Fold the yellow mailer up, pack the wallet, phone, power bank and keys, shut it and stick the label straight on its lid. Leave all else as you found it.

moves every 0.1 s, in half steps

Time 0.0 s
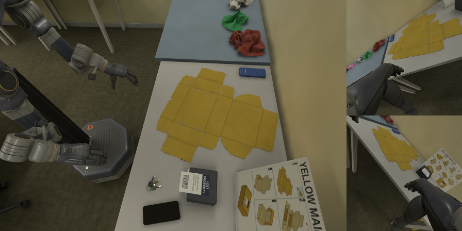C557 R402663314500600500598500519096t515488623i521606624m504606625r487607622l472604602e342667344 L422666410500600500402500482096t515512623i521394624m504394625r487393622l472396602e353662450

R498498501 L498498501
Lt500501499i500498499
Lt500508497i500491496m500495498r500498499
Lt499515492i500484491m500490494r500492495l499495497
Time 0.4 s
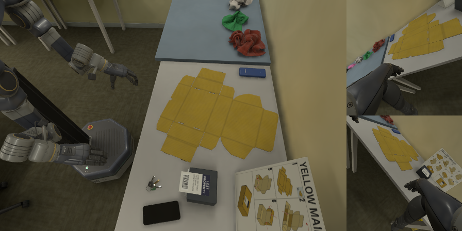C557 R402663314500600500598500519096t515488623i521606624m504606625r487607622l472604602e342667343 L422666410500600500402500482096t515516621i521391623m504391624r487392621l472396602e353662450

Lt501520487i500479485m500481487r500485490l499489492
Lt499517487i500483488m500481486r500483488l498482484
Li500490490m500487490l499487487
Lt500506494i500495494m500494494r500492494
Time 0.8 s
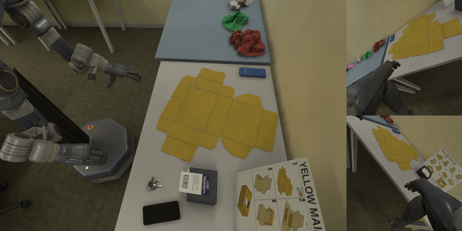C557 R402663314500600500598500519096t515488623i521606624m504606625r487607622l472604602e342667343 L422666410500600500402500481096t514536608i521372609m504371610r487374609l470379588e353662450

Lr500494495l499495494
L497500502t501500499m500499499l500498497
Rt500499499i500502499 Ll500498498
Rt500492497i500509496m500505498r500503499
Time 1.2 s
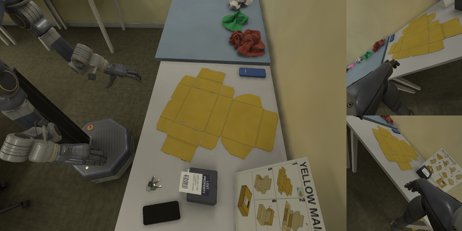C557 R402663314500600500598500519096t515488623i521606624m504606625r487607622l472604602e342667343 L422666410500600500402500481096t515536606i521370607m504370608r487369605l469375584e353662450

Rt498485492i500517490m500513493r500510495l499505497
Rt499480487i500522484m500520486r500516490l499511492
Rt500483486i500517487m500515488r500516488l498518484
Rt500491491i500510490m500510491l499513487
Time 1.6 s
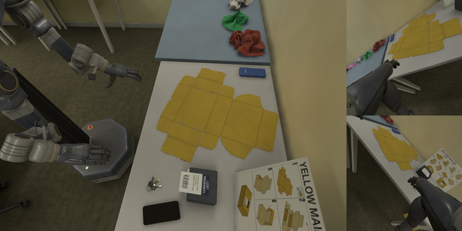C557 R402663314500600500598500519096t514466609i521627610m504626612r487624611l470619591e342667343 L422666410500600500402500481096t515536606i521370607m504370608r487369605l469375584e353662450

Rt501496495m500506495r500507493
Rr500506495l499505494
Ri500500499
B502502497
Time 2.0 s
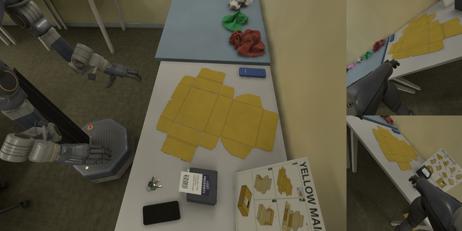C557 R402663314500600500598500519096t515464606i521630607m504630608r487630605l469625583e342667343 L422666410500600500402500482096t515536606i521370607m504370608r487369605l469375584e353662450

B509505491
B518511482
B526516472
B534521463
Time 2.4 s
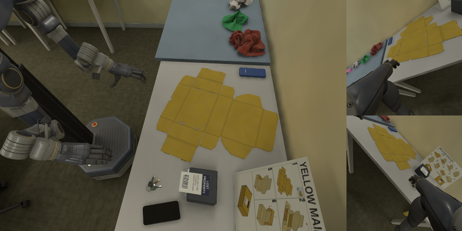C557 R403663315500600500599500512096t515464606i521630607m504630608r487631605l469626583e345667348 L429666410500600500401500488096t515536606i521370607m504370608r487369605l469375584e361662454

B541524457
B547528451
B551530446
B554531442
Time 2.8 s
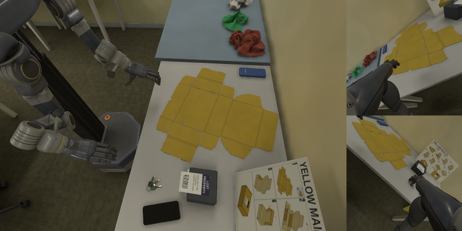C557 R408663318500600500600500496096t515464606i521630607m504630608r487631605l469626583e354667359 L449666408500600500400500504096t515536606i521370607m504370608r487369605l469375584e387662461

B557532440
B558533439
B557532440
B554531442
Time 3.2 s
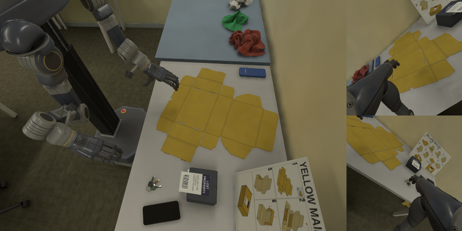C557 R414663321500600500598500478096t515464606i521630607m504630608r487631605l469626583e369667370 L471666401500600500403500523096t515536606i521370607m504370608r487369605l469375584e420662465

B550530446
B546527451
B540524458
B533520465
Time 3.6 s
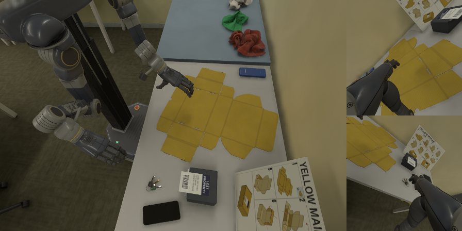C557 R419663322499600500593501464096t515464606i521630607m504630608r487631605l469626583e382667378 L486666393500600500407500536096t515536606i521370607m504370608r487369605l469375584e447662463

B525515473
B517510481
B508505490
hold
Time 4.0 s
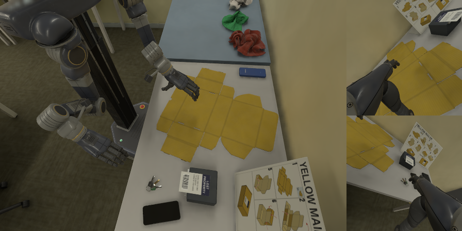C557 R420663322499600500591501459096t515464606i521630607m504630608r487631605l469626583e387667380 L491666389500600500409500541096t515536606i521370607m504370608r487369605l469375584e457662461

hold
hold
hold
hold
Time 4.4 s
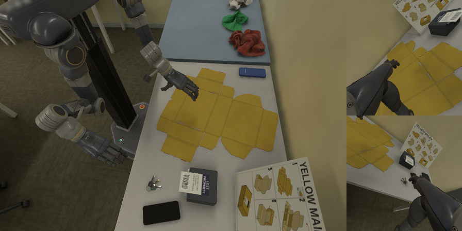C557 R419663322500600500591500459096t515464606i521630607m504630608r487631605l469626583e387667380 L490666389500600500409500541096t515536606i521370607m504370608r487369605l469375584e457662461

hold
hold
hold
hold
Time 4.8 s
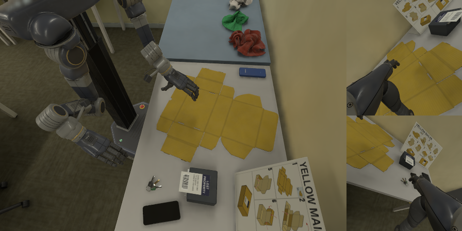C557 R419663322500600500591500460096t515464606i521630607m504630608r487631605l469626583e387667380 L491666389500600500409500541096t515536606i521370607m504370608r487369605l469375584e457662461

R501500502
R505500497500502500500
R512502492500504500500
R515504487500506500500
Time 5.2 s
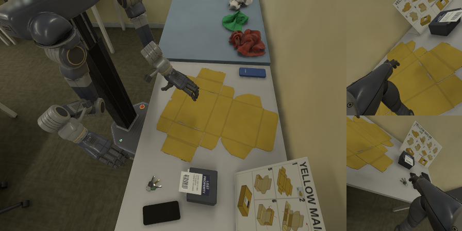C557 R421664320500600500591501458096t515464606i521630607m504630608r487631605l469626583e387667379 L491666389500600500409500541096t515536606i521370607m504370608r487369605l469375584e457662461

R519504482500508500500
R526504478500508500500e507498486
R534506475500510500500e512498482
R541508472498512501500e510498483
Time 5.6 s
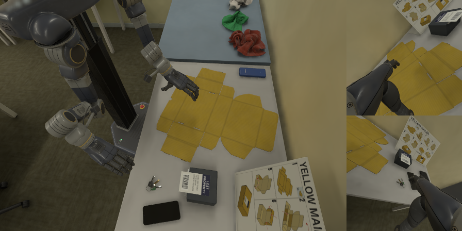C557 R428665314499600501587501451096t515464606i521630607m504630608r487631605l469626583e388667376 L491666389500600500409500541096t515536606i521370607m504370608r487369605l469375584e457662461

R547508470498512501500e511498480
R555508470497512499500e514498481
R563506472494512499500e518498483
R571504473493512497500e522498483
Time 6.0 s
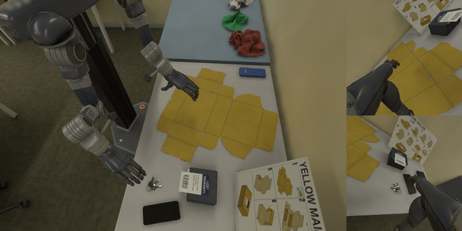C557 R441667307499600499582501443096t515464606i521630607m504630608r487631605l469626583e391666371 L491666389500600500409500541096t515536606i521370607m504370608r487369605l469375584e457662461

R578504476492512496500e525498483
R586502480491510494500e528498484
R592500486490508492500e531496486
R598498494489508491500e535496491
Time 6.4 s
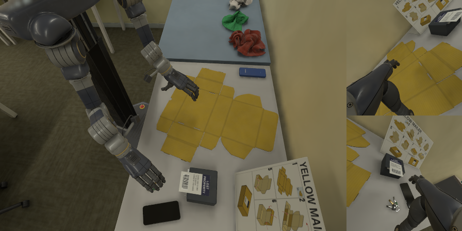C557 R461668302503600493578494437096t515464606i521630607m504630608r487631605l469626583e397665367 L491666389500600500409500541096t515536606i521370607m504370608r487369605l469375584e457662461

R600494502488506489500e535496495
R603492512488504489500e537496497
R603490520487502487500e539496500
R601488528488500486500e538496503
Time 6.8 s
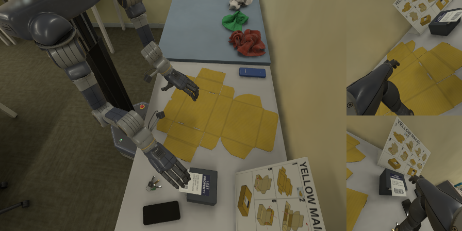C557 R485667304511598484575482437096t515464606i521630607m504630608r487631605l469626583e406664366 L491666389500600500409500541096t515536606i521370607m504370608r487369605l469375584e457662461

R600488536490498485500e536496507
R594486542490496485500e536494510
R585486546491496487500e532496512
R579486548493496486500e528496512
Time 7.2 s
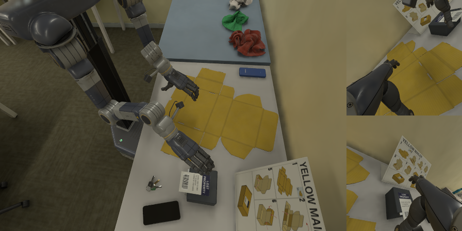C557 R506664313521595478574470440096t515464606i521630607m504630608r487631605l469626583e414663368 L491666389500600500409500541096t515536606i521370607m504370608r487369605l469375584e457662461

R570486549495494486500e526496514
R560488549495494489500e522496514
R549490544496494491500e518498512
R539490536496494491500e514498510
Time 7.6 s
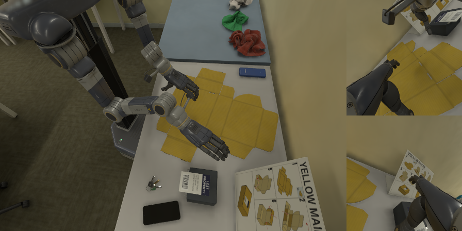C557 R519662323530592476574462445096t515464606i521630607m504630608r487631605l469626583e419662371 L491666389500600500409500541096t515536606i521370607m504370608r487369605l469375584e457662461

R526492528
R515494519499498496500
R507496510
hold
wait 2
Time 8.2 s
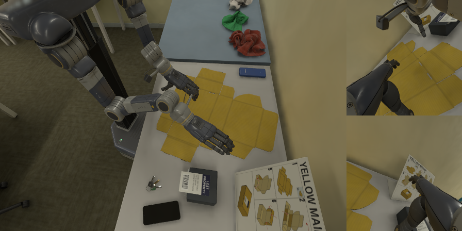C557 R522661326533591476574459446096t515464606i521630607m504630608r487631605l469626583e420662372 L491666389500600500409500541096t515536606i521370607m504370608r487369605l469375584e457662461

hold
hold
R497498502
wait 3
R512536497t500506506i500492507m500491507r500491507l502493508 L535520527500528500500t500493506i500508507m500508507r500508507l502507508
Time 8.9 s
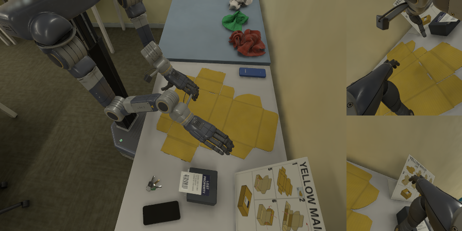C557 R522661326533591476574460446096t515464606i521630607m504630608r487631605l469626583e420662372 L491666389500600500409500541096t515536606i521370607m504370608r487369605l469375584e457662461

R523574491t500512510i500488510m500488510r500488510l503490511 L572542553500556500500t500488510i500512510m500512510r500512510l502510511
R530590491i500488510m500488510r500488510l502490510 L584550564498564501500t500489509i500512509m500512509r500512510l502511511
R528582491497500499500t500509506i500488508m500488508r500488508l501490509 L579546560497562499500t500492506i500512509m500512509r500513509l501511509
R515550494t500505503i500487508m500487507r500487508l500490508 L563540547499550498500t500495503i500511508m500512508r500513508l501511508
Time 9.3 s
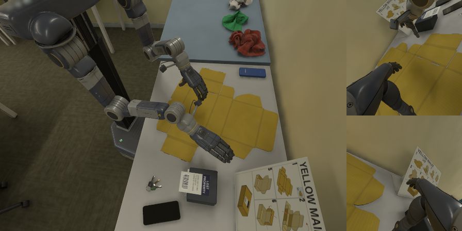C557 R528679323532591476574459446096t515476616i521616618m504616620r487617616l472614595e419663372 L508676401499600500436499576096t515525616i521384618m504383619r487383616l472388596e454666474

Rt500504502i500493504m500494503r500494503l500491507 L545534530499534498500t500496502i500512507m500512506r500513506l500510507
Rt500504502i500494503m500495503r500495503l500496503 L525528515499518498500t500496502m500507503r500506503l500505503
Rt500505503m500497502l500497502 L511522505t500495503i500506502m500505501r500504501l500503502
Rt500508504i500498501 L506522501t500492504
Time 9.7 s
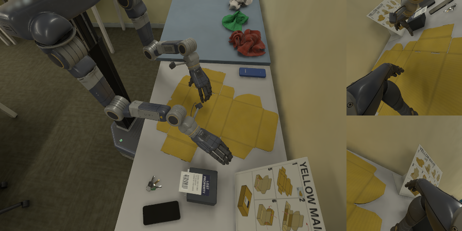C557 R529681323533591475574459446096t515482620i521607623m504608625r487608621l472606601e419663373 L514682405500600500449500586096t515519620i521396625m504395625r487394622l472397603e454666476

Rt500504501i500495502m500498500 L504522499t500494503
Rt500501500i500499500r500499500 L503524498t500495502
Rt500504501i500499500m500499500 L502526499t500498500i500501500
Rt500515504i500494502m500496501 L500526500t500493502i500504501m500502500
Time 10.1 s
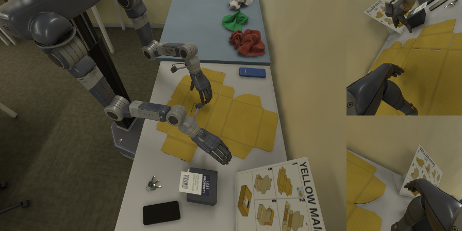C557 R529681323533591475574459446096t515486621i521604624m504606625r487607621l472605602e419663373 L516688404500600500449500586096t515512623i521397625m504396625r487396622l472397603e452666477

Rt500503502i500501500m500501500 L500530500t500496501i500500501m500501500
Rt500497500m500502500 L500532500t500491503i500502501m500502500
Ri500504499 L498532501t500486503i500505501m500503500
L498518501t500503499i500498499m500499500
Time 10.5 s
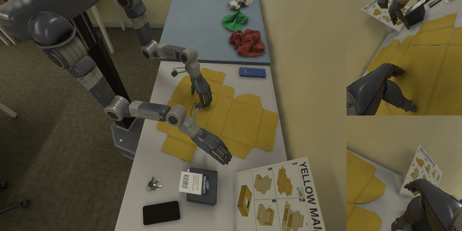C557 R529680323533591475574459446096t515489623i521604625m504606625r487607621l472605602e419662373 L516694404501600499449502586090t515505625i521401626m504399625r487396622l472397603e450667478

Lt500506498i500496499
L497518502t500507498m500497501
Lt500506499
Lm500495501
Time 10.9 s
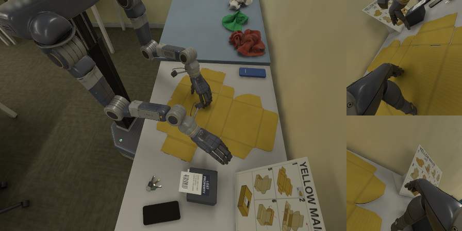C557 R529681323533591475574459446096t515488623i521606624m504606625r487607621l472605602e420662373 L516694404502600498449503586096t515511623i521396625m504399625r487396622l472397603e450667478

hold
Lm499494501
R502500499 Lt501500500
hold
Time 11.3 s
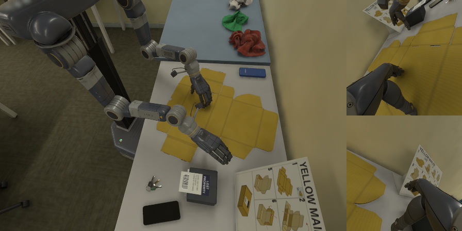C557 R529681323533591475574459446096t515488623i521606624m504606625r487607621l472605602e420662373 L516694404502600498449503586096t515512623i521396625m504399625r487396622l472397603e450667478

Lt501499500m499493501
hold
Lt501498500m499492500
R500512500 L497520502
R501534502 L497528502m499491500
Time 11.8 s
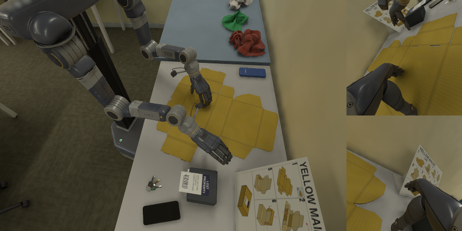C557 R529681323533591475574459446096t515488623i521606624m504606625r487607621l472605602e420662373 L516694404502600497449504586096t515512623i521396625m504398625r487396622l472397603e450667478

R501544502 L497530502t501497501
R501536502 L497530502t501496501m499493500
R503522505 Lt501494501
R505510511
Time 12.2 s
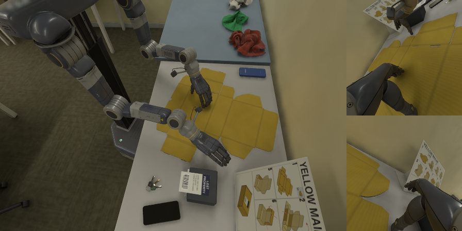C557 R529689324533591475574459446096t515488623i521606624m504606625r487607621l472605602e419663374 L516694404502600497449503586096t515512623i521396625m504396625r487396622l472397603e450667478

R508502516
R510502518 Lt501494501
R508498512
R506490505t504499500
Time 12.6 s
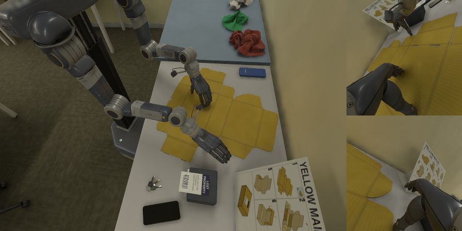C557 R530689327533591475574459447096t510489623i521606624m504606625r487607621l472605602e419663374 L516694404502600498449503586096t515511623i521396625m504395625r487396622l472397603e450667478

R505484504t506498500
R505482504t507498500
R506480505t508498500
R507474507t509498500 Lt501497502i500502501m499498501
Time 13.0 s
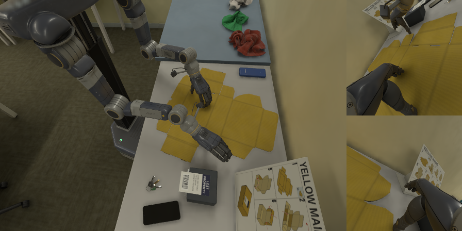C557 R530685327533591475574459447096t511489623i521606624m504606625r487607621l472605602e420663374 L516694404502600498449503586096t515512622i521396625m504396625r487396622l472397603e450667478

R506478508t510498500 Lt500489503i500507502m500503501
R505488507t510498500 Lt500478504i500512503m500507501
Rt510498500 Lt501473504i500511502m500507501
Rt510498500 Lt501481504i500504501m500504501
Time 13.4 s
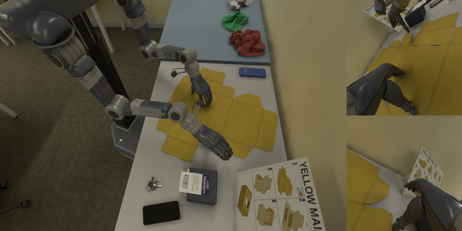C557 R530682328533591475574459447096t513488623i521606624m504606625r487607621l472605602e420662374 L516694404502600498449503586092t514509624i521406628m504398625r487396622l472397603e450667478

Rt511498499 Lt501487503i500498500m500503501
R508488512502500499500 Lt501494502i500494499m500501501
R514466524504498499500 Lt501497501i500494499m500500501
R521456539509492499500t512498500 Lt501499500i500494498
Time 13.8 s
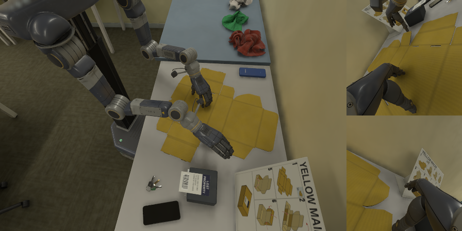C557 R531678329533591476575459447096t513487622i521606624m504606625r487607621l471605602e422662373 L516694403502600498449503586091t514507625i521403627m504398625r487396622l472397603e451667478

R527464547515482497500t513499500 Lt501500500i500496499m500499501
R530476552518478498500 Lt501501500i500496499
R531488556519478496500 Li500495499
R532502558519478499500t510501500 Lt501501500
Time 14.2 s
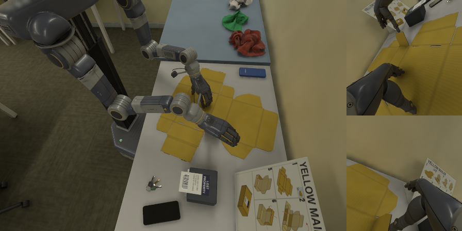C557 R537671340537593493582464455096t521486622i521606624m504606625r487607621l471605602e426660371 L516694403502600498449503586094t514508624i521399626m504399625r487396622l472397603e451667478

R530514555517478500500
R528520551518476498500t500501500 Lm500498501
R527528547518476498500t498501500 Lt500501500
R524536539517478500500t496501500
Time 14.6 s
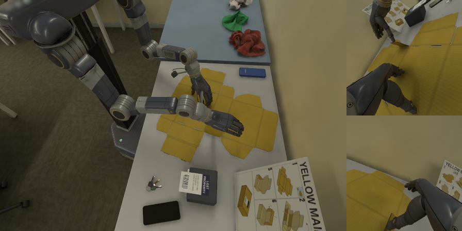C557 R544675352536593512589470466096t525488622i521606624m504606625r487607621l471605602e429658369 L517694403502600498449503586094t515508624i521399626m504399625r487396622l472397603e451667478

R521544534517478500500t496501500
R517550529514480500500t497501500 Lt500501500
R514554524510488500500t497501500
R508542519t494501500
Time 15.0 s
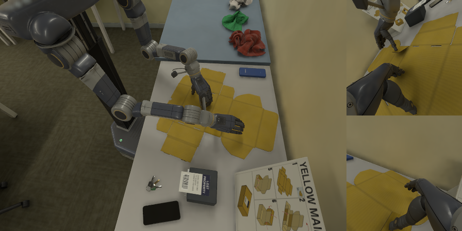C557 R547686359532591527594474476096t521489622i521606624m504606625r487607621l471605602e432656368 L517694403502600498449503586095t515509624i521399626m504399625r487396622l472397603e451667478

R504520509t494501500
Rt499501500
Rt497502500
Rt501502500
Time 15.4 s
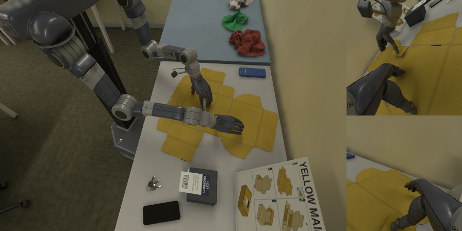C557 R548688360532591527594474476096t517489622i521606624m504606625r487607621l471605602e432656368 L517694403502600498449503586095t515509624i521399626m504399625r487396622l472397603e451667478

Rt498503501
Rt503502501 Lt501501500
Rt502501501
Rt501501500
Rt499501500
hold
Rt502500500
Rt501500500
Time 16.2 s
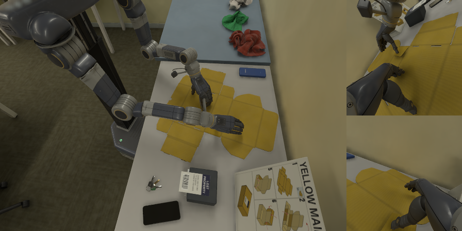C557 R548688360532591527594474476096t518491623i521606624m504606625r487607621l471605602e432656368 L517694403502600498449503586094t515509624i521399626m504399625r487396622l472397603e451667478

hold
Rt498500500
Rt501500500
hold
Rt499500500
hold
R499488498t501500500
R496458491t501500500
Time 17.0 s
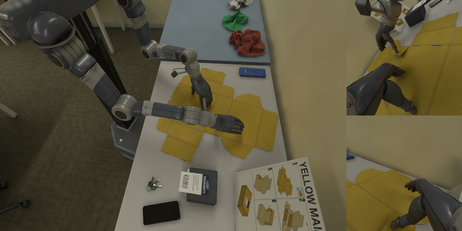C557 R547686360532591527594474476096t518491623i521606624m504606625r487607621l471605602e431656368 L517694403502600498449503586094t515509624i521399626m504399625r487396622l472397603e451667478

R490440478498500501500t499500500
R484440465497504502500t499498501
R478452454492512503500t497497501
R475464449485520506500t499497500
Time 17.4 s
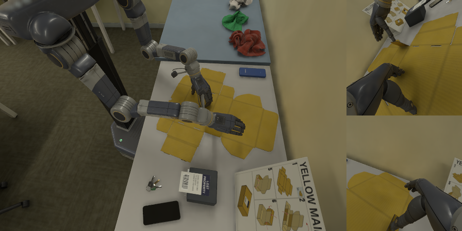C557 R543674351532593520592474471096t516489623i521606624m504606625r487607621l471605602e431655366 L517694403502600498449503586095t515509624i521399626m504399625r487396622l472397603e451667478

R466478450480526506500t498498500
R450488462479528505500
R430502480482524502500
R411516498486518500500
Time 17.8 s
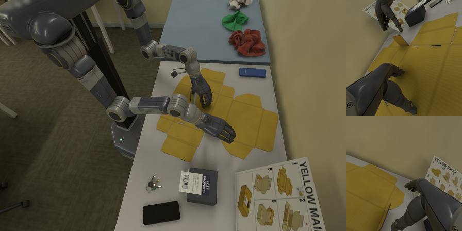C557 R530672343532595501586471458096t515488623i521606624m504606625r487607621l471605602e424660369 L517694403502600498449503586095t515509624i521399626m504399625r487396622l472397603e451667478

R399524508488514501500
R394526512490512500500
R394528512489512498500
R394528512489512498500
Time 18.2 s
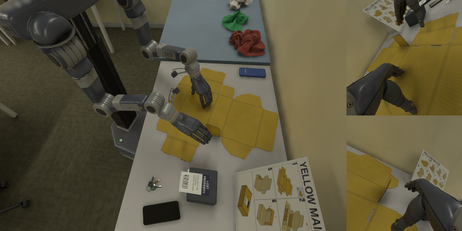C557 R507678345533594490581466452096t515488623i521606624m504606625r487607621l471605602e402667381 L517694403502600498449503586095t515509624i521399626m504399625r487396622l472397603e451667478

R394528512490512500500
R396528510490512500500
R399528511490512500500
R409528511490510500500
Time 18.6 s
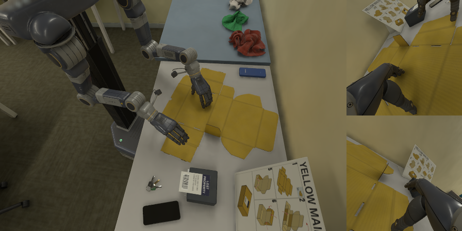C557 R484683346533592479575461447096t515488623i521606624m504606625r487607621l471605602e379666397 L516694403502600498449503586094t515509624i521399626m504399625r487396622l472397603e451667478

R429530510492508498500
R460532505
R489526505498502501500
R504514509
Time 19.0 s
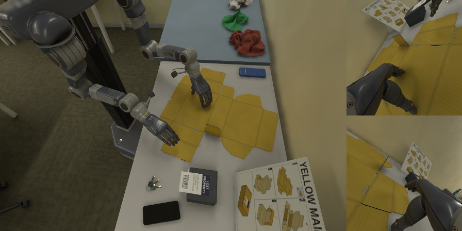C557 R476689348533591475573459446096t515488623i521606624m504606625r487607621l471605602e369661405 L516694403502600498449503586094t515508624i521399626m504398625r487396622l472397603e451667478

R508504516
R510504518
R507500514
R506492508t503500500
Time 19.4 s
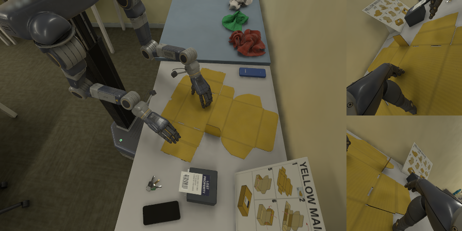C557 R477688351532591475574459446096t511489623i521606624m504606625r487607621l471605602e369661405 L516694403502600498449503586094t514508624i521399626m504399625r487396622l472397603e451667478

R505484507t505499500
R503482505t506498500
R506478505t507498500
R507474507t508498500
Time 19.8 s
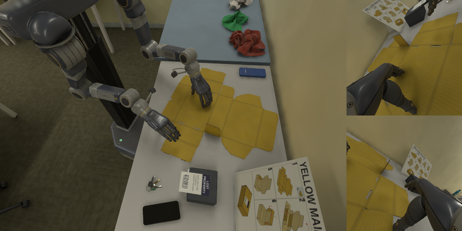C557 R478684351532591475574459447096t511489623i521606624m504606625r487607621l471605602e369661404 L516694403502600498449503586094t514508624i521399626m504399625r487396622l472397603e451667478

R506476508t508498499
R505486507t509498499
Rt509498499
Rt509500500
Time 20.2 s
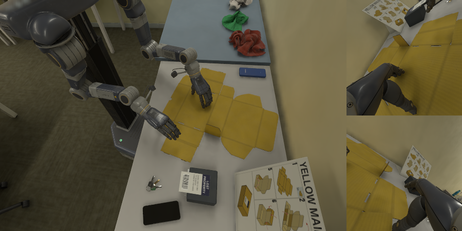C557 R478682351532591475574459447096t512489622i521606624m504606625r487607621l471605602e370662404 L516694403502600498449503586094t514508624i521399626m504399625r487396622l472397603e451667478

Rt510501501
Rt509503501
Rt511502501
R507492510503500498500t510502500
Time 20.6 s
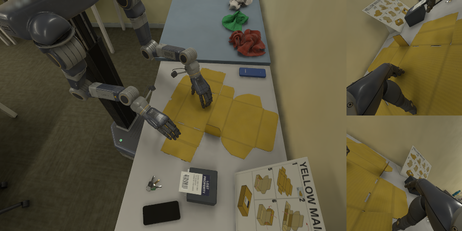C557 R478681352532591475574459447096t513490623i521606624m504606625r487607621l471605602e370662404 L516694403502600498449503586094t514508624i521399626m504399625r487396622l472397603e451667478

R513470523503498498500
R522458536508492497500t507502500
R528462544515484497500
R531472549518478498500t507501500
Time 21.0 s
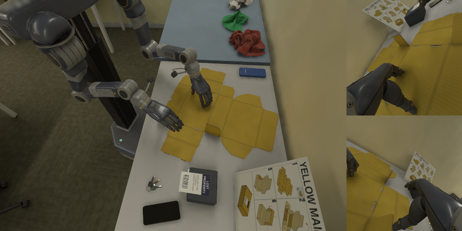C557 R482673359535592485579462451096t512490622i521606624m504606625r487607621l471605602e372663401 L516694403502600498449503586094t514508624i521399626m504398625r487396622l472397603e451667478

R533484552518476498500
R534496554519476499500t505502501
R533508555519478499500t505502501
R530520552518478498500t502502501
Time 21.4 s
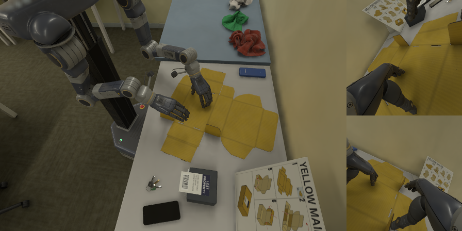C557 R488672371536593504587468462096t517491623i521606624m504606625r487607621l471605602e378666396 L516694403502600498449503586094t515508624i521399626m504398625r487396622l472397603e451667478

R530528547518478498500
R525536541517476500500t499501500
R524542535518476502500t502500500
R520550530516480502500t501500500
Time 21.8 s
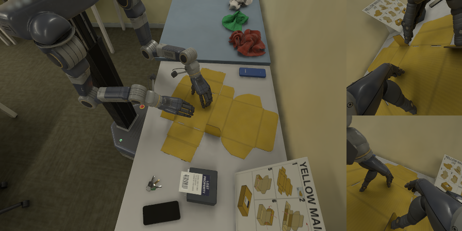C557 R493681381533592523593473474096t518491623i521606624m504606625r487607621l471605602e381666394 L516694403502600498449503586094t515508624i521399626m504399625r487396622l472397603e451667478

R515556526510488500500t499500500
R510546518t501500500
R504524509t501500500
R502506503500500500500t499500500
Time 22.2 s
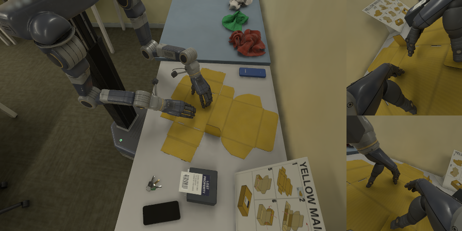C557 R495689384532591527594474476096t519491623i521606624m504606625r487607621l471605602e381666394 L516694403502600498449503586094t515508624i521399626m504398625r487396622l472397603e451667478

Rt501500500
Rt501500500
Rt499500500
Rt501500500
Rt500501500
R502502499t498501500
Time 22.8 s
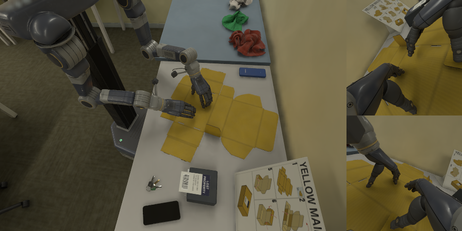C557 R495688384532591527594474476096t519491623i521606624m504606625r487607621l471605602e381666394 L516694403502600498449503586094t515508624i521399626m504399625r487396622l472397603e451667478

Rt501500500
Rt499500500
hold
R503500501t496501500
Rt500499500
R502498499t499500500
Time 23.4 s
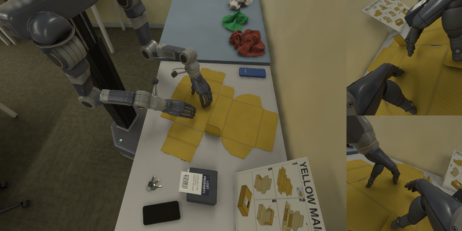C557 R495688384532591527594474476096t517491623i521606624m504606625r487607621l471605602e381666394 L516694403502600498449503586094t515508624i521399626m504399625r487396622l472397603e451667478

R497472492 L493528507
R493444483t497500500 L493524507i500497499
R486438469497504499500t502500500 L495504506t500502499
R480444456492510503500t500497501 L497480507t500503499i501496499m500497501r500498500l500499499
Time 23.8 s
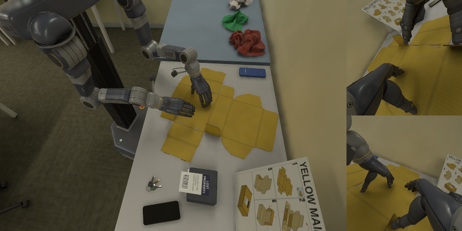C557 R493678378532591524593474474096t517491623i521606624m504606625r487607621l471605602e383667393 L516693404501600500449501586096t515509624i521399626m504396625r487396622l472397603e451667478

R474456448485518506500t499497500 L514462510499494498500t500504499i501496498m500497500l500498499
R474466448480524509500t499497500 L536454517495484493500i500496499r500498500
R498472475475510517500t499498500 L560466527493474490500
R531476510475488524500t499501501i500498501m500497500r500498500l501498501 L582480536490466485500i500499500
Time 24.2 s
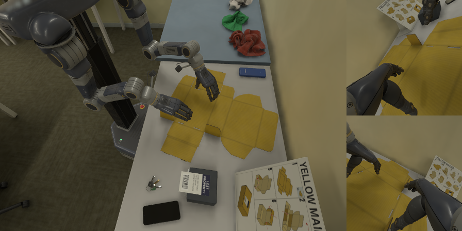C557 R491670370525597506593478470096t516488623i521606624m504606625r487607621l471605602e388668390 L526685408507600496437507577096t515513623i521394624m504393625r487393622l472395602e453666477

R554492533478468527500 L593490541489464483500
R561514548483458528500m500498500r500498500l500499501 L595492540489462483500
R553548549489454522500 L595492540488462482500
R541576542496456515500 L594490538488462482500
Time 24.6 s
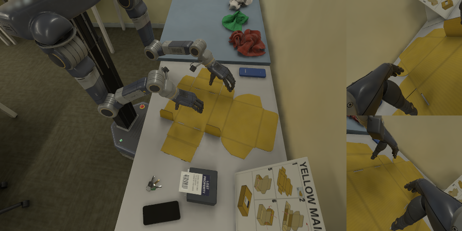C557 R503677379505600499600495502096t515490623i521603625m504604625r488604621l472603603e407667380 L549684417521597491419523555096t515513623i521394624m504393625r487393622l472395602e455666476

R529584531500466510500e511496485 L591490537488462482500
R519578524500474507500 L592490539488462482500
R511562512501486502500 L594490538488462482500
R503546505502496499500 L589490534489462483500
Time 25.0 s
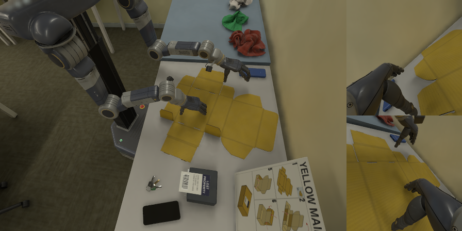C557 R507692383500600500598500518096t515490623i521603625m504604625r488604621l472602604e409666378 L571682425536593490411537527096t515513623i521394624m504393625r487393622l472395602e461664474

R498538501 L555494521493476490500
R497534499 L516496506498492494500
R493534500499500503500 L500500500
Rt501501501 L501502497500500500500
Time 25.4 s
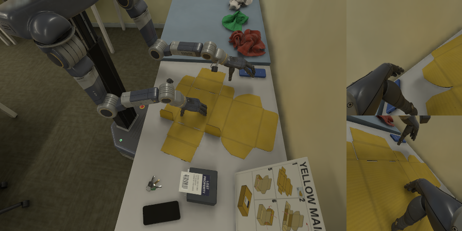C557 R507694383503600499598498518096t514489623i521603625m504602624r488604621l472602604e407666379 L575681427540591491411541519096t515513623i521394624m504393625r487393622l472395602e463663472

Rm500503502
Rt501502501 L502502499
Rm499504502
Rm499505502
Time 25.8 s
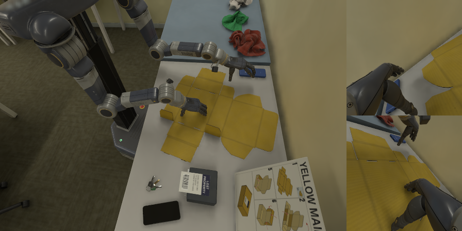C557 R507694383503600499598497519096t515489623i521603625m505601625r488604621l472602604e407667379 L575681427540591491411541519096t515513623i521394624m504393625r487393622l472395602e464662471

L500510500
Rt501503501m499506501 L502530499
L503542501
Rm499507501 L502536499
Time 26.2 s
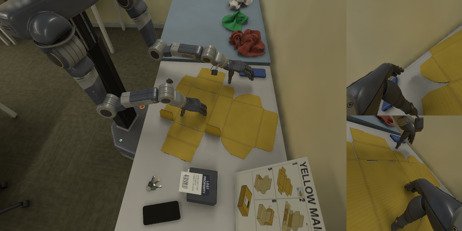C557 R507694383504600499598497519096t515489624i521603625m504602625r488604621l472602604e407667379 L575687427540591491411541520096t515513623i521394624m504393625r487393622l472395602e463663472

Rt501503501 L499522496
L497510488
Rm498508501 L494502485
Rm498508500 L495502482t501500500
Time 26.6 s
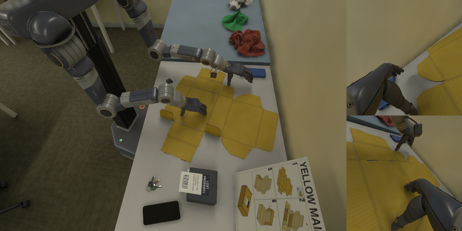C557 R507694383504600499598496519096t515490624i521603625m504602626r488604621l472602604e407667379 L574689425540591491411541520096t514512623i521394624m504393625r487393622l472395602e462663471

Rt501503501 L497500485
Rm498509500 L499492491t503500500
L498484494t506500500
L500480493
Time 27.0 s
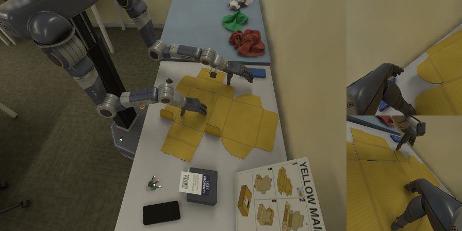C557 R507694383504600499598497519096t514490624i521603625m504602626r488604621l472602604e407667379 L574686424540591491411541520096t511512623i521394624m504393625r487393622l472395602e462663471

Rt502503501m499510500 L500478493t507501500
L499474491t508501501
L498476489t509501501
Rm499510499 L499488491
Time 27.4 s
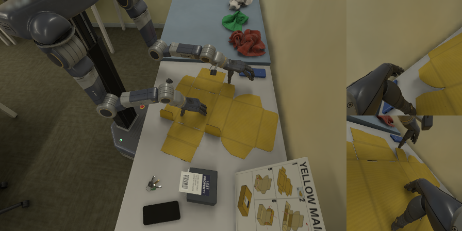C557 R507694383504600499598497519096t515490624i521603625m504603626r488604621l472602604e407667379 L573682423540591491411541520096t512511623i521394624m504393625r487393622l472395602e463663470

Rm499510499 Lt509501500
Rm499510499 Lt509501500
Rm499506500 Lt510501500
Rt501507502i500498501m500500501 L498490487
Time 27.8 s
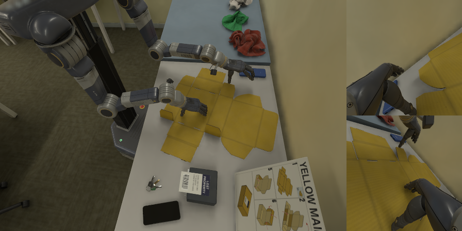C557 R507694383503600499598498519096t515489624i521603625m504609625r488604621l472602604e407667379 L573681423540591491411541520096t513512623i521394624m504393625r487393622l472395602e463663470

Rt500512503i500495501m500495501 L492470474497502502500t510501499
Rt500515503i500493502m501494501 L486456461493508505500t511501499
Rt501514503i500495501 L483460451488516508500t512501500
Rt501510503i500498501 L482474445486522512500t512501500
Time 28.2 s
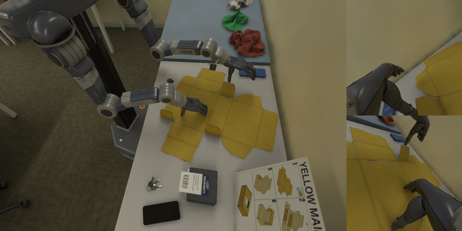C557 R507694383502600499598498518096t514490624i521600626m504609624r488604621l472602604e408666379 L571672416535592483411538527096t514513622i521394624m504393625r487393622l472395602e466661469

Rt501511503 L481486440486524512500t513500500
Rt501510503 L480500439487524513500t512499500
Rm500494502 L479512441487522513500
Rt500509502 L482520445488522511500t502499500
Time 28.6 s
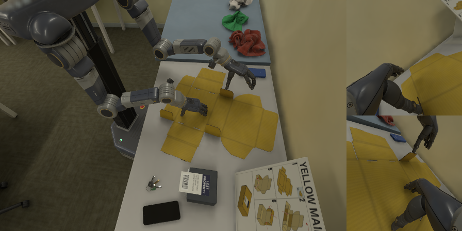C557 R507694383502600499598498518096t515490624i521600626m504609624r488604621l472602604e408666379 L566672402521593470414532539096t527512622i521394624m504393625r487393622l472395602e470659467

Rt500508502i500499500m500495502 L484528448488522511500t498499500
Rt500510503m500494502 L486536454487522513500t496499500
Rt500512503i500497501 L487544460489524515500t495499500
L489550466491520511500t496500500
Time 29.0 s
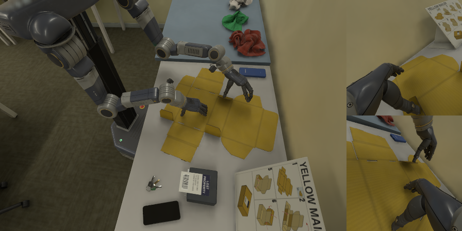C557 R507694383502600499598498518096t515490624i521600626m504609624r488604621l472602604e408666379 L562681392505591460419527552096t523511622i521394624m504393625r487393622l472395602e474657467

Rt500511503i500498501 L492554474495512506500t496500500
Rt500508502i500499500 L492546481498506504500t495499500
L496524491t498499500
Rm500495501
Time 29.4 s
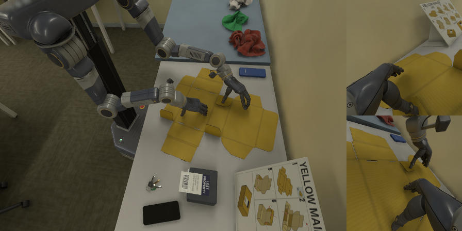C557 R507694383503600499598497518096t515490623i521598626m504608624r488604621l472602604e407667379 L560688389501591458420526555096t519511622i521394624m504393625r487393622l472395602e475656466

Ri500501500 Lt497498500
Lt500498500
Rt500510503 Lt497498501
Rt501517504i500496501m500493502 Lt499498501
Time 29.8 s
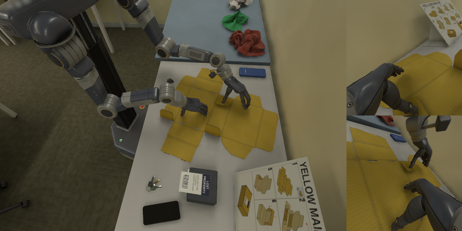C557 R507694383502600499598498518096t515490624i521600626m504608624r488604621l472602604e408666379 L560688389501591458420526555096t517510622i521394624m504393625r487393622l472395602e475656466

Rt501525504i500491502m500490502 Lt497498501
Rt501524504i500492502 Lt502499500
Rt501519503i500494501m500491502 Lt501499500
Rt501515503i500496501m500493502 Lt498499500
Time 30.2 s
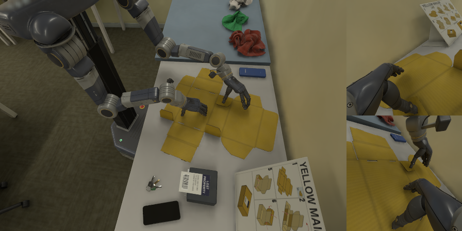C557 R507694383502600499598499519095t515492624i521597627m504607624r488604621l472602604e408666378 L560688389501591458420526555096t518509623i521394624m504393625r487393622l472395602e475656466

R493532500t501512503i500499501m500494502 Lt501500500
Rt500510503i500501500m500495502 Lt500499500
Rt500508502i500501500 Lt497499500
Rt500506501i500502499m500496501 Lt502500500
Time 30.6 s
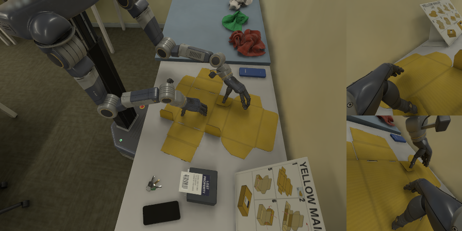C557 R507694383502600499598498519096t515492624i521598627m504607625r488604621l472602604e408666378 L560688389501591458420526555096t516508623i521394624m504393625r487393622l472395602e475656466

Rt500504501m500497501 Lt501500500
Lt501500500
Ri500504499 Lt499500500
Rt501504501 Lt497499500
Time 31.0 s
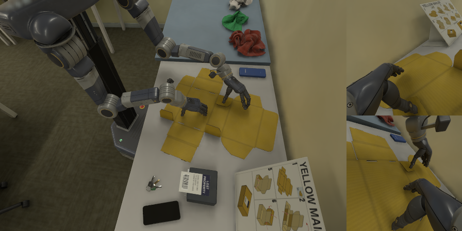C557 R508694383502600499598498519096t514491624i521598627m504606624r488604621l472602604e408666378 L560688389501591458420526555096t517509623i521394624m504393625r487393622l472395602e475656466

L500496500t502500500
L505470507t502500500
Rm500498501 L508444516t502500500
Rt500503501i500501500 L513438530502496499500t499501500
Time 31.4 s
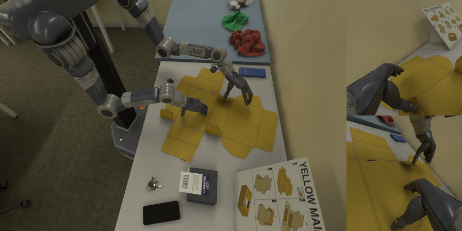C557 R508694383502600499598498519096t515490624i521601626m504606624r488604621l472602604e408666378 L562680392501591458420526554096t519509622i521394624m504393625r487393622l472395602e475656466

Rm500499501 L518448541505492497500t497503501
Rt500502501i500502500 L522460550513482494500t495503500
Rt500503501i500501500 L519470557518474490500t499503500
Rt500508502i500498501m500497502 L504484563517472489500t500502500
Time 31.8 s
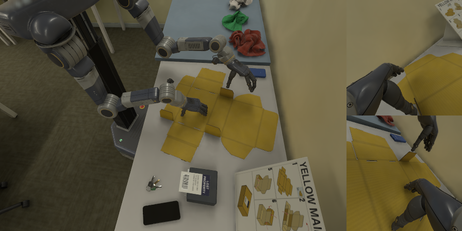C557 R508694383502600499598498518096t515490624i521602625m504606624r488604621l472602604e408666379 L566672404512594468414526544096t515512623i521394624m504393625r487393622l472395602e475657468

Rt501510503i500496501 L482498566515476490500
L454510568512480489500
Rm500496502 L432522568508484490500
L424526569506488491500
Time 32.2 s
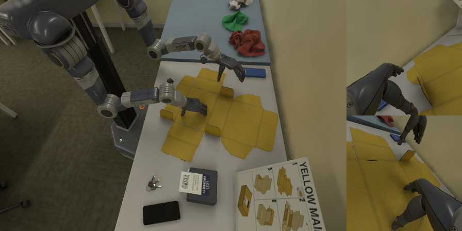C557 R507694383502600499598498518096t515491624i521598627m504607625r488604621l472602604e408666379 L555674420524594478411530533096t516513623i521394624m504393625r487393622l472395602e461664474

Rt500508502i500501500 L422528570506488491500
Rt500507502m500497501 L422528570506488491500
Rt500506502 L422528570506488491500
Ri500501500 L422528570506488491500
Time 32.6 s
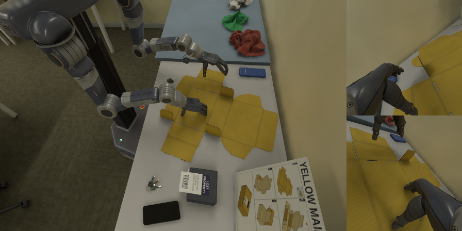C557 R507694383502600499598498518096t514491624i521599626m504607624r488604621l472602604e408666379 L538680436533593484410536525096t516513623i521394624m504393625r487393622l472395602e437668484

L424528569506488491500
L429528566506490491500
L438528554505490494500
Rt501504501 L462530533
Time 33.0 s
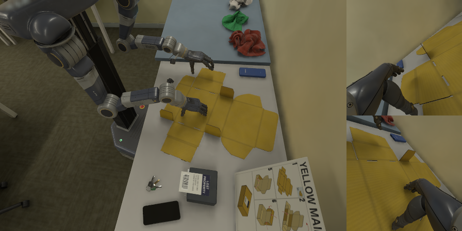C557 R507694383502600499598498518096t514491624i520600626m504607624r488604621l472602604e408666378 L524686450540591490411541520096t516513623i521394624m504393625r487393622l472395602e413663493

Rt501503501i500501500m500497501 L483532511502498499500
Ri500502499 L494522495
Rt501502500m500498501 L494508485
Rt501505502i500501500m500497502 L495504482
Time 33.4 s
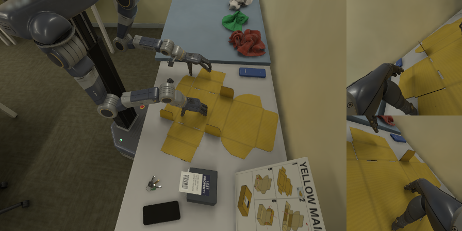C557 R507694383502600499598498518096t514490624i520599626m504607624r488604621l472602604e408666378 L522689449540591491411541520096t514512623i521394624m504393625r487393622l472395602e409661494

Rt501510502i500499500m500496501 L495502482
Rt501509502 L497496488
Rt501506502i501500500m501497501 L499488491
Rt501505502i501501500 L500484493t506501500
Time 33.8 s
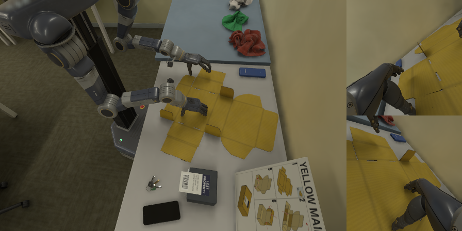C557 R507694383502600499598498518096t514490624i521600626m504607624r488604621l472602604e408666378 L521687448540591491411541520096t511511623i521394624m504393625r487393622l472395602e409661494

Rt501504501 L500480493t506502500
Rt501503501i500501500m500498502 L499474491t507502500
Rt501506502i500499500m500497502 L498474489t508502500
Rt501508503i500498501m500496502 L499482491
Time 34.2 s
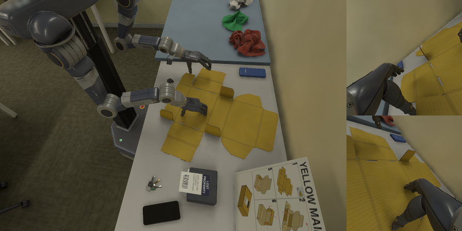C557 R507694383502600499598498518096t514491624i521600626m504607624r488604621l472602604e408666379 L521682447540591492411541520096t512511623i521394624m504393625r487393622l472395602e410662494

Lt509502500
Lt509503499
Rt501507502
Rt501504502i501500500m500497501 L499498491t510503499
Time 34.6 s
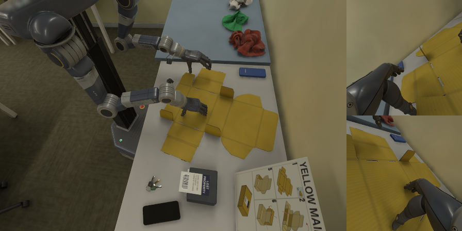C557 R507694383503600499598497518096t514492623i521600626m504607624r488604621l472602604e408666379 L521682447540591492411541520096t513511623i521394624m504393625r487393622l472395602e410662494

Rt501503502i500501500 L494478480497500502500t511503499
Rt501503501 L489460466495504503500
Rt501503501 L485460452491514508500
Rt501506501i500499500 L482470445486522512500t512503499
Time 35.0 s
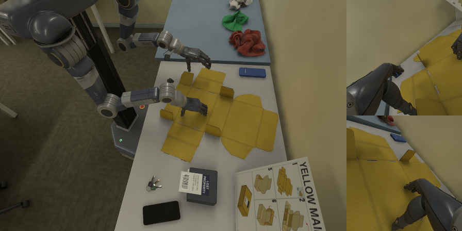C557 R507694383502600499598498518096t514490624i521601626m503607624r488604621l472602604e408666378 L518673440536592485412539526096t513512623i521394624m504393625r487393622l472395602e414663493

Rt501506502 L481482440485524513500
L480494439486522515500t512503499
Rt501505502i500501500 L480508439487522513500
L481518440489522512500
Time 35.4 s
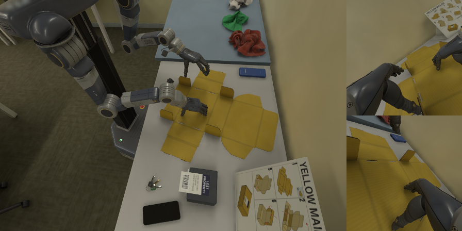C557 R507694383502600499598498519096t514491624i521600626m504607624r488604621l472602604e408666378 L514672427522593471413533538096t526513622i521394624m504393625r487393622l472395602e420665491

Rt501508502i500499500m501496502 L482528445489524512500t499502499
Rt501510503 L483536451487524513500t497502499
L488540457487524513500t497501500
Rt501507502 L490546461489522512500t496500500
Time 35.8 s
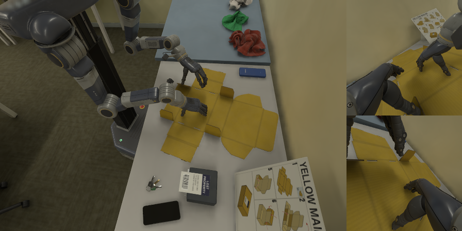C557 R507694383502600499598498518096t514492624i521600626m504607624r488604621l472602604e408666378 L509680417506592461418528551096t522515622i521394624m504393625r487393622l472395602e424666490

Rt501505501i500501500m500496501 L490552468492516510500
Rt501503501m500497501 L493552476496508505500t498499500
Rt501503501 L497534488t500499500
Rt501502501i500501500 Lt499498501
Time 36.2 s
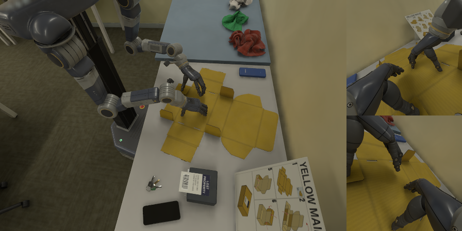C557 R507694383502600499598498518096t515491624i521601626m504607624r488604621l472602604e408666378 L508688413501591458420526555096t520514622i521394624m504393625r487393622l472395602e424666490

Rt500505501i501500500 Lt498497501
Rt501509503i500498501m500496502
Rt501511503i500497501m500495502 Lt500497501
Rt501509503i500498501m500496502 L501502497
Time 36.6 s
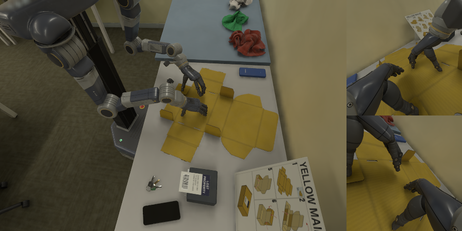C557 R507694383502600499598498518096t514492624i521601626m504607624r488604621l472602604e408666379 L508688413501591458420526554096t519512623i521394624m504393625r487393622l472395602e424666490

Rt501510503i500497501m500495502 L503486501t501498500
Rt501509502 L506458508t501498500
Rt501508502i500499500m500496501 L511442519500498500500t501499500
Rt501507502 L515444533502496499500
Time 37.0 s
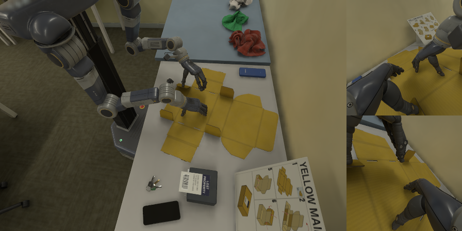C557 R507694383503600499598498518096t514492624i521599626m504607624r488604621l472602604e408666379 L509679416502591458420526554096t520510623i521394624m504393625r487393622l472395602e426667489

L520454544508490497500t498502500
Ri500501500 L523464552514478493500t496502500
L529478557519472489500t496502500
L534490561518472488500
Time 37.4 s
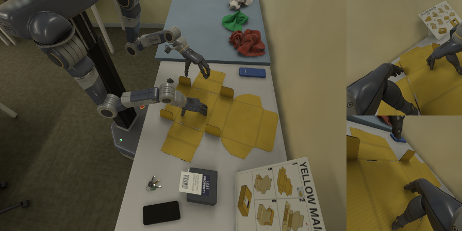C557 R507694383502600499598498518096t514491624i521600626m504607624r488604621l472602604e408666378 L515672429514594470413526543096t516512623i521394624m504393625r487393622l472395602e426667488

L546504563514476488500
L559520566511480488500
L567530570509482489500
L567532570507484488500
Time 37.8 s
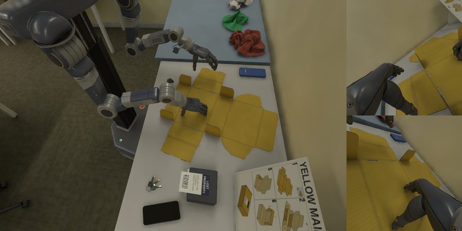C557 R507694383502600499598498519096t514491624i521600626m504607624r488604621l472602604e408666378 L529676445526594480410531531096t515512623i521394624m504393625r487393622l472395602e425667487

L569532569507484488500
L569532569508484487500
L564532565508484487500
L559532559507486488500
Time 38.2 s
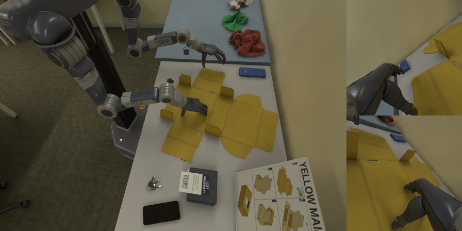C557 R507694383502600499598498519096t514491624i521600626m504607624r488604621l472602604e408666378 L544683460537592488410538522096t515512623i521394624m504393625r487393622l472395602e428667485

L545532544503490491500
L522532521502494496500
L506524501502496499500
Rt501508502i500499500 L497510488
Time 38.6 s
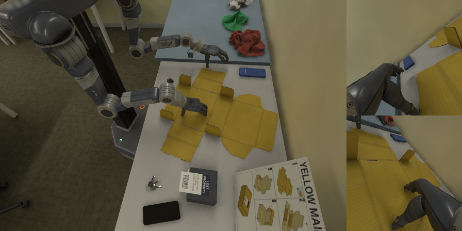C557 R507694383502600499598498519096t514491624i521600626m504607624r488604621l472602604e408666378 L548689464540591491411541519096t515512623i521394624m504393625r487393622l472395602e430668484

L493504483
L492504481
Rt501507502 L493500483
Rt501506501i500500501 L497492488t505501500
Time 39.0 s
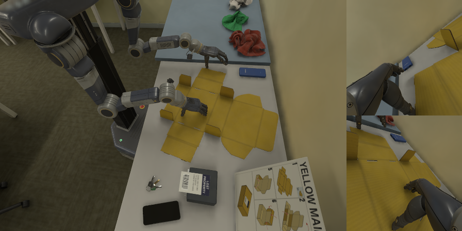C557 R507694383502600499598498518096t514491624i521600626m504607624r488604621l472602604e408666378 L547688462540591492411541519096t509511623i521394624m504393625r487393622l472395602e429667485

L498484489t507502500
Rt501505502i500501500 L497480492497500499500t509502500
Rt501505502m500497502 L498474489494502502500t510503500
Rt501504501i500502499 L495468486488504503500t512503500
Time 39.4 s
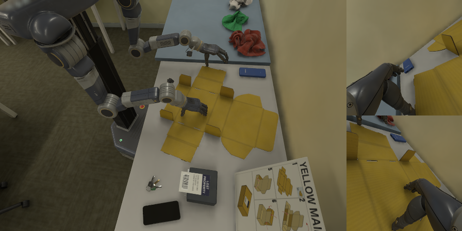C557 R508694383502600499598498519096t514490624i521600626m503607624r488604621l472602604e408666378 L547683461539591489411541520096t509511623i521394624m504393625r487393622l472395602e430668485

Rt501503501m501498501 L492462481477508506500t513503500
Rt501506502i501500500m501497502 L490458475467514508500t514503499
Rt501508502 L486460466458518509500t516504499
L481468455456518510500t518504499
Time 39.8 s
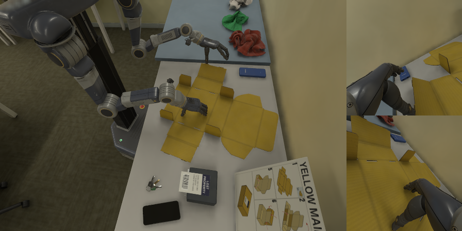C557 R508694383503600499598498518096t514491624i521599626m504606624r488604621l472602604e408666379 L545674456532587463411541520096t512512622i521394624m504393625r487393622l472395602e433668483

L478480447456518510500t514503500
Rt501507502 L481488450458516509500t510501499
L484494462468512507500t505500500
Rt500505502 L492498481485506503500t504499500
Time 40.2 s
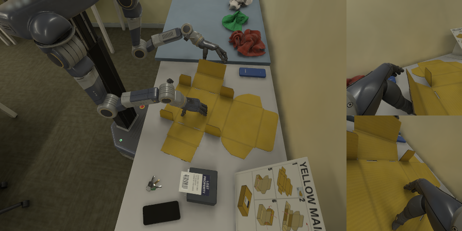C557 R507694383503600499598497518096t515492624i521600626m504607624r488604621l472602604e407667379 L540672446521576439411541520096t524514622i521394624m504393625r487393622l472395602e434668483

Lt501499500
Rm500497501 Lt500499500
Ri500501500 Lt499499500
Lt499498500
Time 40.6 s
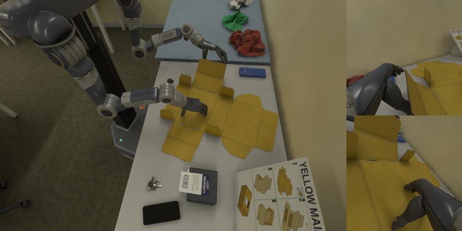C557 R507694383502600499598498518096t514491624i521600626m504607624r488604621l472602604e408666379 L540672446521576438411541520096t521514622i521394624m504393625r487393622l472395602e434668483

hold
Ri500499500 L507500517500500500500t500496501i500501500m500502500r500502500l500501501
L520496554500504500500t497495501
Ri499500500 L529506577500506500500t496495502m500499500r500504500l500503501
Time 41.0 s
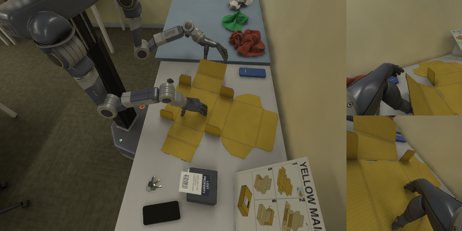C557 R507694383502600499598498518096t514491624i521601626m504607624r488604621l472602604e408666378 L543671454520575438412541521096t519509623i521396624m504395625r487395622l472397603e437668482

Rt501504501 L531530581t496492503i500503501m500502500l500502501
Rt501503501i500501500 L526554567t498483503i500507502m500505500r500504500l500503502
L515568548498502501500t500471502i499514504m500509501
Rt501507502i500499500 L500566514497502502500t500471499i499513503m500508501r500503500
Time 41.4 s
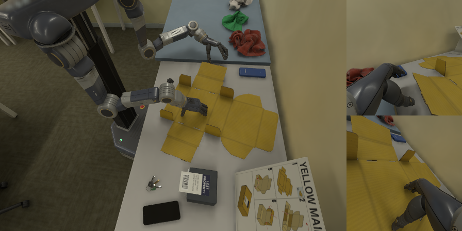C557 R508694383502600499598498518096t514490624i521601626m504606624r488604621l472602604e408666379 L547683467518575436412541522069t516487627i521405627m504401626r488399622l472400605e445668481

Rt501509503i500498501m500496502 L483550475494502502500t499510498i500501499m500504500r500504500
Rt501512503i500496501 L471530447494502502500t499518498i501498497m500504499r500504500l500504502
Rt501510503i500497501 L466512436497502502500t499512498i501500497m500509499r500511500l500510504
Rt501508502i500499500 L467494438497502502500t500505499i500498498m500503500r500504500l500505502
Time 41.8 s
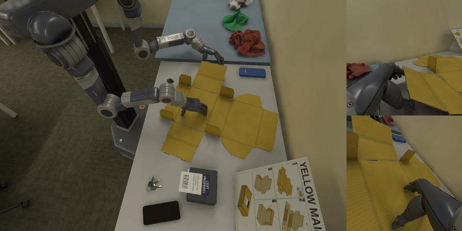C557 R507694383502600499598498518096t514492624i521599626m504607624r488604621l472602604e408666379 L541689456516572433411541522071t515496624i521409626m504409625r488408622l472407608e437668482

L473480443498500504500i500499499
Rt501507502m500496501 L481466450501498509500
Rt501506502i500501500 L486456454506498515500l501500500
L487452456506502520500t500498500m500501500r500502500
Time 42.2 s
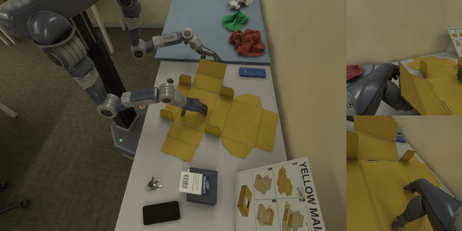C557 R507694383502600499598498518096t514491624i520599626m504607624r488604621l472602604e408666379 L536681445510575434408532522076t515499625i521408625m504408625r488407622l472407607e432668483

L486454451509508520500t501491501i500503501m500503500
Rt501507502 L486462447511514519500t501483500i500507501m500505500
L483468444514516517500t501480499i500510500m500506499
Rt501508502 L481474440517516515500t501488499m500504500
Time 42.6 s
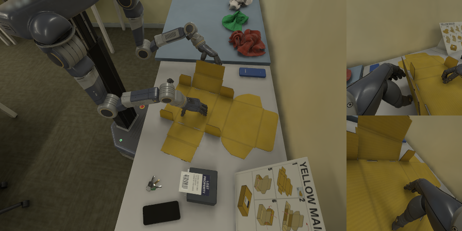C557 R507694383502600499598498518096t514491624i520599626m504607624r488604621l472602604e408666379 L532673434494581442407517534052t515481624i520415626m504413625r488409622l473407608e440668482

L480480439517514510500t501499500i500502500m500501500
L476488436516510506500t501508500i501498500m500498500
Rt501509502i500499500 L473494436518506502500t500510501i501496500m500497500
Rt501511503m500495502 L481498450516502502500t500509500
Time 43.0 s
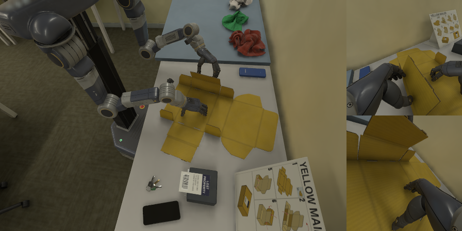C557 R507694383502600499598498518096t514491624i520600626m504607624r488604621l472602604e408666378 L526670421487587453409508541060t515487625i521414626m504412625r488409622l473407608e447667480

Rt501509502 L491500477t500507500i500497500m500498500
Rt501507502i501500500m500496502 L498502494t501505500i500497500
Rt501505501i500501500m500497501 Lt501504500
Rt501504501 Lt501503500
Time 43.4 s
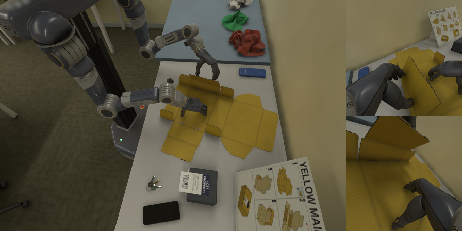C557 R507694383502600499598498519096t514491624i521601626m504607624r488604621l472602604e408666378 L525670420487588455409507541067t515493625i521411626m504410625r488409622l473407608e447667479

Rt501503501i500501500 Lt500503500m500499500
Rt501503501i500501500
L501502497i500499500
Rt501507502i500499500
Rt501511503i500497501m500496502 L501502497t501501500
Rt501517503i500495501m500494502
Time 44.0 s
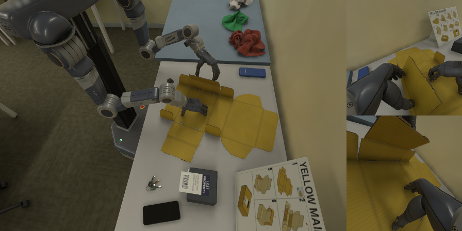C557 R507694383502600499598498519096t514491624i520600626m504607624r488604621l472602604e408666378 L526670420487588455409507541070t515495625i521410626m504410625r488409622l473407608e447667479

Rt501515503
Rt501512503i500497501m500495502 L502500503t501495500i500505500m500505501r500504500l500504502
Rt501509502i500499500 L512492535500494493500t501490500i500508500m500506500
Rt501507502i500501500m500496502 L523484569502490484500t501481498i500513499m500511499r500508500l500508501
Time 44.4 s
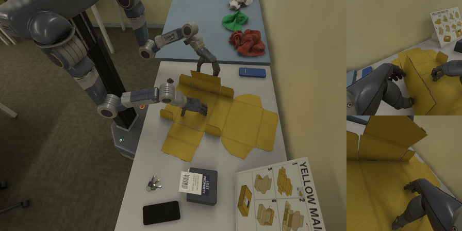C557 R507694383502600499598498519096t514491624i520599626m504607624r488604621l472602604e408666378 L527669425491589454408511538058t515489625i521416626m504415625r488412622l473411609e447667480

Rt501505501m500497501 L527480583502492482500t501483498i500511499m500509499
Rt501504501i500502500 L527478583503496483500
Rt501503501 L527474579505506489500t499509501i500496500m500498501
L525468568506516491500t499508502i500499501m500501501r500505500l500504500
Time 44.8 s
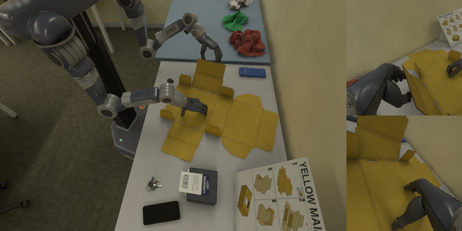C557 R507694383502600499598498519096t514490624i520599626m504607624r488604621l472602604e408666378 L534663443501590457410520540045t515481624i521422625m504420625r488418622l473416609e447667481

Rt501503501 L513464544508534494500
Rt501506502i500501500 L496462519511550495500t500496500i500504500m500504500l500504500
Rt501510503i500499501m500496502 L467468505519556482500i500508500m500511500r500509500l500510500
Rt501512503i500498501m500495502 L437480500525556466500t500494500i500506500m500505500r500505500l500510500
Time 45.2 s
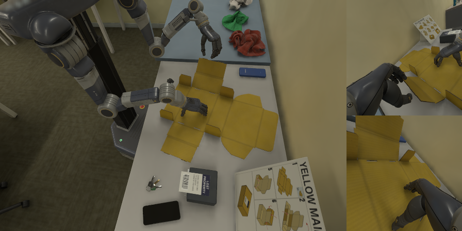C557 R508694383502600499598498519096t514491624i520599626m504606624r488604621l472602604e408666379 L529656448497595468434522572037t515480624i521427626m504428626r488426622l473425609e460665480

L415492500529556454500t500496500i500505500m500505500r500506500l500505500
L405500499529556446500t500496500i500504500m500503500r500505500l500503500
Rt501509502i500499500m500496501 L405512495528554445500t500499500i500501500m500501500
Rt501506502i501500500 L405522485528554445500t500496499i500503499m500502499
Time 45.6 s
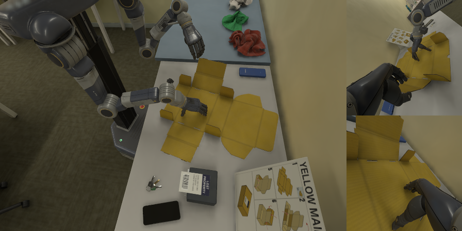C557 R507694383502600499598498519096t514491624i520600626m504607624r488604621l472602604e408666379 L510657449528595485479522595030t515476625i521431626m504431625r488432622l473430609e445668482

Rt501505501i500501500m500497501 L408540471529554446500t500497500i500501500m500502500
Rt501504501 L413554458527554450500t500496500i500503500m500502500
Rt501503501i500501500 L421560452525552454500t500493498i500504499m500502499
Rt501502501i500502500 L435562455522546458500t500501500i501500500m499500500
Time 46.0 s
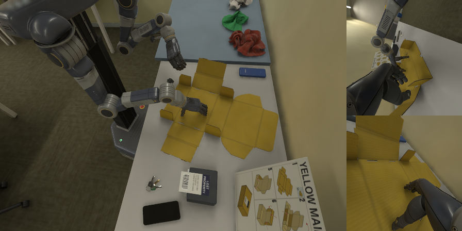C557 R507694383502600499598498519096t514491624i520601626m504607624r488604621l472602604e408666378 L492668440556582486523501597021t515470623i521435625m504433625r488432622l473430609e413664488

L465558466516532470500t500502500i500498500
Rt501505501i501500500 L496550476509518484500m500499501
Rt501504501 L518546483504508495500
Rt501503501i501500500 L528540488502502499500t500497500i500504500m500504500r500505500l500504500
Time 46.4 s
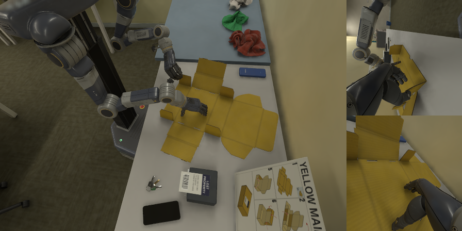C557 R507694383502600499598498519096t514490624i521601626m504607624r488604621l472602604e408666378 L492679435563576483534492594026t515473624i521433625m504432626r488432622l473430609e405660493

Rt501502501i500501500 L524526493m500505500r500506500l500505500
Rm500498502 L512514497t500496500i500504500m500506500r500506500l500505500
Lt500497500i500504500m500505500r500506500l500505500
Rt501506502i500498501m500497502 L502502499t500497500i500504500m500506499r500506500l500505500
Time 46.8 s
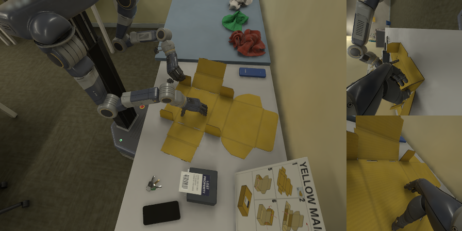C557 R507694383502600499598498519096t514490624i521602625m504607624r488604621l472602604e408666378 L494682435563576483534492594015t515469624i521438625m504440625r488440622l472437609e407661492

Rt501511502i500496501m500496501 Lt500497500i500504500m500506500r500506500l500505500
Rt501512503i500495502m500495502 Lt500497500i500505500m500505500r500506499l500505500
Rt501510503i500498501 Lt500496500i500505500m500505500r500506499l500505500
Rt501509503 Li500505500m500505500l500505500
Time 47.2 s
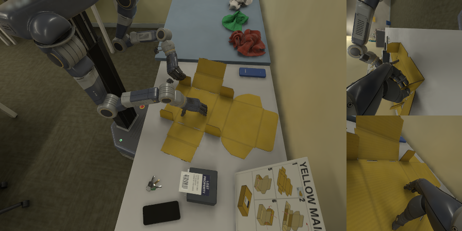C557 R507694383502600499598498518096t514492624i521600626m504607624r488604621l472602604e408666379 L494682435563576483534492594005t515465624i521444625m504446625r488448621l472443609e407661492

Rt501507502i500499500m500496501 Lt500496500i500505500m500504500r500502500l500505500
Rt501506502 Lt500498500i500505500
Ri500501500 Lt500496499i500501499m500501499r500503500l500504500
Rt501506502 Lt501491497i500502498m500502498
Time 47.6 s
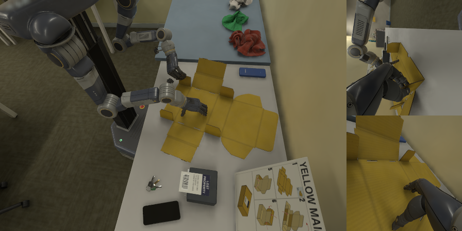C557 R507694383502600499598498519096t514491624i521599626m503607624r488604621l472602604e408666379 L494682435563576483534492594001t515464624i521448625m504448625r487449622l472448609e407661492

L503500498t501488495i500503497
Rt501507502 L508494494502500506500t501488496
L514488493505500511500t501488496i500504499m501504499r501503498l500502500
L519484489506500513500r501504498
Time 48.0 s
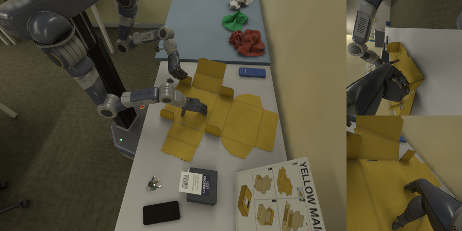C557 R507694383502600499598498519096t514491624i521599626m503607624r488604621l472602604e408666378 L496680434559580485535491593000t516463624i521449624m504449625r487449622l472450609e412663491

L521484488507500514500
L525484488506500515500r500503499
L529486485507500517500t499488496
L535488484509500520500m500504498
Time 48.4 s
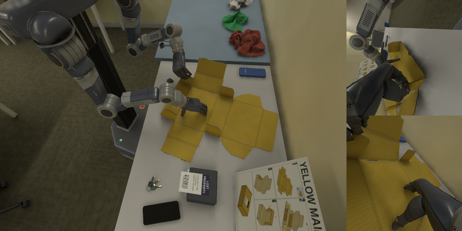C557 R507694383502600499598498519096t514492624i521600626m503607624r488604621l472602604e408666378 L501677432548587490537491593000t517463624i521449624m504448626r487452621l472451609e428667487

Rt501507502 L541492482510500522500
L546496478511500524500
L547498477511498527500
L550504478512498528500t498490497
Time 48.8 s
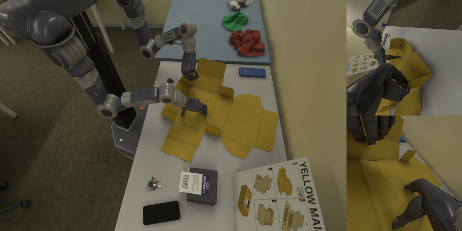C557 R507694383502600499598498519096t514491624i521600626m503607624r488604621l472602604e408666378 L509677428530595498538490592000t517462624i521448625m504449625r487452621l472451609e449667480

L552510477513500530500
L549516479513500530500
L544520480514500527500t501492497i499505498r500498500l501498500
L536522482511500524500l501496500
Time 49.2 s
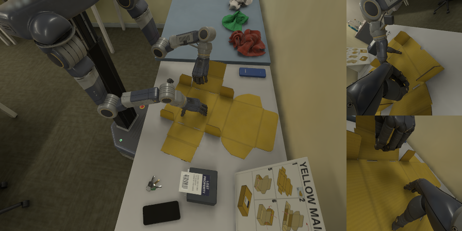C557 R507694383502600499598498519096t514491624i521599626m504607624r488604621l472602604e408666379 L518681424509599508540489591000t515458623i521449625m504451624r487452621l472450609e467662474

L530522484510500522500
L518514490505500514500
hold
hold
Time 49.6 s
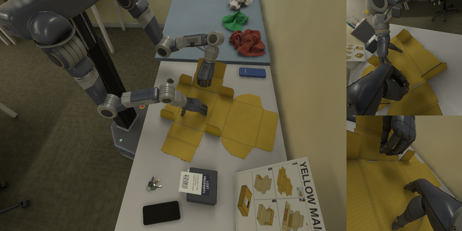C557 R507694383502600499598498519096t514491624i521599626m504607624r488604621l472602604e408666379 L521683422500599511541490591000t515458623i521449625m504451624r487450621l473447609e474658471

Lt501496499i500503499m500501500
Lt500501501i500501500m500499501r500499500
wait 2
L500498500i500502500
Lr500499501
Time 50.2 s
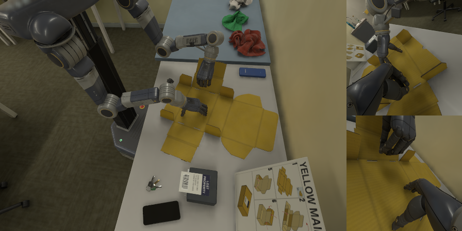C557 R507694383502600499598498519096t514491624i521599626m504607624r488604621l472602604e408666378 L521683423501599511541490591000t515460624i521448625m504451625r487450621l473447609e474658471

Lt501498500
Li500502499
Li500502499r500501500
L497498502501500497500t500499499i500501499m500499500r500499500l499498500
L489492505497500492500t500506500i500494500m500492500r500493500l499494500
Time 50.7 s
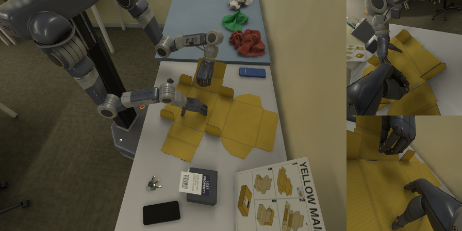C557 R507694383502600499598498519096t514491624i521599626m504607624r488604621l472602604e408666378 L521682423502599510541489591000t515459624i521448625m504450625r487448622l472446609e473658472

L483488507494500487500t500512500i500487501m500485500r500486500l499490500
L481486508493500486500t500513500i500485500m500485500r500489500l500487500
L480484509494500485500t500509500m500489500r500491500
L477484509493500483500r500495500l501493500
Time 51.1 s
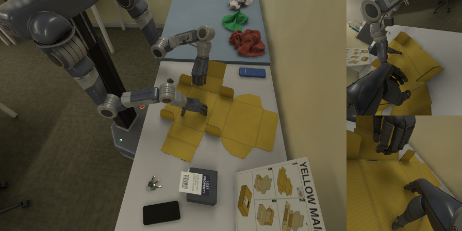C557 R507694383502600499598498519096t514491624i521599626m504607624r488604621l472602604e408666378 L517679425514599505540490591024t515472624i521433625m504434625r487435622l472433609e467662474

L485474506494500487500
L500458500497500492500
L524454489498500494500
L545464477497500495500
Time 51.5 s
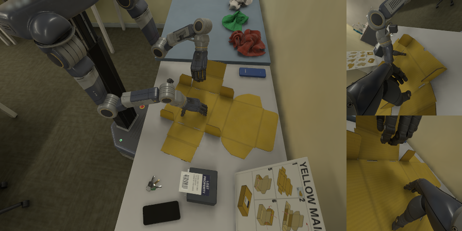C557 R507694383502600499598498519096t514491624i521599626m503607624r488604621l472602604e408666378 L519670424521598502539490592026t515473624i521433625m504432625r487433622l473431609e467662474

L566482465495500493500
L584500457496500491500
L595510452497500488500
L600514451495500486500
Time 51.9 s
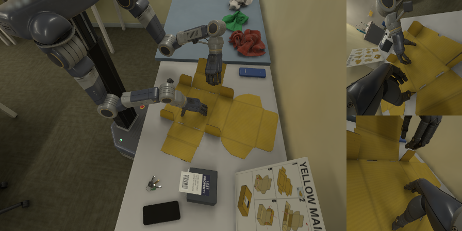C557 R507694383502600499598498519096t514491624i521599626m504607624r488604621l472602604e408666378 L538670414528596499538490592026t515473624i521433625m504432625r487433622l473431609e478655470

L595518455493500486500
L582522461494500487500
L563530472496500491500
L542540483
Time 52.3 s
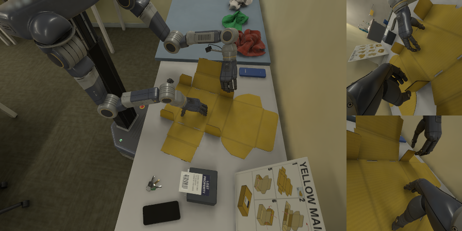C557 R507694383502600499598498519096t514491624i521599626m504607624r488604621l472602604e408666379 L555675407535594496537490592026t515473624i521433625m504432625r487433622l473431609e487648466

L528546491
L521548495
L515540497499500498500t500496500i500504500m500504500r500505500l500505500
L506522498
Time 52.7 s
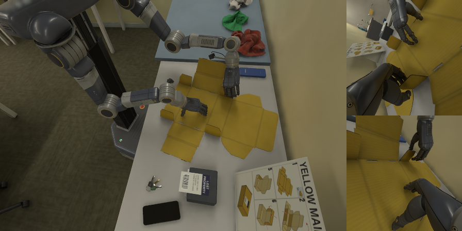C557 R507694383502600499598498519096t514491624i521599626m504607624r488604621l472602604e408666379 L559684406535593495537490592022t515472624i521434625m504434625r487435622l473433609e488646465

L502508499m500504500r500505500l500505500
Lt500497500i500504500m500504500r500506500l500505500
Lt500497500m500504500r500505500l500505500
Li500504500m500504500r500506500l500506500
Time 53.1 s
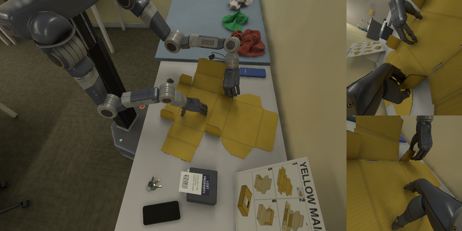C557 R507694383502600499598498519096t514491624i521599626m504607624r488604621l472602604e408666379 L559685406535593495537490592014t515468624i521439625m504439625r487442622l472439609e488646465

Lt500497500i500504500m500504500r500506500l500506500
Lt500497500i500504500m500504500r500506500l500506500
Lt500497500i500504500m500505500r500505500l500505500
Lt500497500i500504500m500505500
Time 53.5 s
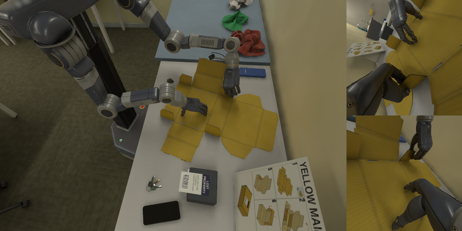C557 R507694383502600499598498519096t514491624i521599626m504607624r488604621l472602604e408666379 L559685406535593495537490592005t516464624i521444625m504445625r487449622l472446610e488646465

Lt500497500i500504500m500505500
Lt499496500i500505500m500504500
Lt499500500i500502500m500500499r500502500l500502500
Lt500495498i499501499m500501499
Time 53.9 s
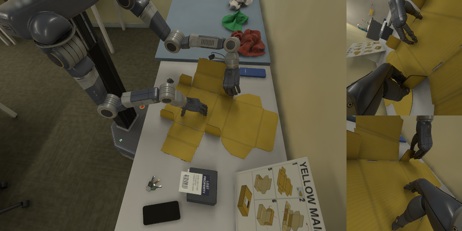C557 R507694383502600499598498519096t514491624i521599626m504607624r488604621l472602604e408666379 L559685406535593495537490592001t515464624i521447626m504447625r487450622l472448610e488646465

Lt501490496i499503498m500502498
L498498501499500498500t502488496i499504498m500503499
L492490503498500494500i500505498
L488484503497500492500t501490497m500504499
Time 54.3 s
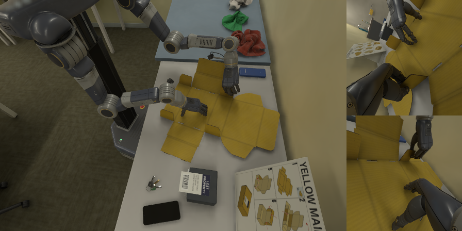C557 R507694383502600499598498519096t514491624i521599626m504607624r488604621l472602604e408666379 L558683406538592494537490592000t516461623i521447625m504446625r487451622l472449609e486648466

L485482506497500492500i500506498m500505498l500501500
L481480508496500491500r500501500
L475482510495500489500t501490497
L472484512495500489500
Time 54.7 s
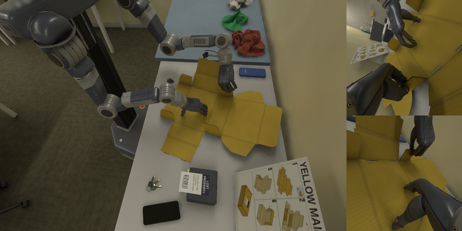C557 R507694383502600499598498519096t514491624i521599626m504607624r488604621l472602604e408666379 L554679408545589491536491593000t515461624i521447625m503447626r487452622l472450609e481653469

L466486514494500487500
L461490517494500485500
L457496519494500485500t502489496i499506498m501506497r500501499l500501500
L453504520494500485500
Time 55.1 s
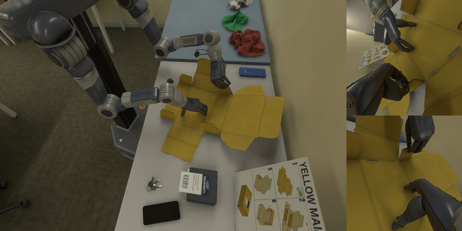C557 R507694383502600499598498519096t514491624i521599626m504607624r488604621l472602604e408666379 L546676412556582486535492593000t515461624i521447625m504447626r487452622l472451610e470660473

L449512520494500485500
L449520520493500486500
L453530520494500487500
L457538519496500491500
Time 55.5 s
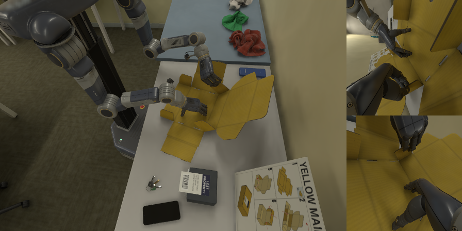C557 R507694383502600499598498519096t514491624i521600626m504607624r488604621l472602604e408666378 L537676415568571481534493594000t516462624i521448625m504448625r487453621l472451609e454666479

L462544519497500492500t501488496m500504499
L473542514499500496500
L488536508
hold
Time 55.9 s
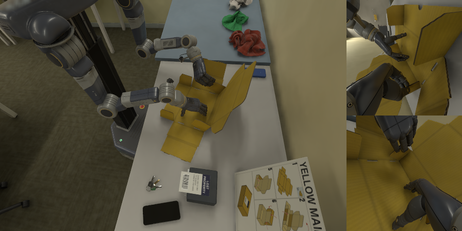C557 R507694383502600499598498519096t514492624i521600626m503608624r488604621l472602604e408666378 L532679418573565478534493594000t516463624i521449625m504449626r487454620l472451609e443668482

hold
R494528499 L503520501
R494522499 L498514501
R494500499t501500500i500505498m501500500r500504498l500505497
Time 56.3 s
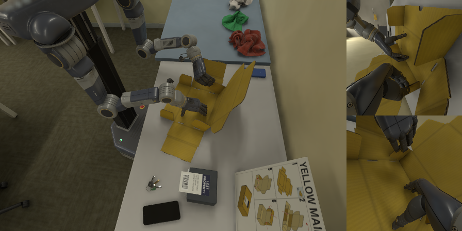C557 R507694383501600499598499519096t514493624i521600626m503608624r488604621l472602604e408666378 L531679418572566479534493594000t516462624i521449625m504448626r487453620l472451609e443668482

R493472500503502505500t502489495i500513494m501507496r500511495l501508495
R495442496511512502500t503481491i500516492m500512493r500511495l501511492 L500514500
R494426492521522503500t503482491i500517490m500512493r500511494
R493422486532532505500t500490494i500507495r500508495l500505496
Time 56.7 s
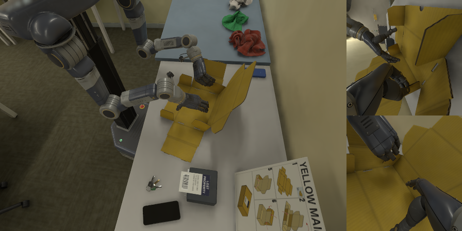C557 R506682382499599511600500507096t517476616i521616619m504619617r487617615l473612596e411666377 L531678417572567479534493594000t516462624i521449625m504448626r487453620l472451609e443668482

R490424482541542506500t498496497i501506494l499504496
R488436479544544504500l499504496
R484450477544544501500i500504498l499504497
R481472472544544497500
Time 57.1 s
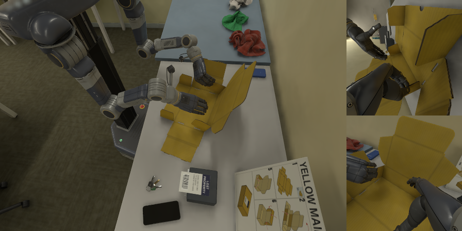C557 R503668378507590543596505474096t515474615i521620615m504621617r487621612l472616594e413665376 L531678417572567479534493594000t516462624i521449625m504448626r487454620l472451609e443668482

R477494467545544491500
R476504465545544488500
R476508468541540486500
R485506481525524490500
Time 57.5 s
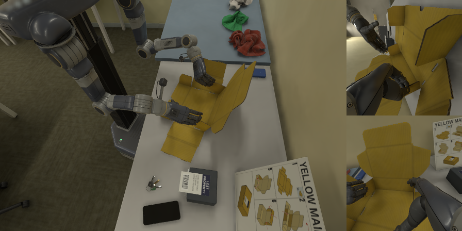C557 R499668372531571563585510448096t515474615i521620615m504621617r487621612l472617592e401668383 L531678417572567479534493594000t516462624i521449625m504448626r487454620l472451609e443668482

hold
hold
hold
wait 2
R497500502
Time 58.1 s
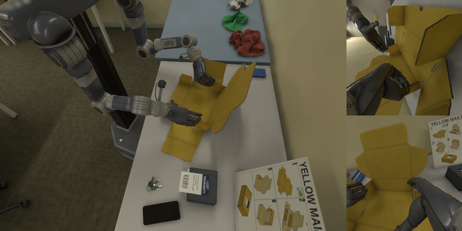C557 R499668372532570564584510447096t515474615i521620615m504621617r487621612l472617592e400668384 L531678417572567479534493594000t516462624i521449625m504448626r487454620l472451609e443668482

R498500504
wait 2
R498500501
hold
R498506501
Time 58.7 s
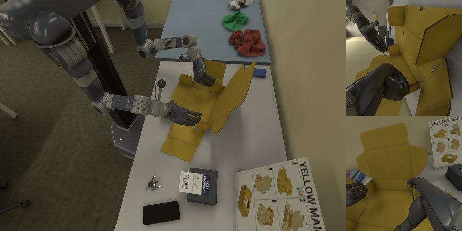C557 R499668372532571563584510447096t515474615i521620615m504621617r487621612l472617592e399668384 L531678417572567479534493594000t516462624i521449625m504448626r487454620l472451609e443668482

R499518503
R501526504
R501524504
R501524502
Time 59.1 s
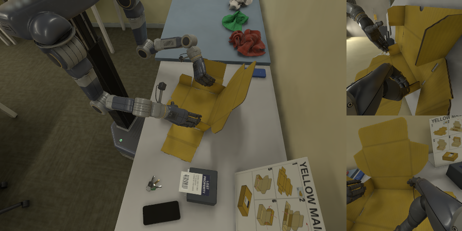C557 R499672372532571563584509447096t515474615i521620615m506620617r487622612l472617592e397668385 L531678417572567479534493594000t516462624i521449625m504448626r487454620l472451609e443668482

R501526502m498500500
R498524501r501498501
Rm496501500r502497502
Rm493501500r502496503
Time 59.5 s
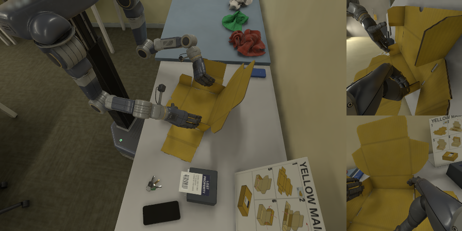C557 R499675372533571562584507447096t515473615i521620615m509620616r486624611l472617592e396668387 L531679418572567479534493594000t516462624i521449625m504448626r487454620l472451609e443668482

R501512502m492501500r503495503
R501512502505500507500m491500500r503494503 Lt500488496m501504498r501501501
Rm490501500r503494503
Rr504493503
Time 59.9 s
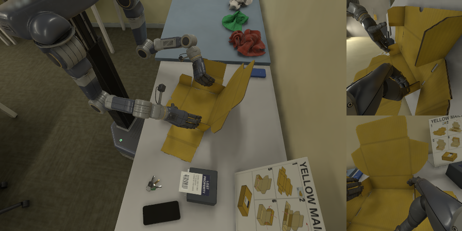C557 R499675372534571562584507446096t515473614i521620616m509620617r486624611l472617592e396668387 L531678418572567479534493594000t517462624i521449625m505449626r488454621l472451609e443668482

Rm489501500r504493504
Rm490501499r505492504 L502502499500500500500
hold
Rm489502499r505491504
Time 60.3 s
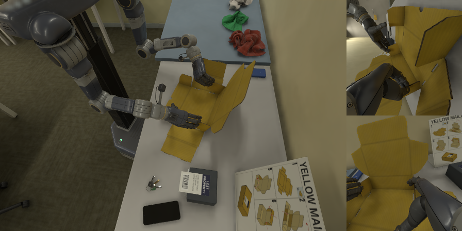C557 R499675372534571561584506446096t515473614i521620616m509619616r486623612l472617592e395668387 L531678417572566479534493594000t516461624i521449625m505448626r488454621l472451609e442668483

Rr506491504 Li500505498m500505497r500501499
Rm488502499
Rr506490504 L500500500500500500500
Rm487502499r507490504 Lr499498501
Rm486503499r507489505 Lt500491497
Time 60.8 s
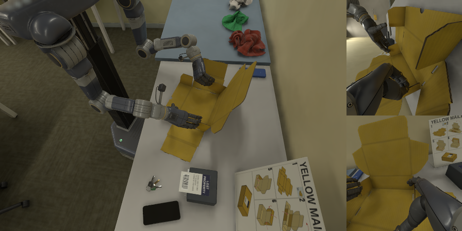C557 R499675372534572561584506446096t515473615i521620616m508619617r485623612l472617592e396668387 L531678417572566479534493594000t515458623i521450624m505451624r488454621l472451609e442668483

Lt501492497
Rm485503499r508488505 Li500503499m500502500
Lt500497498i500500499m500498500r500493500l500494500
Rm484502499r509487505 Lt500503500i500497500m500496500
Lt499511501i501490501m500491501r500486501l500489500
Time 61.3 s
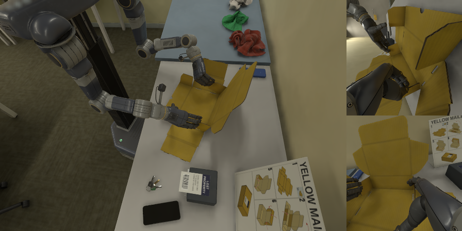C557 R499675372534572561584506446096t515473615i521620616m508620617r485623612l472617592e396668387 L531678417572566479534493594000t515458623i521448624m505449624r487448621l472447609e442668482

Rm483502498r509486505 Lt500517501i501485501m500487500r500486500l500487500
Rm482502498r510486505 Lt500516501i500487501m500486501r500489500l500490500
Lt500509500r500493500l500492500
Rm481503498r511485505 Lt500502500l500494500
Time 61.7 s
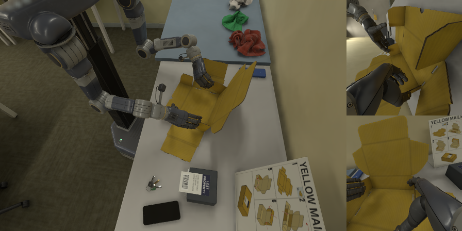C557 R499675372534572561584506446096t515473615i521620616m508620617r485623612l472617592e396668387 L531678417572566479534493594027t515475624i522433626m505434625r487434621l472434609e442668482

R497514507m481503497
Rm480503497 L498502501t500498501i499500500
Rr512484506 L499506503502500503500
Rm479503497 L496500505
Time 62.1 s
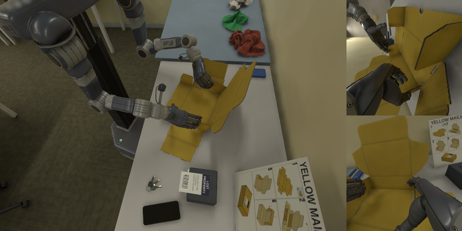C557 R499675372534572561584506446096t515474615i521620616m507619617r485623612l472617592e395668387 L531679418571567479534493594027t515474625i521432626m505433625r487433622l472430609e443668482

L486480507
Rm478503497r513483506 L472464512499498503500
Rm477503496 L459458518501498504500
Rr513482506 L444460524503500505500
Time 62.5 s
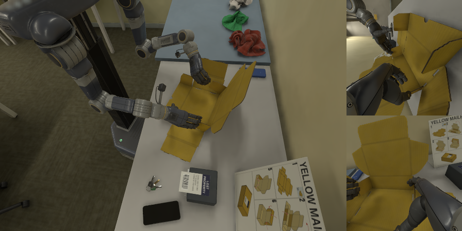C557 R499675372534572561584506446096t515474615i521620616m508619617r485623612l472617592e395668387 L525672420570569480533493594026t515474625i521432626m505433625r487433622l472430609e440668483

Rr514482506 L425474532506500508500
Rm477504496 L412486538505500511500
Rr514481506 L406492540505500514500
L406496540506500515500
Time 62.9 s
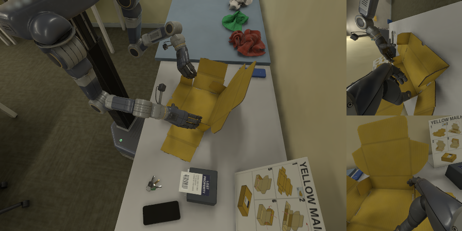C557 R499675372534572561584506446096t515474615i521620616m508619617r485623612l472617592e395668387 L506668428564574482534492594026t515474625i521432626m505433625r487433622l472430609e428667487

Rr515480506 L414502537506500513500
Rm477505496 L433508529505500511500
Rr515479506 L465520516504500509500
Rr516479506 L496530505
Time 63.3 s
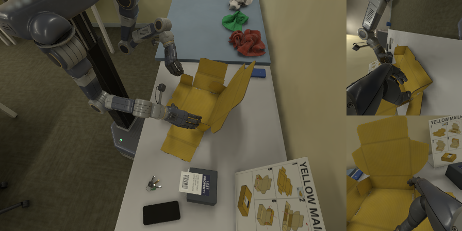C557 R499675372534572561584506446096t515474615i521620616m508620617r485623612l472617592e395668387 L492670435558580485535492593026t515474625i521432626m505433625r487433622l472430609e415664490

L518536498
Rr516478506 L527540494t500494500i500506500m499505500r500505500l501506500
Rm476505495 L529540493
Rm476506495r516477506 L523532494t500494500i500507500m500505500r500505500l500506500
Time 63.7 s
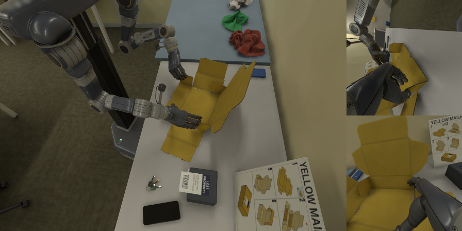C557 R499675372534572561584506446096t515474615i521620616m508620617r486623612l472617592e395668387 L497679433557581486535492593018t515470625i521437626m504436626r487436622l473434609e416664490

Rr517477506 L512516497t500494500i500507500m500506500r500506500l500506500
Lt500494500i500507500m500505500r500505500l500506500
Rr517476506 L500500500t500494500i500507500m500506500r500506500l500506500
Lt500494499i500507499m500506499r500506500l500506500
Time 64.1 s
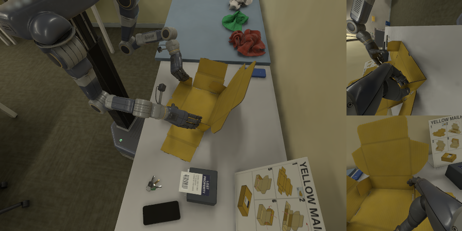C557 R499675372534572561584506446096t515474615i521620616m508620617r486622612l472617592e395668387 L498681433558580486535492593005t515463625i521445626m504442626r487443622l472442610e416665490

Lt500494499m500506499r500506500l500506500
Rr518475506 Lt500497499i500503499m500503500r501501500
Rm476507495 Lt501492498i500503499m501500500r501502499l500505500
Lt501487496i500505498m500500499r501502499
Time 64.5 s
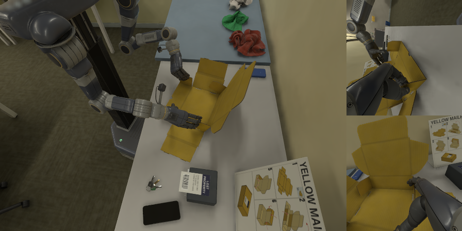C557 R499675372534572561584506446096t515474615i521620616m508620617r486622612l472617592e395668387 L498681433558580486535492593000t515462625i521448626m504446626r488446622l472448610e416665490

Rr518474507 Lt502484494i500507497m500502498
Rr519474507
Rm476507494r519473507 Lm500503499
Li499508497
L506500498502500503500
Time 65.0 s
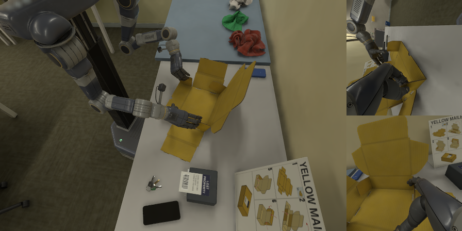C557 R499675372534572561584506446096t515474615i521620616m508620617r486622612l472617592e395668387 L498681433558580486535492593000t515461624i522448625m504446625r488446622l472450610e416665490

Rr518473506 L517500493506500513500
Rr518472506 L528502488509500520500
L539504483511500527500
L545504481512500528500
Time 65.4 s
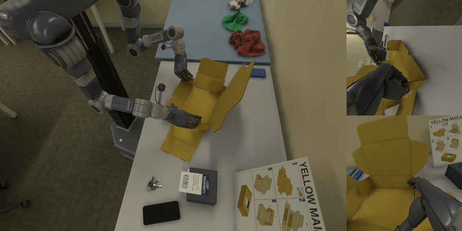C557 R499675372534572561584506446096t515474615i521620616m508620617r486621613l472617592e395668387 L503681431546588490537491593000t515461624i522449625m504446625r488445622l472450610e432668485

L547504480512500528500t502485495i499506498r500504498
L544506480513498530500
Rm476508494 L544506480513498530500i499504499
Rm474508493 L543504478512500528500
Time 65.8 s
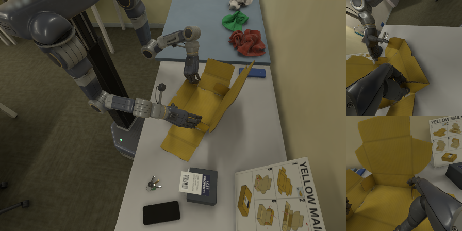C557 R499675372534572561584506446096t515474615i522620616m510620617r490615615l472617592e395668387 L511682428526597500539490592000t515463625i521451625m504446625r487443623l472450610e453666479

Rr514480504 L543506478511500527500
Rm476505495r508487502 L538508481512498525500
Rm491497499r499513497 L530514487510498522500
Rm494496501r494521495 L524522489508498519500
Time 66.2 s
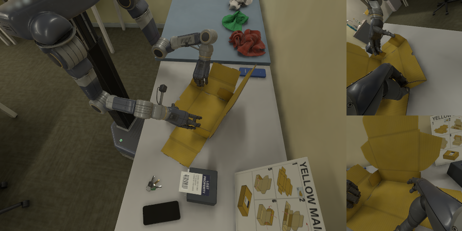C557 R499676373532571562584509447096t515474615i521620615m490628611r497599619l470619591e396668386 L519683424507599508541490591000t516462625i521449626m504446625r487446622l472450610e468661473

Rm496495502r493520494l502498502 L524524489507498517500
Rm499494503r494513495 L520522491507500514500
Rm500493504r497507497l503497502
Rm502491505r498507497 L503506501
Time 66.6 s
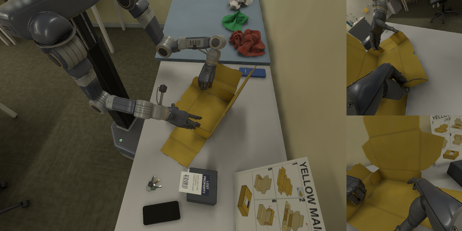C557 R499676373532571563584509447096t515474615i521620615m491627612r489614616l471618591e396668386 L522687422496599513542490590000t516461625i521448626m504445625r488449620l472450610e475657471

Rm503490505r498508496l502498502
Rm504490505r498509495l502497503
R497500502m504489505l502497503 L500504500500498500500t501480492i499509496m501506497
R492494506497500499500m505493503r500507497l500500499 Lt502472488i499514494m501508496r500501500
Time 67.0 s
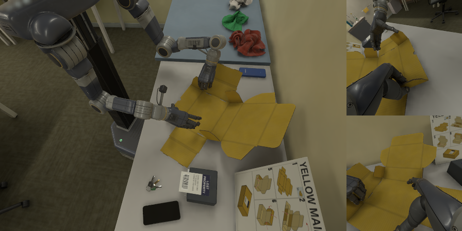C557 R499677373531571563584510447096t515474615i521620615m497621616r486618614l472615594e396668386 L522687422496599513542490590000t516461625i521448626m504445625r488449620l472450610e475657471

R485490510492500498500m503499501r502503499 L501502502t502472487
R483490511489500498500m503502499
R483490511487500499500m503502499l499503497 Lt502473488m500509496r500501500
R485488513484498498500m503501500
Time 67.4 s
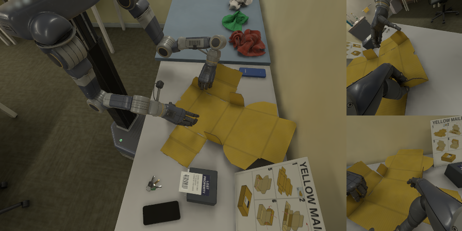C557 R496675375532575558584505446096t515474615i521620615m501620616r487621613l473614595e392668389 L522687422496599513541490590000t516460624i523448626m504445625r488450620l472450610e475657471

R485484513481496501500m503501500 L498500501
R485478513477490506500
R486472515475484510500t500504503i500492506m501493505r500493505l499494505 L497500502
R490470514472478512500t500512507i500486508m500488507r500487508l500489508 L490500507500498500500t503474488i497515493m501510495r500501500
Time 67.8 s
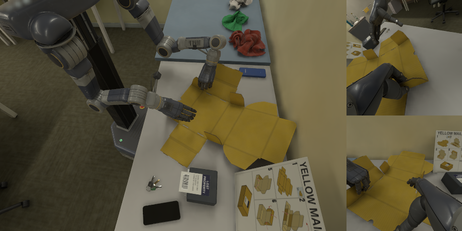C557 R492671377525585546588500452096t515474615i521619617m504619618r488620614l472613596e393668388 L522687422496599513541490590000t515459624i523448626m503444625r488451620l472450610e475657471

R500476517469470511500i500484508m500487507r500487508l500490507 L482500512500496500500
R517490522467460508500t500509505m500489505r500494503l500494504 L472500516500492500500
R530500526463454506500m500496502r500495502 L469498519500492500500
R535506527462452504500t500504502i500501500m500501500r500496501 L469498519500492500500
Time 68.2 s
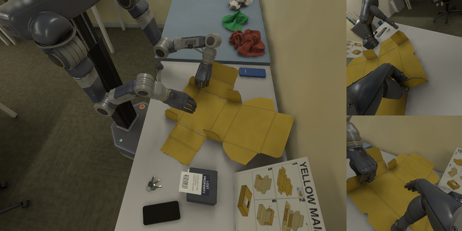C557 R495668380509596527598497480096t515486622i521604625m504605625r488608621l472603603e404667382 L517687425496599512537490592000t515460624i526449625m503445625r488452620l472450610e469661473

R537508526463450503500t500508503i500499501m500499501 L469500519500492500500t504473488i494515493r500501500
R537508526463450503500t500502500i500499500m500498500 L469500519500492500500
R530506523469458504500t500505501m500499500 L468500517500492500500
R513502513484478501500t500499500m500499500 L468500517501492502500t507474488i499515494r500501500
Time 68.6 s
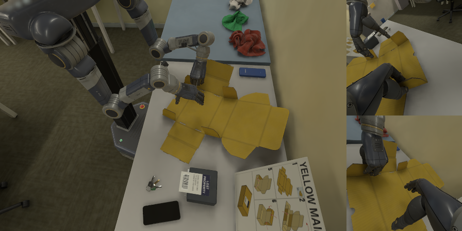C557 R503670385500600502599500517096t515491624i521603625m504604625r488605622l472603603e415664377 L511687429496599512531490594000t512459624i519448626m503445625r488452620l472450610e462664476

R502500503 L469500519501490502500
L469498519502492499500
R497500499500502500500 L471498515502494499500
L484500508500496500500t509474488i503514494r501501500
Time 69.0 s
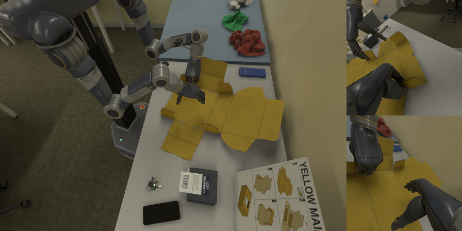C557 R503671385500600500598500519096t515490624i521603625m504604625r488604622l472603603e416664377 L504687433495599512526489596000t512459624i516448626m503445625r488453621l472450610e455666478

hold
hold
hold
hold
hold
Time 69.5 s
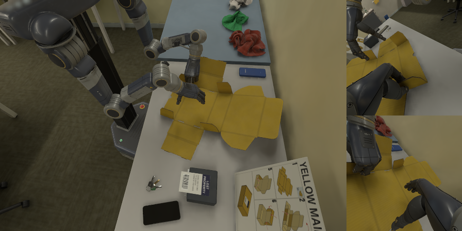C557 R503671385500600500598500518096t515490624i521603625m504604625r488604622l472603603e416664377 L504687433494599512525490596000t513459624i519448626m504445625r489454621l472450610e454666478

R496498501 L497498499i500515493
hold
R497498499
hold
hold
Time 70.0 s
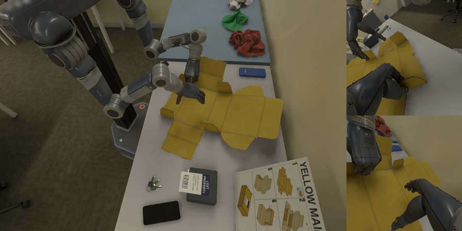C557 R503670385500600500598500518096t515490624i521603625m504604625r488604622l472603603e416664377 L504687433494599512525490596000t513459624i518448625m503445625r489454621l472450610e454666478

R507546503 L498498501t507478491i502514495m501509496
R513590505500498500500 Lt503491497i501505498m500504498
R513594505 Lt500501500i499500500m500499500
R509576503 Lt500502500i498498500m500498500r500498500l500498500
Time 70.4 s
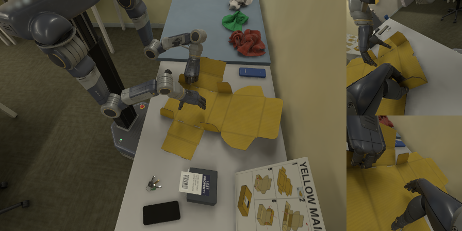C557 R505685386499600500598501519096t515490624i521603625m504604625r488604622l472603603e411666379 L504687433494599512525490596000t513460624i518447626m503444625r489454621l472450610e454666478

R504556502 L495498503497502492500t500502500i499497500m500497500r500496500l500496500
R499540503 L489494505494504485500t500503500i499496500m500496500r500495500l500495500
R498534501 L478490507489508466500t501510500i500489499m500490500r500488500l500484500
R496532501 L471488510482510449500t502510500i502490500m500493500r499484501l500487500
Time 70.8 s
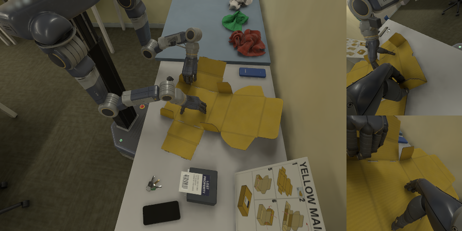C557 R507694386502600500598499519096t515490624i521603625m504602625r488604622l472603603e407667380 L502685434509599507527491596010t512465624i517442626m503439625r488447621l472443610e447667481

R493532500 L466488514481514443500t502507500r499485501l500492500
L469488514481514443500t502492500i503505500m501505500r499502501l501507499
Rm500502501 L475490512482512445500t501492500i502506500r500504500l501506500
Rt501501500m500503501 L478492510483512451500t501493500i502506500m500505500r500505500l501506500
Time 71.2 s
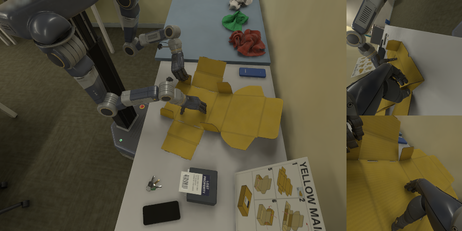C557 R507694386503600499598497519096t514489623i521603625m504602624r488604622l472603603e407667380 L496682436550586490532492594011t515466625i520440626m504439625r487440622l472441609e419665489

L487496506490508471500t500494500i501506500m500505500r500505500l500505500
Rm499504502 L497498502498502489500i500506500m500505500r500505500l500506500
Rt502502501 Lt500495500i500506500m500505500r500505500
Rm499504502 L503502498i500505500m500505500r500505500
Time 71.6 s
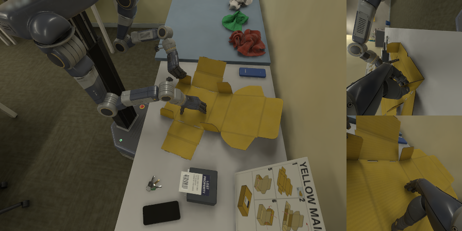C557 R507694386503600499598497519096t514489623i521603625m504602625r488604622l472603603e407667380 L495681437561578485534492594001t515461625i521445626m504444625r487445622l472446610e409662491

Rm499505501 Lt500498499i500501499m500505500
Rm499506501 Lt501487495i499507497m500502498r500502499l500503500
Lt502476490i499511494m500503497r500503499
Rm499506501 Lt504468486i499513494m500504497r501503499
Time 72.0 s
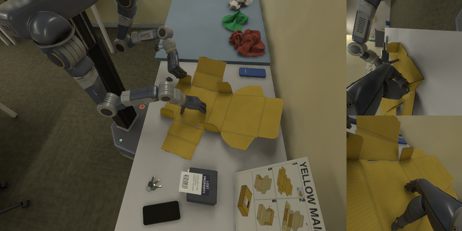C557 R507694386503600499598497519096t515490624i521603625m504602625r488604622l472603603e407667380 L495681437561578485534492594000t515461625i521448626m504447625r487447622l472449610e409662491

Lt504470486i499514493r501503499
Rt502502501m499507501 Li498515493r501505498
Lt503472487m501506497
hold
Rm499508500
hold
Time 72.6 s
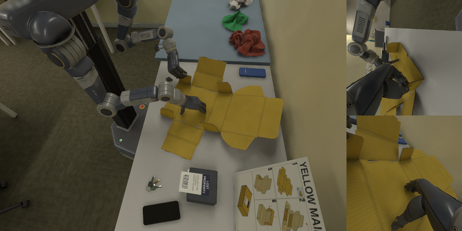C557 R507694386504600499598497519096t515490624i521603625m504602626r488604622l472603603e407667381 L495681437561578485535492593000t515459625i521447626m504446625r487447622l473450610e409662491

L507498495501500504500
Rm499508500 L514490493503500512500
Rt503502501m499509500 L522484490506500515500
L527482486507498517500
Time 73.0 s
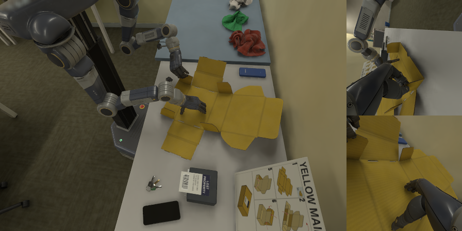C557 R507694386503600499598497519096t515490624i521603625m504603626r488604622l472603603e407667380 L498679436553584487536491593000t515459625i521447626m504446625r487446623l473450610e418665489

L533484485509498520500
Rt503501500m499509499 L539486483510500522500t504472487m500505498r501507497
L546490478511500524500
L552496477511498527500
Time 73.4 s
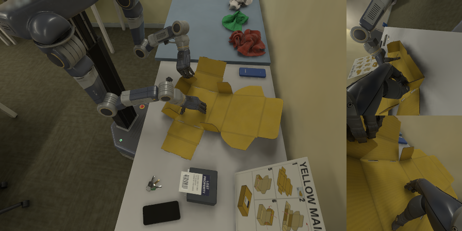C557 R507694386503600499598497519096t515491624i521603625m504607625r488604622l472603603e407667380 L505677433538592495537490592000t516460625i521448626m504446625r487449622l473450610e439668483

L554504476512498528500
Rt503500501 L552510477513500530500
Rm499502501 L551516480513500530500
Rm499500501 L549522479512500528500
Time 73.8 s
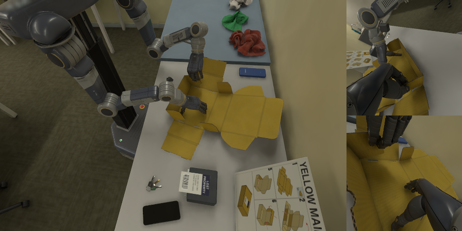C557 R507694386502600499598498519096t515490624i521603625m504609624r488604622l472603603e408667380 L514678429516599504539490591000t516459625i521447626m504446625r488451620l473450610e460664476

Rm499499501 L544528480511500527500
Rm500498502 L539530483512498525500t502473487
R493530500m500497502 L528524488510498518500
Rt501504501i500498501m500498500 L513514494503500508500
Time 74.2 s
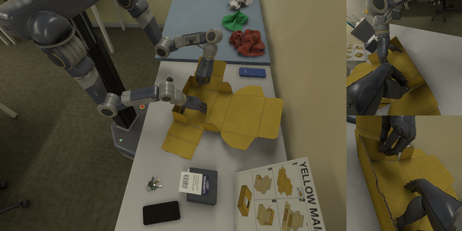C557 R507694386503600499598497519096t516488623i521603625m504608625r488604622l472603603e407667380 L520682426500599512541489591000t516459624i521447626m504445626r488453620l473450610e472659472

Rt500512503i500494502m500496501 Lt502473488m500507496r500499500
Rt500518504i500491503m500494501
Rt500519504m500492502 L502506499
Rt500512503i500497501m500494502 L498502501499500496500t501486495i499508497m501504498
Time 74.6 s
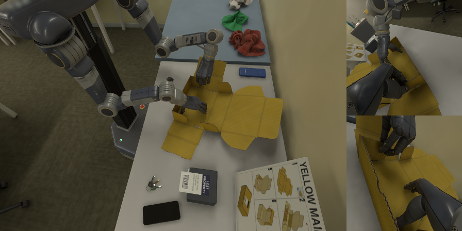C557 R507694386502600499598498519096t515490624i521599626m504609624r488604622l472603603e408667380 L520682426500599511541490591000t515459625i521447626m503445625r488452620l473450610e473659472

Rt500509502i500499500m500494502 L491496504496500491500t500500499i500501500m501500500r500501500
Rt500508502 L483492507493500486500t500501500i500499500m500498500r500499500l500498500
Rt500514503i500497501m500493502 L478490507493498483500t500502500i500497500m500497500r500497500l500497500
Rt500521504i500494501m500491502 L478490507493498483500t500503499i500496499m500496500r500495500l500495500
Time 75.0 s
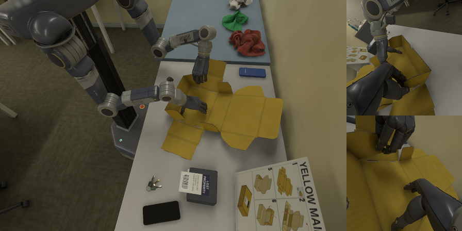C557 R507694386502600500598498519096t515489623i520599626m504608624r488604622l472603603e408667380 L517680427511599507539490591003t515462625i521444626m504443625r488451620l473448610e467662474

Rt500517504i500497501m500493502 L480488509493500483500t500508499i500492499m500493500r500489501l499489500
Rt500513503i500498501m500494502 L485476506494502487500t500513500i500488500m500489500r499483502l500483500
L496460501497500492500m500492500l500487500
Rt501510502i500499500 L517452493498500494500r500491501l501492500
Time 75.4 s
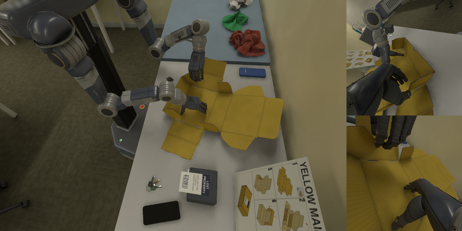C557 R507694386502600500598498519096t514491624i520599626m504609624r488604622l472603603e408667380 L515673428520598503538490592026t515473624i521433626m504432625r487434621l472432610e463663475

Rt501509502 L539458486497500492500t500502500l500497500
Rt501511502 L560472478495500489500
Rt501509502i500501500m500495501 L580490472492500484500r500499500
Rt500507502i500502499 L594502467491500480500
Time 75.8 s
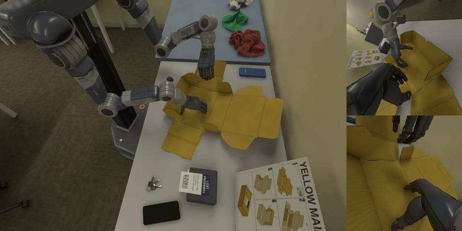C557 R507694386502600500598498519096t515489623i520599626m504608624r488604622l472603603e408667380 L530668423529596498538490592027t515474624i521432626m504432625r488432622l472430610e472659473

Rt500505501i501503499m500496501 L600508466491500477500
Rt500504501 L592512469490500478500
L576520473490500482500
Rt500504501i500504499 L555528477495500489500
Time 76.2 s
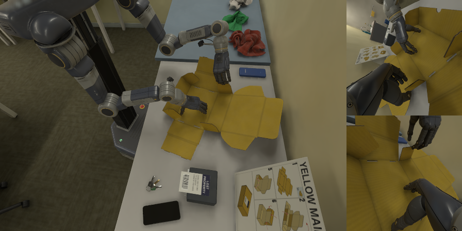C557 R507694386502600500598498519096t515489623i521598627m504608624r488604622l472603603e408667380 L549671416542591492536491593027t515474624i521432626m504432625r488431622l472430610e479655471

Rt500503501m500497501 L535538481498500494500
L523542484t500495500i500506500m500505500r500505500l500505500
L515540487
L509526492499500498500t500495500i500507500m500505500r500505500l500506500
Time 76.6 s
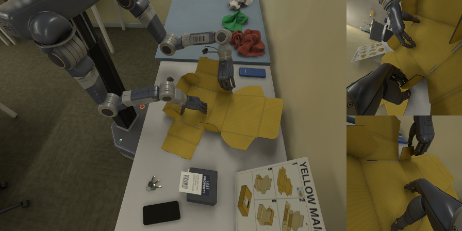C557 R507694386502600500598498519096t515488623i521602626m504608624r488604622l472603603e408667380 L554679413543590492536491593019t515470624i521437626m504436626r488436622l472434610e480654470

Rt500505502 L503512493t500496500i500507500m500506500r500505500l500506499
Rt500506502i500499500 Lt500496500i500507500m500505500r500505500l500506499
Rt500509503i500498501m500496502 L498500497t500496500i500507500m500506500r500505500l500506500
Rt501517504i500493502m500493503 L498500497t500496500i500507500m500506500r500505500l501505500
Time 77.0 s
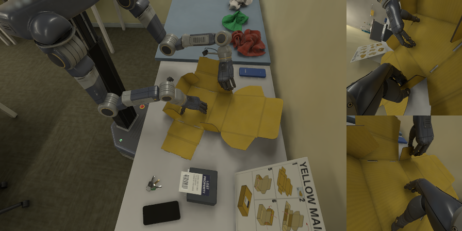C557 R507694386502600499598498519096t515489623i521602625m504608624r488604622l472603603e408667380 L554680412544590492536491593007t516466624i521445626m504443626r488441622l472441609e480654469

Rt501521504i500491502m500492502 L499500496t499496500i500506499m500506500r500505500l501505500
Rt501516504i500494502m500493502 L499500496t499495500i500504499m500506500r500505500l500505500
Rt500512503i500498501m500493502 L499500496t500499499i500503499m500501499r500507500l500506500
Rt500508502i500499500m500494501 Lt501489496i499508497m500502498r500508500l500506500
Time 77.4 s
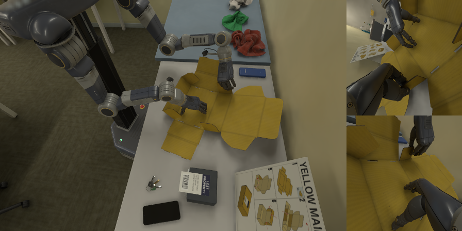C557 R507694386502600499598498519096t515491624i521599626m504609624r488604622l472603603e408667380 L554680411544590492536491593001t515464625i521448626m504448625r488449622l472448609e480654469

Rt500506502i500501500m500495502 Lt503479492i499513495m500504497
Lt503474488i498516493m501506496
Lt503475489m501506497
Li496517493m501507497
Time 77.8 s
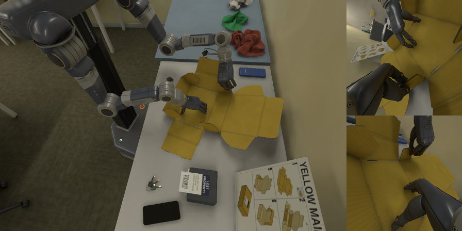C557 R507694386503600500598498519096t515490624i520599626m504608624r488604622l472603603e407667380 L554680411544589492536491593000t517461624i525449626m505448624r488453622l472451609e480654469

hold
Rt500506502
Rm500496501 L500502500
L498500501
Rt501505501 L491496501499500496500
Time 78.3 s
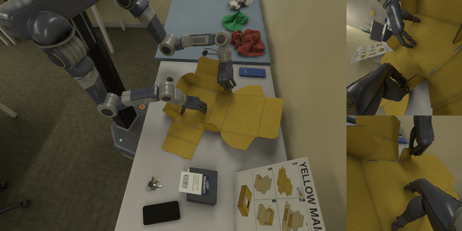C557 R507694386502600500598498519096t515490624i520599626m504608624r488604622l472603603e407667380 L554680411544590492536491593000t515462624i521449626m505449625r488453622l472451609e480654469

Rt501506502 L482492505497500492500
Rt501509503i501500500m500495502 L472490509495500489500
Rt501515504i500497501m500494502 L467490513495500486500
Rt500517504m500493502 L464494515495500486500
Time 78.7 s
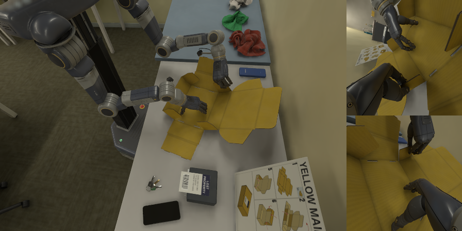C557 R507694386502600500598498519096t515490624i521598627m504608624r488604622l472603603e407667380 L549678413551585489535491593000t515462624i521449626m505449625r488453622l472451609e472659472

Rt500518504i500496501m500492502 L461498517493500486500
Rt500514503i500497501m500493502 L456504518493500483500
Rt500511503i500499501m500494502 L456508518493500483500
Rt500509502 L459514518494500485500
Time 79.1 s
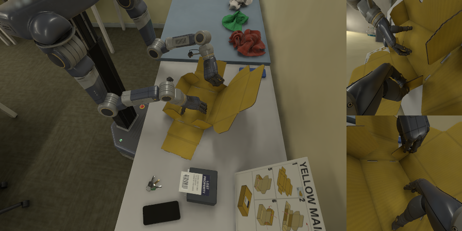C557 R507694386502600500598498519096t515491624i521598627m504608624r488604622l472603603e408667380 L540678417562577484534492594000t515462624i521449626m505449624r488453622l472451609e458665477

Rt501508502i500501500m500495501 L462518516494500487500
Rt501506502i500501500 L464520515494500487500t504475489
Rt501505501i500502500m500496501 L469522514497500488500
Rt500504501 L480518509
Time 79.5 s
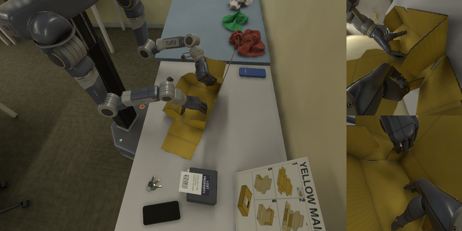C557 R507694386502600500598498519096t515490624i521599626m504608624r488604622l472603603e408667380 L533680420571568480533493594000t516462624i521450626m505449625r488454621l472451609e444668482

Rt500506502i500501500 L491512504501500502500
Rt500507502i501500500m500495502
hold
hold
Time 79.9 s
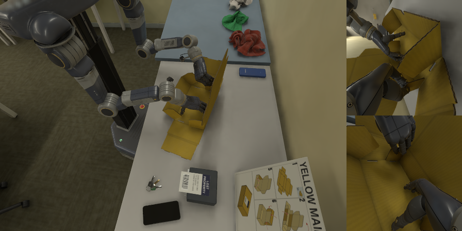C557 R507694386502600500598498519096t515490624i521600626m504608624r488604622l472603603e408667380 L532681420571567480533493594000t516462624i521450626m505449625r488454621l472451609e442668482

R491526501t501509502i500499500 L502508499
R491520501t501508502i500499500 L503510498
R493498500t499501500i500505498m500499499r500504498l500504498
R493472500502502503500t504490496i500514494m500506496r500510495l500509494
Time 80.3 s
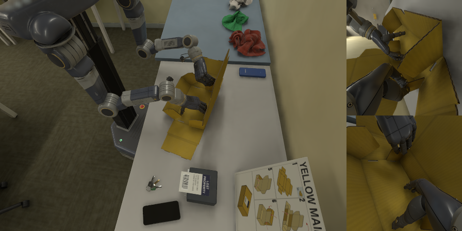C557 R506694386500600499598500519096t514493624i521601626m504608625r488605622l472603603e408667380 L533681420571567480533493594000t516462624i521450626m505449625r488454621l472451609e443668482

R495442496511510502500t503481491i500518490m500511493r500514492l500511492
R495424493519520504500t502482491i500515491m500512493r500512493
R494420487531534506500t500490494l500505496
R492424484541542506500t498497497i500503498r500503498l500504496
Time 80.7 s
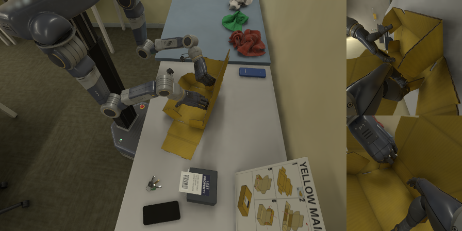C557 R505679385499599514600501503096t517474616i521619616m504620617r488620613l472614595e412666378 L533681420571567480533493594000t516462624i521450626m505449625r488454621l472451609e443668482

R486436480545544506500
R483450475546544503500
R481472469545544496500
R476492465545544491500
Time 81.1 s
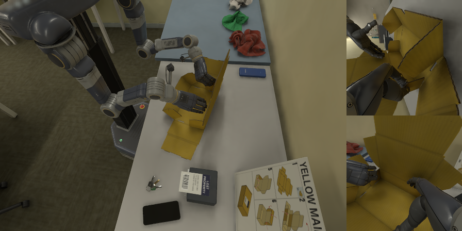C557 R502668380509588546595506471096t515474615i521620615m504621616r488621613l472615595e411666379 L533681420571567480533493594000t516462624i521450626m505449625r488454621l472451609e442668482

R474504462544544487500
R475508464540540487500
R483506478524524493500
hold
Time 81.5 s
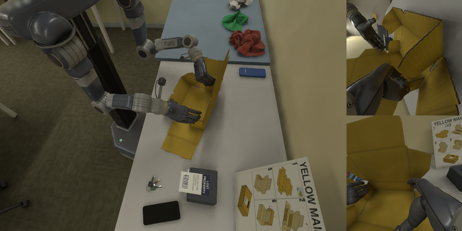C557 R498668374531571563585510448096t515474615i521620615m504621616r488621613l472615595e399668385 L533681420571567480533493594000t516462624i521450626m505449625r488454621l472451609e443668482

hold
R501500502500500500500
R501502502
R498514501
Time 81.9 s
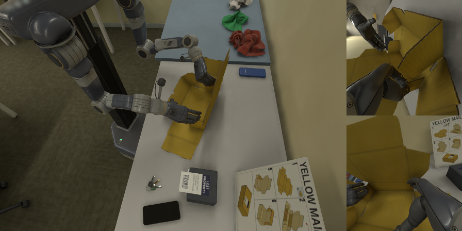C557 R499668374531570564584510447096t515474615i521620615m504621616r488621613l472615595e399668385 L533681420571567480533493594000t516462624i521450626m505449625r488454621l472451609e443668482

R497524499
R498526501
R501524504
R503524508 Lt502474488r500498501
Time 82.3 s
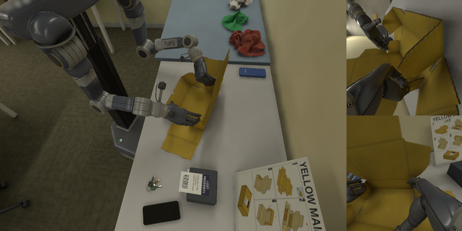C557 R498673374531570564584510447096t515474615i521620615m504621616r488621613l472615594e396668387 L533681420571567480533493594000t516462624i521450626m505449625r488454621l472451609e443668482

R503520508
R502514506
Rm497500500
hold
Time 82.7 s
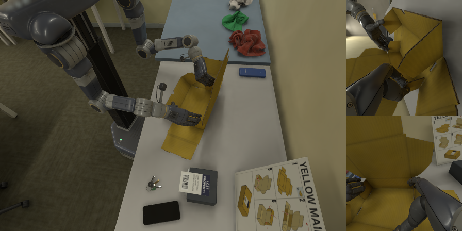C557 R499676375532571563584509447096t515474615i521620615m507620616r487622612l472615594e395668387 L533681420571567480533493594000t516462624i521450626m505449625r488454621l472451609e443668482

Rr501499501
Rm495501500 L500500500500500500500
R498504501
Rm494501500r501498501
hold
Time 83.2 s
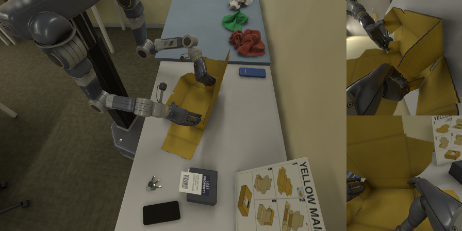C557 R499676375532571563585509447096t515474615i521620615m506621616r487622612l472615594e395668387 L533681420572567480533493594000t516462624i521450626m505449625r488454621l472451609e442668482

Rm493500500 L498498501500500500500
Rr502497502
hold
Rm493500500r503496502
Lt501476489i498515494
Rm492500500 Lt500488496i499507498m500503499r500499500
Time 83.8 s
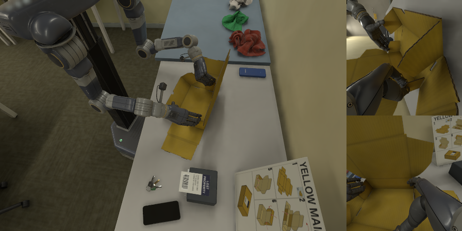C557 R499676375532571563585508447096t515474615i521620615m505621616r486622612l472615594e395668387 L533680420571567480533493594000t516462624i522450626m505449625r488454621l472451609e442668482

Rr504495502 Lt500501500i500499500m500499500r500499500
Lt500502500i500498501m500498500r500498500l500498500
Lt500502500i500497501m500497500r500497500l500496500
Rm492500500r505495502 Lt500502499i500492502m500496500r500496500l500495500
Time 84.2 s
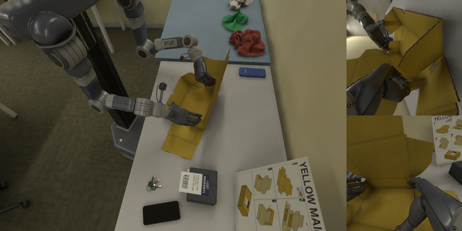C557 R499675375532571563585508447096t515474615i521620615m505620617r486622612l472615594e395668387 L533680420571567480533493594003t516466624i522448626m505447625r488451621l472449609e442668482

Rm491500500 Lt500507499i500487500m500491500r500489500l500488500
Rm491500500r505495502 Lt499511500i500484500m500487500r500485501l500485500
Rr505494502 Lt499507501r500488500
Rr506494502 Lt499502501i500494499m499494501r500490500l500491500
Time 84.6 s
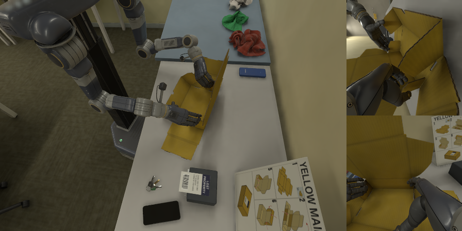C557 R499675375532571563585508447096t515474615i521620615m505620617r486621612l472615594e395668387 L533680420571567480533493594026t515475624i521432626m505434625r488437621l472434609e442668482

hold
Rm491501499 Lt500499500
Rm490501499
Rr507495502 L498502501
Rm490502499 L498506501502500503500
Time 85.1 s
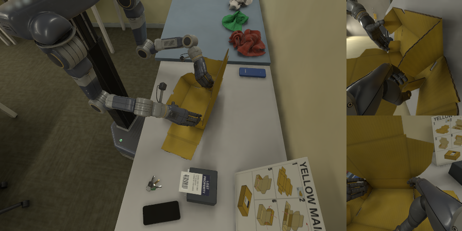C557 R499675375532571563585508447096t515474615i521620615m505619617r486621612l472615594e395668387 L533681420571567480533493594026t515473625i521432626m504433626r488432621l472430609e442668482

L492494506
L482474510
Rr508494502 L470460516501500504500
Rm490502498 L460452523505500511500
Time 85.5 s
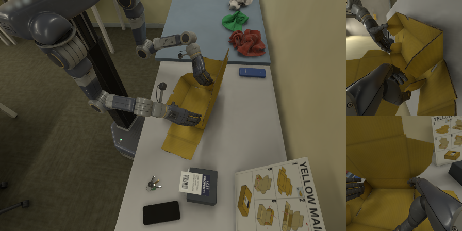C557 R499675375532571563585508447096t515474615i521620615m505620617r486621612l472616594e395668387 L529676422570569480533493594026t515473625i521432626m504433626r488432621l472430609e441668483

L445456530511500524500
Rm489503498 L431466537517500539500
Rr508494503 L428478540520500547500
Rr509494503 L434490535520500544500
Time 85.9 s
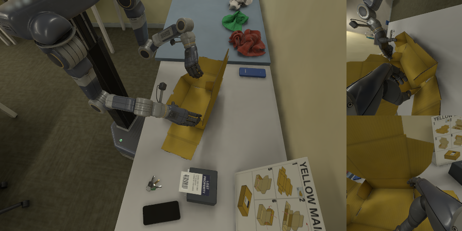C557 R499675375532571563585508447096t515474615i521620615m505620617r486622612l472616593e395668387 L514669430550586489536491593026t515473625i521432626m504433626r488432621l472430609e447668481

L454508524516500535500
Rr509493503 L478526510510500522500t500498500i500502500m500502500l500501500
L497536499505500511500t500494500i500506500m500506500r500504500l500505500
Rm488503498 L508540494
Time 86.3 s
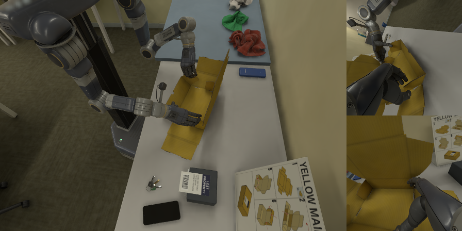C557 R499675375532571563584508447096t515474615i521620615m505620617r487622613l472616593e395668387 L508674433534594497537490592021t515471625i521435626m504435626r488433621l472432609e448667481

Rr509492503 L508530494t500495500i500506500m500506500r500504500l500505500
L502514496t500495500i500506500m500506500r500504500l500505500
Rr510492503 Lt500495500i500506500m500506500r500504500l500505500
Lt500495500i500506500m500506500r500504500l500505500
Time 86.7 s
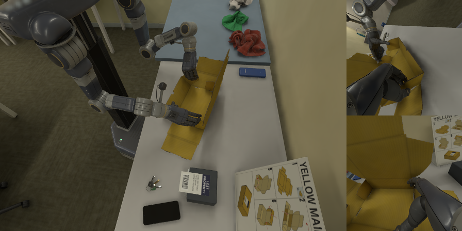C557 R499675375532571563584508447096t515474615i521620615m505620617r487622613l472616593e395668387 L509678432533594497538490592007t515465625i521442626m504443626r488439621l472438609e447667481

Rm487503498 L497498499t500495500i500507500m500506500r500504500l500505500
Lt500495500r500504500l500505500
Rr510491503 L498500497t500498499i499503499m500501499r500506500l501507500
Lt501488496i499506497m500503498r500511500l501508500
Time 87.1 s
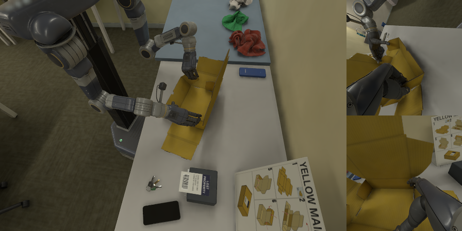C557 R499675375532571563584508447096t515474615i521620615m505621617r487622613l472616593e395668387 L509678432533594497537490592000t515463625i521447626m504447626r488444621l472445609e447667481

Rr511491503 Lt502479491i499510495m501505497
Lt503475489i499513494m501507497
Lt502476489m501507496r500503498
Rm486502498r511491503 Li498514494m500508496r500503498
Rr511490503
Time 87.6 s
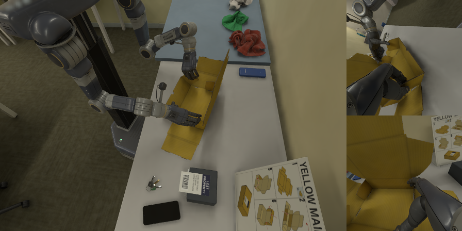C557 R499675375532571562584508447096t515474615i521620615m505620617r487622613l472616593e395668387 L509678432533594497538490592000t516460624i521447625m504448625r487452621l473451609e447667481

L502502496501498504500
Rm486503498 L510506490505498511500
L520510486508498516500
Rr512490503 L529512485509498520500
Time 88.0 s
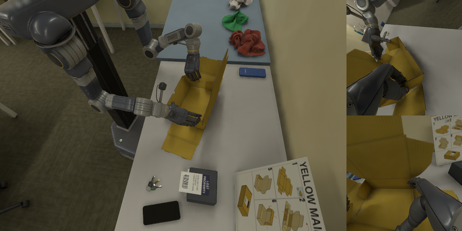C557 R499675375532571563584508447096t515474615i521620615m505620617r487621613l472616593e395668387 L512679430525597501537490592000t515461624i520448625m504448625r487451622l473451609e453666479

Rm486503497 L531516486509500523500
L531520486510500525500
Rm485504497 L530522487511500524500
L527522489509500520500
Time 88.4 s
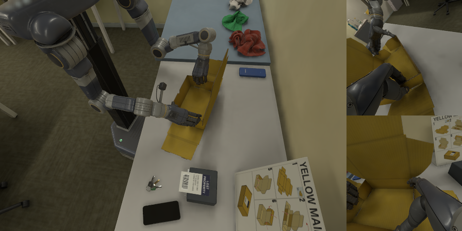C557 R499675375533571562584508447096t515474615i521620615m505619617r487621613l472616593e395668387 L518683427507599508540490591000t515460624i520448625m504447626r487454620l473451609e466662475

L523522491507500517500i500512495r501501500
L520522491507500514500
Rm485505497r513490503 L514518493505500511500
L508510497
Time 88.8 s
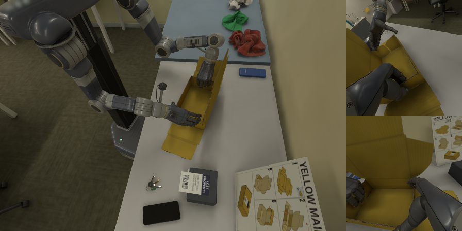C557 R499675375532571562584508447096t515474615i521620615m505620617r487621612l472616593e395668387 L521687425496599513541490591000t515460624i522448625m504447626r488454621l473451609e473659472

hold
Rm484504496
Rm484504496r513489503
R497510502500500500500
R497518502496500491500
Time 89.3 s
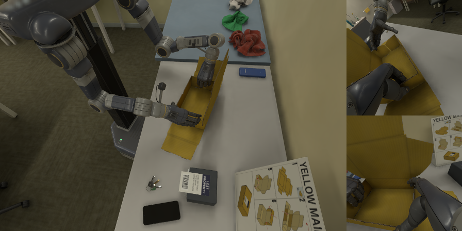C557 R499676375534571561584505447096t515474615i521620615m505620616r487621612l472616593e394668388 L521687425496599512541490591000t515460624i522448625m504447626r488454621l473451609e473658472

R495522503493498486500
R495524503492498484500r513489503
R497524502492500484500
R496524505492498484500m483504497
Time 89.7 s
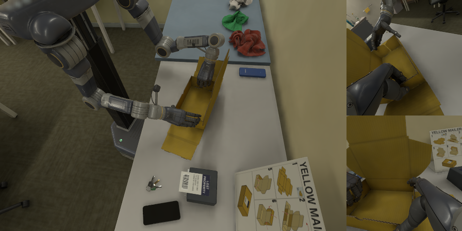C557 R499679375545571555584488447096t516474614i521620615m505621616r487621612l472616593e387667392 L521687425496599512541490591000t515460624i522448625m504447626r488454621l473451609e473658472

R496520505495498489500
hold
R501512502t497500500
Rm484501498r514489504 Lt503477490i498511496r500502499
Rt496500500 L500500500
hold
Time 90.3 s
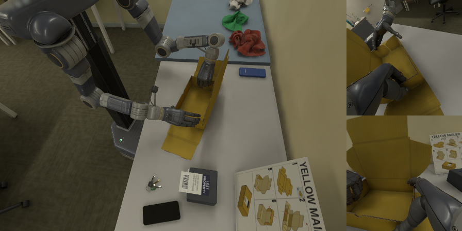C557 R498680375547571553584483448096t518473614i521620615m504623616r487621612l472616593e384667393 L521686425496599512541490591000t515460624i521448626m504447626r488454621l473451609e473658472

Rt495501501m484500498
Rt495501501r514488504
Rt495501501m484499498
Lt502487496i499506498m500505498
Rt496502500 Lt500499500i500501500m500501500r500501500
Rt496502500 Lt500501500i500499500m500499500r500499500l500498500
Rm485499498 Lt500502500i500497500m500497500r500497500l500497500
Rm485499499 Lt500503499i500496499m500496499r500496499l500496500
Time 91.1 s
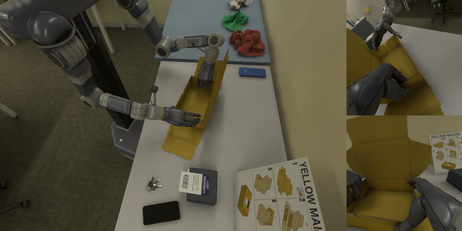C557 R498680375547571553584483448096t516473614i521620615m504622616r487621613l472616593e384667393 L521687425497599512541490591002t515463625i521446626m504445626r488453621l473450609e473658472

Rt494502501m485499499 Lt500507499i500488500m500492499r500489501l500489500
Rm485499499 Lt500514500i500484500m500487500r500479502l500484500
Rr514489503 Lt500511500i500488500m500488500r500483501l500484500
Lr500488500
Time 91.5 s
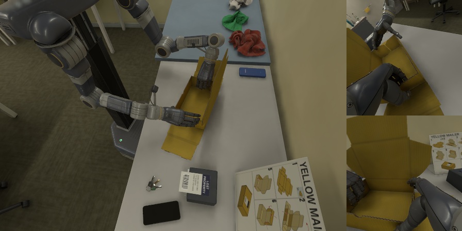C557 R498680375547571553583483447096t515473615i521620615m504621617r487620613l472616593e384667393 L521687425497599512541490591027t515474624i521432626m503433626r488435622l473434609e473658472

Ll500494500
hold
Rr514490502
Rm485499498
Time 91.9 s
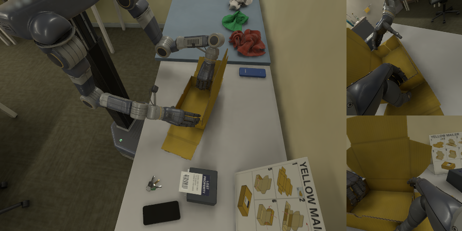C557 R498680375547571553583483447096t515474615i521620615m504620617r487620613l472616593e384667393 L521687425497599512541490591031t515476624i521430626m503430625r488430622l473428609e473658472

L502502499
R501512502 L503488501t500508501i500492500m501492500r500492500l500492500
Rr514491502 L501460502t500515501i500484500m501485500r500487500l500486500
L506434508t500514500i500486500r500487500
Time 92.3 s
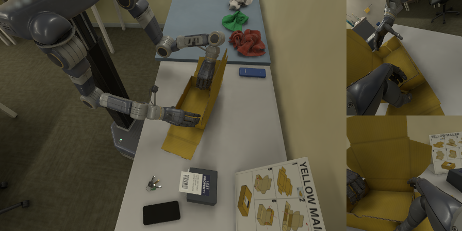C557 R498680375547571553583483447096t515474615i521620615m504620616r487620613l472616593e384667393 L521683426497599512541490591045t515483625i521423626m504423626r488423622l473421610e474658471

Rm485500498 L516422520494500499500m500492500r500491500
Rr514492503 L528418537488498496500l500497500e545476542
L537420555483498497500e554470579
Rt496500499 L544434572480500499500e549468586
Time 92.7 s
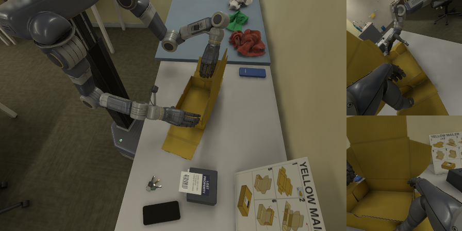C557 R498680375547571553583483447096t515474615i521620615m504620616r488621613l472616593e384667393 L527665433499600504540496592061t515491624i521415626m504415625r488414622l472413609e484652480

Rr514492502 L549460583478500503500e534470578
Rm485500499 L552484590477500509500e523472574
L555500598475500510500e520470571
L550516594473500511500e515470565
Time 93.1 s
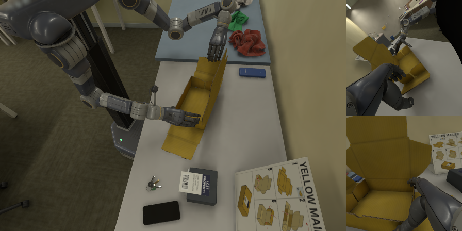C557 R498680375547571553583483447096t515474615i521620615m504621616r487621613l472616593e384667393 L539660452494599486540515591061t515491624i521415626m504415625r488414622l472413610e490646496

L539538575473500511500e508474555
L524566546473500511500e503482539
L511594519472500512500e500492514
Rt496499499r515492502 L501588502478500510500e502498496
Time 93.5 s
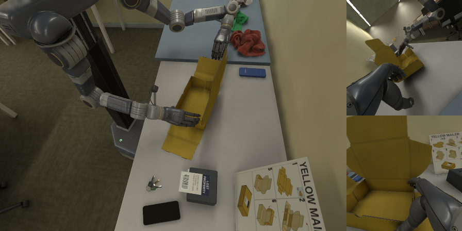C557 R498680375547571553583483447096t514474615i521620615m504621617r487621613l472616593e384667393 L544673463485592465537538585061t515491624i521415626m504415625r488414622l472413610e491642505

L498546497
hold
Rt497498499 L499500498
hold
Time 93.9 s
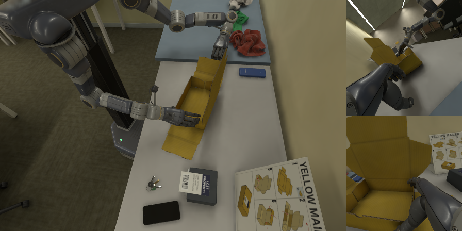C557 R498680375547571553583483447096t514474614i521620615m504621617r488621613l472616593e384667393 L544679463483591461536542583061t515491624i521415626m504415625r488414622l472413610e491642504

Rt498499500 L494496487498500501500
L484488465495500503500
L475482449492500503500
L474480445492498503500
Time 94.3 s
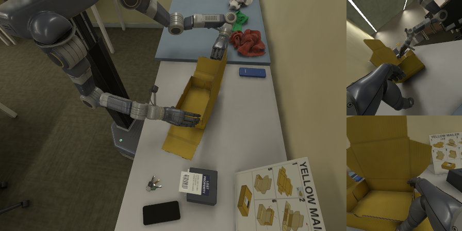C557 R498680375547571553583483448096t514472614i521620615m504621617r488621613l472616593e384667393 L541677457482589458536546582061t515491624i521415626m504415625r488414622l472413610e489645502

Rr514492501 L473482443492500503500
Rt498501500 L475484442489500505500
Rt498501501 L476486444486500507500t500496500i500501500m500501500r500502500l500502500
Rt498502501r514492502 L476492444480500509500t500492500i500503500m500502500
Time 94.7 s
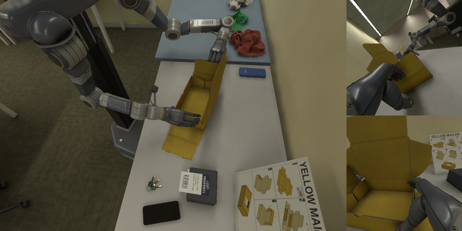C557 R498680375547571553584483448096t515473614i521620615m504621617r488621612l472616593e384667393 L536673444479585451534553578061t515491624i521415626m504415625r488415622l473413610e485650497

L474498445477500509500t500487500i500506500m500503500
L474504445480500509500t500501500i500501500m500501500
L475508442486500505500
L476512439494500495500m500499500
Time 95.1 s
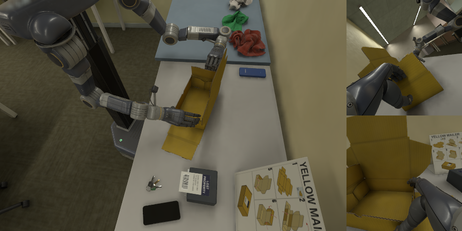C557 R498680375547571553584483448096t515473615i521620615m504621616r488621612l472616593e384667393 L530673431474575439530566569053t515486624i521419626m504418625r488416622l472415610e481654492

L476514444506498484500
Rr513492503 L478516450519496470500i500496500m500499500e471520500
L483518461529494461500t500501500i500496500
L490518475533492456500
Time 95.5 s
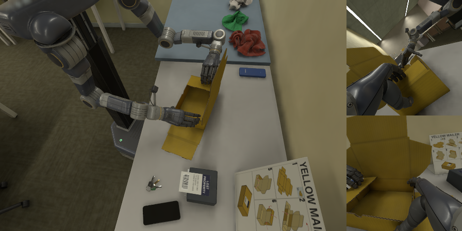C557 R498680375547571553584483448096t515473615i521620615m504621616r488621613l472616593e384667393 L526677421492585448540550577058t515489624i521416625m504417625r488416622l472415610e475658491

L493518486530490455500t500495500i500505500m500505500r500505500l500504500
L494516492524490457500i500501500
Rm485499498 L498518497517490462500t500495500i500500501m500505500r500505500
L500520500512490465500t500494500i500504500m500500499r500503500l500503500
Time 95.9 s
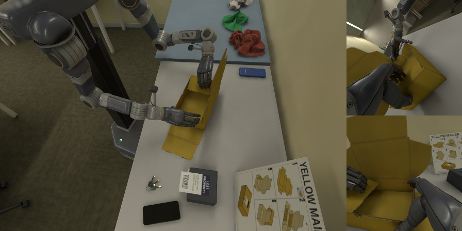C557 R498680375547570553584483448096t515473615i521620615m504621616r488621613l472616593e384667393 L526680419524591465546521586052t515485624i521415625m504421625r488421622l473419610e466662491

Rt498502500 L498520501507492468500
L499518503504492471500t500495500i500506500m500501500r500502500l500503500
L501518504505492475500t501494499i500505500m500502500r500503500l500503500
Rm485499499 L502516506503494479500i500505500m500503500
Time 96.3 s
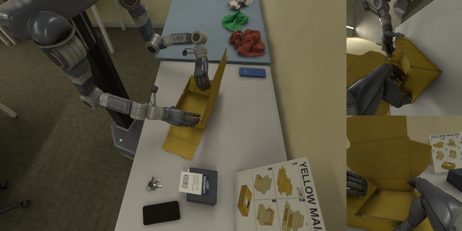C557 R498680375547570553583483448096t516475615i521620615m504621616r488622613l472616593e384667393 L526683420546584471543508590046t515481624i521418626m504422625r488424622l472422610e455666490

Rt497500500 L503514508500496483500t500495499i500506499m500503500r500503500l500503500
Rr512491502 L503512508499498484500
Rt496499499 L503512508499498484500t500497500i500506500m500502500r500503500l500502500
L504510509498496487500t500497500m500502500l500502500
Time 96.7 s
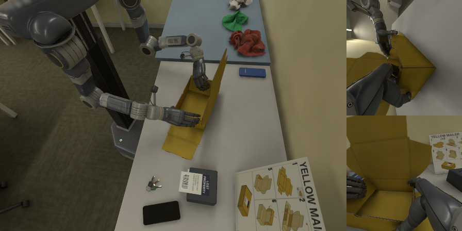C557 R498680375547570553584483448096t516474615i521620615m504621616r488621612l472616593e384667393 L527685421557577471542503591038t515476623i521421625m504425625r488427622l472425610e447667488

L505508507499498491500i500505500m500502500r500502500
Rr512491503 L506508505498500497500t500498500i500505500m500503500r500502500l500503500
Rt497499500m486498499 L507506503498502501500t500497500i500506500r500502500
Lt500495499i500507499m500503500r500502500l500502500
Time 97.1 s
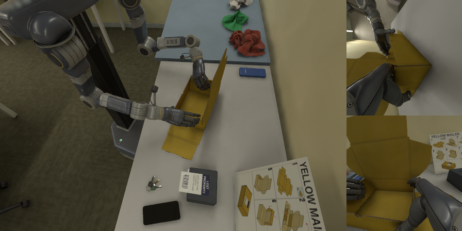C557 R498680375547571553584483448096t515473614i521620615m504621616r488622612l472616593e384667393 L528687422560575470542503591033t515473623i521424625m504428625r488430622l472428610e444668488

L503502501t500494499i500507499m500503500r500503500l500502500
Rr512490503 Lt500493499i500508499m500504500l500502500
R500500500500500500500t497501500 L500500500t500494499i500508499r500502500l500503500
Lt501493498i500508499m500504499r500503500l500503500
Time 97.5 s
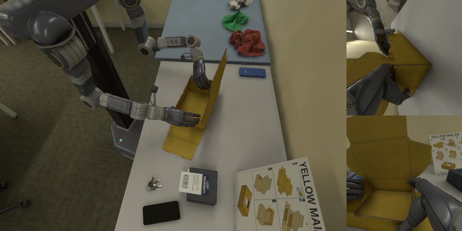C557 R498680375548571552583483448096t515473614i521620615m503620616r488621612l472616593e383667393 L528687422559575470542503591023t516468623i521429625m504431625r488432622l472430610e445668488

Rm487499499 Lt501491498i500508499m500504499r500503500l500503500
Lt501490497i500508499m500504499r500503500
Rr511490504 Lt501489497m500504500l500502500
Rm488500499 Lt501487496i500507498m500504499r500502500l500503500
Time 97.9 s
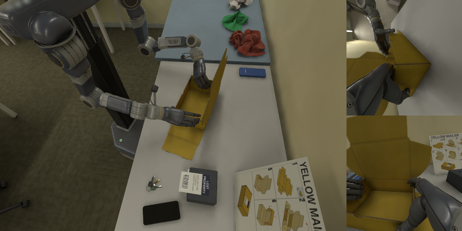C557 R499680375548571552583483447096t514473614i521620615m502620617r488621612l472616593e383667393 L529687422559575470542503591016t516466622i521434625m504435624r488436622l472433610e445668488

Rt499501500m489500499 Lt501486496r500502500
Lt501485495i499507498m500504499r500502500l500502500
R501510502504496502500 L498500497498502501500t501485495r500502500l500502500
R501516502507496503500t500500501 L498502497t501485494i500506499m500504499r500502500
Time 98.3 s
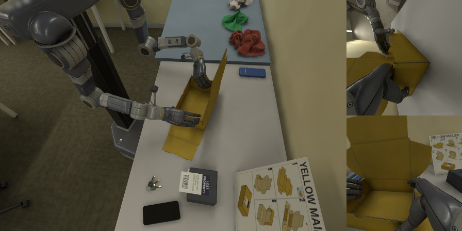C557 R499680375548571553584483448096t514475615i521620615m503620617r488621613l472616593e384667393 L529687423559575470542503591009t516462622i520438624m504438624r488438622l472436610e445668488

Rt500499500m490500499 L497502495499502503500t502484494i500506499m500504499r500502500l500502500
R501516504 Lt502483493i500506499m500505499r500502500
R501516504505496504500m489501499 L495498493498502501500t502482493i500506499m500505499r500502500l500502500
Rr509489503 Lt502480492m500505499r500502500
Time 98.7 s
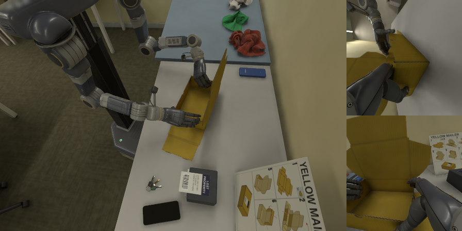C557 R499680374548570553584482448096t515473615i521620615m504620617r489622613l472616593e384667393 L529687423559575470542504590005t515461622i521441624m504441624r488440622l472439610e446667488

R501514504t499500500 Lt503479491i500507498m500506498r500503500l501502500
Rr508489503 Lt503477490i499508497m500507498r500505498l501502500
Rr508489504 Lt503476489i499509497r500506498l500502500
Rm489500498 L495498493t503475488i499509497
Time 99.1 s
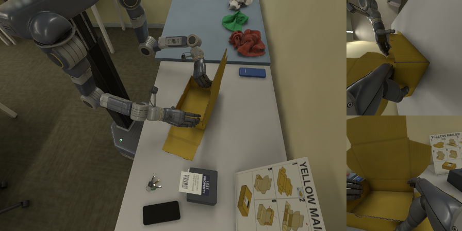C557 R499680374548570554584483448096t515473615i521620615m504620617r489622612l472616593e384667393 L529687423558575469543504590004t515461622i520442624m504442624r487442622l472441610e446667488

Rt499501500 Lt503473487i500510497m501507497l500503499
Rr507489504 Lt504472486
Lt503473486i500510496
Rr507488505 L497502492t502479491i500506498m500505498l501501500
Rm489501499r506488505 L497504492t501484494i500503499m500504498r501503499
R502512503503498501500 L497506492t501488496i500501500m500503499
R502512503502498499500t498500500 L497508492t501491497i500499500m500502499
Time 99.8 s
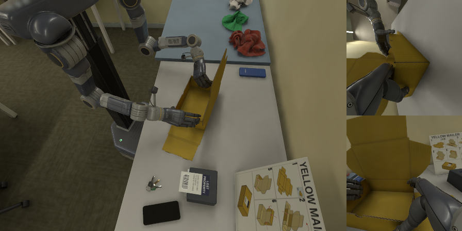C557 R499680374548569553584482448096t516474614i521620615m503620616r488621612l472616593e384667393 L529687423559575469543504590005t515462623i521442624m504442624r488442622l473442610e446667488

R502510503501498497500m489501499r506488505 L496510491t501492497r500502499l500501500
R504508502501498497500 L497510492t501493498i500499500
Rt497500501 Lt501494498i500501499m500501500r500501500l499500500
Rm491502498 Lm500500501
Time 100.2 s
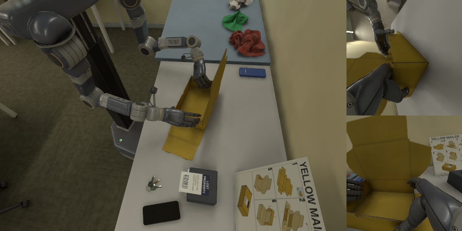C557 R499680374549569553583480449096t516473615i521620615m502620617r487621613l472616593e383667394 L529688422559575469543504590007t514464623i521441624m504442624r488443622l472442610e445668488

Rt496501500m492502498 Lt502494498i500501500
Rt496501500 Ll501500500
Rm493503498r508489504 Lm500500499
Rt496501500 Lt502494499
hold
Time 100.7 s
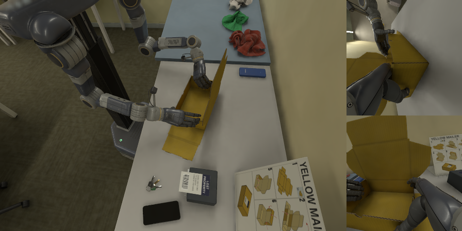C557 R499680374549569553583480449096t515473615i521620615m502620617r487621613l472616593e383667394 L529688422559575469543504590008t514465624i521441624m504441625r488442622l473442610e445668488

Rm494503498
R502508503502498499500t496498498i500502498m494506496r508492502l499503497 Li499500500r499500500
R502508503501498497500m494506495r508493501
R501506502t496498498m494506495 Lm500501500
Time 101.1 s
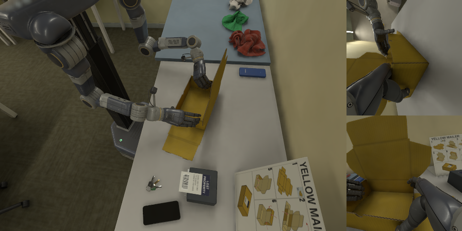C557 R499680375549569553583480449096t515469612i521621614m502621615r487621612l472617592e383667394 L529688422559575469543504590009t515465624i520441625m504441624r487442622l473442610e445668488

R500504500499500496500i500501500m495506496r508493502 Lt502493498r501500500
R498504501t500504502m500500501r502495504l500497503 L498502497500498500500
Rt501507504i500498501m501496502r498497503
R500504500502498499500r497498502 Li501500500
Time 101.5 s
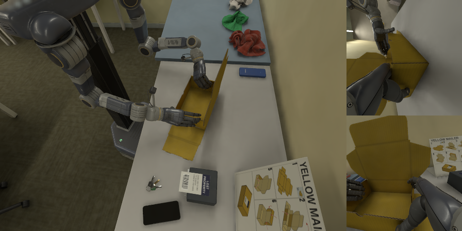C557 R499680375551568553583478449096t514469611i521622614m504625614r490618614l472615594e382667394 L529688422559575470542504591009t515465624i520441625m504441625r488442622l473442610e445668488

Rm500496502
Rt500504503
hold
hold
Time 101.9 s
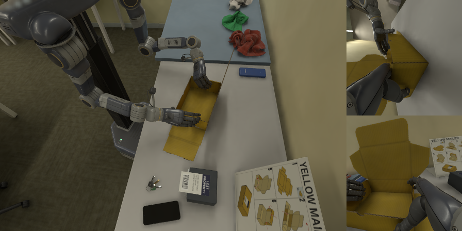C557 R499680375551568553583477449096t515473614i521620614m505623614r488617615l472615595e383667394 L529688422559575470542504591009t515464624i521440625m504441625r488442622l473442610e445668488

Rt500502501r500500501 L495506496t502491497i500502499
Rt500502501i500499501m499496502r500499501l500499501 L495510496t503482493i499506498m500503499
Rt500501500i500500501r500498502l500498501 L495512496t504475489i499509497m500505498r500502499l500501499
Rt500499500m498497502 L495514496r500505498
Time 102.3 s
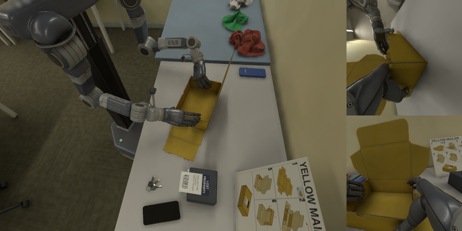C557 R499680375551568553583477449096t515475615i521620615m506621616r487618615l472613596e383667394 L529689422559575470541504591005t514463623i521443624m504443624r488442622l473442609e444668488

Rt500499499i500501500 L494518495t505476490r500504498
L494522495498500501500
Rt500499499i500501499m498499500 L495526493t504478491i500508497m500504498
Rt499498499 L495530493
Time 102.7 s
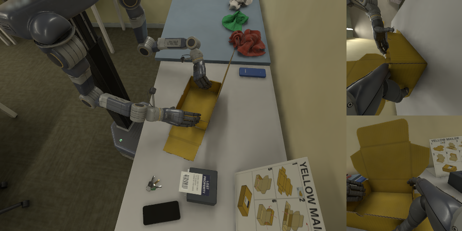C557 R499680375551568553583477449096t516474615i521620615m506621616r487618616l472613596e383667394 L529690422559575471540504592004t513463623i520444624m504443624r487443621l473442609e444668488

L497530495500504500500i500507497
L497528495
hold
hold
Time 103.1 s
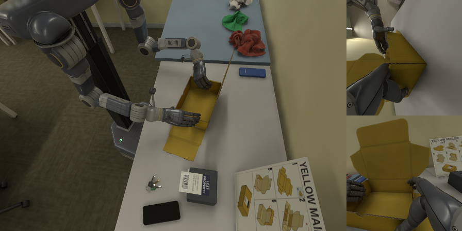C557 R498680375551568553583477449096t516472614i521621614m506621616r486618616l472613596e383667394 L529690422558576472540504592004t512463623i521444623m504443624r487443621l473442609e445668488

L497528495t505481493i500505498m501503499r500502499
L497532495t505484495i500503499m501502500
L497534495t505487496i500502500r500501500l500499500
L497536495t504488496i500501500m500501500
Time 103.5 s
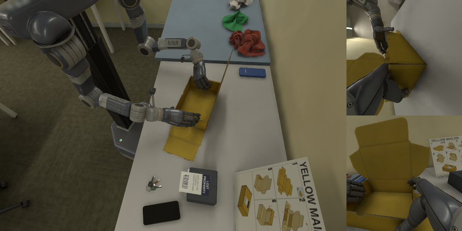C557 R498680375551568553583477449096t516472614i521621614m506620616r486617616l472613596e382667394 L528690422558577472539504592005t512464624i521444624m505444624r487443621l473442609e445668488

Lt504488497
Lt504489497
Li499500500
Lt504489497
Li500499500
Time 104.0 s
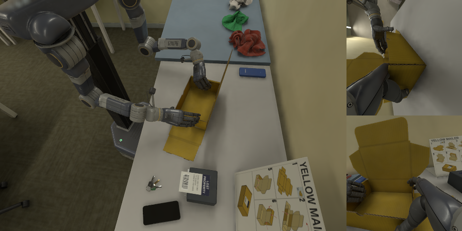C557 R498680375551568553583477449096t516472614i521621614m506620616r486617616l472613596e382667394 L528691422557578473539504592007t512465624i520444624m504444624r487444621l473441609e445668488

L501524497t504490497
R503502501 L501518497
R499496503499500506500 L501512497m500499500
R495490503500498510500 L501508497
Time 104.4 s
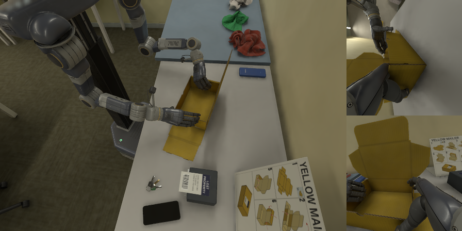C557 R498680375549569553584479449096t515472614i521621614m506620616r486617616l472613596e382667394 L528691422557577472540503592007t513465624i521443624m504443624r487444621l473441609e445668488

R489486505499496513500i500501500m498502499r501506495l500507494 L499502498
R482484505496498515500t500499499i500501499m498503498r502508494 L497498499
R473486511490500514500r502507494l500505496 L496496505i500501500m500501500
R475490512488502508500r501502498 L494494509r501502499
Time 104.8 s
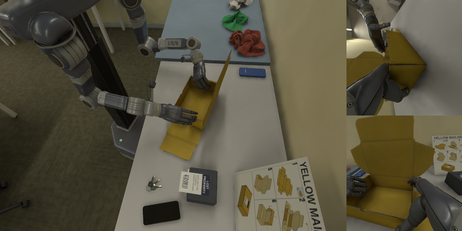C557 R494677376542576549586485451096t515471613i521622613m504623614r488624610l471619590e383667394 L528690422558576471541504591006t515464624i521442624m504442625r487442622l473441609e444668488

R484496508r500499500 Lt501493498m500502499r501503499l500499500
R495498503498500501500 Lt501495499i500501500
Rt500499500 Lt500494498
L500500500t500492498
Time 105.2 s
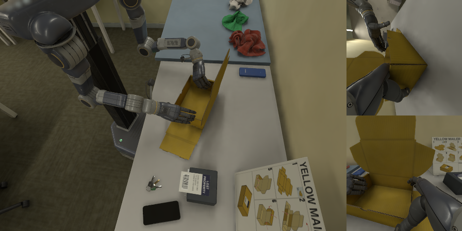C557 R493677377541578548586485451096t515471613i521622613m504623614r488623611l471619590e381666394 L528690423558576470541504591007t515464624i521443624m504442624r488442622l473440609e443668487

Li500502499
R497498502t500501500
R493496505497500499500t500501500 L498498504t500491497m500503499
R490494507494502502500 L495498511
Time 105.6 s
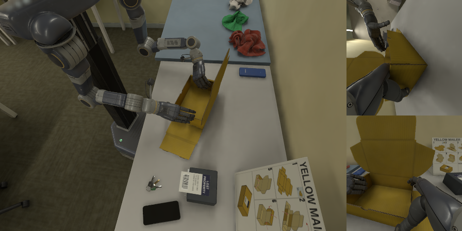C557 R492676377541578547586485451096t515471613i521622613m504623614r488623611l471619590e380666395 L528690423558576470541504591006t515464624i521443624m504442625r488442622l473440609e443668487

R482490510487502506500 L488498528
R479480512482502510500 L483498536t500492498m500502500
R490464510481504511500 L490498524t500495499i500501500l500499500
R506452505482504510500 L496500508
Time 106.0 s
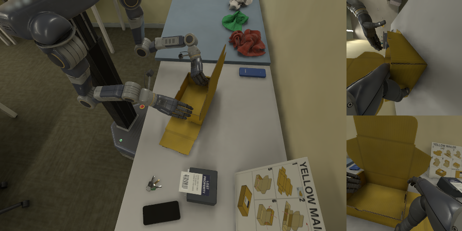C557 R489671379536586535585484450096t515471613i521622613m503623614r488623611l471619590e380666394 L525689429559575470541504591007t514464624i521443624m504443625r488443622l473440609e439668486

R529446504487502506500
R539450505493500505500 Lt500494498r500502499
R523472501
R504492502
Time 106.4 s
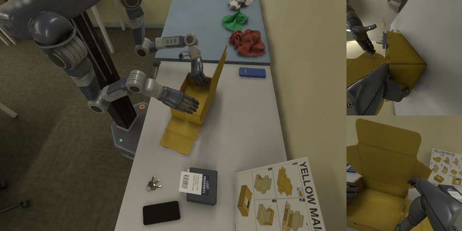C557 R495663379534589531586485451096t515471613i521622613m503623614r488623611l471619590e393668387 L526690429558576470541504591007t515464624i521443624m504443625r488443622l473439609e439668486

hold
hold
R493508471493504500500t500503503i500495504m501495505r500495504l501494505 Lt500496499m500501499r500501500
R488516443484506501500t500509506i500489508m501488508r500489508l501488510 L500502500t500499500i500501500m500501500r500501500
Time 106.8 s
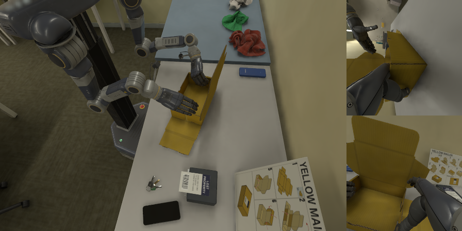C557 R494664375534590527585483450096t515473615i521620615m504621617r488621613l472616593e392668388 L526690429558576470541504591007t515464624i521443624m504443625r488442622l473439609e439668486

R484518434481506501500t500509506i500489508m500488508r500488508 Lt500501500i500499500m500499500r500499500l500499500
R483516432481508501500t500508504i500488507m500488506r500488507l500493506
R482516435482508502500t500505503i500494504m500495503r500495503l500496503 Lt500501500i500498500m500498500r500498500l500498500
R484516434482508502500t500505502i500495502m500496502r500496502l500497502 L497496502t500503500i500496500m500496500r500497500l500496500
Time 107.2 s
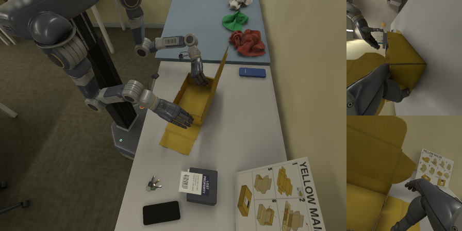C557 R491668359534593512582477448096t515483621i521608623m504608624r488608621l472606601e390668389 L526690429558576470541504591010t515466625i521441624m504441625r488441622l473438609e439668486

R484516434481508501500t500506503i500498501 L496488501t500510500i500489501m500490500r500491500l500490500
R485516435481506501500t500501499i500497501m500497501 L496476501501498502500t500517500i500481501m500486500r500486500l500483500
R484516434481506501500t500499500i500502499m500499500 L496458501505496511500t500515500i500485501m500485500
R485518435481508501500t500502501 L496442501510496522500r500489500
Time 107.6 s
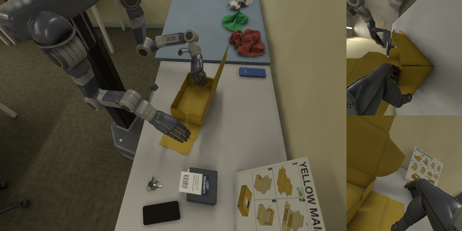C557 R488672344533594497580470448096t515485621i521604625m504605625r488607621l472605602e389668391 L525683429554580474539504592043t515482625i521423626m504425625r487427622l473421609e441668487

R485518435481508501500m500501500 L494428499514496531500
R485518435482508502500 L491422494519494538500t500501500m500499500
R484516434482508502500t500501500i500499500 L483436478520492544500t501508500i500492500m500492500r500491500l500492500
R486514440481506501500 L476458458521492549500t501511500i500489500m500489500r500488500l500492501
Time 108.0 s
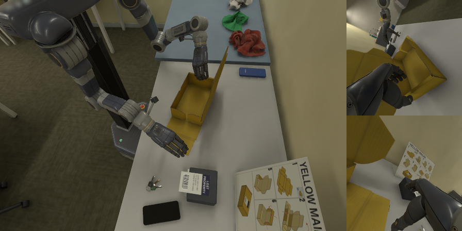C557 R485676329531593482577464448096t515488623i521605624m504607625r488607621l472605602e389668392 L521669426528595488534502594054t515488625i521418626m504419625r487418622l473415609e464663491

R490510463i500501500 L472490444519492550500
R495504489497502499500 L468520439516492545500
L475554456510494529500l500498499
L487580477505498514500l500497499
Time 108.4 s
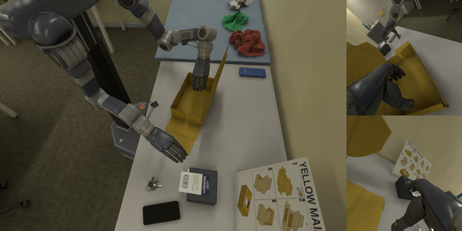C557 R484677325531593479577463448096t515488623i521606624m504607625r488607621l472605602e389668392 L515677415501600500530500596068t515495625i521412626m504412625r487411622l473412610e475658485

L494586492
L496578498
L498560501
L498542501
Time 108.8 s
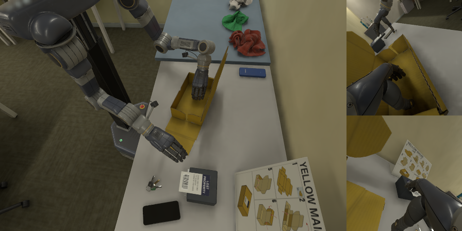C557 R484677325531593479577462448096t515488623i521606624m504607625r488607621l472605602e389668392 L514692415500600500530500595068t515495625i521412626m504412625r487411622l473409609e470661485

L498532501
L498528501
L499530503t499499500
Lm500498501
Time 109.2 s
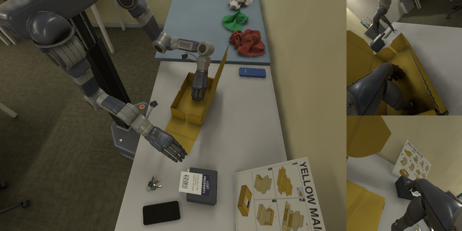C557 R483676326531593479577462448096t515488623i521606624m504607625r488607621l472605602e389667392 L514693414501600499530501595068t516496624i521413625m504413625r487411622l473409609e469661485

hold
Li500498500
L498530504t499498500i499498500m499497501
hold
R504500499 Lt498498500
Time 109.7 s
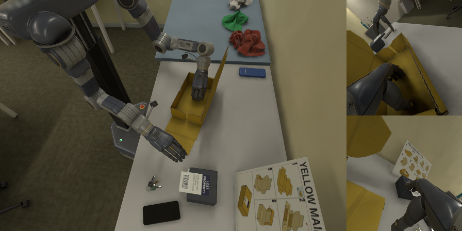C557 R483677326531593479577462448096t515488623i521606624m504607625r488607621l472605602e389668392 L514694414501600499530501595068t515496624i521412625m504412625r487411622l473409609e469661485

R506500498 Li499498500m499497501
R506500498 Lt498498501
Lt498497501
Lm499496501
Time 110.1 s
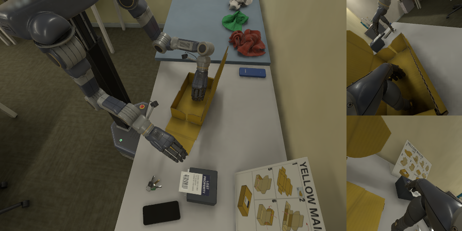C557 R484676325531593479577462448096t515488623i521606624m504607625r488607621l472605602e390668391 L514693414501600499530500595068t515495625i521412625m504412625r487411622l473409609e469661485

hold
Li500497500m500496501
hold
hold
hold
Lm499496502
hold
Lt498497500m499495502
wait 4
Li500499500
Lm499494502
hold
hold
Li499500500
hold
Lt498496500
Li500501500m499493502
hold
R503504501
R495530503499502498500 Li501501500
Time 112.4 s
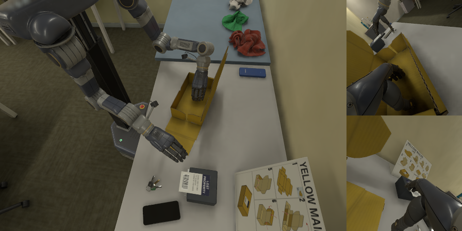C557 R484676325531593479577462448096t515488623i521606624m504607625r488607621l472605602e390668391 L514693414501600499530501596069t515495624i520411625m504412625r487411622l473409609e469662485

R486562507497504495500
R487564509 Lt497496501
R496546505497502499500 Li500501500
R505524507
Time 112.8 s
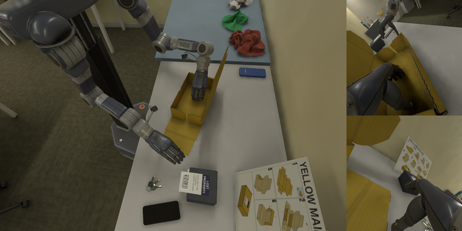C557 R481688327533591476574459447096t515488623i521606624m504607625r488607621l472605602e383666396 L514693415501600499529501596068t515495625i521411625m504412625r487411622l473409609e469662485

R508510512500500500500 Lm499493502
R510502515t501501501 Lm499492502
R510502518t502501501
R508496512
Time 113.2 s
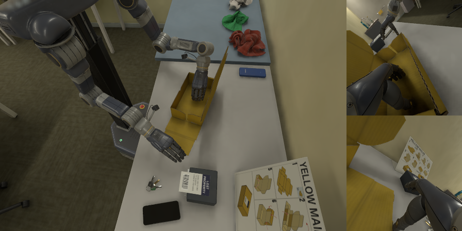C557 R482689330533591476575459447096t510490623i521606624m504607625r488607621l472605602e382666396 L514693414501600499529500596068t515495625i521412625m504412625r487411622l473409609e469661485

R507488507t507498500
R506482505t509497500 Lt497496500
R506480505503500498500t510496499 Lm499491502
R507474507507498495500t511496499
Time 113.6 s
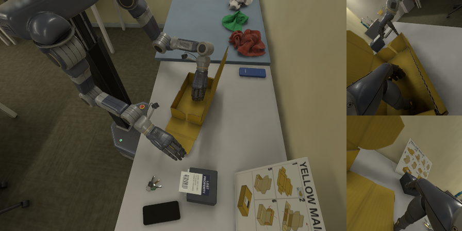C557 R483685330534591476575459448096t509490623i521606624m504607625r488607621l472605602e382666396 L514693414501600499529500596068t515495625i521412625m504412625r487411622l473409609e469662485

R508466512512496492500t511496499 Lt497495499
R510462518524490486500
R512460525533486480500t513495499
R518462534536484475500t515495499 Lm499490502
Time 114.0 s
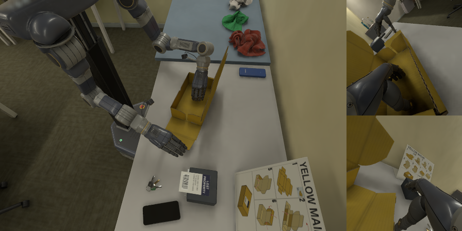C557 R484677333543590492575459448096t506490623i521606624m504607625r488607621l472605602e385667395 L514694414501600498529501596069t515496624i521412625m504412625r487411622l473409609e468662485

R522470543538482474500
R525486551538482474500t518495500 Lt498495501
R528504556537484477500t517495500
R522518543526490485500 Lt498494501
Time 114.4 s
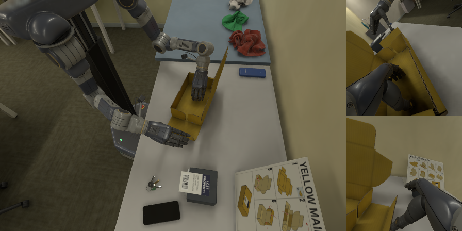C557 R488670343557579522575460447096t522490624i521606624m504607625r488607621l472605602e387667394 L514693415501600498529501596068t515495624i521412625m504412625r487411622l473409609e468662485

R512518518t504494498
R505502504501500494500
hold
Rt498500499 Lt497496500
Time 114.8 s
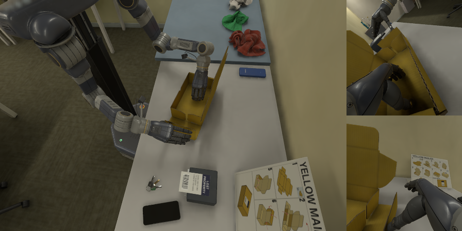C557 R490672346560576526575459447096t524485622i521606624m504607625r488607621l472605602e386667395 L514693415501600499529501596068t515494624i521412625m504411625r487411622l473409609e469662485

Rt496500500
Rt498500500
R504502499t497501500
R504506499t498502500
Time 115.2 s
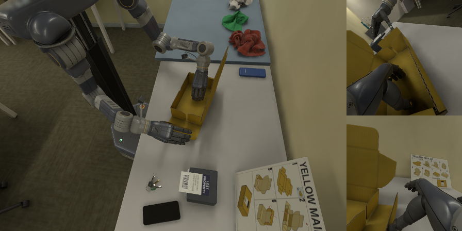C557 R490672346560576526574459447096t519485622i521606624m504607625r488607621l472605602e386667395 L514693415501600499529501596068t515494624i521412625m504411625r487411622l473409609e468662485

Rt499502500
Rt500502501 Lt497497500
Rt501502501 Lt497497501
Rt501504501
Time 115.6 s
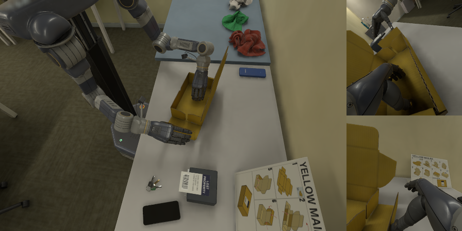C557 R490672346560576526574459447096t516487622i521606624m504607625r488607621l472605602e386667395 L514693415501600499529501596068t515494624i521412625m504411625r487411622l473409609e468662485

R495500486t499502501r500498500l500499501 Lm498491501
R478498454500496500500t499502501i500498501m500498500
R465504427500494500500t499503501i500499500m499500500r500496500l500497502
R463524421500496500500t500509503i500498501m500499501l500498501 Lt499499500i500501500m500497501
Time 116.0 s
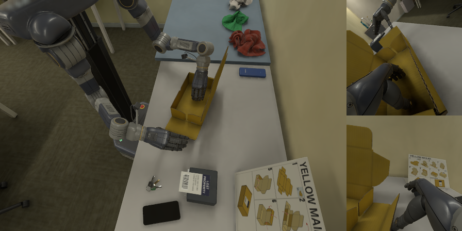C557 R485672337559576528576459449096t515489624i521604625m504606625r488604621l472603603e390668393 L514693415501600500529500596068t515494625i521412625m504411625r487411622l473409609e469661485

R468548432t500521503i500494502m500496501r500497500l500498501 Lt500495500i500504500m500501500
R476568451503498501500t501533502i500489503m500492501l500499501 Lt500491500i500505500m500503500
R486570480504498499500t500495499i501500500m500500499r500498500l500498501 Lt500491500m500502500
R505554521505498497500t500488497i500501499m500497499r500495500l500498501 Lt500493500i500502500m500501500
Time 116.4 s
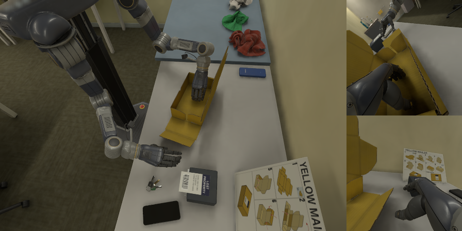C557 R479685327560574530576459450070t515513627i521596627m504601626r488601621l472600605e395668390 L514694414501600500530500596068t515496625i521413625m504413625r487411622l473409609e469661485

R519534553505498497500t500486497i500497498m500497499r500495500 Lt500494500m500500501
R523516566503498498500t500496498r499495500l500498501 Lt500495500i500501501
R525498568504500499500t500502499i500496498m500495500r499495500l500497501 Li500500501m500499501
R526478562504502502500m500495500l500497501 Lt499496501
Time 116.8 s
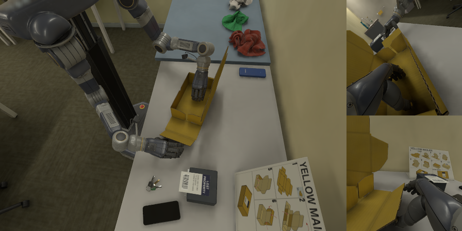C557 R483689340561572533576460449081t515499624i521592625m504597625r487595621l472596606e387667396 L514694414501600499530501595068t516496624i522413625m504413625r487411622l473409609e469661485

R527464554506502508500t500506500i500498500m500498500r500498500l500498501 Lt499497500
R527452547510500515500t500501500i500500501m500497500l500498501
R529448546511496519500t500502500i500498500m500499500r500497500l500497502 Li499500500
R529452550507488522500t503506501i500496500m500498500 Lt499498500
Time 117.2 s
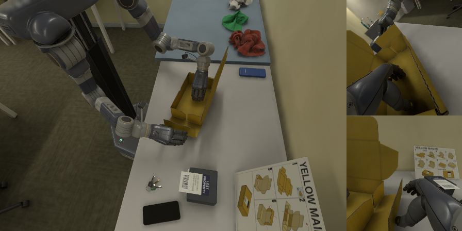C557 R488679350553576538580470447074t510503624i521592626m504593625r487592621l472593608e386667395 L514694414501600499530501596068t516496624i521413625m504413625r487411622l473409609e469661485

R528460556506478523500t505515501i500491500m500497500r500495500l500495501
R527470554500464522500t506528498i500485500m500492500r500495500l500496501 Li500499500
R524482546495448518500t506540492i500479498m500487499
R517488529492436506500t503492500i500503500m500495500l500499500
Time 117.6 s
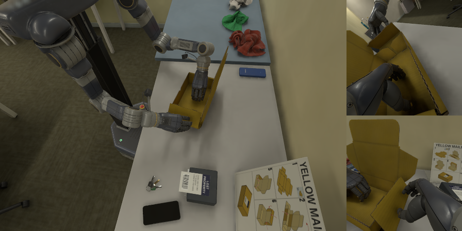C557 R492672362529583548594484471036t515529622i521576625m504585625r487586621l473584610e398668386 L514694414501600499530501596068t515496624i521413625m504413625r487411622l473409609e469661485

R510492515488430493500l499503499
R510496510486430483500i501515500l500499500
R513498515486434476500t500490500i501510499l499505498
R515502519487436470500
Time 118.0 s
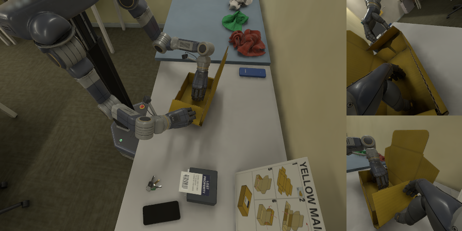C557 R494670365512586550593473524062t515509624i521587625m504584625r487586621l474581611e412665376 L514694414501600499530501596068t516496624i522413625m504413625r487411622l473409609e469661485

R515506521486438466500
R517514525489442459500i500497501
R521518527493446454500t500503500r500498500l499502499
R522522529493452451500t500508500i499494501m500498500l499502499
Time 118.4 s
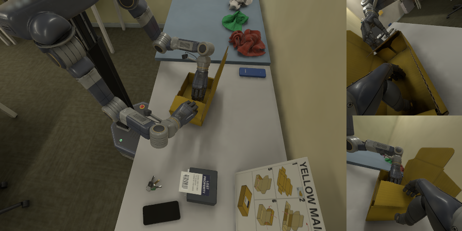C557 R498673370516585549561452563062t515509624i521587625m504584625r487585621l474583611e418662370 L514694414501600499530501596068t516496624i522413625m504413625r487411622l473409609e469661485

R520522525489460452500t500514499i499493500m500497500l499502499
R517522522479472461500t501518498i500491500m500495500l499503498
R514520520466484472500t500495500i500500499m500500501l499504498
R510518518453498481500t499489501i500502500l499504498
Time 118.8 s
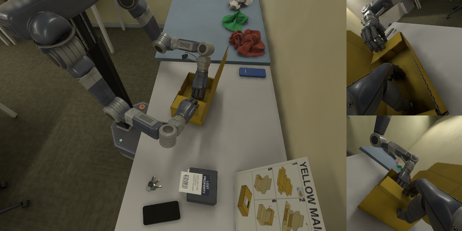C557 R501677374531586541530450581046t516519624i521580625m504581625r487584621l474582611e420662370 L514694414501600499530501595068t516497624i522413625m505413625r487411622l473409609e469661485

R508520519448508487500t499497501i501500500m500499500r500494500l499502498
R505518511452510489500t500510499i500493500m500497499r500491500l499495498
R502518506460510488500
R501520502467510484500
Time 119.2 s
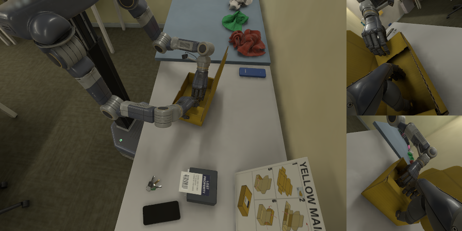C557 R503681376541591507532479592048t515516624i521579625m504580625r487576621l473578609e413665376 L514694414501600499530501596068t516496624i522413625m504413625r487411622l473409609e469661485

R501518502472510483500
R501518502475508485500t501508499i500497500m500499500l500499500
R498516501480506485500t501508499i500496500m500498500r500499500
R498514497485504486500t501509499i500495499m500497500
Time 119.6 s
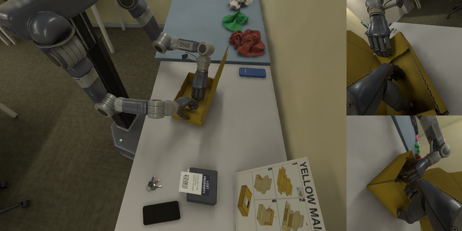C557 R503684375552584487536493593042t515521624i521576625m504579625r487575621l472577609e404667381 L514694414501600499530501596068t516496624i522413625m504413625r487411622l473409609e469661485

R498514497489504488500t501510499i500494499m500497500r500498500l500498500
R497514495489504488500t501510499i500494499m500497500r500497500
R497512495489504488500t501510499i500494500m500497500l500497500
R498510494490504490500t501510498i500493500m500496500r500497500l500497500
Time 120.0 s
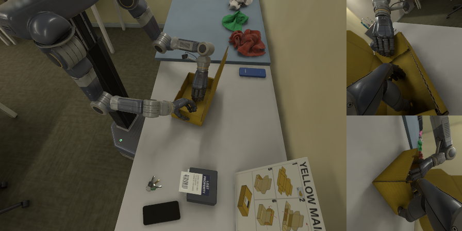C557 R502686373559577478538497593031t515527623i521572625m504575625r487572621l472575609e398668385 L514694414501600499530501596068t516496624i522413625m504413625r487411622l473409609e469661485

R501508494494502492500t501511498i500492499m500495500r500497500l500496500
R501508494499498496500t501511497i500491498m500495499r500496500l500496500
R503508493503498501500t502512497i500490498m500496499
R504508492504498502500t502512497i500489498m500496500r500497500l500497500
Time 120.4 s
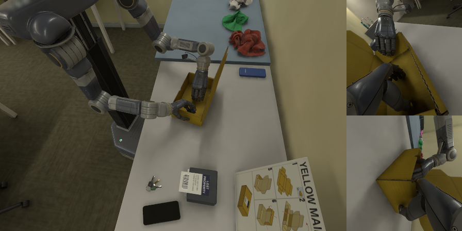C557 R502687372563575477538497593023t514532623i521570625m504569624r487568621l472570609e396668386 L514694414501600499530501596068t516496624i522413625m504413625r487411622l473409609e469661485

Rt502512497i500488498m500497500
Rt502513497i500487497m500497500r500498500l500498500
Rt502515495i499485496m500496499r500498500l500498500
Rt503516495i499484496r500498500l500498500
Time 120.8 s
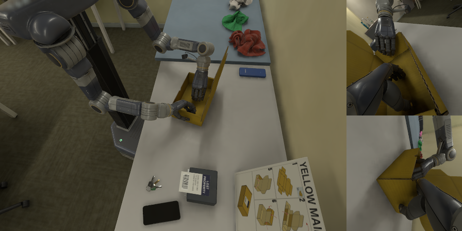C557 R501687372563575478537496593019t515534623i521569625m504566624r487566621l472567609e396668386 L514694414501600499530501596068t515496624i521413625m504413625r487411622l473409609e469661485

R505504497t503517494i499483495m500496499r500498500
Rt503518494i500483495l500499500
Rt503520493i500482495m501496499r500499500l500499500
hold
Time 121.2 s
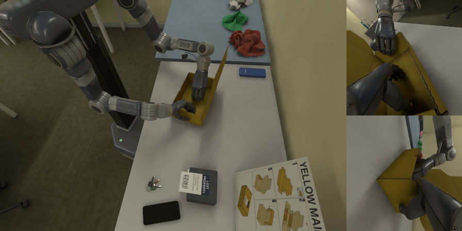C557 R502687372562575478537496593017t515534623i521568625m504565624r487564621l472566609e396668386 L514694414501600499530501596068t515496624i521413625m504413625r487411622l473409609e469661485

Rt504522492i499481494m500495498r500499500l500499500
Rt504523491i499480494m500494498l500499500
hold
R504506499t504525490i499479493m500494498r500499500l501499500
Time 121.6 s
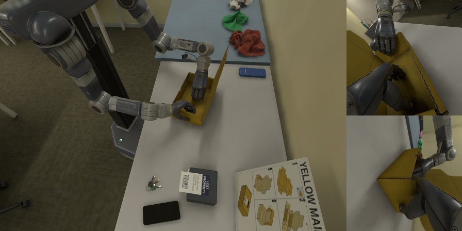C557 R501687372562575478537496593016t515535623i522567625m504564624r487563621l472565609e396668386 L514694414501600499530501596068t515496624i521413625m504413625r487411622l473409609e469661485

R504514499t504524490
R504522499t504523491i498481493
R504528499t504521492i498482494
R504530499t505520492i499484495m501496499
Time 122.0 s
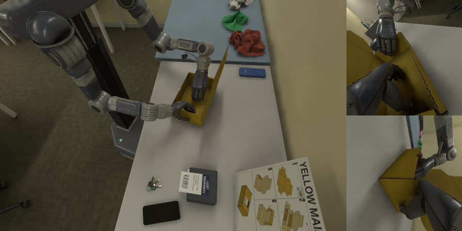C557 R502688372563574478537496593013t514535623i521564624m504563623r487562621l473564609e396668386 L514694414501600499529501596068t515496624i521413625m504413625r487411622l473409609e469661485

R504530499i500486496m501497499
R504530499t506520493
R503532501501498504500t504521492i500489497m500498500
R503534501
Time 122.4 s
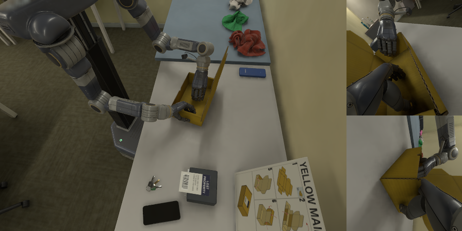C557 R502689372563575478538496593013t513535623i521563624m504563623r487562621l473564609e396668386 L514694414501600499529501596068t515496624i521413625m504412625r487411622l473409609e469661485

hold
R504532499
R504532499
hold
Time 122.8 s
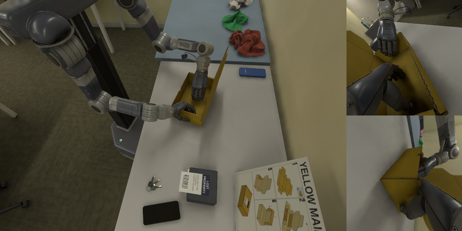C557 R502690372561576478538496592013t512535623i521563624m504563624r487562621l473564609e396668386 L514694414501600499529501596068t515496624i521412625m504412625r487411622l473409609e469661485

R504532499t505516495i499492498m500499500
R504538499t504513496i500494499m500500499
R504542499t504511497i500495499m500501500
R503546498t504510497i500496499
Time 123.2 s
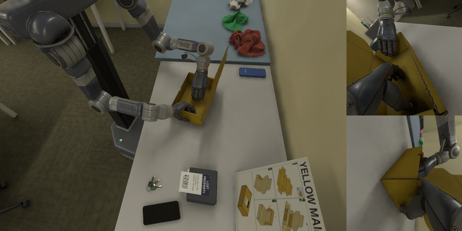C557 R502690372561576478538496592014t512534623i521563625m504563623r487562621l473564609e396668386 L514694414501600499529501596068t515495624i521412625m504412625r487411622l473409609e469661485

R503548498t504509498i500497499
Rt504508498
Ri500499500
Rt503508498m500501501
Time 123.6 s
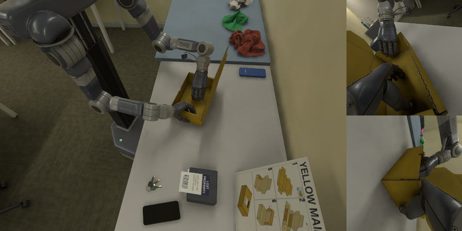C557 R502691372559578477539497592015t513533624i521561624m504564624r487562621l473564609e397668386 L514694415501600499529501596068t515495624i521412625m504412625r487411622l473409609e469661485

hold
Rt503508498m500501500
R504544495
R504546495
R504548495
R504550495
Rt502508498i500500499
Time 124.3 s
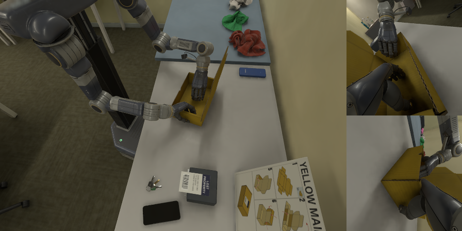C557 R502691372558578477540498592016t513532624i521561624m504565624r487562621l473564609e397668385 L514694415502600499529501596068t515495624i521412625m504411625r487411622l473409609e469661485

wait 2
Ri500500501
Rt503515495i500496500m500498500
R502546496t505527489i500490497m500495499
Rt506536482i499485494m500492497
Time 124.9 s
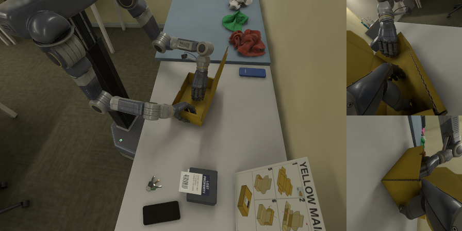C557 R502691372558578476540499592014t514533624i521560624m504563624r487562621l473564609e397668385 L514694415502600499529501596068t515495624i521412625m504412625r487411622l473409609e469661485

R502544496
R502542496t506537482i499484494m500494498r500497500l500497500
R502538496
R502534496r500498500
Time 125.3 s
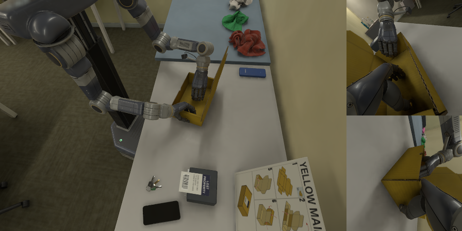C557 R502691372557578476540499592010t514534623i520560624m504560623r487560621l473562609e397668385 L514694415501600499529501596068t515495624i521412625m504412625r487411622l473409609e469661485

R503532498t506536481
R503530498
hold
hold
R502526496
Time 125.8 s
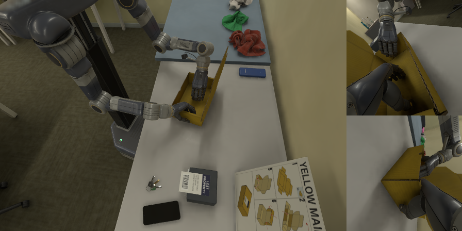C557 R502691372558578476540499592010t514534623i521560624m504560623r487560621l473561609e397668386 L514694415501600499529501596068t515495624i521412625m504412625r487411622l473409609e469661485

R502524496
R504522495
R501518494
R501516494
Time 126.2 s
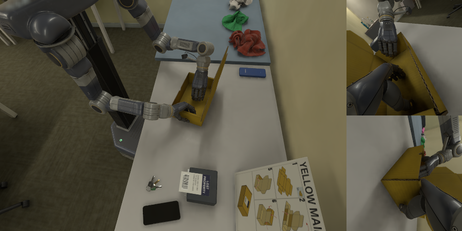C557 R502691372558578476540499592009t514535623i521559624m504559623r487560621l473561609e397668386 L514694415501600499529501596068t515495624i521412625m504412625r487411622l473409609e469661485

R501514494
R501512494
R501510494
hold
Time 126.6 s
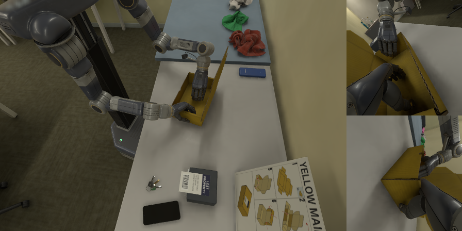C557 R502691372558578476540499592008t515535623i520558624m504559623r487560621l473561609e396668386 L514694414501600499529501596068t515495624i521412625m504412625r487411622l473409609e469661485

hold
R501516494
R501520494
R501524494
R502528496
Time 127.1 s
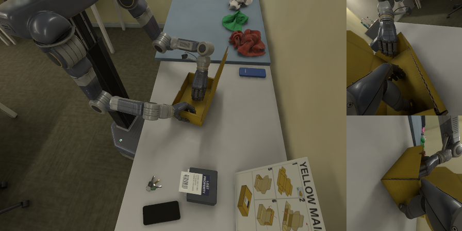C557 R502691372558577476540499592008t515535623i520558624m504558623r487560621l473561609e396668386 L514694415501600499529501596068t515495624i521412625m504412625r487411622l473409609e469661485

R502532496
R501536497
hold
hold
R502530496
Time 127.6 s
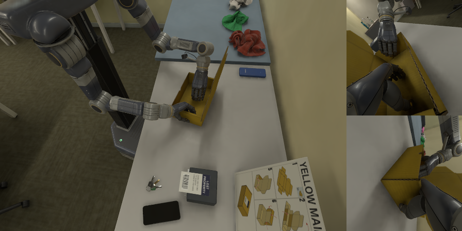C557 R502691372558578476541499591008t515535623i520558624m504558623r487560621l473561609e397668386 L514694415501600499529501596068t515495624i521412625m504412625r487411622l473409609e469661485

R502522496
R501516494
R501510494
R501508494
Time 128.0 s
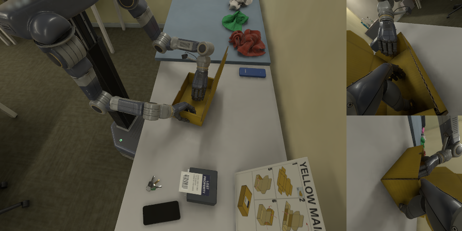C557 R502691372558578476540499592007t515536623i520558624m504558623r487560621l473561609e397668386 L514694414501600499529501596068t515495624i521412625m504412625r487411622l473409609e469662485

R502504496
R501502497
R501500497t504534482
Rt503533483
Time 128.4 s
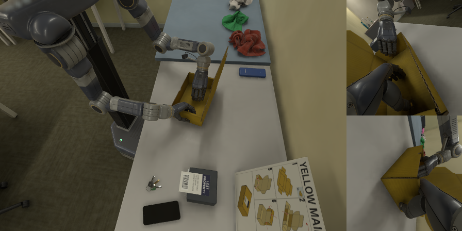C557 R502690371559577476539499592004t517538623i520557623m504558623r487560621l473561609e397668386 L514694414501600499530501596068t516496624i522412625m504412625r487411622l473409609e469661485

Rt503534482i500484493m501493498r500497500l500498500
Rl500497500
Rt502534482i499484493
Rm500494497r501495498
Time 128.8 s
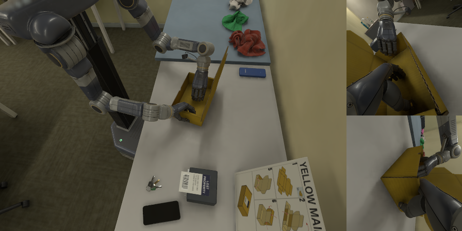C557 R502690371560577477539498592003t518538623i523556624m505557623r487558622l473559609e397668386 L514694414501600499530501596068t516496624i522412625m504412625r487411622l473409609e469661485

R501510502t501533483i497486494
R501514502t501532484
R501518502
R501522502t501531485i499487495m500496498r500497499
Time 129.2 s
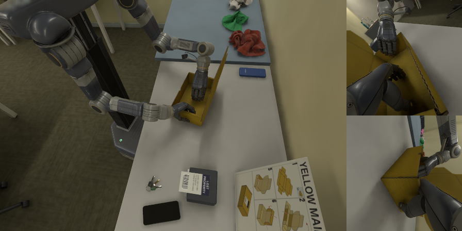C557 R502690371560577477539498592004t517538623i520556624m505557623r488557621l473558609e397668386 L514694414501600499530501596068t515496624i521412625m504412625r487411622l473409609e469661485

R503526501t503531485
R503530501i500488495
R503534501t503531485r500496499
R503538501
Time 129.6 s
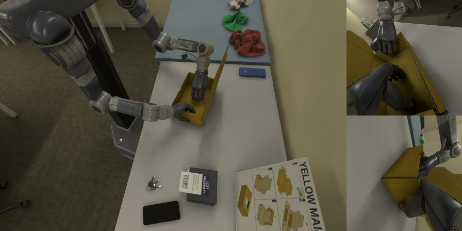C557 R502690371560577477539497592004t516537623i521556624m504557623r487557621l473558609e397668386 L514694414501600499529501596068t515496624i521412625m504412625r487411622l473409609e469661485

R503540501
hold
hold
hold
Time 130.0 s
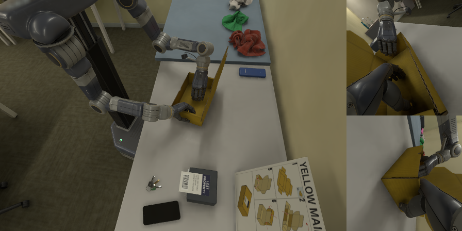C557 R502691371559577477539497592004t516538623i521556624m504557623r487557622l473558609e397668386 L514694414501600499529501596068t515496624i521412625m504412625r487411622l473409609e469661485

Rt503527487i499490495m500497499
R504540502t502523491i499493497m500499500
R504542502t502519493i499494498r501497499
R504544502t501517494i500496499m500501500
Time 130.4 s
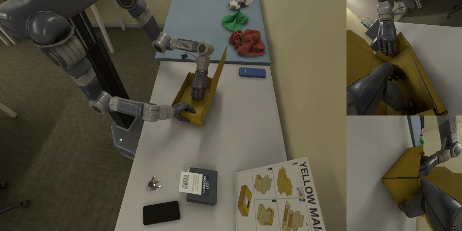C557 R502691371559577477539497592005t515537624i520556624m504557623r487557621l473558609e397668385 L514694414501600499529501596068t515496624i521412625m504412625r487411622l473409609e469661485

R503544501t501515495i500497499r501498499
R503544501t502514495i500498499
Rt502513496m500501501
Rr500499500
Rt502512496i500499500
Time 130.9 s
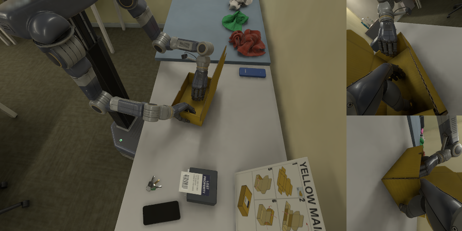C557 R502691371559578477539497592007t514535624i521556624m504559624r488557622l473558609e397668385 L514694415501600499529501596068t515495624i521412625m504412625r487411622l473409609e469661485

hold
Rt502515495i500498499
R503542501t503521492i500494498m500498499r500497499
R503544501t504522492
R503546501t504523491i500494498m500497499
hold
R503548501
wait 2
R502536499t502512497i500497499r500499500
R502526499t501500500i500499500m500499500r500499500
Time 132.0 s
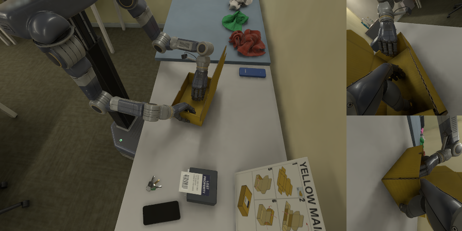C557 R501691371558578477540497592005t513536624i521555624m504557624r487556622l473558609e397668385 L514694415501600499529501596068t515495624i521412625m504412625r487411622l473409609e469661485

R503516501t500498500i500501500m500502500r500501500l500502500
R502506499t500501500i500500499m500501500r500500499l500501500
R502496499t500500499i500502500m500502500r500502500l500502500
R502486499t500499499i500503500m500503500r500503500l500503500
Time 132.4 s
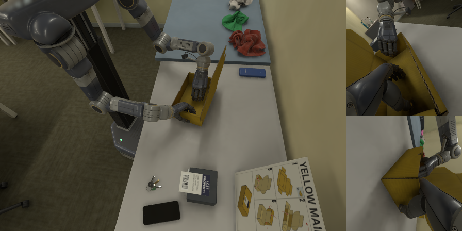C557 R502691372560577478538497593009t514533625i521556623m504558624r487557621l473560609e397668386 L514694414501600499529501596068t516496624i522412625m504412625r487411622l473409609e469662485

R500476500501498494500t500488499i500513501m500512501r500515500l499513500
R498466501502500503500t501479499i500519501m500516501r500519500l498518501
R499446503507502517500t501484500i500517501m500515501l499516500
R500426507511504531500t501493501m500509501r500509500l501509500
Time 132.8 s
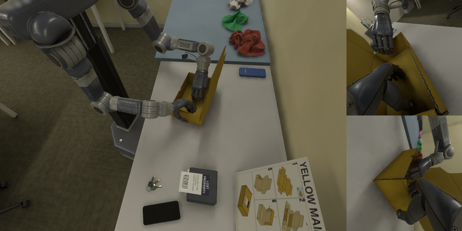C557 R501682372556580480538496592042t515516624i521574625m504573625r487575621l471577610e401668383 L514694414501600499530501596068t516496624i522413625m504413625r487411622l473409609e469661485

R498416508514506541500
R499420506515508543500
R499450503509506528500m500501500
hold
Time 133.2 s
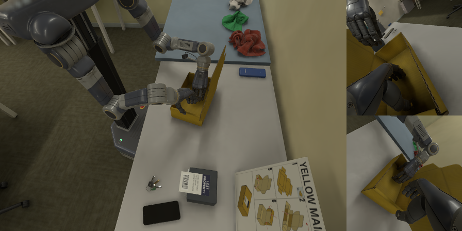C557 R499667373532594486543499590046t515516625i521577625m504577625r487578621l472580610e418663374 L515694414501600499530501596068t516496624i522413625m505413625r487411622l473409609e469661485

R500500500
hold
R497500495500502500500t500496500i500505501m500504500r500504500l500504500
R474496472506516501500t500488500i500513501m500512500r500512500l500512499
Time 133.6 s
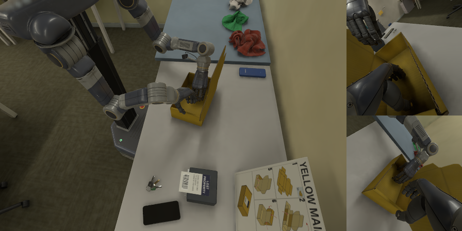C557 R499666373531594486544499590048t515515625i521578625m504579625r487579621l472581610e418663374 L514694414501600499530501596068t516496624i522413625m505413625r487411622l473409609e469661485

R447490444512530504500t500480500i500518501m500520500r500518500l500518496 L498526504
R439486428517540503500t500475498i500518500m500524500r500525500l500519492 L498510504t499499501i499499501m499498501
R446488421517546503500t500478495i500521495m500522497r500522497l500514493 L498488504t499501501i499497501m499497501r500498500l500498499
R457490416518550502500 L498454501t500502500i500496500m500496500r500497500
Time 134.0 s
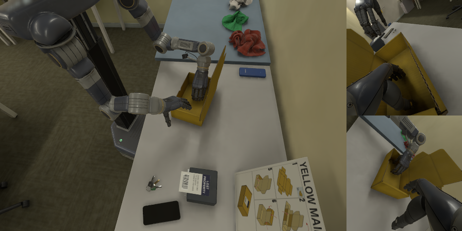C557 R487664358526596488567491573096t515488623i521602625m504605625r487606621l473601604e412665375 L514693415500600500530500595070t515496624i521411626m504411625r487410622l473409609e469662485

R465492413519552499500t500494497 L498420501t500502500l500497499e531484503
R474496409519554496500i500503499l500504497 L497406502m500499500
R484500412517550496500l500503498 L496408505500498500500t500501500l499497499
R493502447511530498500l500503498 L498418518496488501500
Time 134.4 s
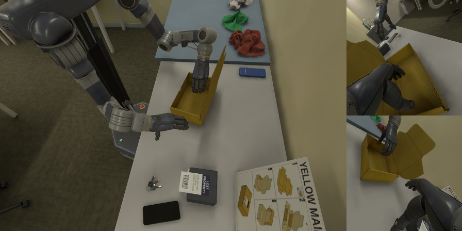C557 R481663339524597493590481539096t515482621i521611622m504611623r487611619l473606601e410666374 L514674415500600500529500596074t515498624i521408625m504408625r487408622l473407608e476658485

R499500484502510499500 L498430540489476502500
Rt500500499 L497450574479460505500
L496468604471444503500
R498500504500500500500t500501500 L493478618470436499500
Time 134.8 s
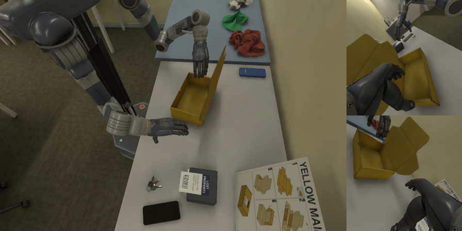C557 R481663336524597493592480535096t515483620i521611622m504611623r487611619l472609599e410666374 L514662429501599484500516599074t515498624i521408625m504409625r487408622l472407608e464663490

L493482621471434496500
L495486620471436493500
L495488620473436489500
L493488621475436485500
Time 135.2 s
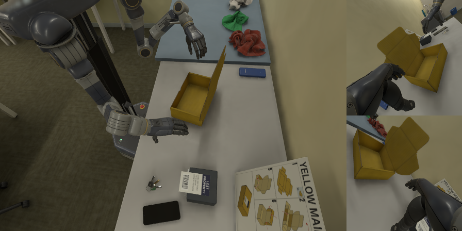C557 R481663336524597494592480535096t515484620i521611622m504611623r487611619l472609599e410665374 L514657455519592467455538581074t515498624i521408625m504409625r487408622l472407608e437668484

L492490612477440484500
L496494568488462489500
L500500524
hold
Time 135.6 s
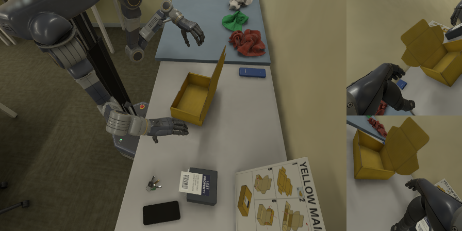C557 R481663336524597493592480535096t515484620i521611622m504611623r487611619l472609599e410665374 L513655471536587465438550560074t515498624i521408625m504409625r487408622l472407608e427667475

hold
hold
hold
R497498502
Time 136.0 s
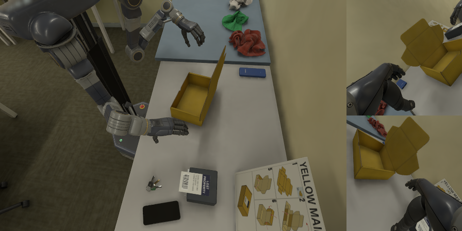C557 R481663336524597493592480535096t515484620i521611622m504611623r487611619l472609599e410665374 L514656471536587465438550561074t515498624i521408625m504409625r487408622l472407608e427667475

R494498502
R494498502
R497498502
hold
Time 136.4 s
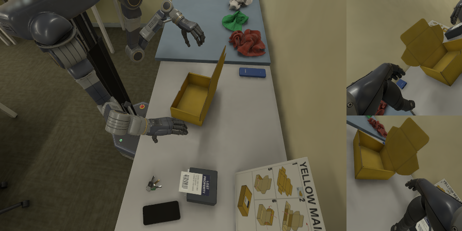C557 R481663337524597493592480535096t515484620i521611622m504611623r487612619l472609599e410666374 L514656471536587466438550561074t515498624i521408625m504409625r487408622l472407608e427667476

hold
hold
B503494500
B510481501
L498498497500500500500 B517467503
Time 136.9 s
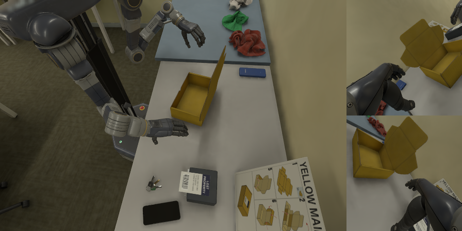C557 R481662333524597493591480535096t515484620i521611622m504611623r487612619l472609599e410666370 L514656467536586465438550560074t515498624i521408625m504409625r487408622l472407608e427667472

L498498487 B521458504
B522456504
B520461503
B515471502
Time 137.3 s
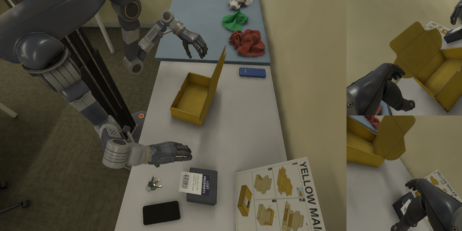C557 R484663310524597494591480536096t515484620i521611622m504611623r487612619l472609599e412666350 L515656444536587466437549560074t515498624i521408625m504409625r487408622l472407608e428667451

B508486501
hold
hold
hold
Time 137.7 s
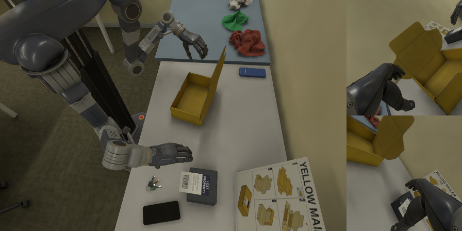C557 R484662311524597493591480536096t515484620i521611622m504611623r487612619l472609599e412666346 L515656445536587466437550559074t515498624i521408625m504409625r487408622l472407608e428667447

hold
hold
hold
hold
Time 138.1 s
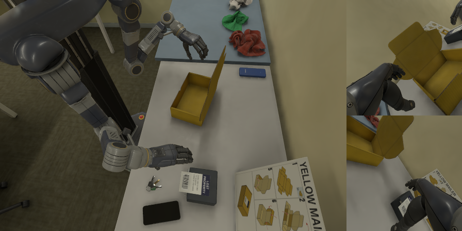C557 R484663309524597494591480536096t515484620i521611622m504611623r487612619l472609599e412666346 L515656443536587466437550560074t515498624i521408625m504409625r487408622l472407608e428667447

hold
hold
R501502456502530503500
R503508408505560507500
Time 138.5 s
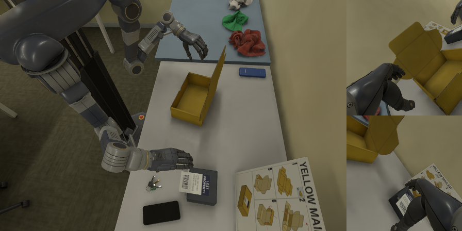C557 R484663303521597491596481521096t515484620i521611622m504611623r487612619l472609599e413665345 L515656444536587466437550560074t515498624i521408625m504409625r487408622l472407608e428667447

R503510391507570507500
R503512391507572507500
R506514392506572505500
R507518393508572504500
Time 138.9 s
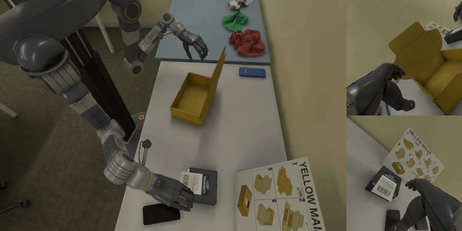C557 R485667278510599489594487468096t515484620i521611622m504611623r487612619l472609599e417663341 L515656444536587466437550560074t515498624i521408625m504409625r487408622l472407608e428667447

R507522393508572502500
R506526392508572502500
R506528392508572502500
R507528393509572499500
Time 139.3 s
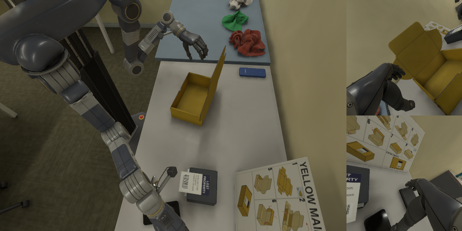C557 R487673255504600494563493423096t515484620i521611622m504611623r487612619l472609599e426658335 L515656444536587466437550560074t515498624i521408625m504409625r487408622l472407608e428667447

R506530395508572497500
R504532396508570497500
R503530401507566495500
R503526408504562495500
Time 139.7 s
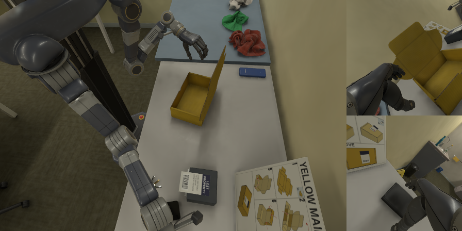C557 R488680232504600499517498401096t515484620i521611622m504611623r487612619l472609599e437647324 L515656444536587466437550560074t515498624i521408625m504409625r487408622l472407608e428667447

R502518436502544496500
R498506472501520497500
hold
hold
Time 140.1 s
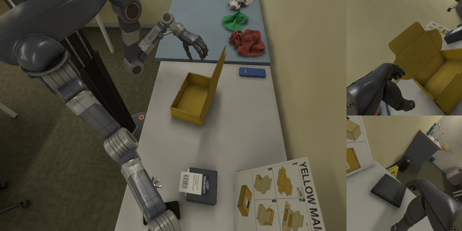C557 R488682226506600499502499400096t515484620i521611622m504611623r487612619l472609599e440640318 L515656444536587466437550560074t515498624i521408625m504409625r487408622l472407608e428667447

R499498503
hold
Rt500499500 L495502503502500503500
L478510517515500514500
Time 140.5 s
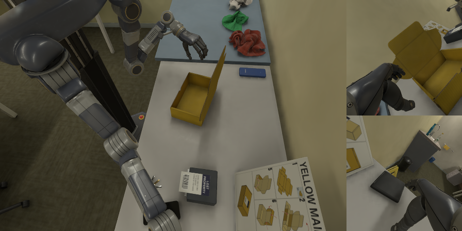C557 R488682226506600499502499400096t515483620i521611622m504611623r487612619l472609599e440640318 L514657444534588468436547561074t515498624i521408625m504409625r487408622l472407608e428667447

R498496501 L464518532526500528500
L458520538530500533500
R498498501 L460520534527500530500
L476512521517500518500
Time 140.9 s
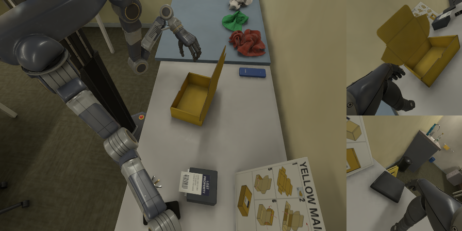C557 R488682226506600499503499400096t515483620i521611622m504611623r487612619l472609599e440640318 L505661452514598487429519567074t515498624i521408625m504409625r487408622l472407608e434668451

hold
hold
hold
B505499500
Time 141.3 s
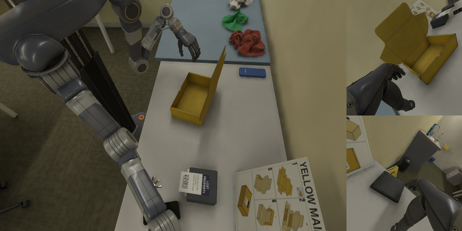C557 R488682226506600499502498400096t515483620i521611622m504611623r487612619l472609599e440640318 L505661452513598488428517568074t515498624i521408625m504409625r487408622l472407608e434668452

B516496500
L502500499 B528493500
B534492500
B532493500
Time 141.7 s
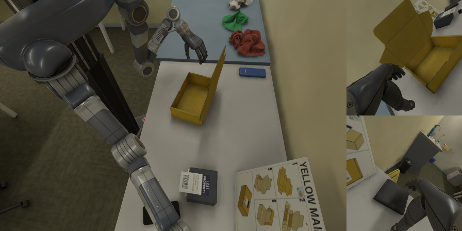C557 R499682218505600499502499400096t515483620i521611622m504611623r487612619l472609599e448640311 L515661444513598488428517568074t515498624i521408625m504409625r487408622l472407608e443668446

B521495499
hold
hold
hold
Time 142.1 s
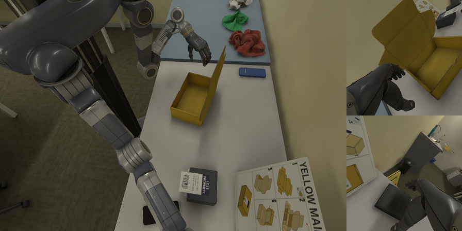C557 R500681216506600498502498400096t515483620i521611622m504611623r487612619l472609599e453641308 L517661443513598488429518568074t515498624i521408625m504409625r487408622l472407608e447668442

hold
hold
hold
hold
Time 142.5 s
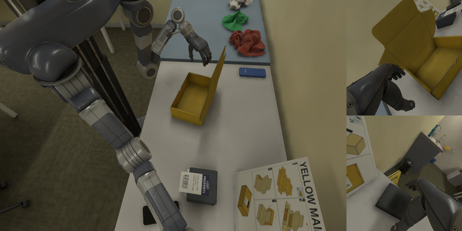C557 R501682216505600499502499400096t515483620i521611622m504611623r487612619l472609599e453640308 L518661442513599488429517568074t515498624i521408625m504409625r487408622l472407608e447668443

hold
hold
hold
R500498493
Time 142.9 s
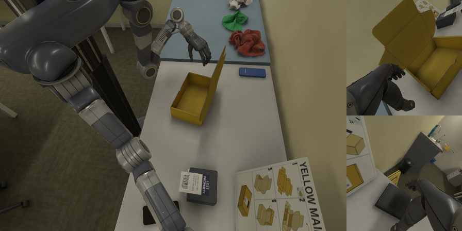C557 R501682216506600499502499400096t515483620i521611622m504611623r487612619l472609599e452640308 L517661443513598488429518568074t515498624i521408625m504409625r487408622l472407608e447668442

R500498486
R498498489
hold
R499496503
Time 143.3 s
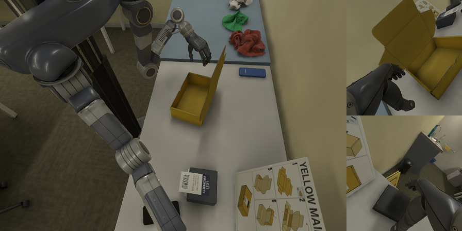C557 R501682214506600499502499400096t515483620i521611622m504611623r487612619l472609599e453638306 L518661442513598488429517568074t515498624i521408625m504409625r487408622l472407608e447668442

hold
hold
R498498501
R503512498i500501499m500501499r500501500
R512536492
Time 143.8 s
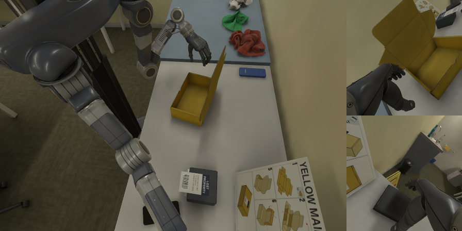C557 R501683214506600499502499400096t515483620i521611622m504611622r487612619l472609599e453638306 L518661443513598488429517568074t515498624i521408625m504409625r487408622l472407608e447668442

R512546492t500499500m500501500
R505542497
R500532500t500508504i500492504m500492504r500491503l500490506
R499522503t500513504i500489505m500487503r500487503l500487507
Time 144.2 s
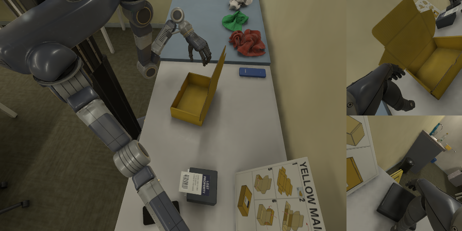C557 R503692212505600499502499400096t515483621i521610622m504611623r487611619l472607600e453635303 L518661442513598488429517568074t515498624i521408625m504409625r487408622l472407608e447668442

R499510503t500513503i500489504m500487502r500488502
Rt500509501i500491501m500489500r500489500l500496502
Rt500496499i500499500m500499500r500495500l500499501
Rt500505501i500496501m500499500r500498500
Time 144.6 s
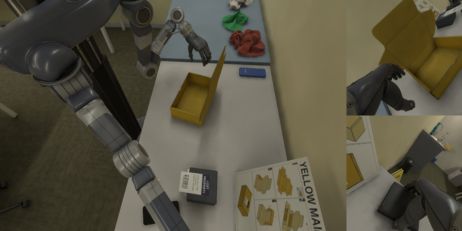C557 R503694212506600499502499400092t515491623i521599625m504598625r487597621l472597606e453635303 L518661442513598488429517568074t515498624i521408625m504409625r487408622l472407608e447668442

R498498501t500518503i499490503m500498501r500497501
Rt500527503i499485503m500493501r501495501
Rt500524502
Rt500529503i500479500m500487499l500495502
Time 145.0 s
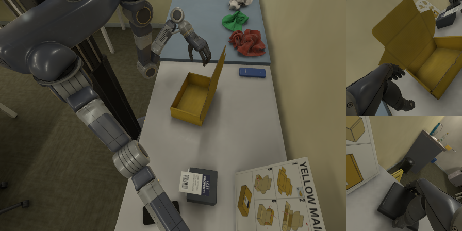C557 R503694212506600498502498400087t515495624i521598626m504597626r487597622l472596606e453635303 L518661443513598488429517568074t515498624i521408625m504409625r487408622l472407608e447668442

Ri500480500m500488499
R498500504i500482500r500495500
Rt500530503i500484500m500491500
hold
hold
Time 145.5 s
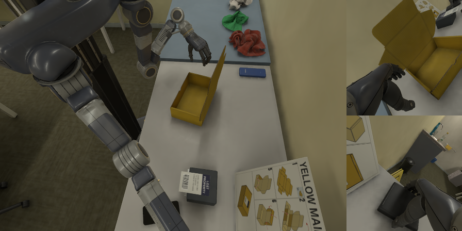C557 R503694212505600499502499400086t516494625i521595625m504595625r487596622l472593608e453635303 L518661443513598488429517568074t515498624i521408625m504409625r487408622l472407608e447668442

R499486503
R499470503
R498448508497498499500
R496434519498492501500
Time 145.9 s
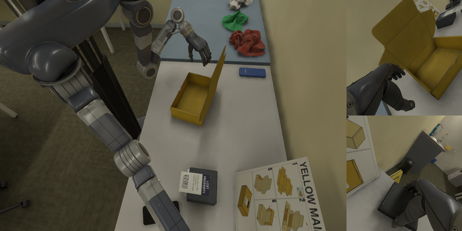C557 R503688213505600498503498400086t516494625i521595625m504596625r487596621l472592608e453636305 L518661442513598488429517568074t515498624i521408625m504409625r487408622l472407608e447668442

R493438546500480500500
R492448571500470500500
R490454589500462500500t499529503m500490500r500495501
R489452602500456500500
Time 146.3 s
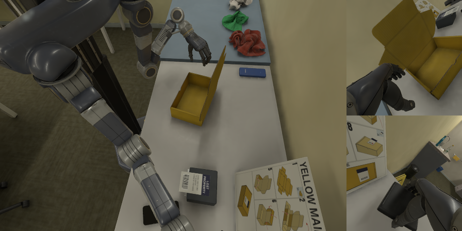C557 R502676227506600499524498403086t516494625i521595625m504596625r487596622l472592608e450647315 L518661443513598488429517568074t515498624i521408625m504409625r487408622l472407608e447668442

R485456609500454500500
R481458614501454502500
R477464615503452501500t498529503r500496500
R472468616503454501500
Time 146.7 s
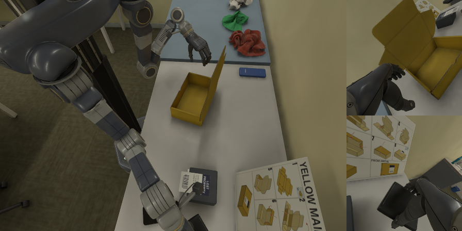C557 R498667252505600501556497417087t516493625i521595625m504596625r487596622l472592608e442657326 L518661443513598488429517568074t515498624i521408625m504409625r487408622l472407608e447668442

R471474617501456502500
R472476618503456501500
R472480618503454501500
R471484617501456502500
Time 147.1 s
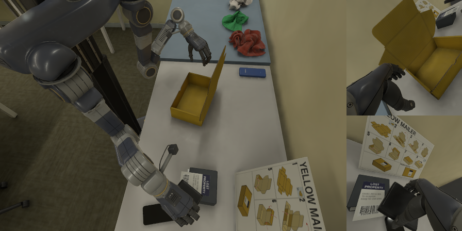C557 R492662277505600502580498441087t515493625i521595625m504596625r487596622l472592608e433663335 L518661443513598488429517568074t515498624i521408625m504409625r487408622l472407608e447668442

R472488618503456501500
R475490619503456501500
R475492619503458501500
R478494621503456501500
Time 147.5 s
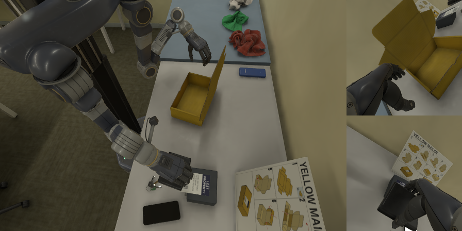C557 R486660304503600504595498470087t515493625i521595625m504596625r487596622l472592608e424667342 L518661443513598488429517568074t515498624i521408625m504409625r487408622l472407608e447668442

R483498621501456502500
R486500621501456502500
R490502620503456501500
R496502622503458501500
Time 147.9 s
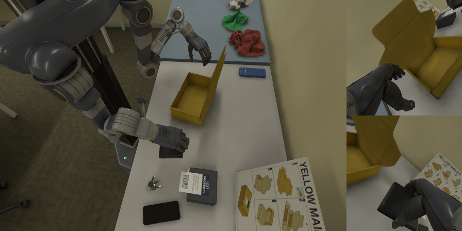C557 R483660330501600504600499503087t515493625i521595625m504596625r487596622l472592608e415668348 L518661443513598488429517568074t515498624i521408625m504409625r487408622l472407608e447668442

R505504620502458499500
R512506620502456499500
R519508620503456501500t500528503
R527510617501456502500
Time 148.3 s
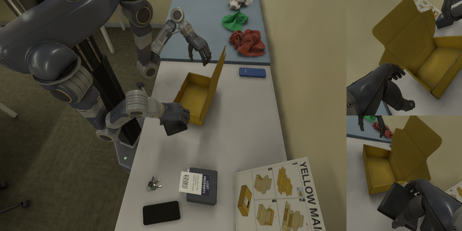C557 R485661357500600505593499536087t515493625i521595625m504596625r487596622l472592608e413668348 L518661443513598488429517568074t515498624i521408625m504409625r487408622l472407608e447668442

R535510612502456499500
R545510609502458499500
R555512605502460499500
R564512601502460499500
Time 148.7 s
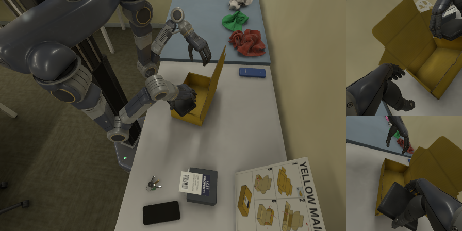C557 R495664381498600504577499564087t515494625i521595625m504596625r487596622l472592608e425667347 L518661443513598488429517568074t515498624i521408625m504409625r487408622l472407608e447668442

R564516594502462499500
R560524580502468499500
R546536561502476499500
R532550536502484499500
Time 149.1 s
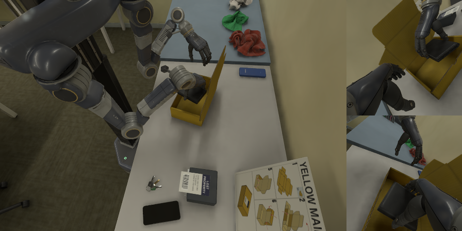C557 R507670399496600504558499581087t515494625i521595625m504596625r487596622l472592608e439662349 L518661443513598488429517568074t515498624i521408625m504409625r487408622l472407608e447668442

R520562518502492499500
R509572503
R505570497
R502560496
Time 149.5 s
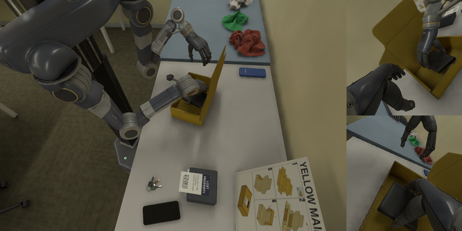C557 R510685402496600504555499584087t515494625i521595625m504596625r487596622l472592608e436664349 L518661443513598488429518568074t515498624i521408625m504409625r487408622l472407608e447668442

R501546497t499513502i500491501m500495500r500498500
R501532497t501500500i500499500m500499500r500499500
R499518498t500499500i500502500m500502500r500502500l500501500
R499506498t500499500i500503500m500503500r500503500l500503499
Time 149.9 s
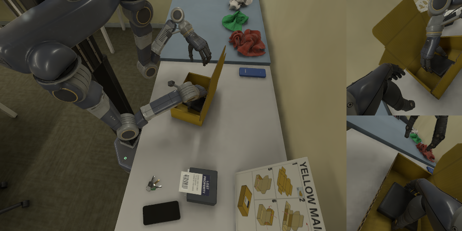C557 R511693402496600504555499583091t516490624i521597625m504597625r487596622l472592608e433665349 L518661443513598488429518568074t515498624i521408625m504409625r487408622l472407608e447668442

Rt499499499i500504500m500504500r500504500l500504498
Rt500497498i500507499m500508500r500507500l500507497
Rt499496498r500507500l500508496
Rt500497499m500504500
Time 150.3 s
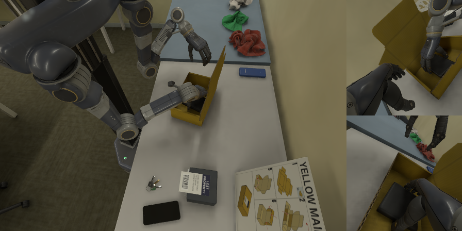C557 R511693401496600504555499583096t515487622i521604624m504604626r487604622l473598606e433665349 L518661443513598488429518568074t515498624i521408625m504409625r487408622l472407608e447668442

R497498499t500501501l499506497
hold
hold
Rr501500500
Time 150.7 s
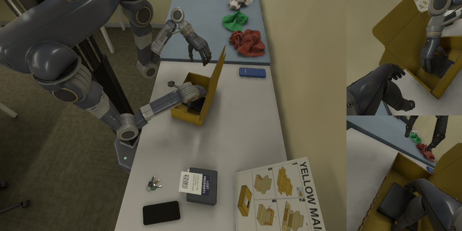C557 R511693401496600504555499583096t515488623i521605624m504605626r487606622l472604603e433665349 L518661443513598488429518568074t515498624i521408625m504409625r487408622l472407608e447668442

hold
hold
hold
R499498498
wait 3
R497476499
R497448499
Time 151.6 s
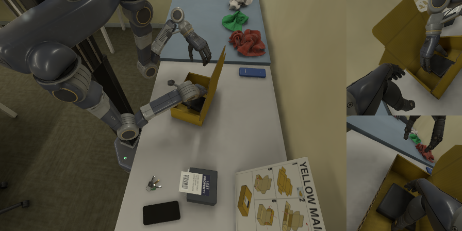C557 R511689401496600504555498583096t515488623i521605624m504605626r488606622l472604603e433665349 L518661443513598488429518568074t515498624i521408625m504409625r487408622l472407608e447668442

R496424501
R491412497500502500500t500503501i500499501m500496500r500496500l500497502
R478416479500508500500r500495500
R466432458500516500500i500498501m500496500l500497502
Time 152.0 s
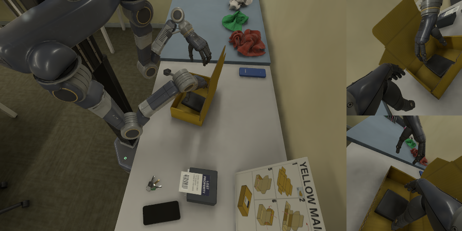C557 R508671398497600505559498581096t515491624i521604625m504602625r488601622l472601604e438663349 L518661443513598488429518568074t515498624i521408625m504409625r487408622l472407608e447668442

R451456432500526500500t500504501i500497501m500497500r500498500
R440474408500532500500t500502501i500497501m500501500
R436482399500536500500t500509502i500495501m500499500
R439486396498538501500t500501500i500498500m500499500
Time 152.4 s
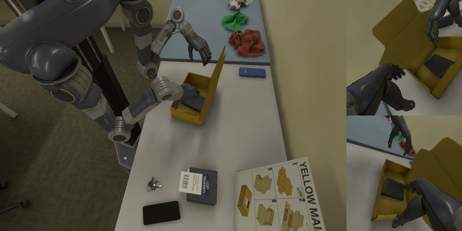C557 R495665378499600506577497563089t515496625i521599626m504601625r488600622l472599605e425667347 L518661443513598488429518568074t515498624i521408625m504409625r487408622l472407608e447668442

R444486393499540503500t500506501i500498500m500497500
R449488390499542503500t500516502i499493502m500494500
R457490387498544501500t500527501i499487502m500492500
R462490383498546501500t500494499i500500499m500501500
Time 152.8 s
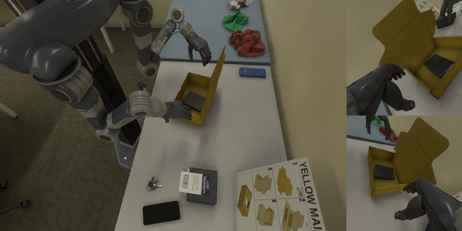C557 R485662354500600506594498535061t515515627i520590628m504594625r488600622l472599605e412668348 L518661443513598488429518568074t515498624i521408625m504409625r487408622l472407608e447668442

R468492382498546501500t500483497i501507498
R474494380498548501500m500505500
R479496381498552501500i500504499
R485498379498554501500
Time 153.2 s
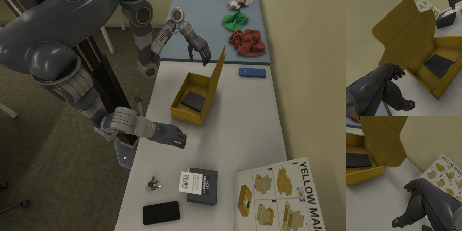C557 R480661328502600505600498497089t515495624i521599626m504599626r488600622l472599605e411668350 L518661443513598488429518568074t515498624i521408625m504409625r487408622l472407608e447668443

R490502379500556500500
R493506379500558500500
R495512380498562501500
R498518380498566501500
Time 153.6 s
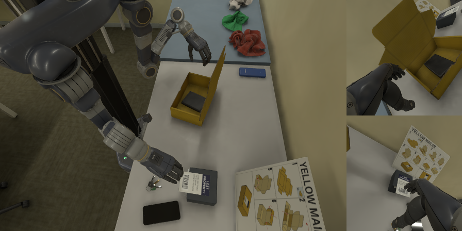C557 R479663301504600505588499453090t515494624i521599625m504599626r488600622l472599605e416668347 L518661443513598488429518568074t515498624i521408625m504409625r487408622l472407608e447668442

R497526386497568499500
R494534395497572499500
R485544406497574499500
R477552416497574499500
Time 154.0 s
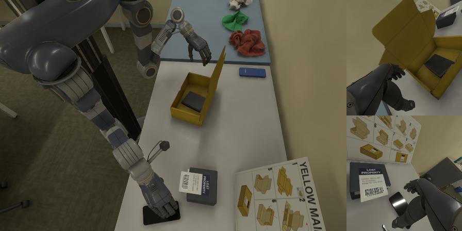C557 R476671278505600502550499414090t515494624i521599625m504599626r488600622l472599605e419668345 L518661443513598488429517568074t515498624i521408625m504409625r487408622l472407608e447668442

R467560430498574501500
R462562444498568501500
R473540468497542499500
hold
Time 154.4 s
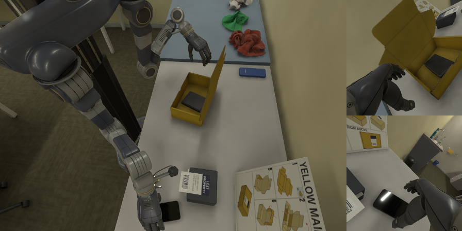C557 R470681268506600499513498401090t515494624i521599625m504599626r488600622l472599605e418668346 L518661443513598488429517568074t515498624i521408625m504409625r487408622l472407608e447668442

R498502501498502501500
hold
hold
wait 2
R499498503
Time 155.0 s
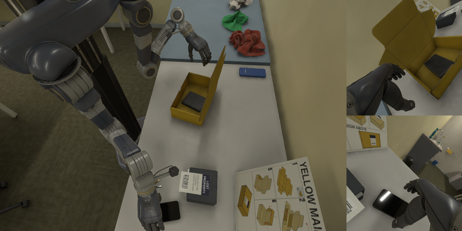C557 R470682268505600499513498401090t515494624i521599625m504599626r488600622l472599605e417668346 L518661443513598488429517568074t515498624i521408625m504409625r487408622l472407608e447668442

hold
R499500503
hold
hold
hold
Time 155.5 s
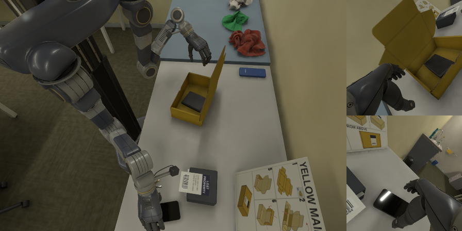C557 R470682269505600499513498401090t515494624i521599625m504599626r488600622l472599605e417668346 L518661443513598488429517568074t515498624i521408625m504409625r487408622l472407608e447668442

R497526499
R499552498
R497552499
R497540499t500504500i500495500m500496500r500496500l500496502
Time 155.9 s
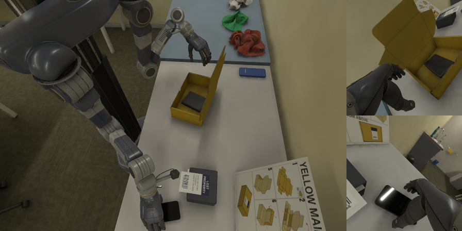C557 R470691268505600499513498401089t515494624i521599625m504599626r488600622l472599605e414668349 L518661443513598488429517568074t515498624i521408625m504409625r487408622l472407608e447668442

R498528501t500512500i500488500m500489500r500488500l501489504
R498518501t500512500i500488500m500489500r500488500
R498508501t500511500i500488500m500488500r500488500l500490502
Rt500512500i500488500m500488500r500488500l500494500
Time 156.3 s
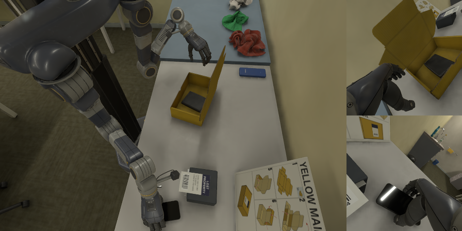C557 R470694268505600498513498401066t515504624i521585625m504586625r488586622l473586609e412668349 L518661443513598488429518568074t515498624i521408625m504409625r487408622l472407608e447668442

Rt500513500i500501500m500489500r500490500l500495500
Rt500502500i500501500m500500499r499500500l500496500
Rt500513500i500495500m500499500r500499500
R498506501t501524498i500487499m500496499r500498499
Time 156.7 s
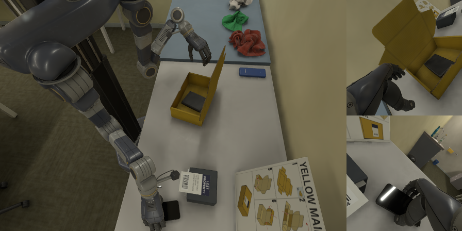C557 R470694268505600499513498401064t515505624i521584626m504584625r487584622l473581609e413668349 L518661443513598488429518568074t515498624i521408625m504409625r487408622l472407608e447668442

Rt502532496i500484498m500492499
Rr500496500
Rt502532496i499484498m500491499l500498500
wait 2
R497498499i500484498
R497490499
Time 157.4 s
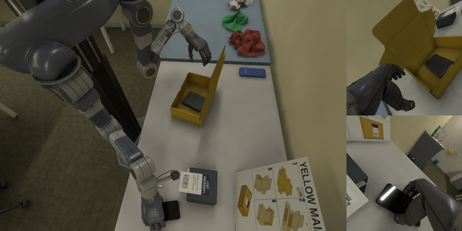C557 R470694268505600499513498401062t516506624i521583625m504584625r487583622l473579609e413668349 L518661443513598488429517568074t515498624i521408625m504409625r487408622l472407608e447668443

R497480499
R498468501
R498456501
R498448501
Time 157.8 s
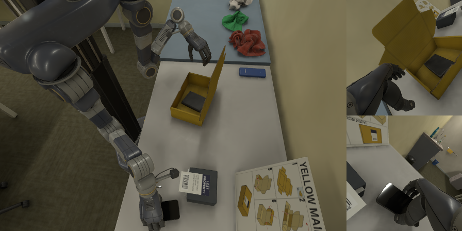C557 R470687268505600499513498401062t516506624i521583625m504584625r487583622l473579609e415668348 L518661443513598488429517568074t515498624i521408625m504409625r487408622l472407608e447668442

R498464501t500531495m501490498r501496499
hold
hold
hold
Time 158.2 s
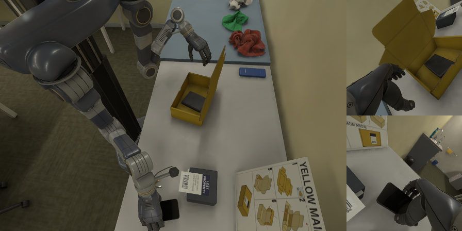C557 R470684268505600499513498401062t515507624i521584625m504584625r488580621l473579609e416668347 L518661443513598488429517568074t515498624i521408625m504409625r487408622l472407608e447668442

R496452491502478499500
R493410490502458499500
R499412530500454500500
R507436578498458501500
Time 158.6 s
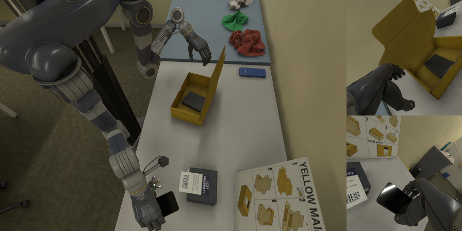C557 R470668272505600501540498408062t515507624i521584625m504584625r488580621l473579609e421667343 L518661442513598488429517568074t515498624i521408625m504409625r487408622l472407608e447668442

R515458608500464500500
R519476620500470500500
R521486623500474500500
R524490624502478499500
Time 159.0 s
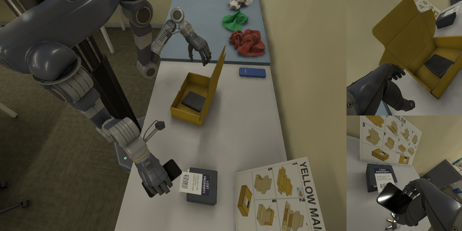C557 R475663298505600501559498420062t515507624i521584625m504584625r488580621l473579609e413668349 L518661443513598488429517568074t515498624i521408625m504409625r487408622l472407608e447668442

R526494623503480501500
R527498622503480501500
R529500621502482499500
R529500621502482499500
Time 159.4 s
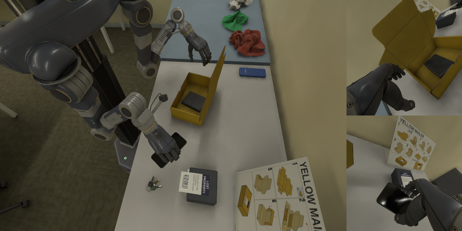C557 R481663325505600502570498429062t515507624i521584625m504584625r488580621l473579609e407668350 L518661443513598488429517568074t515498624i521408625m504409625r487408622l472407608e447668442

R532500621500482500500
R533502620501482502500
R536504616503484501500
R536504616502484499500
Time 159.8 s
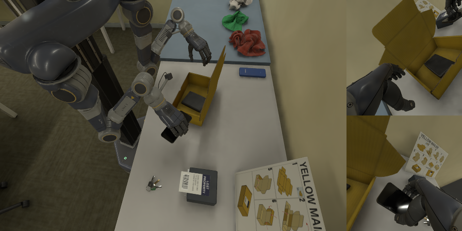C557 R489664351504600503579498439062t515507624i521584625m504584625r488580621l473579609e412668348 L518661443513598488429517568074t515498624i521408625m504409625r487408622l472407608e447668442

R538504617502482499500
R540504616502484499500
R543504616500484500500t502531496i499482498m500489498
R546504614500484500500
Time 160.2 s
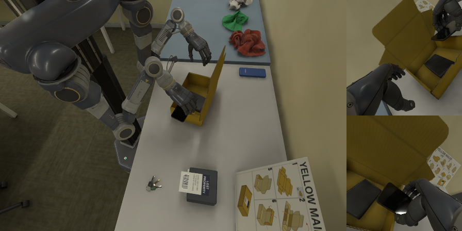C557 R499665377504600503586498449062t515507624i521584625m504584625r488580621l473579609e427666350 L518661443513598488429517568074t515498624i521408625m504409625r487408622l472407608e447668442

R548506610503484501500e562480535
R545510602503484501500e553480539
R537520586502486499500
R529534565502490499500
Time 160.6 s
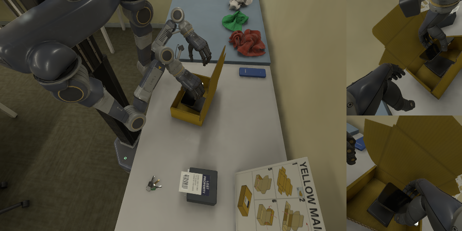C557 R508669398503600503591498459062t515507624i521584625m504584625r488580621l473579609e439662357 L518661443513598488429517568074t515498624i521408625m504409625r487408622l472407608e447668442

R519552535502494499500
R511564512
R504564502
R501558497t501523498i500486499m500492499
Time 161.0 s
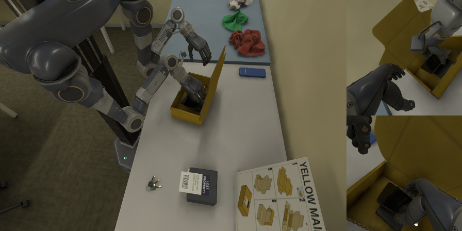C557 R511683402503600504592499460062t515507624i521584625m504584625r488580621l473579609e437663357 L518661443513598488429517568074t515498624i521408625m504409625r487408622l472407608e447668443

R499544496t500508500i500495500m500497500
R499528498t500499500i500501500m500501500r500501500l500501500
R499512498t500498500i500502500m500502500r500503500l500503500
Rt500496500i500506500m500504500r500504500l500504500
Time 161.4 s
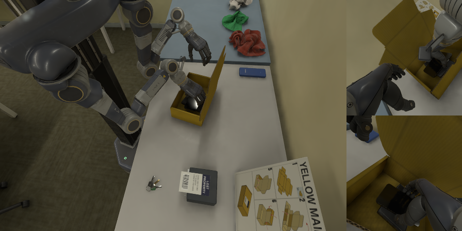C557 R511688402504600504592498460066t515505624i521585625m504586626r488581621l473581609e434664356 L518661443513598488429518568074t515498624i521408625m504409625r487408622l472407608e447668443

Rt500495500i500505500m500505500r500505500l500504500
Rt500494500i500508500m500507500r500511500l500513498
Rt500496500i500505500r500512500
Ri500503500r500508500
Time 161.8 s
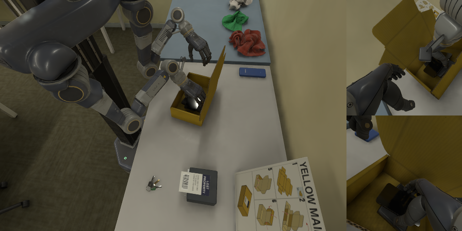C557 R511688402503600504592498460078t515499624i521593625m504593626r488594621l473594607e434664356 L518661443513598488429517568074t515498624i521408625m504409625r487408622l472407608e448668443

Rr500502500l500502499
Rt500501500
hold
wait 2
R497498499
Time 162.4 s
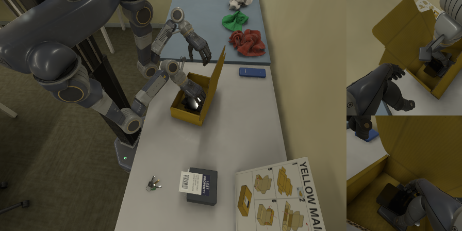C557 R511688402503600504592498460078t515500624i521593625m504593626r488594621l473592608e434664356 L518661443513598488429518568074t515498624i521408625m504409625r487408622l472407608e448668443

R496496498
hold
hold
hold
R497478499 L522510536494504495500t500506500i500495500m500494500r500495500l500496498
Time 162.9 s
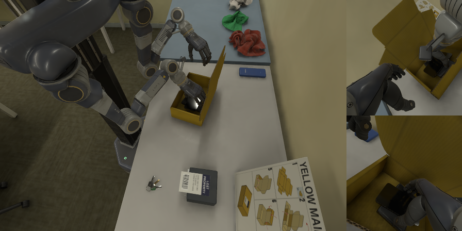C557 R511688401503600504592498460078t515500624i521593625m504593626r488594621l473592608e434664356 L518661443513598488429518568074t515498624i521408625m504409625r487408622l472407608e448668443

R497452499 L544522572487508487500
R496430501 L554526587483510485500t500504500l500496498
R488422493500498500500 L554526587484510487500
R477432470499496498500 L552526583485510489500
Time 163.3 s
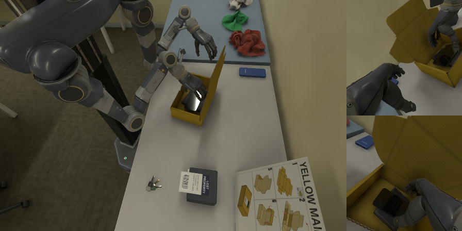C557 R510674401504600504592498461078t515500624i521593625m504593626r488594621l473592608e438662358 L529667460520595475436532570085t515503624i521403625m504403625r487403622l473405607e458668450

R465452442499494498500 L547524577485508489500
R454470415499490498500 L526514545490504492500
R450480401496488498500 L506502513
R448486395496488498500 L496498498502500499500
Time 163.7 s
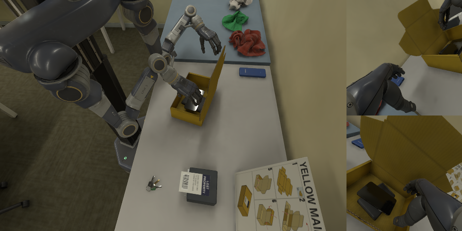C557 R501666384505600503594496467078t515500624i521593625m504593626r488594621l473592608e428666351 L537670470524591467441541569085t515503624i521403625m504403625r487403622l473405607e466666457

R451488396498486497500 L496498498
R456488397498482497500
R461488393495480496500
R469490390495476493500
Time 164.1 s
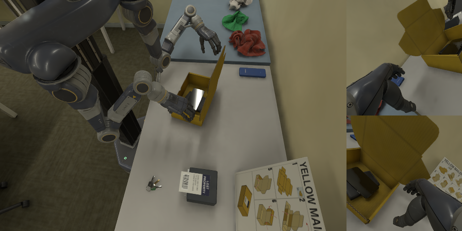C557 R492664361507600502598493480078t515500624i521593625m504593626r488594621l473592608e409668348 L536670470524591467441541570085t515503624i521403625m504403625r487403622l473405607e466666457

R482488391495472493500
R504478393495466493500
R526466400496462491500
R537452409497462488500
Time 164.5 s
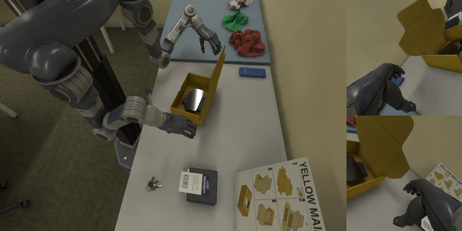C557 R493659337513599503599487504078t515500624i521593625m504593626r488594621l473592608e412668349 L536670470524591467441541570085t515503624i521403625m504403625r487403622l473405607e466666457

R539444423496466491500
R523460455498480494500
R505486487
hold
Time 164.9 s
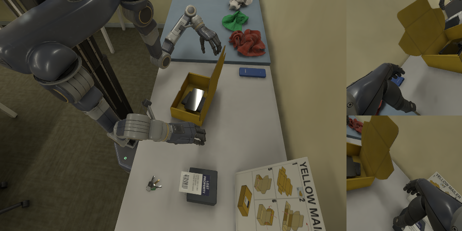C557 R499651326517598504596482520078t515500624i521593625m504593626r488594621l473592608e427666342 L537670470524591467441541570085t515503624i521403625m504403625r487403622l473405607e466666457

hold
hold
hold
hold
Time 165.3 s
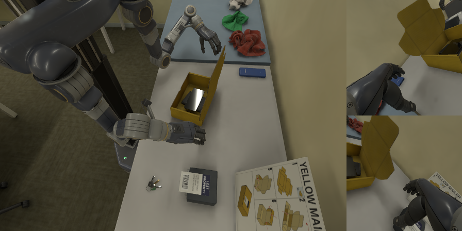C557 R499651326517598504596482520078t515500624i521593625m504593626r488594621l473592608e427666342 L536670470524591467441541570085t515503624i521403625m504403625r487403622l473405607e466666457

R498502501 L499500498
hold
hold
hold
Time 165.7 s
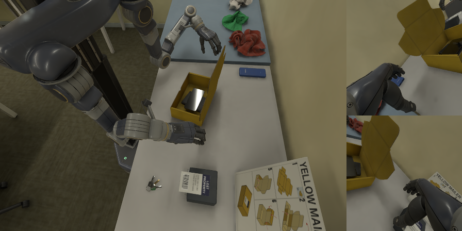C557 R499652327517598504596483520078t515500624i521593625m504593626r488594621l473592608e427666342 L537670470524591467441541570085t515503624i521403625m504403625r487403622l473405607e466666457

B503502495
B511506481
B521510463
L506502498 B528514451
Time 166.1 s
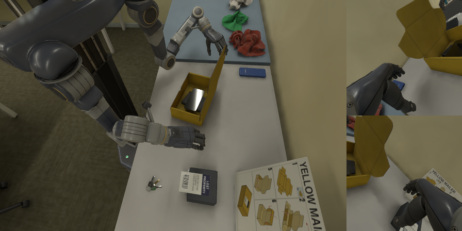C557 R498651321518598502598482513078t515500624i521593625m504593626r488594621l473592608e428666342 L547670461522591465447541574085t515503624i521403625m504403625r487403622l473405607e474666454

B530515448
B526513455
R496498501 B517509470
B507503488
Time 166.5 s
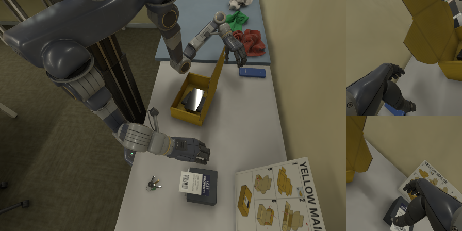C557 R501652311517599500599483501078t515500624i521593625m504593626r488594621l473592608e432666341 L566671444517592463455540580085t515503624i521403625m504403625r487403622l473405607e492666446

hold
hold
hold
hold
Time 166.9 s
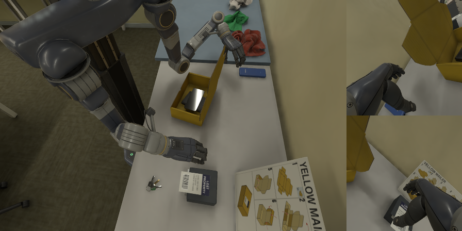C557 R499652311518598500598482501078t515500624i521593625m504593626r488594621l473592608e432666340 L564670445518591463455541580085t515503624i521403625m504403625r487403622l473405607e492666446

hold
hold
hold
hold
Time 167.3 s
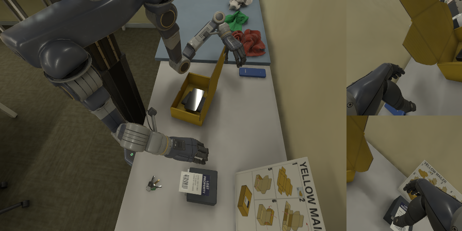C557 R500652311518598500598482501078t515500624i521593625m504593626r488594621l473592608e432666340 L565670445518591463455541580085t515503624i521403625m504403625r487403622l473405607e492666446

hold
L541512506508514504500
L581526513516530509500
L596530510520536508500
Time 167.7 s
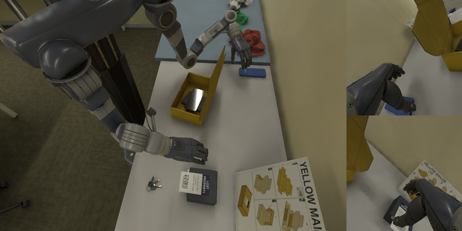C557 R500652311518598500598482501078t515500624i521593625m504593626r488594621l473592608e432666340 L576674446508594468466533588085t515503624i521403625m504403625r487403622l473405607e502662451

L595530505522538507500
L588526501526544506500
L577522499528548505500
L560516503530548501500
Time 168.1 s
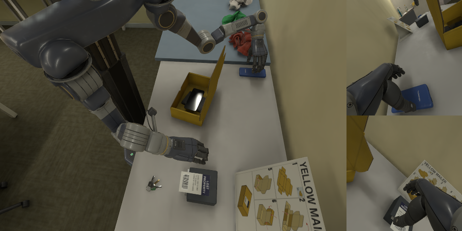C557 R500652311518598500598482501078t515500624i521593625m504593626r488594621l473592608e432666340 L594681447495599487498513599085t515503624i521403625m504403625r487403622l473405607e526646460

L540510509530548499500
L520504508519532499500
hold
L496498501502500499500
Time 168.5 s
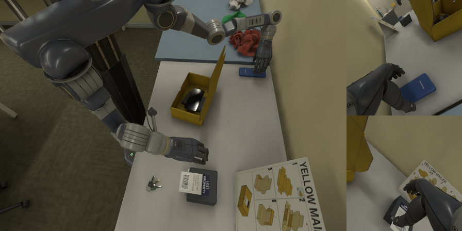C557 R500652311517598500598483501078t515500624i521593625m504593626r488594621l473592608e432666340 L599682449494600499517502599085t515503624i521403625m504403625r487403622l473405607e536633460

hold
hold
hold
hold
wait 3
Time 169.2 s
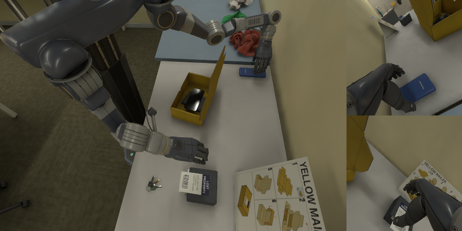C557 R500652311517598500598483501078t515500624i521593625m504593626r488594621l473592608e432666340 L598682449494600499516502599085t515503624i521403625m504403625r487403622l473405607e536634460

L496524501
L496550501
L496550501
L498536501t500496500i500504500m500504500r500503500l499505502
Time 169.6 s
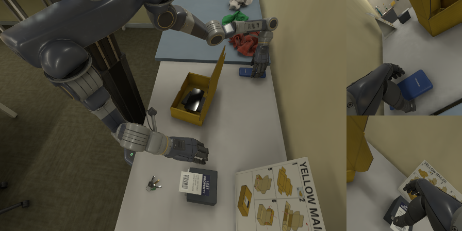C557 R500652311517598500598483501078t515500624i521593625m504593626r488594621l473592608e432666340 L598691450494600499516502599085t515503624i521403625m504403625r487403622l473405607e536634459

L497524499t500488500i500512500m500512500r500511500l499513502
L497514499t500488500i500512500m500512500l500513502
L497508499t500489500i500512500m500512500r500511500l500511500
Lt500489500i500512500m500512500r500511500l500503500
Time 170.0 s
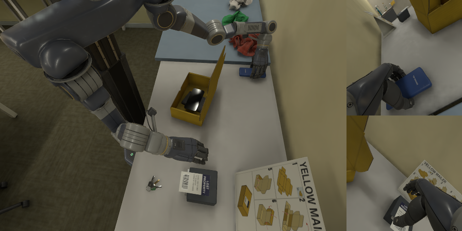C557 R500652311518598500598482501078t515500624i521593625m504593626r488594621l473592608e432666340 L598694450494600499517502599062t515492624i521416625m504416625r487416622l473421609e537633459

Lt500496500i500502500m500501500r500506500l500498500
Lt500484499i500505499m500501499r500501499
Lt501472496i499510499m500502499r500502499
Lt501469495i499513499m500505499
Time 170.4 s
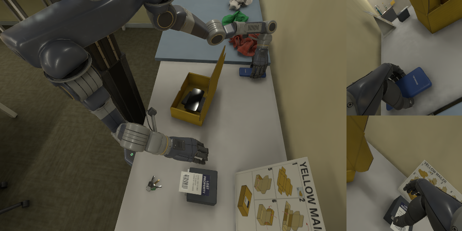C557 R500652312517598500598483501078t515500624i521593625m504593626r488594621l473592608e432666340 L598694450495600499517501599059t516491624i521417625m504416625r487416622l473418610e537633459

Lt501469495i499517498m500509499l500501500
Li500518498m501510499r501504500l500503500
hold
hold
L496488498
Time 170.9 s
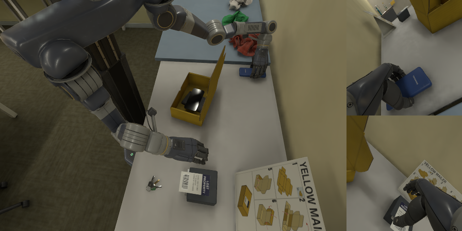C557 R500652311517598500598483501078t515500624i521593625m504593626r488594621l473592608e432666340 L598694450494600499516501599059t516490624i521417625m504417625r488416622l473421610e537633459

L494472499
L497452499
L498438497500496500500
L492436481500480500500
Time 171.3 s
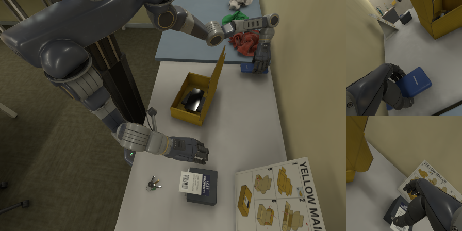C557 R500652311517598500598483501078t515500624i521593625m504593626r488594621l473592608e432666340 L598684449494600499513501599059t516490624i521417625m504417625r488416622l473421610e535635459

L485442464500462500500
L476444454500450500500
L467440448500444500500
L459434443499442498500
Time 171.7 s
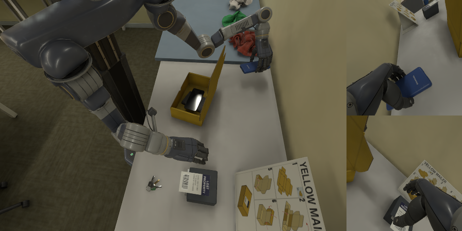C557 R500652311517598500598483501078t515500624i521593625m504593626r488594621l473592608e432666340 L592672438495600497475501597059t516490624i521417625m504417625r488416622l473421610e525648455

L453424442499442498500e451546471
L456430453500452500500
L475460474500476500500
L493488493498492501500
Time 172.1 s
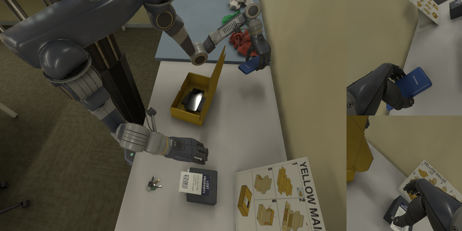C557 R500652311518598500598482501078t515500624i521593625m504593626r488594621l473592608e432666340 L586661430497600496449502586059t516490624i521417625m504417625r488416622l473421610e517656449

hold
hold
hold
hold
B495501504
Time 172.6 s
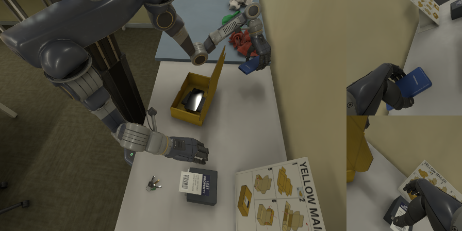C557 R500652311517598500598483501078t515500624i521593625m504593626r488594621l473592608e432666340 L586661430496600496449502586059t516490624i521417625m504417625r488416622l473421610e517656449

B483504511
B469507519
Lt500469495m500509499 B457509527
B449510533
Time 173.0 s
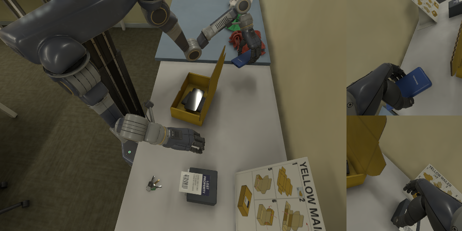C557 R497652324517598502598483507078t515500624i521593625m504593626r488594621l473592608e427666350 L576661447496600496444501583059t516490624i521417625m504417625r488416622l473421610e505656463

B443511536
B442512537
B445511536
B451510532
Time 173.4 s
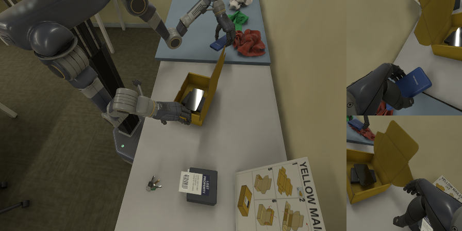C557 R486651351517598503597482518078t515500624i521593625m504593626r488594621l473592608e415666367 L551661482497600495435502576059t515490625i521417625m504417626r488416622l473421610e480656489

B460508526
B472506518
B485503510
hold
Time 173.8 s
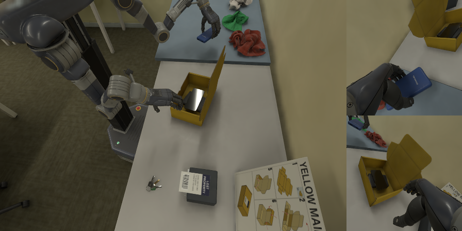C557 R479651364517598504596482524078t515500624i521593625m504593626r488594621l473592608e408666376 L536661499498600494431502572059t515490625i521417625m504417626r488416622l473421610e466656502

hold
hold
hold
hold
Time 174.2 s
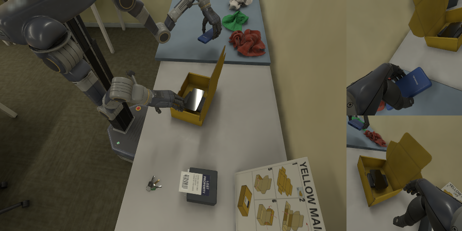C557 R481652363517598504596483523078t515500624i521593625m504593626r488594621l473592608e408666376 L538661498497600495431502572059t515490625i521417625m504417626r488416622l473421610e466656502

hold
L497496499
hold
hold
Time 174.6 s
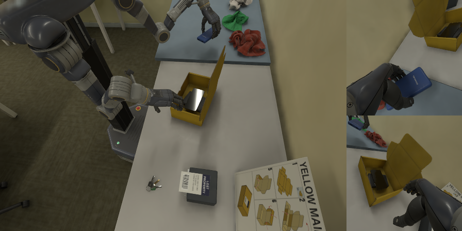C557 R480652363517598504596483523078t515500624i521593625m504593626r488594621l473592608e408666376 L537661499497600495431502572059t515490625i521417625m504417626r488416622l473421610e466656502

hold
L482496449500494500500
L470498399500490500500
L462496381502488499500
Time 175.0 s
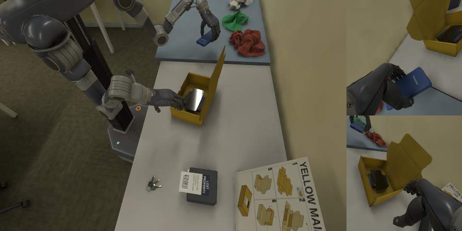C557 R480652364517598504596483523078t515500624i521593625m504593626r488594621l473592608e408666376 L534661488497600495428502569059t515490625i521417625m504416626r488416622l473421610e462659497

L459492383502486499500
L456490385500486500500
L453490389498486501500
L453492389498486501500
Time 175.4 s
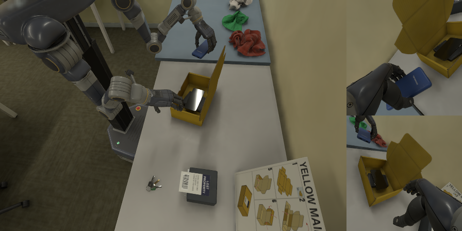C557 R480652363517598504596483523078t515500624i521593625m504593626r488594621l473592608e408666376 L525660462498600495421501561059t515490625i521417625m504416626r488416622l473421610e454664488

L455492388500486500500
L459494387499486498500
L461500386499488498500
L466506386498488501500
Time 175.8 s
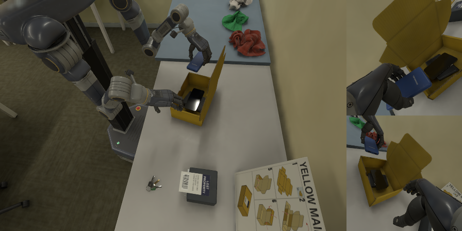C557 R480652363517598504596483523078t515500624i521593625m504593626r488594621l473592608e408666376 L516659437499600495415502552059t515490625i521417625m504416626r488416622l473421610e451665482

L470512385498486501500
L476518386500486500500
L481524390499488498500
L486536405499490498500
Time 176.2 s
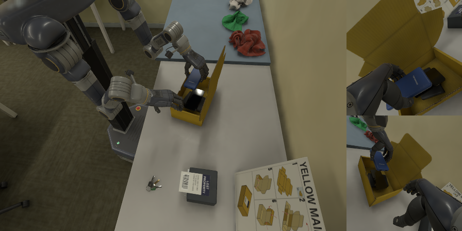C557 R480652363517598504596483523078t515500624i521593625m504593626r488594621l473592608e408666376 L511664412499600495410502544059t515490625i521417625m504416626r488416622l473421610e455664475

L493546425498492501500
L500558457498496501500e496502501
L503566483
L503562501
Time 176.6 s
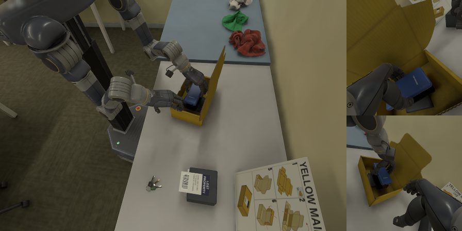C557 R480652363517598504596482523078t515500624i521593625m504593626r488594621l473592608e408666376 L511677400499600495409501541059t515490625i521417625m504416626r488416622l473421610e454664474

L501550502t501477497i500513499m500507499r500503500
L499536503t500492500i500504500m500502500r500501500
L499524503t500501500i500499500m500499500r500499500l500499500
L498510501t500502500i500498500m500498500r500498500l500497500
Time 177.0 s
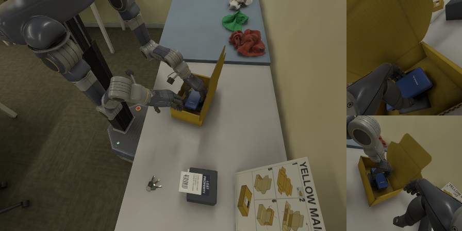C557 R480652363517598504596482523078t515500624i521593625m504593626r488594621l473592608e408666376 L511686400499600494409502541061t515492625i521416625m504416626r488416622l473421610e449665476

Lt500502500i500497500m500496500r500496500l500496500
Lt500503500i500496500m500496500r500495500l500495500
Lt500507500i500493500m500494500r500494500l500490498
Lt500505500i500495500l500491498
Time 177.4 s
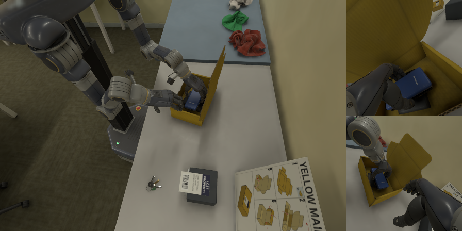C557 R480652363517598504596482523078t515500624i521593625m504593626r488594621l473592608e408666376 L511686400499600494409502541070t515496625i521411626m504411626r488410622l473414609e449666476

hold
Ll500497500
Lt500499500
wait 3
L499498503
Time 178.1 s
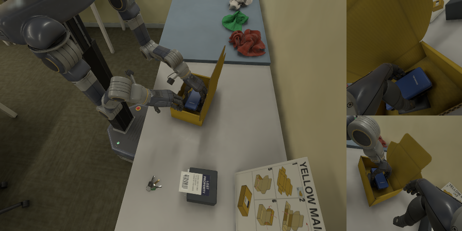C557 R480652363517598504596482523078t515500624i521593625m504593626r488594621l473592608e408666376 L511686400499600494409502541075t515498625i522409626m504408626r488408622l473407608e449666476

L501498504
hold
hold
hold
R481518455499522503500t500505500i500495500m500495500r500494501l499497501 L498478501
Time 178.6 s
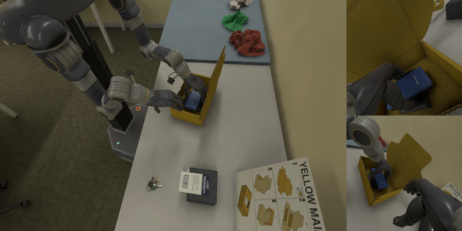C557 R480652363517598504596482523078t515500624i521593625m504593626r488594621l473592608e408666376 L511686401499600494409502541075t515498625i522409626m504408626r488408622l473407608e449666476

R466538407499542506500 L497452502
R459544390500550507500t500505500i500495500m500495500r499494500l499498501 L492428503
R459544390500550507500t500501500i500499500m500500499 L488416511499504496500
R460544392500550507500t500510500i500495500m500497499 L478420542494518485500
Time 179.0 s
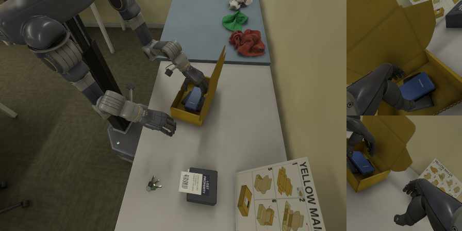C557 R472661341513599500599487489068t515505624i521588625m504588625r487587621l473588610e401667378 L510672402501600494409503542075t515498625i522409626m504408626r488408622l473407608e454664474

R460544392501550509500t500502500i500498500m500498500 L469434572489532473500
R462542395500550507500t500508500i500496500m500497500 L469452582482542466500
R463540397500548507500t500497500i500501500m500500501 L475466580476548465500
R465538403502544506500 L481474576475546466500
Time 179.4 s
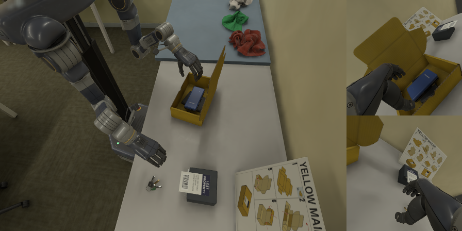C557 R463671317506600498588494453059t515511625i521584625m504586625r487587621l472589609e401667378 L504660417519596478429529564075t515498625i522409626m504408626r488408622l473407608e430668483

R469536408503542505500 L487476569474542469500
R469538405503542505500 L491482554479532476500
R467540399502546506500 L496490527489516488500
R470532414501540504500 L497498507498506497500
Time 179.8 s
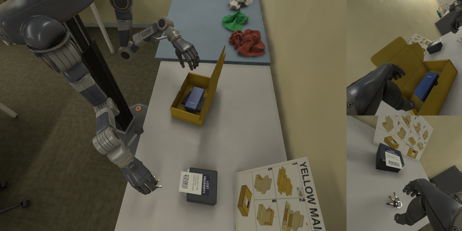C557 R456680295501600500568499426064t515508625i521586625m504587626r487587621l472589609e406666373 L503656428528587459451550572075t515498625i522409626m504408626r488408622l473407608e415667480

R485514457501520502500
R496502491
hold
hold
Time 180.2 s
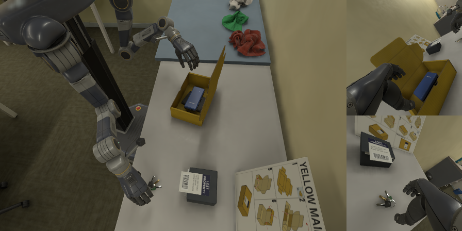C557 R454682289500600501561500421064t515507625i521586625m504587626r487587621l472589609e408665371 L503656428528587459452550572075t515498625i522409626m504408626r488408622l473407608e415667480

hold
hold
R502496503
hold
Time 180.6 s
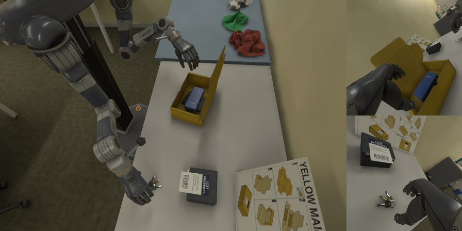C557 R454682290500600500561500421064t515507625i521586625m504587626r487587621l472589609e408665371 L503656428528587459452550572075t515498625i522409626m504408626r488408622l473407608e415667480

R499496503
hold
hold
R510514510499502498500r500499500l500499500
R521530520496502498500t500504500i500498500m500499499
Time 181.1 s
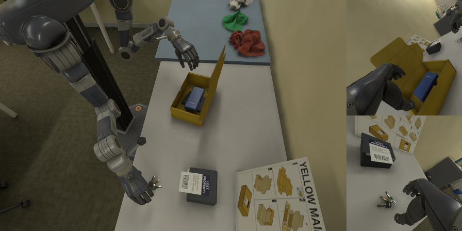C557 R455683290501600500561500420064t515507625i521586625m504587626r487587621l473589609e407666372 L503656428528587459452550572075t515498625i522409626m504408626r488408622l473407608e415667480

R523536523t500499500i501500500m500500499
R522534521499502498500t500504500i500498500m500499500
R513530513499502498500t500499500i500501500
R505526507
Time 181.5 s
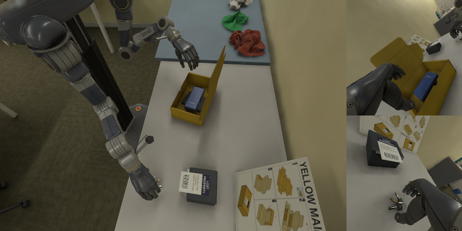C557 R460691294502600498560498420060t515510625i521585625m504586625r487586621l473588609e403667376 L503656428528587459452550572075t515498625i522409626m504408626r488408622l473407608e415667480

R499524503i500501500
R498518501
R498510501
hold
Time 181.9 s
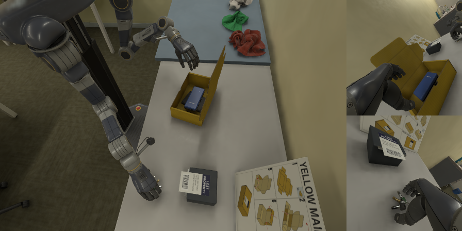C557 R460694294502600498560497420062t515508624i521586625m504586625r487586621l473588609e402667377 L503656428528587459452550572075t515498625i522409626m504408626r488408622l473407608e415667480

hold
hold
Rt501508500i500492500m500491500r500491500l500492500
Rt501512500i500488500m500488500r500488500l500488500
Ri500488500m500488500r500488500l500490500
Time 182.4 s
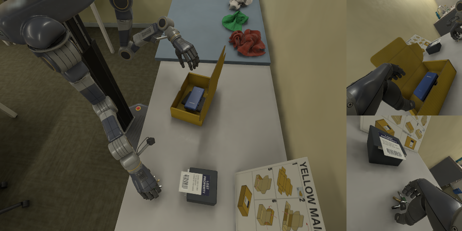C557 R460694295501600499560498420054t515510625i521579626m504578626r487579621l473580610e402667377 L503656428528587459452550572075t515498625i522409626m504408626r488408622l473407608e415667480

Rt500512500i500488500m500487500r500488500l500490500
Rt500511500i500488500m500487500r500488500l500489500
Rt500511500i500487500m500488500r500488500l500489500
Rt500505500i500494500m500497500r500495500l500495500
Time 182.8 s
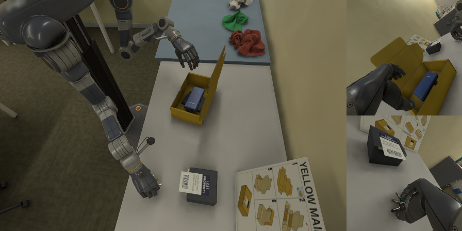C557 R460694295502600499560498420033t515517625i521564626m504566627r487564622l473567610e402667377 L503656428528587459452550572075t515498625i522409626m504408626r488408622l473407608e416667480

Rt501504499i500498499m500497498r500494500l500493500
Rt501512497i500497498m500496497
Rt502520496i499493497m500493497
Rt502524495i499490497m501492497
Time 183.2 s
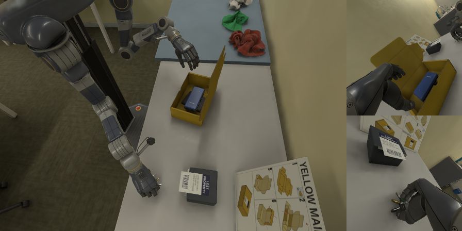C557 R460694294502600498560498420031t515518624i521563625m504565626r487558622l473560610e402667377 L503656428528587459452550572075t515498625i522409626m504408626r488408622l473407608e416667480

Rt502520496
Rt502518496m501493498
Rt502519496i499490497
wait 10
R497502502
R497494502
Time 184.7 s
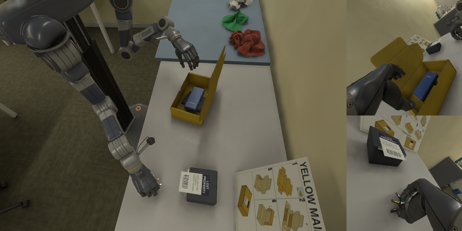C557 R460694295502600498560497420027t515522624i521563626m504565626r487558622l473560610e402667377 L503656428528587459452550572075t515498625i522409626m504408626r488408622l473407608e416667480

R498486501
R498474501
R498456501
R498446501
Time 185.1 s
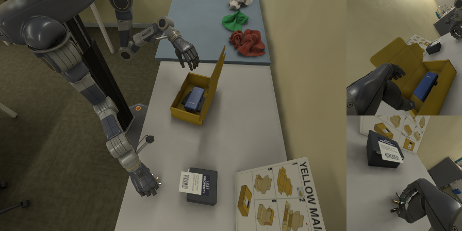C557 R460688295502600498560498420027t515522624i521563626m504565626r487558622l473560610e404667376 L503656428528587459452550572075t515498625i522409626m504408626r488408622l473407608e415667480

R498462501
hold
hold
hold
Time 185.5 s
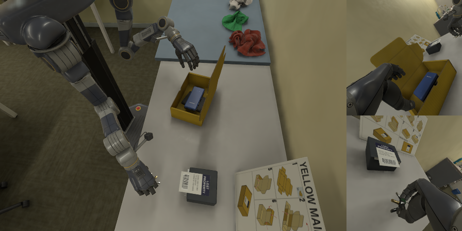C557 R460684294502600498560498420027t515522624i521563626m504565626r487558622l473560610e405666374 L503656428528587459452550572075t515498625i522409626m504408626r488408622l473407608e415667480

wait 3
R497500502
hold
R497498499
hold
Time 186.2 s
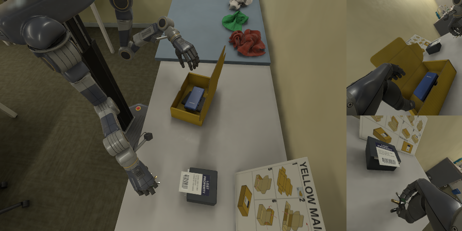C557 R460684294502600498560498420027t515522624i521563626m504565626r487558622l473560610e405666375 L503656428528587459452550572075t515498625i522409626m504408626r488408622l473407608e415667480

R503494508500498500500
R515476540500490500500
R528456573500482500500
R534448588499478498500
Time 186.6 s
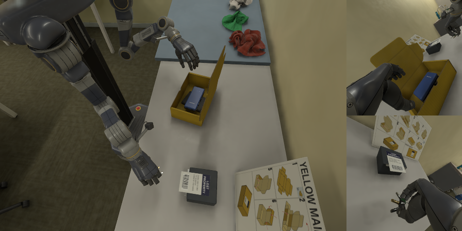C557 R464678305502600498567497426027t515522624i521563626m504565626r487558622l473560610e404667376 L503656428528587459452550572075t515498625i522409626m504408626r488408622l473407608e415667480

R536450592500476500500
R534452593501476502500
R531454592500476500500
R530458593500474500500
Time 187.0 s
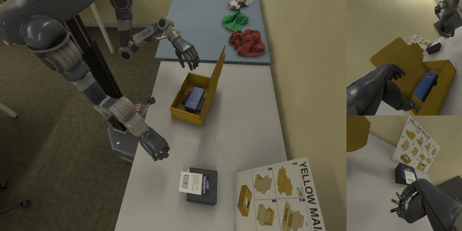C557 R472667325502600498580497439027t515522624i521563626m504565626r487558622l473560610e404667378 L503656428528587459452550572075t515498625i522409626m504408626r488408622l473407608e415667480

R529462596500474500500
R529466599502474499500
R527470600502472499500
R528476602500470500500
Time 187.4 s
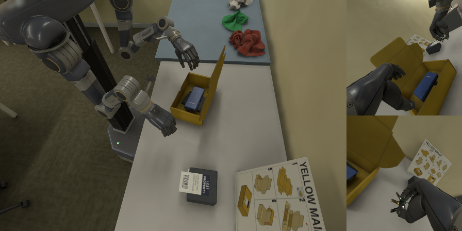C557 R478660347503600498590497457027t515522624i521563626m504565626r487558622l473560610e405667378 L503656428528587459452550572075t515498625i522409626m504408626r488408622l473407608e415667480

R530480601501470502500
R531486600503470501500
R534492600502470499500
R540498598500470500500
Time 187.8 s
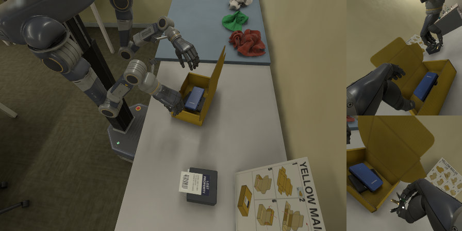C557 R486658370503600499598497479027t515522624i521563626m504565626r487558622l473560610e409666379 L503656428528587459452550572075t515498625i522409626m504408626r488408622l473407608e415667480

R545504595500468500500
R550510592502468499500
R555518588502470499500
R561522582502470499500
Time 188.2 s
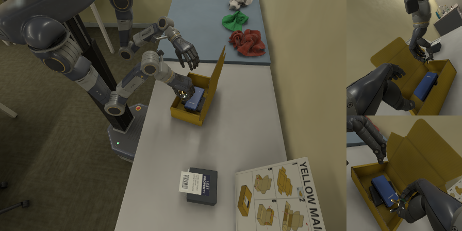C557 R498661390502600500600498503027t515522624i521563626m504565626r487558622l473560610e415664381 L503656428528587459452550572075t515498625i522409626m504408626r488408622l473407608e415667480

R563528571501472497500
R554538555501476497500
R541546540500484500500
R522554519500492500500
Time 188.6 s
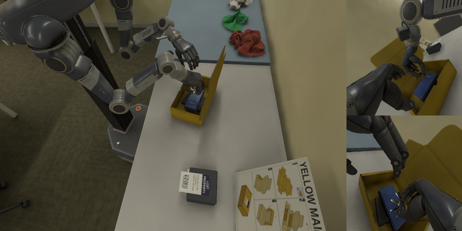C557 R510670401502600500598498519027t515522624i521563626m504565626r487558622l473560610e421662382 L503656428528587459452550572075t515498625i522409626m504408626r488408622l473407608e415667480

R509558503
R502550496
R501536497501500497500
R499524498t501510498i500497499m500499499r500507501l499506501
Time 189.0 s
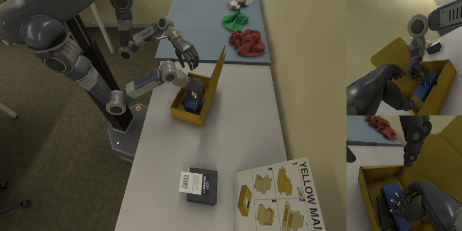C557 R511681401503600500598497520027t515522624i521563626m504565626r487558622l473560610e416664382 L503656428528587459452550572075t515498625i522409626m504408626r488408622l473407608e415667480

R497516499t500496500i500512500m500510499r500515501l499515501
R497508499t500487501i500522500m500516500r500526500l499523501
Rt500483501i500521500m500515500r501521499l500521499
Rt500485500i500514499m500513500r501514499l501513498
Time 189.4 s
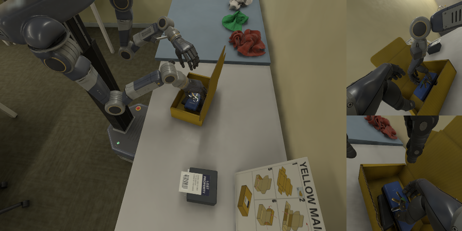C557 R510682401503600500598497520057t515510625i521584626m504581626r487584622l472585611e415664382 L503656428528587459452550572075t515498625i522409626m504408626r488408622l473407608e415667480

Rt500489499i500504499l501505498
R500498500t500497500i500501500r500502500l500505499
R500496500t500502500m500501500
R497496499
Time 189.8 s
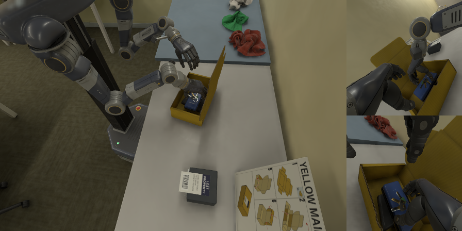C557 R511682401503600500598497520066t515505624i521587625m504587626r488587622l472589609e415664382 L503656428528587459452550572075t515498625i522409626m504408626r488408622l473407608e415667480

Rl500501500
Rl500499500
R498498501l500499500
hold
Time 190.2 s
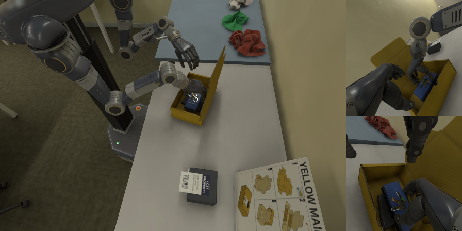C557 R511682401503600500598497520065t515507624i521587625m504587626r488587622l473586610e415664382 L503656428528587459452550572075t515498625i522409626m504408626r488408622l473407608e415667480

hold
Rl500502499
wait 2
Rl499505499
R499498498
Rl499502499
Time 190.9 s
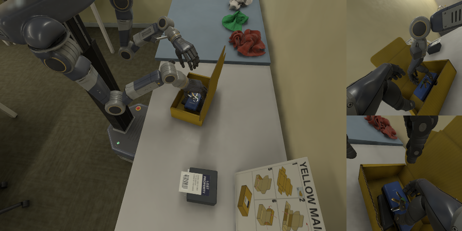C557 R511682401503600500598497520065t515507624i521587625m504587626r488587622l473587610e415664382 L503656428528587459452550572075t515498625i522409626m504408626r488408622l473407608e415667480

Rl499502499
R497498499l499503499
Rl499504499
Rl499504499
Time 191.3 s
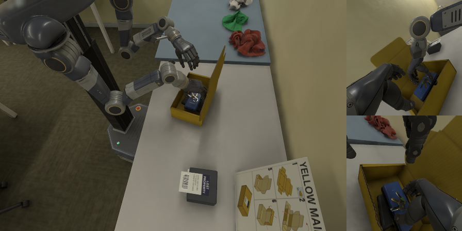C557 R511682401503600500598497520065t515507624i521587625m504587626r488587622l473587610e415664382 L503656428528587459452550572075t515498625i522409626m504408626r488408622l473407608e415667480

R496488501l499503499 Lt500493500i499508500m500508500r500508500l500512502
R494468502 Lt500489500i499512500m500512500r500511500l500516502
R492444503500502500500t500508500i500492500m500492500r500492500l500494500 Lt500489500i500511500m500512500r500511500l500514501
R487420502499506496500t500512500i500488500m500488500r500488500l500491500 Lt500490500i500511500m500512500r500512500l500510500
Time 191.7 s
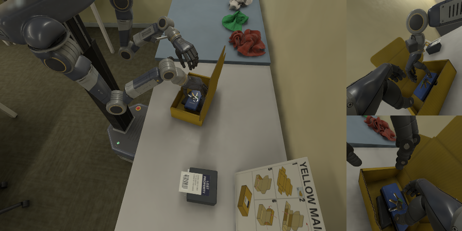C557 R510675401503600500598497519062t515508624i521585626m504585626r488585622l473587610e417664382 L503656428528587459452550572055t515489625i521419626m504419626r488418622l473422610e415667480

R485406496500512490500t500512500i500488500m500488500r500488500l500491499 L500500500501500502500t500490500i500512500m500513500r500512500l500510500
R489396488500522483500t500509500i500495500m500494500r500495500l500491499 L503504501504500502500t500491500i500513500m500513500r500513500l500510500
R492392481500528478500t500503500i500495500m500495500r500495500l500497500 L507508503506498505500t500490500i500513500m500513500r500513500l500511500
R494394480499530477500t500502500r500497500l500496500 L509510503510498508500t500489500i500513500m500513500r500513500
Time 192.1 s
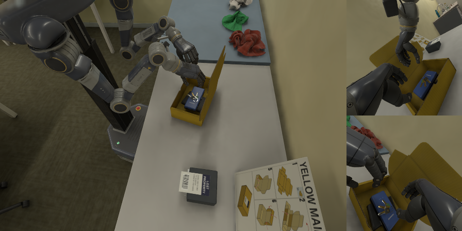C557 R508653399515599499599485504038t515521624i521574626m504573626r488574622l473575609e423661382 L504657428526588461451547573028t515478625i521434626m504435626r488434622l473434610e418667481

R494394480499532477500t500502499m500498499 L515514504513498508500t500488500i500506500m500506500r500506499l500506500
R494392480499532477500t501511498i500493499m500496499 L518516505514498510500i500504499m500502499r500505499l500504500
R501394480500530478500t500501500i500499500m501500500e554468519 L519518506518498512500t500491497i500507498m500504498
R513400479499530481500i500501500m500501500 L522520507519498514500t500497500i500502500m500502500r500502500
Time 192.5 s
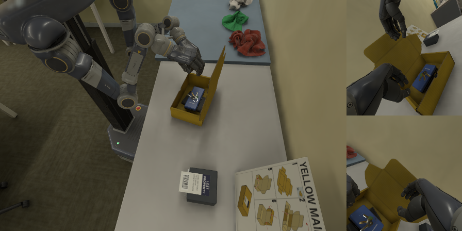C557 R508629394532594493593467481026t516527623i521568625m504569625r488572622l473573609e433656385 L508661430519594472446534577008t515465624i521443625m504442625r487442621l473440610e427668482

R530410477497528485500 L522520507518498512500t500493498i500503499m500502499
R550420473496524491500 L522522507518498512500t501484494i500506497m500503498
R559446472497518495500 L522522507518498512500t500499500i500501500m500501500
R560482471499510498500 L521522505517498510500t501495498i500503499m500502500
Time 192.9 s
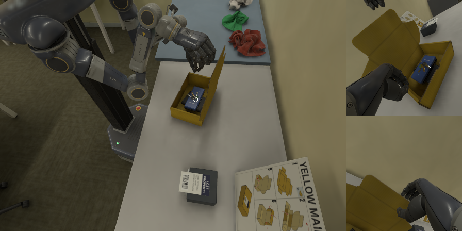C557 R519612388537592484585460465033t515523624i521571625m504571625r488572622l473573609e446644387 L513667432510598486442517580000t515457622i521446624m504445624r488443621l473441610e438668483

R547512477501504497500 L514522503513498508500t500503501i500500501m500499501
R524530489 L507524503509498506500t500505502i500497501m500498501
R505542497 L501528502
R497544499 L497528499
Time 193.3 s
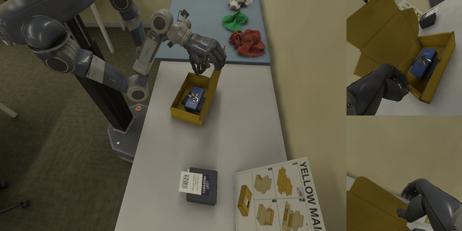C557 R526618385537591484584459463033t515523624i521571625m504571625r488572622l473573609e445646386 L515673433505600493441509580003t515462624i521444625m504444625r488443621l473441610e441667483

R496538501t500505500i500495500m500496500r500495500l500495500 L497522499
R499524498 L500520500
R503514498i500495500m500496500r500495500l500495500 Lt500503501
Rt500504500i500495500m500496500r500495500l500495500 Lt499504502
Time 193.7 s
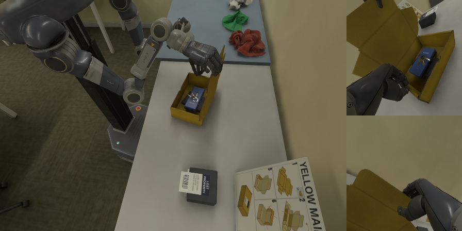C557 R525623385538591484584459463024t515527624i521566625m504568625r488567622l473569609e441650385 L515673433506600492441510580002t516460623i521443625m504443625r488443621l473441610e440667483

Rt500504500i500495500m500496500r500495500l500495500 Lt499505502
Rt500504500i500495500m500496500r500495500l500495500 L499520498t498505502
Rt500504500i500494500m500495500r500494500l500495500
R500500500t500504500i500494500m500495500r500495500l500495500 Lt498506502
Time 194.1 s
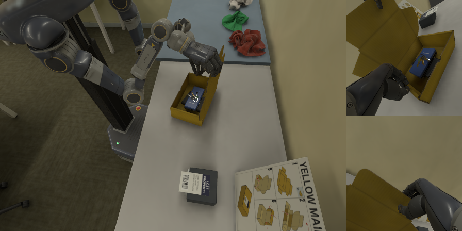C557 R525624385538591484584459463014t515532624i521560626m504563625r488561622l473563609e440650385 L515673433506600493441509580002t516461624i521443625m504443625r488443621l473441610e441667483

Rt500504500i500494500m500495500r500494500l500495500
Rt500504500i500494500m500495500r500494500l500495500 Lt498507502
Rt500504500i500494500m500495500r500494500l500495500
Rt500502500m500495500l500499500 Lt498507501
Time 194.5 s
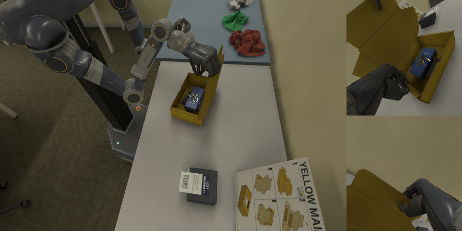C557 R525624385538591484584459464004t515535625i521553626m504556625r488553622l472557609e440650385 L515673433506600493441509580003t516461624i521443625m504443625r488443621l473441610e441667483

Rt500499500i500498499m500495500l500501500 Lt498508501
Rt500508498i499493498m500499500r500495499l500499500
Rt502523492i498487495m501497498 Lt498508502
Rt504536483i498483492m501494496l500498499
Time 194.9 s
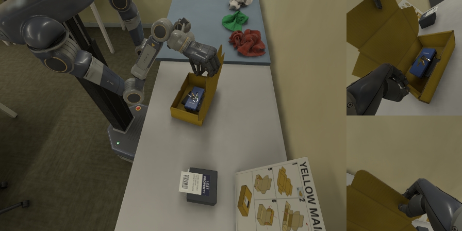C557 R525624385538591484584459463001t515535625i521550625m504552625r487550622l472556610e441650385 L515673433506600493441509580003t515462623i521443625m504443625r488443621l473441610e441667483

Rt505538480i498482491m501493495r501494497l500498499 Lt497508502
R503502498t505537481i498481491m500494497r502493496 Lt497509503
Ri498481491r502492496
hold
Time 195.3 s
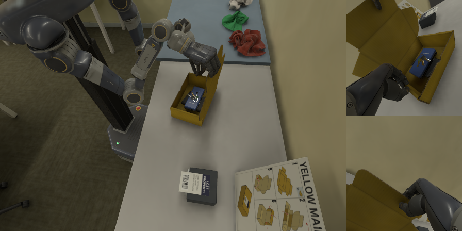C557 R526624385537591484584459464000t515537624i522550625m504551624r488551622l472555609e441650385 L515673433506600492441510580003t515462624i521443625m504443625r488443621l473441610e441667483

Rr501493496 Lt497510502
hold
R498502501497502495500 Lt498510502
R486508505487502470500 Lt498510502
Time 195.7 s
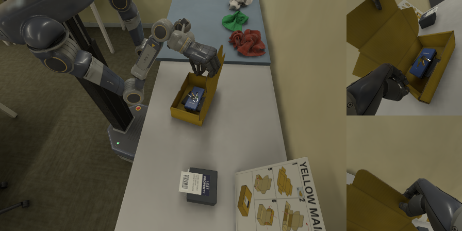C557 R525624385538591483583458464000t515537624i521550625m504551624r488551622l472555609e440650385 L515673433506600492441510580004t515462624i521443625m504443625r488443621l473441610e441667483

R471514510476502444500
R463520513472502434500 Lt498510502
R466524511472502434500
R472526509475502442500 Lt498511502
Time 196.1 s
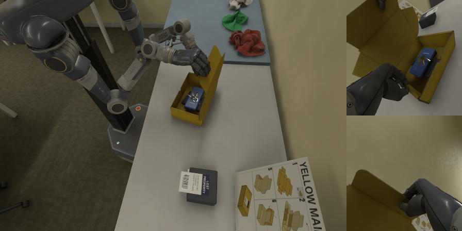C557 R520626387573561468556421475000t515537624i521550625m504551624r487551622l472556609e413665382 L515673433506600492441510580004t515462624i521443625m504443625r488443621l473441610e441667483

R477530506477500453500
R482532505480500456500
R483538504482502456500
R485550503483502458500 Lt498512503
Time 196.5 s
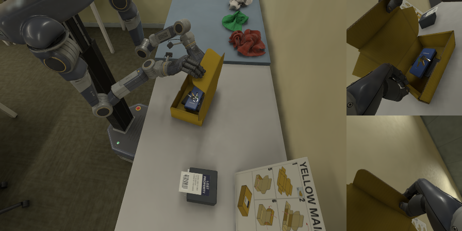C557 R515631389588528461525404489000t515538624i521550626m504551624r487551622l472555609e396668381 L515673433506600492441510580004t515462624i521443625m504443625r488443621l473441610e441667483

R489560502486500469500t502520492i499489495m500496498r501495498
R498560501493500483500t500501500i500498500m500499500r500499500l500501500 Lt499512503
R503552498499500496500t500498500i499500500m500501500r500501500l500502500
R502536499503500505500t500497500i499501500m500502500r500503500l500504500
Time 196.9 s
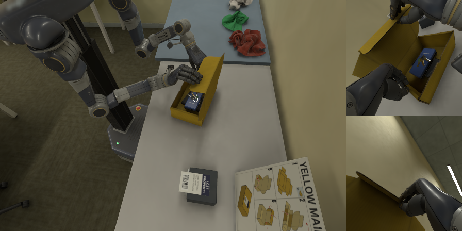C557 R513640390591511460510401496002t516537624i522554627m504554625r487553623l473556609e393668381 L515673433506600492441510580004t514462624i521443625m504443625r488443621l473441610e441667483

R500526500506500513500t500496499i499501499m500502499r500504500l500505500 Lt499512502
R502524499506500515500t500494500i500508500m500505499r500508500l500507500
R503528498507500517500t500486499i500516498m501513499r500518499l500510501 Lt499513502
R506532498508500519500t500481499i500522495m501520499r501514499l500514501
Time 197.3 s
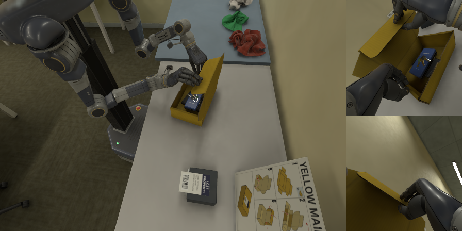C557 R513645390590521461519402492020t515529624i522564629m504563625r487563623l473564609e391668381 L515673433506600492441510580004t515463624i521443625m504443625r488443621l473441610e441667483

R509530496508500519500t500489500i499521493m501517499r501509499l500512500 Lt500513502
R514528495507500517500t500497500i499516494m501511498r500505500l500508500
R517526493507500517500i500503500m500505499r500501499
R519522492510500518500t500502500i500493503m500497501 Lt500512503
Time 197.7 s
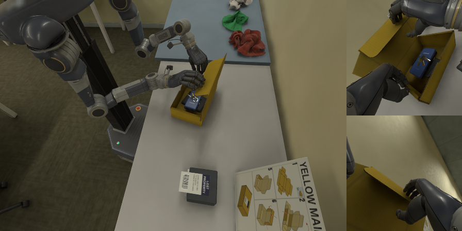C557 R515650389586533462531406487050t516518624i521585621m505582623r487579622l473576609e391668381 L515673432506600492441510580005t515463623i521443625m504443625r488443621l473441610e441667483

R520520491510500518500i500490504m499493502r500496499
R522516490508500519500m499490501r500496500
R519512492507500517500i500495501m499490500
R511508495m500491499
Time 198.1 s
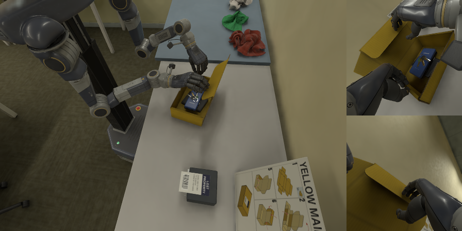C557 R519653388582545464542411482042t516519624i521575626m504578626r488574622l473576610e394668381 L515673433506600492441510580005t515463624i521443625m504443625r488443621l473441610e441667483

Rm500492500 Lt500512503
hold
Rm500495500
Rm500497499r500501500 Lt500512503
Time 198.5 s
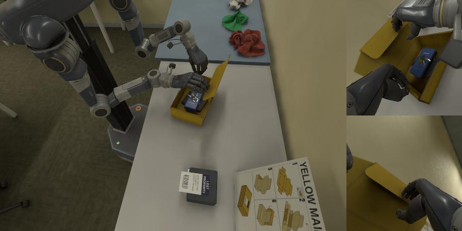C557 R519653388581546465543411482039t516519624i521574626m504572626r488574622l473576610e395668381 L515673433506600492441510580004t515463624i521443625m504443625r488443621l473441610e441667483

R492498503503500505500
R473484511507500514500m501499499
R458472517509500523500m501500500
R457464515512498528500m500501500
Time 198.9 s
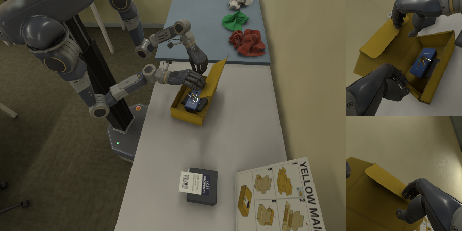C557 R513650390576555467551417478038t516519624i521574626m504571625r488575622l473576610e393668381 L515673433506600492441510580004t515463624i521443625m504443625r488443621l473441610e441667483

R461456510514496531500m500501500
R465452505514492534500m500502500
R463456499512486535500
R458460492509480535500m500502500
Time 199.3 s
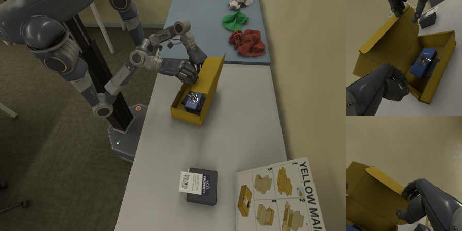C557 R504641391562576478571435474039t516519624i521574626m504574625r488575622l473576610e398668381 L515673433506600492441510580004t515463624i521443625m504443625r488443621l473441610e441667483

R458468485508476533500t499507500i500491499m500492500r500492500l500494500 L497520502t500518502i500495500m500495500r500495500l500495500
R465482473506476527500t499511500i500487499m500489500r500488500l500490500 L497518502t500519502
R478502454504474517500t500511500i500487499m500488500r500488500l500489500 L497508502501500502500t500520502
R496526430502474506500t500510500i500490500m500489500r500489500l500488500 L496490501t500520503
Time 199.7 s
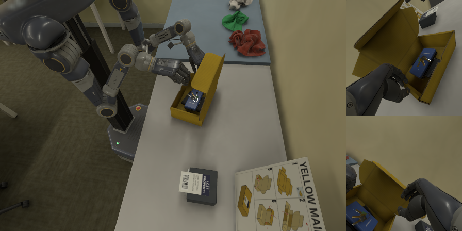C557 R496638385548587492586451486019t515528624i521562625m504564625r488564622l473567610e403667380 L516673432505600493441509580012t516466624i521439625m504439625r488438621l473436610e441667483

R505540412500476500500t500509500i500497500m500495500r500495500l500494500 L486476497496494505500t500524502i500494500m500494500r500494500l500494500
R508546405501476497500t500502500i500497500m500496500r500496500l500495500 L472472488486480515500t500503499
R510548404501476494500t500503500 L460484477476466526500t500493498
R510550404501476494500 L450496469471458532500t500489498
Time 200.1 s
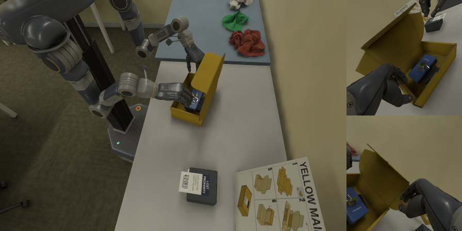C557 R498648365550587501587450502007t515535624i521557625m504557625r488558622l473560610e397668380 L510669429496599483429509570033t515481625i521433625m504433625r487433621l473431610e440668482

R511550403499476496500t501511497i500495499m500497499 L446500467469456533500t500493499
R512550404498476494500t500501500i500499500m500499500 L444502468468454534500
R509538424500480493500t501508498i500496499m500497499 L454504475476462529500
R502516464t499496502i500502501m500501501 L475502488489482515500
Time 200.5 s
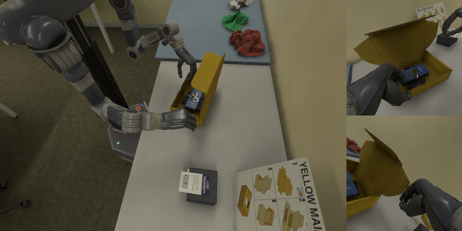C557 R501658345552585511583447516000t515540623i521554625m504555625r488558622l473559610e403667375 L498669422482589459409501542027t516474624i521433625m504433625r487432621l473430610e427668482

R499502496
hold
Rt500498500i500501500
hold
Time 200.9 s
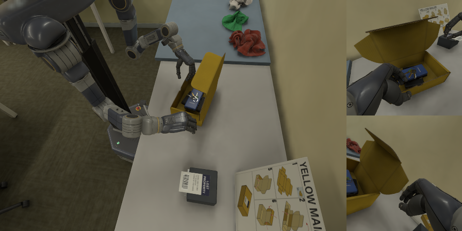C557 R501658344552585511583447517004t515537625i521556625m504556626r488558622l473559610e403667374 L497669421481588457408500540027t516474624i521433625m504433625r487432621l473430610e426668483

hold
R497498502
hold
hold
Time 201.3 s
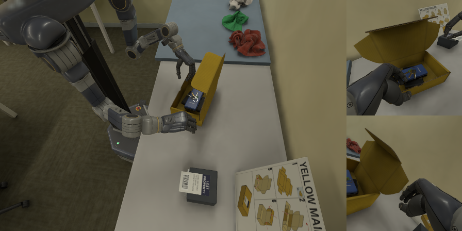C557 R501658344552585511583447517004t515537624i521556625m504556626r488558622l473559610e403667375 L497669421481588457408500540027t516474624i521433625m504433625r487432621l473430610e426668482

hold
R537496494501500487500 L497522499
R572492492505500475500 L499546498
R565494507504500481500 L500554500
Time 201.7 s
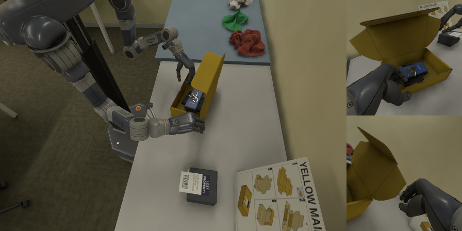C557 R511657343561578513577438515004t515537624i521556625m504556626r488558622l473559610e406666373 L498675421481589458408500540027t516474624i521433625m504433625r487432621l473430610e423668483

R540496523502500492500 L499550503t499496500i500504500m500504500r500504500l500504500
R516496520 L499532503t499495500i500505500m500505500r500505500l500505500
R503498508501500497500 L498514501t500495500i500505500m500505500l500506499
L498506501t500495500i500505500m500505500r500505500l499506499
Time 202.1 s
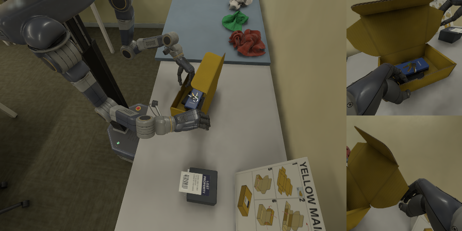C557 R515657346563576513575436515004t515537624i521556625m504556626r488558622l473559610e407666373 L498681421481589458409500540017t515469624i521438625m504438625r487437621l474436609e419667483

Lt500495500i500505500m500505500r500505500l499505500
Lt500496500i500505500m500505500r500505500l499504500
Lt500495500i500505500m500506500r500505500l499504500
L498502504t500495500i500505500m500506500r500505500l499505500
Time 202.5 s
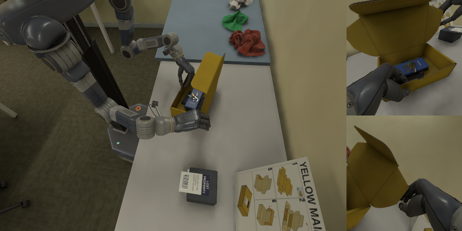C557 R515657346563576513575436515004t515537624i521556625m504556626r488558622l473559610e407666373 L498681421481589458409500541005t515464625i521444626m504445626r487443622l474441609e419667483

L498504504498498501500t500495500i500506500m500506500r500505500l499505500
L498510504t500495500i500505500m500501500r500505500l498505500
L498518504t500494498i500504498m500503498r500507500l498507500
L499526506t502480491i499510495m501506496r500503499
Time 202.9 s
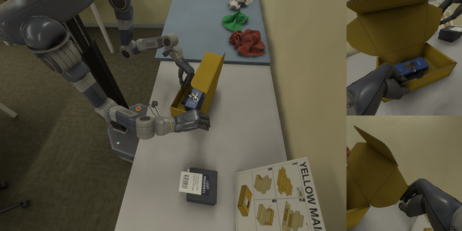C557 R515657346563576513575435515004t515537624i521556625m504556626r488558622l473559610e407666373 L498683420482589458409501541000t515462625i521448626m504447625r487448623l475448609e418667483

L498530508t504468484i498516492m501510495r501506498l497503501
L498526508t505464480i498517491r501507497l496501500
Lt504466482m500509496r501506498l497503499
hold
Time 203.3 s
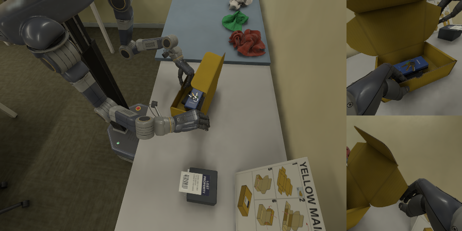C557 R514657346563576513575435515004t515537624i521556625m504556626r488558622l473559610e407666373 L498684420483590459409502542000t516460624i521448625m504448625r487449622l476449610e417667483

Lr502507497l497503499
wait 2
R503498505
hold
R503498505
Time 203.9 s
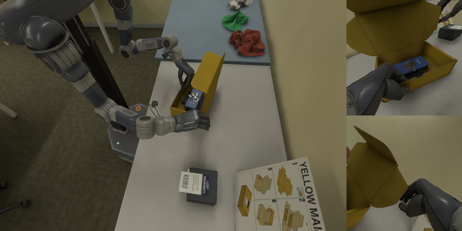C557 R515657346563576513575435515004t515537624i521556625m504556626r488558622l473559610e407666373 L498684420483590459409502542000t516460624i522449625m503448625r487449622l476449609e417667483

hold
hold
hold
R492500513
R481502522
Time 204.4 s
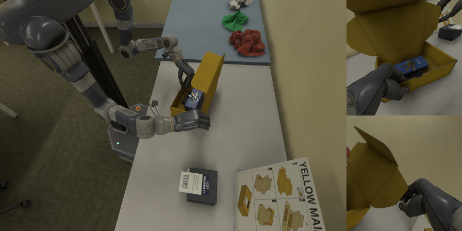C557 R514657347563576513575435515004t515537624i521556625m504556626r488558622l473559610e406666374 L498684420483590459409502542000t516460624i522449625m503448625r487449622l476449609e417667483

R476502529
R476502533
R478502539
R478504546
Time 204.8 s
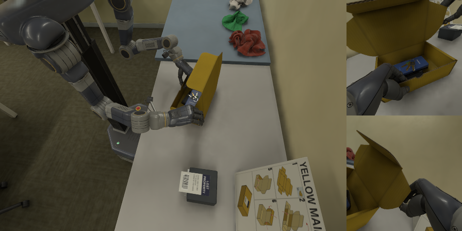C557 R509657353563576513575435515005t513536624i521557625m504556626r488558622l473559610e400668378 L498684420483590459409502542000t516460624i522449625m503448625r487449622l476449609e417667483

R477504555499504503500
R477506559499510506500t503501500
R478506561497518507500
R484506559498526508500t501501500
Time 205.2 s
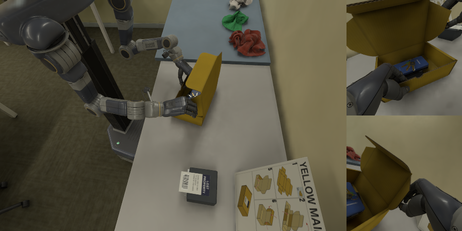C557 R503659364562578507578438509004t516537624i521557625m504556626r488558622l473559610e389668384 L498684420483590459409502542000t516460624i522449625m503448625r487449622l476449609e417667483

R503502561498526508500
R520498561498522508500t499500500i501500500
R537496555500520507500
R549496544500520507500
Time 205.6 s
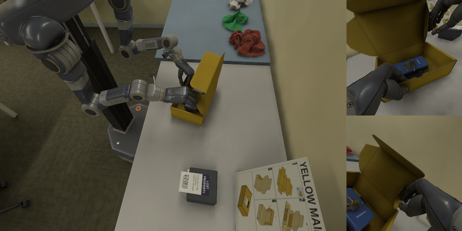C557 R506659375557582497582443495004t515537624i521556625m504556626r488558622l473559610e388668383 L498684420484590459409502542000t516460624i522449625m503448625r487449622l476449609e417667483

R557498531499520506500
R560498517501520504500i500502501
R558498507501516504500
R552498501501512504500
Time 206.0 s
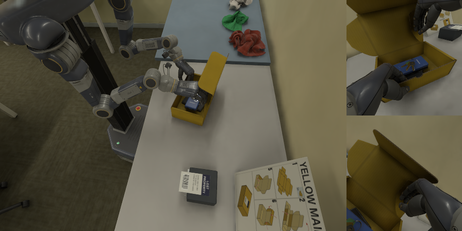C557 R518659378552584489583446482003t515537624i521557626m504554625r488558622l473559610e402667380 L498684420484590459409503541000t516460624i522448625m503448625r487449622l476450609e417667483

R533498499m499503500
R514500500i500499500m499504501
Rm499505501
Rm500506502
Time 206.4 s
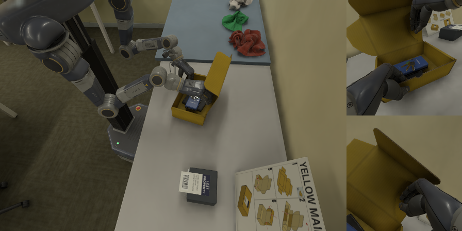C557 R523658378551585488583447480003t515537624i521557626m504554624r488558622l473559610e407667379 L498684420484590459409503541000t516460624i522448625m503448625r487449622l476450609e417667483

hold
Rm500505502
R497500502
R475500512m499505502
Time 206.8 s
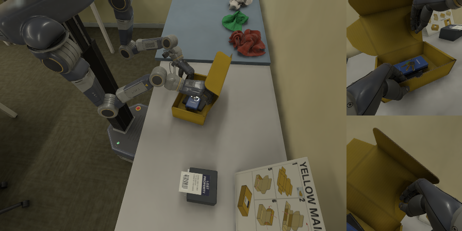C557 R522658378551585488583447480004t515537624i521556626m504557625r488558622l473559610e407667379 L498684421484590459409503541000t516460624i522448625m503448625r487449622l476450609e417667483

R450500519
R438500516502498506500
R434500506502496513500m500501500
R433500495502492518500m501498499
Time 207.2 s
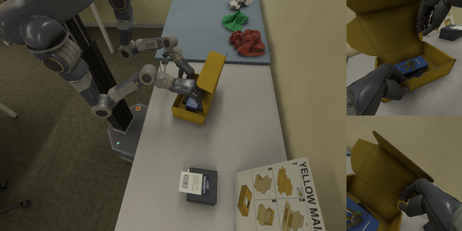C557 R510658381548587489585451481006t515537624i521556626m503561626r488558622l473559610e397668381 L498684421484590459409503541000t516460624i522448625m503448625r487449622l476450609e417667483

R433500487506490523500t500496500i500505499m501501499r500504500l500504500 L496516505t502474487i498513494m501507496r501504498l498502500
R440504497514492524500t500489500i500511499m500507499r500509500l500510500 L496514505t501491497i499505498m501502499r500502499l499501500
R447512514524496525500m500508500r500509500 L495508503t500501500i500499500m500499500r500499500l500499500
R459524540540504523500l500506499 L495502503t500502500i500498500m500498500r500498500l501500499
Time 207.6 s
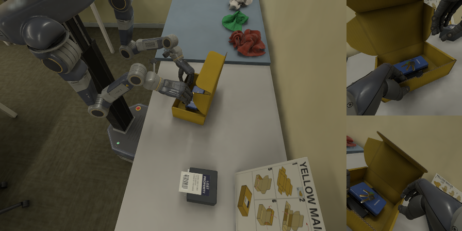C557 R496660381533594502593468481021t515529624i521565625m504565625r488565622l473567610e394668381 L498684421483589458408501540000t517461624i522447625m503447625r487448623l477449610e417667483

R468534560555512523500r500503500 L495494503t499503500i500497500m499497500r500497500l500498500
R471538571559516523500l500501500 L497482502t500504500i500497500m500497500r500496500l500496500
R471536568556516522500 L497468502t499510500i500489500m500487500r500487499l496484500
R482522541535510512500 L496450501i499490500m501490500l496485499
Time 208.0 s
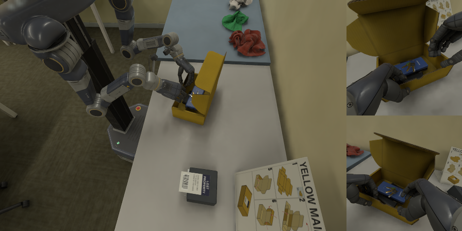C557 R489668396519590539593496463026t515526624i521567625m504567625r488568622l473570609e391668382 L498681421481589457408500540010t516466624i522442625m503441625r487441622l477442610e419668483

R495508513511502505500 L499440503t499506500i499493500r500492499l497491499
L515442521l497496500
R500500500500500500500 L530452545l498499500
L546464568499502498500
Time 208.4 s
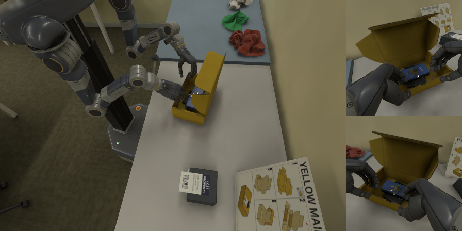C557 R489669398518588544593500462026t515526624i521567625m504567625r488568622l473570609e390668382 L501669426481588457408500540023t516472624i521435625m503434625r487433621l473432609e428668482

L556472578499502496500t499496500i500503500m501505500r500504500l500504500
L564476573501506487500i500504500r500505500l500505500
L568480560501514477500t500496500i500504500m500506500r500505500l500505500
L574482544501522466500t500497500i500504500m500506499r500505500l500505500
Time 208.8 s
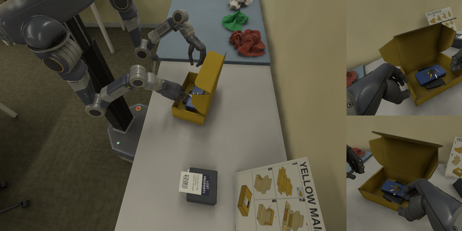C557 R488669398518588544593500462026t515526624i521567625m504567625r488568622l473570609e390668382 L515663442487590458411509545015t515468624i521438625m504439626r487438622l473436609e439668482

L578484529500526454500t500497500i500504500r500505500l500505500e538492517
L580484521500528447500t500497500i500504500m500502500
L580486518501530444500t500497500i500503500
L582486517501532444500t500497499i500502499m500501500
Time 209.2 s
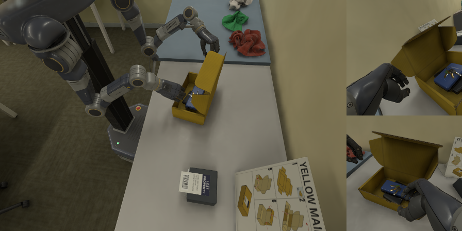C557 R488669398518588543593500462026t515526624i521567625m504567625r488568622l473570609e390668382 L535660447513590458432539563007t515465624i521443625m504443625r487443622l473441609e448666486

L576488516500530447500t501489497i499506498m500504499
L546492510501518466500t500498500i500501500m500501500
Lt501493498i500504499m500502499
Lt499504502i500498501m500498501
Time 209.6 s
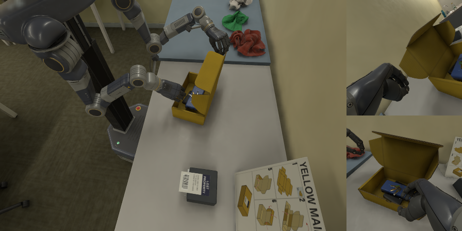C557 R489669398518588543593500462026t515526624i521567625m504567625r488568622l473570609e390668382 L546658449529585455454553571000t515459623i521446624m504445625r487443622l473441609e455664488

R496498498 Li500498501
L497500499
hold
R499500498
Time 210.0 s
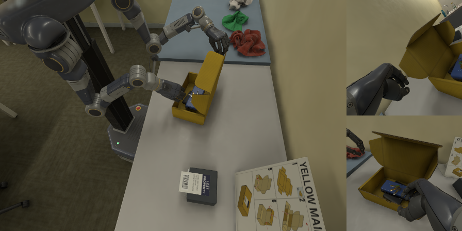C557 R488669398518588543593500462026t515526624i521567625m504567625r488568622l473570609e390668382 L546658449529585456454553571004t515463624i521444625m504444626r487443622l473441609e454664488

R496500498 L496500498
R495500496 L496500498
hold
hold
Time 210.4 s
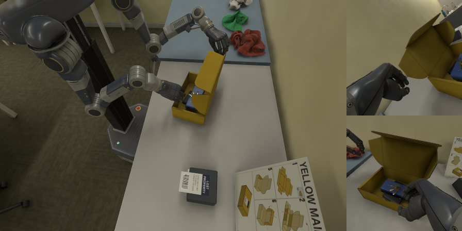C557 R488669398518588543593500462026t515526624i521567625m504567625r488568622l473570609e390668382 L546658449529585456454553571004t515463625i521444625m504444626r487443622l473441609e454664487

R498522501 L530496477490500492500
R498546501 L559492455478500486500
R500554500 L541494450483500490500
R500548500t500504501i500498501m500495500r500495500l500496500 L511496456491500494500
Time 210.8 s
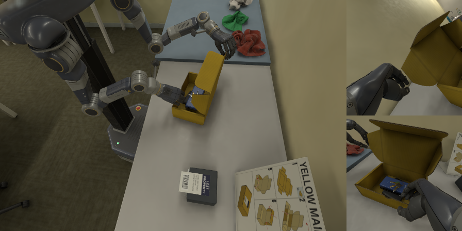C557 R488677398518588543593500462026t515526624i521567625m504567625r488568622l473570609e385668383 L554657441534578447457563565004t515463625i521444625m504444626r487443622l473441609e458663486

R497532499t500505500i500497501l500495500 L496496473
R497516499t500505500i500496500m500494500r500494500l500495500
Rt500506500i500494500m500494500r500494500l499495500
Ri500494500m500494500r500494500l499495500 L499500498
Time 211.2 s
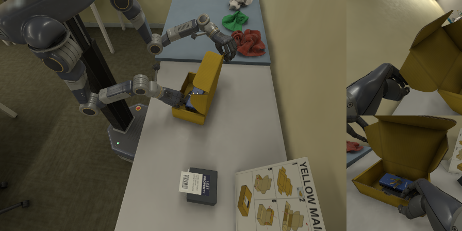C557 R489681398518588543593500462015t515532625i521563626m504561626r488561622l474564609e383668384 L554657438535577446458564564004t515463625i521444625m504444626r487443622l473441609e457663485

R498502497t500505500i500495500m500494500r500494500l499494500
Rt500506500i500494500m500494500r500494500l499494500
R496502498t500506500i500494500m500494500r500494500l499494500
R496506498t500505500i500494500l498494500
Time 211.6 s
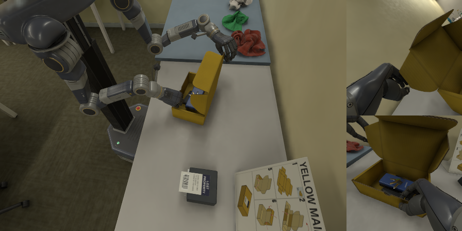C557 R489681398518589543593500463002t515538625i521556626m504554626r487554622l474557610e383668384 L554657438535577446458564564004t515463625i521444625m504444626r487443622l473441609e457663485

R496512498t501507497i499496498m500497498r500495499l498493500
R495518496t502521491i499491495m501494496l498495500
R495526496t504533483i499486493m501491495r501495498l497498500
R495532496t505536480i499485492m501491495r501494497l497499500
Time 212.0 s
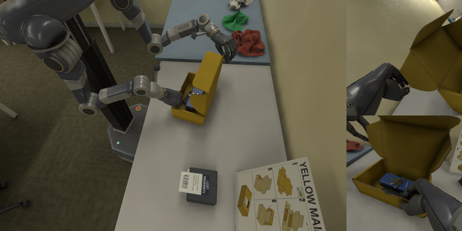C557 R489683398518589542593498463000t515539624i521551624m505552625r487552622l475551610e382668384 L554657438535576446458564564004t515463625i521444625m504444626r487443622l473441609e457663485

R495532496t505535481i498485492l498497499
R495532496i497485493
hold
hold
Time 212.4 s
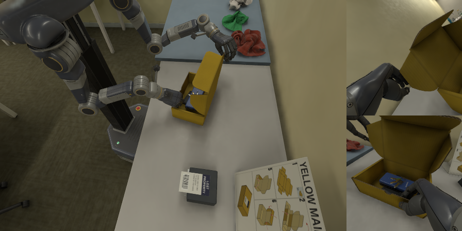C557 R489683398519589541593497464000t516539624i520551624m505551624r487551622l477551609e382668384 L554657438535576446458564564004t515463625i521444625m504444626r487443622l473441609e457663485

hold
hold
L502498496
hold
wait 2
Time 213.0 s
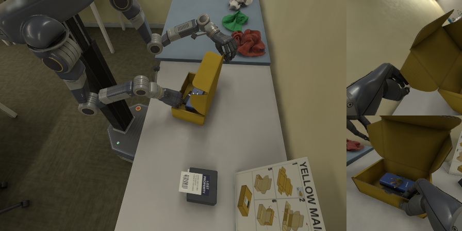C557 R489683398519589541593497464000t516539624i519551624m505551624r487551622l477551609e382668384 L554657438535576446458564564004t515463625i521444625m504444626r487443622l473441609e458663485

L488500496
L473500496
L466502496
L462504494
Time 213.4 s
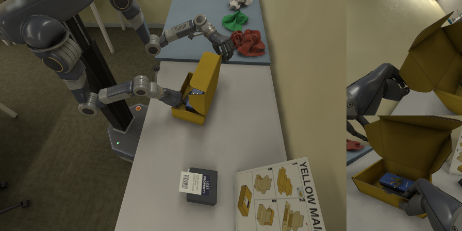C557 R489683398519589541593497464000t516539624i519551624m505551624r487551622l477550609e382668384 L550657438535576446458564564004t515463625i521444625m504444626r487443622l473441609e453664485

L457504490
L453504484t501500500
L448506477503496501500
L444506475504490502500t503500500
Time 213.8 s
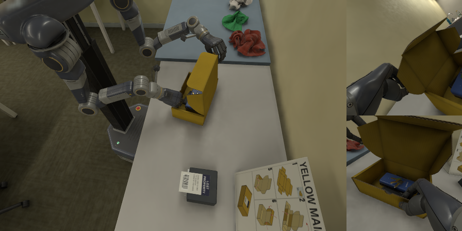C557 R489683398519589541593497464000t516539624i519551624m505551624r487551622l477550609e382668384 L540658436536577447457564564005t514463625i521444625m504444626r487443622l473441609e443667483

L445506472505482504500i500499500
L449506467506476505500
L460502455507474507500
L473500443506476505500t499500500i501500500
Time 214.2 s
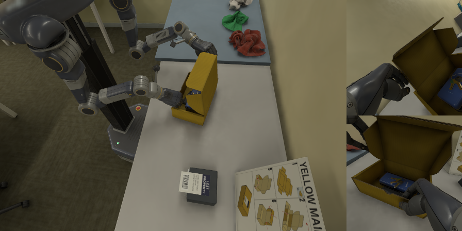C557 R489683398519589541593497464000t516540624i519551624m505551624r487551622l477551609e382668384 L529659430541581457444559558005t516463625i521443625m504444626r487443622l473441609e429668482

L489500435506478505500
L503498433506480505500i501500500
L518496437505482504500
L532498444504482502500
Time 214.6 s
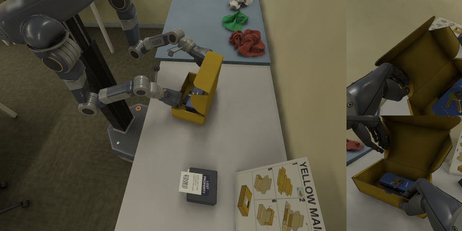C557 R489683398519589541593497464000t516540624i519551624m505551624r487551622l477551609e382668384 L530659418543584467433555551004t515463625i521444625m504444625r487443622l473441609e433668482

L541500453504484502500m500499500
L539500461502488503500
L525500476i499500500m500497501
L510500490m500496501
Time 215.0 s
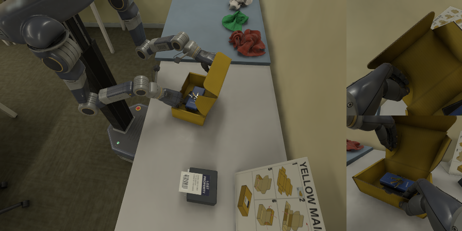C557 R489683398519589541593497463000t516540624i519552624m505552624r487551622l477550609e382668384 L537659410544585472428553545004t515463625i521443625m504446624r487443622l473441609e443667479

hold
Lm500495502
hold
hold
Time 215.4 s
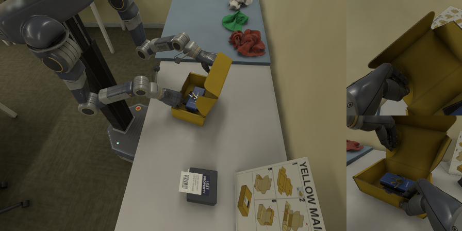C557 R489683398519589541593497463000t516540624i519552624m505552624r487551622l477550609e382668384 L537659410544585472428553545005t515463625i521443625m504444625r487443622l473441609e443667479

Lm499496501
L497500499
L477500509
L457500519m500497501
L450502529503502505500
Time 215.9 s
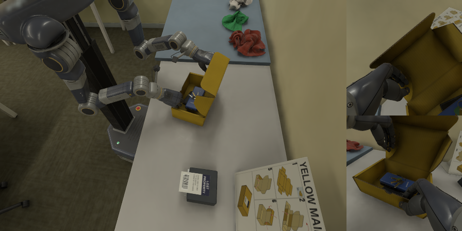C557 R489683398519589541593497463000t516540624i519552624m505552624r487551622l477550609e382668384 L532658413545585472428553545006t515463625i521443625m503441626r487443622l473441609e438668480

L453502537506504508500
R493526497 L461500546509506513500m500501500
R493524497t502526488i501488495m500493497r501496499l497499500 L464496551512510518500t500504500i500495500m500498499r500496500l500495500
R493520497t501509497i501496498m500498499r500499500l499500500 L466490545514510520500t500513500i500486500m500490499r501491500l501491500
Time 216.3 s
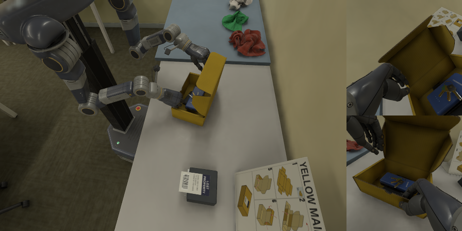C557 R489683398519589541593497463000t516540624i519552624m505552624r487551622l477550609e382668384 L523658423535590475426543552007t515464625i521443625m504441626r487442622l473440609e432668482

R494514499t500499500i500501500m500501500r500501500l500501500 L463480528511508517500t500520500i500480500m500486499r501485500l499485501
R494508499t500498500i499502500m500502500r500502499l500501500 L457460493511504512500m500485500l500487501
R494496499t499497500i499503500m500503500r500503500l499503500 L449440464508500509500r500489500l499488500
R494478499t500496500i499503500m500503500r500504500l499504500 L445430448506498508500r499493500
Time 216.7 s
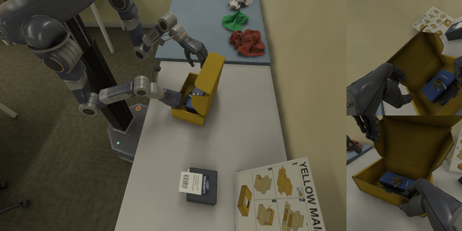C557 R489683398518589542593500462002t517538624i519555625m505555625r487554622l478553609e382668384 L513650423526595481424532557044t515483625i521423625m504424625r488427622l473424610e441668480

R494460499t499491500i500511500m500510500r499511500l497517499 L443428442505498507500
R497444499501498497500t499492500m499510500r501511499l497515500 L447428440505498507500
R497436495498492494500i502507500l497509500 L457428440506496508500
R494452477493474486500l498503500 L479434437506494508500
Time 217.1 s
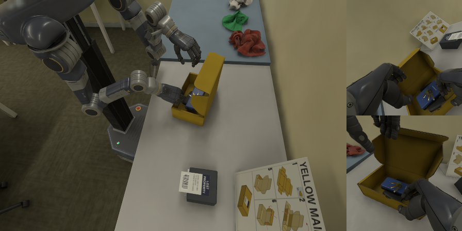C557 R488672397519588543593498465021t516529624i519565625m505565625r487566621l474568609e387668383 L502634410521597485421526556046t515484625i521423625m504423625r487422622l472420610e462660467

R492472460483454475500 L504440435506494508500
R488484447479440469500 L530446431507492510500e568424429
R486492444478434464500t499504500i501498500m500496500r500497500l499496500 L551456429505488511500
R487498446480434460500i501491500r500491500l499492500 L559474431506486513500
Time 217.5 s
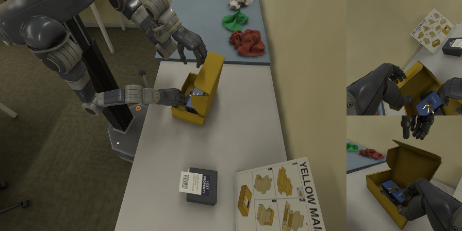C557 R486668386521590538596474507021t515529624i521565625m504565625r488566621l473568609e388668384 L508623395514599491416517551046t515484625i521423625m504423625r487422622l472420610e477643451

R489500452485434457500t500504500m500496500r500496500l500495500 L561492434506486513500
R493508461493434454500t500504500i500496500m500495500r500496500l500495500 L564508437506484513500
R496514469501434451500i499498500r500497500l500497500 L560518442506484513500
R498516472505434451500t500503500m500496500 L537514465503490508500
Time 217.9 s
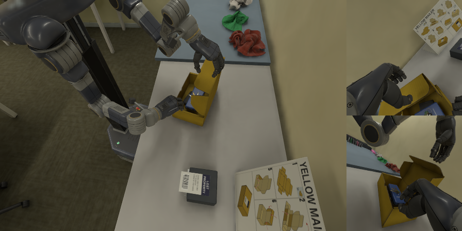C557 R485670377531583547567446551009t515534624i521558625m504559625r488559621l472560609e397668380 L521623381504600499409504541046t515484625i521423625m504423625r487422622l472420610e481631441

R500516476507440454500t500502499m500499500
R499508488504464471500t501512496i500493498m500497499
R497502499500488490500t500502500i500499500m500499500 L499500506
Rt501509497i500496498m500497499
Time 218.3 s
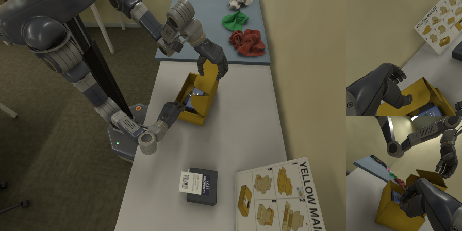C557 R485671373534574559536432564000t515541622i521554624m504556625r488557621l472559609e406666374 L523624379503600499408503540046t515484625i521423625m504423625r487422622l472420610e481631441

Rt502514494i500493497m500496498
Rt500498500i500501500m499500500
Rt500496502i500501501m500502501
R499500503 L498502504
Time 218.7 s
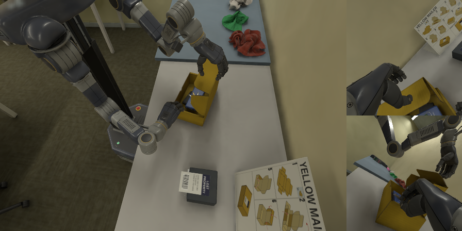C557 R485672373533574559536433564000t515541622i521554624m504555624r488557621l472559609e406666374 L523624379503600499408503540046t515484625i521423625m504423625r487422622l472420610e481631441

R501502504t501502500i500498500m501500500 L497500507
Rt500497501i500502500m500501500 L499500506
hold
hold
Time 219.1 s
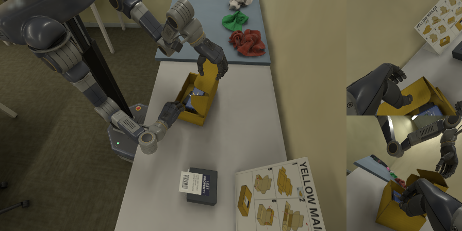C557 R486672374533574559536433564002t515539624i521556625m504556625r488557621l472559609e406666374 L523624380503600499408503540046t515484625i521423625m504423625r487422622l472420610e481631441

Ri500501501
R499504503 L497508502
R501516509 L497530502501500502500
R502528511 L498548504
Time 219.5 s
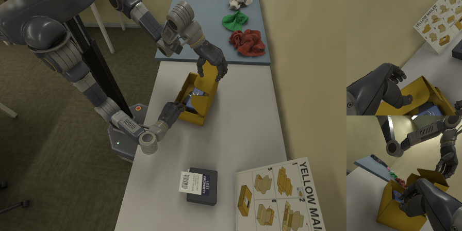C557 R486674374533574559536433564004t515537624i521557626m504557625r488557621l472559609e406666374 L522627380503600499408503540046t515484625i521423625m504423625r487422622l472420610e480633442

R502530506 L498554504502500503500
R501524504 L493552505t500503500i500497500m500497500r500497500l500497500
R499522503m500498501 L486548507t500503500
Ri500498499 L476542511t501503500
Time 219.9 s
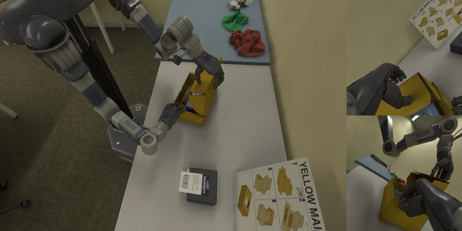C557 R486676375535573559535432564007t515537624i521559626m504560625r488557621l472559609e406666374 L520638380501600500408501540050t514486624i521421625m504421625r487420622l472418610e477640445

Rm500495501 L465532516499498498500
Ri500496498m500494500 L457526522497498495500t501504500i500497500m500497500r500496500l500497500
Ri500495498m500493500 L454528522497500492500t501504500
Rm500492500 L457532522496500491500i500498500m501497500
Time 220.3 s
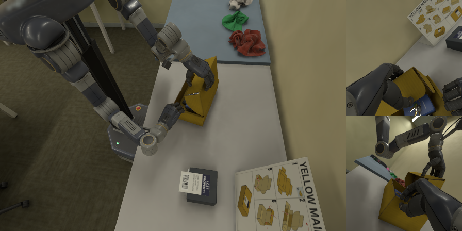C557 R486676374535573559535431564007t515537624i521559625m504560626r488557621l472559609e406666374 L511645384505600498408505539058t515490624i521417625m504417625r487417622l472415610e471649451

Ri500495499m500492500 L457534519495500489500i500499500
Rm500491499 L460540520493500483500
L460546520489500473500t500497500i500502500m500501500r500505500l500505500
Rm500491498 L462550519485500467500t500491500i500505500m500503500
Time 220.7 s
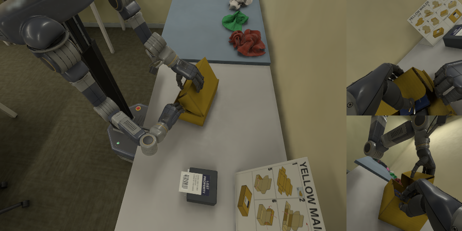C557 R486676374535572559535431564006t515537624i521556625m504560626r488557621l472559609e406666374 L503653388519598492410521538063t516493624i521415625m504415625r487416622l472416610e459659461

Ri499497499m500490498 L470552516484500462500r500501500
L477552513485500464500
Rm500490497 L484548508487500470500t500493500i500504500m499503500r500501500l500501500
Rm500489497 L489544505493500483500i500505500r500501500
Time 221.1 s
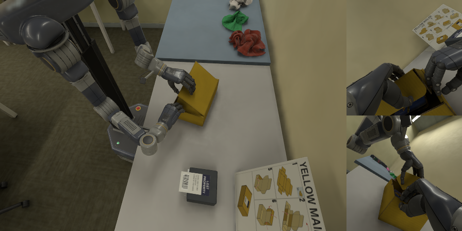C557 R486676375535572559534431564005t515537624i521556625m504559627r488557621l472559609e406666374 L498663391544588481419548535055t516487625i521417625m504417625r487418622l472420610e440668478

R505522507 L497536502504500509500t500495500
Ri500498500 L503526501510500525500t500497499i500503500
Ri500499500m501489496 Lt500500499m500501500
L504512499505500507500t500501500i500502500
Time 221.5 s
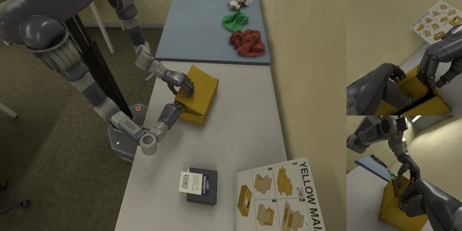C557 R486676375535572559534431564004t515537624i521555625m503558627r488557621l472559609e406666374 L496667391537591484416541536053t515485624i521418625m503417625r487418622l472420610e440667477

Rm501488495 Lt500502500i500501500
Ri501500500 Lm501501500
L501508502503500508500i500501500
Rm501488494 L496506505507500517500t500503500i500499500m501499500r500498500l500497500
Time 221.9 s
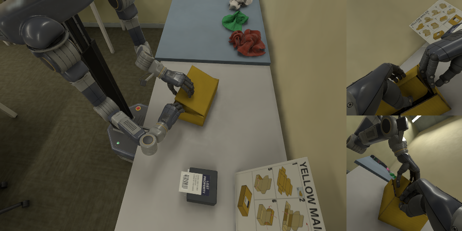C557 R486676375536572559534431564004t515537624i521555625m503558626r488557621l472559609e406666374 L496667391536592485415539536056t515487624i521417625m504415625r487418622l472420610e440667477

Ri500501500 L488504508512500525500t500506500i500496500m500497500r500494500l500491500
L482502510513500530500t500511500i500493500m500494500r500490500l500487498
R503516505496500508500m501488494 L478504510512500528500i500495500m500497500r501491500
R503504505i500501500m501487494 L473506514512500528500i500498501m500501500r501494500l500495498
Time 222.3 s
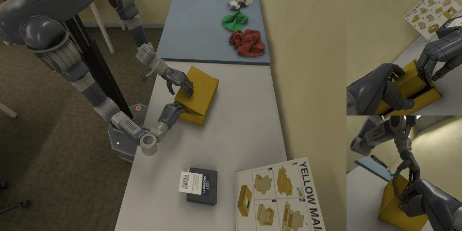C557 R486676375535573559534431564004t515537624i521555625m504558626r488557621l472559609e406666374 L492667393519598492410521538078t515496624i521405625m504402625r487407622l472408608e446666472

R502490503496502508500i500502501 L469508514512500525500i500502501m500505500r501497500
R498472497491508508500 L467514515510500522500i499504501m500508500r500499500e516494492
R490458490485514510500m501499499 L469514514507500517500i500504500m500507500r500501500e507496500
R484454480480522514500i500499500m500508504 L470516513505500511500i500502500m500506500r499502500
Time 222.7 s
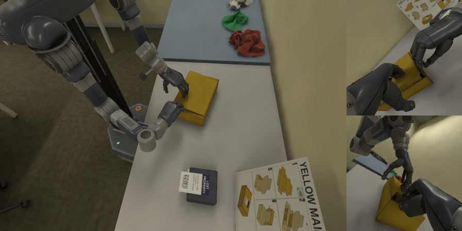C557 R486671373534578553542438566000t515537624i521557626m505546621r488557621l472559609e405667375 L485669396504600498408504539077t515498624i521407625m504406625r488405622l473408608e449665470

R485464479480522514500m500510504 L475522512503500508500m500505500
R492482488488512508500m499508503 L484526508r500501500
L492526503501500502500m499503501
R500500500 L497526502
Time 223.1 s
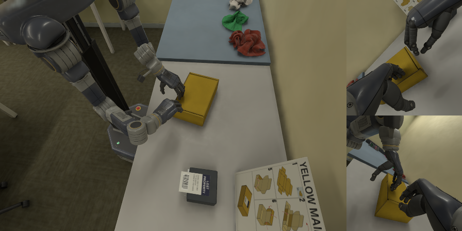C557 R484666370533585542553447566004t515537624i521556626m504556625r488557621l472559609e404667375 L481674398500600500408500539075t515499624i521408625m504410625r488407622l473407608e445666473

L498526501m500501501
L498534504
L498540504i500499500m500499501
Lm500498502
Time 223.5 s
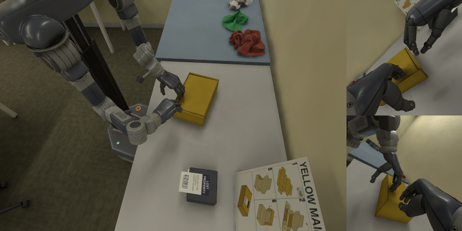C557 R483666370533585542552447567004t515537624i521556626m504557625r488557621l472559609e404666375 L482675397505600497408506539074t515499624i521409625m504411624r488407622l473407608e443667475

Li500498500m500497502
L498532504
L498524504m501496503
L498510504
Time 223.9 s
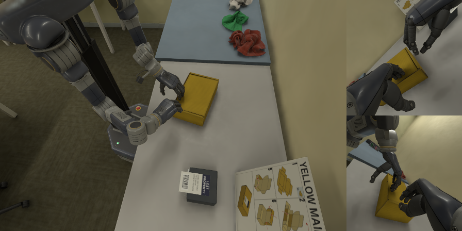C557 R483666370533585542552447567004t515537624i521556626m504557625r488557621l472559609e404667375 L481675397505600497408506539075t515499624i521407625m504410624r488407622l473407608e443667475

L499496503m501496503
L498478501i500501500
L498460501
L498450501m500500499
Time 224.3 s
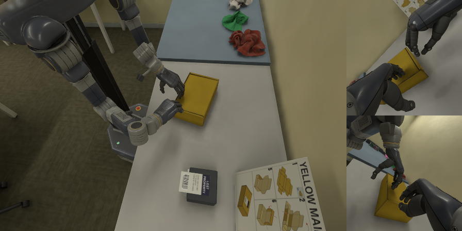C557 R484666369533585542552447566004t515537624i521556626m504557625r488557621l472559609e404667375 L481670398501600500408501539077t515499624i521407625m504406627r488407622l472407608e447666471

L498458501m500501498
L498478501m500502499
hold
hold
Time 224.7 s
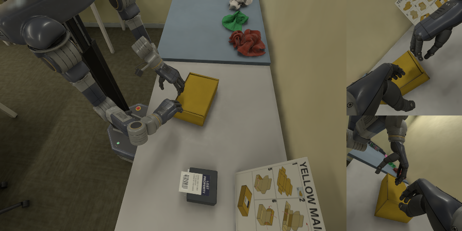C557 R484666369533585542552447566004t515537624i521556626m504557625r488557621l472559609e404667375 L481665398500600500408500539076t515499624i521408625m504408626r488407622l472407608e451664467

hold
Rt500497501i500505501m500501501
Rt499484503i501520503m500512503r501493495l501497499
Rt499466502i502536502m501529504r502481477l506485489
Rt500458499i502534500m502541501r503480457l508478471
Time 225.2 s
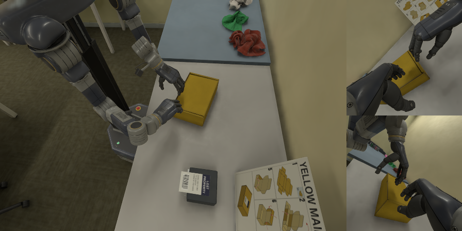C557 R484666369533585542552447566036t514522627i522576629m504569628r489548613l474554606e404667375 L481665398500600500408500539076t515499624i521408625m504408626r488407622l472407608e451664468

Rt501466496i501529495r501492455l506483460
Rm502522496r500502470l501495466
Rr500504489
Rr500501496l499502492
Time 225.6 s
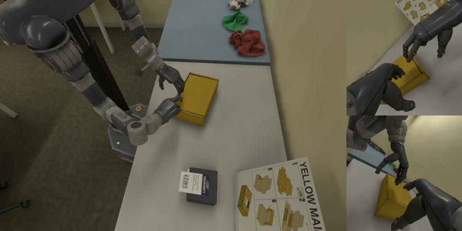C557 R484666369533585542552447566096t515489623i523601626m506604626r490540568l479538564e404667375 L481665398500600500408500539076t515499624i521408625m504408626r488407622l472407608e451664468

hold
Rl500501497
R499498498500502500500t500506501i501501499m500497500 L501498504500502500500
R494500463503516498500t500515501i501492499m500489500 L519480528494516492500
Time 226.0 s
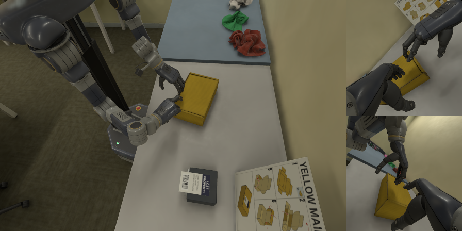C557 R484666368534584541554446565095t515491624i523599626m506604625r490540566l479539560e404667375 L482664398501600500409501542076t515499624i521408625m504408626r488407622l472407608e451664468

R488502419507534493500t500516501i501492499m500488500 L544460557490532482500
R485500399508544490500t499513500i500493499m500488500 L557450573485542479500
R484500395508546490500t499513500i500491499m500488500 L559450576483544478500
R486502394507546488500t500514500i500488500m500488500 L560450578483542478500
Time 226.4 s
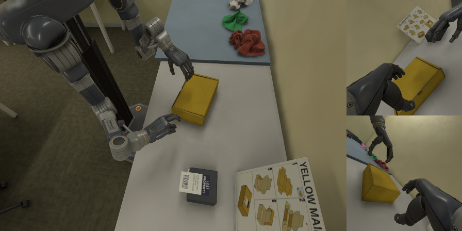C557 R481666345553579532567438541063t515510624i524587625m506588625r490540566l479539559e402667376 L495654413514598486428520566076t515499624i521408625m504408626r488407622l472407608e442667479

R487504395507546488500t500514500i500488500m500488500 L562450576482542481500
R487502395504546488500i500488500m500488500 L561450575480544482500
R487502395504546488500t500502500i500495500m500490500 L561450575479544483500
R487502395503546486500t500501500i500495500m500495500 L562450576475544485500
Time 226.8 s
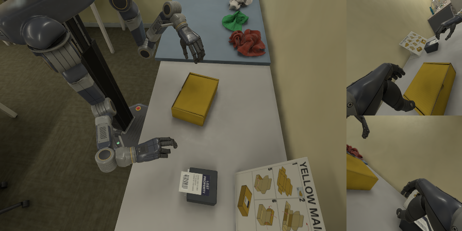C557 R479667320568572514571430514039t515520624i524575625m506574625r490540566l479539559e401667375 L510642429519592465456540580076t515499624i521408625m504408626r488407622l472407608e444667482

R488502397501548487500i500498500m500499500 L561450575475544488500
R488500397498548487500t501511498i499493499m500496499r500501498l500500499 L539464551483530492500
R488500401498546487500t500501500i500499500m500499500r500501500l500499500 L512484518
R491502434499530491500t501510498i500495499m500494499r500500499l500500499 L497498499499502498500
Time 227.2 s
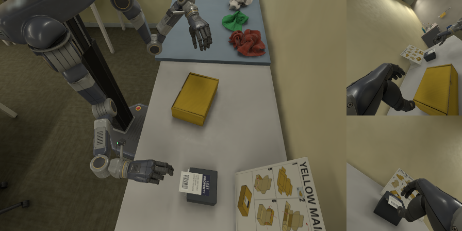C557 R477667298575565489564424491031t515525624i523571625m506571625r490541565l478539559e402667375 L517636438516587453472550582076t515499624i521408625m504408626r488407622l472407608e456663485

R495500475t500496501i500502501m500501501r500500501l501500501
hold
Rr500500501
R501498504500500500500m500501500
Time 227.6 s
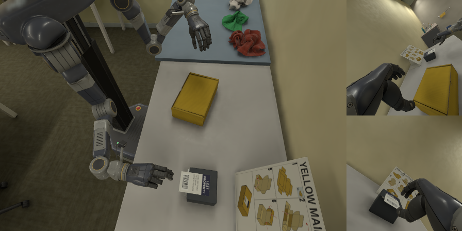C557 R477667296575565488564424490034t515523624i523572626m506572626r490540566l479539560e402667374 L517636437516587453472550582076t515499624i521408625m504408626r488407622l472407608e455664485

hold
L496498501
L494498499
hold
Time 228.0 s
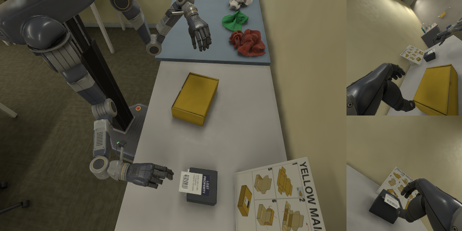C557 R477667296575565488564424490035t515522625i523572626m506572625r490540566l479539560e402667374 L516636437516587453472550582076t515499624i521408625m504408626r488407622l472407608e455664485

L498498501
hold
hold
R507518500t500503499i500497499m500499499
R518538498t500507499i500495499m500497499r500500498l500500498
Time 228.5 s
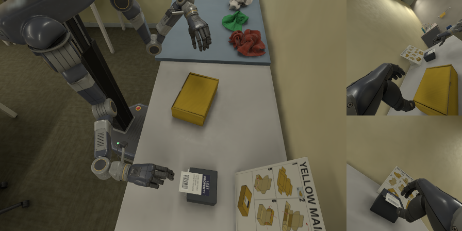C557 R478670296575565488564424490032t515524624i523571625m506571625r490540566l479539560e402667374 L516636437516587453472550582076t515499624i521408625m504408626r488407622l472407608e455664485

R522540497t500503500i500498500m500499500r500500499l500500499
R525532498t500505499i500497499m500497499r500500499l500500499
R525520498t500497500i500501500m500500501r500500501l500500501
R527510496
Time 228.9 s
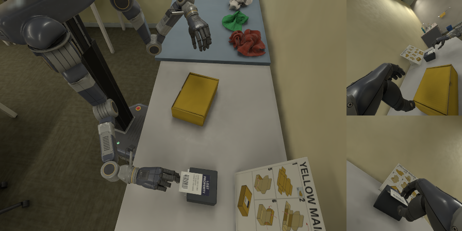C557 R484677295575564488564424490027t515527624i523568625m506569625r490540565l479539559e404666373 L516636437516587453472550582076t515499624i521408625m504408626r488407622l472407608e455664485

R528504495m500501501
R527504496t500502501i500497501m500496500
R525502498m500494500
R523502499t500504501i500495500
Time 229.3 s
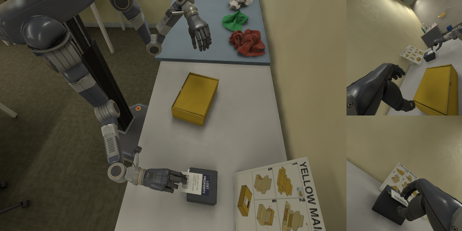C557 R491678294575565488564424490024t515527625i523566626m506566626r490540566l479539560e407666371 L516636437516587453472550582076t515499624i521408625m504408626r488407622l472407608e455664485

R513500501t500505500i500493500m500494500
Rt500505500i500494500m500494500
Rt500505500i500494500m500494500
R497498499t499505500i500493500m500494500
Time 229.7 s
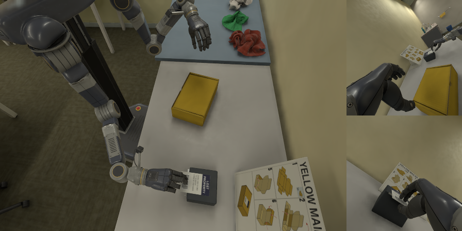C557 R492678294575565488564424490011t516532625i523559626m506559626r490540566l479539560e407665370 L516636437516587453472550582076t515499624i521408625m504408626r488407622l472407608e455664485

Rt499505500i500493500m500494500
Rt500506500i500493500m500494500
R498498501t500506499m500499499
Rt501509497i499494497m500495497
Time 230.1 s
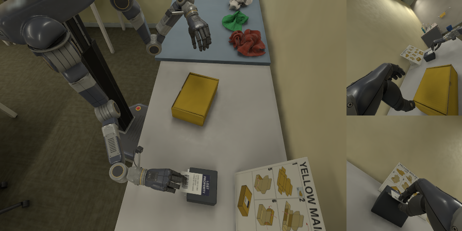C557 R491677294576564487563423490004t515536625i524554627m507555626r490540566l479539560e407665370 L516636437516587453472550582076t515499624i521408625m504408626r488407622l472407608e455664485

Rt501509497i499494497m499495497r500500499l500500499
Ri499493497r500500498l500500498
Rt500506498m499495498
Rt501507498m500495498r500500498
Rt501508498i498493498m500494498l500500499
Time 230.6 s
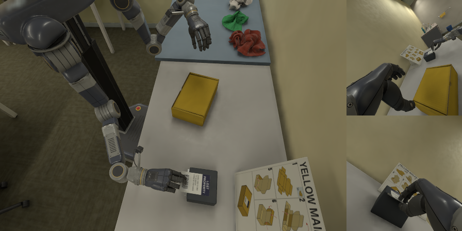C557 R492677294576564487563423490001t515538624i525553626m506554625r490540564l478539558e407665370 L516636437516587453472550582076t515499624i521408625m504408626r488407622l472407608e455664485

Rt501509497i498493497r500501498
Rt501510496i497492497m500493497l501500499
Rt501511496l501501499
R499502503t501511496i497491496m499492496r500500499
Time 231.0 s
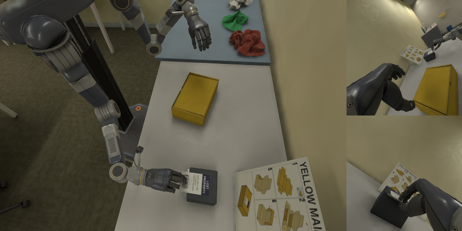C557 R492677294576564487563423490000t515539624i524553626m507554625r490541562l479540556e407665370 L516636437516587453472550582076t515499624i521408625m504408626r488407622l472407608e455664485

R497496502t501512496l500500499
R494488502t501513496i498490496m499492496l500500499
R491480501t502514495m499492496r500500499
R488474503t502515494i498490496
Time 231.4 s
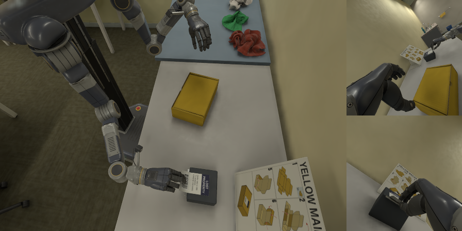C557 R491674294575564488564424490000t515540624i523550625m506551624r490541561l479540555e407665370 L516636437516587453472550582076t515499624i521408625m504408626r488407622l472407608e455664485

R486460505t502516493m499493496l500500499
R489450502t502517493i498490496m500492496r499500499
R489444502t503518493i497490496
R490440507t503519492
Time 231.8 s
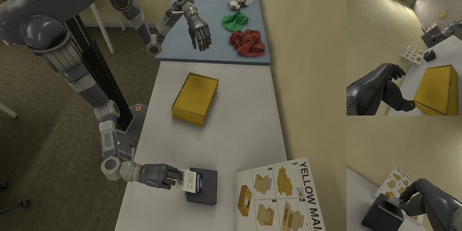C557 R489663294575565488564424490000t515540623i523550625m506551624r490541560l478540555e407665370 L516636437516587453472550582076t515499624i521408625m504408626r488407622l472407608e455664485

R492440520t503521491i496489495m499491495r500501499l500501499
R494444538
R500448563501502502500t503523490i498487494m499490495
R506452583499504503500
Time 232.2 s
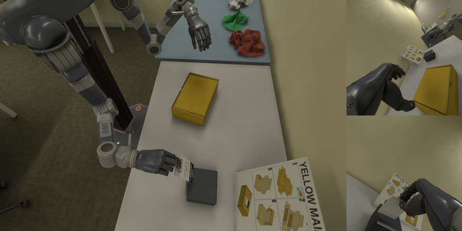C557 R488651305574566487564424489000t515540624i526549625m507551625r490542559l478541554e404667374 L516636437516587453472550582076t515499624i521408625m504408626r488407622l472407608e455664485

R509456595499506503500t503525488i496487494m498489494r500500499l501500499
R513460600499506503500t503526488i493490495m497487493
R517468600501504502500t504527487i493489495m499486492
R520476600502504503500t506528486i495487494r500501499
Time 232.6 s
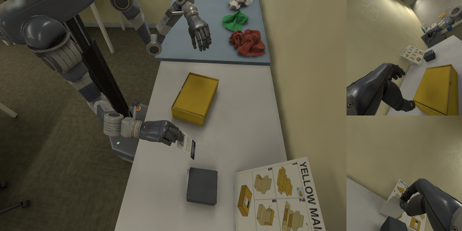C557 R492643327572567484566426486000t513541623i520550625m506551625r490542558l479541553e394668383 L516636437516587453472550582076t515499624i521408625m504408626r488407622l472407608e455664485

R523482601501506504500t506528486i498485493l500500499
R527488600499506503500t506529486i499483492
R530496601501506502500t506529485i500481491m500487492r500500499
R531502600502506503500t505530484m500486491
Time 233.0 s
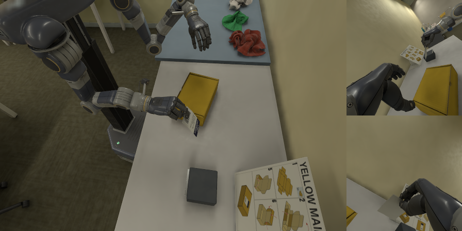C557 R498641349570569481567428483000t516541623i524550625m506551625r490542557l478541552e385668386 L516636437516587453472550582076t515499624i521408625m504408626r488407622l472407608e455664485

R533508598501508504500t504531483m500485491
R535512597501508504500t504532482l500501499
R535514597501508504500t504533481i494482490m499484490r500501499
R535514597501508504500
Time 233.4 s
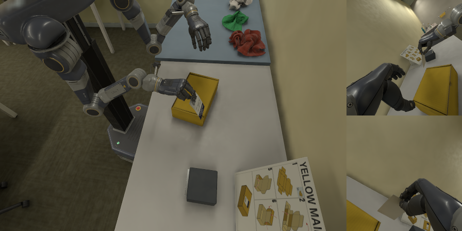C557 R506645371566572477569431479000t515541623i524550625m505551625r490543557l478542551e387668383 L516636437516587453472550582076t515499624i521408625m504408626r488407622l472407608e455663485

R535514597502508503500t504534481i494481490
R532512597502508503500
R530508598501508504500
R524504592501508504500t504533481i494480489
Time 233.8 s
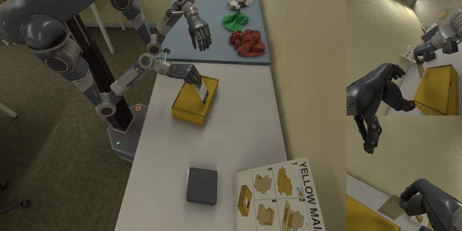C557 R514647393562574474569433474000t515542623i523550625m505551625r490543556l478542551e401668382 L516636437516587453472550582076t515499624i521408625m504408626r488407622l472407608e455664485

R512502557
R502500518
hold
hold
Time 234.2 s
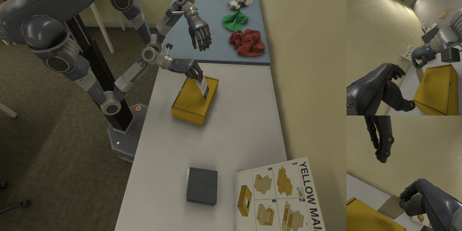C557 R515647398561574473569433473000t515541623i524550625m505551625r490543556l478542551e406667383 L516636437516587453472550582076t515499624i521408625m504408626r488407622l472407608e455664485

hold
hold
R498498497
hold
hold
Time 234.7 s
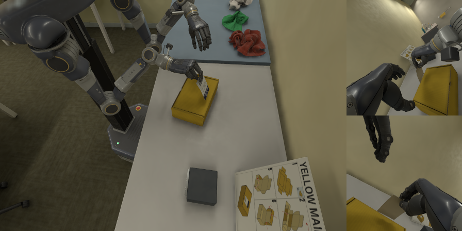C557 R515647398561574473569433473000t515541623i524550625m505551625r490543556l478542551e406667383 L516636437516587453472550582076t515499624i521408625m504408626r488407622l472407608e455664485

hold
R497514499502502499500 L510534469522516500500t500494500i500506500m500505499r500505500l500505501
R496526501503504498500 L523572438543534500500
R494530502502502496500 L530584426552538501500t500494500i500506500m500505500r500505500l500504501
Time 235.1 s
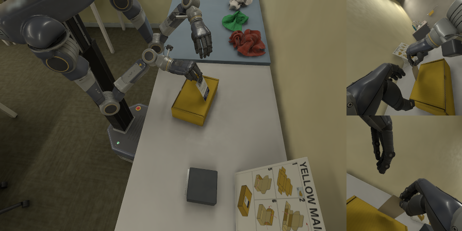C557 R514650398561574473568433471000t515541623i524550625m505551625r490543556l478542551e405667383 L519644431511593465483536592068t515494624i521412625m505412625r488410622l473413610e461661485

R489528502499502496500 L528584428550538499500t500496500m499501500r500504500
R482526505498502494500 L526584429550538499500t500487500i500507500m500504500
R477524509496500491500 L523578434548534499500t500496500i500503500m500501500
R475524510496500491500 L513546459528522498500t500502500i500499500m500501500
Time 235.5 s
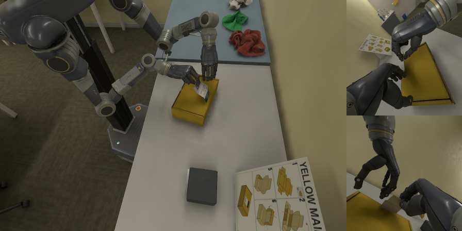C557 R512656399565571472565429471000t515541623i524549625m505551625r490543556l478542551e398668382 L525663417505600501511498599053t515485624i521418625m504415625r488414622l474416611e476652479

R473526511497500492500 Li500497500l499497499
R473528511498500494500 L498498501501500497500l499496499
R476528511499500496500 Ll499497499
R480526509
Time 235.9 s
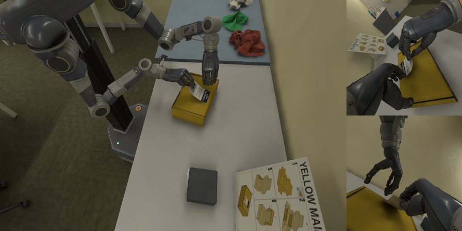C557 R507662401568567471561426472000t515541623i524549625m505551625r490543556l478542551e391668381 L526665416506600505514494599061t515491624i521415625m504415625r488414622l473415610e477651478

R482524505 Ll499497499
R488514503
R494504502
hold
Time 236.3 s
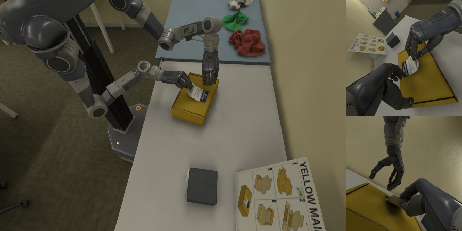C557 R504666402568567471561426472000t515541623i524549625m505551625r490543556l478542551e389668380 L526665416506600505514494599061t515491624i521415625m504415625r488414622l473416610e477651478

Ll499497499
Ri493480489
hold
hold
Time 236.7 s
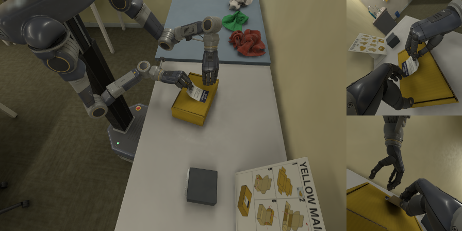C557 R504666402568567471561426472000t515541623i524549625m505551625r490543556l478542551e389668380 L526665416506600505514494599061t515491624i521415625m504415625r488414622l473416611e477651478

R497496499 Ll499497499
hold
Ll499496499
hold
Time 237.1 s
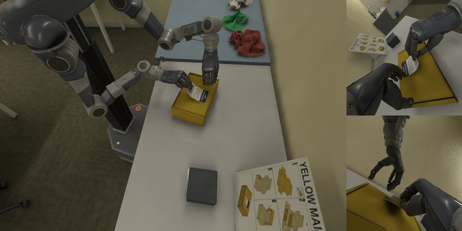C557 R504665402568567471561426472000t515541623i524549625m505551625r490543556l478542551e389668380 L526665416506600505514494599061t515491624i521415625m504415625r488414622l473416611e477651478

hold
L492512484
L486526469l499497499
L482530464500502500500
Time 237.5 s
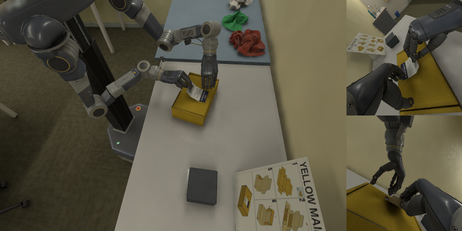C557 R504665402568567471561426472000t515541623i524549625m505551625r490543556l478542551e389668380 L524669411506600505514494599061t515491624i521415625m504415625r488414622l473414610e476652477

L485528467l500498499
L489526476
L492522488
L495516496l499498499
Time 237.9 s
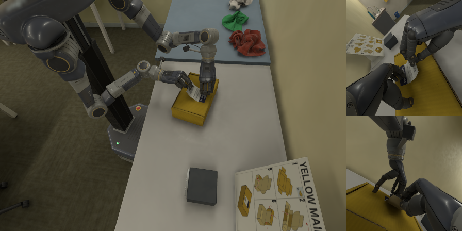C557 R504665402568567471561426472000t515541623i524549625m505551625r490543556l478542551e389668380 L522673407507600504515495599060t515491624i521418625m504415625r488414622l474416610e474653475

L496520498l499497499
Li501496501l499497499
Lm500500501
Ri493479488 Li501494501l499497499
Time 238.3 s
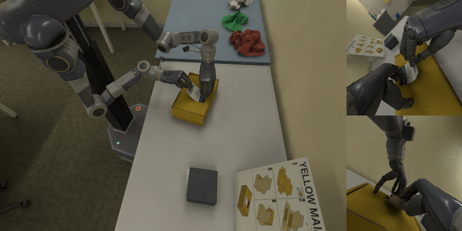C557 R504665402568567471561426472000t515541623i524549625m505551625r490543556l478542551e389668380 L522673406507600502515497599058t515491624i521420625m504416625r488414622l473416611e474653475

L497518502506500501500i500492501l499496499
Rt503526488i495484492m500487493 Lm500499501
Rt501509497i498494498m500496498 Li500490501
R500500500t500499500i500501500m500501500
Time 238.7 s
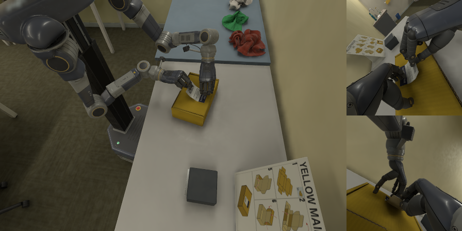C557 R504665402568567471561426472000t514540624i523550625m504551625r490543556l478542551e389668380 L522673407506600502515497599059t515491624i521419625m504415625r488414622l473414610e474653475

Rt500498500i501502500m501502500 Li501489500l499497499
Rt501497500i501505500m500503500 L497520499i501489500l500498499
Rt501496500m500504500 Li501488500
Rt501487500i500515500m500513500r500498503l501498502 Li500487500
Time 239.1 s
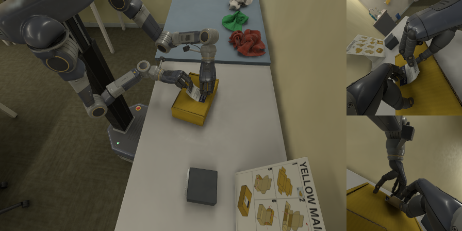C557 R504665402568567471561426472004t514536624i524555625m505555625r490543556l478542551e389668380 L522673407506600502515497599059t515491624i521419625m504415626r488414622l474415610e474653475

Rt502484500m501513500r500499503l500499502 Li500486500l499498499
Rt502485500i499511500m501510500r500498507l501498505 Lm499500500l499497499
Rt502490500r500499505 Li500485500l499497499
R500498500r500500504l500499503
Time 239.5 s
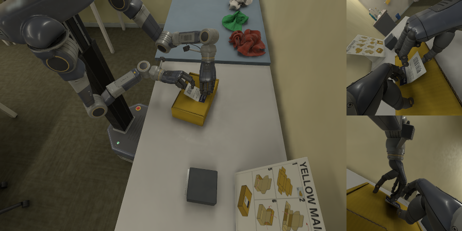C557 R504665402568567471561426472033t514519624i524568625m506567625r490541563l479539556e389668380 L522673407506600502515497599059t515491624i521418626m504415625r488414622l474416611e474653475

R500498500t502498500r500500502l500500502 Li501484499l499497499
Rr500500502l500500502 Ll499496499
R499500498500500500500t502501501 Li500484499m501500500
R501500497t502503501r500499501l500500502 Li500485499m501501500
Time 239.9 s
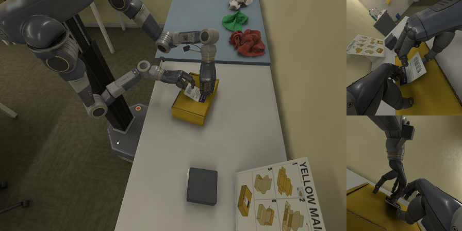C557 R504665402568567471561426473034t515519624i524568625m506567625r490541565l478539558e389668380 L522673407506600502515497599061t515491624i521416626m504415625r488414622l473414610e474653475

Rt502504501m501501500r500499501 Ll499497499
Rt502504500
Rt502504500 Li500486498
R503500498l501500500
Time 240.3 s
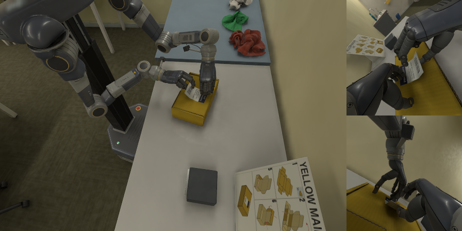C557 R505665402568567471561426473030t515523624i524568625m507568625r490540566l478539559e389668380 L522673407506600502515497599062t515491624i521412625m504416625r488414622l473415610e474653475

Rt501503500
R499502498 Ll499497499
R496504501 Li501495500m499498501
R494504502 Li501497500
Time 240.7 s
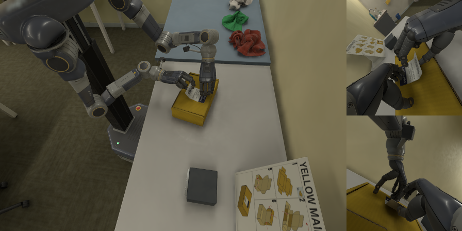C557 R504666402568567471561426473027t516525624i524568625m507568625r490540566l479539559e389668380 L522673407506600502515497599064t515491624i521407624m504417625r488414622l473416610e474653475

R492504503 Li501499501
R489504502 Li501501501m499497501l499497499
R489504502 Li501503501
R492504503t500499500 Li501504501
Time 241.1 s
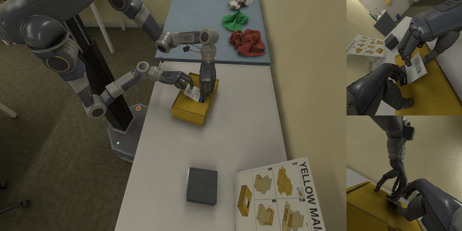C557 R503667402568567471561426473027t517526625i524568625m507568625r490540566l479539559e388668380 L522673406506600501515498599064t515491624i521408625m504417625r488414622l473416611e474653475

R491504504t499499500 Li500506501m500496501
R489502505 Li500507501l500497499
R489502505t498499500 Li500508501l499496499
R487502506t498498500 Li499509501m500496501l499497499
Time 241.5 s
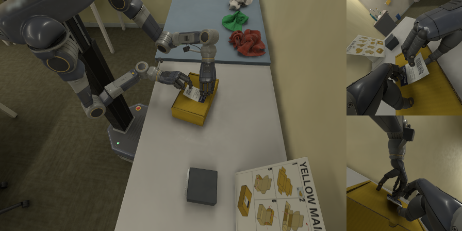C557 R501668403568567471561426473028t515525625i524568625m507568625r490540566l479539559e387668380 L522673406506600501515498599064t515491624i522409625m504416625r488414622l473415610e474654475

Rt499500500 Li499510500l499496499
Rt500501500 Li500511500
Li500512500
Li500513500
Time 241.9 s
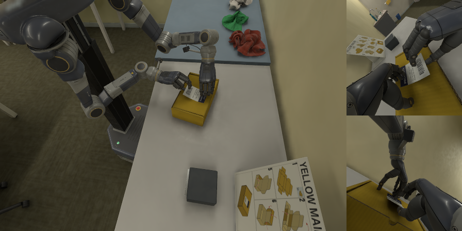C557 R500668403568567471561426473027t515525625i524568625m507568625r490540566l479539559e386668380 L522673406506600501515498599063t515491624i521410625m504416625r488414622l473413610e474653475

Li500513500l499498499
Li500514500
Li500514500m500495501
R501502502 Li500514500l500498499
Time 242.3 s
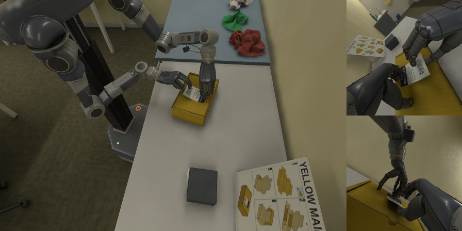C557 R500668403568567471561426472027t515526625i524568625m507568625r490540566l479539559e386668380 L522673406506600501515498599061t515491624i521413625m504416625r488414622l473415610e474653475

Li500514500
hold
Ll499497499
hold
R493498505499500503500 Ll499497499
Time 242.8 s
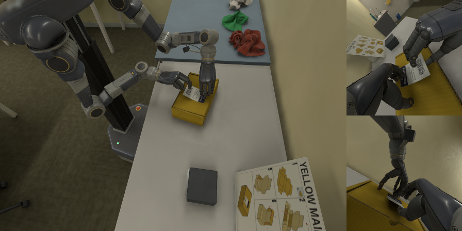C557 R500668404568567471561426472027t515526625i524568625m507568625r490540566l479539559e387668380 L522673406506600501515498599061t515491624i521416625m504415625r488414622l473416611e474653475

R484494508502500506500 Lm501496501
R475484510506500513500 Ll499497499
R473476511511500524500 Ll499496499
R479478512509500523500 Lm500496501
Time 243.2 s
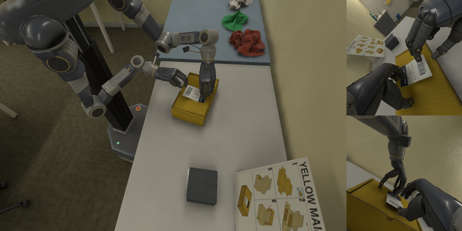C557 R495665406559577475570436468027t515526625i524568625m507568625r490540566l479539559e387668380 L522673406506600501515498599060t515491624i521417625m504415625r488414622l473415610e474653475

R488488508503500512500
Li499510500
Li499509500m500497501
hold
L498510511t500504500i500504501m500493500r500497500l500496499
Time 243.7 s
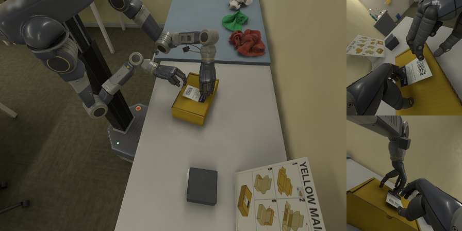C557 R494664406556579475572438468027t515526625i524568625m507568625r490540566l479539559e389668380 L522673406506600501515498599060t515491624i521417625m504415626r488414622l473414610e474653475

L498492518506500501500i500503501m500492500
R509500496503500508500 L498484540499500503500i500501501
R520500491508500519500 L500482570492500506500i500496500m501500500e490508536
R536500485514500531500 L500488592488500508500i500493499m500504500l500499500
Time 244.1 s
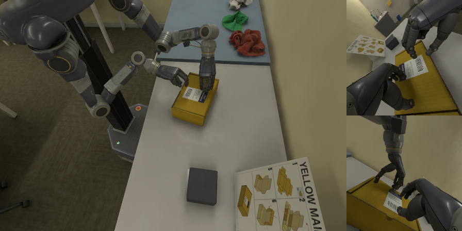C557 R497664405551583478576444466027t515526625i524568625m507568625r490540566l479539559e393668381 L522671415503600499515500599067t515495624i521419627m504407626r488411622l473410609e473655479

R553502478520500547500 L504494599486500507500i500493499
R567504471524500556500 L505504581487500506500
R572506470526498560500 L502516552491500504500
R569506473527498557500 L499526527495500503500
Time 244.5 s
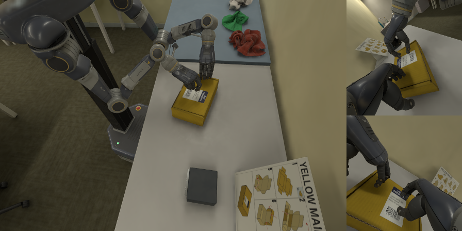C557 R509666400513599493590485460027t515526625i524568625m507568625r490540566l479539559e419663385 L523672432499599489514511598068t515495624i521412626m504411626r488411622l473410609e468658486

R562506474524498554500 L497530509497500502500
R549512479518498541500 L498530501
R527520489511500524500 L497534499498500501500
R507526495507500510500 L497538499501500502500
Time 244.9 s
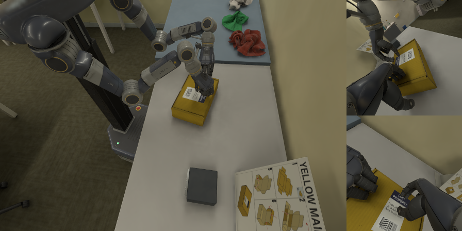C557 R519669396482598507590520461027t515526625i524568625m507568625r490540566l479539559e438652386 L523676433499599484514516598069t515495624i521411625m504411624r488411622l473410609e465659486

R492528503 L497536499
R475522510 Li501501500
R456510518 Lm500502502
R443510522 Lm500503503
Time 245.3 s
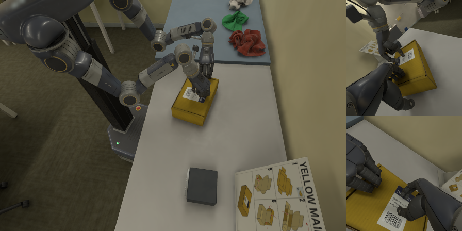C557 R514673399482598508590520461027t515526625i523567625m507568625r490540566l479539559e434655386 L523676433499598481515519597070t515495624i521410625m504410623r488411622l473410609e464659486

R438510526 Lm499503503
R438508526 Li500502501
R438508526 Lm499503504
R453508530i501501501 Li501502501
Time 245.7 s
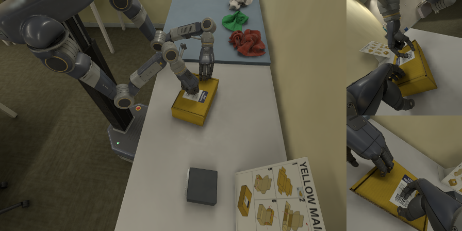C557 R501673404482598508590520461027t515526625i523567625m507568625r490540566l479539559e425660387 L523676433499598481515519597069t515495624i521411625m504410624r488411622l473410609e464659486

R477508537
R509508530 Lm499503504
R537506511
R552504491i501505501e538480496
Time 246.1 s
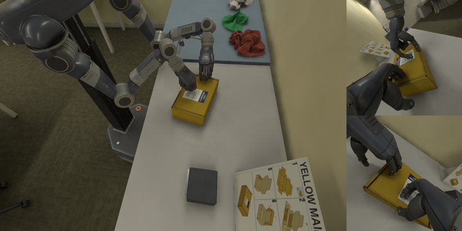C557 R501673410481598508590520461025t515526625i523564625m507567624r490540566l479539559e427659388 L523676433500598481515519597069t515495624i521412626m504411625r488411622l473410609e464659486

R560504478m499501501
R563502472i501507502
R565502471i501508502
R556504469i501509502m500502501
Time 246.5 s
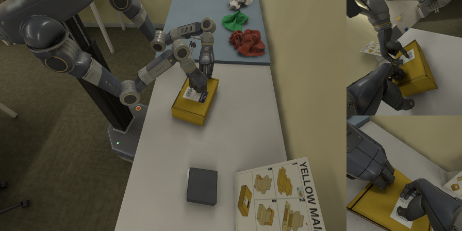C557 R514673405481598508590521462025t515526625i524564625m506567625r490540566l479539559e435654387 L523676433500598481515519597069t515495624i521412626m504411625r488411622l473410609e464660486

R547504466
R526506456i501509501 Li500501499
R499506445i501510501 Lm500503504
R475508449m501501501
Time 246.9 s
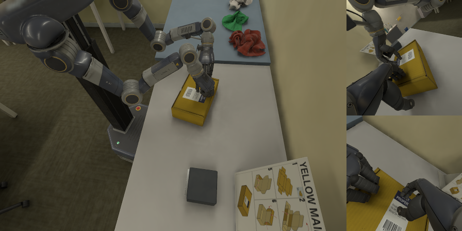C557 R519672396481598508590520462028t515526625i524568625m506568626r490540566l479539559e438652384 L523676433500598481515519597068t515495624i522413625m504411625r488411622l473410609e464660486

R461508468i500507501m501500500
R450510491 Li500499500
R441512509i499501501m500499499
R437514521i499498501
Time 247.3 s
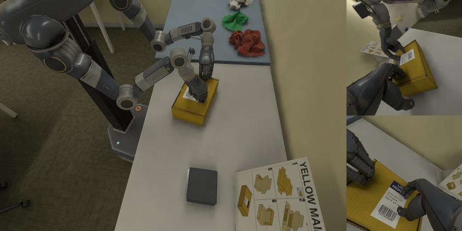C557 R510672394483598508590519461031t515526625i524576626m507568625r490540566l479539559e430657383 L523676433500598481515519597069t515495624i522412625m504411625r488411622l473410609e464660486

R438514526i499496500
R436516527i500494499 Lm500503504
R436516527i500494499
R449512520i500494499
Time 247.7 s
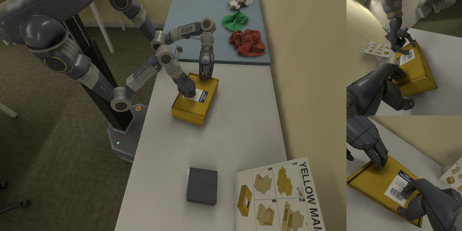C557 R496673399483598508590519461029t515526625i524571626m507568625r490540566l479539559e421662384 L523676433500598481515519597069t515495624i522412625m504411625r488411622l473410609e464660486

R475510510
R494508502i500497500
hold
L496536498
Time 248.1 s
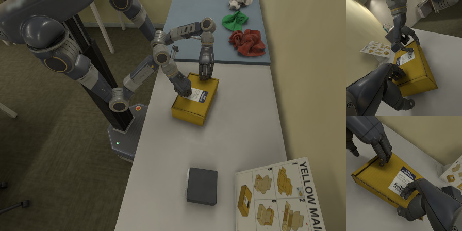C557 R493673401482598508590520461026t515526625i524566625m507568625r490540566l479539559e419663384 L523676433500598481515519597069t515495624i522412625m504411625r488411622l473410609e464660486

R499496498
R498474497 Lm500503504
R492458484498498497500t500492500i500509500m500508500 L496530498
R479458461496492491500t500484500i500518500m500516500 L496522498
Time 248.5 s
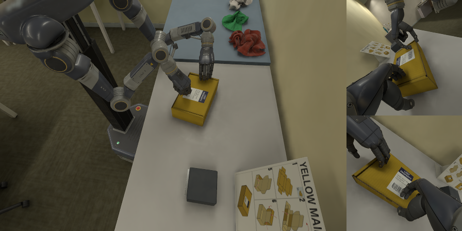C557 R492668399482598507590519462029t515524625i524568625m507569625r490540566l479539559e421662384 L523676433500598481515519597069t515495624i522412625m504411626r488411622l473410609e464660486

R467464440497486485500t500484500i500518500m500516500 L496506501
R457470426496482483500 L496484505511496502500
R450472420495482482500 L501464523507488503500m500504501
R448470420495482479500i500501500 L504448553500478500500m500501498
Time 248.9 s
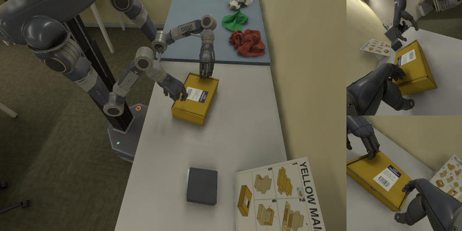C557 R484661384494600503596506473061t515509625i524585626m507585625r490540566l479539559e411666380 L524672435499599484510516598067t515495624i522412625m504414629r488411622l473410609e465659487

R445470419495482479500 L506444576494470499500m500498497
R448472420494482480500 L508448586490466500500m500497497
R449474418494480480500 L513450590490462500500
R451476417494480480500 L514450592490462500500
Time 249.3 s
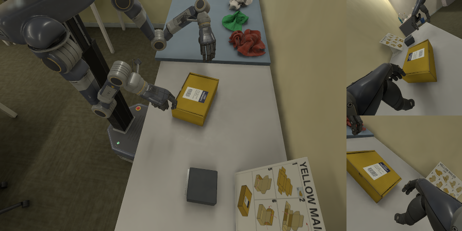C557 R473654366510599500599490487062t515508625i524586626m507585625r490540566l479539559e399668380 L526660453505597478485523596068t515495624i522412625m504412626r488411622l473410609e462660491

R462480437496486483500 L508462569493472500500
R481490472 L503482532497486499500
hold
R500502500
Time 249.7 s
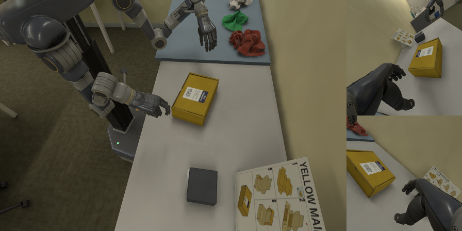C557 R469652357518598499598482494062t515508625i524586626m507585625r490540566l479539559e397668381 L528654463508597475472526592068t515495624i522412625m504411625r488411622l473410609e462660493

hold
hold
hold
R496502501
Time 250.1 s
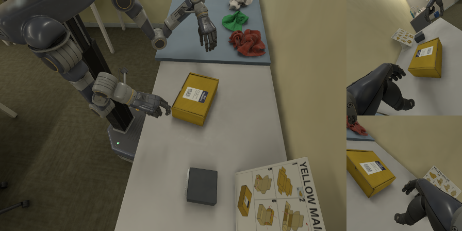C557 R469652357517598499598483494062t515508625i524586626m507585625r490540566l479539559e397668381 L528655463508597475472526593068t515495624i522412625m504411625r488411622l473410609e462660493

hold
hold
hold
hold
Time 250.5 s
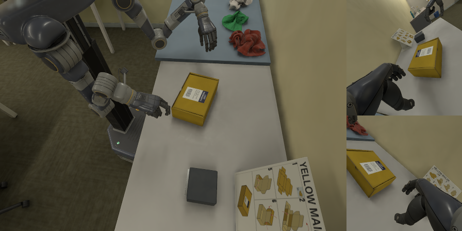C557 R469652357517598499598483494062t515508625i524586626m507585625r490540566l479539559e397668381 L528655463508597475472526593068t515495624i522412625m504411625r488411622l473410609e462660493

hold
hold
hold
hold
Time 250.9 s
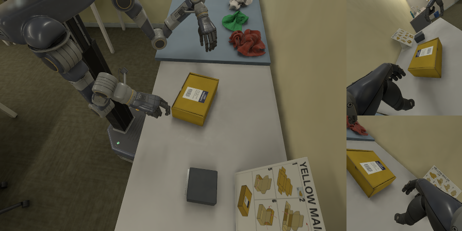C557 R469652357517598499598483494062t515508625i524586626m507585625r490540566l479539559e397668381 L528655463508597475472526593068t515495624i522412625m504411625r488411622l473410609e462660493

done
